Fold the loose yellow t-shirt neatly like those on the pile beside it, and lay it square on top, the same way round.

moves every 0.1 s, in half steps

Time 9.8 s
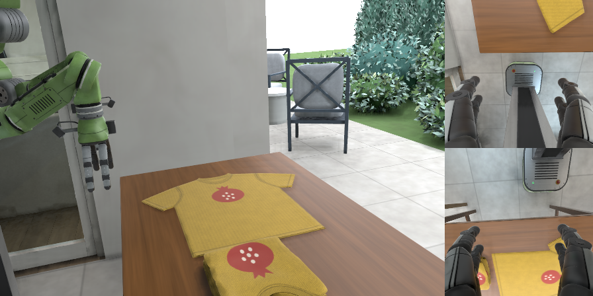C517 R417577462500600500476500597126t518426647i518574647m482574647r482426647e345543466 L383577545500600500524500403126t518574647i518426647m482426647r482574647e311534564

R498500500 L498500500
B503498500
B510493500
B520487500
B530480500
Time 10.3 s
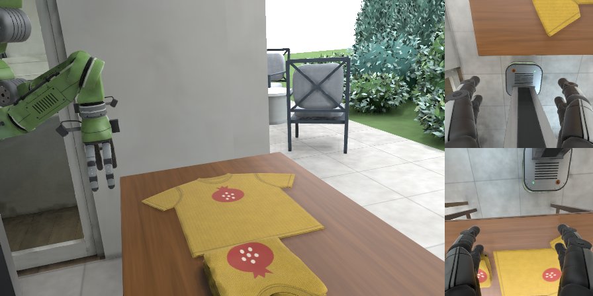C517 R421577460501600500476500597126t518426647i518574647m482574647r482426647e350543464 L388577543501600500524500403126t518574647i518426647m482426647r482574647e316534563

B538474500
L513502496 B545469500
R507502497 B551465500
B555463500
B556462500
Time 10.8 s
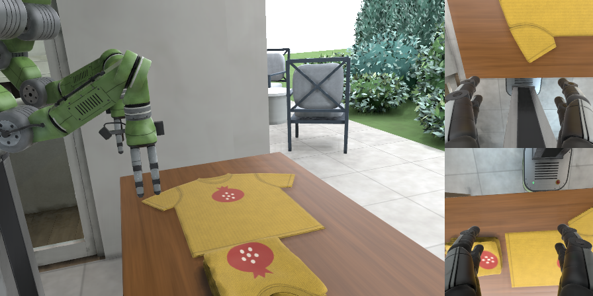C517 R452577449500600500476500597126t518426647i518574647m482574647r482426647e377542454 L419577532500600500524500403126t518574647i518426647m482426647r482574647e343534553

B556463500
B553464500
B549467500
B543471500
B536476500
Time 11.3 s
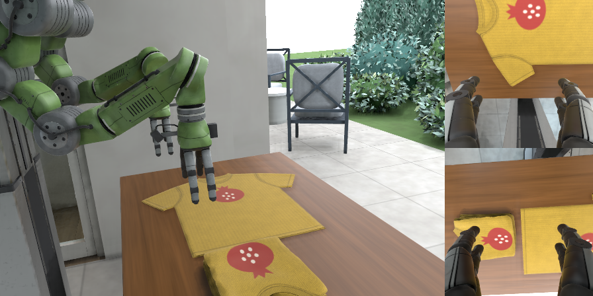C517 R482578438500600500476500597126t518426647i518574647m482574647r482426647e407542443 L448578521500600500524500403126t518574647i518426647m482426647r482574647e373534542

B527481500
B518488500
hold
hold
hold
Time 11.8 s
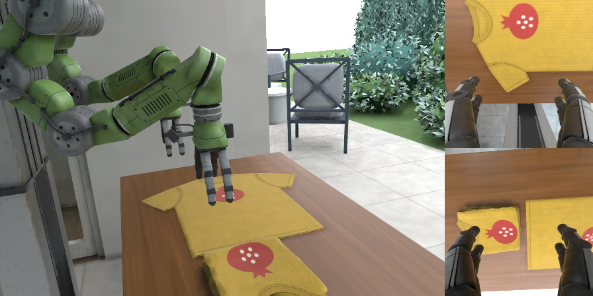C517 R488577436500600500476500597126t518426647i518574647m482574647r482426647e416542440 L455577519500600500524500403126t518574647i518426647m482426647r482574647e382534538

hold
hold
hold
hold
hold
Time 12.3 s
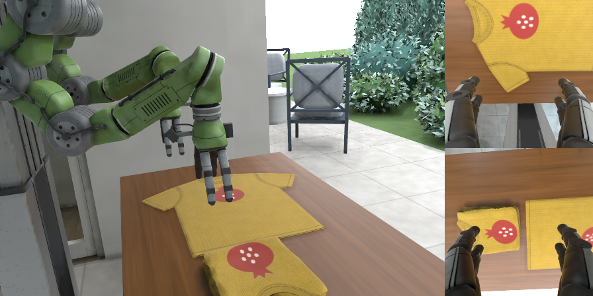C517 R489578436500600500476500597126t518426647i518574647m482574647r482426647e416542440 L455578519500600500524500403126t518574647i518426647m482426647r482574647e383534538

hold
hold
R501498504500496500500t500501500i500499500m500499500r500501500 L501500506500496500500t500499501i500502501m500502501r500498501
R507500505500492500500t500502500i500498500m500498500r500502500 L509500509500492500500t500498500i500502500m500502500r500498500
R515502508500486500500t500504501i500494502m500494502r500506502e512494500 L516500513500486500500t500496501i500507502m500507502r500493502
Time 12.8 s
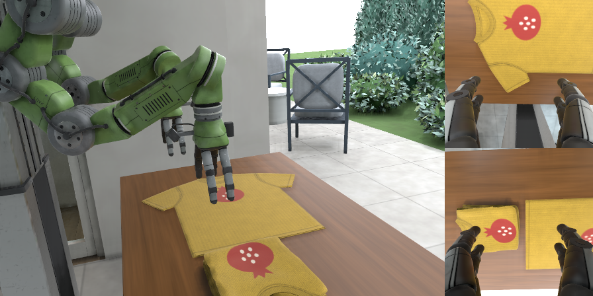C517 R489577437500600500472500596126t518428647i518572647m482572647r482428647e417542440 L456578520500600500528500404126t518572647i518428647m482428647r482572647e383534538

R518502513500482500500t500502500i500499500m500499500r500501500 L522502518500482500500t500499500i500501500m500501500r500499500
R524500516500476500500t500504501i500494502m500494502r500506502 L527502524500476500500t500497501i500505502m500505502r500495502
R527502518500472498500t500511503i500483504m500483504r500517504 L530504529500472500500t500489503i500516504m500516504r500484504
R531502521500468498500t500503499i500498499m500498499r500502499 L536502532500468498500t500497499i500502499m500502499r500498499
R533502523500466500500t500503501i500495501m500495501r500505501 L537502536500466498500t500499498
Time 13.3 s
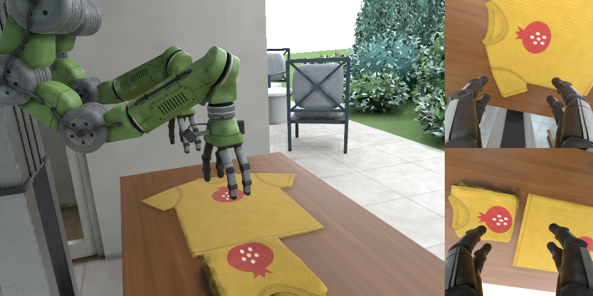C517 R497578442500600500449500586109t518436648i518561649m482561649r482439649e423541440 L464578527500600499551500414111t518565648i518438649m482438649r482562649e390535536

R535500524500466500500t500512501i500482501m500482501r500518501 L539502536500466500500t500502497i500495496m500495496r500505496
R537502524500466498500t500500499i500502498m500502498r500498498 L539502536502466500500t500498499i500500498m500500498r500500498
R537502524500464498500t500500498i500505497m500505497r500495497 L541502537502464498500t500496500i500503499m500503499r500497499
R535502524500464498500t500499498i500505498m500505498r500495498 L539502536500464498500t500492502i500509502m500509502r500491502
R533502523500464498500t500515501i500481501m500481501r500519501 L539502536500464498500t500482502i500525503m500525503r500475503
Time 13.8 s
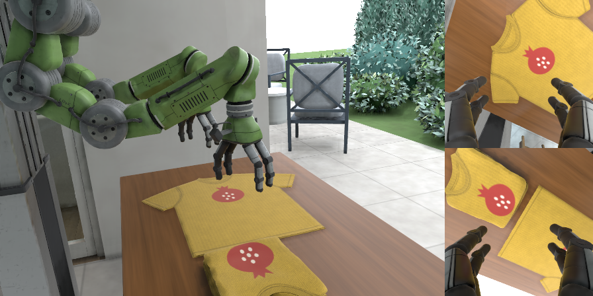C517 R507579448500600500425500566103t518440647i518560648m482560648r482440648e433540442 L475579537500600499575500434104t518560648i518440647m482440647r482560647e400537536

R533500523500464498500t500503499i500499499m500499499r500501499 L539500536500464498500t500497500i500504500m500504500r500496500
R535500524500466500500t500500499i500501498m500501498r500499498 L539502536500466498500i500499498m500499498r500501498
R535502522500466500500t500501499i500504499m500504499r500496499 L539502536500466500500t500505499i500494498m500494498r500506498
R535502524500464498500t500499500i500502499m500502499r500498499 L539502536502464500500t500500499
R535502524500464498500t500503500i500495500m500495500r500505500 L539502536502464498500t500496500i500506500m500506500r500494500
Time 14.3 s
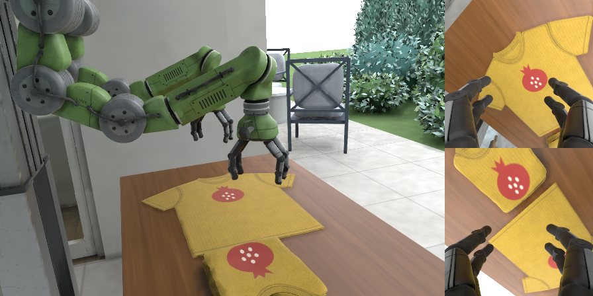C517 R517580454500600499407500538093t518446647i518555647m482555647r482445647e442538444 L486580546499600500593501462096t518557647i518445647m482445647r482555647e411538538

R535502524502466498500t500513500i500480499m500480499r500520499 L539502534500466498500t500484500i500522499m500522499r500478499
R535500524502464498500t500505499i500498499m500498499r500502499 L539500536500464498500t500493500i500503500m500503500r500497500
R533502523500464498500t500501500i500498500m500498500r500502500 L539500536500464498500t500498500i500499500m500499500r500501500
R533502523500466498500t500505499i500494499m500494499r500506499 L539502536502464498500t500505500i500499500m500499500r500501500
R535502524500466498500t500497500i500500499m500500499r500500499 L539502536502466498500t500498500i500510499m500510499r500490499
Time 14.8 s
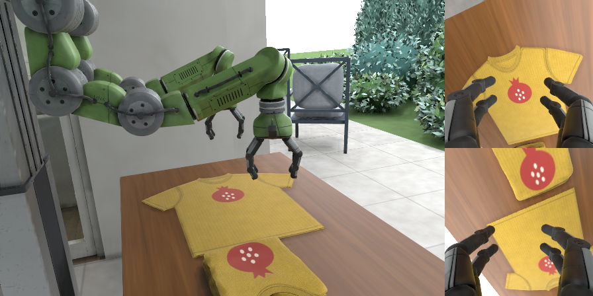C517 R526581460500600500400500507073t518455647i518543647m482543647r482457647e451536447 L497581556500600500600500494080t518550647i518454647m482454647r482546647e423538542

R535500524500464498500t500502500i500499500m500499500r500501500 L539502536500466500500t500498499i500502499m500502499r500498499
R533500521500466498500 L536500532500468498500t500496500i500501500m500501500r500499500
R527500518500472500500t500503500i500499500m500499500r500501500 L532500529500470498500i500497500m500497500r500503500
R522500516500476500500i500495500m500495500r500505500 L527500524500474498500t500499500i500502500m500502500r500498500
R518500513500480498500t500508500i500486499m500486499r500514499 L521500521500480498500t500496500i500509500m500509500r500491500
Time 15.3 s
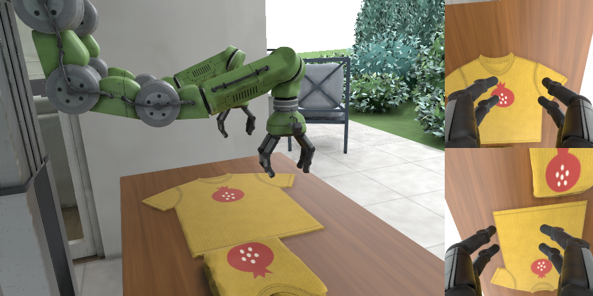C517 R535582465499600500402499480071t518455647i518542647m482542647r482458647e460532450 L507582564500600500598500521072t518546647i518458646m482458646r482542646e433537546

R513500510500484498500t500501500i500499500m500499500r500501500 L514500516500486498500i500500501m500500501r500500501
R509498505500488498500t500501500 L510498512500488500500t500494500i500505500m500505500r500495500
R504498503 Lt500499500i500495500m500495500r500505500
hold
R498498500 Lr500504500
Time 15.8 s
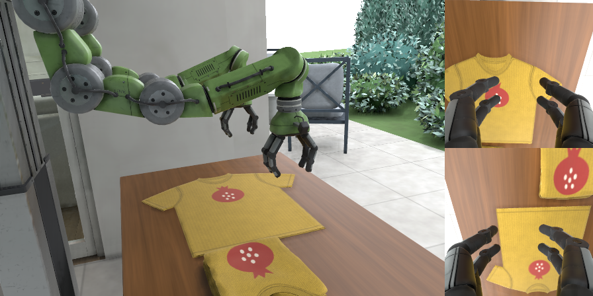C517 R537582467500600500404500473069t518457647i518542647m482542647r482458647e462531450 L509582566500600499596500527068t518542647i518458647m482458647r482542647e435536547

Ri500501500m500501500 Li500498500m500498500
hold
L498500500
hold
R496498499
hold
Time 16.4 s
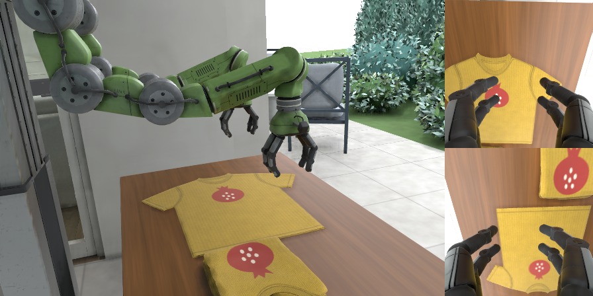C517 R537582467500600500404500473069t518457647i518543647m482543647r482458647e462531450 L509582566500600500596500527069t518543647i518457647m482457647r482543647e435536547

hold
hold
R498502498 L498502500
R498512498e504512501 L498512500e502514500
R498526500e504528501 L498526500e502530500
R498540500e502542500 L498542500e502542500
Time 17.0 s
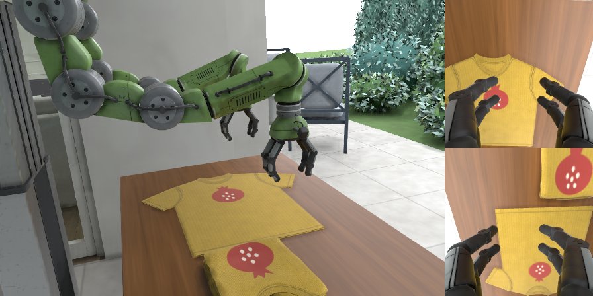C517 R537586466500600500404500473069t518457647i518543647m482543647r482458647e462534450 L509586566500600500596500527069t518543647i518457647m482457647r482543647e435539547

R498550500e502546500 L498550500e500546500
R498554500e502548500 L498554500e500548500
R496550499e502548500 L496550497e500548500
R498542500e504546501 L498542500e502546500
R498542500e504544501 L498542500e502546500
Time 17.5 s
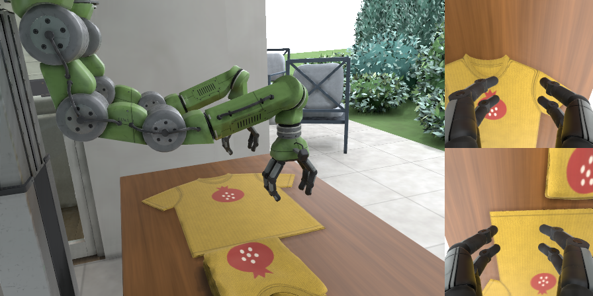C517 R537599466500600500404500473069t518457647i518543647m482543647r482458647e461547450 L509600566500600500596500527069t518543647i518457647m482457647r482543647e435551547

R498544500e504546501 L498544500e502546500
R496546499e502546500 L498546500e502546500
R498542500e502544500 L498542500e502544500
R498538500e504542501 L498538500e502542500
R498528500e504536501 L498528500e504536501
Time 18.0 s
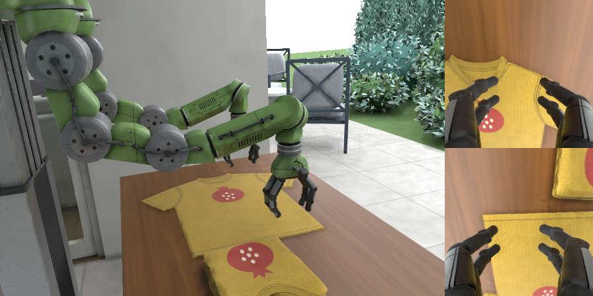C517 R537611466500600500404500473069t518457647i518543647m482543647r482458647e461559450 L509611566500600500596500527069t518543647i518457647m482457647r482543647e435563547

Re506522501
L498500500
hold
hold
hold
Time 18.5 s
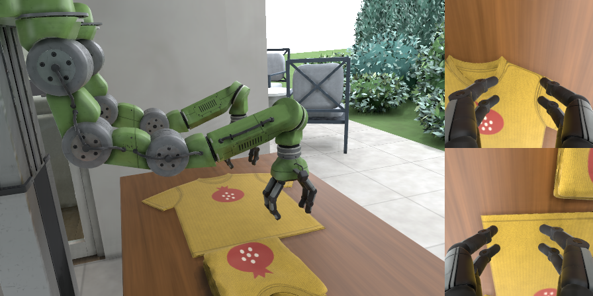C517 R537612466500600500404500473069t518457647i518543647m482543647r482458647e462561450 L509612566500600500596500527069t518543647i518457647m482457647r482543647e436566547

R498506500 L498506498
R498512498 L498512498
R498518498 L499518496
R498522498 L499520494
R498524498 L499522494502500498500
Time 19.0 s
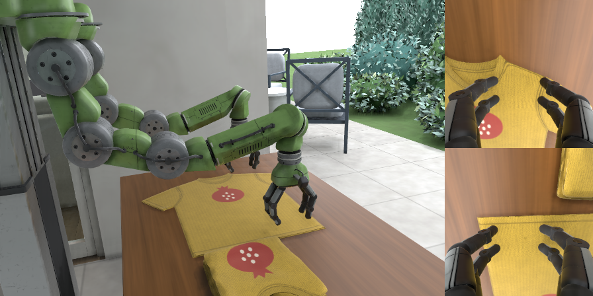C517 R537616466500600500404500473069t518457647i518543647m482543647r482458647e461563450 L509616565500600500596500527069t518543647i518457647m482457647r482543647e435568547

R498524498 L497522495
R498522498 L497524495
R496522497502498500500 L499522494
R498520498 L499518496
R498516498 L499514496
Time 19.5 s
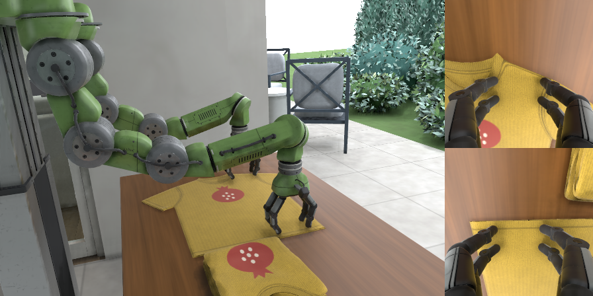C517 R537622466500600500404500472069t518457647i518543647m482543647r482458647e461565450 L509622564500600501596500527069t518543647i518457647m482457647r482543647e434570546

hold
hold
hold
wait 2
L496498499
hold
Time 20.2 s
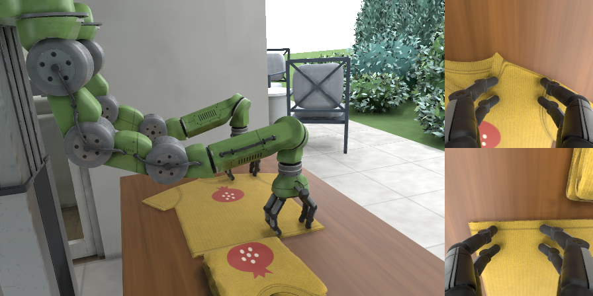C517 R537623466500600501404500472069t518457647i518543647m482543647r482458647e461566450 L509622563500600501596499527069t518543647i518457647m482457647r482543647e434571546

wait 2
R498500498 L498500500
R498504498 L498502500
R498506500 L498504500
R498506500 L498504500
R498508500r500499500 L498504500
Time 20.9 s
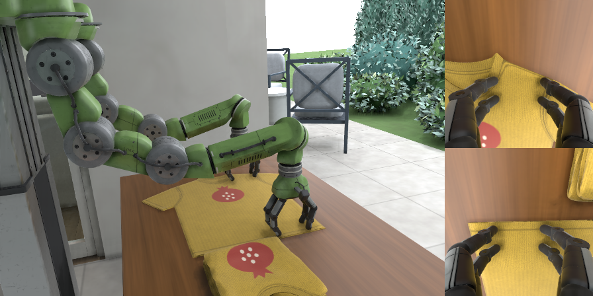C517 R537623466500600501404500472070t518457647i518543647m482543647r482458647e461566450 L509623563500600501596499527069t518543647i518457647m482457647r482543647e434571546

L498506500
R496506499t500499500
hold
hold
hold
Rt500502500i500496500m500496500r500504500 Lt500497500i500504500m500504500r500496500
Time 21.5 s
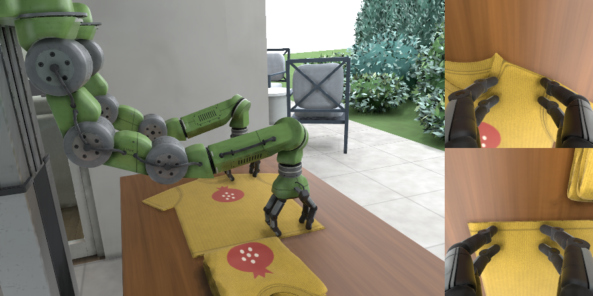C517 R537623466500600501404500472070t518457647i518543646m482543646r482458646e461566450 L509623563500600500596500527069t518543647i518457647m482457647r482543647e434571546

Rt500507499i500489499m500489499r500511499 Lt500493499i500511499m500511499r500489499
R498504500t500512498i500483498m500483498r500517498 Lt500488498i500518498m500518498r500482498
Rt500511498i500484498m500484498r500515498 Lt500489498
R498504500t500508499i500490499m500490499r500510499 Lt500494499i500509499m500509499r500491499
R496504499t500505500i500495500r500505500 Lt500502501i500498501m500498501r500502501
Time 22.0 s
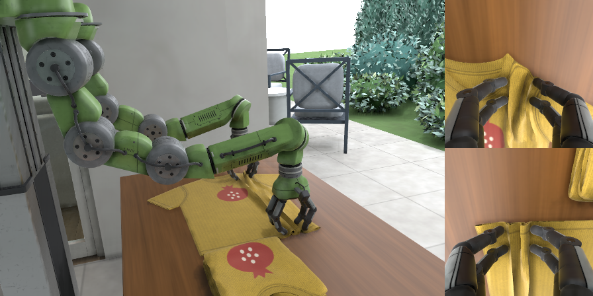C517 R537624466500600501404500472040t518470645i518526644m482526645r482474645e461566450 L509624563500600501596500527041t518530645i518473645m482473645r482527645e434571546

R496504499t500503501i500499501m500499501r500502501 Lt500508502i500490502m500490502r500511502
Rr500500501 Lt500509502i500488502m500488502r500513502
Ri500501501m500501501 Lt500506500i500488501m500488501r500512501
R496506499t500501501 Lt500503500i500490501m500490501r500509500
R496508499i500501501m500501501r500499501 Li500491501m500491501r500507500
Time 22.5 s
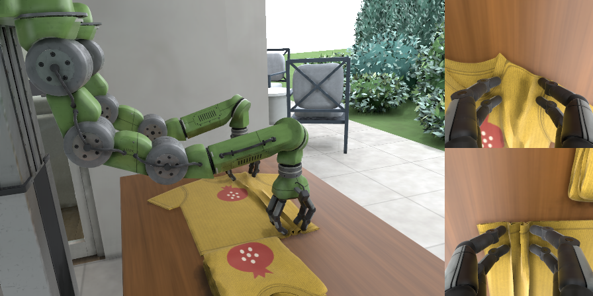C517 R537624466500600501404500472038t518472646i518526645m482526645r482475645e461566450 L509623563500600501596499527062t518539647i518461646m482461646r482540647e434571546

Lm500493500
Rt500499500i500502501m500502501r500498501 L496506499t500497500i500503500m500503500r500497500
R496508499t500495500i500506501m500506501r500494501 Lt500491499i500514499m500514499r500486499
Rt500491500i500510501m500510501r500489501 Lt500484497i500525496m500525496r500475496
Rt500491501i500511501m500511501r500488501 Lt500482495i500529493m500529493r500471493
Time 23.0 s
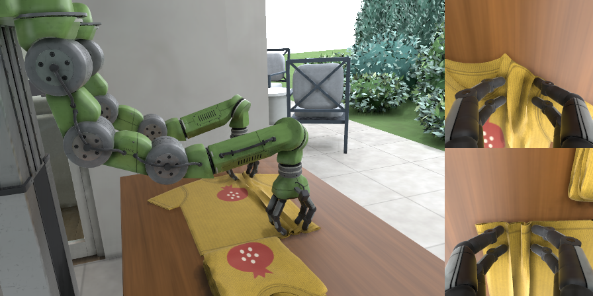C517 R537623466500600501404501472047t518467646i518530646m482530646r482470646e461566450 L509624563500600501596500527037t518528645i518475645m482475645r482526645e434571546

Rt500492501i500511501m500511501r500489501 Lt500487498i500519496m500518496r500482496
Rt500494501i500510501m500510501r500491501 Li500507500m500507500r500493500
R494506497t500496500i500508501r500492500 L500500500t500498502i500499503m500499503r500502503
Rt500497500i500507501m500507501 L498502500i500497503m500498503
Rm500505500r500495500 Lm500498502r500503502
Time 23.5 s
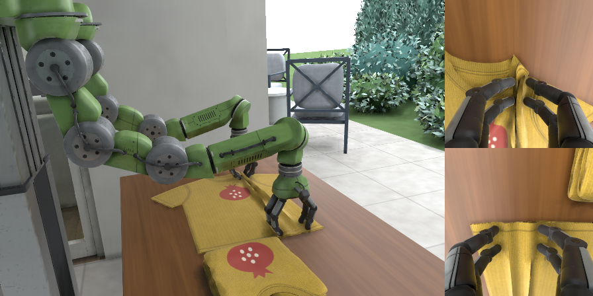C517 R537623466500600501404500472064t518460647i518540647m482540647r482459646e461566450 L509624564501600501596499527016t518518645i518486644m482486644r482516644e434571546

R496508499t500503500i500496500m500496500r500505500 L498504500i500497502
Rt500509498i500487498m500486498r500514498 L498506500t500501502m500497502r500503502
Rt500516497i500477496m500476496r500524496 Li500497502
Rt500524494i500467490m500467490r500533490 Lt500503501i500495501m500495501r500504501
Rt500517496i500478494m500478494r500522494 Lt500509501i500489502m500489502r500510502
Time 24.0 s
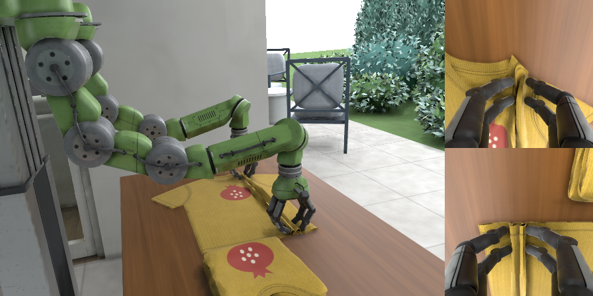C517 R537624465500600500404500472018t518480643i518514641m482514641r482486641e461566450 L509624564501600501596499527019t518519646i518484645m482484645r482518645e434571546

Rt500509499i500490499m500491499r500510499 Lt500515501i500482502m500482502r500516502
Rt500501503i500501504m500501504r500499504 L496506499t500516501i500482502m500481502r500517502
R498502500t500499503i500505504m500504504r500496504 Lt500513500i500483501m500482501r500516501
R498506500i500505503m500504503r500496503 Li500485501m500485501r500513500
Rt500499502i500504503r500497502 Lt500502500i500488500m500488500r500510500
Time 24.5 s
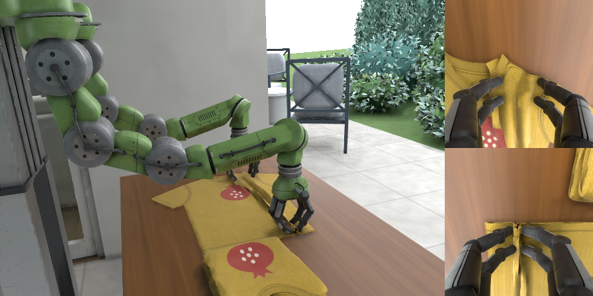C517 R537624466500600501404501472011t518485644i518512643m482511643r482487644e461566450 L509623564501600501596499527057t518538646i518465646m482464646r482537646e434571546

Rt500498502i500504503m500504503r500497502 L496506499t500499500i500491500m500491500r500507500
R496506499t500496502i500505503m500506503r500496502 Lt500499500i500500501m500500501r500499500
Rt500490502i500512503m500512503r500489502 Lt500491498i500516498m500516498r500484498
Rt500484502i500519503m500519503r500482502 Lt500480496i500532493m500532493r500469493
R496508499t500483501i500520502m500521502r500482501 Lt500472491i500542485m500542485r500459485
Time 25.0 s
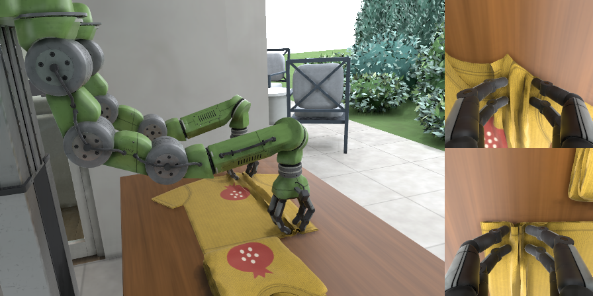C517 R537623466501600501404501472031t518474646i518521645m482521645r482476646e461566450 L509624564500600500596500527027t518524644i518481643m482481643r482519643e434571546

R496508499t500486501i500519502m500520502r500484501 Lt500480495i500528491m500528491r500473491
R494508499t500490500i500517501m500517501r500488500 Lt500492499i500509499m500509499r500491499
R494506497i500515501m500515501r500491500 L498502498t500499503i500498505m500502503r500498503
Ri500512501m500513501r500493500 L498504498t500501502i500496505m500499503r500500503
R494504497i500503501m500504501r500498500 L498508500t500501502i500496504m500499503r500501503
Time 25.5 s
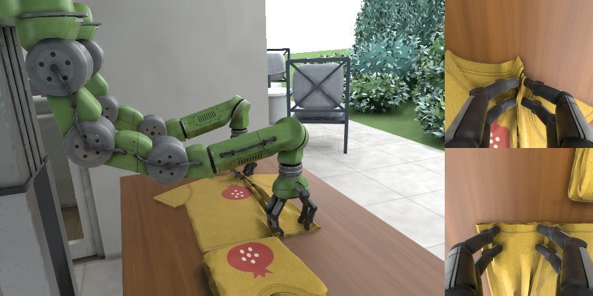C517 R537623466500600501404500472060t518462646i518538646m482537646r482462646e461566450 L509624563501600501596499527006t518514644i518492642m482490643r482511643e434571546

Rt500508499i500487499m500488499r500512499 Li500496503m500499502r500502502
R496506499t500518496i500472494m500472494r500526494 Lt500502502i500496502m500498502r500503502
Rt500527493i500461487m500461487r500538488
Rt500521494i500470489m500470489r500529490 Li500496502m500497502r500504502
R500502500t500510499i500489498m500489498r500511498 L496508499
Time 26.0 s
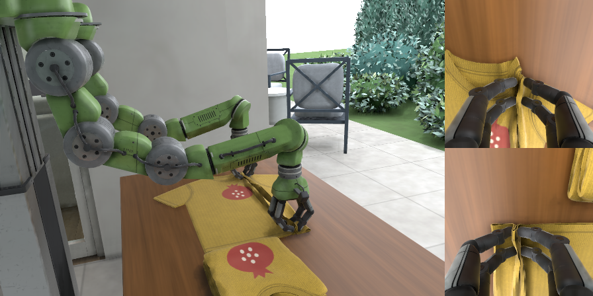C517 R536624465500600501404500472002t518486641i518505637m482508639r482490639e461566450 L509624563501600501596499527009t518514645i518489644m482489644r482512644e434571546

R500502500t500501503i500502505m500498503r500502503 Lt500503502m500497502
R500502500t500499503i500505505m500501503r500499503 L496508499m500497502
R498504500i500504504m500501503r500498503 L496506499i500497502r500503502
Rt500498502i500503503m500502502
Ri500504503m500503502r500498502
R498508500t500498502m500503502r500498502 Lt500501501
Rt500496501i500506502m500505502r500496501 L496510499t500502501i500496501m500496501r500503501
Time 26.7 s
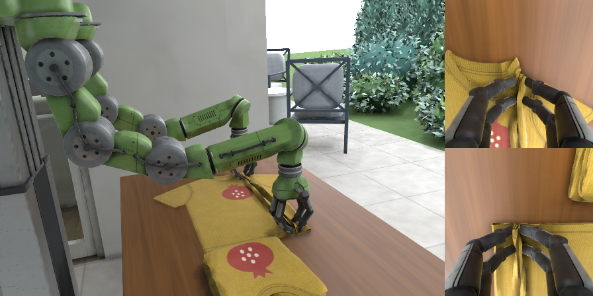C517 R537624465501600500404501472006t518486645i518509643m482510644r482488645e461566450 L509624563501600501596499527011t518515646i518488645m482488645r482513645e434571546

R496508499t500490502i500513503m500512503r500490502 Lt500508501i500489502m500490502r500510502
R496508499t500484502i500521503m500520503r500483502 L496508499t500515501i500482502m500482502r500517502
R496508499t500484502i500522503m500521503r500482502 Lt500516500i500481501m500481501r500518501
R496508499t500486501i500520502m500520501r500484501 Lt500513500i500482501m500482501r500517500
Rt500491500i500517502m500516501r500488500 Li500485500m500485500r500513499
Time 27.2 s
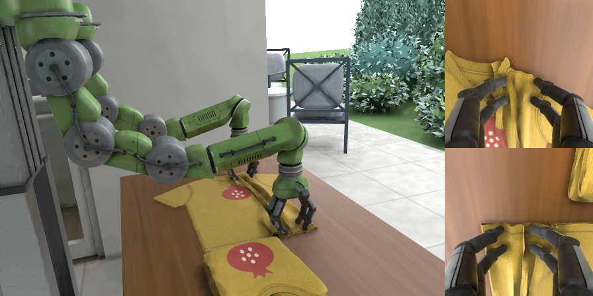C517 R537623466500600500404500472044t518467647i518528645m482529646r482469647e461566450 L509623563501600501596499527045t518533647i518471646m482471646r482530646e434571546

R494508499t500494500i500515502m500514501r500491500 Lt500502500i500488501m500488501r500510500
Lt500499500i500490501m500490501r500507500
Rt500499500i500502501m500501500r500501500 Lt500499500i500499501m500499501r500501501
R496508499t500512498i500484497m500483497r500517497 Lt500490498i500514498m500514498r500485498
R496506499t500523494i500467490m500467490r500533490 Lt500480494i500529492m500529492r500470492
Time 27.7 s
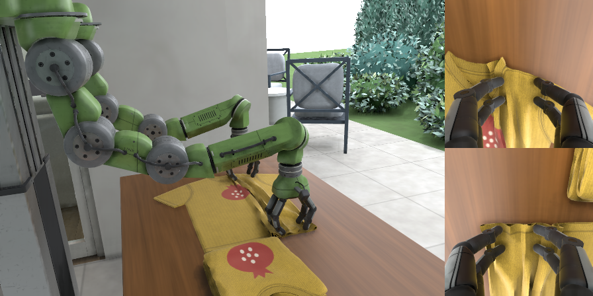C517 R537623466500600500404500472041t518470646i518527645m482528645r482472645e462566450 L509624563500600500596500527041t518528646i518472645m482471645r482530645e434571546

Rt500532489i500456481m500456482r500543482 Lt500473490i500540485m500540485r500459485
R498504500t500525491i500467486m500467486r500532486 Lt500479493i500529489m500529489r500471489
Rt500511498i500488498m500487497r500513497 Lt500492500i500510499m500510499r500490499
R496500499t500503501i500498503m500494501r500506501 L498500500t500498502i500501503m500504502r500496502
R496504499t500501502i500501504m500498502r500503502 L496504499t500500502i500499503m500501502r500499502
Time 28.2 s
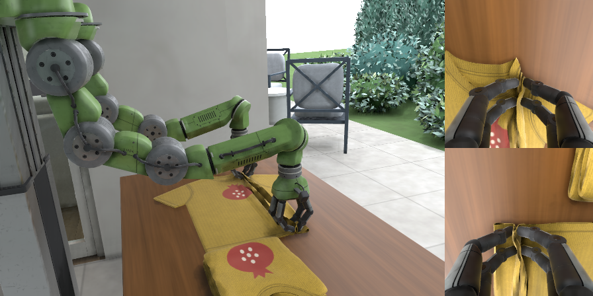C517 R536624466500600501404500472001t518487643i518504640m482508642r482491642e461566450 L509624563501600501596499527004t518513643i518492642m482491642r482510642e434571546

Rt500501501i500503503m500499502r500501502 Lt500500502i500498503m500500502r500500502
Rt500500501i500504503m500501502r500499502 L498508500t500501502i500497503m500499502r500502502
Ri500504503m500502502r500498502 Li500497502m500498502r500503502
Rt500499502m500503502
R498508500t500498502i500504502m500504502r500497501 Lt500503502i500496502m500497502r500503502
R498508500t500493502i500510502m500509502r500492502 Lt500507502i500491502m500491502r500508502
Rt500487502i500517503m500515502r500486502 L496508499t500513502i500485503m500486503r500513503
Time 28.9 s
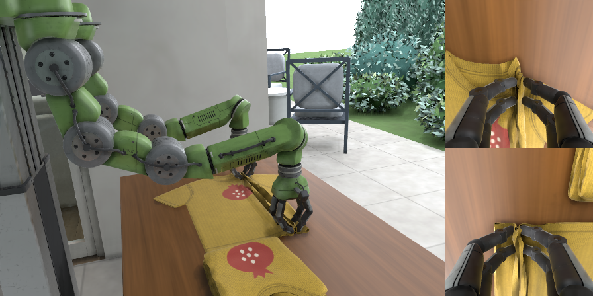C517 R537624466501600501404501472007t518487645i518509644m482511644r482488645e461566450 L509624563501600501596499527009t518514645i518488644m482488644r482513645e434571546

R498508500t500486502i500518502m500517502r500485502 Lt500514501i500484502m500484502r500514502
Rt500488501i500517502m500516502r500486501 Lt500512501i500485502m500485502r500513502
R496508499t500491501i500514502m500513502r500489501 L496508499t500508500i500487501m500487501r500511501
Rt500493501i500511502m500511502r500491501 Li500489502m500488502r500510501
R496508499i500509502 Lt500501501i500491502r500508501
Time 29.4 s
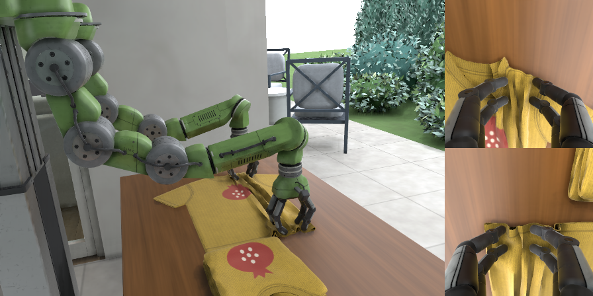C517 R537623466500600501404501472040t518471647i518527646m482527646r482471646e461566450 L509623563501600501596499527041t518530646i518473646m482473646r482527646e434571546

Rt500502499i500498500m500498500r500503499 L496508499t500501500i500497501m500498501r500501500
R494506499t500514496i500482495m500482495r500520495 Lt500490498i500514497m500515497r500484497
Rt500525491i500467487m500467487r500534487 L496508499t500478493i500530490m500530490r500468489
Rt500528489i500462482m500462482r500538482 Lt500470488i500541480m500541480r500458480
R500502500t500519493i500475489m500475489r500525489 L498502500t500476490i500531484m500531484r500468484
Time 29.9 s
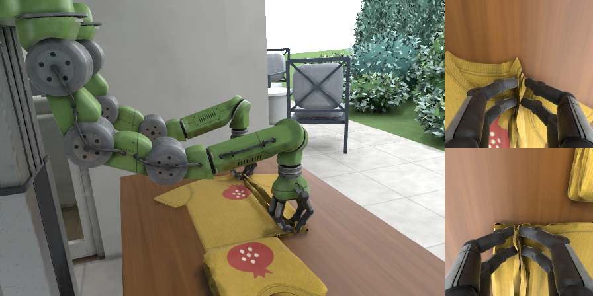C517 R536624466500600500404500472001t518488641i518505639m482509640r482491640e461566450 L509625563500600500596500527003t518513642i518494639m482490641r482509641e434571546

Rt500508499i500490498m500486496r500513496 Lt500488497i500515495m500519493r500481493
R498500500t500504501i500497501m500493500r500507500 L496500499t500495500i500506500m500510498r500490498
R496504499t500502501i500500502m500496500r500504500 L496504499t500498500i500502501m500506499r500494499
Rt500500501i500502502m500498501r500502501 L498506500t500498501i500501502m500504500r500496500
R498506500t500500501i500503502m500500501r500500501 Lt500500501i500498502m500502501r500498501
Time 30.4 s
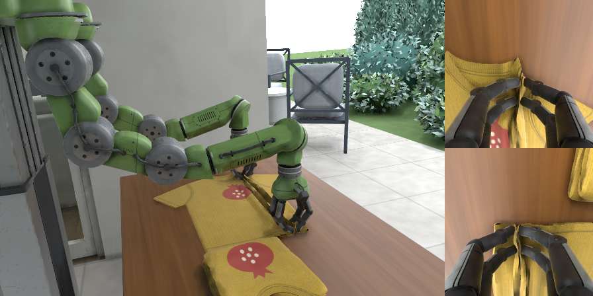C517 R537624466500600500404500472002t518488644i518506642m482509643r482490643e461566450 L509624563501600501596499527004t518513644i518493642m482490643r482510643e434571546

R498508500t500499501i500504502m500501501r500499501 L498508500t500501501i500497502m500500501r500500501
Rt500498501i500504502m500502501r500498501 Lt500501501r500500501
Rt500497501i500504502m500503501 Lt500502501i500497502m500499501r500501501
Rt500494502i500507502m500507502r500494502 Lt500504501i500494502m500495501r500505501
R498506500t500491503i500511503m500511503r500490503 Lt500508501i500489502m500490502r500510502
Rt500490503i500512503m500511503r500489503 Lt500508502i500488502m500489502r500511502
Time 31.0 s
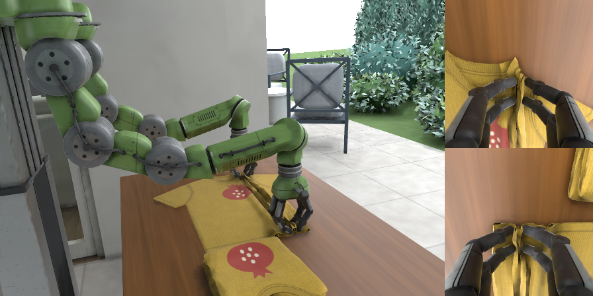C517 R537624466501600501404501472014t518484645i518515645m482514645r482485645e461566450 L509624563501600501596499527014t518517645i518487644m482486645r482514645e434571546

Rt500491502i500511502m500511502r500489502 Lt500508501i500488502m500489502r500511502
Rt500492502i500509502m500510502r500491502 Lt500506501i500489502m500490502r500510502
R496508499i500508501r500492501 L496510499t500505501i500490502m500491502r500509502
Rt500495501i500507502m500507502 L496508499i500491503m500492503
R496508499t500501500i500498500m500499500r500503500 Lt500501500i500497501m500497501r500501500
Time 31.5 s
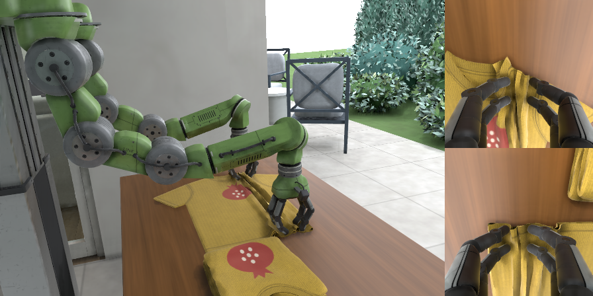C517 R537623466501600501404501472030t518477647i518523646m482522646r482477647e461566450 L509623563501600501596499527031t518524647i518477646m482478646r482523646e434571546

R496506499t500508498i500489498m500490498r500512497 Lt500491497i500512497m500512497r500487496
Rt500515495i500480493m500481493r500521493 Lt500481493i500526490m500526490r500473489
Rt500517493i500477490m500477490r500523490 Lt500474488i500536482m500536482r500464482
Rt500512495i500483493m500483493r500517493 Lt500478490i500529484m500529484r500471484
R498502500t500504499i500495499m500492498r500508498 Lt500486495i500518492m500522490r500478490
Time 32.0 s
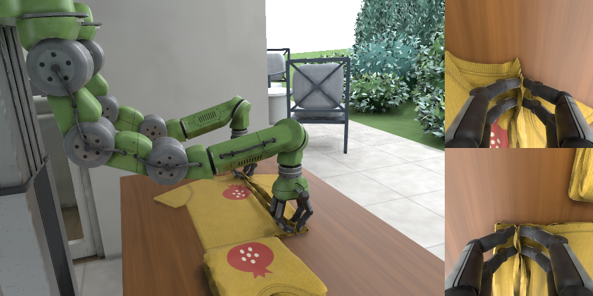C517 R537624466500600500404500472001t518489643i518507641m482509642r482492642e461566450 L509624563500600501596499527002t518511642i518493641m482491642r482509642e434571546

Rt500501501i500499501m500497500r500503500 Lt500490497i500513496m500516494r500484494
R498502500t500500502i500502502m500499501r500501501 L498504500t500494498i500509497m500511496r500488496
R498504500t500499502i500503502m500501501r500499501 L498506500t500496499i500505499m500508498r500492498
R498506500i500503502m500501501r500499501 Lt500498500i500502500m500504499r500495499
Rt500498501m500501501r500498501 L498508500t500500501i500499501m500502500r500497500
Ri500503502m500502502 Lt500500501i500498502m500500501r500499501
Rt500497501r500498501 Lt500501501i500498502r500499501
Rt500496502i500504502m500504502r500496502 Lt500502501i500496502m500497501r500502501
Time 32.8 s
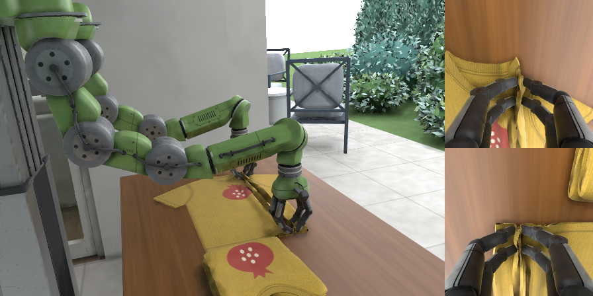C517 R537624466500600501404501472006t518488645i518510645m482510645r482490645e461566450 L509624563501600501596499527006t518512645i518491644m482489645r482511645e434571546

Ri500505502r500496502 Lt500503502i500494503m500495502r500505502
Rm500505502r500495502 L496508499t500503502i500493503m500495503r500506503
Rt500498501i500501501m500501501r500500501 Lt500501501i500499501m500499501r500501501
R498506500t500503499i500494498m500494498r500506498 Lt500494498i500509497m500509497r500490497
Rt500507497i500488495m500488495r500513495 Lt500488495i500517493m500517493r500482493
Rt500508497i500487495m500487495r500513494 Lr500484493
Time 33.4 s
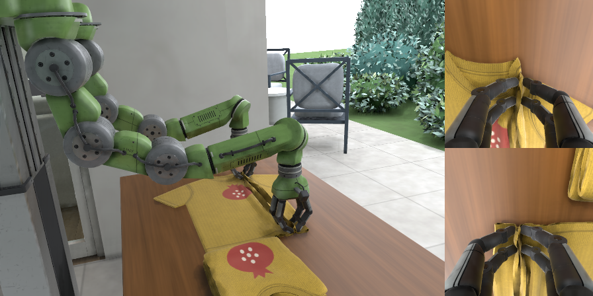C517 R537624466500600501404500472002t518490644i518508644m482509645r482491645e461566450 L509624563501600501596499527003t518511645i518492644m482490645r482510645e434571546

Rt500512495i500482492m500481491r500519491 Lt500486494i500519491m500520491r500480490
Rt500514493i500480489m500478488r500522488
Rt500522488i500470481m500468480r500532480 Lt500479489i500528483m500529483r500471482
Ri500470480m500468479r500532479 Lt500477487i500530481m500531481r500468480
Rt500524486i500468478m500466477r500534477 Lt500475485i500533477m500534477r500465476
R496506499i500467478m500465477r500535477 Lt500474485i500534477m500535477r500464476
Ri500467477r500535476
Rt500524486
R498506500
L496510501
hold
L496508499
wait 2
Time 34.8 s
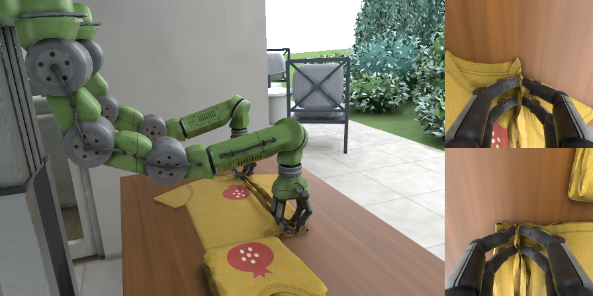C517 R537624466500600500404500472000t518491644i518506644m482508644r482492644e461566450 L509624563501600501596499527001t518511645i518493644m482491644r482509644e434571546

hold
R498502500 L496504501
R498496500500500500500 L496500501
R498490500500500498500m500465476 L498492502500500500500
R498482500 L498484502500500498500
R498474502500502498500 L497476504
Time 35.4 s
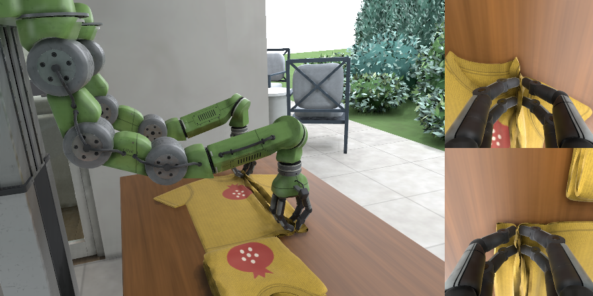C517 R537622466501600501404501472000t518491644i518506644m482508644r482492644e460566450 L509622564501600501596499527001t518511645i518494644m482491644r482509645e433571546

R500470502501502496500 L497472504501500496500
R500468502501500496500 L499466504
R500466502501500496500 L499464504501500496500
R500460502501500496500 L501460504501500496500
R502456502501500496500 L501458504501500496500
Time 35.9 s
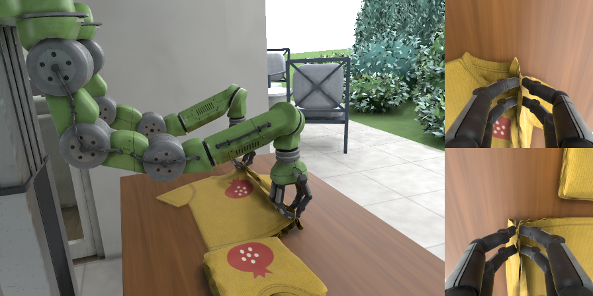C517 R537612466505600501404505473000t518491644i518506644m482508644r482492644e460564450 L509613565505600501596495527001t518511645i518494644m482491644r482509645e433569546

R502454502501500494500 L501454504501500494500
R501452504503500492500 L501452506501500492500
R501452504504500490500 L501452506503500492500
R501450504502500490500 L501452504504500490500
R501452504502500490500 L503452505502500490500
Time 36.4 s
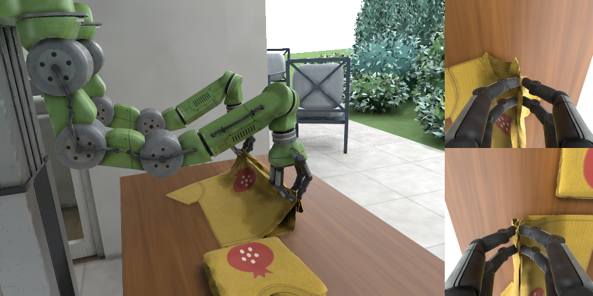C517 R538600468513599503405513473000t518491644i518506644m482508644r482492644e458561450 L511601566512599503595487527001t518511645i518494644m482492644r482509645e433566547

R503452505504500490500 L503452505502500490500
R505452505504500488500 L503452507504500488500
R505452505502500488500 L503452505504500488500m500535476
R503452505502500490500 L505450505502500488500r500464475
R503452505504500490500 L505452505502500490500
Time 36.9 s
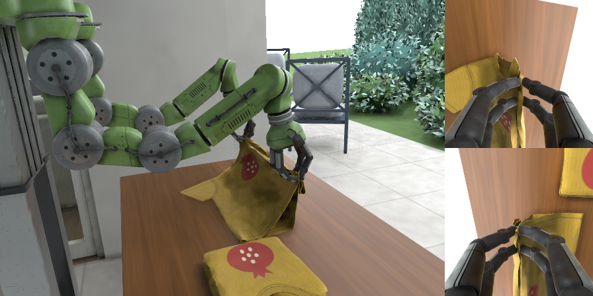C517 R540588469522597505406523473000t518491644i518506644m482508644r482492644e458559450 L512588568522597505594477527001t518511645i518494644m482492644r482509645e432563547

R505452505504500488500 L505452507504500490500
R507452505502500488500 L505452507504500488500
R507452505502500490500 L505452507504500488500
R505452507504500490500 L507452505502500488500
R505452507504500488500 L507452505502500488500
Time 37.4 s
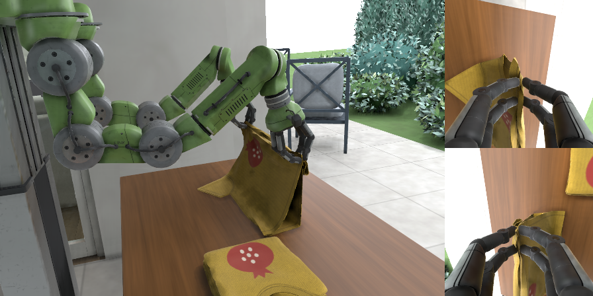C517 R543575471531595508409532474000t518491644i518506643m482508644r482492644e458556450 L515576569531595507591468526001t518511645i518494644m482492644r482509645e433560548

R507452507504500488500 L507452507504500488500
R507452505502500488500 L507452507504500490500
R507454505502500488500 L507452505502500490500t500473484
R507454505504500488500 L507452505502500488500
R507452505504500490500i500468478 L507454505504500488500
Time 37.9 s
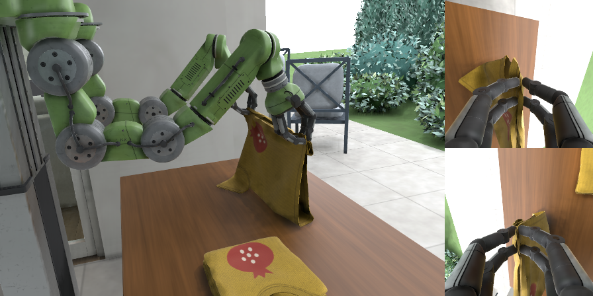C517 R545563472541591510413542475000t518491644i518506643m482508644r482492645e459553451 L518564571540591510587459525001t518511645i518494644m482492644r482509645e435556549

R507452505504500490500 L507452505504500488500
R507452505502500488500 L509452505504500488500
R509454505502500488500 L509452505502500488500m500534477
R511452506504500488500 L509454505502500488500
R511454506504500488500 L509454505504500488500
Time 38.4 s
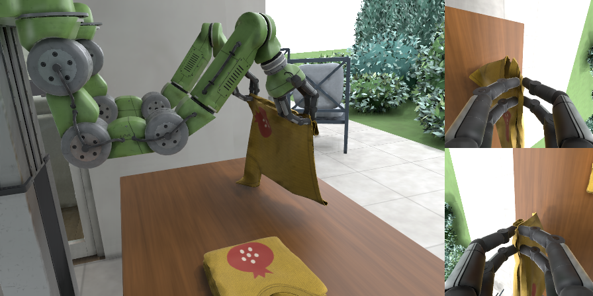C517 R549551474549586512417551476000t518490644i518506643m482507644r482492645e462549452 L521552573549586512583450524001t518511645i518494644m482492644r482509645e438552550

R511454506502500488500m500466477 L511454506504500488500
R511454506502500488500 L513454506502500488500
R511454506504500488500 L513454508502500488500
R511456506504500488500 L511456508504500488500
R511458506502502490500 L511458506504500488500
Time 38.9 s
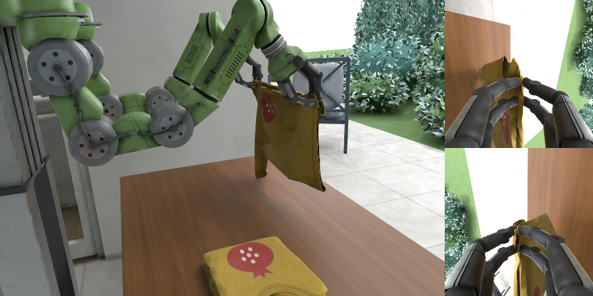C517 R553539476558580514423559478000t518490645i518505643m482507644r482492645e465545453 L525540575557581514578441522001t518511645i518494644m482493644r482509645e441548551

R510462504502500490500 L509462505502500490500
R510464504504500490500 L509464505502500490500
R508470503503500492500 L508468503503500492500
R507472505501500492500 L506472503503500492500
R506478503501500494500 L506476503501500494500
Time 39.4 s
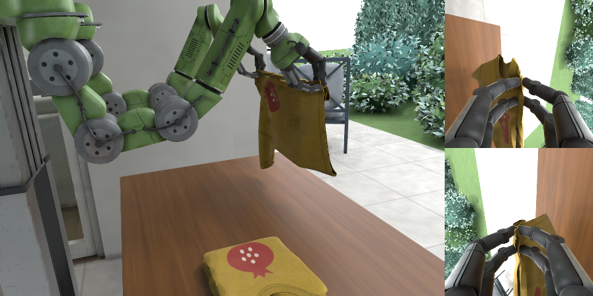C517 R556531478563576515427565479000t518490645i518505643m482507644r482491645e468542455 L528532576563576516573435521001t518511645i518494644m482493644r482509645e444545552

R504478503501500494500 L504480503501500494500
R502484500 L504484503
R502488500501500496500 L502486500501500496500
hold
R498496500
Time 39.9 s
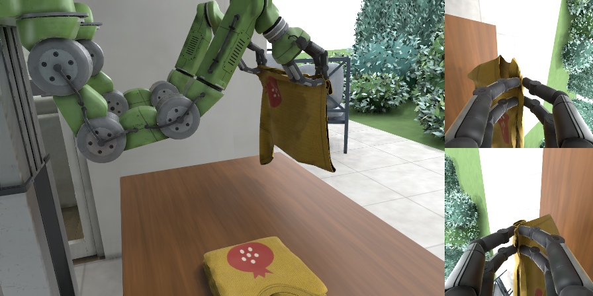C517 R557528478565574516429567479000t518490645i518505643m482507644r482491645e469541455 L529529577565575516572434521001t518511645i518494644m482493644r482509645e445544553

hold
hold
hold
hold
hold
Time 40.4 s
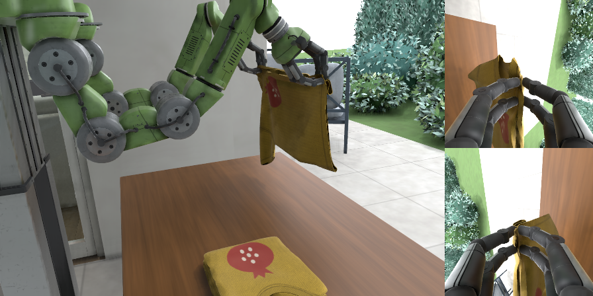C517 R557528478565574516429567479000t518490645i518505643m482507644r482491645e469541455 L529529577565575516572434521001t518511645i518494644m482493644r482509645e445544553

hold
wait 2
R500498500 L500498500
R504498501 L504498501
R510498502 L508498501
R512498502 L512496502
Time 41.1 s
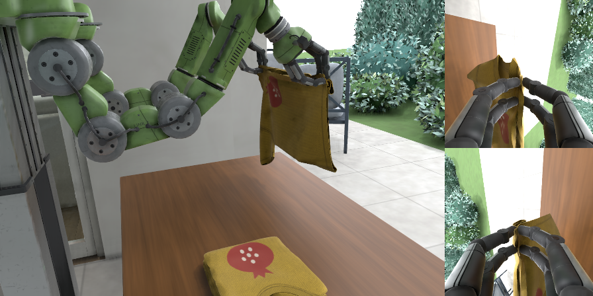C517 R558528478565574516429567479000t518490645i518505643m482507644r482491645e470541455 L531529577565575516572434521001t518511645i518494644m482493644r482509645e446544553

R514498502 L514496502
R516498502 L516498502
R518498501 L516498502
R520498501 L518498503
R520500503502500500500 L520496503
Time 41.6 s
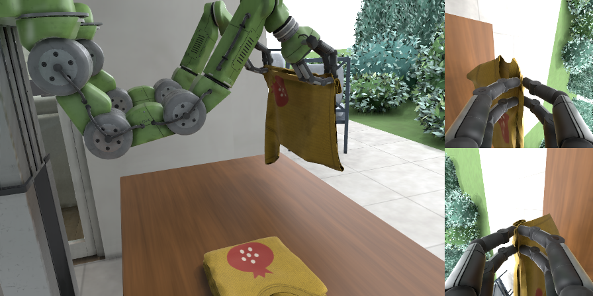C517 R564528479565575516428567479000t518490645i518505643m482507644r482491645e473539456 L536529578564575516572434521001t518511645i518494644m482493644r482509645e449542554

R522500503 L522498503
R522498503 L520498503502500498500
R520500503 L520498501
R518500503 L518500501
R518504503 L518504503
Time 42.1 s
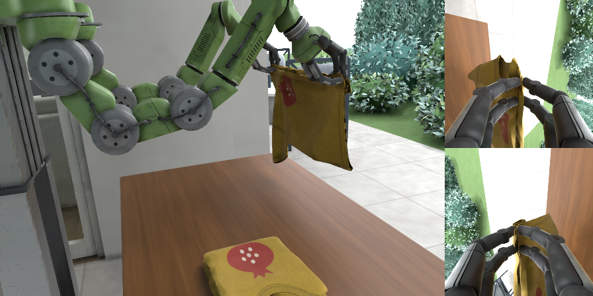C517 R570529480565575516428566479000t518490645i518505643m482507644r482491645e476537456 L542529579564575516572434521001t518511645i518494644m482493644r482509645e453540554

R516508502 L516506502
R514508500 L514508502
R506510499 L508510501
R500510498 L502512498
R496512497500500500500 L494512497
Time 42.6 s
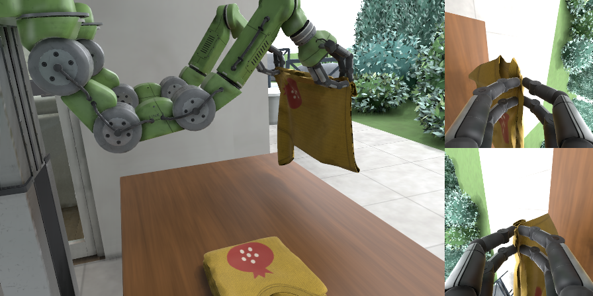C517 R573532481565575516428567479000t518490645i518505643m482507644r482491645e478537456 L546532579565575516572433521001t518511645i518494644m482493644r482509645e454541554

R492514497 L490514496500500500500
R488518496500500502500 L488516496
R486518496 L488518496500500502500
R486518496500500502500 L486518496
R485516494500500502500 L483516495498500502500
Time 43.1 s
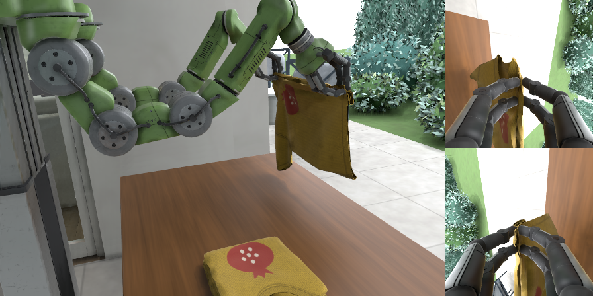C517 R571536480564576516427565479000t518490645i518505643m482507644r482491645e476541456 L543536579564575516572434521001t518511645i518494644m482493644r482509645e452545553

R479518493497500504500 L477516492497500504500
R473516492497500504500 L473516492499500504500
R467518491499500504500 L469518489499500504500
R465516489499500504500 L465518489499500504500
R464518486499500504500 L463518488499500504500
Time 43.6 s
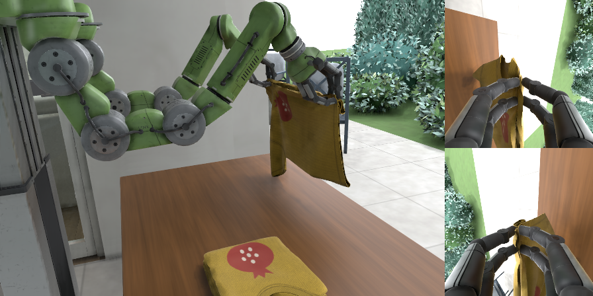C517 R564542478561578515425563479000t518490645i518505643m482507644r482491645e471545454 L536542576561578515574437522001t518511645i518494644m482493644r482509645e447549552

R463518488499500504500 L463518488499500504500
R461520488499500506500 L463518488499500506500
R463520488 L463520488499500506500
R463520488497500506500 L463520488
R465522490497500506500m500466477 L463522488497500506500
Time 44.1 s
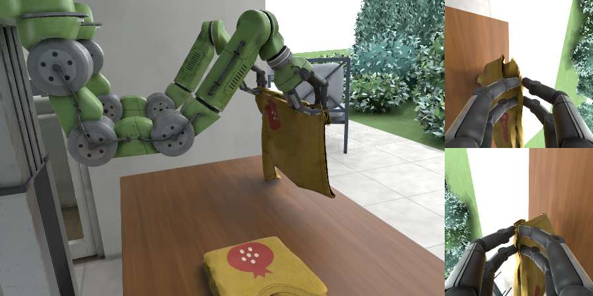C517 R555547475558580514423560478000t518490645i518505643m482507644r482491645e465551452 L527547573559580515577440522001t518511645i518494644m482493644r482509645e441554550

R465522490499500506500 L463522490
R463524490499500506500 L465522490499500506500
R463524488499500506500 L463524490499500506500
R463524488499500506500 L463524488499500506500
R463524488499500506500 L463526490499500506500
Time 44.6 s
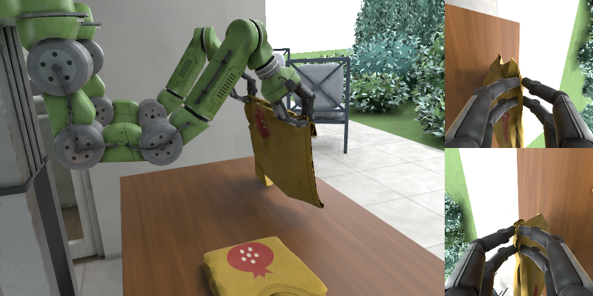C517 R546553472554583514420556478000t518490645i518505643m482507644r482491645e458555451 L518554571555583514579444523001t518511645i518494644m482493644r482509645e433558548

R461524490497500506500 L463524488499500506500
R463526488497500506500 L461526488497500506500
R463528490499500506500 L461528490497500506500
R461528488499500506500 L463528490499500506500
R461528488499500506500 L463528488499500506500
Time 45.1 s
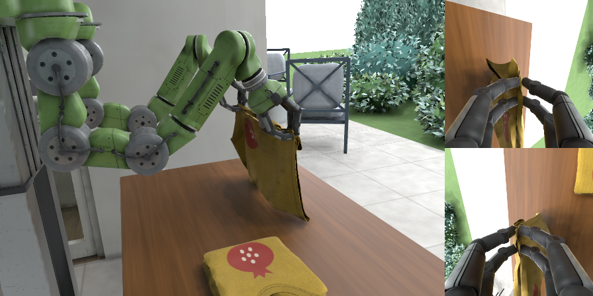C517 R536561470550585513418552477000t518490645i518505643m482507644r482491645e450560448 L508561568551585513582448523001t518511645i518494644m482493644r482509645e425563546

R463528488499500506500 L463528488499500506500
R463528490497500506500 L463530490499500506500
R463530490497500506500 L463530490499500506500
R463532490499500506500 L463530490497500506500
R463532488499500506500 L463532490497500506500
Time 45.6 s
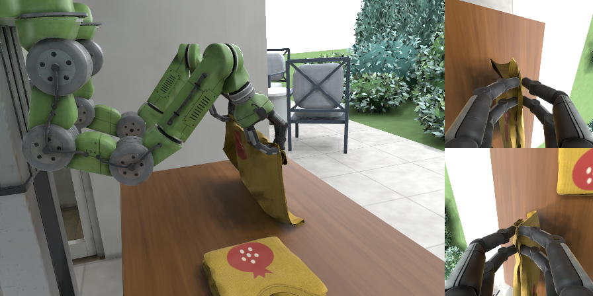C517 R527569467546588512415548476000t518490645i518505643m482507644r482491645e441564446 L499569565547588512584452524001t518511645i518494644m482493644r482509645e416567543

R463532488499500506500 L463534490499500506500
R463534488499500506500 L463534488499500506500
R463534490 L463534488
R463534490497500504500 L463534488499500506500
R463534490497500506500 L461536490499500506500
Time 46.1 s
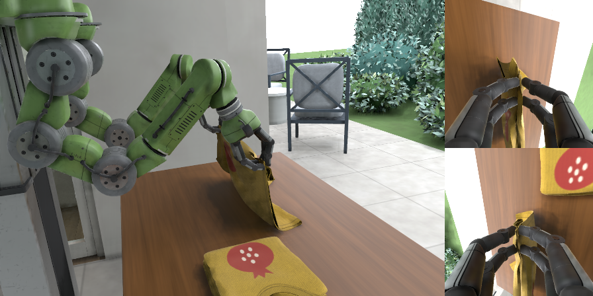C517 R517578464543590511414544476000t518490644i518505643m482507644r482491645e431569444 L490578563543590511586456525001t518511645i518494644m482493644r482509645e407572540

R463534488499500506500 L463534490497500506500
R463536488499500506500 L463536490497500506500
R465536490499500506500 L465534490499500506500
R465534490499500506500 L465536490499500506500
R465534490497500506500 L465534489499500506500
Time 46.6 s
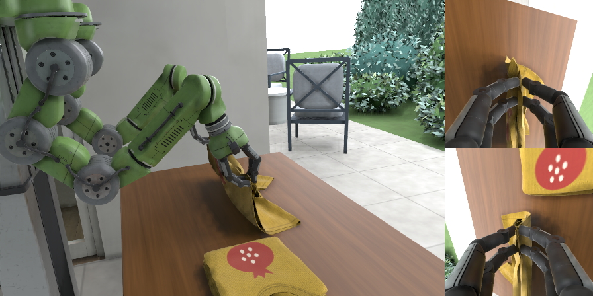C517 R508587462538592510412540475000t518491644i518505643m482507644r482492645e422573442 L480588560538592510588460525001t518511645i518494644m482493644r482509645e397576538

R465534490497500506500 L465534490499500506500
R467534491499500506500 L465534490
R467534491 L467534491497500504500
R467532491500500502500 L467532491
R467532491499500504500 L467532491499500504500
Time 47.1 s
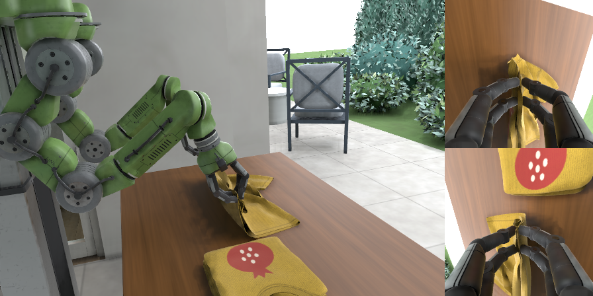C517 R500597459535593509410536475000t518491644i518505643m482507644r482492645e412576440 L472597558535593509590464526001t518511645i518494644m482493644r482509645e387579535

R467534491 L467534491
R467534491497500504500 L469534491499500504500
R467532491 L469532491
R469532491499500504500 L469532491500500502500
R469534491 L469534491499500504500
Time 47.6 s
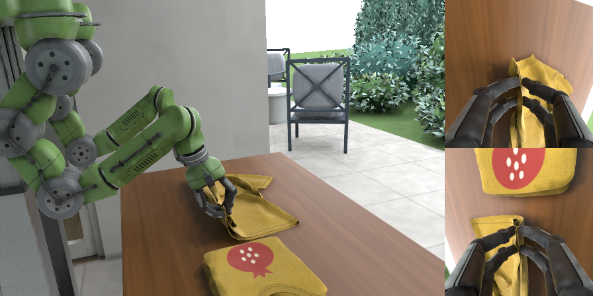C517 R491605457532594508409533474000t518491644i518505643m482507644r482492645e402578438 L464606555533594508591466526001t518511645i518494644m482493644r482509645e377581532

R471534493500500502500 L469532493
R471532493500500502500 L471530493498500502500
R473530492499500504500 L473530494497500504500
R477526492 L477528492
R479524495498500502500 L479526493
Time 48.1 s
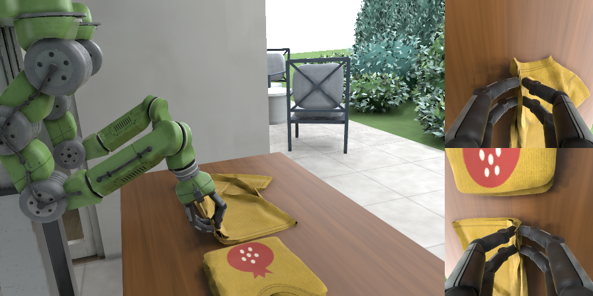C517 R484614455530595508408531474000t518491644i518505643m482507644r482492645e394579436 L457614554530595507591469526001t518511645i518494644m482493644r482509645e368581530

R481522495 L481522495500500502500
R483518495500500502500 L483518495
R485516496 L486516496
R488514496500500502500 L486514498500500502500
R490512498 L490510498
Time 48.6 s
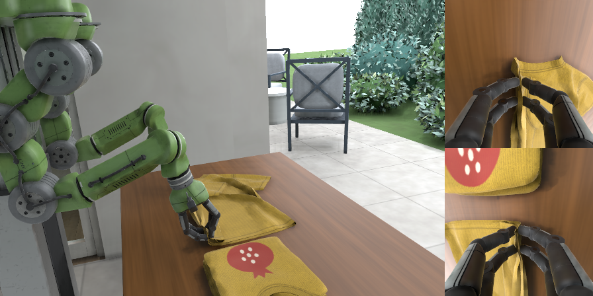C517 R480619454528596507408529474000t518491644i518505643m482507644r482492645e389578435 L452619553529596507592470526001t518511645i518494644m482493644r482509645e363581528

R494508499 L492508499
R496504499
L498502500
hold
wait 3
R502500500 L502500500
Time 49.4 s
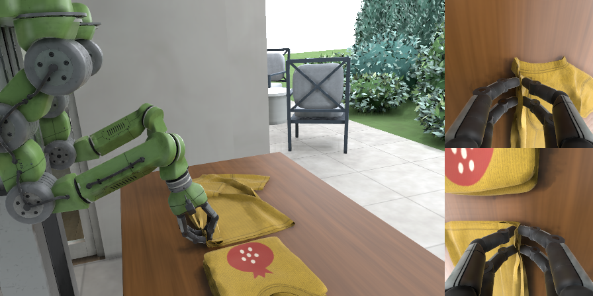C517 R479620454528596507408529474000t518491644i518505643m482507644r482492645e388578435 L451620552528596507592471526001t518511645i518494644m482493644r482509645e362580528

hold
hold
hold
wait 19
R496500497500500502500 L496500499500500502500
R492502497499500504500 L492500497499500504500
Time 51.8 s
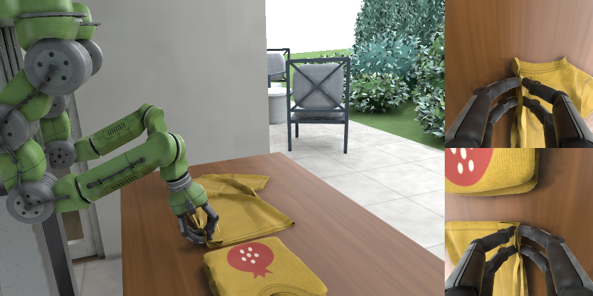C517 R479620454527596507408528474000t518491644i518505643m482508644r482492645e388578435 L451620552528596507592472526001t518511645i518494644m482492644r482509645e362581528

R486502496499500506500 L486500496499500506500
R485500496497500508500 L483500493499502508500
R483500493497500508500 L481500493499500508500
R481502493497500508500 L481500493496500510500
R481502493498500510500 L481500495496500510500
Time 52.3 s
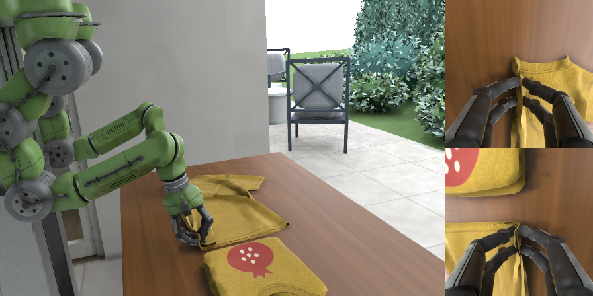C517 R474620452521598505406522474000t518491644i518505643m482508644r482492645e388577435 L446620551521598505594479527001t518510645i518494644m482492644r482509645e362580528

R481500493498500510500 L483502495498500510500
R483500493499500508500m500465476 L483502493499500508500i500534476
R483502495497500508500 L483500493497500508500
R485502496497500508500 L485500496497500508500
R488502496499500506500 L488500496499500506500m500534476
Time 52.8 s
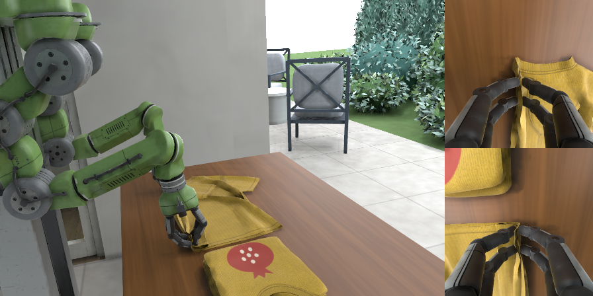C517 R470621451514599504405515473000t518491644i518505643m482508644r482492645e387576435 L442621549514599503595486527001t518510645i518494644m482492644r482509645e361578528

hold
hold
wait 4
R498498500i500469479m500466477r500534477 L498500500t500475486i500533478m500533478r500465477
R498498500498500502500t500520489i500473483m500470481r500531481 L496500499500500502500t500478488i500529482m500529482r500469481
R498498500t500515493i500480489m500477488r500524487 L496500499t500484492i500521488m500521488r500476487
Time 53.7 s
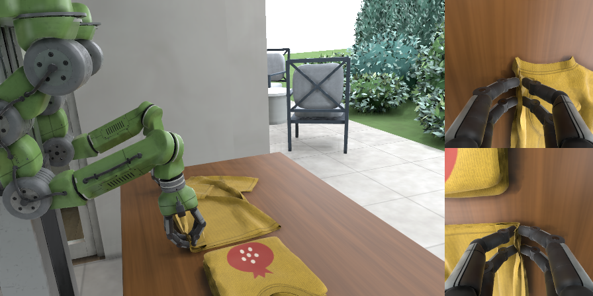C517 R469621450513599503405513473000t518491644i518505643m482508644r482492645e387576435 L441621549513599504595487527001t518511645i518494644m482492645r482509645e361578528

R496498499500500502500t500513494i500483491m500480490r500521489 L496500499500500502500t500486494i500518491m500518491r500480490
R494498497500500502500t500509496i500488495m500485493r500515493 L496500499500502502500t500490496i500512494m500513494r500485493
R494500497499500504500t500501500i500501500m500498499r500502499 L494500499499502504500t500498499i500500499m500502499r500497498
R496500499t500493502i500511503m500508502r500492502 L494500499497500504500t500506501i500491502m500492501r500507501
R496498499t500494502 L494498499t500505501m500493501r500506501
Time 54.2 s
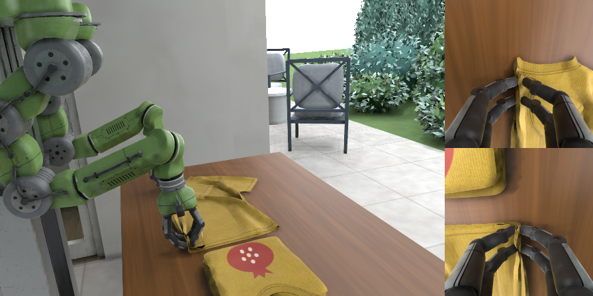C517 R468620450511599503404511473007t518487646i518511645m482511646r482489646e387575435 L440621549510599502596489527008t518513646i518489645m482488645r482512646e361578528

R494498499500500502500t501489502i500514503m500513502r500488502 L494498499500500502500t500510501i500487502m500488501r500512501
R494500499497500504500t500497500i500505501m500505501r500496501 L494500499500500502500t500503501i500494501m500495501r500505501
R494500499t500494500i500507500m500507500r500493500 L494500499499500504500t500506500i500492500m500493500r500507500
R494500499499500504500t500499500i500501500m500501500r500498500 L494500499t500502500i500497500m500498500r500503500
R494498497t500493500i500507500m500506500r500493500 L496498499499500504500t500507500i500494500m500494500r500506500
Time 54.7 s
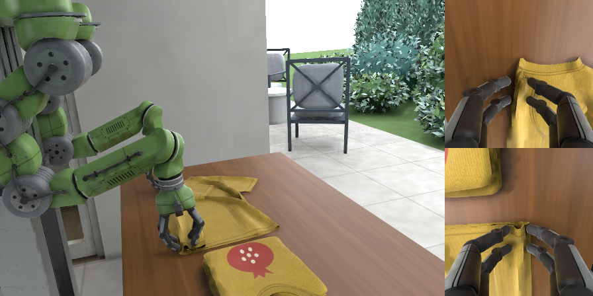C517 R466620450508600502404508473026t518479647i518521647m482521647r482479647e387575435 L438621549508600502596492527027t518521647i518478647m482479646r482521646e361577528

R494498497499500504500t500498500i500502500m500502500r500498500 L494498497t500502500i500498500m500498500r500502500
R494500499t500494500i500507500m500507500r500493500 L492500497499500504500t500507500i500493500m500493500r500507500
R492500499499500504500t500499500i500502500m500502500r500498500 L492500499t500502500i500498500m500497500r500503500
R490498498t500494500i500507500m500507500r500493500 L492500499499500504500t500506500i500494500m500493500r500507500
R490498496499500504500t500495500 L492498497
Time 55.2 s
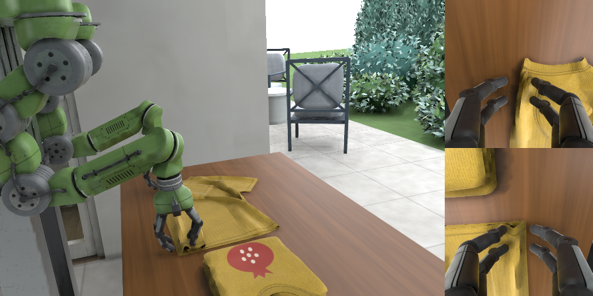C517 R464620449505600501404506473039t518472647i518528647m482528647r482472647e387574435 L436621548505600502596495527040t518529647i518472647m482472646r482528647e361576528

R490500496497500506500 L490498496497500504500i500496500
R490498498497500506500 L488498498497500506500
R488498498499500506500 L488498498499500508500
R486498496499500506500 L488498496499500506500
R486498496499500506500 L486496496499500506500
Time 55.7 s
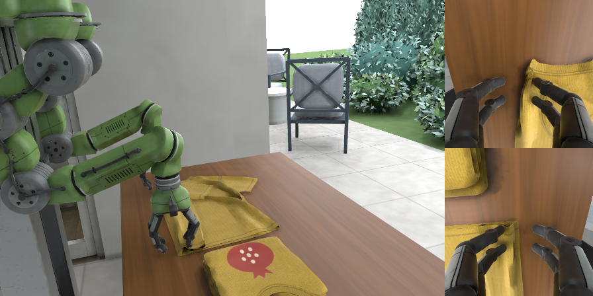C517 R461620448500600500404500473045t518469647i518531647m482531647r482469647e387572435 L433620547500600500596500527045t518531647i518469647m482469646r482531647e361575528

R488496498499500506500 L488496496499500506500
R490494498499500506500 L490494498499500506500
R492492499 L492492499
R494486497497500504500 L494486499499500504500
R496480497 L494482499
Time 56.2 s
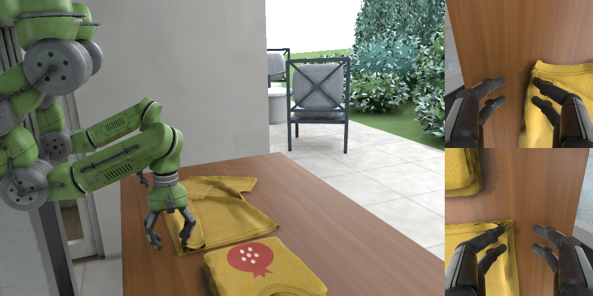C517 R459617448496600498404496473045t518469647i518531647m482531647r482469647e387570435 L431617547496600499596504527045t518531647i518469647m482469646r482531647e361573528

R496474499 L496474499
R498468500500500502500 L496468499498500502500
R498468500 L498468498
R500472500 L500474498
R500484500 L500484500
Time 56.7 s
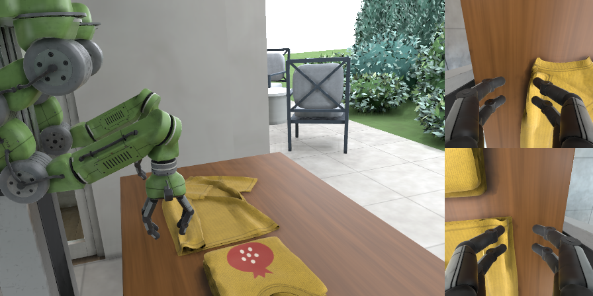C517 R458610448495600498404495473045t518469647i518531647m482531647r482469647e388566435 L430610546495600498596505527045t518531647i518469647m482469646r482531647e362568528

hold
R500500500
hold
L502498500
R506496503 L508496501
R514492504 L518492503m500501500r500499500
R523488506 L528488504
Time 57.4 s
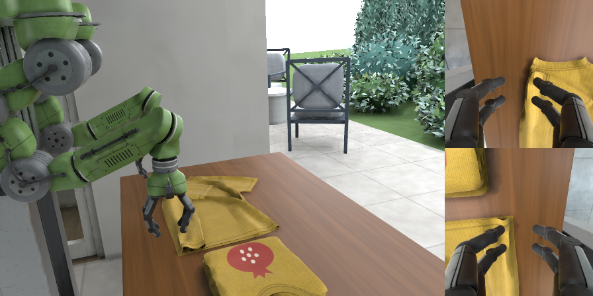C517 R459609448495600498404495473045t518469647i518531647m482531647r482469647e389565435 L432609547495600498596505527045t518531647i518469647m482469646r482531647e363568529

R529486509t500501500i500499500m500499500r500501500 L538484506502500498500t500499500i500501500
R537482512502498498500 L547482507m500501500r500499500
R544478515t500502499m500498499r500502499 L557478509500498498500
R550478514501500496500i500499500m500499500r500501500 L563478510t500496499i500506499m500506499r500494499
R552480516501500496500t500501500m500499500r500501500 L566478508501500496500t500498500i500502500m500502500r500498500
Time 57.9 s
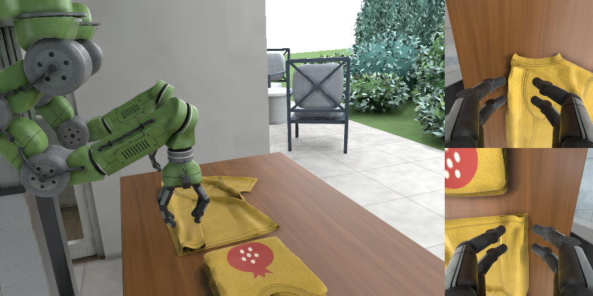C517 R470604451496600499404496472043t518471646i518530647m482529646r482471646e400564437 L445604549496600499596504528042t518529647i518471647m482471646r482529646e376565533

R552482518i500498500m500499500 L568480507t500496499i500505499m500505499r500495499
R552482518t500501500i500498500m500498500r500502500 L568482507501500496500t501500500i500501500m500500501r500500501
R554486519501498496500t500504499i500494499m500494499r500506499 L569486509501498496500t500501500i500499500
R554490519t500502500i500498500m500498500r500502500 L570490507t500501500i500500501r500500501
R552492518503500496500t500504500i500495499m500495499r500505499 L568492505501498496500i500499500r500500499
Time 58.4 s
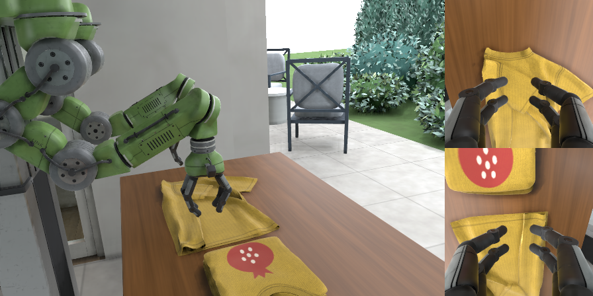C517 R484601456498600499404498471036t518474646i518526646m482525646r482475646e414562440 L463600550498600500596502528038t519528646i518473646m482473647r482527647e394564537

R552494520503500496500t500499500i500499500m500499500r500501500 L568496505t500499500i500501500r500499499
R552498520t500499500i500501500m500501500r500499500 L568498505501500496500t500497500i500505499m500506499r500494499e561498510
R552500520t500499500i500501500 L568500505t500499500i500501500m500501499r500500501e559490509
R550502520 L568502503t500498500i500504500m500505499r500497500e557488509
R549504522t500499500r500500501 L568506503t500501500i500499500m500499500r500501500e558488507
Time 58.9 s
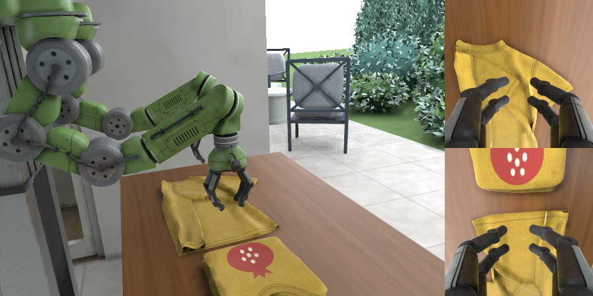C517 R498600461499600500404499471036t518474646i518525646m482526646r482474646e428562443 L482600551498600500596502528034t518526646i518476646m482476646r482524647e410562539

R551506522t500503499i500495499m500495499r500506499e546498513 L569506501t500500501r500501500e558490507
R551508522t500501500i500499500m500499500r500501500e546492513 L569508501t500501500i500499500m500499500r500501500e560490507
R549510522t500504499i500495499m500495499r500505498 L569510499t500499500
R549512522t500500501i500501501m500501501r500498501 L567514498
R547512522t500501500i500497500m500497500r500503500 L565516498501498496500t500496499i500505499m500505499r500495499
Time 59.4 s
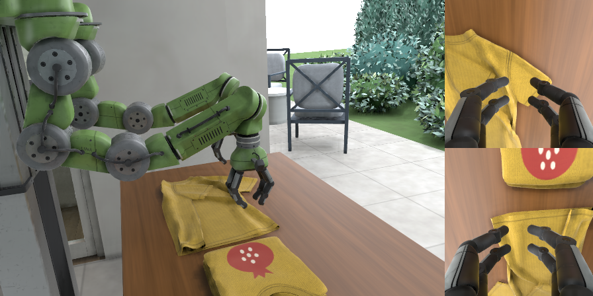C517 R512603467498600500404499471030t518476646i518522646m482523646r482478646e441562447 L500603551498600500596502528034t518525646i518475646m482476646r482525646e427559541

R543514521t500499501i500502501m500502501r500498501 L561516497t500499500i500500501m500500501r500500501
R535514520 L551516496t500497499i500504499m500504499r500495499
R528512515500498498500m500502500 L541514496500500498500t500501500i500499500m500499500r500501500
R521510511t500501500 L529510498i500499500m500499500r500501500
R515506508 L520506499t500501501
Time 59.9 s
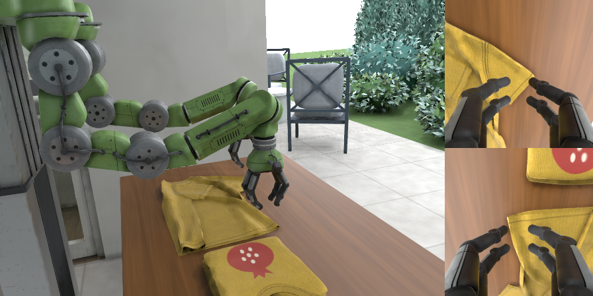C517 R521607472499600500404499470032t518475647i518524647m482524646r482476647e450562451 L513607551499600500596501529030t518524646i518478646m482478646r482522646e438558542

L510504500
R500500500
hold
hold
hold
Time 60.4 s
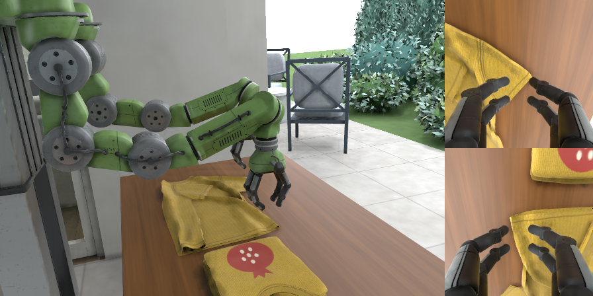C517 R522608472499600500404499470031t518476647i518524647m482524646r482476647e451563451 L515608551499600500596500529031t518524647i518476646m482477646r482523646e440558542

hold
L496500499
hold
R496498499
hold
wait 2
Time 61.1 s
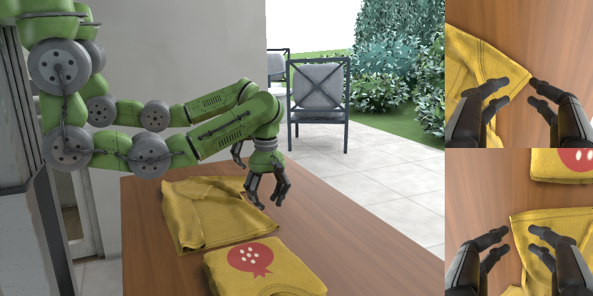C517 R522608472499600500404499470031t518476647i518524647m482524646r482476647e450563451 L515608551500600500596500529031t518524647i518476646m482477646r482523646e439558542

R498504500 L498504500
R496510499500498500500 L496510499
R496518499500496498500 L496518499
R496526497500496498500 L494524501
R494528497500496500500 L494528501500502500500
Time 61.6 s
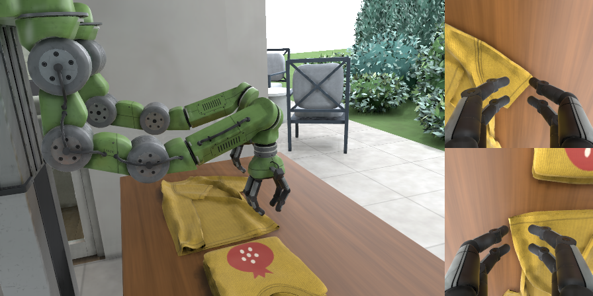C517 R522612472500600500405500468031t518476647i518524647m482524646r482476647e450565450 L514612551499600500596501529031t518524647i518476646m482477646r482523646e439560542

R494528497500496500500 L496528501
R494528499500496498500 L496526499500502498500
R494528499500496498500 L494528499
R496526497500496500500 L494528499
R496526497500496500500 L496524501
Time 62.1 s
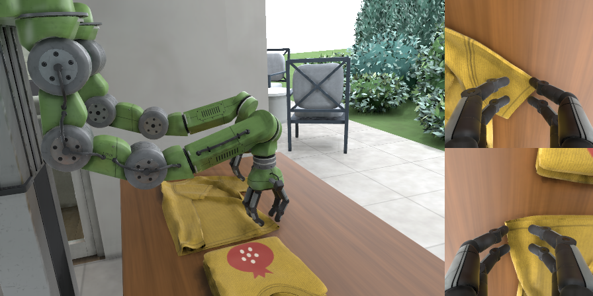C517 R521620472500600500406500465031t518476647i518524647m482524646r482476647e448568450 L513620551500600500596500528031t518524647i518476646m482477646r482523646e437564541

R496522499500496498500 L496520501
R496516499 L496516499
R496506499
hold
L498498500
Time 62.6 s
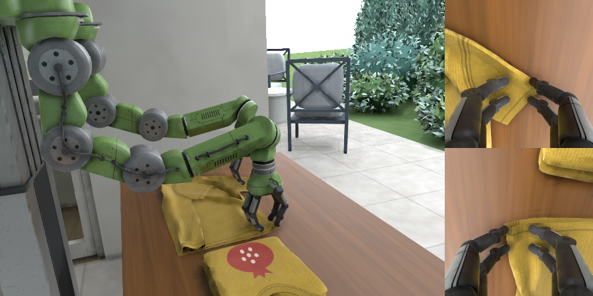C517 R521623471501600500407501463031t518476647i518524647m482524646r482476647e447570450 L513623551500600500596500528031t518524647i518476646m482477646r482523646e436565541

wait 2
R500500500 L498502500
R498502500 L498504500
R498504500 L498506500
R498506500
L498504500500502500500
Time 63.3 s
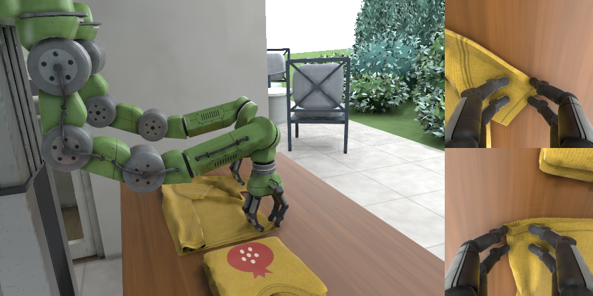C517 R521623471501600500407501463031t518476647i518524647m482524646r482476647e447570450 L513623551500600500596500528031t518524647i518476646m482477646r482523646e437566541

Rm500500501 L498504500m500499501
Lr500501501
R498504500t500502500i500499500m500498501r500502500 Lt500498500i500501501m500501501r500499501
Rt500504499i500495499m500496499r500505499 Lt500495498i500507498m500507498r500493498
Rt500509497i500487496m500488496r500513496 L498506500t500489497i500514496m500514496r500485496
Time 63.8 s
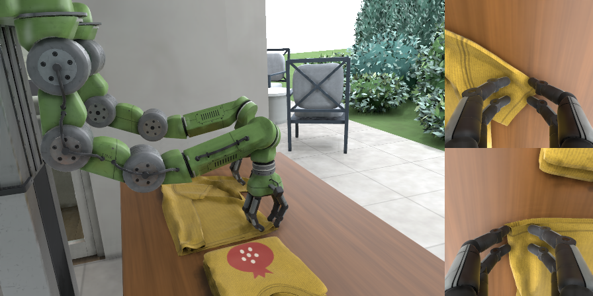C517 R521623471500600500407500463026t518479646i518521646m482522646r482479646e447570450 L513623551500600500596500527025t518521646i518479646m482480646r482520646e437566542

R498504500500498500500t500512496i500482494m500483494r500518494 Lt500488496i500517494m500516494r500483494
Rt500511497i500484495m500485495r500516495 L498502502i500513496m500513496r500487496
Ri500491498m500491498r500509498 Li500507499m500507499r500494499
R498498500t500502501i500499501m500498501r500502501 L498498500t500500501i500500501m500501501r500500501
R498500500t500500501i500501502m500500502r500500501 L498500500t500502503i500496503m500499502r500502502
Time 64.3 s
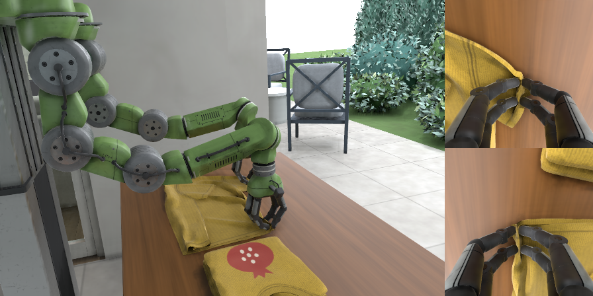C517 R521624472500600500407500462003t518489644i518508643m482510643r482491643e447571450 L513624551500600500596500527002t518511643i518493642m482491643r482509643e436566541

R498502500t500499501i500503502m500502502r500499501 L498502500i500495503m500497502r500503502
R498504500t500499501i500503502r500498501 Lr500503502
Ri500503502m500503502 L498504500i500497502
Rt500498501i500504502m500504502r500497501 L498506500
Rr500498501 Li500497502m500497502r500503502
Rt500498501r500498501 Lt500502501
Ri500504502m500504502
Rt500498501i500505502m500505502r500498501 Lt500503501i500496501m500496501r500504501
Rt500496501i500507502m500507502r500495501 Lt500504501i500494502m500494502r500506502
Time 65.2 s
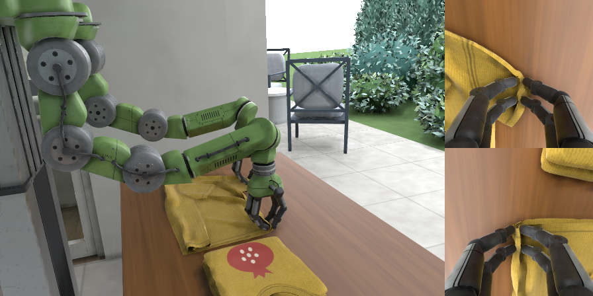C517 R521624472501600500407501462007t518487646i518510644m482511644r482487646e447571450 L513624551501600500596499527008t518513646i518489645m482489645r482511645e437566541

Rt500495501i500509502m500508502r500494501 Lt500505501i500492502m500492502r500508502
Rt500495501i500509502m500508502 Lt500505501
Rt500496501i500509503m500508503r500495501 Lt500505501i500492502m500492502r500507502
Rm500507503 Li500493501r500507501
Rt500498500i500508502m500508502 L496506499i500493501m500493501r500507501
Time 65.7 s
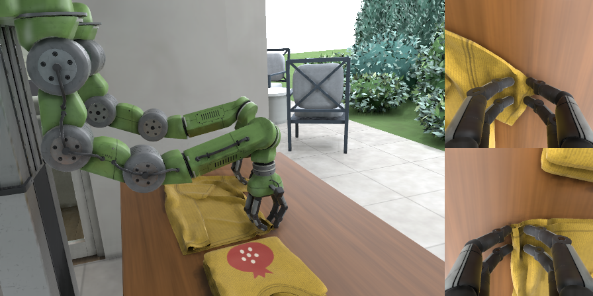C517 R521624472501600500407501462019t518481647i518516645m482516645r482481647e447570450 L514623551501600500596499527019t518519647i518484646m482484646r482517646e437566542

R496506497t500501500i500504502m500504502r500501500 Lt500501500i500497501m500497501r500503501
Rt500505498i500497499m500497499r500507498 Lt500495499i500505499m500505499r500494499
R496504497t500510497i500489497m500489497r500513496 Lt500489497i500514496m500514496r500485496
Rt500513495i500483494m500483494r500519493 Lt500484494i500522491m500522491r500477491
R500504500t500513495i500482493m500482493r500518492 L496506499t500485493i500522490m500521490r500478490
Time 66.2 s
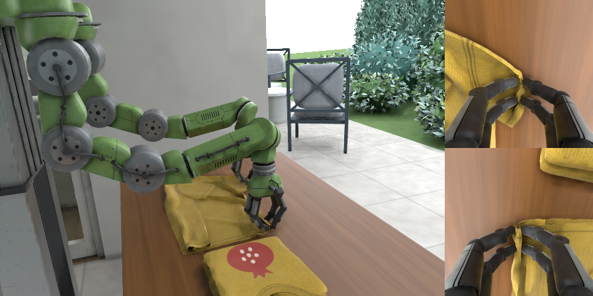C517 R521624471500600500407500462003t518489644i518508643m482509643r482491644e447571450 L513624551500600500596500527001t518510644i518493643m482492643r482508643e437566541

Rt500510496i500486494m500486494r500514493 Lt500492497i500512496m500513495r500487495
Rt500506498i500492497m500491497r500510496 Lt500496499i500506499m500508498r500492498
R498502500t500503499i500495499m500495499r500506498 Lt500498500i500503500m500505499r500496499
R498504500t500502500i500498500m500497500r500503499 L498504500t500499500i500501500m500503500r500497500
Rt500500501i500500501m500500501r500501500 Lt500500501i500499501m500501500r500499500
Rt500502500i500499500m500498500r500503499
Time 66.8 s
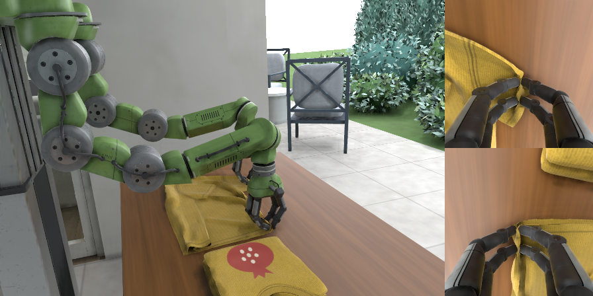C517 R521624471501600500407501462001t518490645i518507644m482508644r482490645e447571450 L513624551500600500596499527001t518510645i518493644m482491644r482509645e437566541

Rt500504499i500497499m500496499r500505498 Lt500501501i500498502m500499501r500501501
Rt500505498i500494498m500494498r500508497 Lt500503501i500495502m500496502r500504502
Rt500510496i500488495m500487495r500514494 Lt500499500i500501500m500501500r500498500
Rt500511495i500486494m500486494r500516493 Lt500495499i500506498m500507498r500493498
Lt500493497i500509496m500510496r500490496
Rt500513494i500483492m500483492r500519491 Lt500492496i500512495m500512495r500488495
Rt500518490i500476486m500475486r500526485 Lt500488494i500517492m500517492r500483492
Rt500522488i500471482m500471482r500531481 Lt500485493i500521489m500521489r500479489
Rt500525485i500468478m500467478r500534477 Lt500477487i500532480m500532480r500468480
Ri500467478r500535477 Lt500474484i500535476m500535476r500465476
Rt500525484m500466477 L496504499m500535476
hold
hold
L498506500
hold
R498504500
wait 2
R498502500500502500500 L498502502
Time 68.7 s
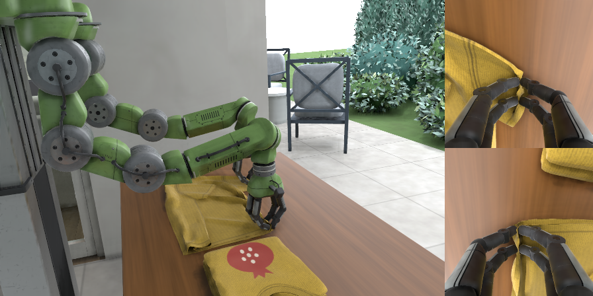C517 R521624471501600500407501463000t518491645i518507644m482507644r482491644e447570450 L513624551500600500596500527000t519508645i518494644m482493644r482507644e437566541

R498498498 L499498504
R499494496500502500500 L503490507
R499490494500504500500 L505484507
R499486492r500535476 L505476509
R499484492500504502500 L505474509500498500500
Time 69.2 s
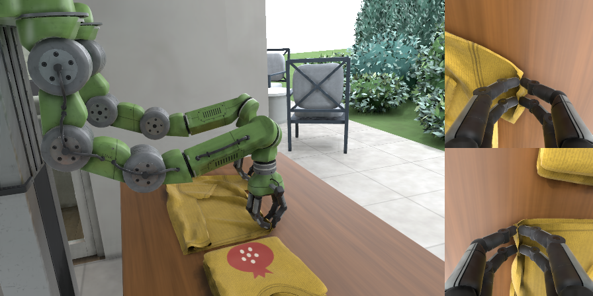C517 R521622470500600500406500465000t518491645i518507644m482507644r482491644e447570449 L515620553500600500596500527000t519508645i518494644m482493644r482507644e438564542

R499482492500504502500 L505472509
R499482494500504500500 L503472509
R497482493500504498500 L499472506
R497482495501504496500 L497474506500500498500
R497482495 L495474505501500496500
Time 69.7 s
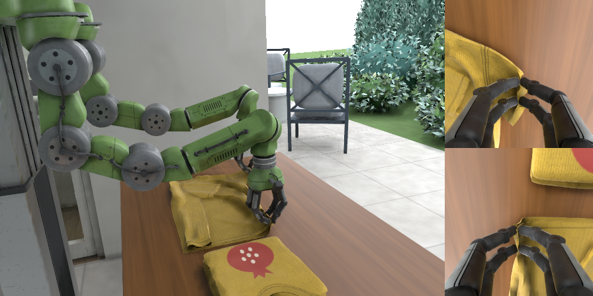C517 R521617469501600501405502469000t518491645i518507644m482507644r482491644e447569449 L515614555501600500596499528000t519508645i518494644m482493644r482507644e439561543

R495484495501502496500 L495472505501500496500
R495482495501502496500 L495472505501500496500
R495482495501502494500 L497472506501500494500
R495482495501502496500 L495470503
R493482495501502496500 L493472503501498496500
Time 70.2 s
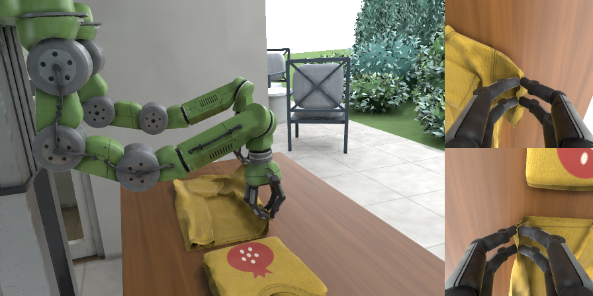C517 R520613467505600501405506470000t518491645i518506643m482507644r482491644e444569448 L515606556505600501596495528000t519508645i518494644m482493644r482507644e437560543

R492484497501502496500 L495474503503500496500
R492488497501502496500 L494478501503500496500
R494488497 L494484501
R496492497500500498500 L496488501500500498500
R498496500
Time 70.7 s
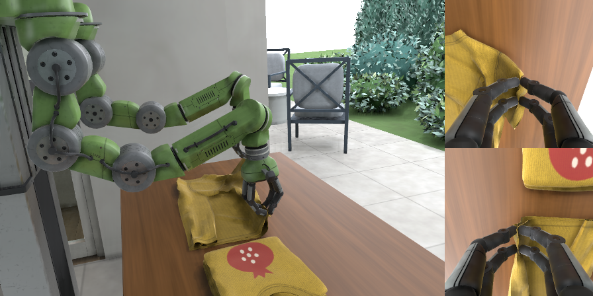C517 R519610467508600502405508471000t518491645i518506643m482507643r482491644e442568447 L514602556508600502596492528000t519508645i518494644m482493644r482507644e435559543

L498496500
L498498500
hold
hold
hold
hold
R498498500
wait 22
L494496499
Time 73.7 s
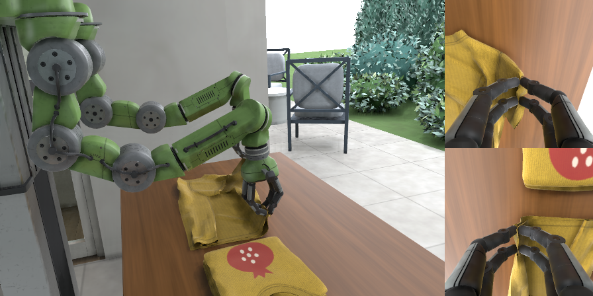C517 R519610467508600502405508471000t518491645i518506643m482507643r482491644e442568447 L514602556508600502596492528000t519508645i518494644m482493644r482507644e435559543

R496498499500502498500 L490494498500500498500
L486492498
R494500499501500496500 L483490495501500496500
R494500497501500496500 L477490494501500496500r500465476
R494500497503502496500 L475490494501500496500
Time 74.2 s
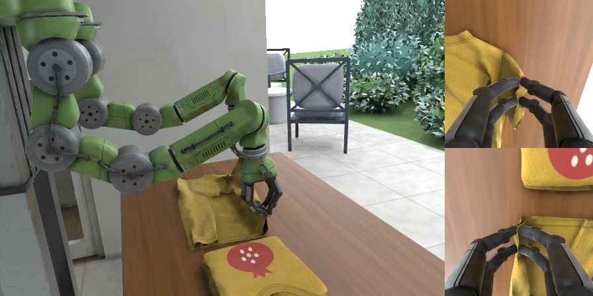C517 R519611467510599502405510472000t518491645i518506643m482507643r482491644e440569447 L510600555511599502595489528000t519508645i518494644m482493644r482507644e431561542

R494498497503502496500 L471490493501502496500
R492498499501502494500 L469488491503502496500
R490498498501502494500 L467490491503502494500
R490498498501502494500 L465490492501502494500m500535476
R490498496501502494500 L463494492501502494500
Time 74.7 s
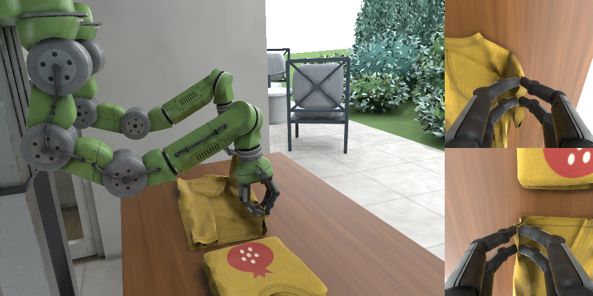C517 R517610466515599504405515474000t518491645i518506643m482507643r482491644e437571446 L503598553515599504595484527000t519508645i518494644m482493644r482507644e421563541

R490500496503502492500 L463494492503500494500
R490500496503502492500 L463496490503500496500
R488500498501502494500 L463498490501502496500
R488500498501500494500 L463500490501502494500
R486500496501500494500 L463502492501502494500
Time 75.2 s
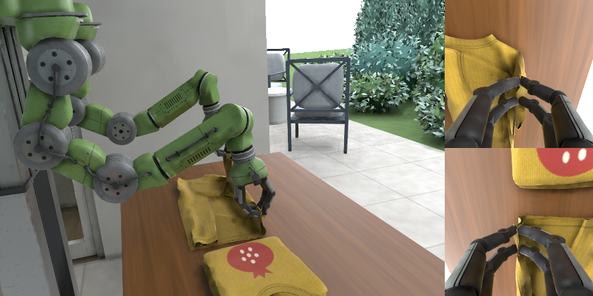C517 R515611466520598505405521475000t518491645i518506643m482507643r482491644e431574444 L493597551521598505594478526000t519508645i518494644m482493644r482507644e410567539

R486500496503502492500 L461504490503502494500
R485502496503502492500 L461508490503500494500
R485504496501500494500 L461510490501500494500
R485506496501500494500 L463514490501500494500
R485506496501500494500 L463516490503502494500
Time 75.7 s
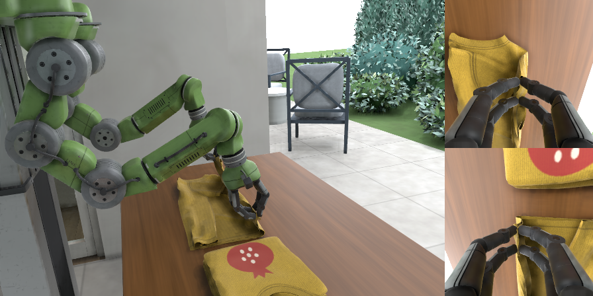C517 R512611465526596506407527476000t518491645i518506643m482507643r482491644e425576443 L484599549527596506593472525000t519508645i518494644m482493644r482507644e397571537

R485506496503502492500 L463518490503502494500
R483506495503502494500 L465518492501500494500
R485508496501502494500 L467520493501500494500
R486506496501500492500 L471518493501500494500
R486508496503500492500 L473518492503502494500
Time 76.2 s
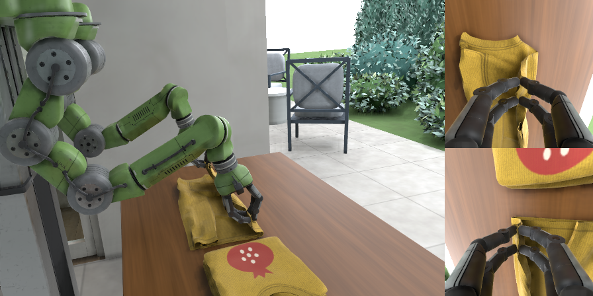C517 R508613464532594508408533477000t518491645i518506643m482507643r482491644e417578441 L476604547532594508591467524000t519508645i518494644m482493644r482507644e385574535

R486508496 L475518494
R488508496501500496500 L477520494501500496500
R490508498501500494500 L479520495501500494500
R490508498501500494500m500467478 L479522495
R490508496501500496500 L481522495501500496500
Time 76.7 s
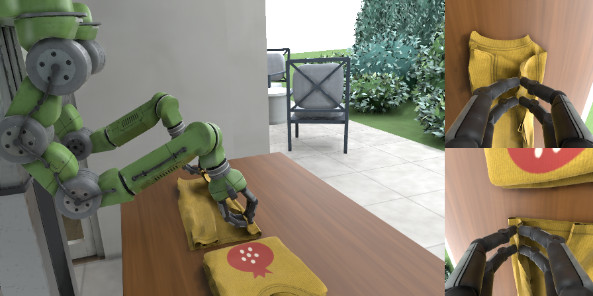C517 R506616463536593509410537478000t518491645i518506643m482507643r482491645e411579439 L470609545536593509590463522000t519508645i518494644m482493644r482507644e375576535

R490510496501500496500 L483522495501500496500
R492510499501500496500 L485522496501500494500
R492510499501500496500 L486520498
R494508497501500496500 L488518498501500496500
R494508497503500496500r500536476 L490518498
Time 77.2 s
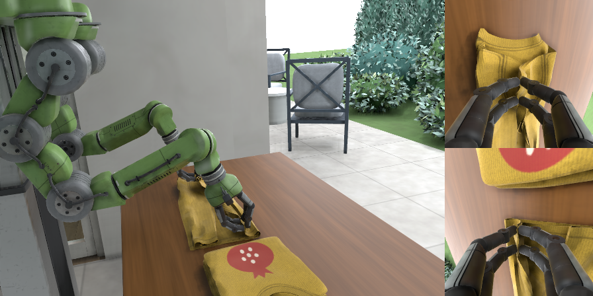C517 R504618463539591509411540478000t518491645i518506643m482507643r482491645e407580438 L466615544539591509589460522000t519508645i518494644m482493644r482507644e367577535

R494506499 L492516499500500498500
R496504499500500498500 L494512499501500496500
R498504500500500498500 L496510499
R498504500500500498500 L498508500
hold
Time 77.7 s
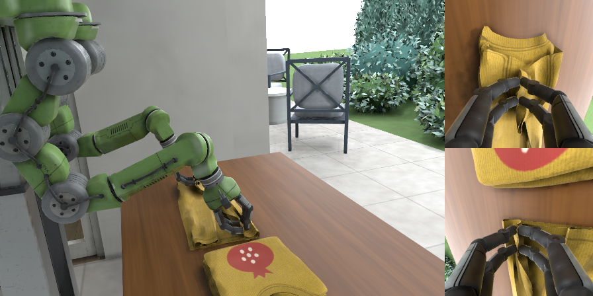C517 R503620463541591510412542478000t518491645i518506643m482506643r482491645e405581438 L465618544541591510588458522000t519508645i518494644m482493644r482507644e364577535

hold
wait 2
R500498500 L500496500
R502496500 L502492500502500500500
R504494499 L504488501
R506494499 L508486501
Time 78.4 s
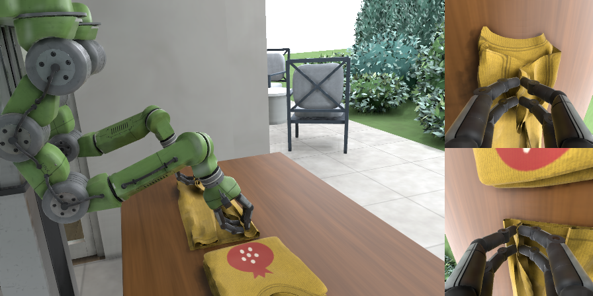C517 R504619463541591510412542478000t518491645i518506643m482506643r482491645e406581438 L466617544541591510588458522000t519508645i518494644m482493644r482507644e365577535

R506494501 L510486504
R508494501 L512486504
R508494501 L512488504
R508494501 L512492504
R508496503500502498500 L514496504502500498500
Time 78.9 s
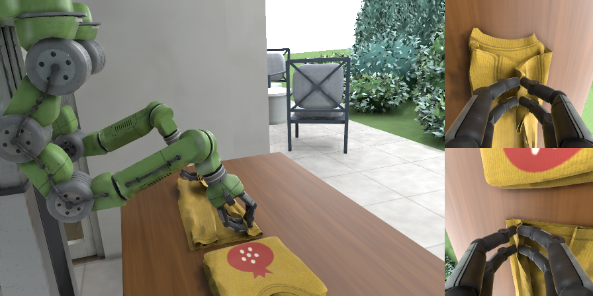C517 R506618463541591510412542478000t518491645i518506643m482506643r482491645e408581438 L469614545541591510588458522000t519508645i518494644m482493644r482507644e369577535

R510500504501502496500 L515500504503500496500
R510502502501500496500 L517502505
R508502501501500496500 L517502505501500496500
R506502501501500494500 L512504502501500494500
R502504500501500494500 L502508500501500492500
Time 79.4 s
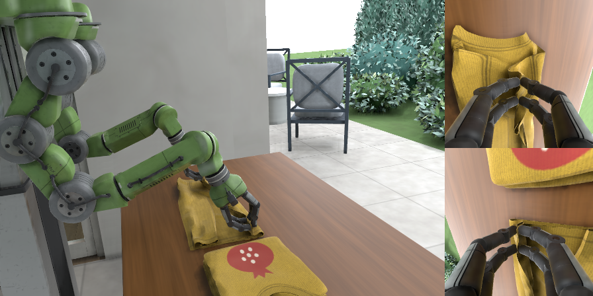C517 R508618464544589511413545479000t518491645i518506643m482506643r482491645e408581439 L473615546544589511587455521000t519508645i518494644m482493644r482507644e372579535

R498506500501500492500 L498510500501500492500i500534476
R496506499503500492500 L496512499503500494500
R496506499503500494500 L496512499501500494500
R498506498501500496500i500467478 L496510499501500496500
hold
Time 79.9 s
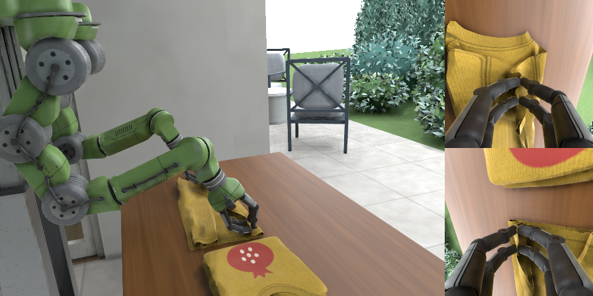C517 R508620464549587512416550479000t518491645i518506643m482506643r482491645e405582438 L473617546548587512584450521000t519508645i518494644m482493644r482507644e368579535

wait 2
Li500535475
hold
L500498500
L502498500
hold
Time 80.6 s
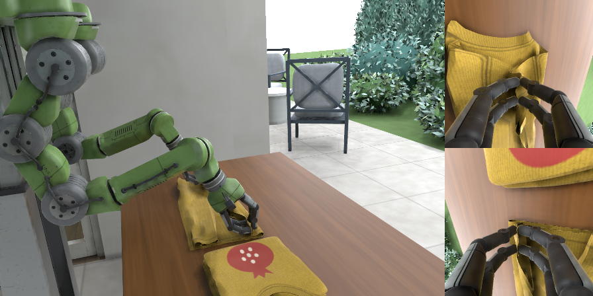C517 R508620464549586512416550479000t518491645i518506643m482506643r482491645e405582438 L473618546548587512584450521000t518508645i518494644m482493645r482507644e368579535

L500500500
hold
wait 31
R500500500500500502500t500524486i500469480m500469480r500534478 L496498499500500502500
R500498500499500506500t500521489i500473484m500473484r500530482 L494498499499500504500t500477486i500532478m500532478r500468479
R498498500499500508500t500516492i500479489m500479489r500524487 L492498499497500508500t500483491i500525486m500525486r500475486
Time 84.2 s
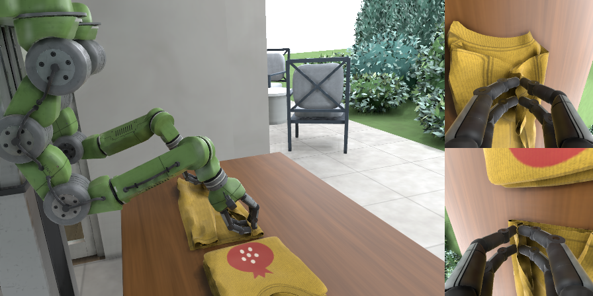C517 R508620464547588512415548479000t518491645i518506644m482506644r482491645e406582438 L472618546547588512585452521000t518508645i518494645m482493645r482507644e368579535

R498498500496500510500t500515493i500481491m500481491r500522489 L492498499496500510500t500485493i500521488m500521488r500479489
R498498500496500510500t500511495i500487494m500487494r500516492 L490498496496500510500t500489495i500516492m500516492r500485492
R498498500498500510500t500501499i500499500m500499500r500504498 L490498496498500510500t500499499i500503498m500504498r500497498
R498498500498500510500t500495501i500508502m500508502r500495501 L490498498498500510500t500505501i500494501m500495501r500506501
R496498499498500512500t500494501i500509502m500509502 L492498499496500510500t500506502i500492502m500493502r500507502
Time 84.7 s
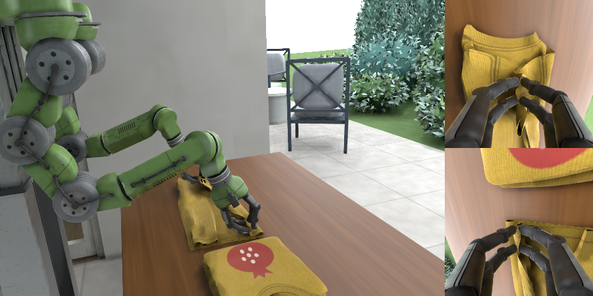C517 R508620464539592510411540478006t518488646i518510645m482510645r482489645e410581439 L470617545539592510589460522003t518511645i518491645m482491645r482509645e371578535

R496500499496500512500t500491501i500513502m500513502r500490501 L492500497496500512500t500509502i500488502m500489502r500511502
R496498499496500512500t500496500i500506501m500506501r500495501 L492498497496500512500t500505501i500494501m500494501r500506502
R496498499496500512500t500494500i500507501m500507501r500493501 L492500499498500512500t500506500i500493500m500493500r500507501
R496498499498500512500t500498500i500503500m500502500r500497500 L494500499498500512500t500502500i500498500m500498500r500502500
R494500499498500512500t500494500i500506500m500506500r500494500 L494500499498500512500t500506500i500494500m500494500r500506500
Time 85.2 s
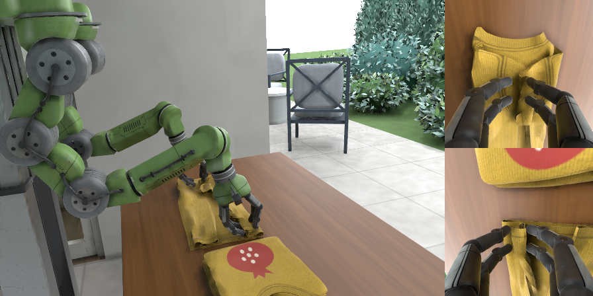C517 R506620463529596507407530478025t518480647i518521647m482520647r482480647e416580440 L468618545529595508592470523022t518519647i518481647m482481647r482519647e375578535

R492498499496500512500t500498500i500502500m500502500r500497500 L494498499496500512500t500502500i500498500m500498500r500502500
R492498497496500512500t500494500i500506500m500506500r500493500 L492500499496500512500t500507500i500493500m500493500r500507500
R492498499498498512500t500498500i500503500m500503500r500497500 L492498497496500512500t500502500i500498500m500498500r500502500
R492498499498500512500t500493500i500507500m500507500r500493500 L492498497498500512500t500506500i500493500m500493500r500507500
R490500498496500510500 L490500498498500512500t500505500i500494500m500494500r500506500
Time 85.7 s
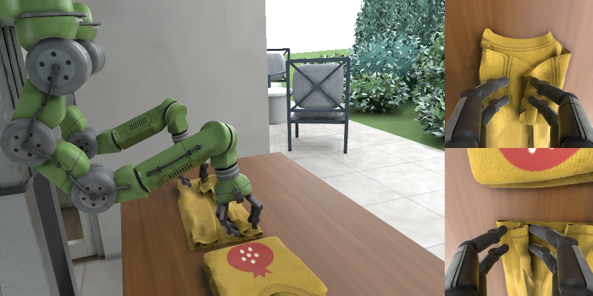C517 R504620463519598505405519477039t518472647i518527647m482527647r482473647e420578442 L466618544519598505595480524036t518526647i518474647m482474647r482526647e380576535

R488500496497500508500t500496500 L486500498496500510500t500505500
R486500496499500508500 L485500496497500506500t500501500i500499500m500499500r500501500
R485498496499500506500 L481498495499500506500t500501500i500498500m500498500r500502500
R483498495499500506500 L479498495499500506500t500501500m500499500
R481498495497500506500 L475498494499500506500
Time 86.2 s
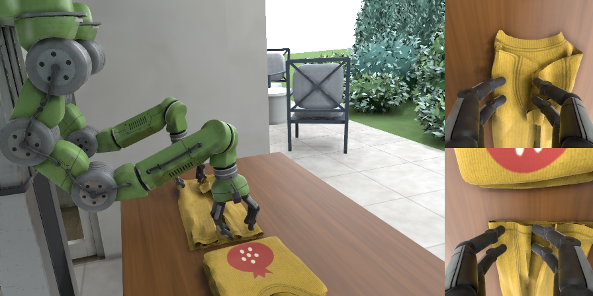C517 R501620462513599503404513476044t518470647i518530647m482530647r482470647e420577442 L462618543513599503596487524044t518530647i518470647m482470647r482530647e380575535

R481498495499500506500t500499500i500501500m500501500 L475500494499500506500t500501500m500499500
R481498495499500504500 L477500494
R481500495499500506500 L477498494499500504500
R482498497497500506500 L479498495499500506500
R486498498497500506500 L483498495497500506500
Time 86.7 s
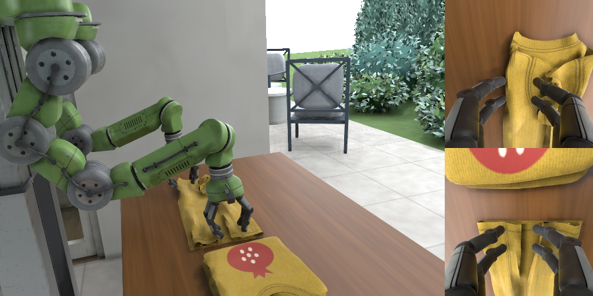C517 R496619461508600502403508476045t518469647i518531647m482531647r482470647e419576441 L456618542509600502597491524045t518530647i518469647m482469647r482530647e376574535

R488496496499500504500 L485496496497500506500
R488490496499500504500 L488492496
R490480496499500504500 L490484496499500504500
R492472499 L490478498
R492464499500500502500 L492470499499500504500
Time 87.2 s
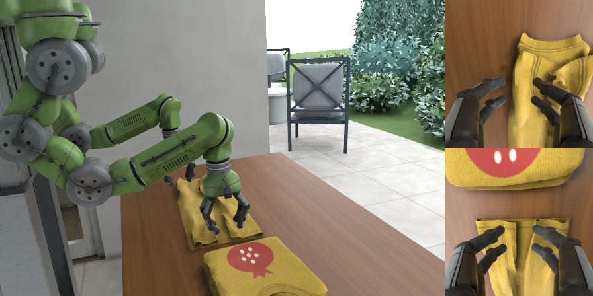C517 R494615460505600502403505476045t518469647i518531647m482531647r482470647e418573441 L453614541506600501597494524045t518530647i518469647m482469647r482530647e376572535

R492458499499500504500 L492466499
R494460499 L496466499
R496468499 L496472497500500502500
R498482500 L498484498
hold
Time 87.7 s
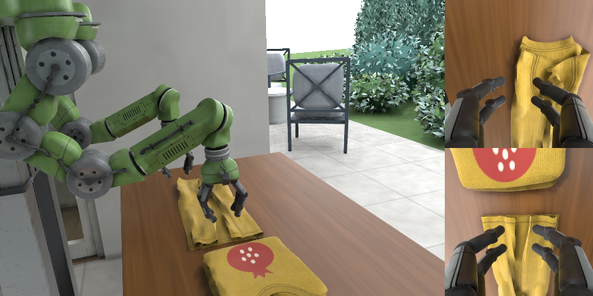C517 R493607460504600501403504476045t518469647i518531647m482531647r482470647e419569441 L452607541504600501597496524045t518530647i518469647m482469647r482530647e377568535

R500498500
hold
L500498500t500501500i500499500m500499500r500501500
L508498499500500502500
L516498500499500504500t500502500i500498500m500498500r500502500
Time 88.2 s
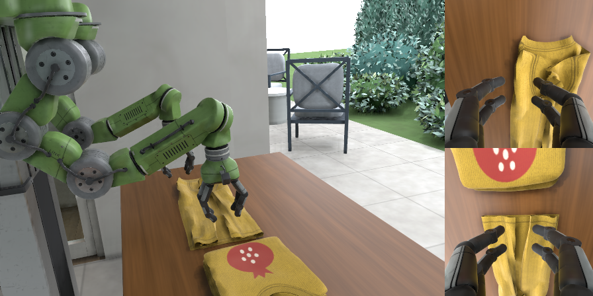C517 R493607460504600501403504476045t518469647i518531647m482531647r482470647e420569441 L454607541503600501597497524046t518531647i518469647m482469647r482531647e378567535

L526500500499500506500t500502500i500497500m500498500r500503500
L533500499497500506500i500498500m500498500
L537500498497502508500t500503500i500497500m500497500r500503500
L535500499497500508500
L531500499499500506500t500504500i500496500m500496500r500503500
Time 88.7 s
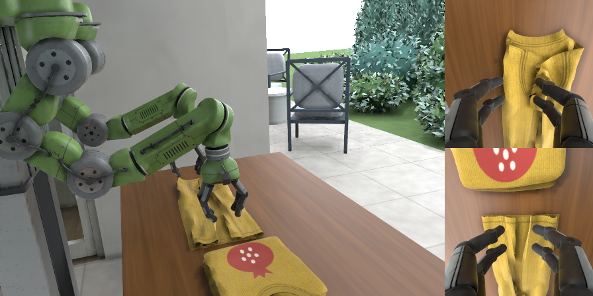C517 R493607460504600501403504476045t518469647i518531647m482531647r482470647e420569441 L462608541496600499597505524053t518535647i518466647m482466647r482534647e390565536

L528500500499500506500t500502500i500498500m500498500
L526500500499500506500t500503500i500496500m500496500r500504500
L524502500497500508500i500498500m500498500r500503500
L520502499497500508500t500504500i500496500m500496500r500504500
L518500503499500506500t500502500i500498500r500502500
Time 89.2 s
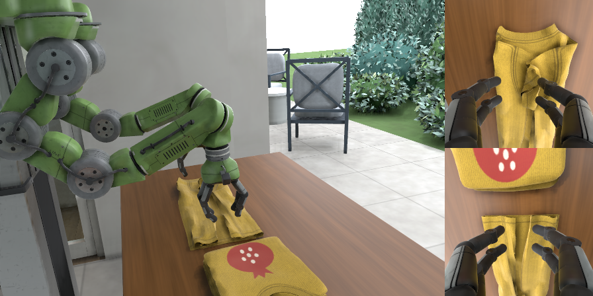C517 R493607460504600501403504476045t518469647i518531647m482531647r482470647e420569441 L469608540488599497596512524062t518539647i518461647m482461647r482539647e400563537

L515502504499500504500t500503500i500497500m500497500r500503500
L514504502497500504500i500497500m500497500
L512512502497500504500t500502500r500502500
L512518504500500502500t500502500i500498500m500498500r500502500
L512524504500500502500
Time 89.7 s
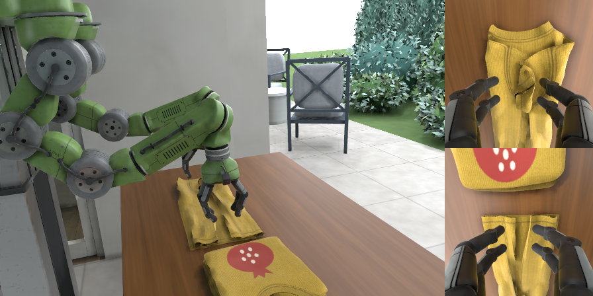C517 R493607460504600501403504476045t518469647i518531647m482531647r482470647e420569441 L473612541485599496596516524067t518542647i518458647m482458647r482541647e406563537

L510526504500500502500i500499500m500499500r500502500e512506502
L506522501500500502500t500501500i500499500m500499500
L502518500
L496514499500500500500
L492508499
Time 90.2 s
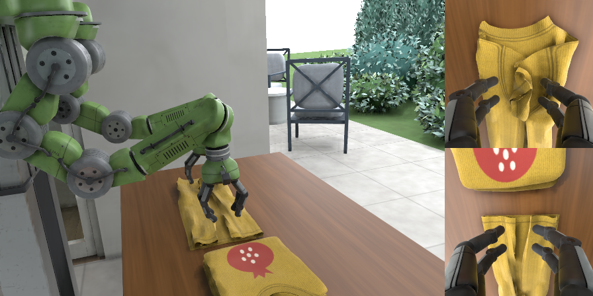C517 R493607460503600501403504476045t518469647i518531647m482531647r482470647e420568441 L474617542483598496596518524069t518543647i518458647m482458647r482543647e408564538

L488506496
L485504496
L483502495
L480500497
L480500497
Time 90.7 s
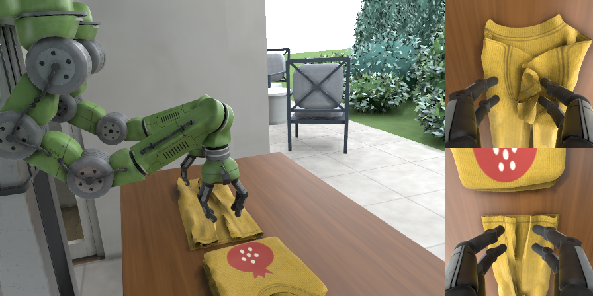C517 R493607460503600501403504476045t518469647i518531647m482531647r482470647e420568441 L470618541483598496596517523069t518543647i518458647m482458647r482543647e405565537

L479500495
L479498495
L479498495
L477500494
L475500494
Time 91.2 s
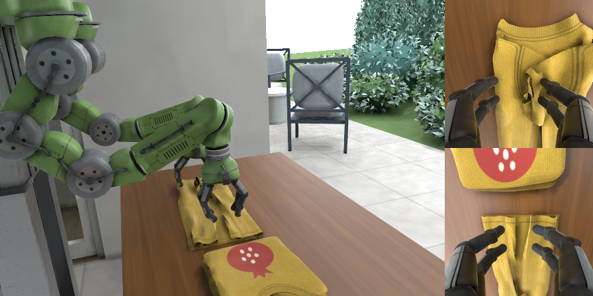C517 R493607460503600501403504476045t518469647i518531647m482531647r482470647e420568441 L465618539483599496596517524069t518543647i518458647m482457647r482543647e399566537

L475498494
L475500494
L475500494
L477500494
L477498492
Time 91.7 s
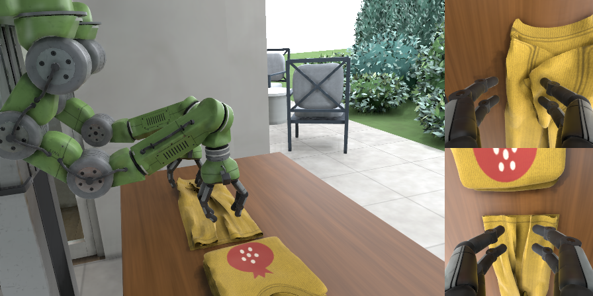C517 R493607460503600501403504476045t518469647i518531647m482531647r482470647e420568441 L458618538483599496596517524069t518543647i518458647m482457647r482543647e393566536

L475500492
L475498494
L475498494
L475496494
L475496494
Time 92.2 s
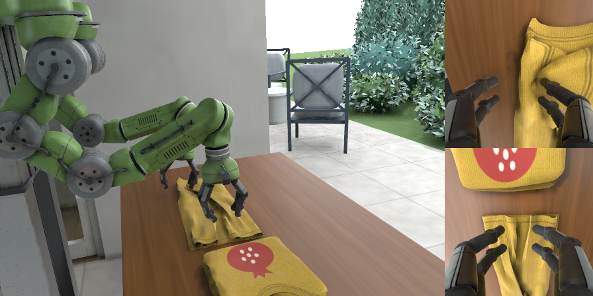C517 R493607460503600501403504476045t518469647i518531647m482531647r482470647e420568441 L452617536483599496596517523069t518543647i518458647m482457647r482543647e387565536

L477496494
L479496495
L483494495
L484492498
L486486498500500498500
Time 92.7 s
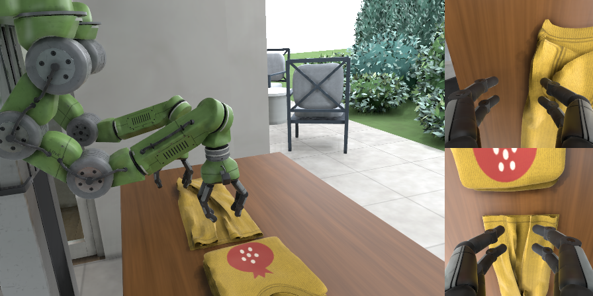C517 R493607460503600501403504476045t518469647i518531647m482531647r482470647e420568441 L448616535484599496596517524069t518543647i518458647m482457647r482543647e382564536

L488478500501500496500
L490470500
L491466503500500498500e492490499
L493470503e496498499
L495478503502500498500
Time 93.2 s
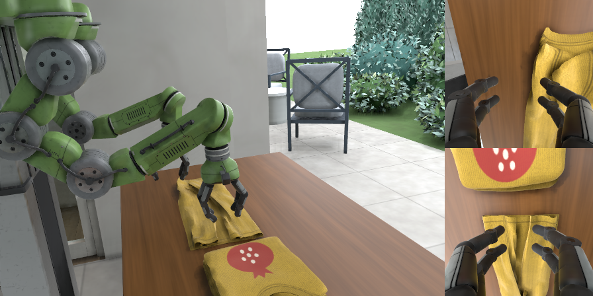C517 R493607460504600501403504476045t518469647i518531647m482531647r482470647e420569441 L446608536486599496596514524069t518543647i518458647m482457647r482543647e379562536

L498488502
L498494500
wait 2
L498500500
hold
L498500500
L496500499
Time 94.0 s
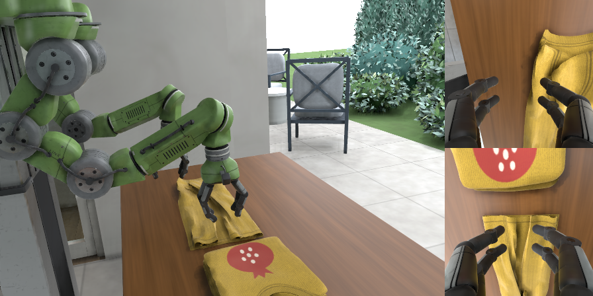C517 R493607460503600501403504476045t518469647i518531647m482531647r482470647e420569441 L446607536486599497596514524069t518543647i518458647m482457647r482543647e379562536

hold
hold
hold
R495500509t500499500i500501500m500501500r500499500 L503500505
R490500523t500498500i500502500m500502500r500497500 L507500509
R488500539498500502500 L512500516500500498500
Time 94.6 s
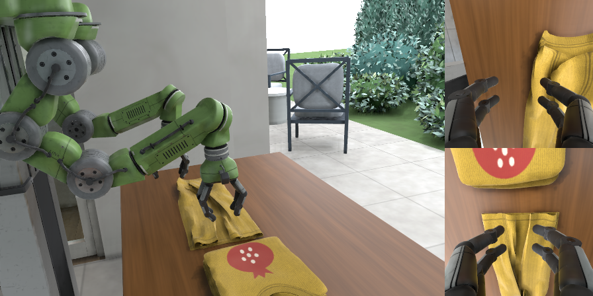C517 R492607462503600501403504476047t518468647i518531647m482531647r482469647e419569441 L446607537486599497596514524069t518543647i518458647m482457647r482543647e379562536

R484498550t500498500i500503500m500503500r500497500 L515500523503500496500i500499500m500499500
R480500562t500497500i500503500m500503500r500497500 L518500529
R479500568 L521500532505500497500
R479500572502500502500t500496500i500504500m500504500r500496500e508494511 L521502532505500497500
R477502571i500503500m500503500r500497500e510492514 L521502534505500495500
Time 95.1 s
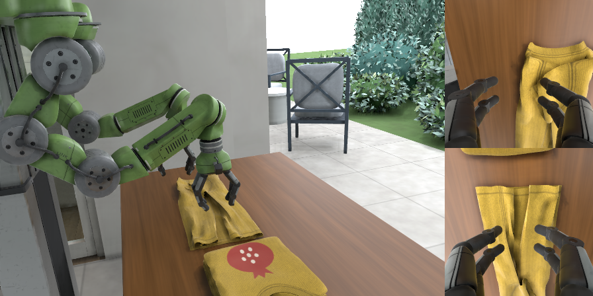C517 R488608478502600500403502476054t518465646i518535647m482535647r482465647e422569444 L451608544489599499596511524070t518543647i518457647m482457647r482543647e384562535

R477500569t500495500i500505500m500505500r500495500e512496516 L521502532505500495500
R478502565500498502500t500498500i500503500m500503500r500497500 L522504530505500497500t500501500r500501500
R478500561t500495500i500505500m500505500r500495500 L520502527505500497500
R481502556t500498500i500503500m500503500r500497500 L518502527505500495500
R482502552502500502500t500495500i500505500m500505500r500495500 L516504525505500495500
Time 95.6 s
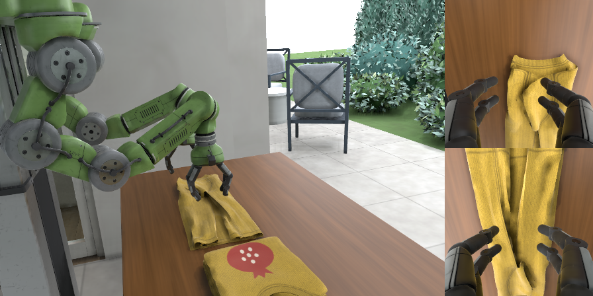C517 R482608495501600499403501475066t518459646i518541647m482541647r482459647e425568449 L457609552492600503597507524071t518544647i518457647m482457647r482544647e389565536

R482504550t500498500i500503500m500503500r500497500 L515506523505500497500
R483504546t500495500i500505500m500505500r500495500 L513506522505500497500
R483508542t500498500i500502500m500502500r500498500 L513508520505500497500
R484514540t500497500i500503500m500503500r500497500 L513514520
R486522536t500498500i500503500m500503500r500497500 L511520518502500498500
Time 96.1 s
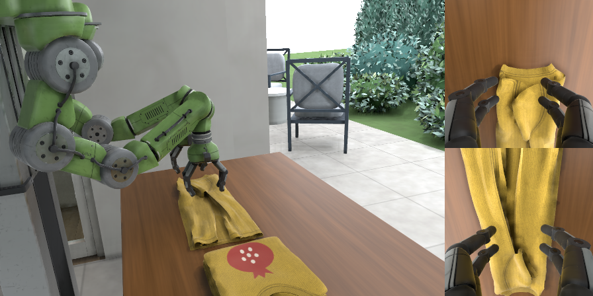C517 R478611508500600499403500476074t518455647i518545647m482545647r482455647e428570454 L461611558494600506597504525071t518544647i518457647m482457647r482544647e392567536

R490528525 L510522514
R492528513 L505522507502500498500
R495526503 L500522500
R498524500 L498520498
R498522498 L498518498
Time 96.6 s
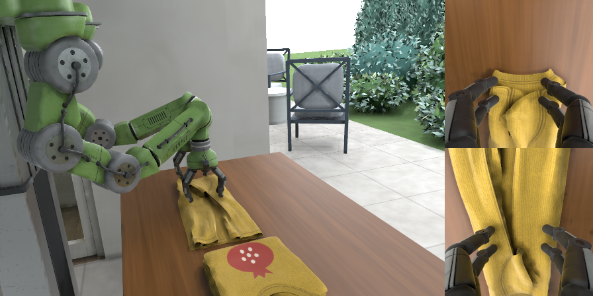C517 R477618511500600499403500475078t518453647i518547647m482548647r482452647e428574455 L463618560495600507597503525071t518544647i518457647m482457647r482544647e393571537

R498520500 L498514500
R500514500 L498512500
R500510500 L500508500
hold
hold
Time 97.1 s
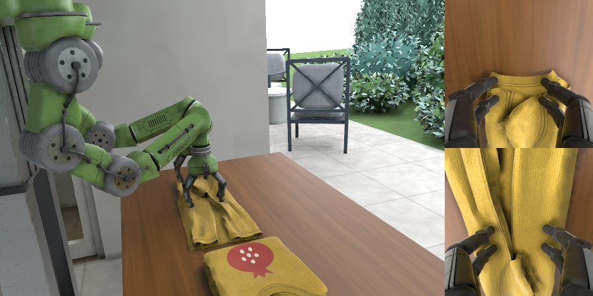C517 R477622512500600500403500476078t518453647i518548647m482548647r482452647e428575455 L463621561495600507597503525071t518544647i518457647m482457647r482544647e393572537

hold
hold
R498500498
hold
R498500498
R498500498
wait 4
R498500498
Rt500499500 L498500498
hold
hold
R498502500
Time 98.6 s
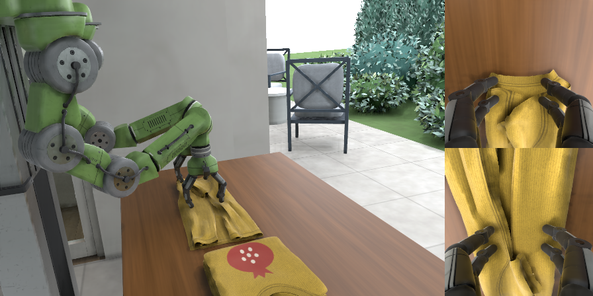C517 R477622511500600500403500476079t518452647i518548647m482548647r482452647e427576455 L463621560495600507597503525071t518544647i518457647m482457647r482544647e393572537

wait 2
Rt500498500i500502500m500502500r500498500 Lt500503500i500497500m500497500r500503500
hold
Rr500497500 Li500497500m500497500
hold
R498502498t500498500i500503500m500503500r500496500 Lt500503500i500496500m500496500r500503500
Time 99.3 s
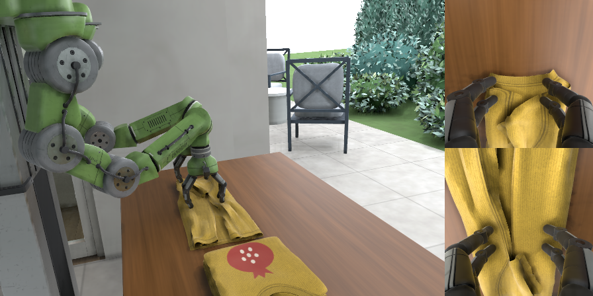C517 R477622511500600500403500476083t518450647i518549647m482549647r482450647e427576455 L463621560495600507597503525077t518547647i518454647m482454647r482546647e393572537

Rr500496500
Ri500502500
L498500500i500499500
Rt500497500i500503500m500504500r500496500 Lt500503500i500497500m500497500r500503500
L498498500
Rt500497500m500504500r500496499
hold
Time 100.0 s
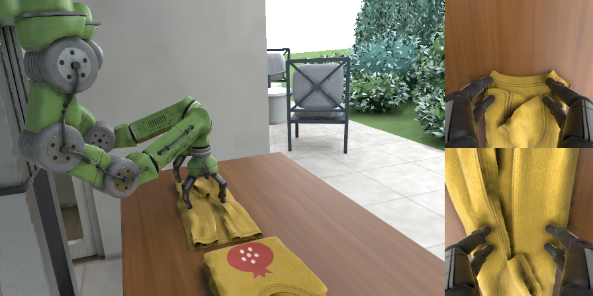C517 R477623511500600500403500476091t518446647i518553647m482554647r482445647e427576455 L463621561495600507597503525087t518552647i518449647m482449647r482551647e393572537

Rt501496500i500503500m500504500r500496499 L498500498t500503500i500497500m500496500r500504500
Ri500504500m500504500
Rt500496500r500497500
R500502500m500503499 L498500500
Rt500497499i500502499m500504499r500497500 Lt500503500i500497500m500497500r500503500
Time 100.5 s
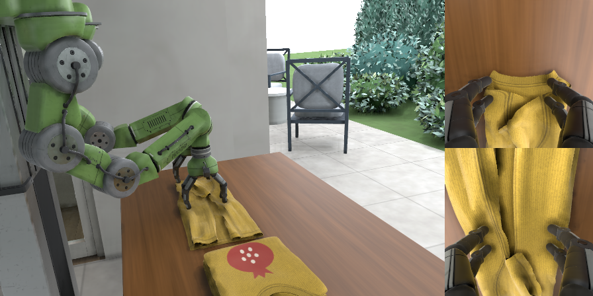C517 R477623511500600500403500476098t519442647i518556647m482557647r482442646e427576455 L463621560495600507597503525092t518555647i518446647m482446647r482554647e393572536

R498500498
Ri500501500
Rt500499500i500501500m500501500
Rt500498500i500502500r500497500 L498500498t500503500i500496500m500496500r500503500
Ri500502500
Ri500503500 L498500500
Rr500499500
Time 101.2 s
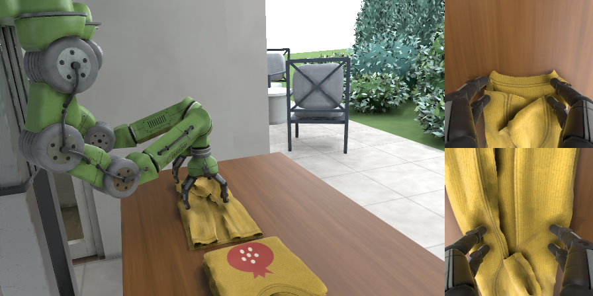C517 R477623511500600500403500475104t519439646i518559646m482560646r482439646e427576455 L463621561495600507597503525103t518560647i518440647m482441647r482559647e393572536

Rt499497500i500504500m500502500r500497500 Lt500503500i500497500m500497500r500503500
Ri500504500
R498502500t499497501r500498501 L498500498r500503499
R498500500t500499501i500501500 L498502498m500499499
Rt500498501i500501500m500502501r500498501 L500502500t500503500i500497500m500497500r500504500
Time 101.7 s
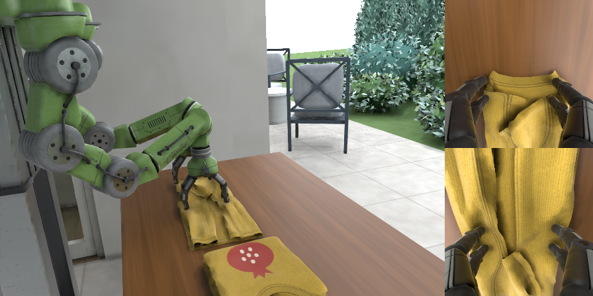C517 R477623511500600500403500476110t518436647i518563647m482562646r482436647e427576455 L463622560495600507597503525109t518563647i518438647m482438647r482562647e393573536

Rt500498500r500498500 L500502500r500503500
R500502500 L498502500m500497500
hold
Rt501496499i500502500m500503499r500497499 L498502500t500502500i500497500m500497500r500504500
R498500498 L498504500
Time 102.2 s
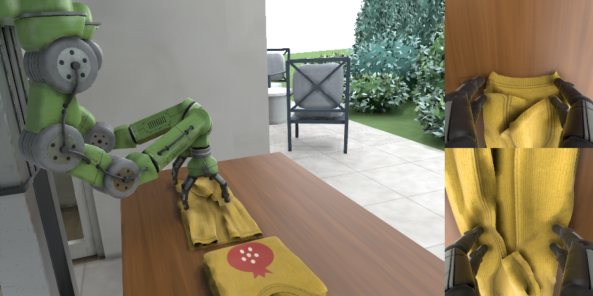C517 R477623511500600500403500476115t518433647i518564647m482564647r482435647e427576455 L463622561495600507597503525117t518567647i518433647m482434647r482566647e393573536

Rt501496499i500502500r500497499 Lr500504500
hold
R500502500t500497499i500503500m500502500r500496499 L498502498t500503500i500498500m500497500r500505500
Rt500497500i500502500r500496500
Rt500498500
Li500499500
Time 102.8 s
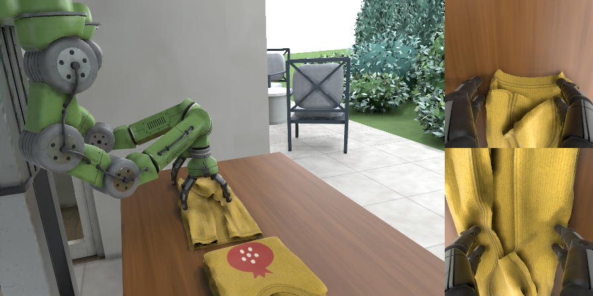C517 R477623511500600500403500476122t519429646i518567647m482567646r482430647e427576455 L463622561496600507597502525125t518571647i518430647m482429647r482573647e392573536

Rt500499500i500502500m500503500r500497500 L500500500t500502500i500497500m500498500r500503499
R498502498
Rt500500501m500503500 Lt500502500m500498500
hold
Rt500501501r500499500
Rt499501500r500500499 Lr500500501
Rt499502500m500501500 Lr500499500
Rt500503501i500495501m500495501r500504501
Rt500508502i500488503m500488503r500510503
Rr500511504 Lr500499500
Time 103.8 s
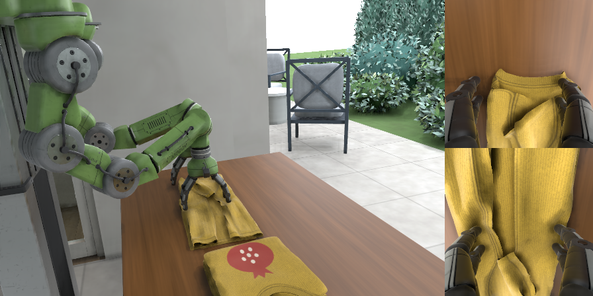C517 R477623511501600500403501476119t518431647i518565647m482566647r482431647e427576454 L463623561496600507597503525126t518573647i518427647m482427647r482575646e392573536

Rt500505501i500494501m500493501r500507502 Lr500498501
Ri500499500m500498500r500503501
Rr500501500
Rm500501500 Lr500497501
Rt500500499i500501499m500501499r500501499
L498492498
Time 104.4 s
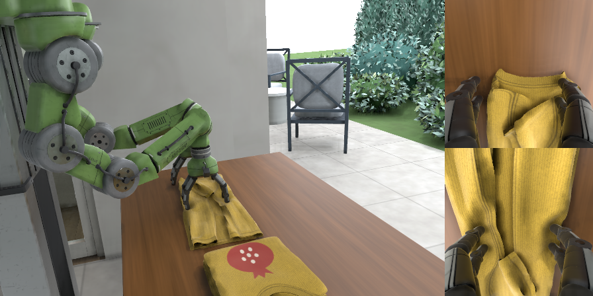C517 R477623511501600500403501476110t518435647i518561648m482562648r482435648e427576454 L463622561496600507597503525126t518573647i518427647m482427647r482574646e393573536

L498480498r500497501
Rt500501500 L498472498500502500500r500498501
Rt500502500 L496470497t500498500i500502500m500502500r500499500
L496476497498500498500t500496501i500506502m500506502r500494502
Rt500501500 L496484497t500498500i500501500m500501500r500499500
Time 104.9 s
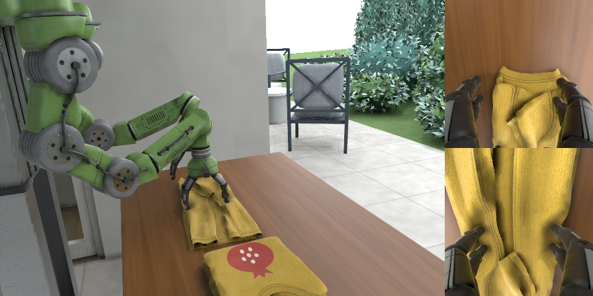C517 R477623511500600500403500476110t518435647i518561647m482562647r482434647e427576454 L463616560497600506597502524124t518571647i518430648m482430648r482569648e392571536

L497490495t500497501i500505501m500505501r500495501
L497492495t500488503i500518504m500518504r500482504
L495494495498500500500t500497499i500502499m500502499r500498499
L493494493t500499498i500499498m500499498r500501498
L493494493t500502498i500495497m500495497r500505497
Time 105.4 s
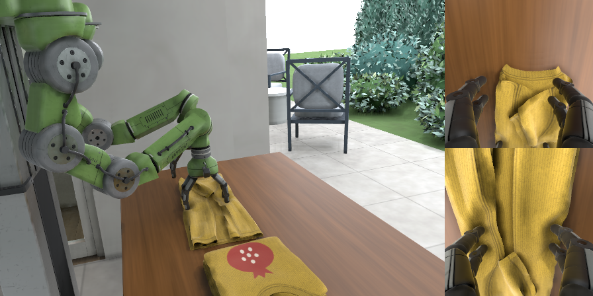C517 R477623511500600500403500476110t518435647i518561647m482562647r482434647e427576454 L462615559497600505597502524113t518565647i518436648m482436648r482563648e391570536

L493494493498500498500t500498499i500500498m500500498r500500498
L491494493t500495500i500503499m500503499r500497499
L491496493t500494500i500504500m500504500r500496500
L491496493i500505500m500505500r500495500
L491496493498500500500t500495500i500505500m500505500r500495500
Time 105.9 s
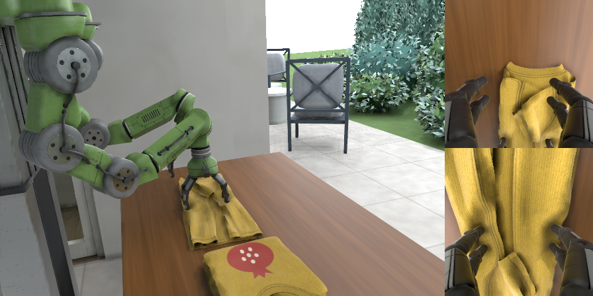C517 R477623511500600500403500476110t518435647i518561647m482562647r482434647e427576454 L460614557498600505597501524102t518559647i518440647m482440647r482559647e389570536

L491496493t500493500i500505500m500505500r500496500
L491498493498500500500t500496500i500505500m500505500r500495500
L489498492t500494500i500505500m500505500r500495500
L489498492498500498500t500493500i500505500m500505500r500495500
L491498493i500505500m500505500r500495500
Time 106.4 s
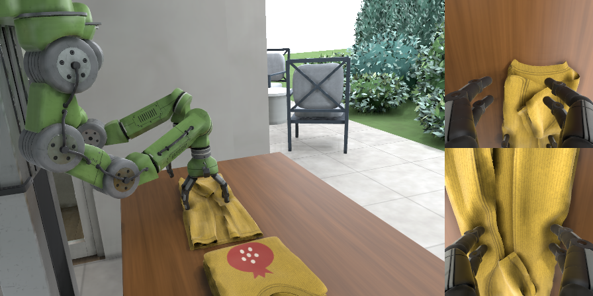C517 R477623511500600500403500476110t518435647i518561647m482562647r482434647e427576454 L458613556499600503597500524085t518549647i518448647m482447647r482552647e386569535

L493498493t500494500i500505500m500505500r500495500
L493498493498500500500t500496500i500505500m500505500r500495500
L493498495t500494500i500505500m500505500r500495500
L493500495i500505500m500505500r500495500
L493500495t500499500i500505500m500505500r500495500
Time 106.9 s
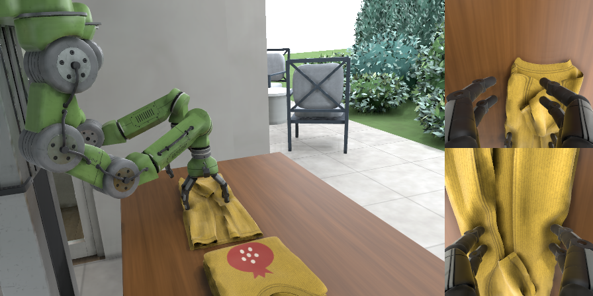C517 R477623511500600500403500476110t518435647i518561647m482562647r482434647e427576454 L456613554499600502597500524071t518541647i518455647m482455647r482545647e385569534

L493500495t500496500i500505500m500505500r500495500
L493500495t500496500i500505500m500505500r500495500
L493502493i500505500m500505500r500495500
L493502493498500500500t500495500i500505500m500505500r500495500
L493502495t500495500i500505500m500505500r500495500
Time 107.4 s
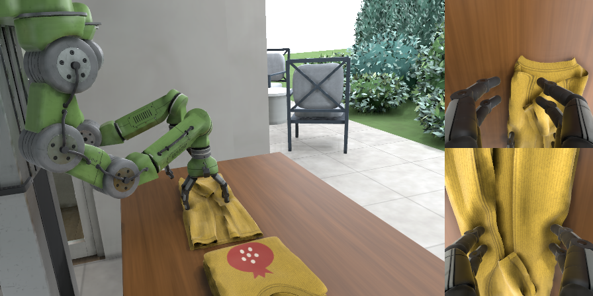C517 R477623511500600500403500476110t518435647i518561647m482562647r482434647e427576454 L455614553499600501597500524058t518536647i518462647m482462647r482538647e383570534

L492502497t500495500i500505500m500505500r500495500
L493502495t500495500i500505500m500505500r500495500
L493502495t500495500i500505500m500505500r500495500
L493504495t500495500i500505500m500505500r500495500
L493504495t500495500i500505500m500505500r500495500
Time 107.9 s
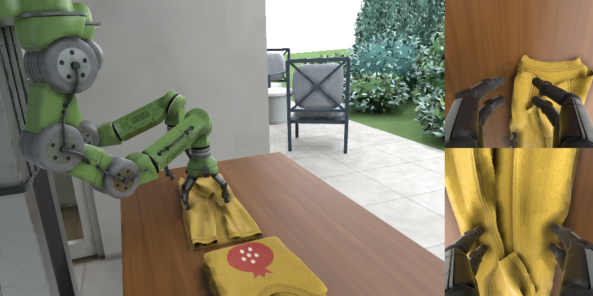C517 R477623511500600500403500476110t518435647i518561647m482562647r482434647e427576454 L453615552499600501597500524044t518528647i518469647m482468647r482531647e381570534

Lt500496500i500505500m500505500r500495500
L494502497498500500500i500505500m500505500r500495500
L496502497t500498499i500503499m500503499r500497499
Lt500493498i500510498m500510498r500490498
Lt500499500i500502500m500502500r500498500
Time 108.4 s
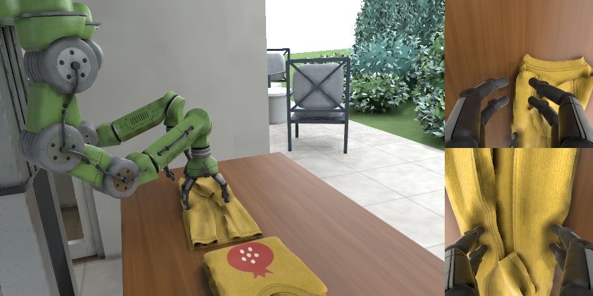C517 R477623511500600500403500476110t518435647i518561647m482562647r482434647e427576454 L452615552500600500597500524029t518522646i518477646m482477645r482523646e380570533

Lt500502501r500500501
hold
hold
L498504498r500501500
L500510498
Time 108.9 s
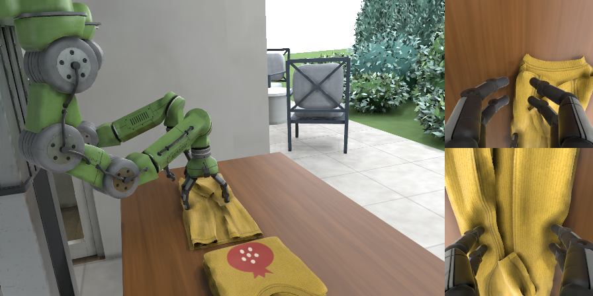C517 R477623511500600500403500476110t518435647i518561647m482562647r482434647e427576454 L452616552499600500597500524033t518525647i518476646m482475646r482524647e380571533

L500514498
L500516498
L500518498
L500518498
L498516498500500498500
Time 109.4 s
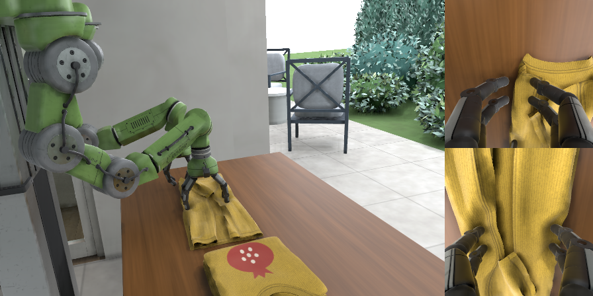C517 R477623511500600500403500476110t518435647i518561647m482562647r482434647e427576454 L453620551499600500597501524033t518525647i518476646m482475646r482525647e380573533

L498512498
hold
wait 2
Lt500497499i500503499m500503499r500496499
Lt500492498i500510497m500510497r500489497
Lt500487496i500517495m500517495r500482494
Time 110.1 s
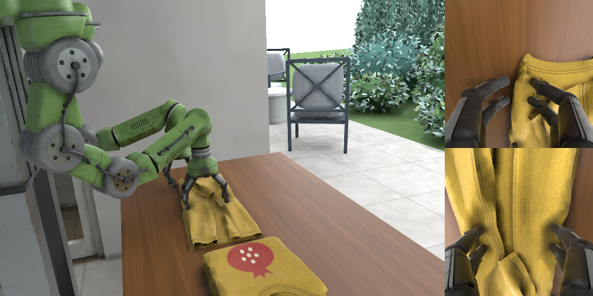C517 R477623511500600500403500476110t518435647i518561647m482562647r482434647e427576454 L453622551500600500597500524028t518522646i518478645m482478645r482521646e379574533

Lt500488496i500516495m500516495r500483494
Lt500488496i500516495m500516495r500484494
Lt500495499i500506499m500506499r500494499
Lt500498501i500501501m500503500r500498501
Lt500500501i500499501m500500501r500500501
Lt500499501i500500501m500501501r500499501
Lt500500501i500499501m500500501r500500501
Lt500496499i500504499m500505498r500495499
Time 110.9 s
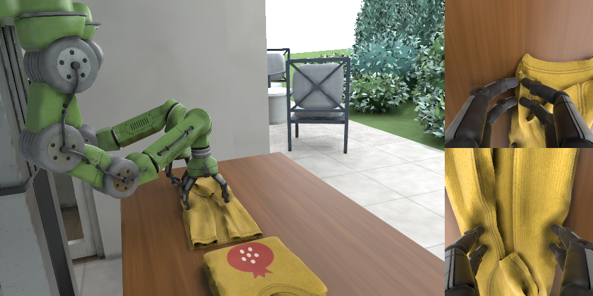C517 R477623511500600500403500476110t518435647i518561647m482562647r482434647e427576454 L453622551500600500597500524002t518510644i518492643m482491644r482508643e379574533

Lt500494498i500508497m500509497r500492497
Lt500489495i500515493m500516492r500485493
Lt500488494i500517492m500518491r500483492
Lt500480490i500526485m500527484r500474485
Lt500478488i500529482m500531481r500470481
Lt500476487i500531480m500533479r500468479
Lt500476486i500532479m500534478
Lr500467478
hold
Lm500534477
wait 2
L498498500
L496494499
L494490497
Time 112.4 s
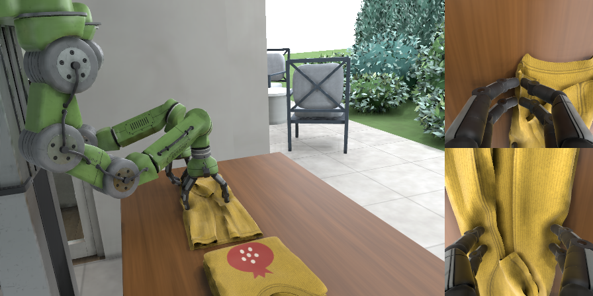C517 R477623511500600500403500476110t518435647i518561647m482562647r482434647e427576454 L453621551500600500597500524000t518508644i518493643m482492644r482507643e379573533

L492488497
L490488496
L488488496
L488490496
L488492496
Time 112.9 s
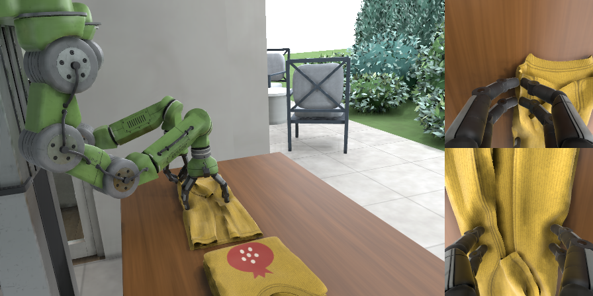C517 R477623511500600500403500476110t518435647i518561647m482562647r482434647e427576454 L450618551500600500597499524000t518508644i518493643m482492644r482507643e377572533

L488494496500500498500
L486494496501500496500
L485496496501500494500
L485496496503500492500
L485496496503500492500
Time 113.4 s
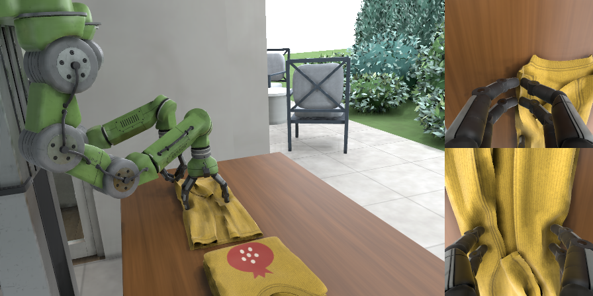C517 R477623511500600500403500476110t518435647i518561647m482562647r482434647e427576454 L447617550505600501597495524000t518508644i518493643m482492644r482507643e372572531

L485498496501502494500
L488498496501500496500e483508495
Re500502500 L492498497e490512498
hold
L498500500
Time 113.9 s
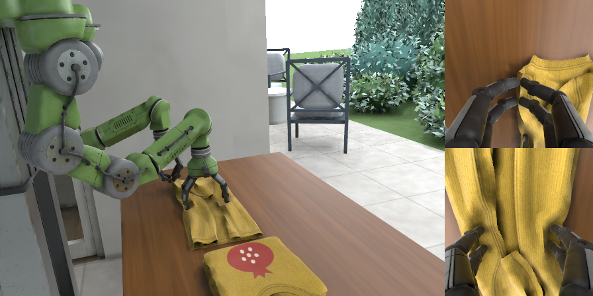C517 R477623511500600500403500476110t518435647i518561647m482562647r482434647e427576454 L445617549508600502597492524000t518508644i518493643m482492644r482507643e368573530

L498500500
hold
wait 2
L500504500
Ri500502499m500501499r500501500 L500508500
Ri500503499m500502499 L500510498
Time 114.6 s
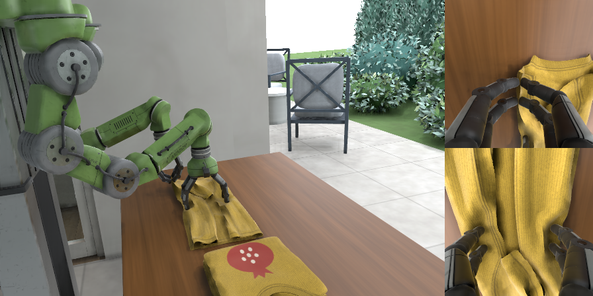C517 R477623511500600500403500476110t518435647i518562647m482562647r482434647e427576455 L445618550508600502597492524000t518508644i518493643m482492644r482507643e368574530

L500510498
Rm500502500 L500510500500502502500
Rm500501500r500502500 L500508500
L500506500500500502500
L500504498t500478487i500531480m500532479r500468480
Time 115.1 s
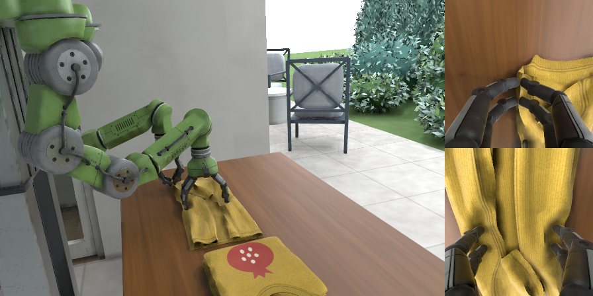C517 R477623511501600500403501475113t518435647i518564647m482565646r482435646e427576454 L445620549506600502597494523000t518508644i518493643m482492644r482507643e368574530

Rr500502500 L500502498500500502500t500480489i500528483m500529482r500471483
L498500498500500502500t500481490i500526485m500528484r500473485
L498498500500500502500t500486493i500520490m500521489r500480490
Rr500502501 L496498499499500504500t500498499i500504499m500505498r500496499
Lt500507502i500492503m500494502r500508503
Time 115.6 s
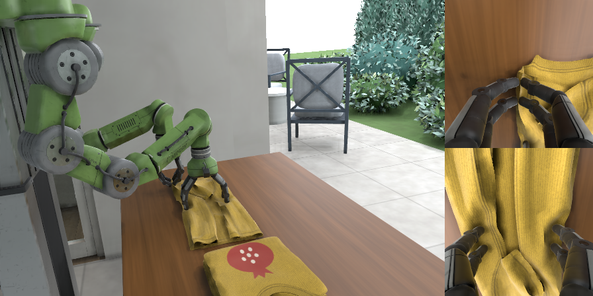C517 R477623511501600500403501475113t518435647i518564647m482565646r482435646e427576454 L445621549504600501597496524000t518509645i518493644m482491644r482507644e369574531

L496500497500500502500t500507502i500491503m500493502r500509503
R498500500 L496500497499500504500t500511501i500486502m500488502r500514502
R498496500t501502500 L496498497t500504501i500494501m500495501r500506501
R498488500 L496498499500500502500t500506500i500494500m500493500r500506500
R500482498 L496496499500500502500t500502500m500497500
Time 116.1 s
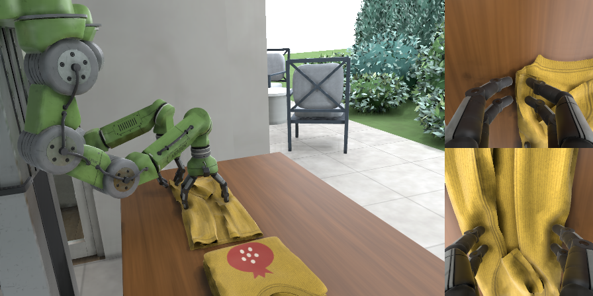C517 R477622511500600500403500476111t519437647i518564647m482565646r482436647e427576455 L444620549501600501597498524021t518519647i518481647m482482647r482519647e370574531

R500478498t500499500r500501500 L496494499t500504500i500496500m500495500r500504500
R500474498t499500500i500499500m500498500 L496488497t500502500m500498500
R498476498500504502500m500499500 L496484497t500503500i500496500m500496500r500504500
R499478496500506500500t500502500i500498500m500497500r500501500 L498480498i500498500m500498500r500502500
R499478492500508500500t500504501i500494502m500494502r500506501 L498478498t500503500i500497500m500497500r500503500
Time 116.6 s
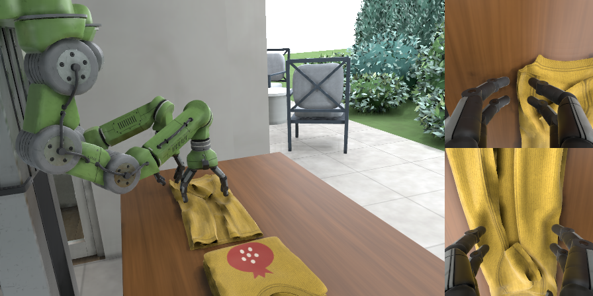C517 R477616511500600500403500478110t518437647i518563647m482563646r482437647e428573455 L444617549501600500597499524031t518523647i518476647m482476647r482524647e370572531

R499478484500510500500t500501500i500498500m500497500r500501500 L500478498500502500500m500498500
R499478478500512500500t500503501i500494501m500494501r500505501 L503478494500504500500
R498480471498510500500t500510501i500484501m500484501r500515501 L507478493500506500500t500501500i500499500m500499500r500501500
R499478467500510502500t500502499i500499499m500499499r500501499 L510476487500506500500i500499500m500499500
R500478462500512502500t500505500i500492500m500491500r500508500e487478480 L514476486500506500500t500501500i500499500m500499500r500501500e507496505
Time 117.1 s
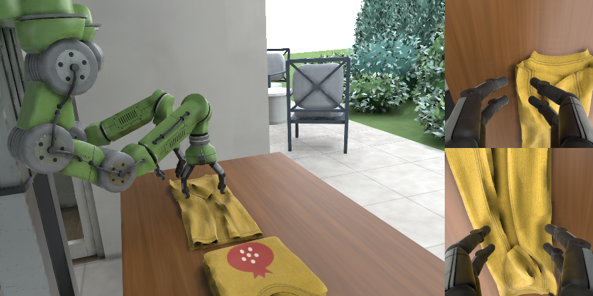C517 R477611505500600500401500487089t518446648i518551648m482551648r482449648e426571452 L445612548501600501598499520035t518526647i518474647m482474647r482526647e372569532

R500478460500512500500t500496499i500506499m500506499r500495499e492484487 L517474484500506500500e519488509
R501478456498510500500t500499500i500498500m500498500r500502500 L521472483500506500500t500501500i500499500m500499500r500501500
R501482458498508500500t500500499i500504499m500505499r500496499 L519476485
R500484464500508500500r500498499 L516478486500504500500
R497490479 L509486491
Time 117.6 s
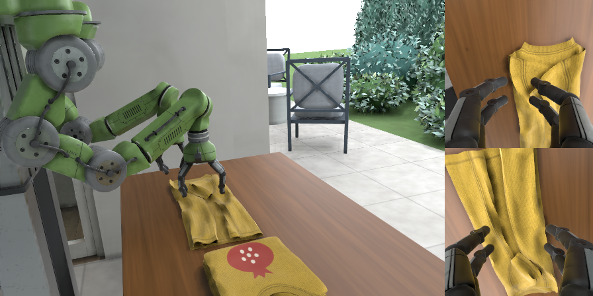C517 R477605494500600500400500496094t518444647i518554647m482554647r482446647e422568447 L450605544501600501599499516038t518527647i518473647m482473647r482527647e377566534

hold
hold
R500500500
hold
hold
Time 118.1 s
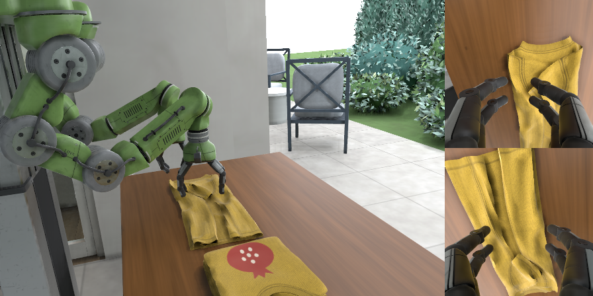C517 R477605494499600500400499497095t518445646i518555647m482555646r482445646e422567446 L451605544501600500599499515038t518527647i518473647m482473647r482527647e378566534

R497498493500502500500m500499500 L505498493500504500500
R496498489500506500500t500502500i500499500m500498500r500502500 L512498486500506500500
R497500483500510500500t500501500r500501500 L519496481500510502500
R497500479500512498500t500502500i500497500m500498500r500502500 L524496477498512502500
R496498475500514498500t500504501i500494501m500494501r500506501 L529496470498514502500
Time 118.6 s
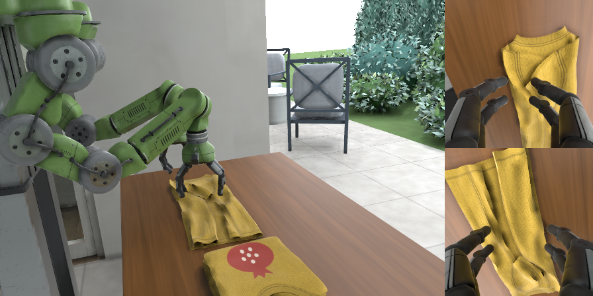C517 R477605491500600500400500503092t518446646i518555646m482554646r482446646e420568445 L454604540499600500600501509038t518527647i518473647m482473647r482527647e382565535

R492498472500518498500t500501500i500498500m500497500r500503500 L534494465498518500500
R493498469500520498500t500502500i500495500m500494500r500505500 L541494460498522502500
R491500464502522498500t500510500i500484500m500484500r500516500 L546494454498524502500r500501500
R492500462503526496500t500503500i500498500m500499500r500501500 L550494451498526502500
R492500460501528496500t500505500i500491500m500491500r500509500 L553494448498528502500
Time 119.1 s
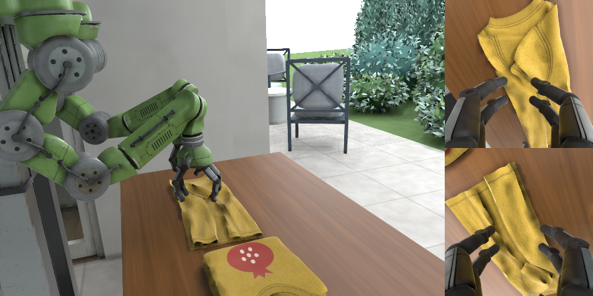C517 R475605482503600502402502522072t518454647i518542647m482542647r482458647e415570440 L465603529497600499599503489038t518527647i518473647m482473647r482527647e394563536

R492498460500528498500t500499500i500504500m500505500r500496500 L551496447496528501500
R494498463502526498500t500499500i500500499m500501500r500499500 L549496447496528501500
R493500465502526498500i500500499m500501500r500499500 L549496447496528501500
R493500469501528496500t500502500i500498500r500502500 L547496447498528502500t500501500i500499500m500499500
R495500469501528496500t500503500i500496500m500496500r500504500 L545496446496530501500
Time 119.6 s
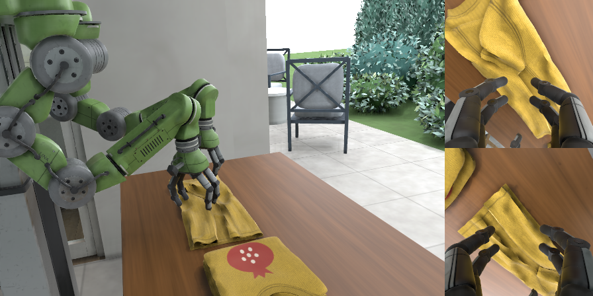C517 R474605473506600503411504546074t518453647i518543646m482543647r482456647e408572437 L479602515493600498593506464038t518527647i518473647m482473647r482527647e410560532

R495500469500528498500t500511499i500486499m500486498r500514498 L543498448496530501500
R496498473500528498500t500504500i500498500m500497500r500502500 L541498448496530499500
R498498475501528496500t500504500i500494500m500495500r500505500 L537498447496528499500
R499500478503528496500t500501501i500503501m500503501r500497501 L534498449496528501500
R501500480502528498500t500503500i500500501m500499500r500501500 L532500448498528502500
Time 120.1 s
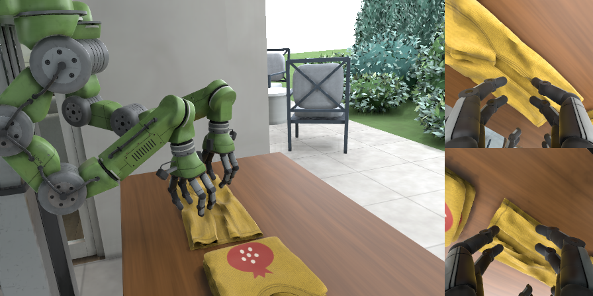C517 R474605465509600502426505567059t518461647i518535646m482536647r482464647e404574435 L489602501490599498580507440039t518528647i518472647m482472647r482527647e424557525

R503500482500526500500i500497500m500496500r500504500 L533500444498528500500
R503502482500524500500t500506499i500489498m500489498r500511498 L533502442497528495500e535484471
R503502482502522502500t500502500i500498500m500498500r500502500 L532506440497528495500
R502504484502522502500t500507499i500492499m500492499r500508499 L530508438497526495500
R502508484502522502500t500501500i500503501m500503501r500497501 L531510434497526495500
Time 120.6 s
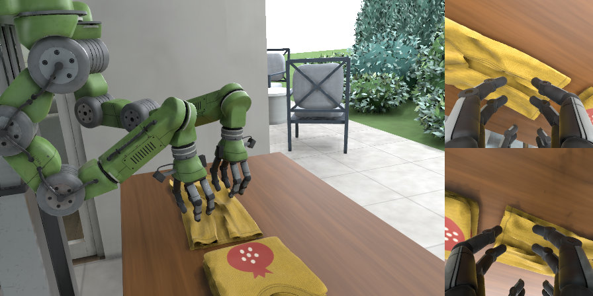C517 R475605461509600502442504582048t518466646i518531646m482530646r482469646e403575436 L498603485490599499562505422040t518528647i518472647m482472647r482527647e434553517

R502510486500522502500t500502500i500501500m500501500r500499500 L531514434497526495500
R502510486500522502500m500503501 L530516438497526495500
R502512488502524502500t500502500i500499500m500499500r500501500 L527516443497526495500
R502512490502524502500t500502500i500495500m500496500r500505500 L522518451495526495500
R501514492500522502500t500507499i500487498m500488498r500512498 L519520458495526495500
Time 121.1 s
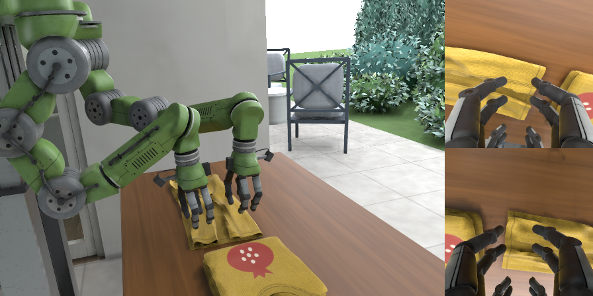C517 R476609457507600501461501592045t518469646i518530646m482530646r482470646e404577437 L506608469492600499542503409040t518528647i518472647m482472647r482527647e443550507

R501516494500522502500t500501500i500499500m500499500r500501500 L515522468497528495500
R501516496502522500500t500507499i500492498m500491498r500508498 L512522478497526495500
R498516498502516500500t500500501i500505501m500504501r500496501 L505522491497518495500
R498516500500508500500 L500520498498510498500
R498518502 L498520502
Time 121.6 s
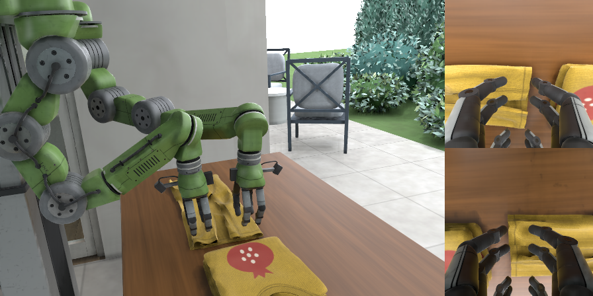C517 R476613456506600501475500597036t518473646i518526646m482525646r482475646e404581437 L508614464493600499524501403040t518528647i518472647m482472647r482527647e446550504

R498520502 L498520502
R498520502500500500500t500499500 L498520502
R498516502 L498516502
R498512502 L498512502
R498508502 L498508502
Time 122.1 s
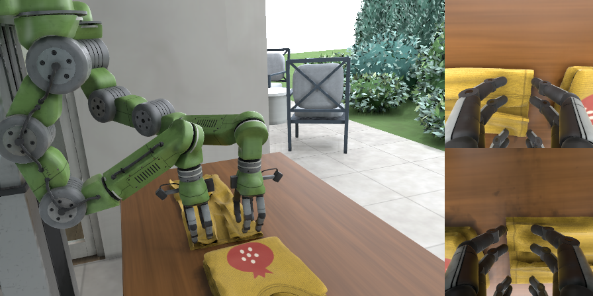C517 R476618456506600501476500597040t518472647i518528647m482528647r482473646e403583437 L508618464494600499524501403040t518528647i518472647m482472647r482527647e446551504

R498504502
hold
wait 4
R497498504
hold
hold
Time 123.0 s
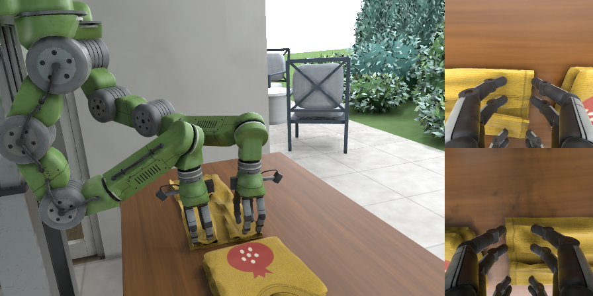C517 R476619456506600501476501597040t518472647i518528647m482528647r482473646e403584437 L508619464494600499524500403040t518528647i518472647m482472647r482527647e446552504

hold
R497502504 L497502504
R497506506 L497504508
R497510508 L495508507
R495510507 L497508508498500498500
R495510507 L497508508
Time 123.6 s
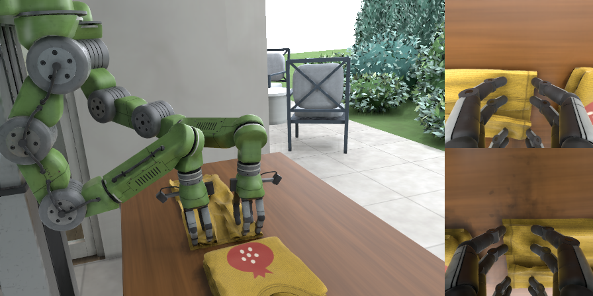C517 R476621457506600501476501597040t518472647i518528647m482528647r482473646e403584437 L508621465494600498524500403040t518528647i518472647m482472647r482527647e445553505

R495508505 L497506508
R497504504
L498500502
R498500502502500500500
hold
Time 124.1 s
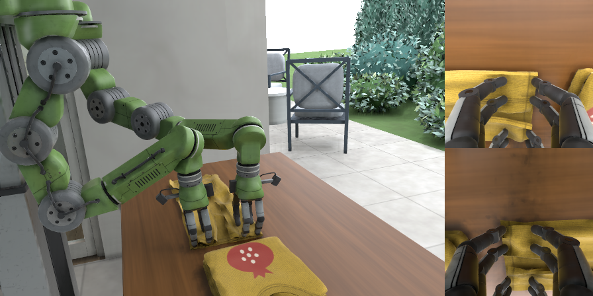C517 R476622458506600501476500597040t518472647i518528647m482528647r482473646e402585436 L508622466494600498524500403039t518528647i518472647m482472647r482527647e444554505

hold
hold
hold
R498500502 L498502502
R498502502 L498504502
L498506502
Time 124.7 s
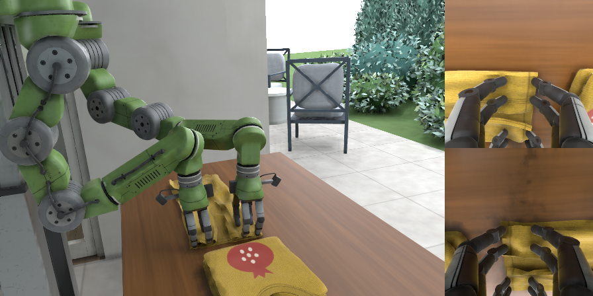C517 R476622458505600502476500597040t518472647i518528646m482528647r482472646e402585436 L508622466495600498524500403039t518528647i518472647m482472647r482527647e444554505

R500502500 L498506502
L498506502
R500502502
Rr500499500
R498502502t500502500i500498500m500498500r500501500 Lt500499500i500502500m500502500r500499500
R498502500t500505499i500493499m500493499r500507499 Lt500496499i500505499m500506499r500494498
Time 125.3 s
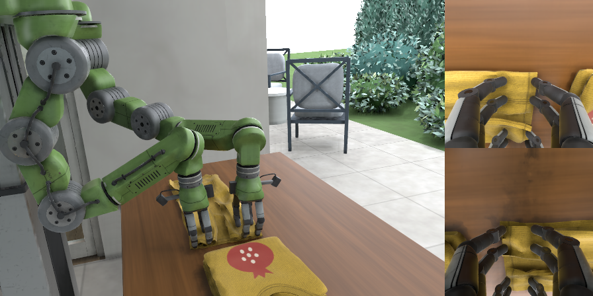C517 R476623458506600502476500597039t518472647i518528646m482527647r482472646e402585437 L508623466495600498524500403039t518527647i518472646m482472647r482527647e445554505

R498504500t500510497i500486496m500486496r500514496 Lt500492498i500511498m500511497r500488497
Rt500512496i500483495m500483495r500518495 Lt500490497i500514497m500514496r500485496
Rt500507498i500490497m500490497r500510497 Lt500494499i500509498m500508498r500491498
R498500502t500502501i500498501m500498501r500502501 Li500504500m500503500r500497500
R498500502i500502502m500502502r500497502 L496502501t500500501i500499501m500499501r500501501
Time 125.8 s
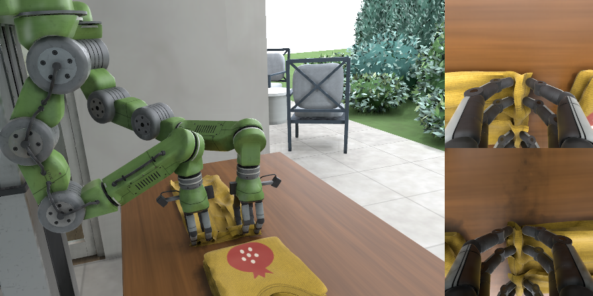C517 R476623458506600502476500597014t518483644i518514643m482514644r482487643e402585436 L508623466495600498524500403019t518518645i518484644m482484644r482515644e444555505

R498502502t500499502i500503503m500503502r500497503 L496504501m500498502r500502502
Lt500501501i500498501r500502501
Ri500503502r500498502 Lm500498501r500502501
R498504500m500502501 Lt500501501i500498502m500498501r500502501
Rt500498501i500505501m500503501r500496501 Lt500502501i500496502m500497501r500503501
Rt500495501i500508502m500506502r500492502 Lt500504501i500494502m500495501r500505501
Rt500493501i500510502m500508502r500490502 Lt500505501i500493502m500493501r500507501
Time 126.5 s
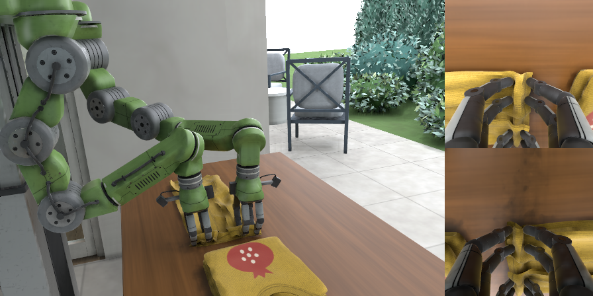C517 R476623458506600502476500597017t518482646i518516645m482517645r482484645e402585436 L508623466495600498524499403021t518520646i518482645m482482646r482519646e444555505

R498502502t500493501i500509502m500508501r500491501 Lt500505501i500493502
Rt500494501i500509502m500507501r500491501 Lt500504501i500492502m500494501
Rt500495501i500508502m500506501r500492501 Li500492502m500495501
Ri500508501 Lt500501500i500491502
Rt500501500i500503501m500501500r500499501 L495508503t500499500i500495502m500498501r500499500
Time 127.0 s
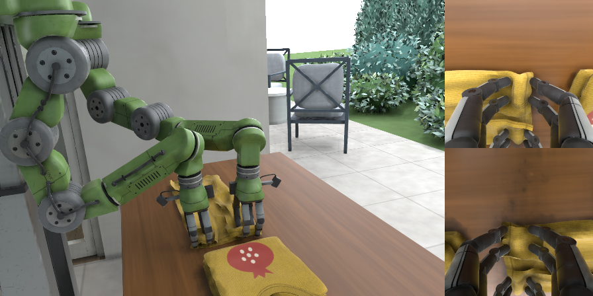C517 R476623458506600502476500597033t518474647i518523646m482524647r482476646e402585436 L508623465495600498524500403031t518525647i518478645m482476646r482524647e444554505

Rt500506498i500494499m500493498r500506499 Lt500495499i500503500m500506499r500494499
R498502500t500513496i500483495m500483494r500516495 L497506504t500490497i500510498m500512497r500487496
Rt500518494i500475491m500475491r500524491 Lt500487495i500516495m500517494r500483494
Rt500516494i500477491m500477491r500522491 Lt500489497i500515496m500515495r500486495
R498500502t500509497i500488496m500488496r500512496 Lt500495499i500508498m500508498r500493498
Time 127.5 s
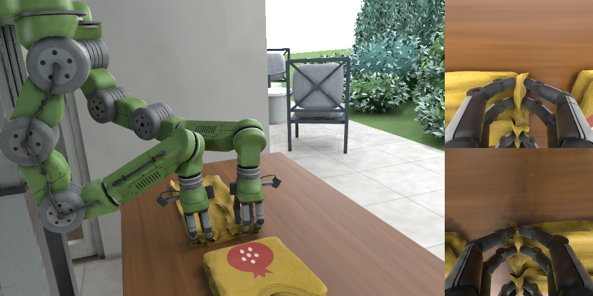C517 R476623458505600502476500597002t518489642i518507641m482509642r482490642e402585437 L508624466495600498524500403007t518513643i518490642m482489643r482511643e445555505

R498502502t500503500i500496500m500494499r500506499 L496502501t500499501i500501501m500502501r500498501
Rt500500502i500500502m500498501r500503501 Lt500500501i500499502m500500502r500500501
R498502502t500499501i500502502m500500501r500501501 L496504501t500501501i500498502m500498501r500501501
Rt500499501m500501501r500500501 Li500498502m500498501r500501501
R498504500t500499501i500503501m500501501r500499501 L496506501i500497502r500501501
Ri500504502m500502502 Lt500501501i500496502m500497502r500501501
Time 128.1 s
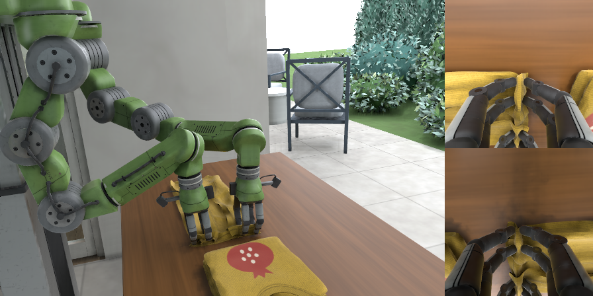C517 R476624458506600502476500597005t518488645i518509644m482511645r482489644e402585436 L508623465495600498524499403010t518515646i518489644m482487645r482514646e444555505

Rt500498501r500498501 L496508501r500501501
Rt500497501i500505502m500503501r500497501 Lt500501501i500495503m500497502r500502501
Rt500495501i500507502m500506501r500494502 L495508503t500502501i500493503m500495502r500503501
Rt500494502i500509503m500507502r500493502 Lt500503501i500492503m500494502r500504501
Ri500509503m500507502r500493502 L495508503t500503500
R498504502t500495502i500509503m500506502r500493502 Lt500503500i500491503m500494502r500502500
Rt500498501i500504502m500502501r500497502 Lt501500500m500495502r500499500
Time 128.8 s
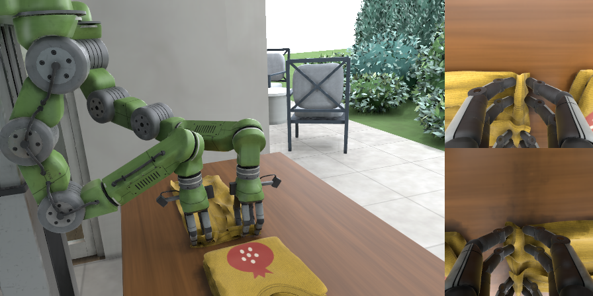C517 R476623458506600502476500597015t518483646i518514645m482517646r482484646e402585436 L508623465495600498524499403015t518519647i518487645m482485646r482518647e445555505

R498504500i500505502m500502501 Lt500499500i500491503
Rm500501501 Lt500497499i500499501m500502500r500495499
Ri500505503 L495508505t500494498i500506499m500508498r500490497
R498504502t500502501i500502502m500498501r500500501 Lt500491497i500510497m500512496r500487495
Rt500506498i500494498m500491497r500508497 Lt500487495i500516494m500518492r500482492
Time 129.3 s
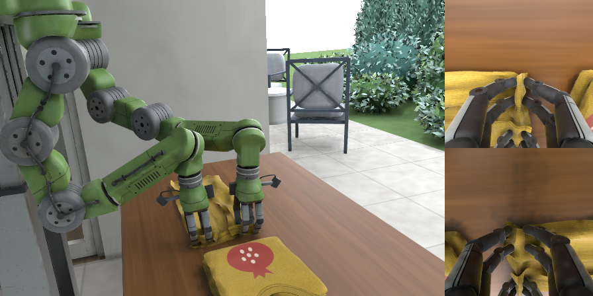C517 R476623458506600502476500597015t518483647i518514646m482516647r482484647e402585437 L508624466495600498524500403006t518513645i518491643m482490644r482511645e444555505

Rt500513495i500485494m500482493r500517493 Lm500515494
R498504500t500513495i500483493m500481492r500519493 Lt500493497i500510497m500511496r500488495
Rm500486494 Lt500492497i500510497r500487495
R498502500r500513495 Lt500490496i500513495m500514494r500484493
Rt500506498i500490497m500488496r500511496 L496506499t500489496r500483493
Rt500505499i500493498m500491497r500508498 Lt500490496r500484493
R498504500t500503499i500495499m500493498r500506498 Li500512495m500513495r500485493
Rt500502499i500497499m500495498r500504499 L498508502t500492496i500511496m500511495r500486494
Rt500503499i500495499m500493498r500506498 Lt500490496i500513495m500514494r500484493
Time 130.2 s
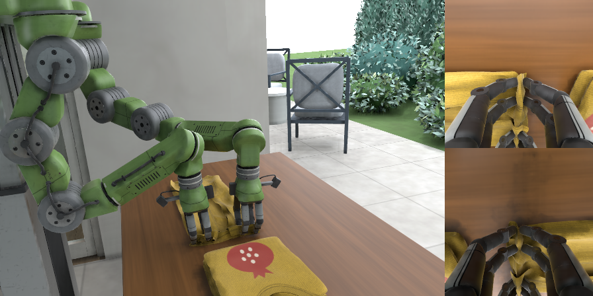C517 R476623458506600502476500597002t519490645i518508645m482511645r482491645e402585436 L508624466495600498524500403004t518512645i518492643m482491644r482511645e444555505

Rt500505498i500493497m500491496r500508497 Lt500484492i500521489m500522488r500476487
Rt500509497i500488495m500486494r500513495 Lt500480489i500526485m500527484r500470482
Rt500515493i500480489m500477488r500522489 Lt500475486i500532480m500533479r500464477
Rt500520489i500472483m500470482r500529483 L496508501t500474485i500533479m500534478r500463476
Rt500525485i500466477m500464476r500535477
Ri500465477m500463475r500535476
Rt500526485
Rt500526484i500465476r500535476
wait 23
R498498502 L496504501
R498494502 L495498503
R497488504 L497490504
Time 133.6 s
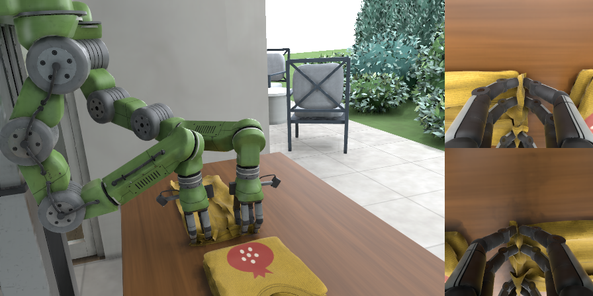C517 R476623458505600502476500597000t519491645i518507644m482509645r482492645e402585436 L508623466495600498524500403002t518511645i518493643m482493644r482511645e444555505

R497480506500500498500 L497482506498502500500
R497474506 L495476507496500499500
R495472507 L495472507496500499500
R495470509 L496468510496500499500
R496466510 L496466512
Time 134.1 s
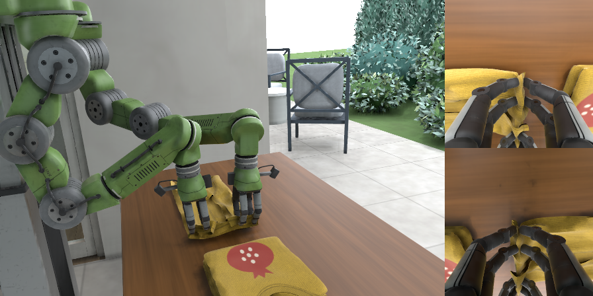C517 R475616460507600502476500597000t519491645i518507644m482509645r482492645e403583436 L507617468495600495524496403002t518511645i518494643m482493644r482510645e443555507

R496464512 L496462514496500501500
R494462515502502498500 L494460515496500501500
R493460519 L493460519494500499500
R493460521 L490460523494500499500
R490460523500500498500 L490460525494502501500
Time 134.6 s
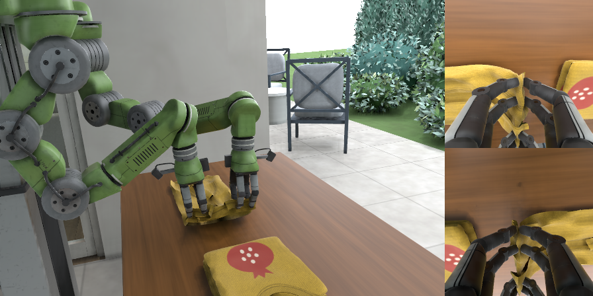C517 R474606464507600503477499597000t519491645i518507644m482509645r482492645e405578436 L506606472496599490524492403002t518511645i518494643m482493644r482511645e440554511

R490462525 L492462527494502501500
R490466527502498498500 L491466529494500501500r500463475
R489468531504498499500 L489466531492500499500
R489468535506500499500 L488468537490500498500
R486468540 L487468543490500498500
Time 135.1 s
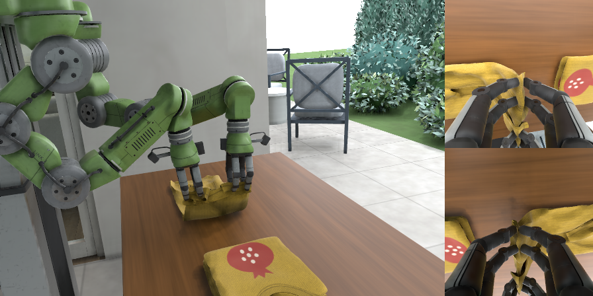C517 R472597472509599506476496597000t519491645i518508644m482509645r482492644e406571436 L504597480497598483523484404001t518511645i518494643m482493644r482511645e436553518

R485468544504500499500 L486470548490498500500
R484470548506498499500 L484470550490498500500m500533478
R484472550 L484472552488500498500
R484474552504500499500e514476504 L483474554488500498500e487502518
R481476554506500499500 L481476556490500500500
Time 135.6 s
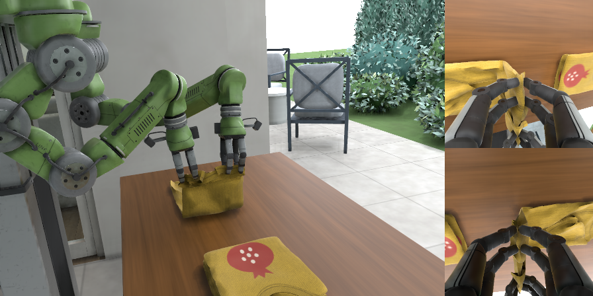C517 R468590485510599509476494597000t519491645i518508644m482509645r482492644e410565436 L500590493498596473524474406001t518512645i518494643m482493643r482511645e431554526

R481478554506500499500 L481478556490500500500
R481482554506500499500 L481484556490500498500
R483484554506498499500 L483484554490500498500
R484488552506498499500 L483490554490500498500
R484492550 L484494552488500498500
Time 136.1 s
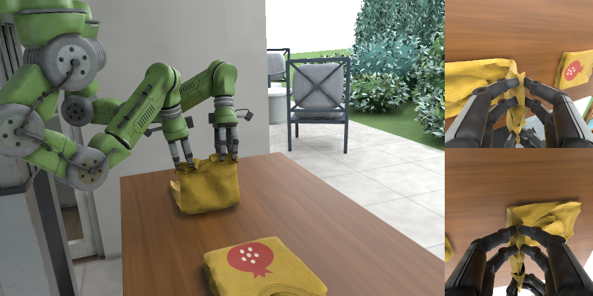C517 R464586499511599514475489596000t519491645i518508644m482509645r482492644e414564440 L496586507500593464524465410001t518512645i518494643m482493643r482511645e424554534

R482496548506500499500 L484498550490500498500e478496523
R483502546506500499500 L484502550490500500500e483500520
R484506548506500499500e506500511 L484506550490500498500e485512520
R484508548506500499500e504494511 L484510550490500498500
R484510550508498499500e504502515 L484512550490500498500
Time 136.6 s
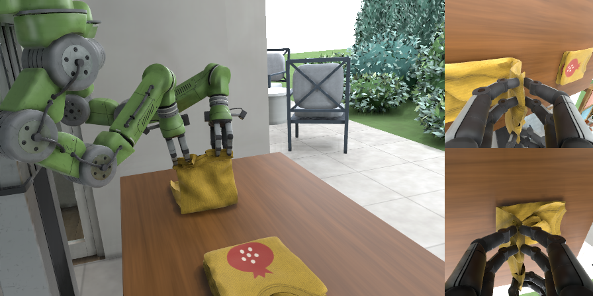C517 R461587512511598518475486596000t519491645i518508644m482509645r482492644e417564444 L493587521502589455523456413001t518512645i518494643m482493643r482511646e419556539

R482516548506498499500e506510515 L482518550490500498500
R484516548506500499500e508512515 L484518550490498498500
R485518546506500499500 L484518550490498498500
R485520546506500499500 L484520548490500498500
R485520544508500499500 L485522546490500498500
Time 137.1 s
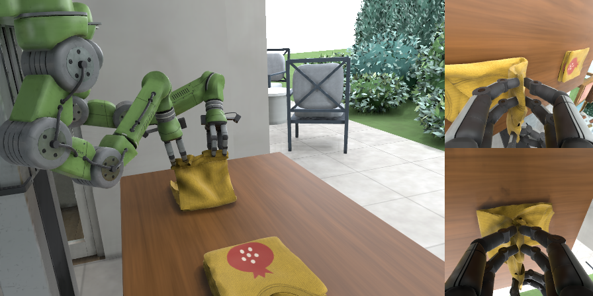C517 R457592525512597522474482595000t519491645i518508644m482509645r482492644e420568450 L489592534503584446523447418001t518512645i518495643m482494643r482511646e416558544

R486522540508500499500 L485524544490500498500
R486522538506498499500 L485524542492500497500
R486522536506498499500 L486524538492500497500e494494513
R487524534506500499500e501508506 L487524534492500499500r500462474e496496514
R489524531 L489524533494500499500e500502512
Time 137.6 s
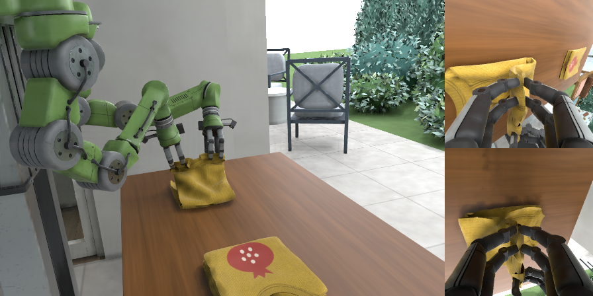C517 R454599535513596526474478594000t519491645i518508644m482509645r482493644e420572454 L486599544505580440522440423001t518512645i518495642m482494643r482511646e414558547

R490526527e501504506 L489526529496500499500e500506512
R490528527 L490526527
R490530525504500501500 L490528525498498500500
R491530521 L490530523
R491528517 L491528519498500498500
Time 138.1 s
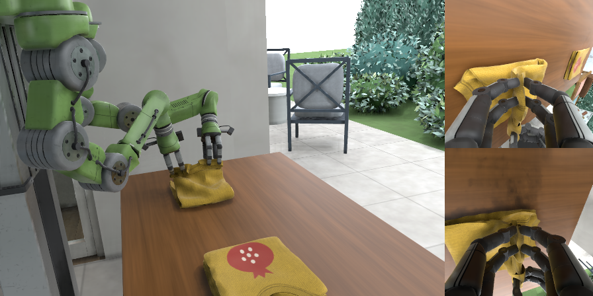C517 R452607542512595528474476594001t519491645i518508644m482509645r482493644e420574457 L484606551506578438523438425001t518512645i518495642m482494643r482511646e414560550

R494526515 L494526515
R494526513 L494524513498500500500
R494522511 L494522511498500500500
R495522507 L495520509
R495518505 L497516508
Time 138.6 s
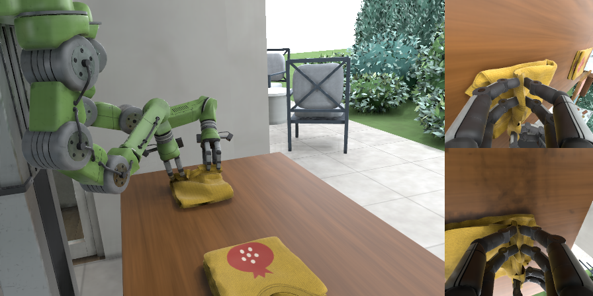C517 R451613546512595528474476594000t519491645i518508644m482509645r482493644e420576458 L483613555506577436522437426001t518512645i518495642m482494643r482511646e415562552

R497514504 L497514506
R497512504502500500500 L495512503498500500500
R498510502 L496508501
L498504500
hold
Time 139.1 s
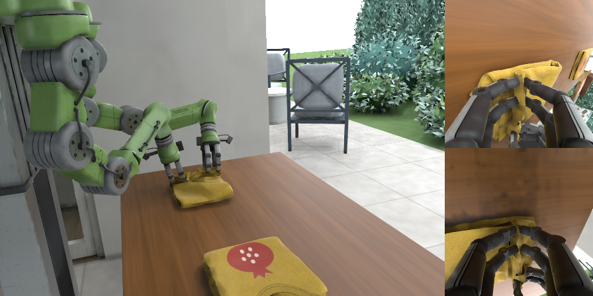C517 R450616547512595529474475593001t519491645i518508644m482509645r482493644e420577458 L482615556506576436522436426001t518512645i518495642m482494643r482511646e415563553

hold
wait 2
Re500518502
Re500518502 L499498496
R499498496
hold
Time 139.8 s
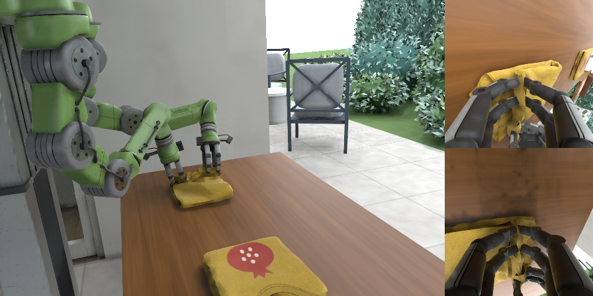C517 R450616547512595529474475593001t519491645i518508644m482509645r482493644e420579458 L482615556506576436522436426001t518512645i518495642m482494643r482511646e415563552

hold
hold
R498500500t500522487i500469480m500467479r500531480 Li500530480m500531480r500463475
R498500502t500521489i500471483m500469482r500529483 L500498500504500501500t500476487i500527484m500528483r500466479
R498500502502498500500t500515492i500478488m500476487r500522488 L498498502506500501500t500481490i500521489m500522488r500472484
R497498504t500503498i500494497m500492496r500506497 L498498502506500499500t500483492i500518491m500519490r500475487
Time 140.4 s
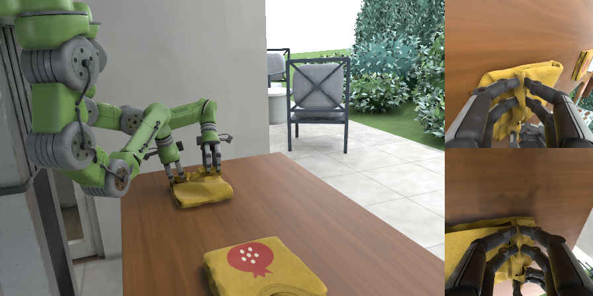C517 R450616547512595529473475593001t519491645i518508645m482510646r482492645e420579458 L482615556506578438522438424002t518512646i518495643m482494643r482512646e415563552

R497498504t500495502i500506502m500504501r500494502 L498498502506500501500t500488495i500512495m500513495r500481491
R497498504502500500500t500494502i500508502m500505501r500493502 L497498504506500501500t500497498i500499500m500500501r500494497
R497500504t500490502i500512502m500509501r500489502 L497498506506500501500t500505500i500489503m500489503r500505500
R497500504t500496500i500505501m500505500r500494501 L497498506506498501500t500504501i500489504m500490503
R497500504t500494499i500507500m500507500r500493500 L497498506506498501500t500509501i500485503m500486502r500511501
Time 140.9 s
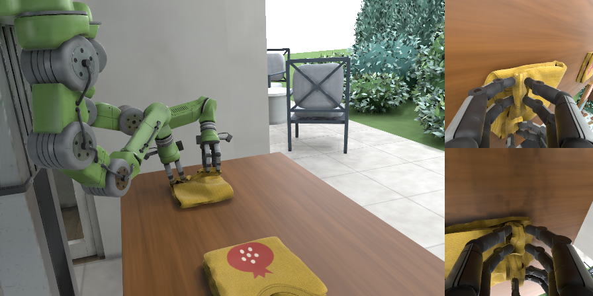C517 R450616549512595530473474593019t519482647i518518647m482517646r482482647e421579459 L482615558505581442523443421016t518516646i518485646m482485646r482515646e414563551

R497498504502500502500t500499500i500501500m500502500r500498500 L495498505506500501500t500504501i500493502m500494501r500505501
R495498505t500495500i500505500m500505500r500495500 L495498505506500501500t500506500i500493500m500493500r500507500
R495498505t500497500i500503500m500503500r500497500 L497498506506500501500t500502500i500498500m500498500r500502500
R497500508502498500500t500496500i500504500m500504500r500496500 L497500506t500503500i500497500m500497500r500504500
R497500508504498501500t500498500 L497500508504500501500t500502500i500498500
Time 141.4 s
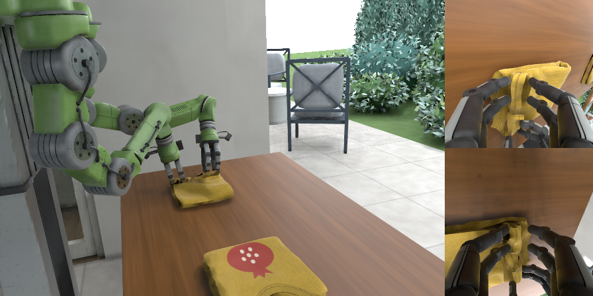C517 R449616551510594531473472592030t519477647i518523647m482523647r482477647e421578461 L481615560505584446524446419030t518523647i518477647m482477647r482523647e414562551

R496500510504500501500t500498500i500502500m500502500r500498500 L497500508504500501500t500502500m500498500
R494498511504500501500t500498500i500502500m500502500r500498500 L497500508504500501500t500502500i500498500m500498500r500502500
R494498511504500501500 L495500509504500501500
R496496512504500501500i500502500m500502500r500498500 L495500509504500501500t500502500i500498500m500498500r500502500
R496496512504500501500t500499500 L496500510504500501500
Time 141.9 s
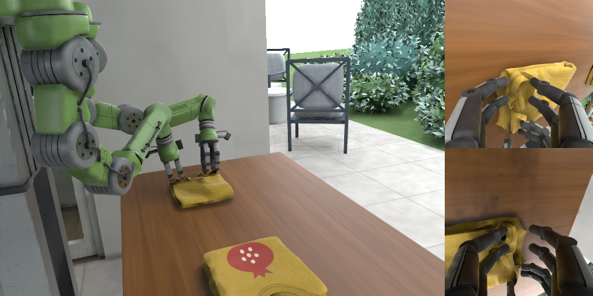C517 R449616555510593534473469591035t519475647i518525647m482525647r482474647e421579462 L480616563504586448524449417035t518526647i518474647m482475647r482525647e414562552

R494498511504500501500t500499500i500502500m500502500r500498500 L496500512504500501500m500498500r500502500
R495498509504500501500t500499500 L494500513504500501500r500501500
R496498510504500501500t500498500 L494500513504500501500t500501500i500498500r500501500
R497496508504500501500t500499500i500501500m500501500 L496500514504500501500r500501500
R497496506504500501500t500499500i500501500m500501500r500499500 L496498514504500501500t500501500m500499500
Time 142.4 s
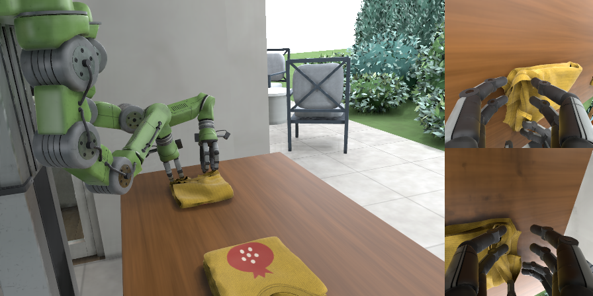C517 R448615557509593537474466590038t519473647i518527647m482527647r482473647e421579463 L479616567504587451524452416039t518527647i518472647m482473647r482527647e414561553

R497496504504500501500 L494498513t500501500r500501500
R497494504504500501500 L494496515502500500500
R498488502504500501500 L495490517
R496480501504500499500 L495482519
R496472499504502499500 L492476523
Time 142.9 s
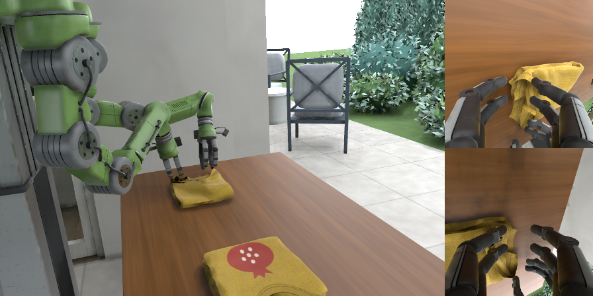C517 R447612559509591540474463589039t519472647i518528647m482528647r482472647e421579463 L478614572504588452525453415040t518528647i518472647m482472647r482528647e415559554

R496468499 L494470523
R496468497504500501500e501498504 L495470521e508470513
R496472497e502504500 L495476517e506468511
R498484498e499500504 L496486510
Re499498504
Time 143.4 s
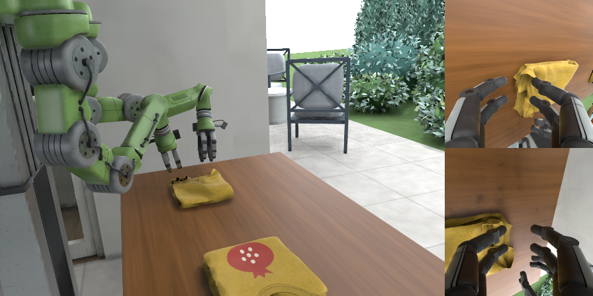C517 R447606559509590542474461589039t519472647i518528647m482528647r482472647e421578464 L477609577504588452525453415040t518528647i518472647m482472647r482528647e416553557

hold
R498498498
L499496496502500500500
R501496494 L501496492
R502496488t500499500i500501500m500501500r500499500 L502494486502502500500t500501500i500499500m500499500r500501500
R505494481498500500500 L503492478502502502500
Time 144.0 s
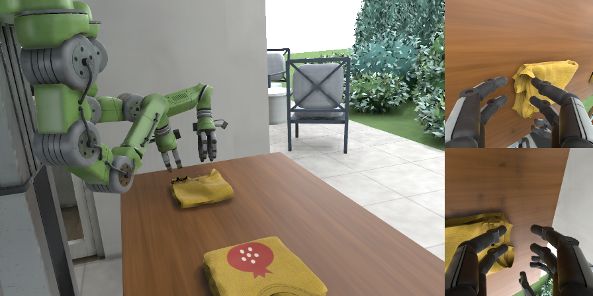C517 R447606558509590542474462589039t519472647i518528647m482528647r482472647e421578463 L478608576503588453524453415040t518528647i518472647m482472647r482528647e416553557

R506494475t500498500i500502500m500502500 L507490471504502503500t500501500m500498500r500502500
R509492471498502500500t500499500m500501500r500499500 L510488463506500501500r500501500
R510494465496502501500t500499500m500502500r500498500 L511486457506500501500t500502500i500498500r500502500
R510492461496500501500t500499500m500501500 L511486453506502501500
R512494459494500501500t500498500i500502500m500502500 L512488451506502501500t500502500m500498500r500502500
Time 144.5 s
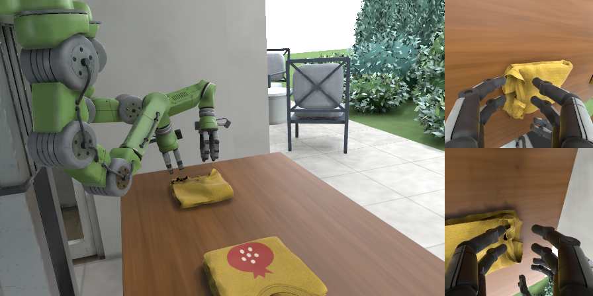C517 R449604550509592539475464590043t519470647i518529647m482530647r482470647e421578459 L480605567501590457524458412044t518530647i518470647m482470647r482530647e415553552

R512494459494502501500m500501500 L512490449506502503500
R512496459494502501500m500502500r500498500 L512492449506502503500t500501500i500498500r500502500
R512496459496500501500t500499500m500501500 L514492450506502501500t500501500
R512498459496500501500t500499500i500502500m500502500 L512494449506502501500t500502500m500498500r500502500
R510498459494502501500t500499500 L512496449506502501500
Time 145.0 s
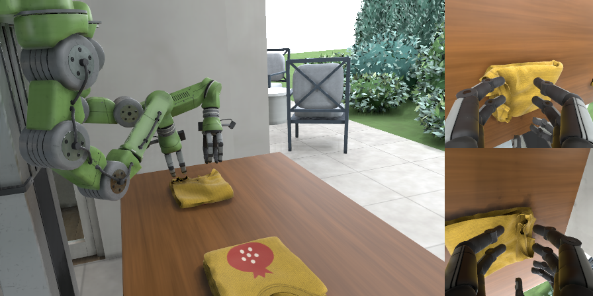C517 R453603540507593535476467591047t519468647i518531647m482531647r482468647e421578454 L484604554499593463523464410048t518532647i518468647m482469647r482532647e414554546

R512498459494502501500t500499500r500499500 L512496449506502503500
R512498461494500501500t500499500 L510498449506502501500
R512502459494500501500 L510500449506500501500
R510502461494500501500 L510504449508500501500
R512504461492500501500 L512504451510500500500
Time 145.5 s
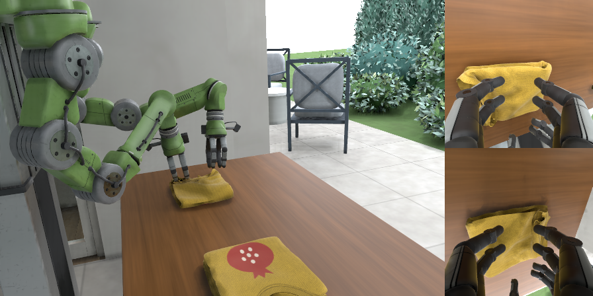C517 R456603529507595531477472593049t519467647i518533647m482532647r482468647e419577449 L487604541497595469523470407049t518533647i518468647m482467647r482533647e415556542

R512506461491500503500 L510504451510500500500
R512508461491500503500 L510506451508500499500
R510510461490500500500 L510510449508500499500
R512512463490498500500 L510512449508498499500
R511514465492498501500 L509512453508498501500
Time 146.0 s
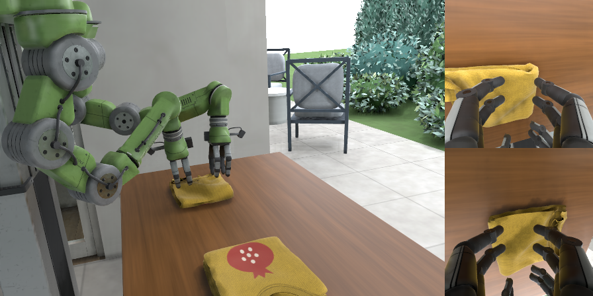C517 R460606519505597523477479595049t519467647i518533647m482532647r482468647e418576446 L490607528497597477523479405049t518533647i518468647m482467647r482533647e416558538

R511514467492500501500 L509510457508500499500
R509512471494500501500 L506512462508500499500
R506510477494500501500 L505510468
R503508482e495490493 L503506478504500501500e503506496
R502506486 L502504484e507510495
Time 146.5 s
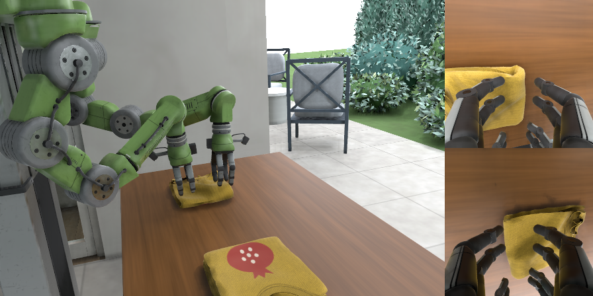C517 R462609512504598518476484596049t519467647i518533647m482532647r482468647e417575443 L492610520496599483523485404049t518533647i518468647m482467647r482533647e418560534

R501502492498500500500 L502502490e505508497
Le500504500
hold
hold
hold
hold
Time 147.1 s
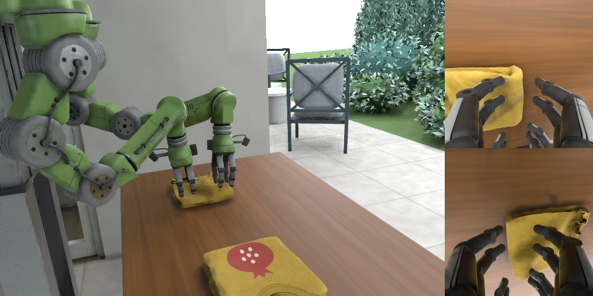C517 R462610511504598517476484596049t519467647i518533647m482532647r482468647e417575443 L492610519496599483523485404049t518533647i518468647m482467647r482533647e419561534

R498500502 L498498502
hold
hold
L498500500
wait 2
R498500498502500500500 L498500500504500501500t500499500r500499500
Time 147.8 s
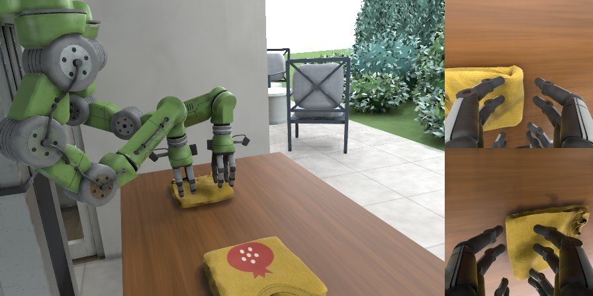C517 R462610511504598517476484596049t519467647i518533647m482532647r482468647e417575443 L492610519496599484523485404049t518533647i518468647m482467647r482533647e419561534

R498502498506500503500t500501500i500499500m500499500r500501500 L498500500508498501500i500502500m500501500
R499504496508500503500t500504499i500494499m500494499r500507499 L498502498512498502500t500496499i500507498m500507498r500494499
R499504494510500502500t500502500i500497500m500498500r500503500 L498506498516498502500t500498500i500503500m500503500r500498500
R499508494512500502500t500504499i500494499m500494499r500506499 L499508496519498505500t500496499i500505499m500505499r500495499
R499512494514500504500t500509498i500487497m500487497r500512497 L498510498521498505500t500492499i500511498m500511498r500489498
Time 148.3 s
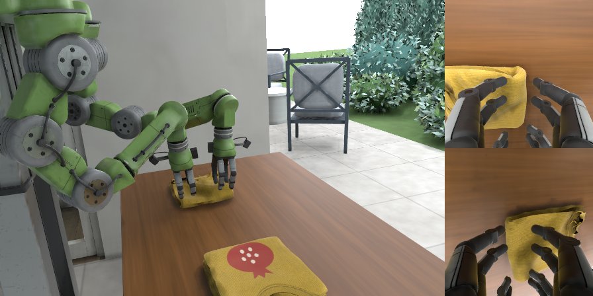C517 R462611511501597525477476594040t519471646i518528646m482528646r482473646e415577440 L492612519493600497525499403040t518529646i518473646m482472646r482528646e420560532

R501514496514500504500t500501500i500499500m500499500r500502500 L498512498522498503500t500499500i500501500m500501500r500499500
R499514496514500504500t500505500i500493499m500493499r500508499 L500514498522496503500t500495499i500508498m500508498r500493498
R498514498514500504500t500499502i500504502m500504502r500496502 L498516498519496505500t500501501i500496501m500497501r500503501
R498516498512500502500t500500501 L498516498517498505500
R498518498508500501500i500504501r500495501 L498518498512500502500
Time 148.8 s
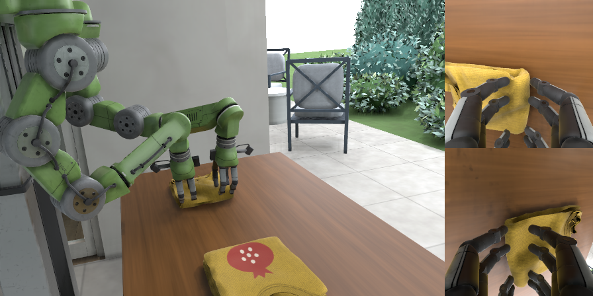C517 R462615510498593536478464591034t519475647i518525647m482525646r482476647e411580437 L492616519489598514527517405034t518526647i518476646m482476646r482525646e424559528

R498520500 L498520498
R498520500 L498522500
R498520502 L498522502
R498518500 L498518502
R498514500 L498512502
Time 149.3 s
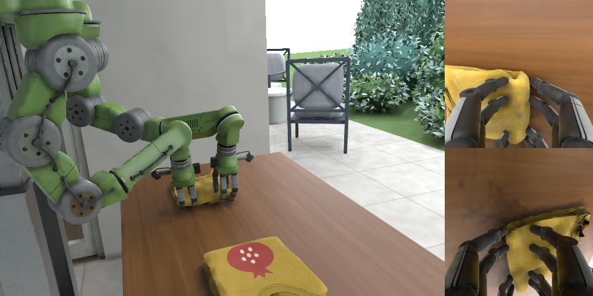C517 R462621510498593537478464591036t519474647i518526647m482525647r482474647e410581436 L492621519489598515527518405036t518526647i518475646m482475646r482526646e424561528

hold
L498502500
Li500499501m500499501
Rt500502499i500497499m500496499r500503499 Lt500498500i500501500m500501500r500499500
Rt500506499i500491498m500491498r500509498 Lt500493498i500509498m500508498r500492498
Rt500510497i500486496m500486496r500514496 Lt500498500i500503500m500502500r500498500
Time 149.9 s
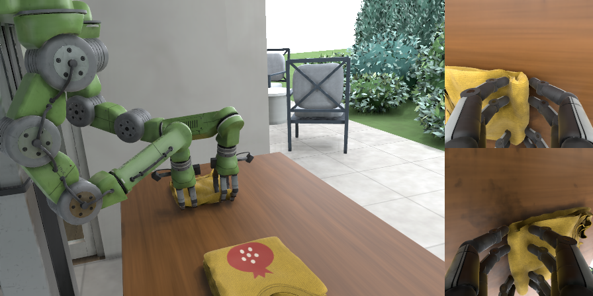C517 R462621510498593537478464591027t519478646i518521645m482520646r482479645e410581435 L492622519489598515527518405029t518522646i518478646m482478646r482523646e424562528

Ri500487496m500487496r500513496 Lt500495498i500509498m500508498r500492498
R498500500t500509498i500488497m500488497r500512497 Lt500491497i500513496m500514496r500487496
Rt500504500i500496500m500495500r500504500 Lt500488496i500517494m500517494r500484495
Rt500501501i500500502m500498501 Lt500485495i500521491m500521491r500479492
Rm500500501r500500501 Lt500490497i500515495m500514495r500486495
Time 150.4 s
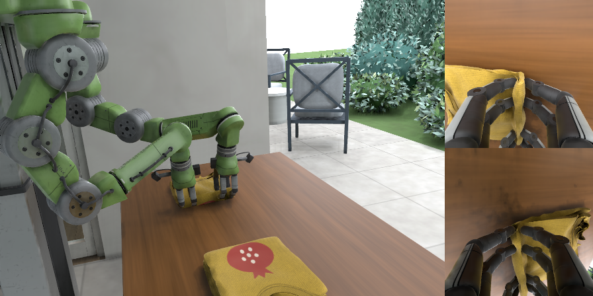C517 R462621510498593537478464591008t519487644i518511644m482512644r482488644e410581435 L492622519489598515527518405007t518513643i518490642m482489642r482510642e424562528

R500502500t500499501i500502502m500500501r500500501 Li500512496m500512496r500489496
Rt500498501i500504501m500503501r500498501 Lt500494499i500508498m500509498r500492498
Rt500497502i500505502m500505502r500495502 Lt500491497i500512495m500513495r500488496
R498500502m500506502 Lt500491497i500512496m500513495
Rt500499500i500499500m500499500r500500501 Lt500486494i500518492m500519491r500482492
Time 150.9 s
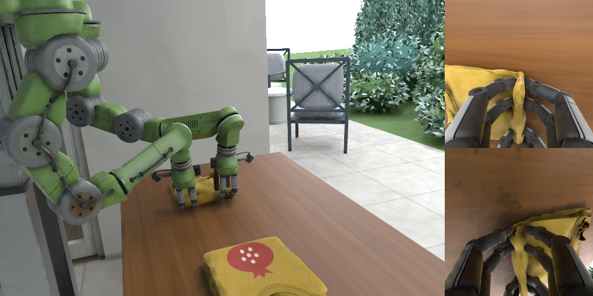C517 R462622510498593537478464591016t519483646i518516646m482517647r482483646e410581435 L492622519489598515527518405007t518513644i518490643m482489644r482511643e424562528

Rt500507497i500490496m500489496r500510496 Lt500487495m500518492
Rt500512495i500482493m500481492r500518493 Li500517492r500483493
Rt500512495i500483493m500482492r500518492 Lt500488495i500516493m500516493r500484493
Rt500514494i500480490m500476488r500523488 Lt500483492i500523489m500523488r500477489
Rt500512495i500483491m500478489r500521490 Li500523488m500524488r500477488
Rt500518491i500475485m500470483r500529484 Lt500477487i500531481m500532480r500469481
Ri500474485 Lt500475486i500533479m500534478r500467479
Rt500522488i500470480m500466478r500533479
Rt500523487i500469479m500465476r500534477 Lt500475486i500533479
Rm500464476
Ri500468478r500534477
hold
hold
hold
hold
hold
Lr500466479
hold
Lm500534478
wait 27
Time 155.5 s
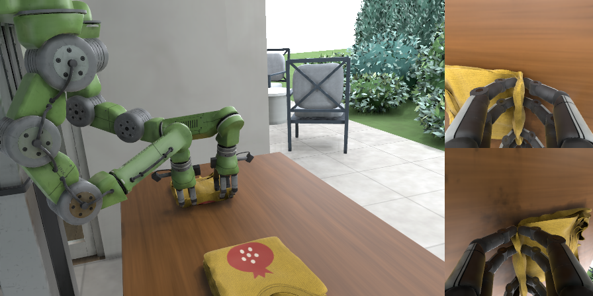C517 R462622510498593537478464591000t519491644i518506643m482509644r482491644e410581435 L492622519490598515527518405004t518511645i518491643m482490644r482510643e424562528

R498496500 L498498500
R498492500498500498500 L498492502498500500500
R498486502 L498486502496500499500
R498480502496500499500 L498480502494500499500
R498474502496500499500 L498474502494500499500
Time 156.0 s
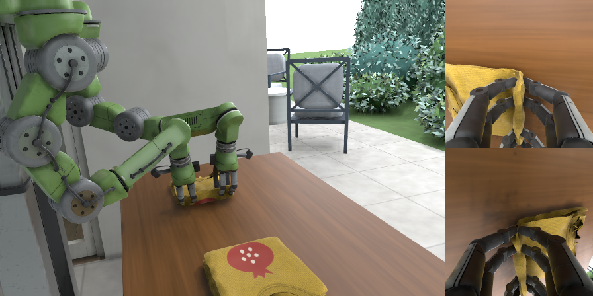C517 R462618510499594535478466591000t519491644i518506643m482509644r482491644e410581436 L492619519490599512527515405004t518511644i518491643m482491644r482510644e424561528

R497470504496500497500 L500470502494500499500
R495466503496500497500 L500466502492498499500
R496464501494500497500 L500464502492500497500
R498464502494500497500r500535477 L498464502492500499500
R498466502494500497500 L498466502492500499500
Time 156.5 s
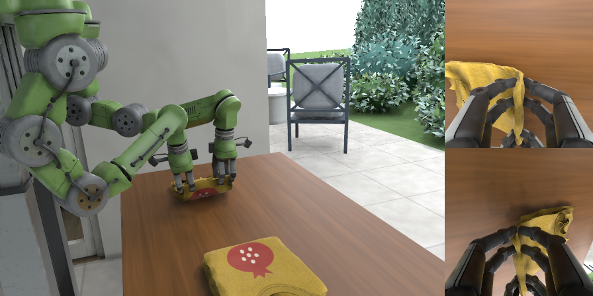C517 R462610511501595531477470592000t519491644i518506643m482509644r482491644e413579438 L492610519491599506528508404004t518511645i518491643m482491644r482510644e423558530

R498466502494500497500i500468479 L498466502492500499500
R498466502494500497500 L498466502492500499500
R498464502494500497500 L498464502490500498500
R498464500494500499500 L498464500490500498500
R498466500494500499500 L498466500490500496500
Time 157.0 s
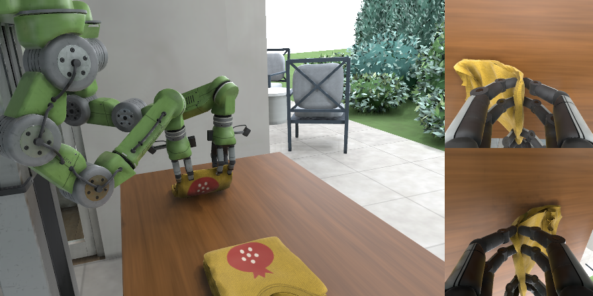C517 R462601511503596526477475594000t519491644i518506643m482509644r482491644e415575441 L492601519493600497528499404004t518511645i518491643m482491644r482510644e422554531

R498466502494500497500 L498466500492500497500i500533479
R498466502492500497500 L498466502492500499500r500466478
R498464500492500497500 L498464502490500498500e503494507
R498466500494500497500 L500464502490500498500
R498466502494500497500t500524486 L500466500490500496500
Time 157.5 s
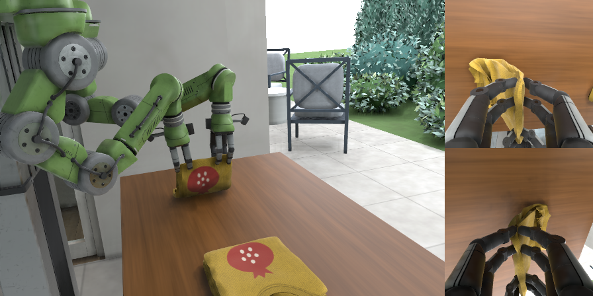C517 R462592511505598521476481595000t519491644i518506643m482509644r482491644e418569444 L492592520495599489528491404004t518511645i518491643m482491644r482510644e421552533

R498466502494500497500 L498466500492500499500
R496468499494500499500e503486507 L498468500492500499500e503492505
R498472500494500499500 L498472500492500499500
R498476502 L498478502494500499500
R498482500496500497500 L498482500496500499500
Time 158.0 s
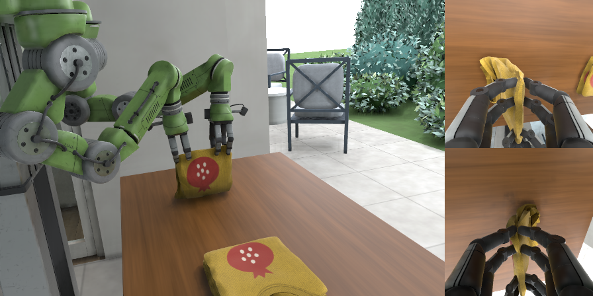C517 R462585511506598517476485596000t519491644i518506643m482509644r482491645e419563447 L492585520497598483527485405004t518511645i518492643m482491643r482510644e422549534

R498488498 L498488500496500499500
R498492500 L498492500
hold
hold
hold
hold
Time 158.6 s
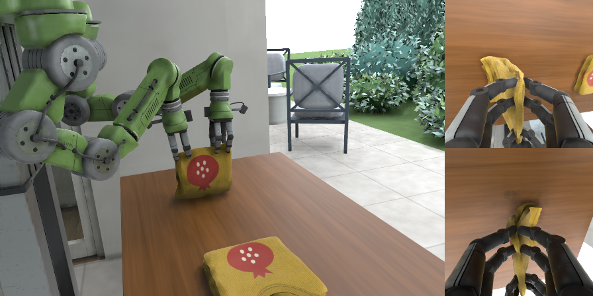C517 R462584511507598516476486596000t519491644i518506643m482508644r482491645e419561447 L492584520497598482527483405004t518511645i518492643m482491643r482510644e422548534

R498496500 L498496498
R498488500 L498488498
R498476498e495460493 L498474500e500480500
R498462498e495446493 L498460500e500464500
R496450499e498444498 L498448500e500452500
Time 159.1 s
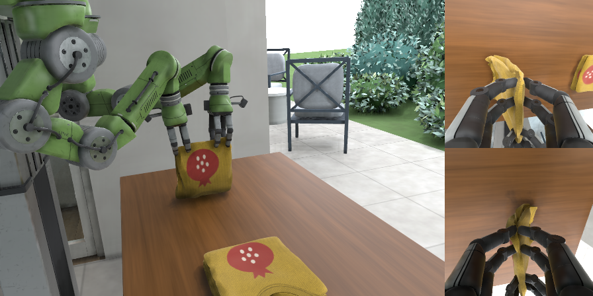C517 R462578511507598516476486596000t519491644i518506643m482508644r482491645e419554446 L492578519497598482527483405004t518511645i518492643m482491643r482510644e422543534

R496444499e502448502 L498446500e500448500
R498446500e502448502 L498448500e500450500
R500450500e502450502 L498450500e500452500
R498452500e500452500 L498452500e500452500
R498450500e500452500 L498450500e500452500
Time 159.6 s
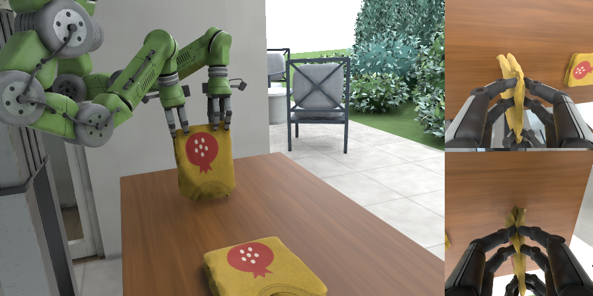C517 R462564511507598516476486596000t519491644i518506643m482508644r482491645e419541446 L492564519497598482527483405004t518511645i518492643m482491643r482510644e422530534

R498452500e500452500 L498452500e500454500
R498452500e502454500 L498452500e500454500
R496454497e500456500 L498454500e500456500
R498456500e500456500 L498454500e500458500
R498462500e500460500 L498462500e500462500
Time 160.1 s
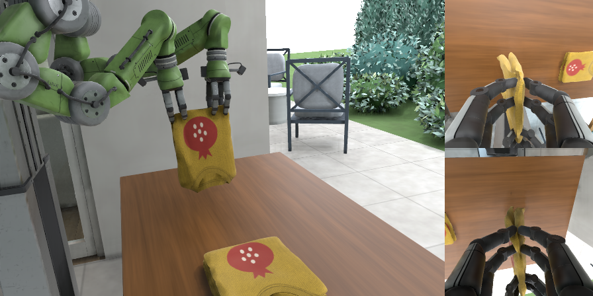C517 R462552511507598516476486596000t519491644i518506643m482508644r482491645e419529446 L492552519497598482527483405004t518511645i518492643m482491643r482510644e422518534

R498472500e500470500 L498474500e498470502
Re498486498 L498488500e498486502
L498496500
hold
Rr500536476
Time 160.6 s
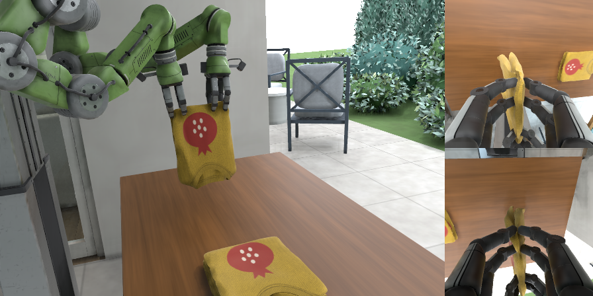C517 R462550511507598516476486596000t519491644i518506643m482508644r482491645e419525446 L492550520497598482527483405004t518511645i518492643m482491643r482510644e422514534

hold
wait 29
B500497500
B500488500
B500476500
B500465500
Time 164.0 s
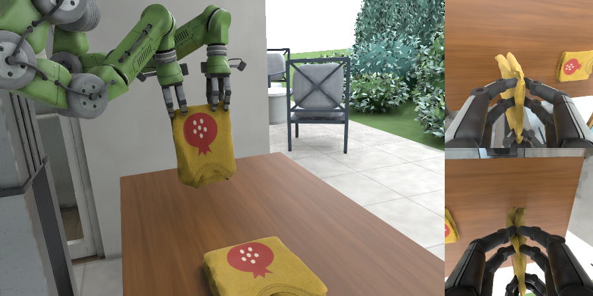C517 R463550508507599515476487596000t519491644i518506643m482508644r482491645e420525441 L493550517497598481527482405004t518511645i518492643m482491643r482510644e423514530

B500455500
B500447500
B500443500
B500441500
B500441501
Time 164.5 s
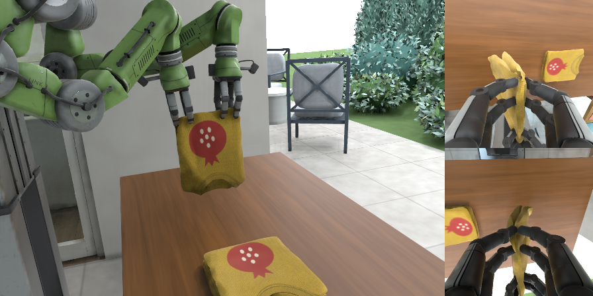C517 R470550479507598516476486596000t519491644i518506643m482508644r482491645e426525415 L500550488497598482527483405004t518511645i518492643m482491643r482510644e429514503

B500444501
B500450500
B500457500
B500467500
B500478500
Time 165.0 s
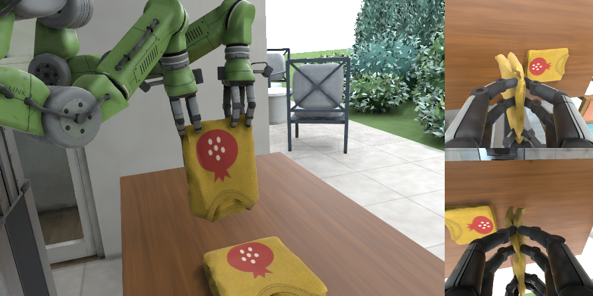C517 R476550455507598516476486596000t519491644i518506643m482508644r482491645e432525391 L506550464497598482527484405004t518511645i518492643m482491643r482510644e435514480

hold
hold
hold
hold
hold
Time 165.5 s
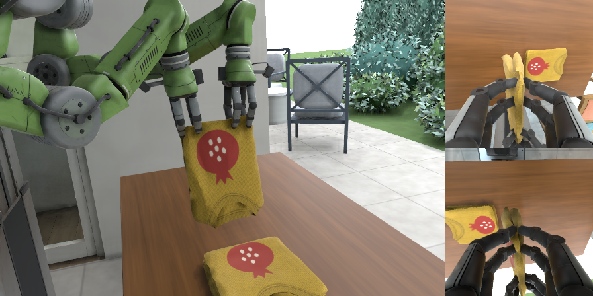C517 R476550455507598516476486596000t519491644i518506643m482508644r482491645e433525389 L506550464497598481527483405004t518511645i518492643m482491643r482510644e436514478

hold
hold
hold
hold
hold
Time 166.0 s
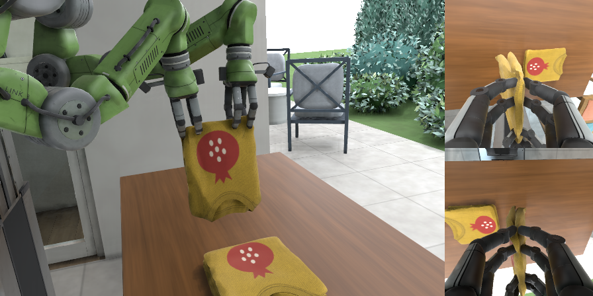C517 R476550454507598516476486596000t519491644i518506643m482508644r482491645e433525389 L507550462497598482527483405004t518511645i518492643m482491643r482510644e436514477

hold
hold
hold
hold
hold
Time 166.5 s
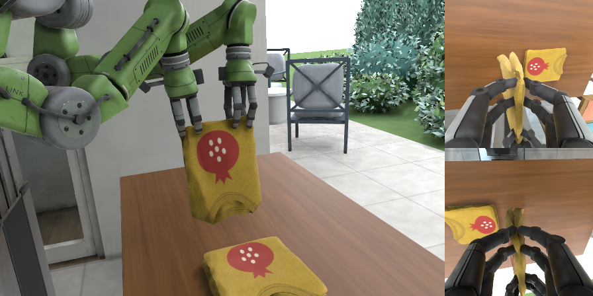C517 R476550454507598516476486596000t519491644i518506643m482508644r482491645e433525389 L507550463497598482527483405004t518511645i518492643m482491643r482510644e436514478

hold
hold
hold
hold
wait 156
R499500496 L499498496
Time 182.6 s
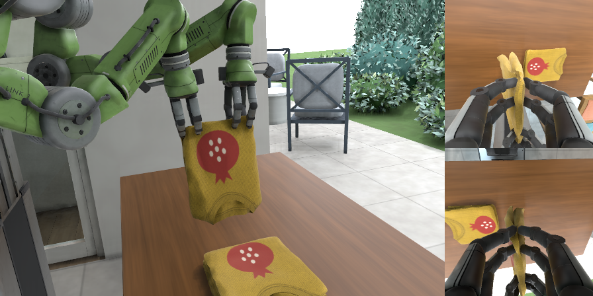C517 R476550454507598516476486596000t519491644i518506643m482508644r482490645e433525389 L507550463497598482527483405004t518511645i518492643m482491643r482510644e436514478

R501500492 L501498492
R502498488498500498500 L502500488
R504498486496500497500e500504498 L504500485498500500500
R505500483496500497500e500508498 L505498483498500498500e506502499
R505500481496500497500 L505498481498500498500
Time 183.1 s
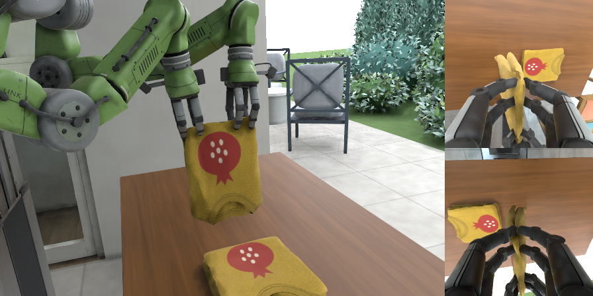C517 R478550451508599515475488596000t519491644i518506643m482508644r482490645e432526388 L508550460497598481527482405004t518511645i518492643m482491643r482510644e437515477

R505498479496500497500 L505498479
R506498477497500495500 L508498477498500498500
R508500473497500495500 L508500473
R509500471495500495500 L509498471496500497500
R511500469495500495500 L511500469
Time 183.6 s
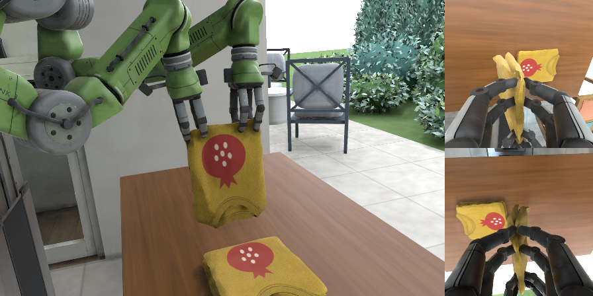C517 R480550445512599512475492596000t519491644i518506643m482508644r482490645e430525385 L510550453498598480527481406004t518511645i518492643m482491643r482510644e440516475

R511500467495500495500 L511500465496500497500
R512500463495500495500 L512500463
R512500461493500495500 L512498461496500497500
R512500459493500495500r500537475 L512498459496498497500
R512500459493500493500 L515498458496498497500
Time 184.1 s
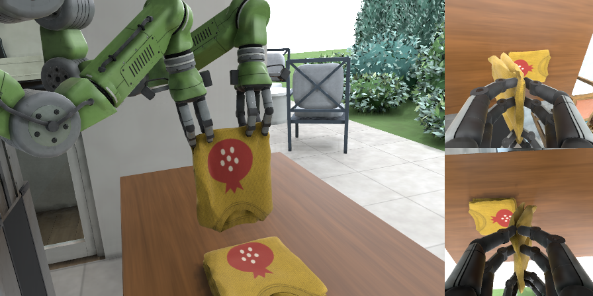C517 R484550435515599507475497597000t519491644i518506643m482508644r482490645e427525381 L514551443500597477527478406004t518511645i518492643m482491643r482510644e444518471

R513500457493500493500 L513498457496500497500
R513500457493500493500 L513498457496500497500
R511502457493500495500 L513500457497500495500
R511500457493500495500 L513500457497500495500
R511500457493500493500 L511500457496500497500
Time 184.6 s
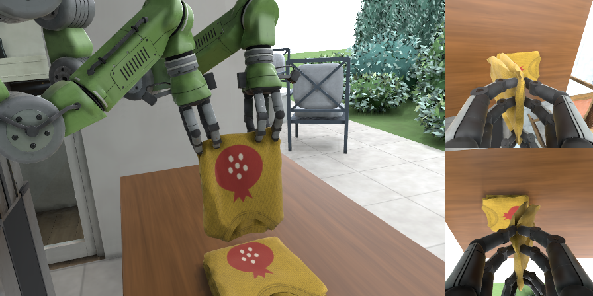C517 R488551423521598501474504597000t519491644i518506643m482508644r482490645e423525378 L518551432502597475527476407003t518511645i518492643m482491643r482511644e449520467

R511500457493500493500 L511498457496500497500
R509500457493500493500 L511498457494500497500
R508500459493500495500 L509498457t500474485
R508500459490500496500 L509500457496500497500
R509500457488500498500 L508500459497498495500
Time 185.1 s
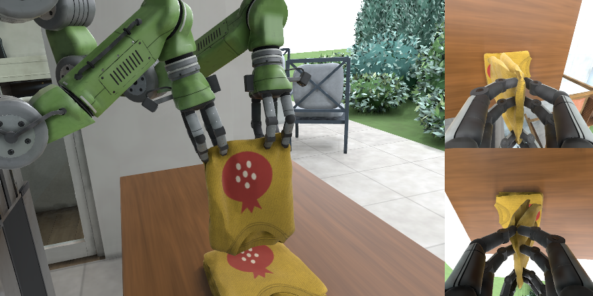C517 R491551412525597496475511596000t519491644i518506643m482508644r482490646e419526376 L522551420503596473527473407003t518511645i518492643m482492643r482511644e453520462

R509500457488500498500 L509500457495498495500
R508500459488502498500 L509500457495500495500
R508500459488502500500 L509500457494500497500
R509500457488502500500 L508498459494500497500
R508500459488500500500 L508498459494500497500
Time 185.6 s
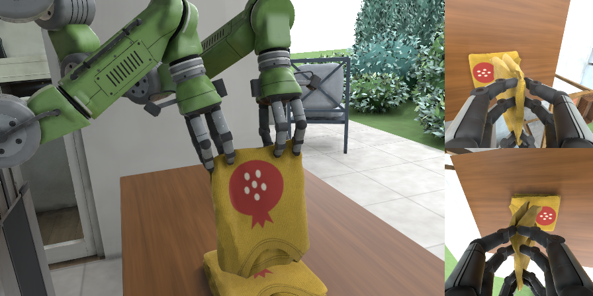C517 R494551400525596486475520595000t519491644i518505643m482507644r482490646e417526377 L525551408505595469526469409003t518511645i518492643m482492643r482511644e456520456

R508500459488500500500 L508500459494500497500
R508500459488500500500 L509500457494500497500
R508500459488502500500 L507500457495500495500
R508500461490502498500 L506498459
R508500461490500498500 L506498460496498497500
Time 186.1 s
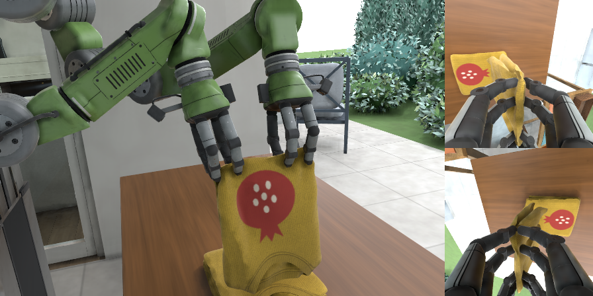C517 R497552388524594477476529593000t519491644i518505643m482507644r482489646e417526378 L527552396507594466526465410003t518511645i518492643m482492643r482511644e459519451

R506498462490500500500 L508498463494498497500
R505500466490502500500 L507500467
R505500470490502498500r500538474 L505500470494500497500
R506500473490500498500 L504498472r500465477
R504498474492500501500 L504498474496500497500
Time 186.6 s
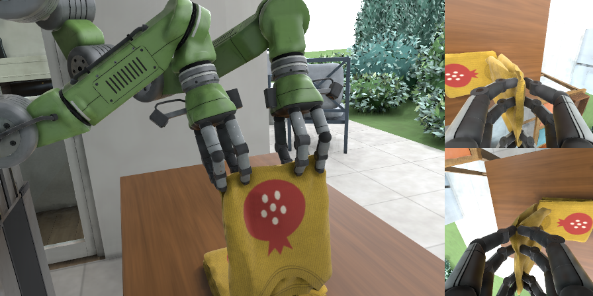C517 R499552379524592469476537590000t519490644i518505643m482507644r482489646e416527380 L530552387508592463526462411003t518512645i518492642m482492643r482511644e461517447

R504498476494500501500 L504498476496500497500
R503498478494500499500 L503500478
R503500480494500499500 L503498480
R500498484494500499500 L502498484498498498500
R500498488 L500498488496498497500
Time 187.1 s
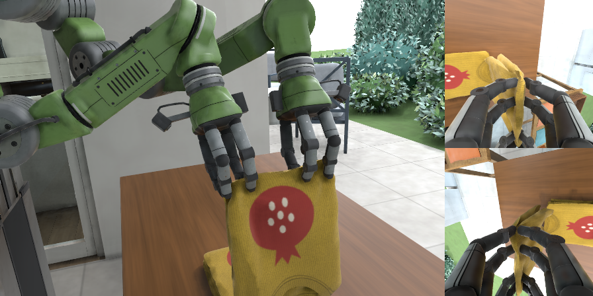C517 R501552373524590464476541588000t519490645i518505643m482507643r482489646e417527381 L531552381509592461526460412003t518512645i518492642m482492643r482511644e462516444

R500498490496500499500 L500498490
R499498492 L499498492
hold
hold
L498498502
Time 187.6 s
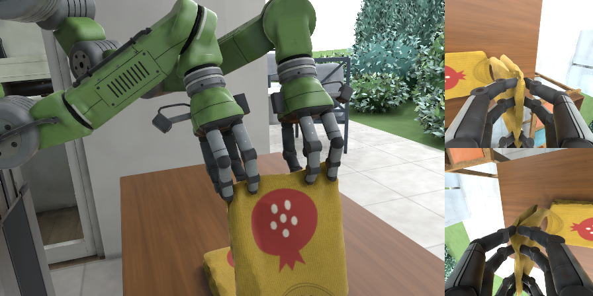C517 R501552371524590463476542587000t519490645i518505643m482507643r482489646e417527381 L532552379510591460526459412003t518512645i518492642m482492643r482511644e462515443

hold
hold
hold
hold
R495498503 L495498503
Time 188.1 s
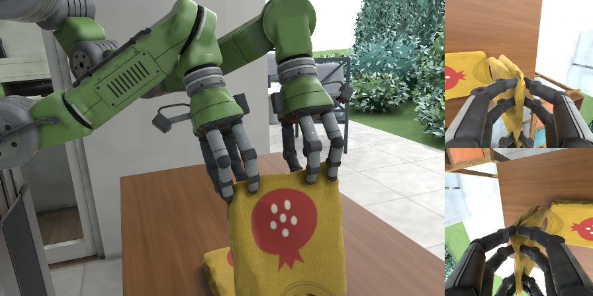C517 R501552371524590463476542587000t519490644i518505643m482507643r482489646e417527381 L532552379510591460526459412003t518512645i518492642m482492643r482511644e462515443

hold
hold
hold
hold
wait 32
R498502502 L498500502
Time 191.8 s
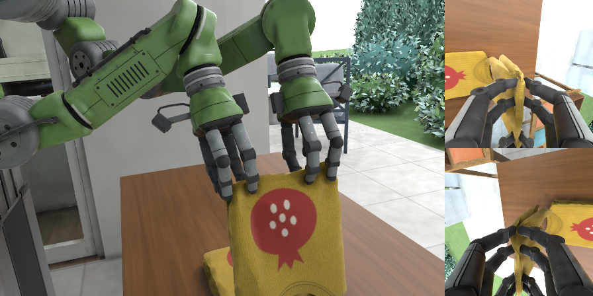C517 R501552371524590463476542587000t519490644i518505643m482507643r482489646e417527381 L532552379510591460526459412003t518512645i518492642m482492643r482511644e462516443

R498506502 L498504502
R497510504e506516501 L497508504e500500500
R499510504 L499512504e500504502
R499512504 L499514504
R499516504 L499514504500502500500
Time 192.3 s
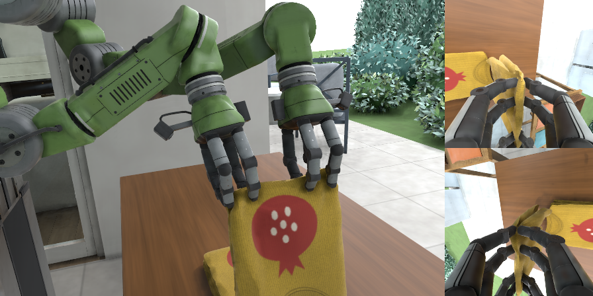C517 R501556371524590463476542587000t519490644i518505643m482507643r482489646e418531381 L532555379510591460526459412003t518512645i518492642m482492643r482511644e462517444

R499518506 L497518506
R497520506 L497520508
R495520507500502500500 L496520510
R496518512 L496518512
R493518517 L494520515
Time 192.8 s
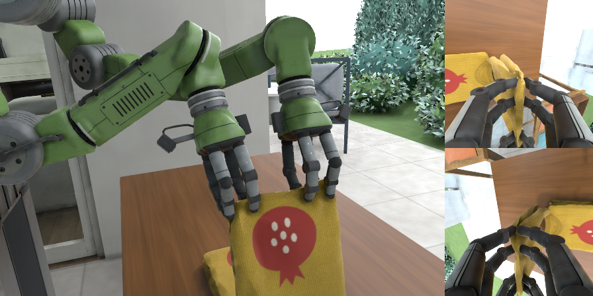C517 R501561373523590463477542588000t519490644i518505643m482507643r482489646e417533380 L532561381509591461525460412003t518512645i518492642m482492643r482511644e461519445

R493518521 L493518521
R490516527502500500500 L492516527
R489516531 L489516531
R489516531502500500500 L489516531
R491516531502498500500 L491516531502500500500
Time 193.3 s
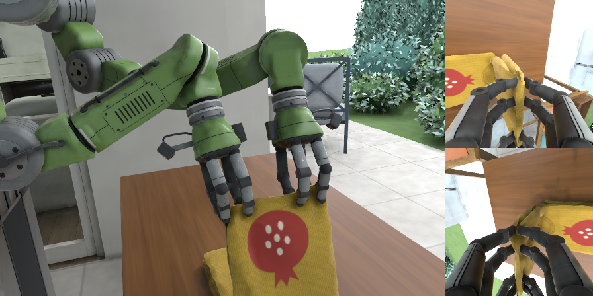C517 R500566380523590464477541588000t519490644i518505643m482507643r482489646e417535379 L530566388510591461525459412003t518512645i518492642m482492643r482511644e458524449

R491516529504498501500 L491516529
R492518527504500501500 L490518527
R490518525504500501500 L492518527500500502500
R490516527504500501500 L492516527
R492516527504500501500 L492516527502502502500
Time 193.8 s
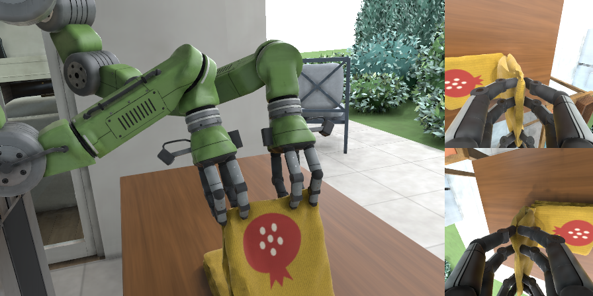C517 R498571387522592467477538589000t519490644i518505643m482507643r482489646e417537378 L528571395508592461525461412003t518512645i518492642m482492643r482511644e456528453

R492516525504500501500 L492518525
R490518525504500503500 L492518525
R492518525504500503500 L492518527
R492518527504500501500 L492516527
R492518525504500501500 L490518525502500500500
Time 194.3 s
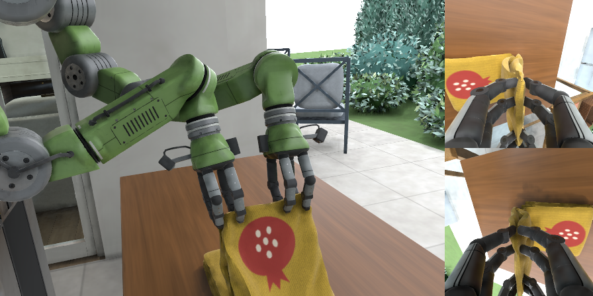C517 R496576393521593469476535591000t519490644i518505643m482507643r482489646e418539377 L527576402508592462525461411003t518512645i518492642m482492643r482511644e453532457

R492518525504500501500 L490518525
R490518525504500501500 L492518525502500502500
R490518525504500501500 L492520525
R492518525504500501500 L492520525
R492520525506500501500 L492520525
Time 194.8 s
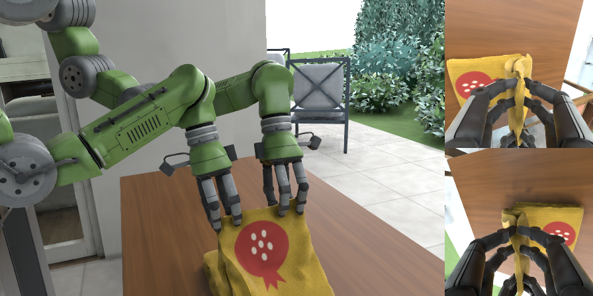C517 R495581400520594473476532592000t519490644i518505643m482507643r482489646e419541377 L525581408506593463525463411003t518512645i518492642m482492643r482511644e451535460

R492520523 L492518525502500500500
R492520523504500503500 L492520525
R492520523506498503500 L492520523502502502500
R492520523506500501500 L492522523
R492520523504500501500 L492520523
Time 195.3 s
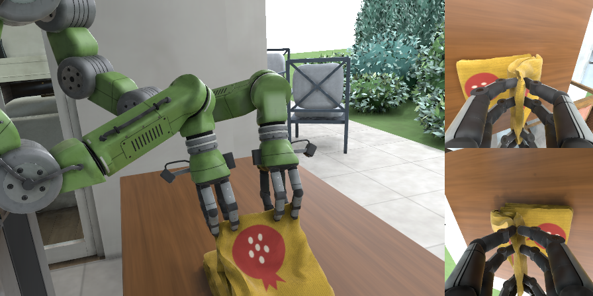C517 R493587406518595477476528593000t519490644i518505643m482507643r482489646e420544377 L524587414505593464525464410003t518512645i518492642m482492643r482511644e449537463

R492520523504500501500 L492520523
R490520523506500501500 L492520523502500500500
R490520523506500501500 L492520523
R492520523506500503500 L492520523502500502500
R492520523 L492520525
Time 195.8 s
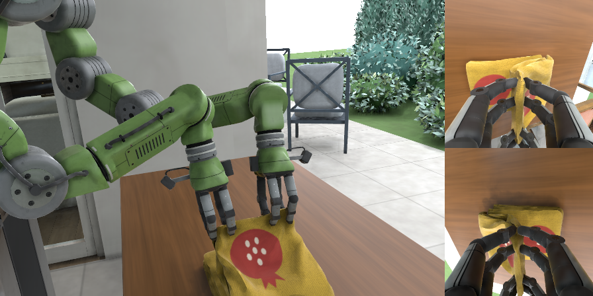C517 R492593412516597480476523594000t519491644i518505643m482507643r482489646e422546377 L522593420504594465526466410003t518512645i518492642m482492643r482511644e447539465

R492520523504500501500 L492522525
R492520523506500501500 L492522525502500500500
R492520523506500501500 L492520523
R492520523504500501500 L492518523
R492518525504500501500 L492520523500500502500
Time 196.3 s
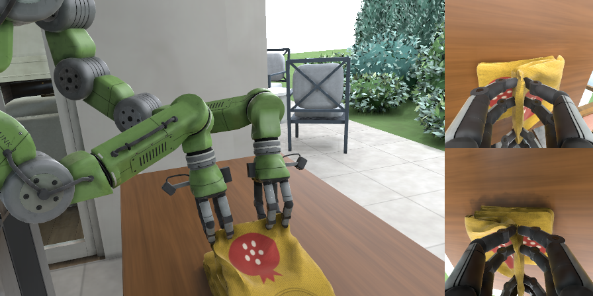C517 R490599418516597484476520595000t519491644i518505643m482507643r482489646e423549378 L521598426503594466526467409003t518512645i518492642m482492643r482511644e445542468

R492520523506498501500 L492520523
R492520523 L492518525502500500500
R492520523504500501500 L492520525502502500500
R490518523506500503500 L492518523
R493518521 L492518523502500502500
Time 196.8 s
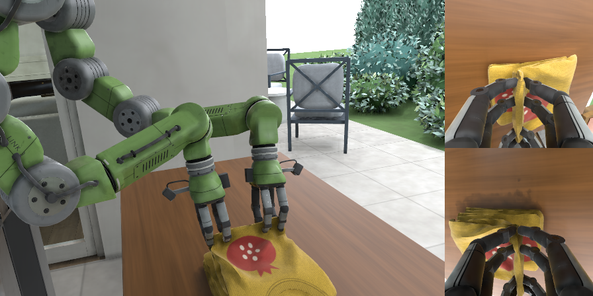C517 R489604424514598488475515596000t519491644i518505643m482507643r482489646e424551379 L519604432502594467525468409003t518512645i518492642m482492643r482511644e443543470

R493518521504500501500 L493518521
R493516521504500501500 L493518519
R493514517504500501500 L493516519
R494512515504500501500 L493512517502500500500
R496510515504500501500 L494510515
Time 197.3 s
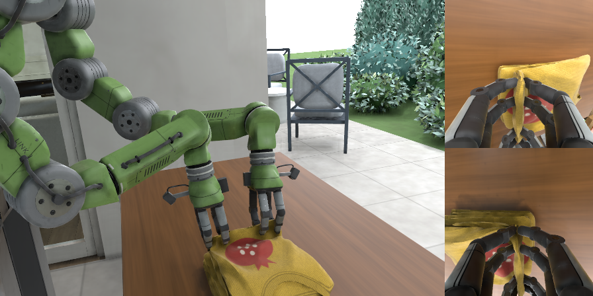C517 R488608429513599491475513596000t519491644i518505643m482507644r482489646e426552380 L518608437501595468526469409003t518512645i518492643m482492643r482511644e442545472

R494510511 L496508512
R495508509502500500500 L496508510
R497504508 L497506508
R497504508502500500500 L497506508
hold
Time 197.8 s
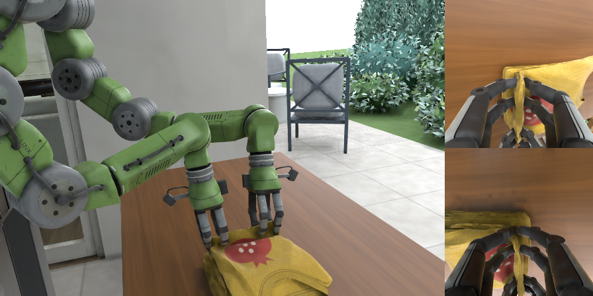C517 R487610431513599492475511596000t519491644i518505643m482507644r482489646e426553380 L518610439501595468526469408004t518512645i518492643m482492643r482511644e441545472

hold
hold
hold
hold
R500500498
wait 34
R498500502 L498500502502500500500
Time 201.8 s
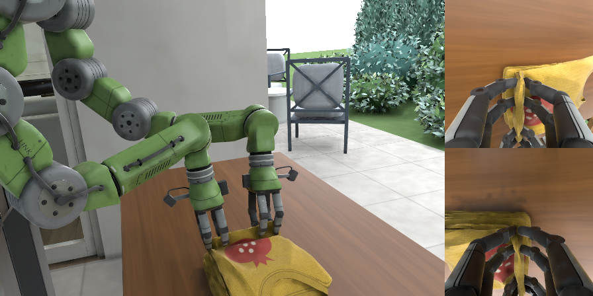C517 R487610431513599492475511596000t519491644i518505643m482507644r482489646e426553380 L518610439501595468526469408004t518512645i518492643m482492643r482511644e441545473

R495500503 L495502503
R495502505502498502500 L495502503504500503500
R497502506 L497502506
R497500506502500502500 L497502506504500501500
R497500506502500502500t500522487i500471481m500469480r500535477 L497504506504500501500t500475485i500532480m500532479r500466478
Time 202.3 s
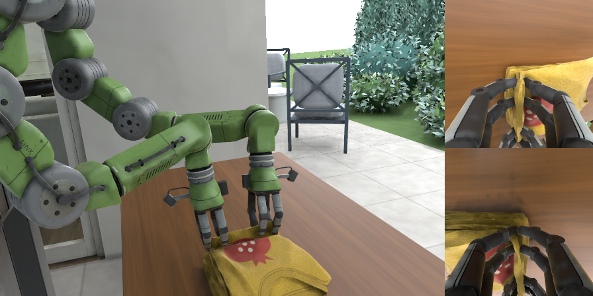C517 R487611432511599493474509596000t519491644i518505643m482507644r482489646e427553381 L517611440500596471526472408004t518512645i518492643m482492643r482511644e442545472

R497500508t500519490i500476486m500473485r500530482 L495502505504500501500t500476486i500531481m500531480r500467479
R497500508502500500500t500517492i500478488m500475487r500528484 L495500505504500501500t500476487i500530482m500530481r500468480
R495498507t500512494i500484492m500482491r500522488 L497500506504500501500t500482491i500523489m500523488r500475487
R497498506502500500500t500502499i500499499m500497498r500507496 L497502506504500503500t500496498i500505498m500505498r500493497
R497498506504500501500t500493502i500511503m500509502r500494500 L497502508504500503500t500505502i500492503m500492503r500506502
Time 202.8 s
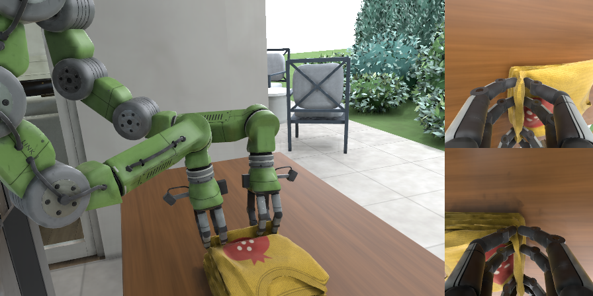C517 R486611433510599495474508596000t519490645i518506643m482509645r482488646e427553381 L517611442499597474527475407007t518513645i518490644m482490644r482512645e442545472

R497500508t500494502r500496500 L497500508504500501500t500506502i500491503m500491503r500507502
R497498508t500488502i500517503m500514502r500489501 L497500508504500501500t500510501i500487503m500487502r500511502
R497498508502500500500t500496501i500506502m500506501r500495501 L497498506504500501500t500506501i500492502m500493501r500507502
R497498508t500493500i500508500m500507500r500492500 L497498506504500501500t500510500i500492500m500493500r500508501
R497498508t500498500i500502500m500502500r500498500 L495498505504500501500t500505500i500498500m500498500r500502500
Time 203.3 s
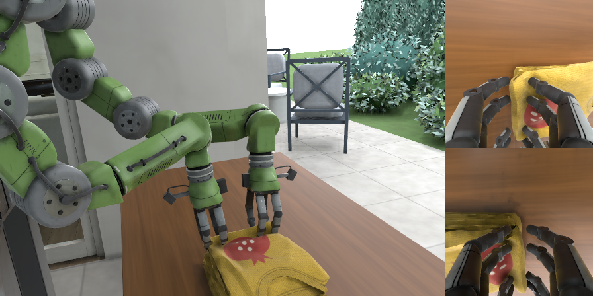C517 R486611436510599497474506596026t519479647i518521647m482521647r482478647e427553381 L516611444498597477527479406032t518525647i518477647m482477647r482523647e442544472

R495498507502500500500t500494500i500505500m500505500r500495500 L495498507i500497499m500496499r500504499
R495498509t500498500i500502500m500502500r500498500 L496498510502500500500m500497500
R494498511502500500500t500496500i500504500m500504500r500496500 L496500512502500500500i500497500m500497500r500503500
R496498514t500498500m500502500r500498500 L496500514502500500500t500501500m500497500r500503500
R494498513502498500500t500497500i500503500m500503500r500497500 L494498515502500500500i500498500m500498500
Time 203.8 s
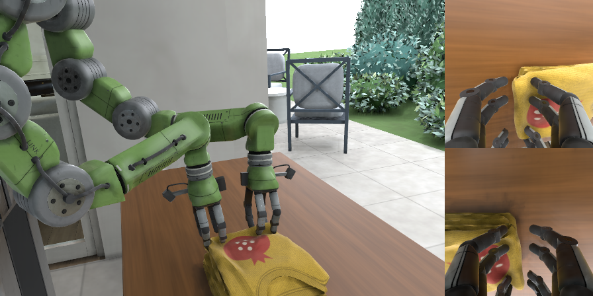C517 R485610438510600498474505597036t519474647i518526647m482526647r482474647e428553382 L516611446498598479527480406037t518527647i518474647m482474647r482526647e441544473

R494498513i500502500 L494498515502500500500t500501500i500498500m500498500r500502500
R494498513502500500500i500502500m500502500r500498500 L494498513502500500500
R496498514t500498500i500502500m500502500r500498500 L496496514502500500500t500501500i500498500m500498500r500501500
R496496514502500500500t500499500 L496496512502500500500m500499500r500501500
R494496511504500501500t500499500i500502500 L496496512502500500500t500501500m500499500r500502500
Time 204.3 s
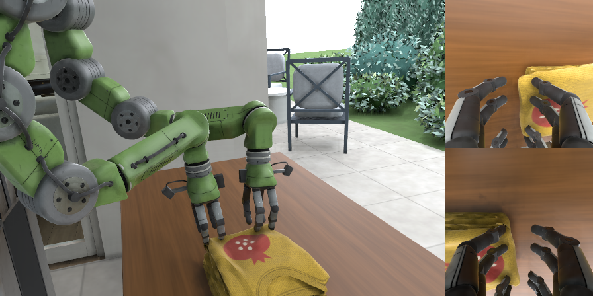C517 R484610442509600500474503596041t519471647i518528647m482528647r482471647e429553383 L515610450497598481527482405041t518529647i518471647m482472647r482528647e440545474

R495494509i500501500m500501500r500499500 L496496510502500500500m500499500
R495492505t500499500i500501500m500501500r500499500 L496494510t500501500i500499500
R495488505 L497488508m500499500
R493484505t500499500i500501500m500501500r500499500 L497482508t500501500i500499500m500499500r500501500
R493478505502500500500m500501500 L499476508
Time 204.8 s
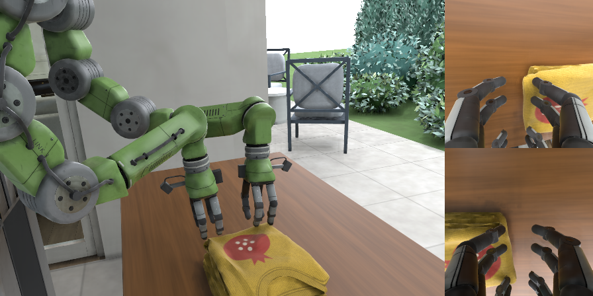C517 R483607444509600501474502597043t519470647i518530647m482529647r482470647e429553383 L515608452497598481527483405043t518530647i518470647m482471647r482530647e440544474

R493474503t500499500i500501500m500501500r500499500 L499472508t500501500i500499500m500499500
R491470503m500501500 L501468506m500499500
R491468503 L501466506
R492470501 L501468504
R494476501502500502500 L499474504
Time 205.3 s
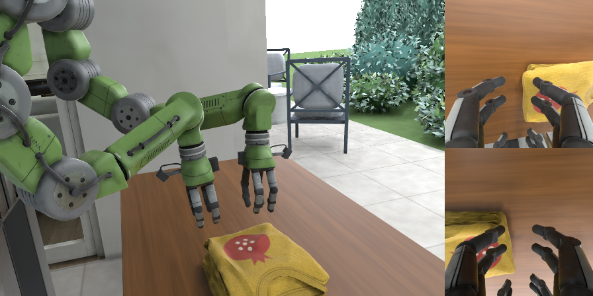C517 R482600444509600502474501597044t519470647i518530647m482530647r482470647e429552383 L515600454497598481527483405045t518530647i518470647m482470647r482530647e440542475

R496486501 L500484502
R498494500500500500500
R498498500
hold
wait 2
L498500498
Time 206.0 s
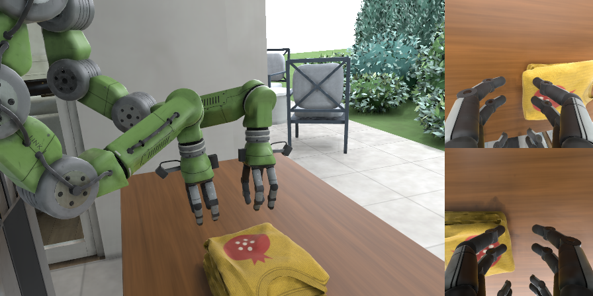C517 R481598444508600502474500596044t519470647i518530647m482530647r482470647e429551384 L515599454497598481527483405045t518530647i518470647m482470647r482530647e441542475

hold
hold
hold
R496496497t500499500i500501500m500501500r500499500 L495496503t500501500i500498500m500498500r500502500
R495494495t500498500i500502500m500502500r500498500 L495494507502500500500t500502500
R495492491t500498500i500503500m500503500r500497500 L492490511502498500500t500503500i500497500m500497500r500503500
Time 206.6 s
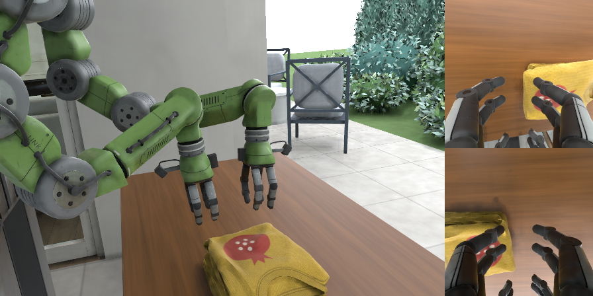C517 R481598444508600502474500596047t519468647i518531647m482531647r482469647e429551383 L515598455497598482527483405047t518532647i518468647m482468647r482532647e440542475

R494490489t500498500m500502500 L490488513502496498500m500498500
R492488487t500497500i500503500m500503500r500497500 L487486516502496498500t500504500i500496500m500496500r500504500
R490486484500502502500 L487484518504496499500t500502500i500498500m500498500r500502500
R489484482t500496500i500504500m500504500r500496500 L484480522504496501500t500505500i500495500m500495500r500506500
R491482480t500498500i500502500m500502500r500498500 L482480526504496501500t500502500i500498500m500498500r500502500
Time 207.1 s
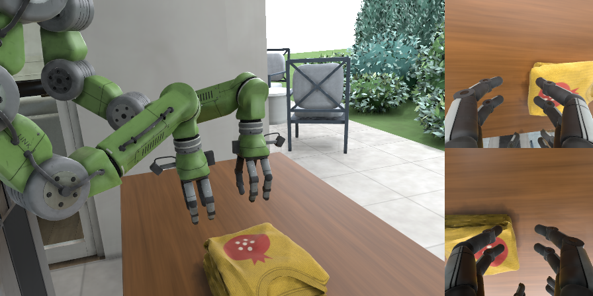C517 R479594440508600502475500597055t519464647i518535647m482535647r482465647e427550381 L512594460499599484531486406056t518537647i518464647m482464647r482536647e437542476

R492480476t500495500i500506500m500506500r500494500 L480480527504494499500t500506500i500493500m500493500r500507500
R490480476t500498500i500502500m500502500r500498500 L480478527504494499500t500502500i500497500m500497500r500502500
R490480476t500494500i500506500m500506500r500494500 L478478527504494499500t500507500i500493500m500493500r500507500
R492480476498502502500t500498500i500502500m500502500r500498500 L478480527504494501500t500502500i500498500m500498500r500502500
R492482476t500494500i500507500m500507500r500493500 L478482527506494501500t500507500i500493500m500493500r500507500
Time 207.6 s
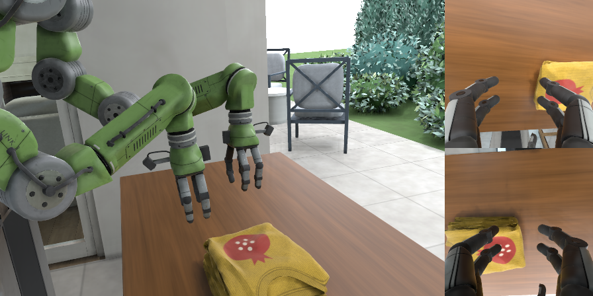C517 R477589433507600502475500597065t519459647i518540647m482540647r482460647e424548377 L507589467501599488536488407069t518543647i518458647m482458647r482542647e431541478

R494482475t500498500i500503500m500503500r500497500 L478482525506494499500t500502500i500497500m500497500r500503500
R496482475500500502500t500493500i500507500m500507500r500493500 L476482525504494499500t500507500i500492500m500492500r500508500
R494482475t500498500i500503500m500503500r500497500 L476482527504494501500t500502500i500497500m500497500r500503500
R495482477t500493500i500507500m500507500r500493500 L476482527504494501500t500507500i500492500m500493500r500508500
R498482475t500497500i500503500m500503500r500497500 L474484524504492501500t500503500i500497500m500497500r500503500
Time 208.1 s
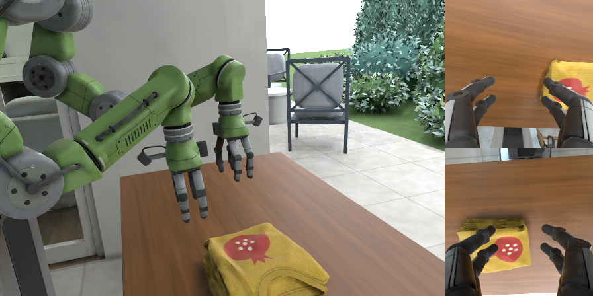C517 R476584427506600502475500597080t519452647i518548647m482548647r482452647e420545375 L501584474502600492541491409084t518550647i518450647m482450647r482550647e425540479

R500482476500502502500t500493500i500507500m500507500r500493500 L474486524504492501500t500508500i500493500m500492500r500507500
R500484476t500498500i500502500m500502500r500498500 L474486524504492503500t500502500i500498500m500498500r500502500
R500484476498500502500t500493500i500507500m500507500r500493500 L472484524504492503500t500506500i500494500m500494500r500506500
R502484476t500499500i500502500m500502500r500498500 L470486522504492503500t500501500i500499500m500499500r500502500
R502484474498500502500t500494500i500507500m500507500r500493500 L470488522504490501500t500506500i500493500m500493500r500507500
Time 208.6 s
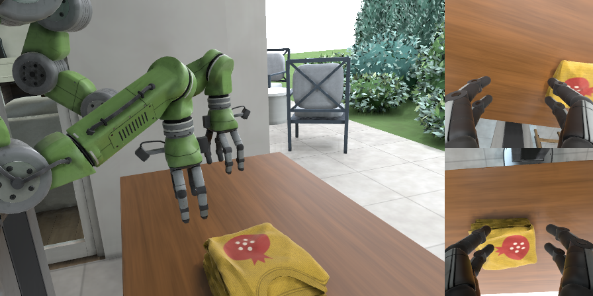C517 R477580421504600501476500597092t519446647i518554647m482554647r482446647e418542374 L494581481502600495548494412096t518556647i518444647m482444647r482556647e419539480

R502484474t500499500i500501500m500501500r500499500 L470486524504490501500t500501500i500498500m500498500r500502500
R502484474500500502500t500494500i500507500m500507500r500493500 L468486523504492503500t500506499i500493499m500493499r500507499
R502484474t500499500i500502500m500502500r500498500 L468488521502492502500t500502499i500498499m500498499r500502499
R504484472498500502500t500493499i500507499m500507499r500493499 L468488521502492502500t500507500i500493500m500493500r500507500
R504486472498500502500t500498499i500502499m500502499r500498499 L466488521504490503500t500501500i500499500m500499500r500501500
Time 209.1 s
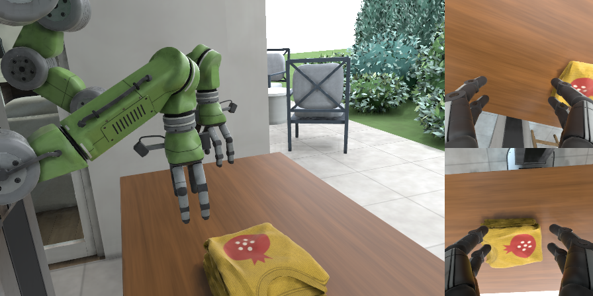C517 R478576414503600501476500597105t519439647i518561647m482561647r482439647e415539374 L486577487501600497555497417111t518563647i518437647m482437647r482564647e413537480

R502488474t500493500i500507500m500507500r500493500 L466490521504490503500t500506500i500494500m500494500r500505500
R502488474500500502500t500499500i500501500m500501500r500499500 L469490519504492501500t500501500i500499500m500499500r500501500
R504488476t500494500i500506500m500506500r500494500 L471490516504494501500t500507500i500493500m500493500r500507500
R503490478498500502500t500499500i500501500m500501500r500499500 L474492514502494502500t500501500i500499500m500499500r500501500
R503492482t500493500i500507500m500507500r500493500 L478496513502494502500t500506500i500494500m500494500r500506500
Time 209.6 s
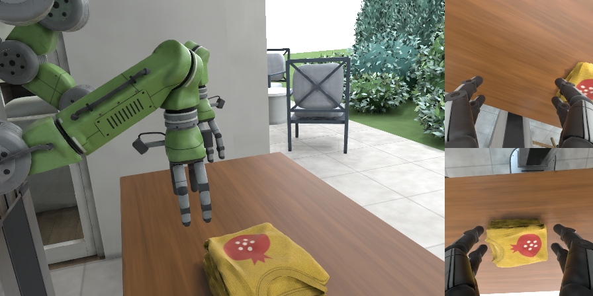C517 R479573407501600500476500597117t519434647i518566647m482566647r482434647e413535375 L479575491500600499561499421121t518568647i518432647m482432647r482568647e406535479

R502492486t500499500i500501500m500501500r500499500 L482496511t500501500i500499500m500499500r500501500
R502494488500500502500t500494500i500506500m500506500r500494500 L485496508502496500500t500505500i500495500m500495500r500505500
R503496492t500495500i500505500m500505500r500495500 L489498504r500503500
R501498496 L493500503
hold
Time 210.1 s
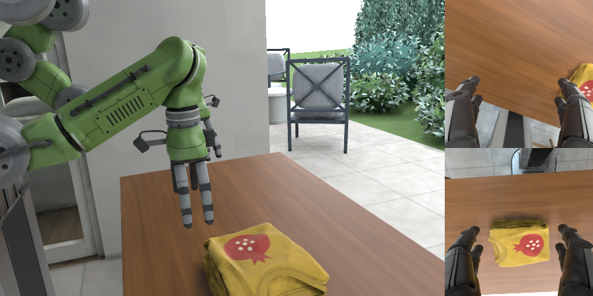C517 R480572405500600500476500597126t519426647i518574646m482574646r482426646e413534376 L476575493500600500563500422126t518574647i518426647m482426646r482574646e404535479

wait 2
Rt500507503i500496502m500496502r500504502
Rt500529509i500484506m500483506r500517506
Rt500561509i500462510m500462510r500538510
Rt500585495i500449508m500450508r500551508
Rt500588474i500452504m500452504r500546504
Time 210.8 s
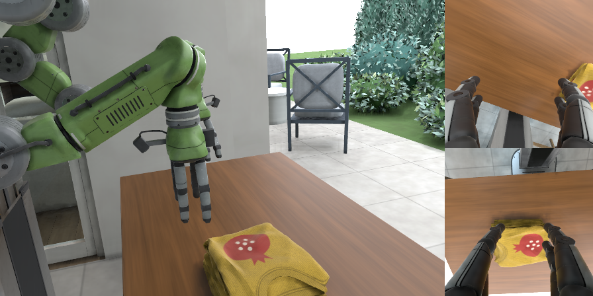C517 R480572405500600500476500597044t519483657i518544656m482544656r482456656e413534376 L476575493500600500563500422126t518574647i518426647m482426647r482574646e404535479

Rt500558473i500470500m500470500
hold
Rt500518487m500490498r500509499
Rt500516487i500482499m500494499r500507499
R500500500500500498500t500515488i500482499r500505499
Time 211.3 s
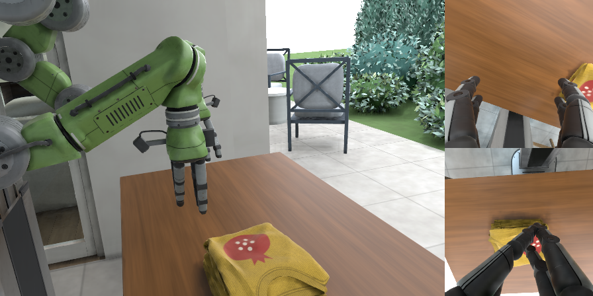C517 R480572405500600500476500597000t519524643i518533658m482511655r482488656e413534376 L476575493500600500563500422126t518574647i518426647m482426647r482574646e404535479

R504500503499498496500t500514488i500483499
R507498505499494494500t500516486i500484499
R509498507499490492500t500516485i500484499
R511498510500488488500t500516484i500486499
R515500510498488486500i500484499
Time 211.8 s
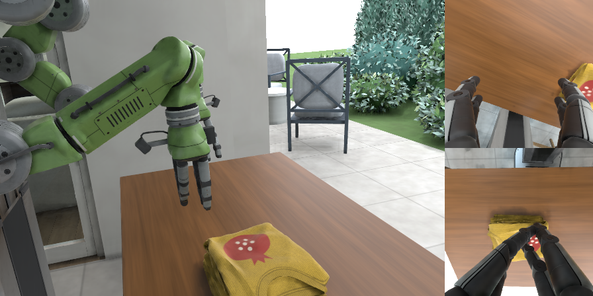C517 R482572407506600500470502595000t519524642i518533658m482509655r482491655e413536375 L476575493500600500563500422126t518574647i518426647m482426647r482574646e404535479

R519500511497486483500t500514486i500486500
R520500513497482483500t500512488
R522502516497480481500t500513486
R522502516497478477500i500486500
R524502516498476475500t500512487i500488500
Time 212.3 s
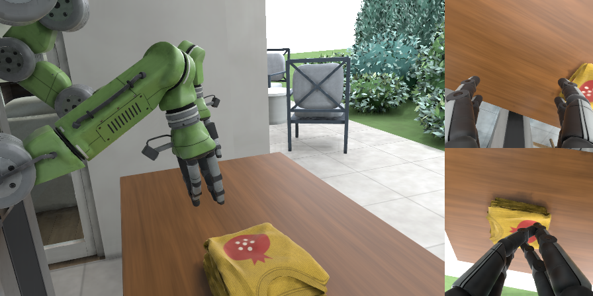C517 R488573410523597499456511589000t519522641i518533658m482509655r482491655e413540373 L476575493500600500562500422126t518574647i518426647m482426647r482574646e404535479

R526502518498476475500t500513486i500489500
R524502518496476475500
R524502516496476475500t500516483i500491500
R524504516498474475500t500512487
R524504516498474475500t500514486
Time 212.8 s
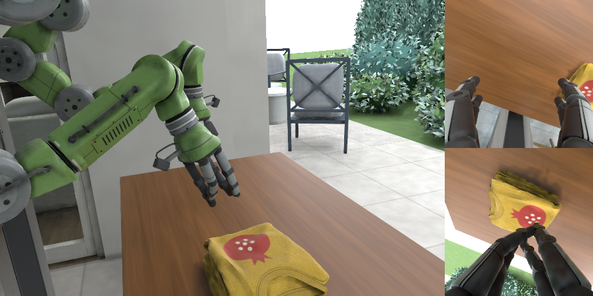C517 R496573415543590503441526577000t519521640i518533658m482509655r482491655e411545370 L476575493500600500563500422126t518574647i518426647m482426647r482574646e404535479

R524504516498476473500t500513487i500492500
R522504514496476473500t500512488
R522504512496476475500
R522504512498474475500
R522506514496476475500t500512489
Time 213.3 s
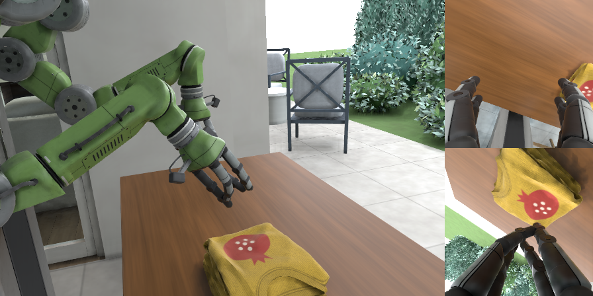C517 R503574419560579512433542561000t519521640i518533658m482509655r482491655e407547366 L476575493500600500563500422126t518574647i518426647m482426647r482574646e404535479

R520506513490480472500
R522508514486484472500t500512490
R524508514484486471500
R524510514484488471500
R524512514484488471500t500511491
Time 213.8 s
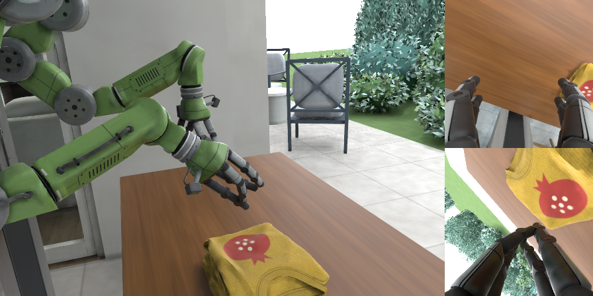C517 R509576423576563513438565545000t519521640i518533658m482509655r482491655e407548362 L476575493500600500563500422126t518574647i518426647m482426647r482574646e404535479

R524512514482488471500t500512490
R524512514482488471500i500493499
R522514514484488471500i500492499
R522516514484488471500t500510492i500491499
R522516512482488471500i500491498
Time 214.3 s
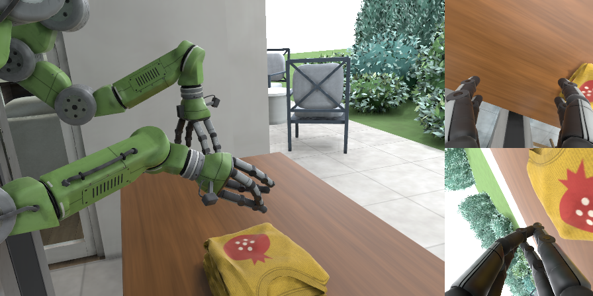C517 R516579427589544514454584527000t519520641i518533658m482509655r482491655e409551361 L476575493500600500562500422126t518574647i518426647m482426647r482574646e404535479

R521518509482488473500t500513490i500491498
R517518509482488473500i500494498
R515520508484488471500i500491498
R511520506484488471500t500507493i500487498
R510522504484488473500t500508492i500488499
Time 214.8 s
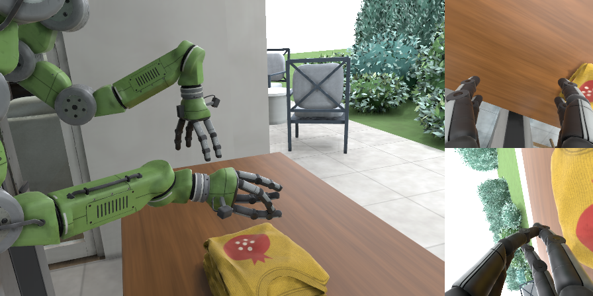C517 R522584429595523519475596509000t519526638i518533656m482509655r482491655e410554363 L476575493500600500563500422126t518574647i518426647m482426647r482574646e404535479

R506520503484490475500i500489500
R502520502487492478500t500506494
R500518500493494483500t500508493
R500518500498496490500t500506494i500487500
R498518500t500507492i500490500
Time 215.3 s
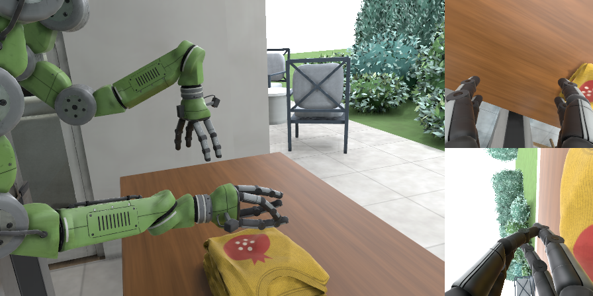C517 R523589430597509524491600498000t519525638i518533657m482509655r482491655e410556365 L476575493500600500563500422126t518574647i518426647m482426647r482574646e404535479

R498516500501500496500t500508492i500488500
R498514500t500507493i500490500
R500510500
R500506500t500509491i500491500
Rt500510492
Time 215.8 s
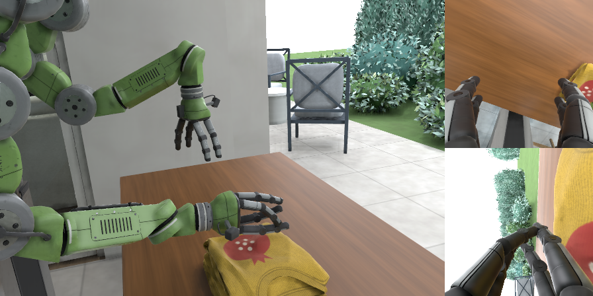C517 R523592430597507524493600498000t519524638i518533657m482509655r482491655e411557366 L476575493500600500563500422126t518574647i518426647m482426647r482574646e404535479

Rt500508493i500490499
Ri500490499
Rt500509492
Rt500508493i500490499
R498502500t500509493i500489499
R498506500t500508494i500490499
R498508500t500510491i500489499
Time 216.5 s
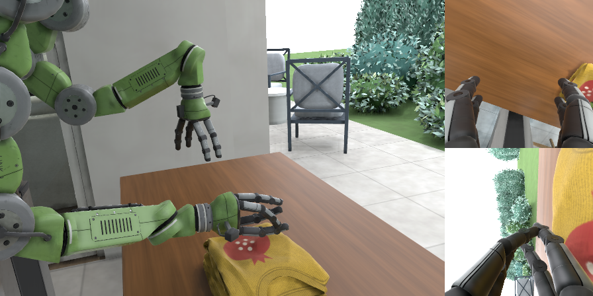C517 R523593430597507524493600498000t519526638i518533657m482509655r482491655e411557366 L476575493500600500562500422126t518574647i518426647m482426647r482574646e404535479

R500510500t500507493i500489499
R500510500t500507493i500487499
R500512500500500498500t500505494i500489500
R498512500t500506493i500489500
R498510500t500508492i500487500
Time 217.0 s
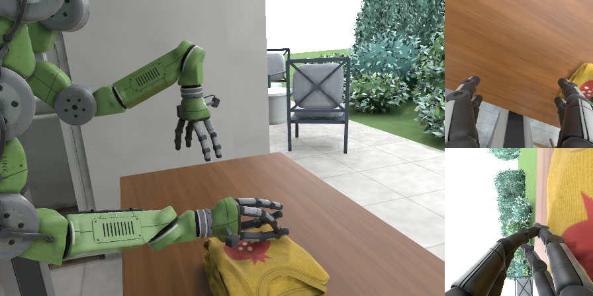C517 R523596430597506524494600498000t519525637i518533657m482509655r482491655e413557367 L476575493500600500563500422126t518574647i518426647m482426647r482574646e404535479

R498510498t500510490i500489499
R498512500t500508493i500490500
R500512500i500490499
R500510500t500508493
R498512500t500510493i500487499
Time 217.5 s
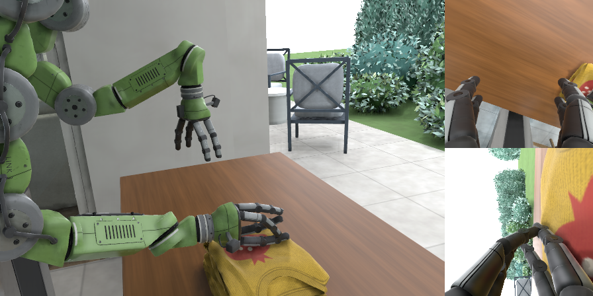C517 R523599430597506524494600498000t519525637i518533657m482509655r482491655e413558368 L476575493500600500563500422126t518574647i518426647m482426647r482574646e404535479

R498512500t500510494i500487499
R500510500t500510494i500484499
R500510498t500512493
R498512500t500510493i500479499
R498512500t500512492i500476498
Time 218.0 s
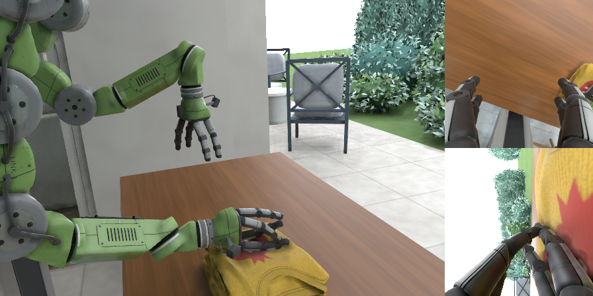C517 R523602430597506524494600498000t519528639i518535657m482509655r482491655e415558369 L476575493500600500562500422126t518574647i518426647m482426647r482574646e404535479

R498512500t500511492i500472498
R498512500t500513491i500471497
R498510500i500468496
Ri500466496
R500500500i500463495
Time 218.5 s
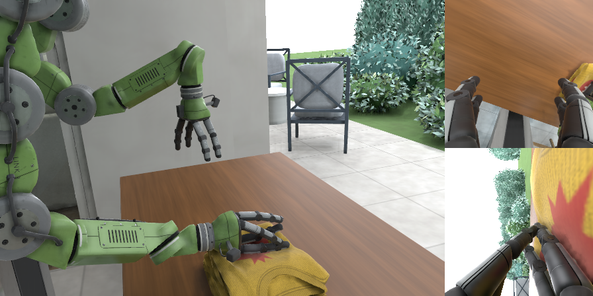C517 R523604430597506524494600498000t519526642i518534658m482509655r482491655e415559370 L476575493500600500562500422126t518574647i518426647m482426647r482574646e404535479

R500498500i500461494
Rt500516488i500459493
Rt500516489i500457492
Ri500454491
Rt500514490i500451489
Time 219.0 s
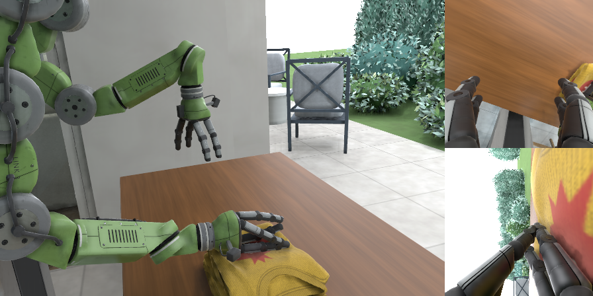C517 R523604430597507524494600498000t519525643i518534658m482509655r482491655e415559370 L476575493500600500563500422126t518574647i518426647m482426647r482574646e404535479

Rt500513491i500450489
Ri500449488
R498492498
R498484498500498500500i500449487
R498474498i500448487
R498470498i500459492
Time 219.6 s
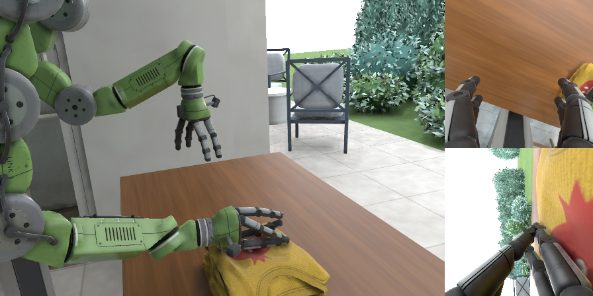C517 R523600430597507524493600498000t519524643i518532658m482509655r482491655e414558369 L476575493500600500563500422126t518574647i518426647m482426647r482574646e404535479

R501468496i500479498
R501470494i500484499
R502476486i500484499
R503482478
R507486469502500500500t500511491i500481500
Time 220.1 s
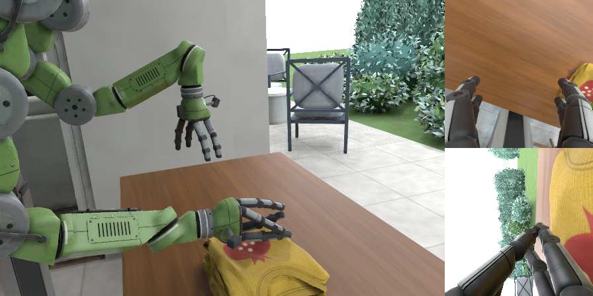C517 R524594426597507525493600498000t519527641i518538658m482509655r482491655e410557367 L476575493500600500563500422126t518574647i518426647m482426647r482574646e404535479

R508488465t500510491
R508492463i500481500
R508498465t500512488i500482500
R507504469t500512488i500484500
R507506471t500513486i500485500
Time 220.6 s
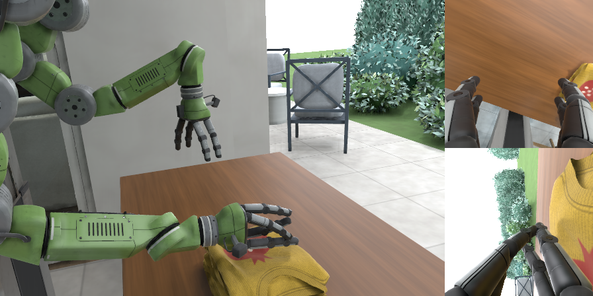C517 R526593417597507525493600499000t519525641i518537658m482509655r482491655e404556370 L476575493500600500563500422126t518574647i518426647m482426647r482574646e404535479

R506504477t500512488i500486500
R504506485
R501504492t500514487
Rt500511490i500487500
R498500498
Rt500514487i500488500
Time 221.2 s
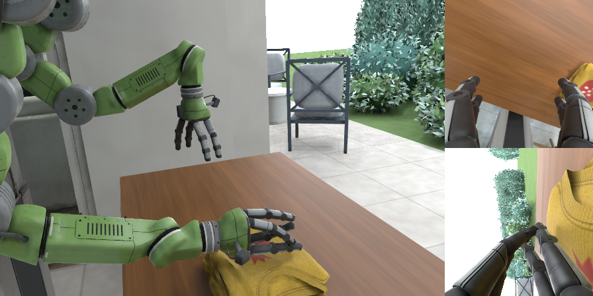C517 R527595414597507525493600499000t519524641i518536658m482509655r482491655e402556372 L476575493500600500562500422126t518574647i518426647m482426647r482574646e404535479

Rt500510491
Rt500512490i500490499
Rt500511490i500490499
R500504500t500509492i500490499
R500508500t500510491i500490498
R498510500
R498510502t500513488i500493498
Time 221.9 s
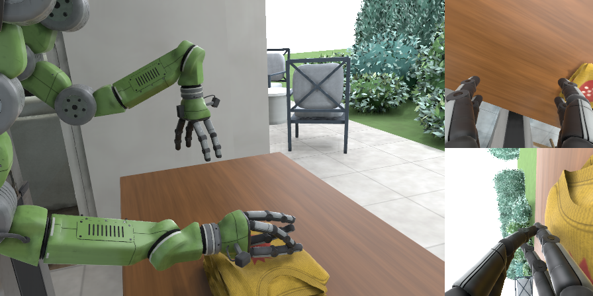C517 R527596414597507524493600499000t519525640i518534657m482509655r482491655e403556372 L476575493500600500563500422126t518574647i518426647m482426647r482574646e404535479

R498510502t500508493i500489498
R500510500t500506494i500487499
R500512500t500506494i500485498
R500512500t500508494i500487499
R498510502498500500500t500510493i500486500
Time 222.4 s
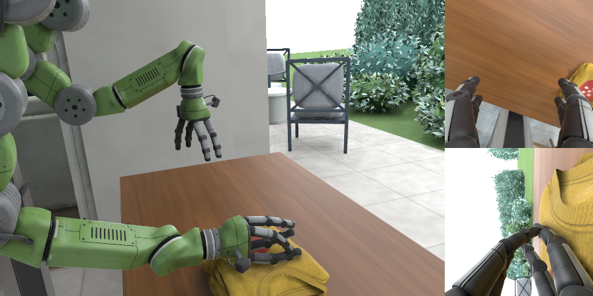C517 R527599414597507525493600499000t519526638i518533656m482509655r482491655e405557373 L476575493500600500562500422126t518574647i518426647m482426647r482574646e404535479

R498510500i500485500
R498512500t500510493
R500512500t500509494i500481499
R498512502t500510493i500479499
R498512500i500476498
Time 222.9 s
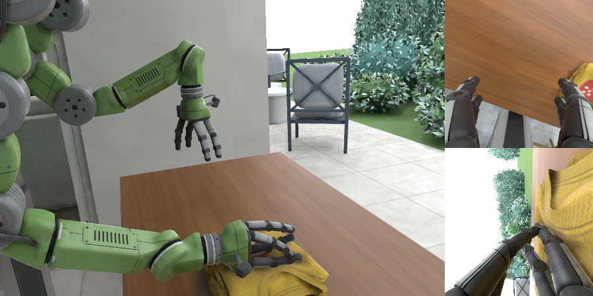C517 R527602415597507524493600498000t519527640i518534657m482509655r482491655e406557373 L476575493500600500562500422126t518574647i518426647m482426647r482574646e404535479

R498512500t500512492i500473498
R500510500t499512492i500471497
R500512502t499511492i500468496
R498510502i500466496
R498508500t500512491i500465495
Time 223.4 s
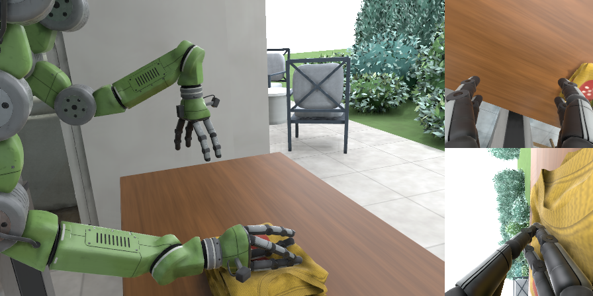C517 R526604415597507524494600498000t519524643i518532658m482509655r482491655e407558373 L476575493500600500562500422126t518574647i518426647m482426647r482574646e404535479

Ri500463494
Ri500462493
Ri500460492
Ri500458491
Ri500456490
R498500500i500454489
R498494502i500453488
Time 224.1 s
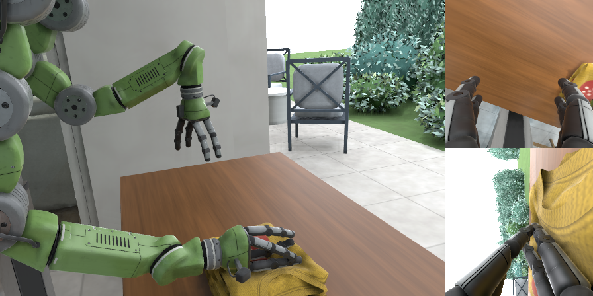C517 R526604415597507524493600498000t519521645i518530658m482509655r482491655e407558374 L476575493500600500563500422126t518574647i518426647m482426647r482574646e404535479

R500486502t499516490i500452487
R500480500i500451487
R498476500i500451486
R498472500t500514491i500474496
R498470500i500486499
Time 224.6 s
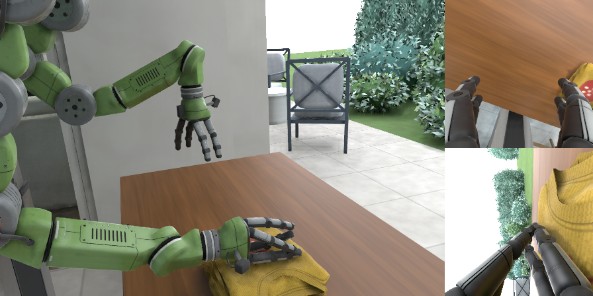C517 R526599415597507524493600498000t519523644i518532658m482509655r482491655e405557372 L476575493500600500563500422126t518574647i518426647m482426647r482574646e404535479

R500466500502502500500t500514491i500488499
R498470500504504503500t500511492
R498470502505508505500t500510492i500484500
R494472501508512511500i500482500
R492472501510514516500t500509491
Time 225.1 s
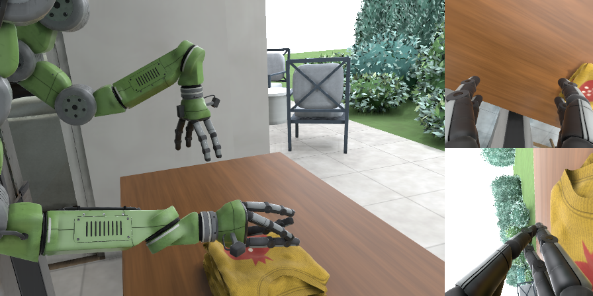C517 R526591415598512518487599504000t519524643i518536658m482509655r482491655e403555369 L476575493500600500563500422126t518574647i518426647m482426647r482574646e404535479

R486474498511516518500t500510490i500485500
R484472498511518520500i500487500
R480474497511518522500t500513487
R476476498511516520500i500489500
R474476496511516520500i500490500
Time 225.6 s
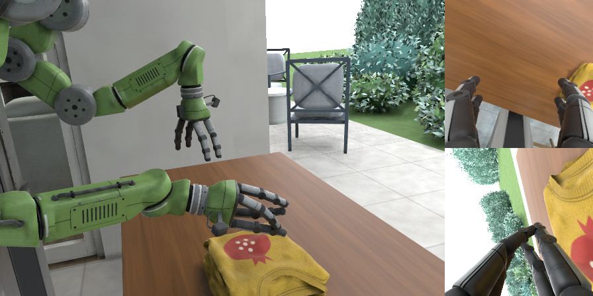C517 R521585414596528506471594517000t519523642i518534658m482509655r482491655e403551362 L476575493500600500563500422126t518574647i518426647m482426647r482574646e404535479

R474476496511518520500t499514486
R472476496511518520500
R472476496511518520500t500511488i500490500
R473478494511518520500
R471480493511518518500t500513488i500491500
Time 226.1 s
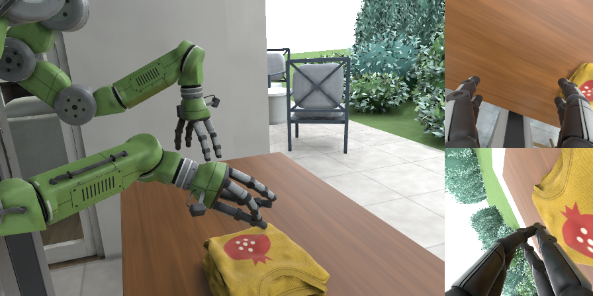C517 R513580412589545495459585532000t519522640i518534658m482509655r482491655e406548358 L476575493500600500563500422126t518574647i518426647m482426647r482574646e404535479

R473482494511518518500t500514487
R475484494511518520500t500511490i500492500
R476486496511518520500t500513488
R477488494511518518500t500510490
R479490495511518518500t500511489i500493500
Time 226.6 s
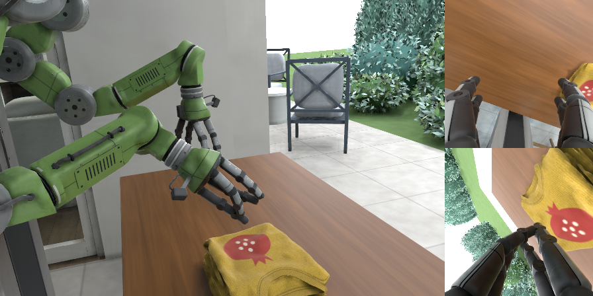C517 R506577411579560488451573547000t519522640i518534658m482509655r482491655e409547358 L476575493500600500563500422126t518574647i518426647m482426647r482574646e404535479

R479492495511518520500t500513487
R481492495511518520500t500510491
R479492495511518520500t500511490
R478494497511518520500i500493499
R481494495511518520500t500510492i500493499
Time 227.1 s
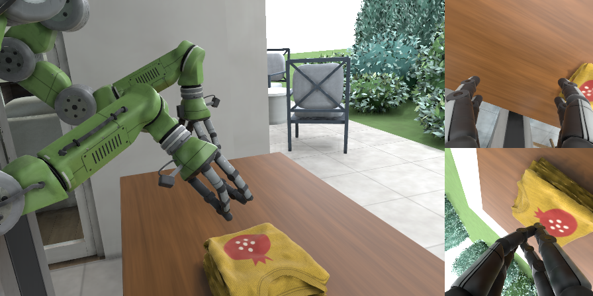C517 R500575410564575484448558562000t519521640i518534658m482509655r482491655e412546362 L476575493500600500563500422126t518574647i518426647m482426647r482574646e404535479

R481494495511518520500i500492499e505490519
R481492495511518518500t500512491i500492498
R481494495511518518500t500515488i500492498
R479496495511516520500t500510492i500494498
R479494495511516520500t500509492i500490498
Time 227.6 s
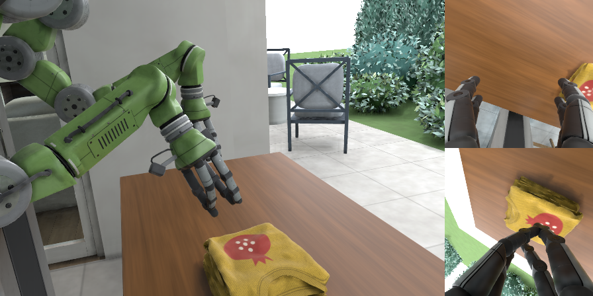C517 R495574408548586484450542575000t519526638i518534656m482509655r482491655e413544367 L476575493500600500562500422126t518574647i518426647m482426647r482574646e404534479

R479494495511518520500i500488499
R479496495511518520500t500506494i500488499
R481496495511518520500i500489499
R481496495511516520500t500508493i500489500
R481496495511516520500t500506494
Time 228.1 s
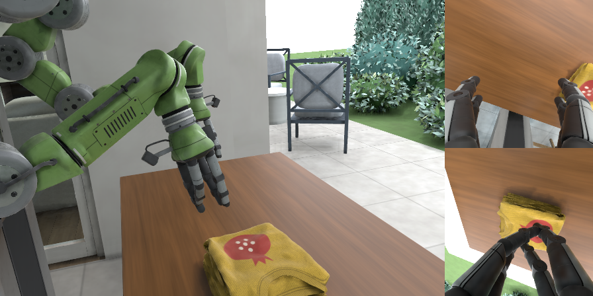C517 R489573407530595487456525586000t519526638i518533656m482509655r482491655e414542371 L476575493500600500562500422126t518574647i518426647m482426647r482574646e404534479

R479496495511518520500t500508492
R479496495511518520500t500506494
R479498495511516520500t500506493i500488500
R481498495511516518500t500508492i500490500
R481498495509516518500t500507493
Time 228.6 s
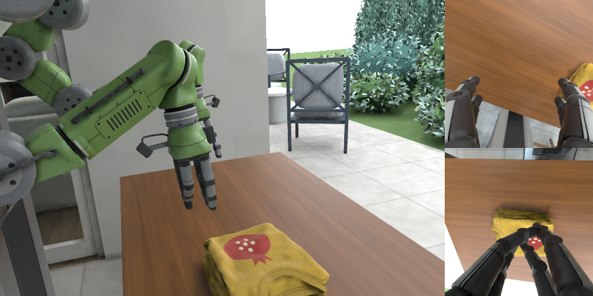C517 R483573406511599494467509594000t519524638i518533657m482509655r482491655e414539374 L476575493500600500562500422126t518574647i518426647m482426647r482574646e404534479

R483498495510514516500
R486500496508512513500t499509492
R488500496506510511500
R490500496505506509500t500507494i500490499
R492500497503504507500t500508493
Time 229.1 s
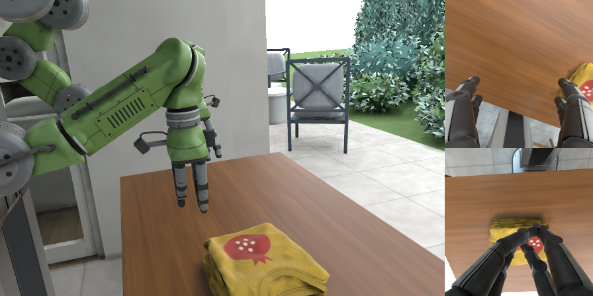C517 R480573405501600500475500597000t519524638i518532657m482509655r482491655e413536376 L476575493500600500562500422126t518574647i518426647m482426647r482574646e404534479

Rt500509493
Rt500509492
Rt500507494i500489499
Rt500507493i500490500
Rt500501497m500501500r500499500
Rt500491504i500501501m500512502r500488502
Rt500462516i500521498m500534501r500466501
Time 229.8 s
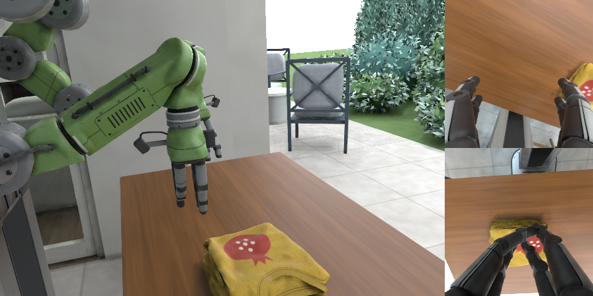C517 R480573405500600500476500597000t519519640i518533657m482515656r482485656e413536376 L476575493500600500562500422126t518574647i518426647m482426647r482574646e404534479

Rt500432517i500540492m500549497r500451497
Rt500414505i500543488m500553490r500447490
Rt500432493i500529490m500538490r500462490
Rt500464490m500521492
Ri500504498
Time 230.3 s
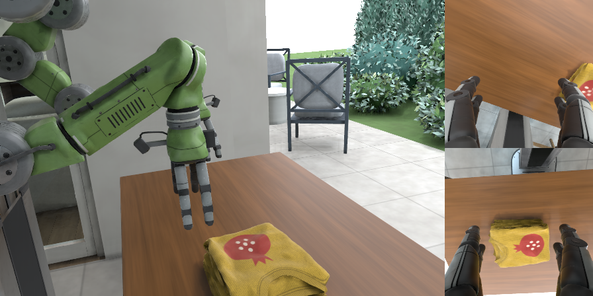C517 R480573405500600500476500597126t519424647i518577646m482572648r482428648e413536376 L476575493500600500563500422126t518574647i518426647m482426647r482574646e404534479

Rr500497498
Rt499500499i500499500
Rt499501500i500498501
Ri500498500
Rt500501500
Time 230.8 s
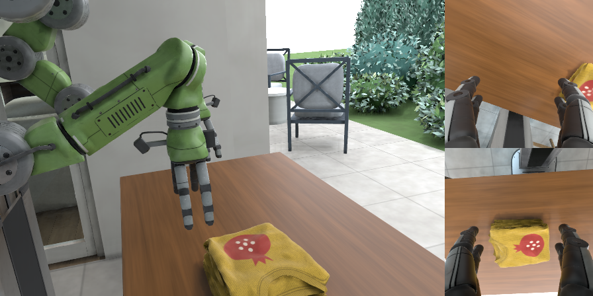C517 R480573405500600500476500597126t518424647i518575647m482574647r482426646e413536376 L476575493500600500563500422126t518574647i518426647m482426647r482574646e404534479

hold
Rt500501500
hold
Rt500501500i500499500
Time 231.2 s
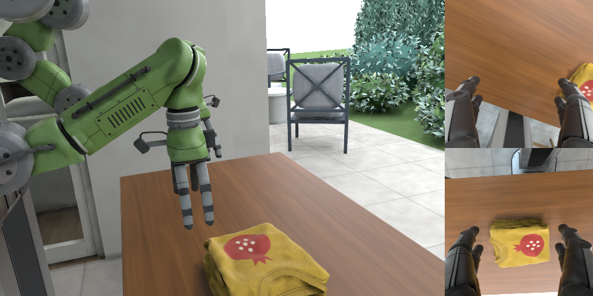C517 R480573405500600500476500597126t518425647i518575647m482574647r482426646e413536376 L476575493500600500563500422126t518574647i518426647m482426647r482574646e404534479

done
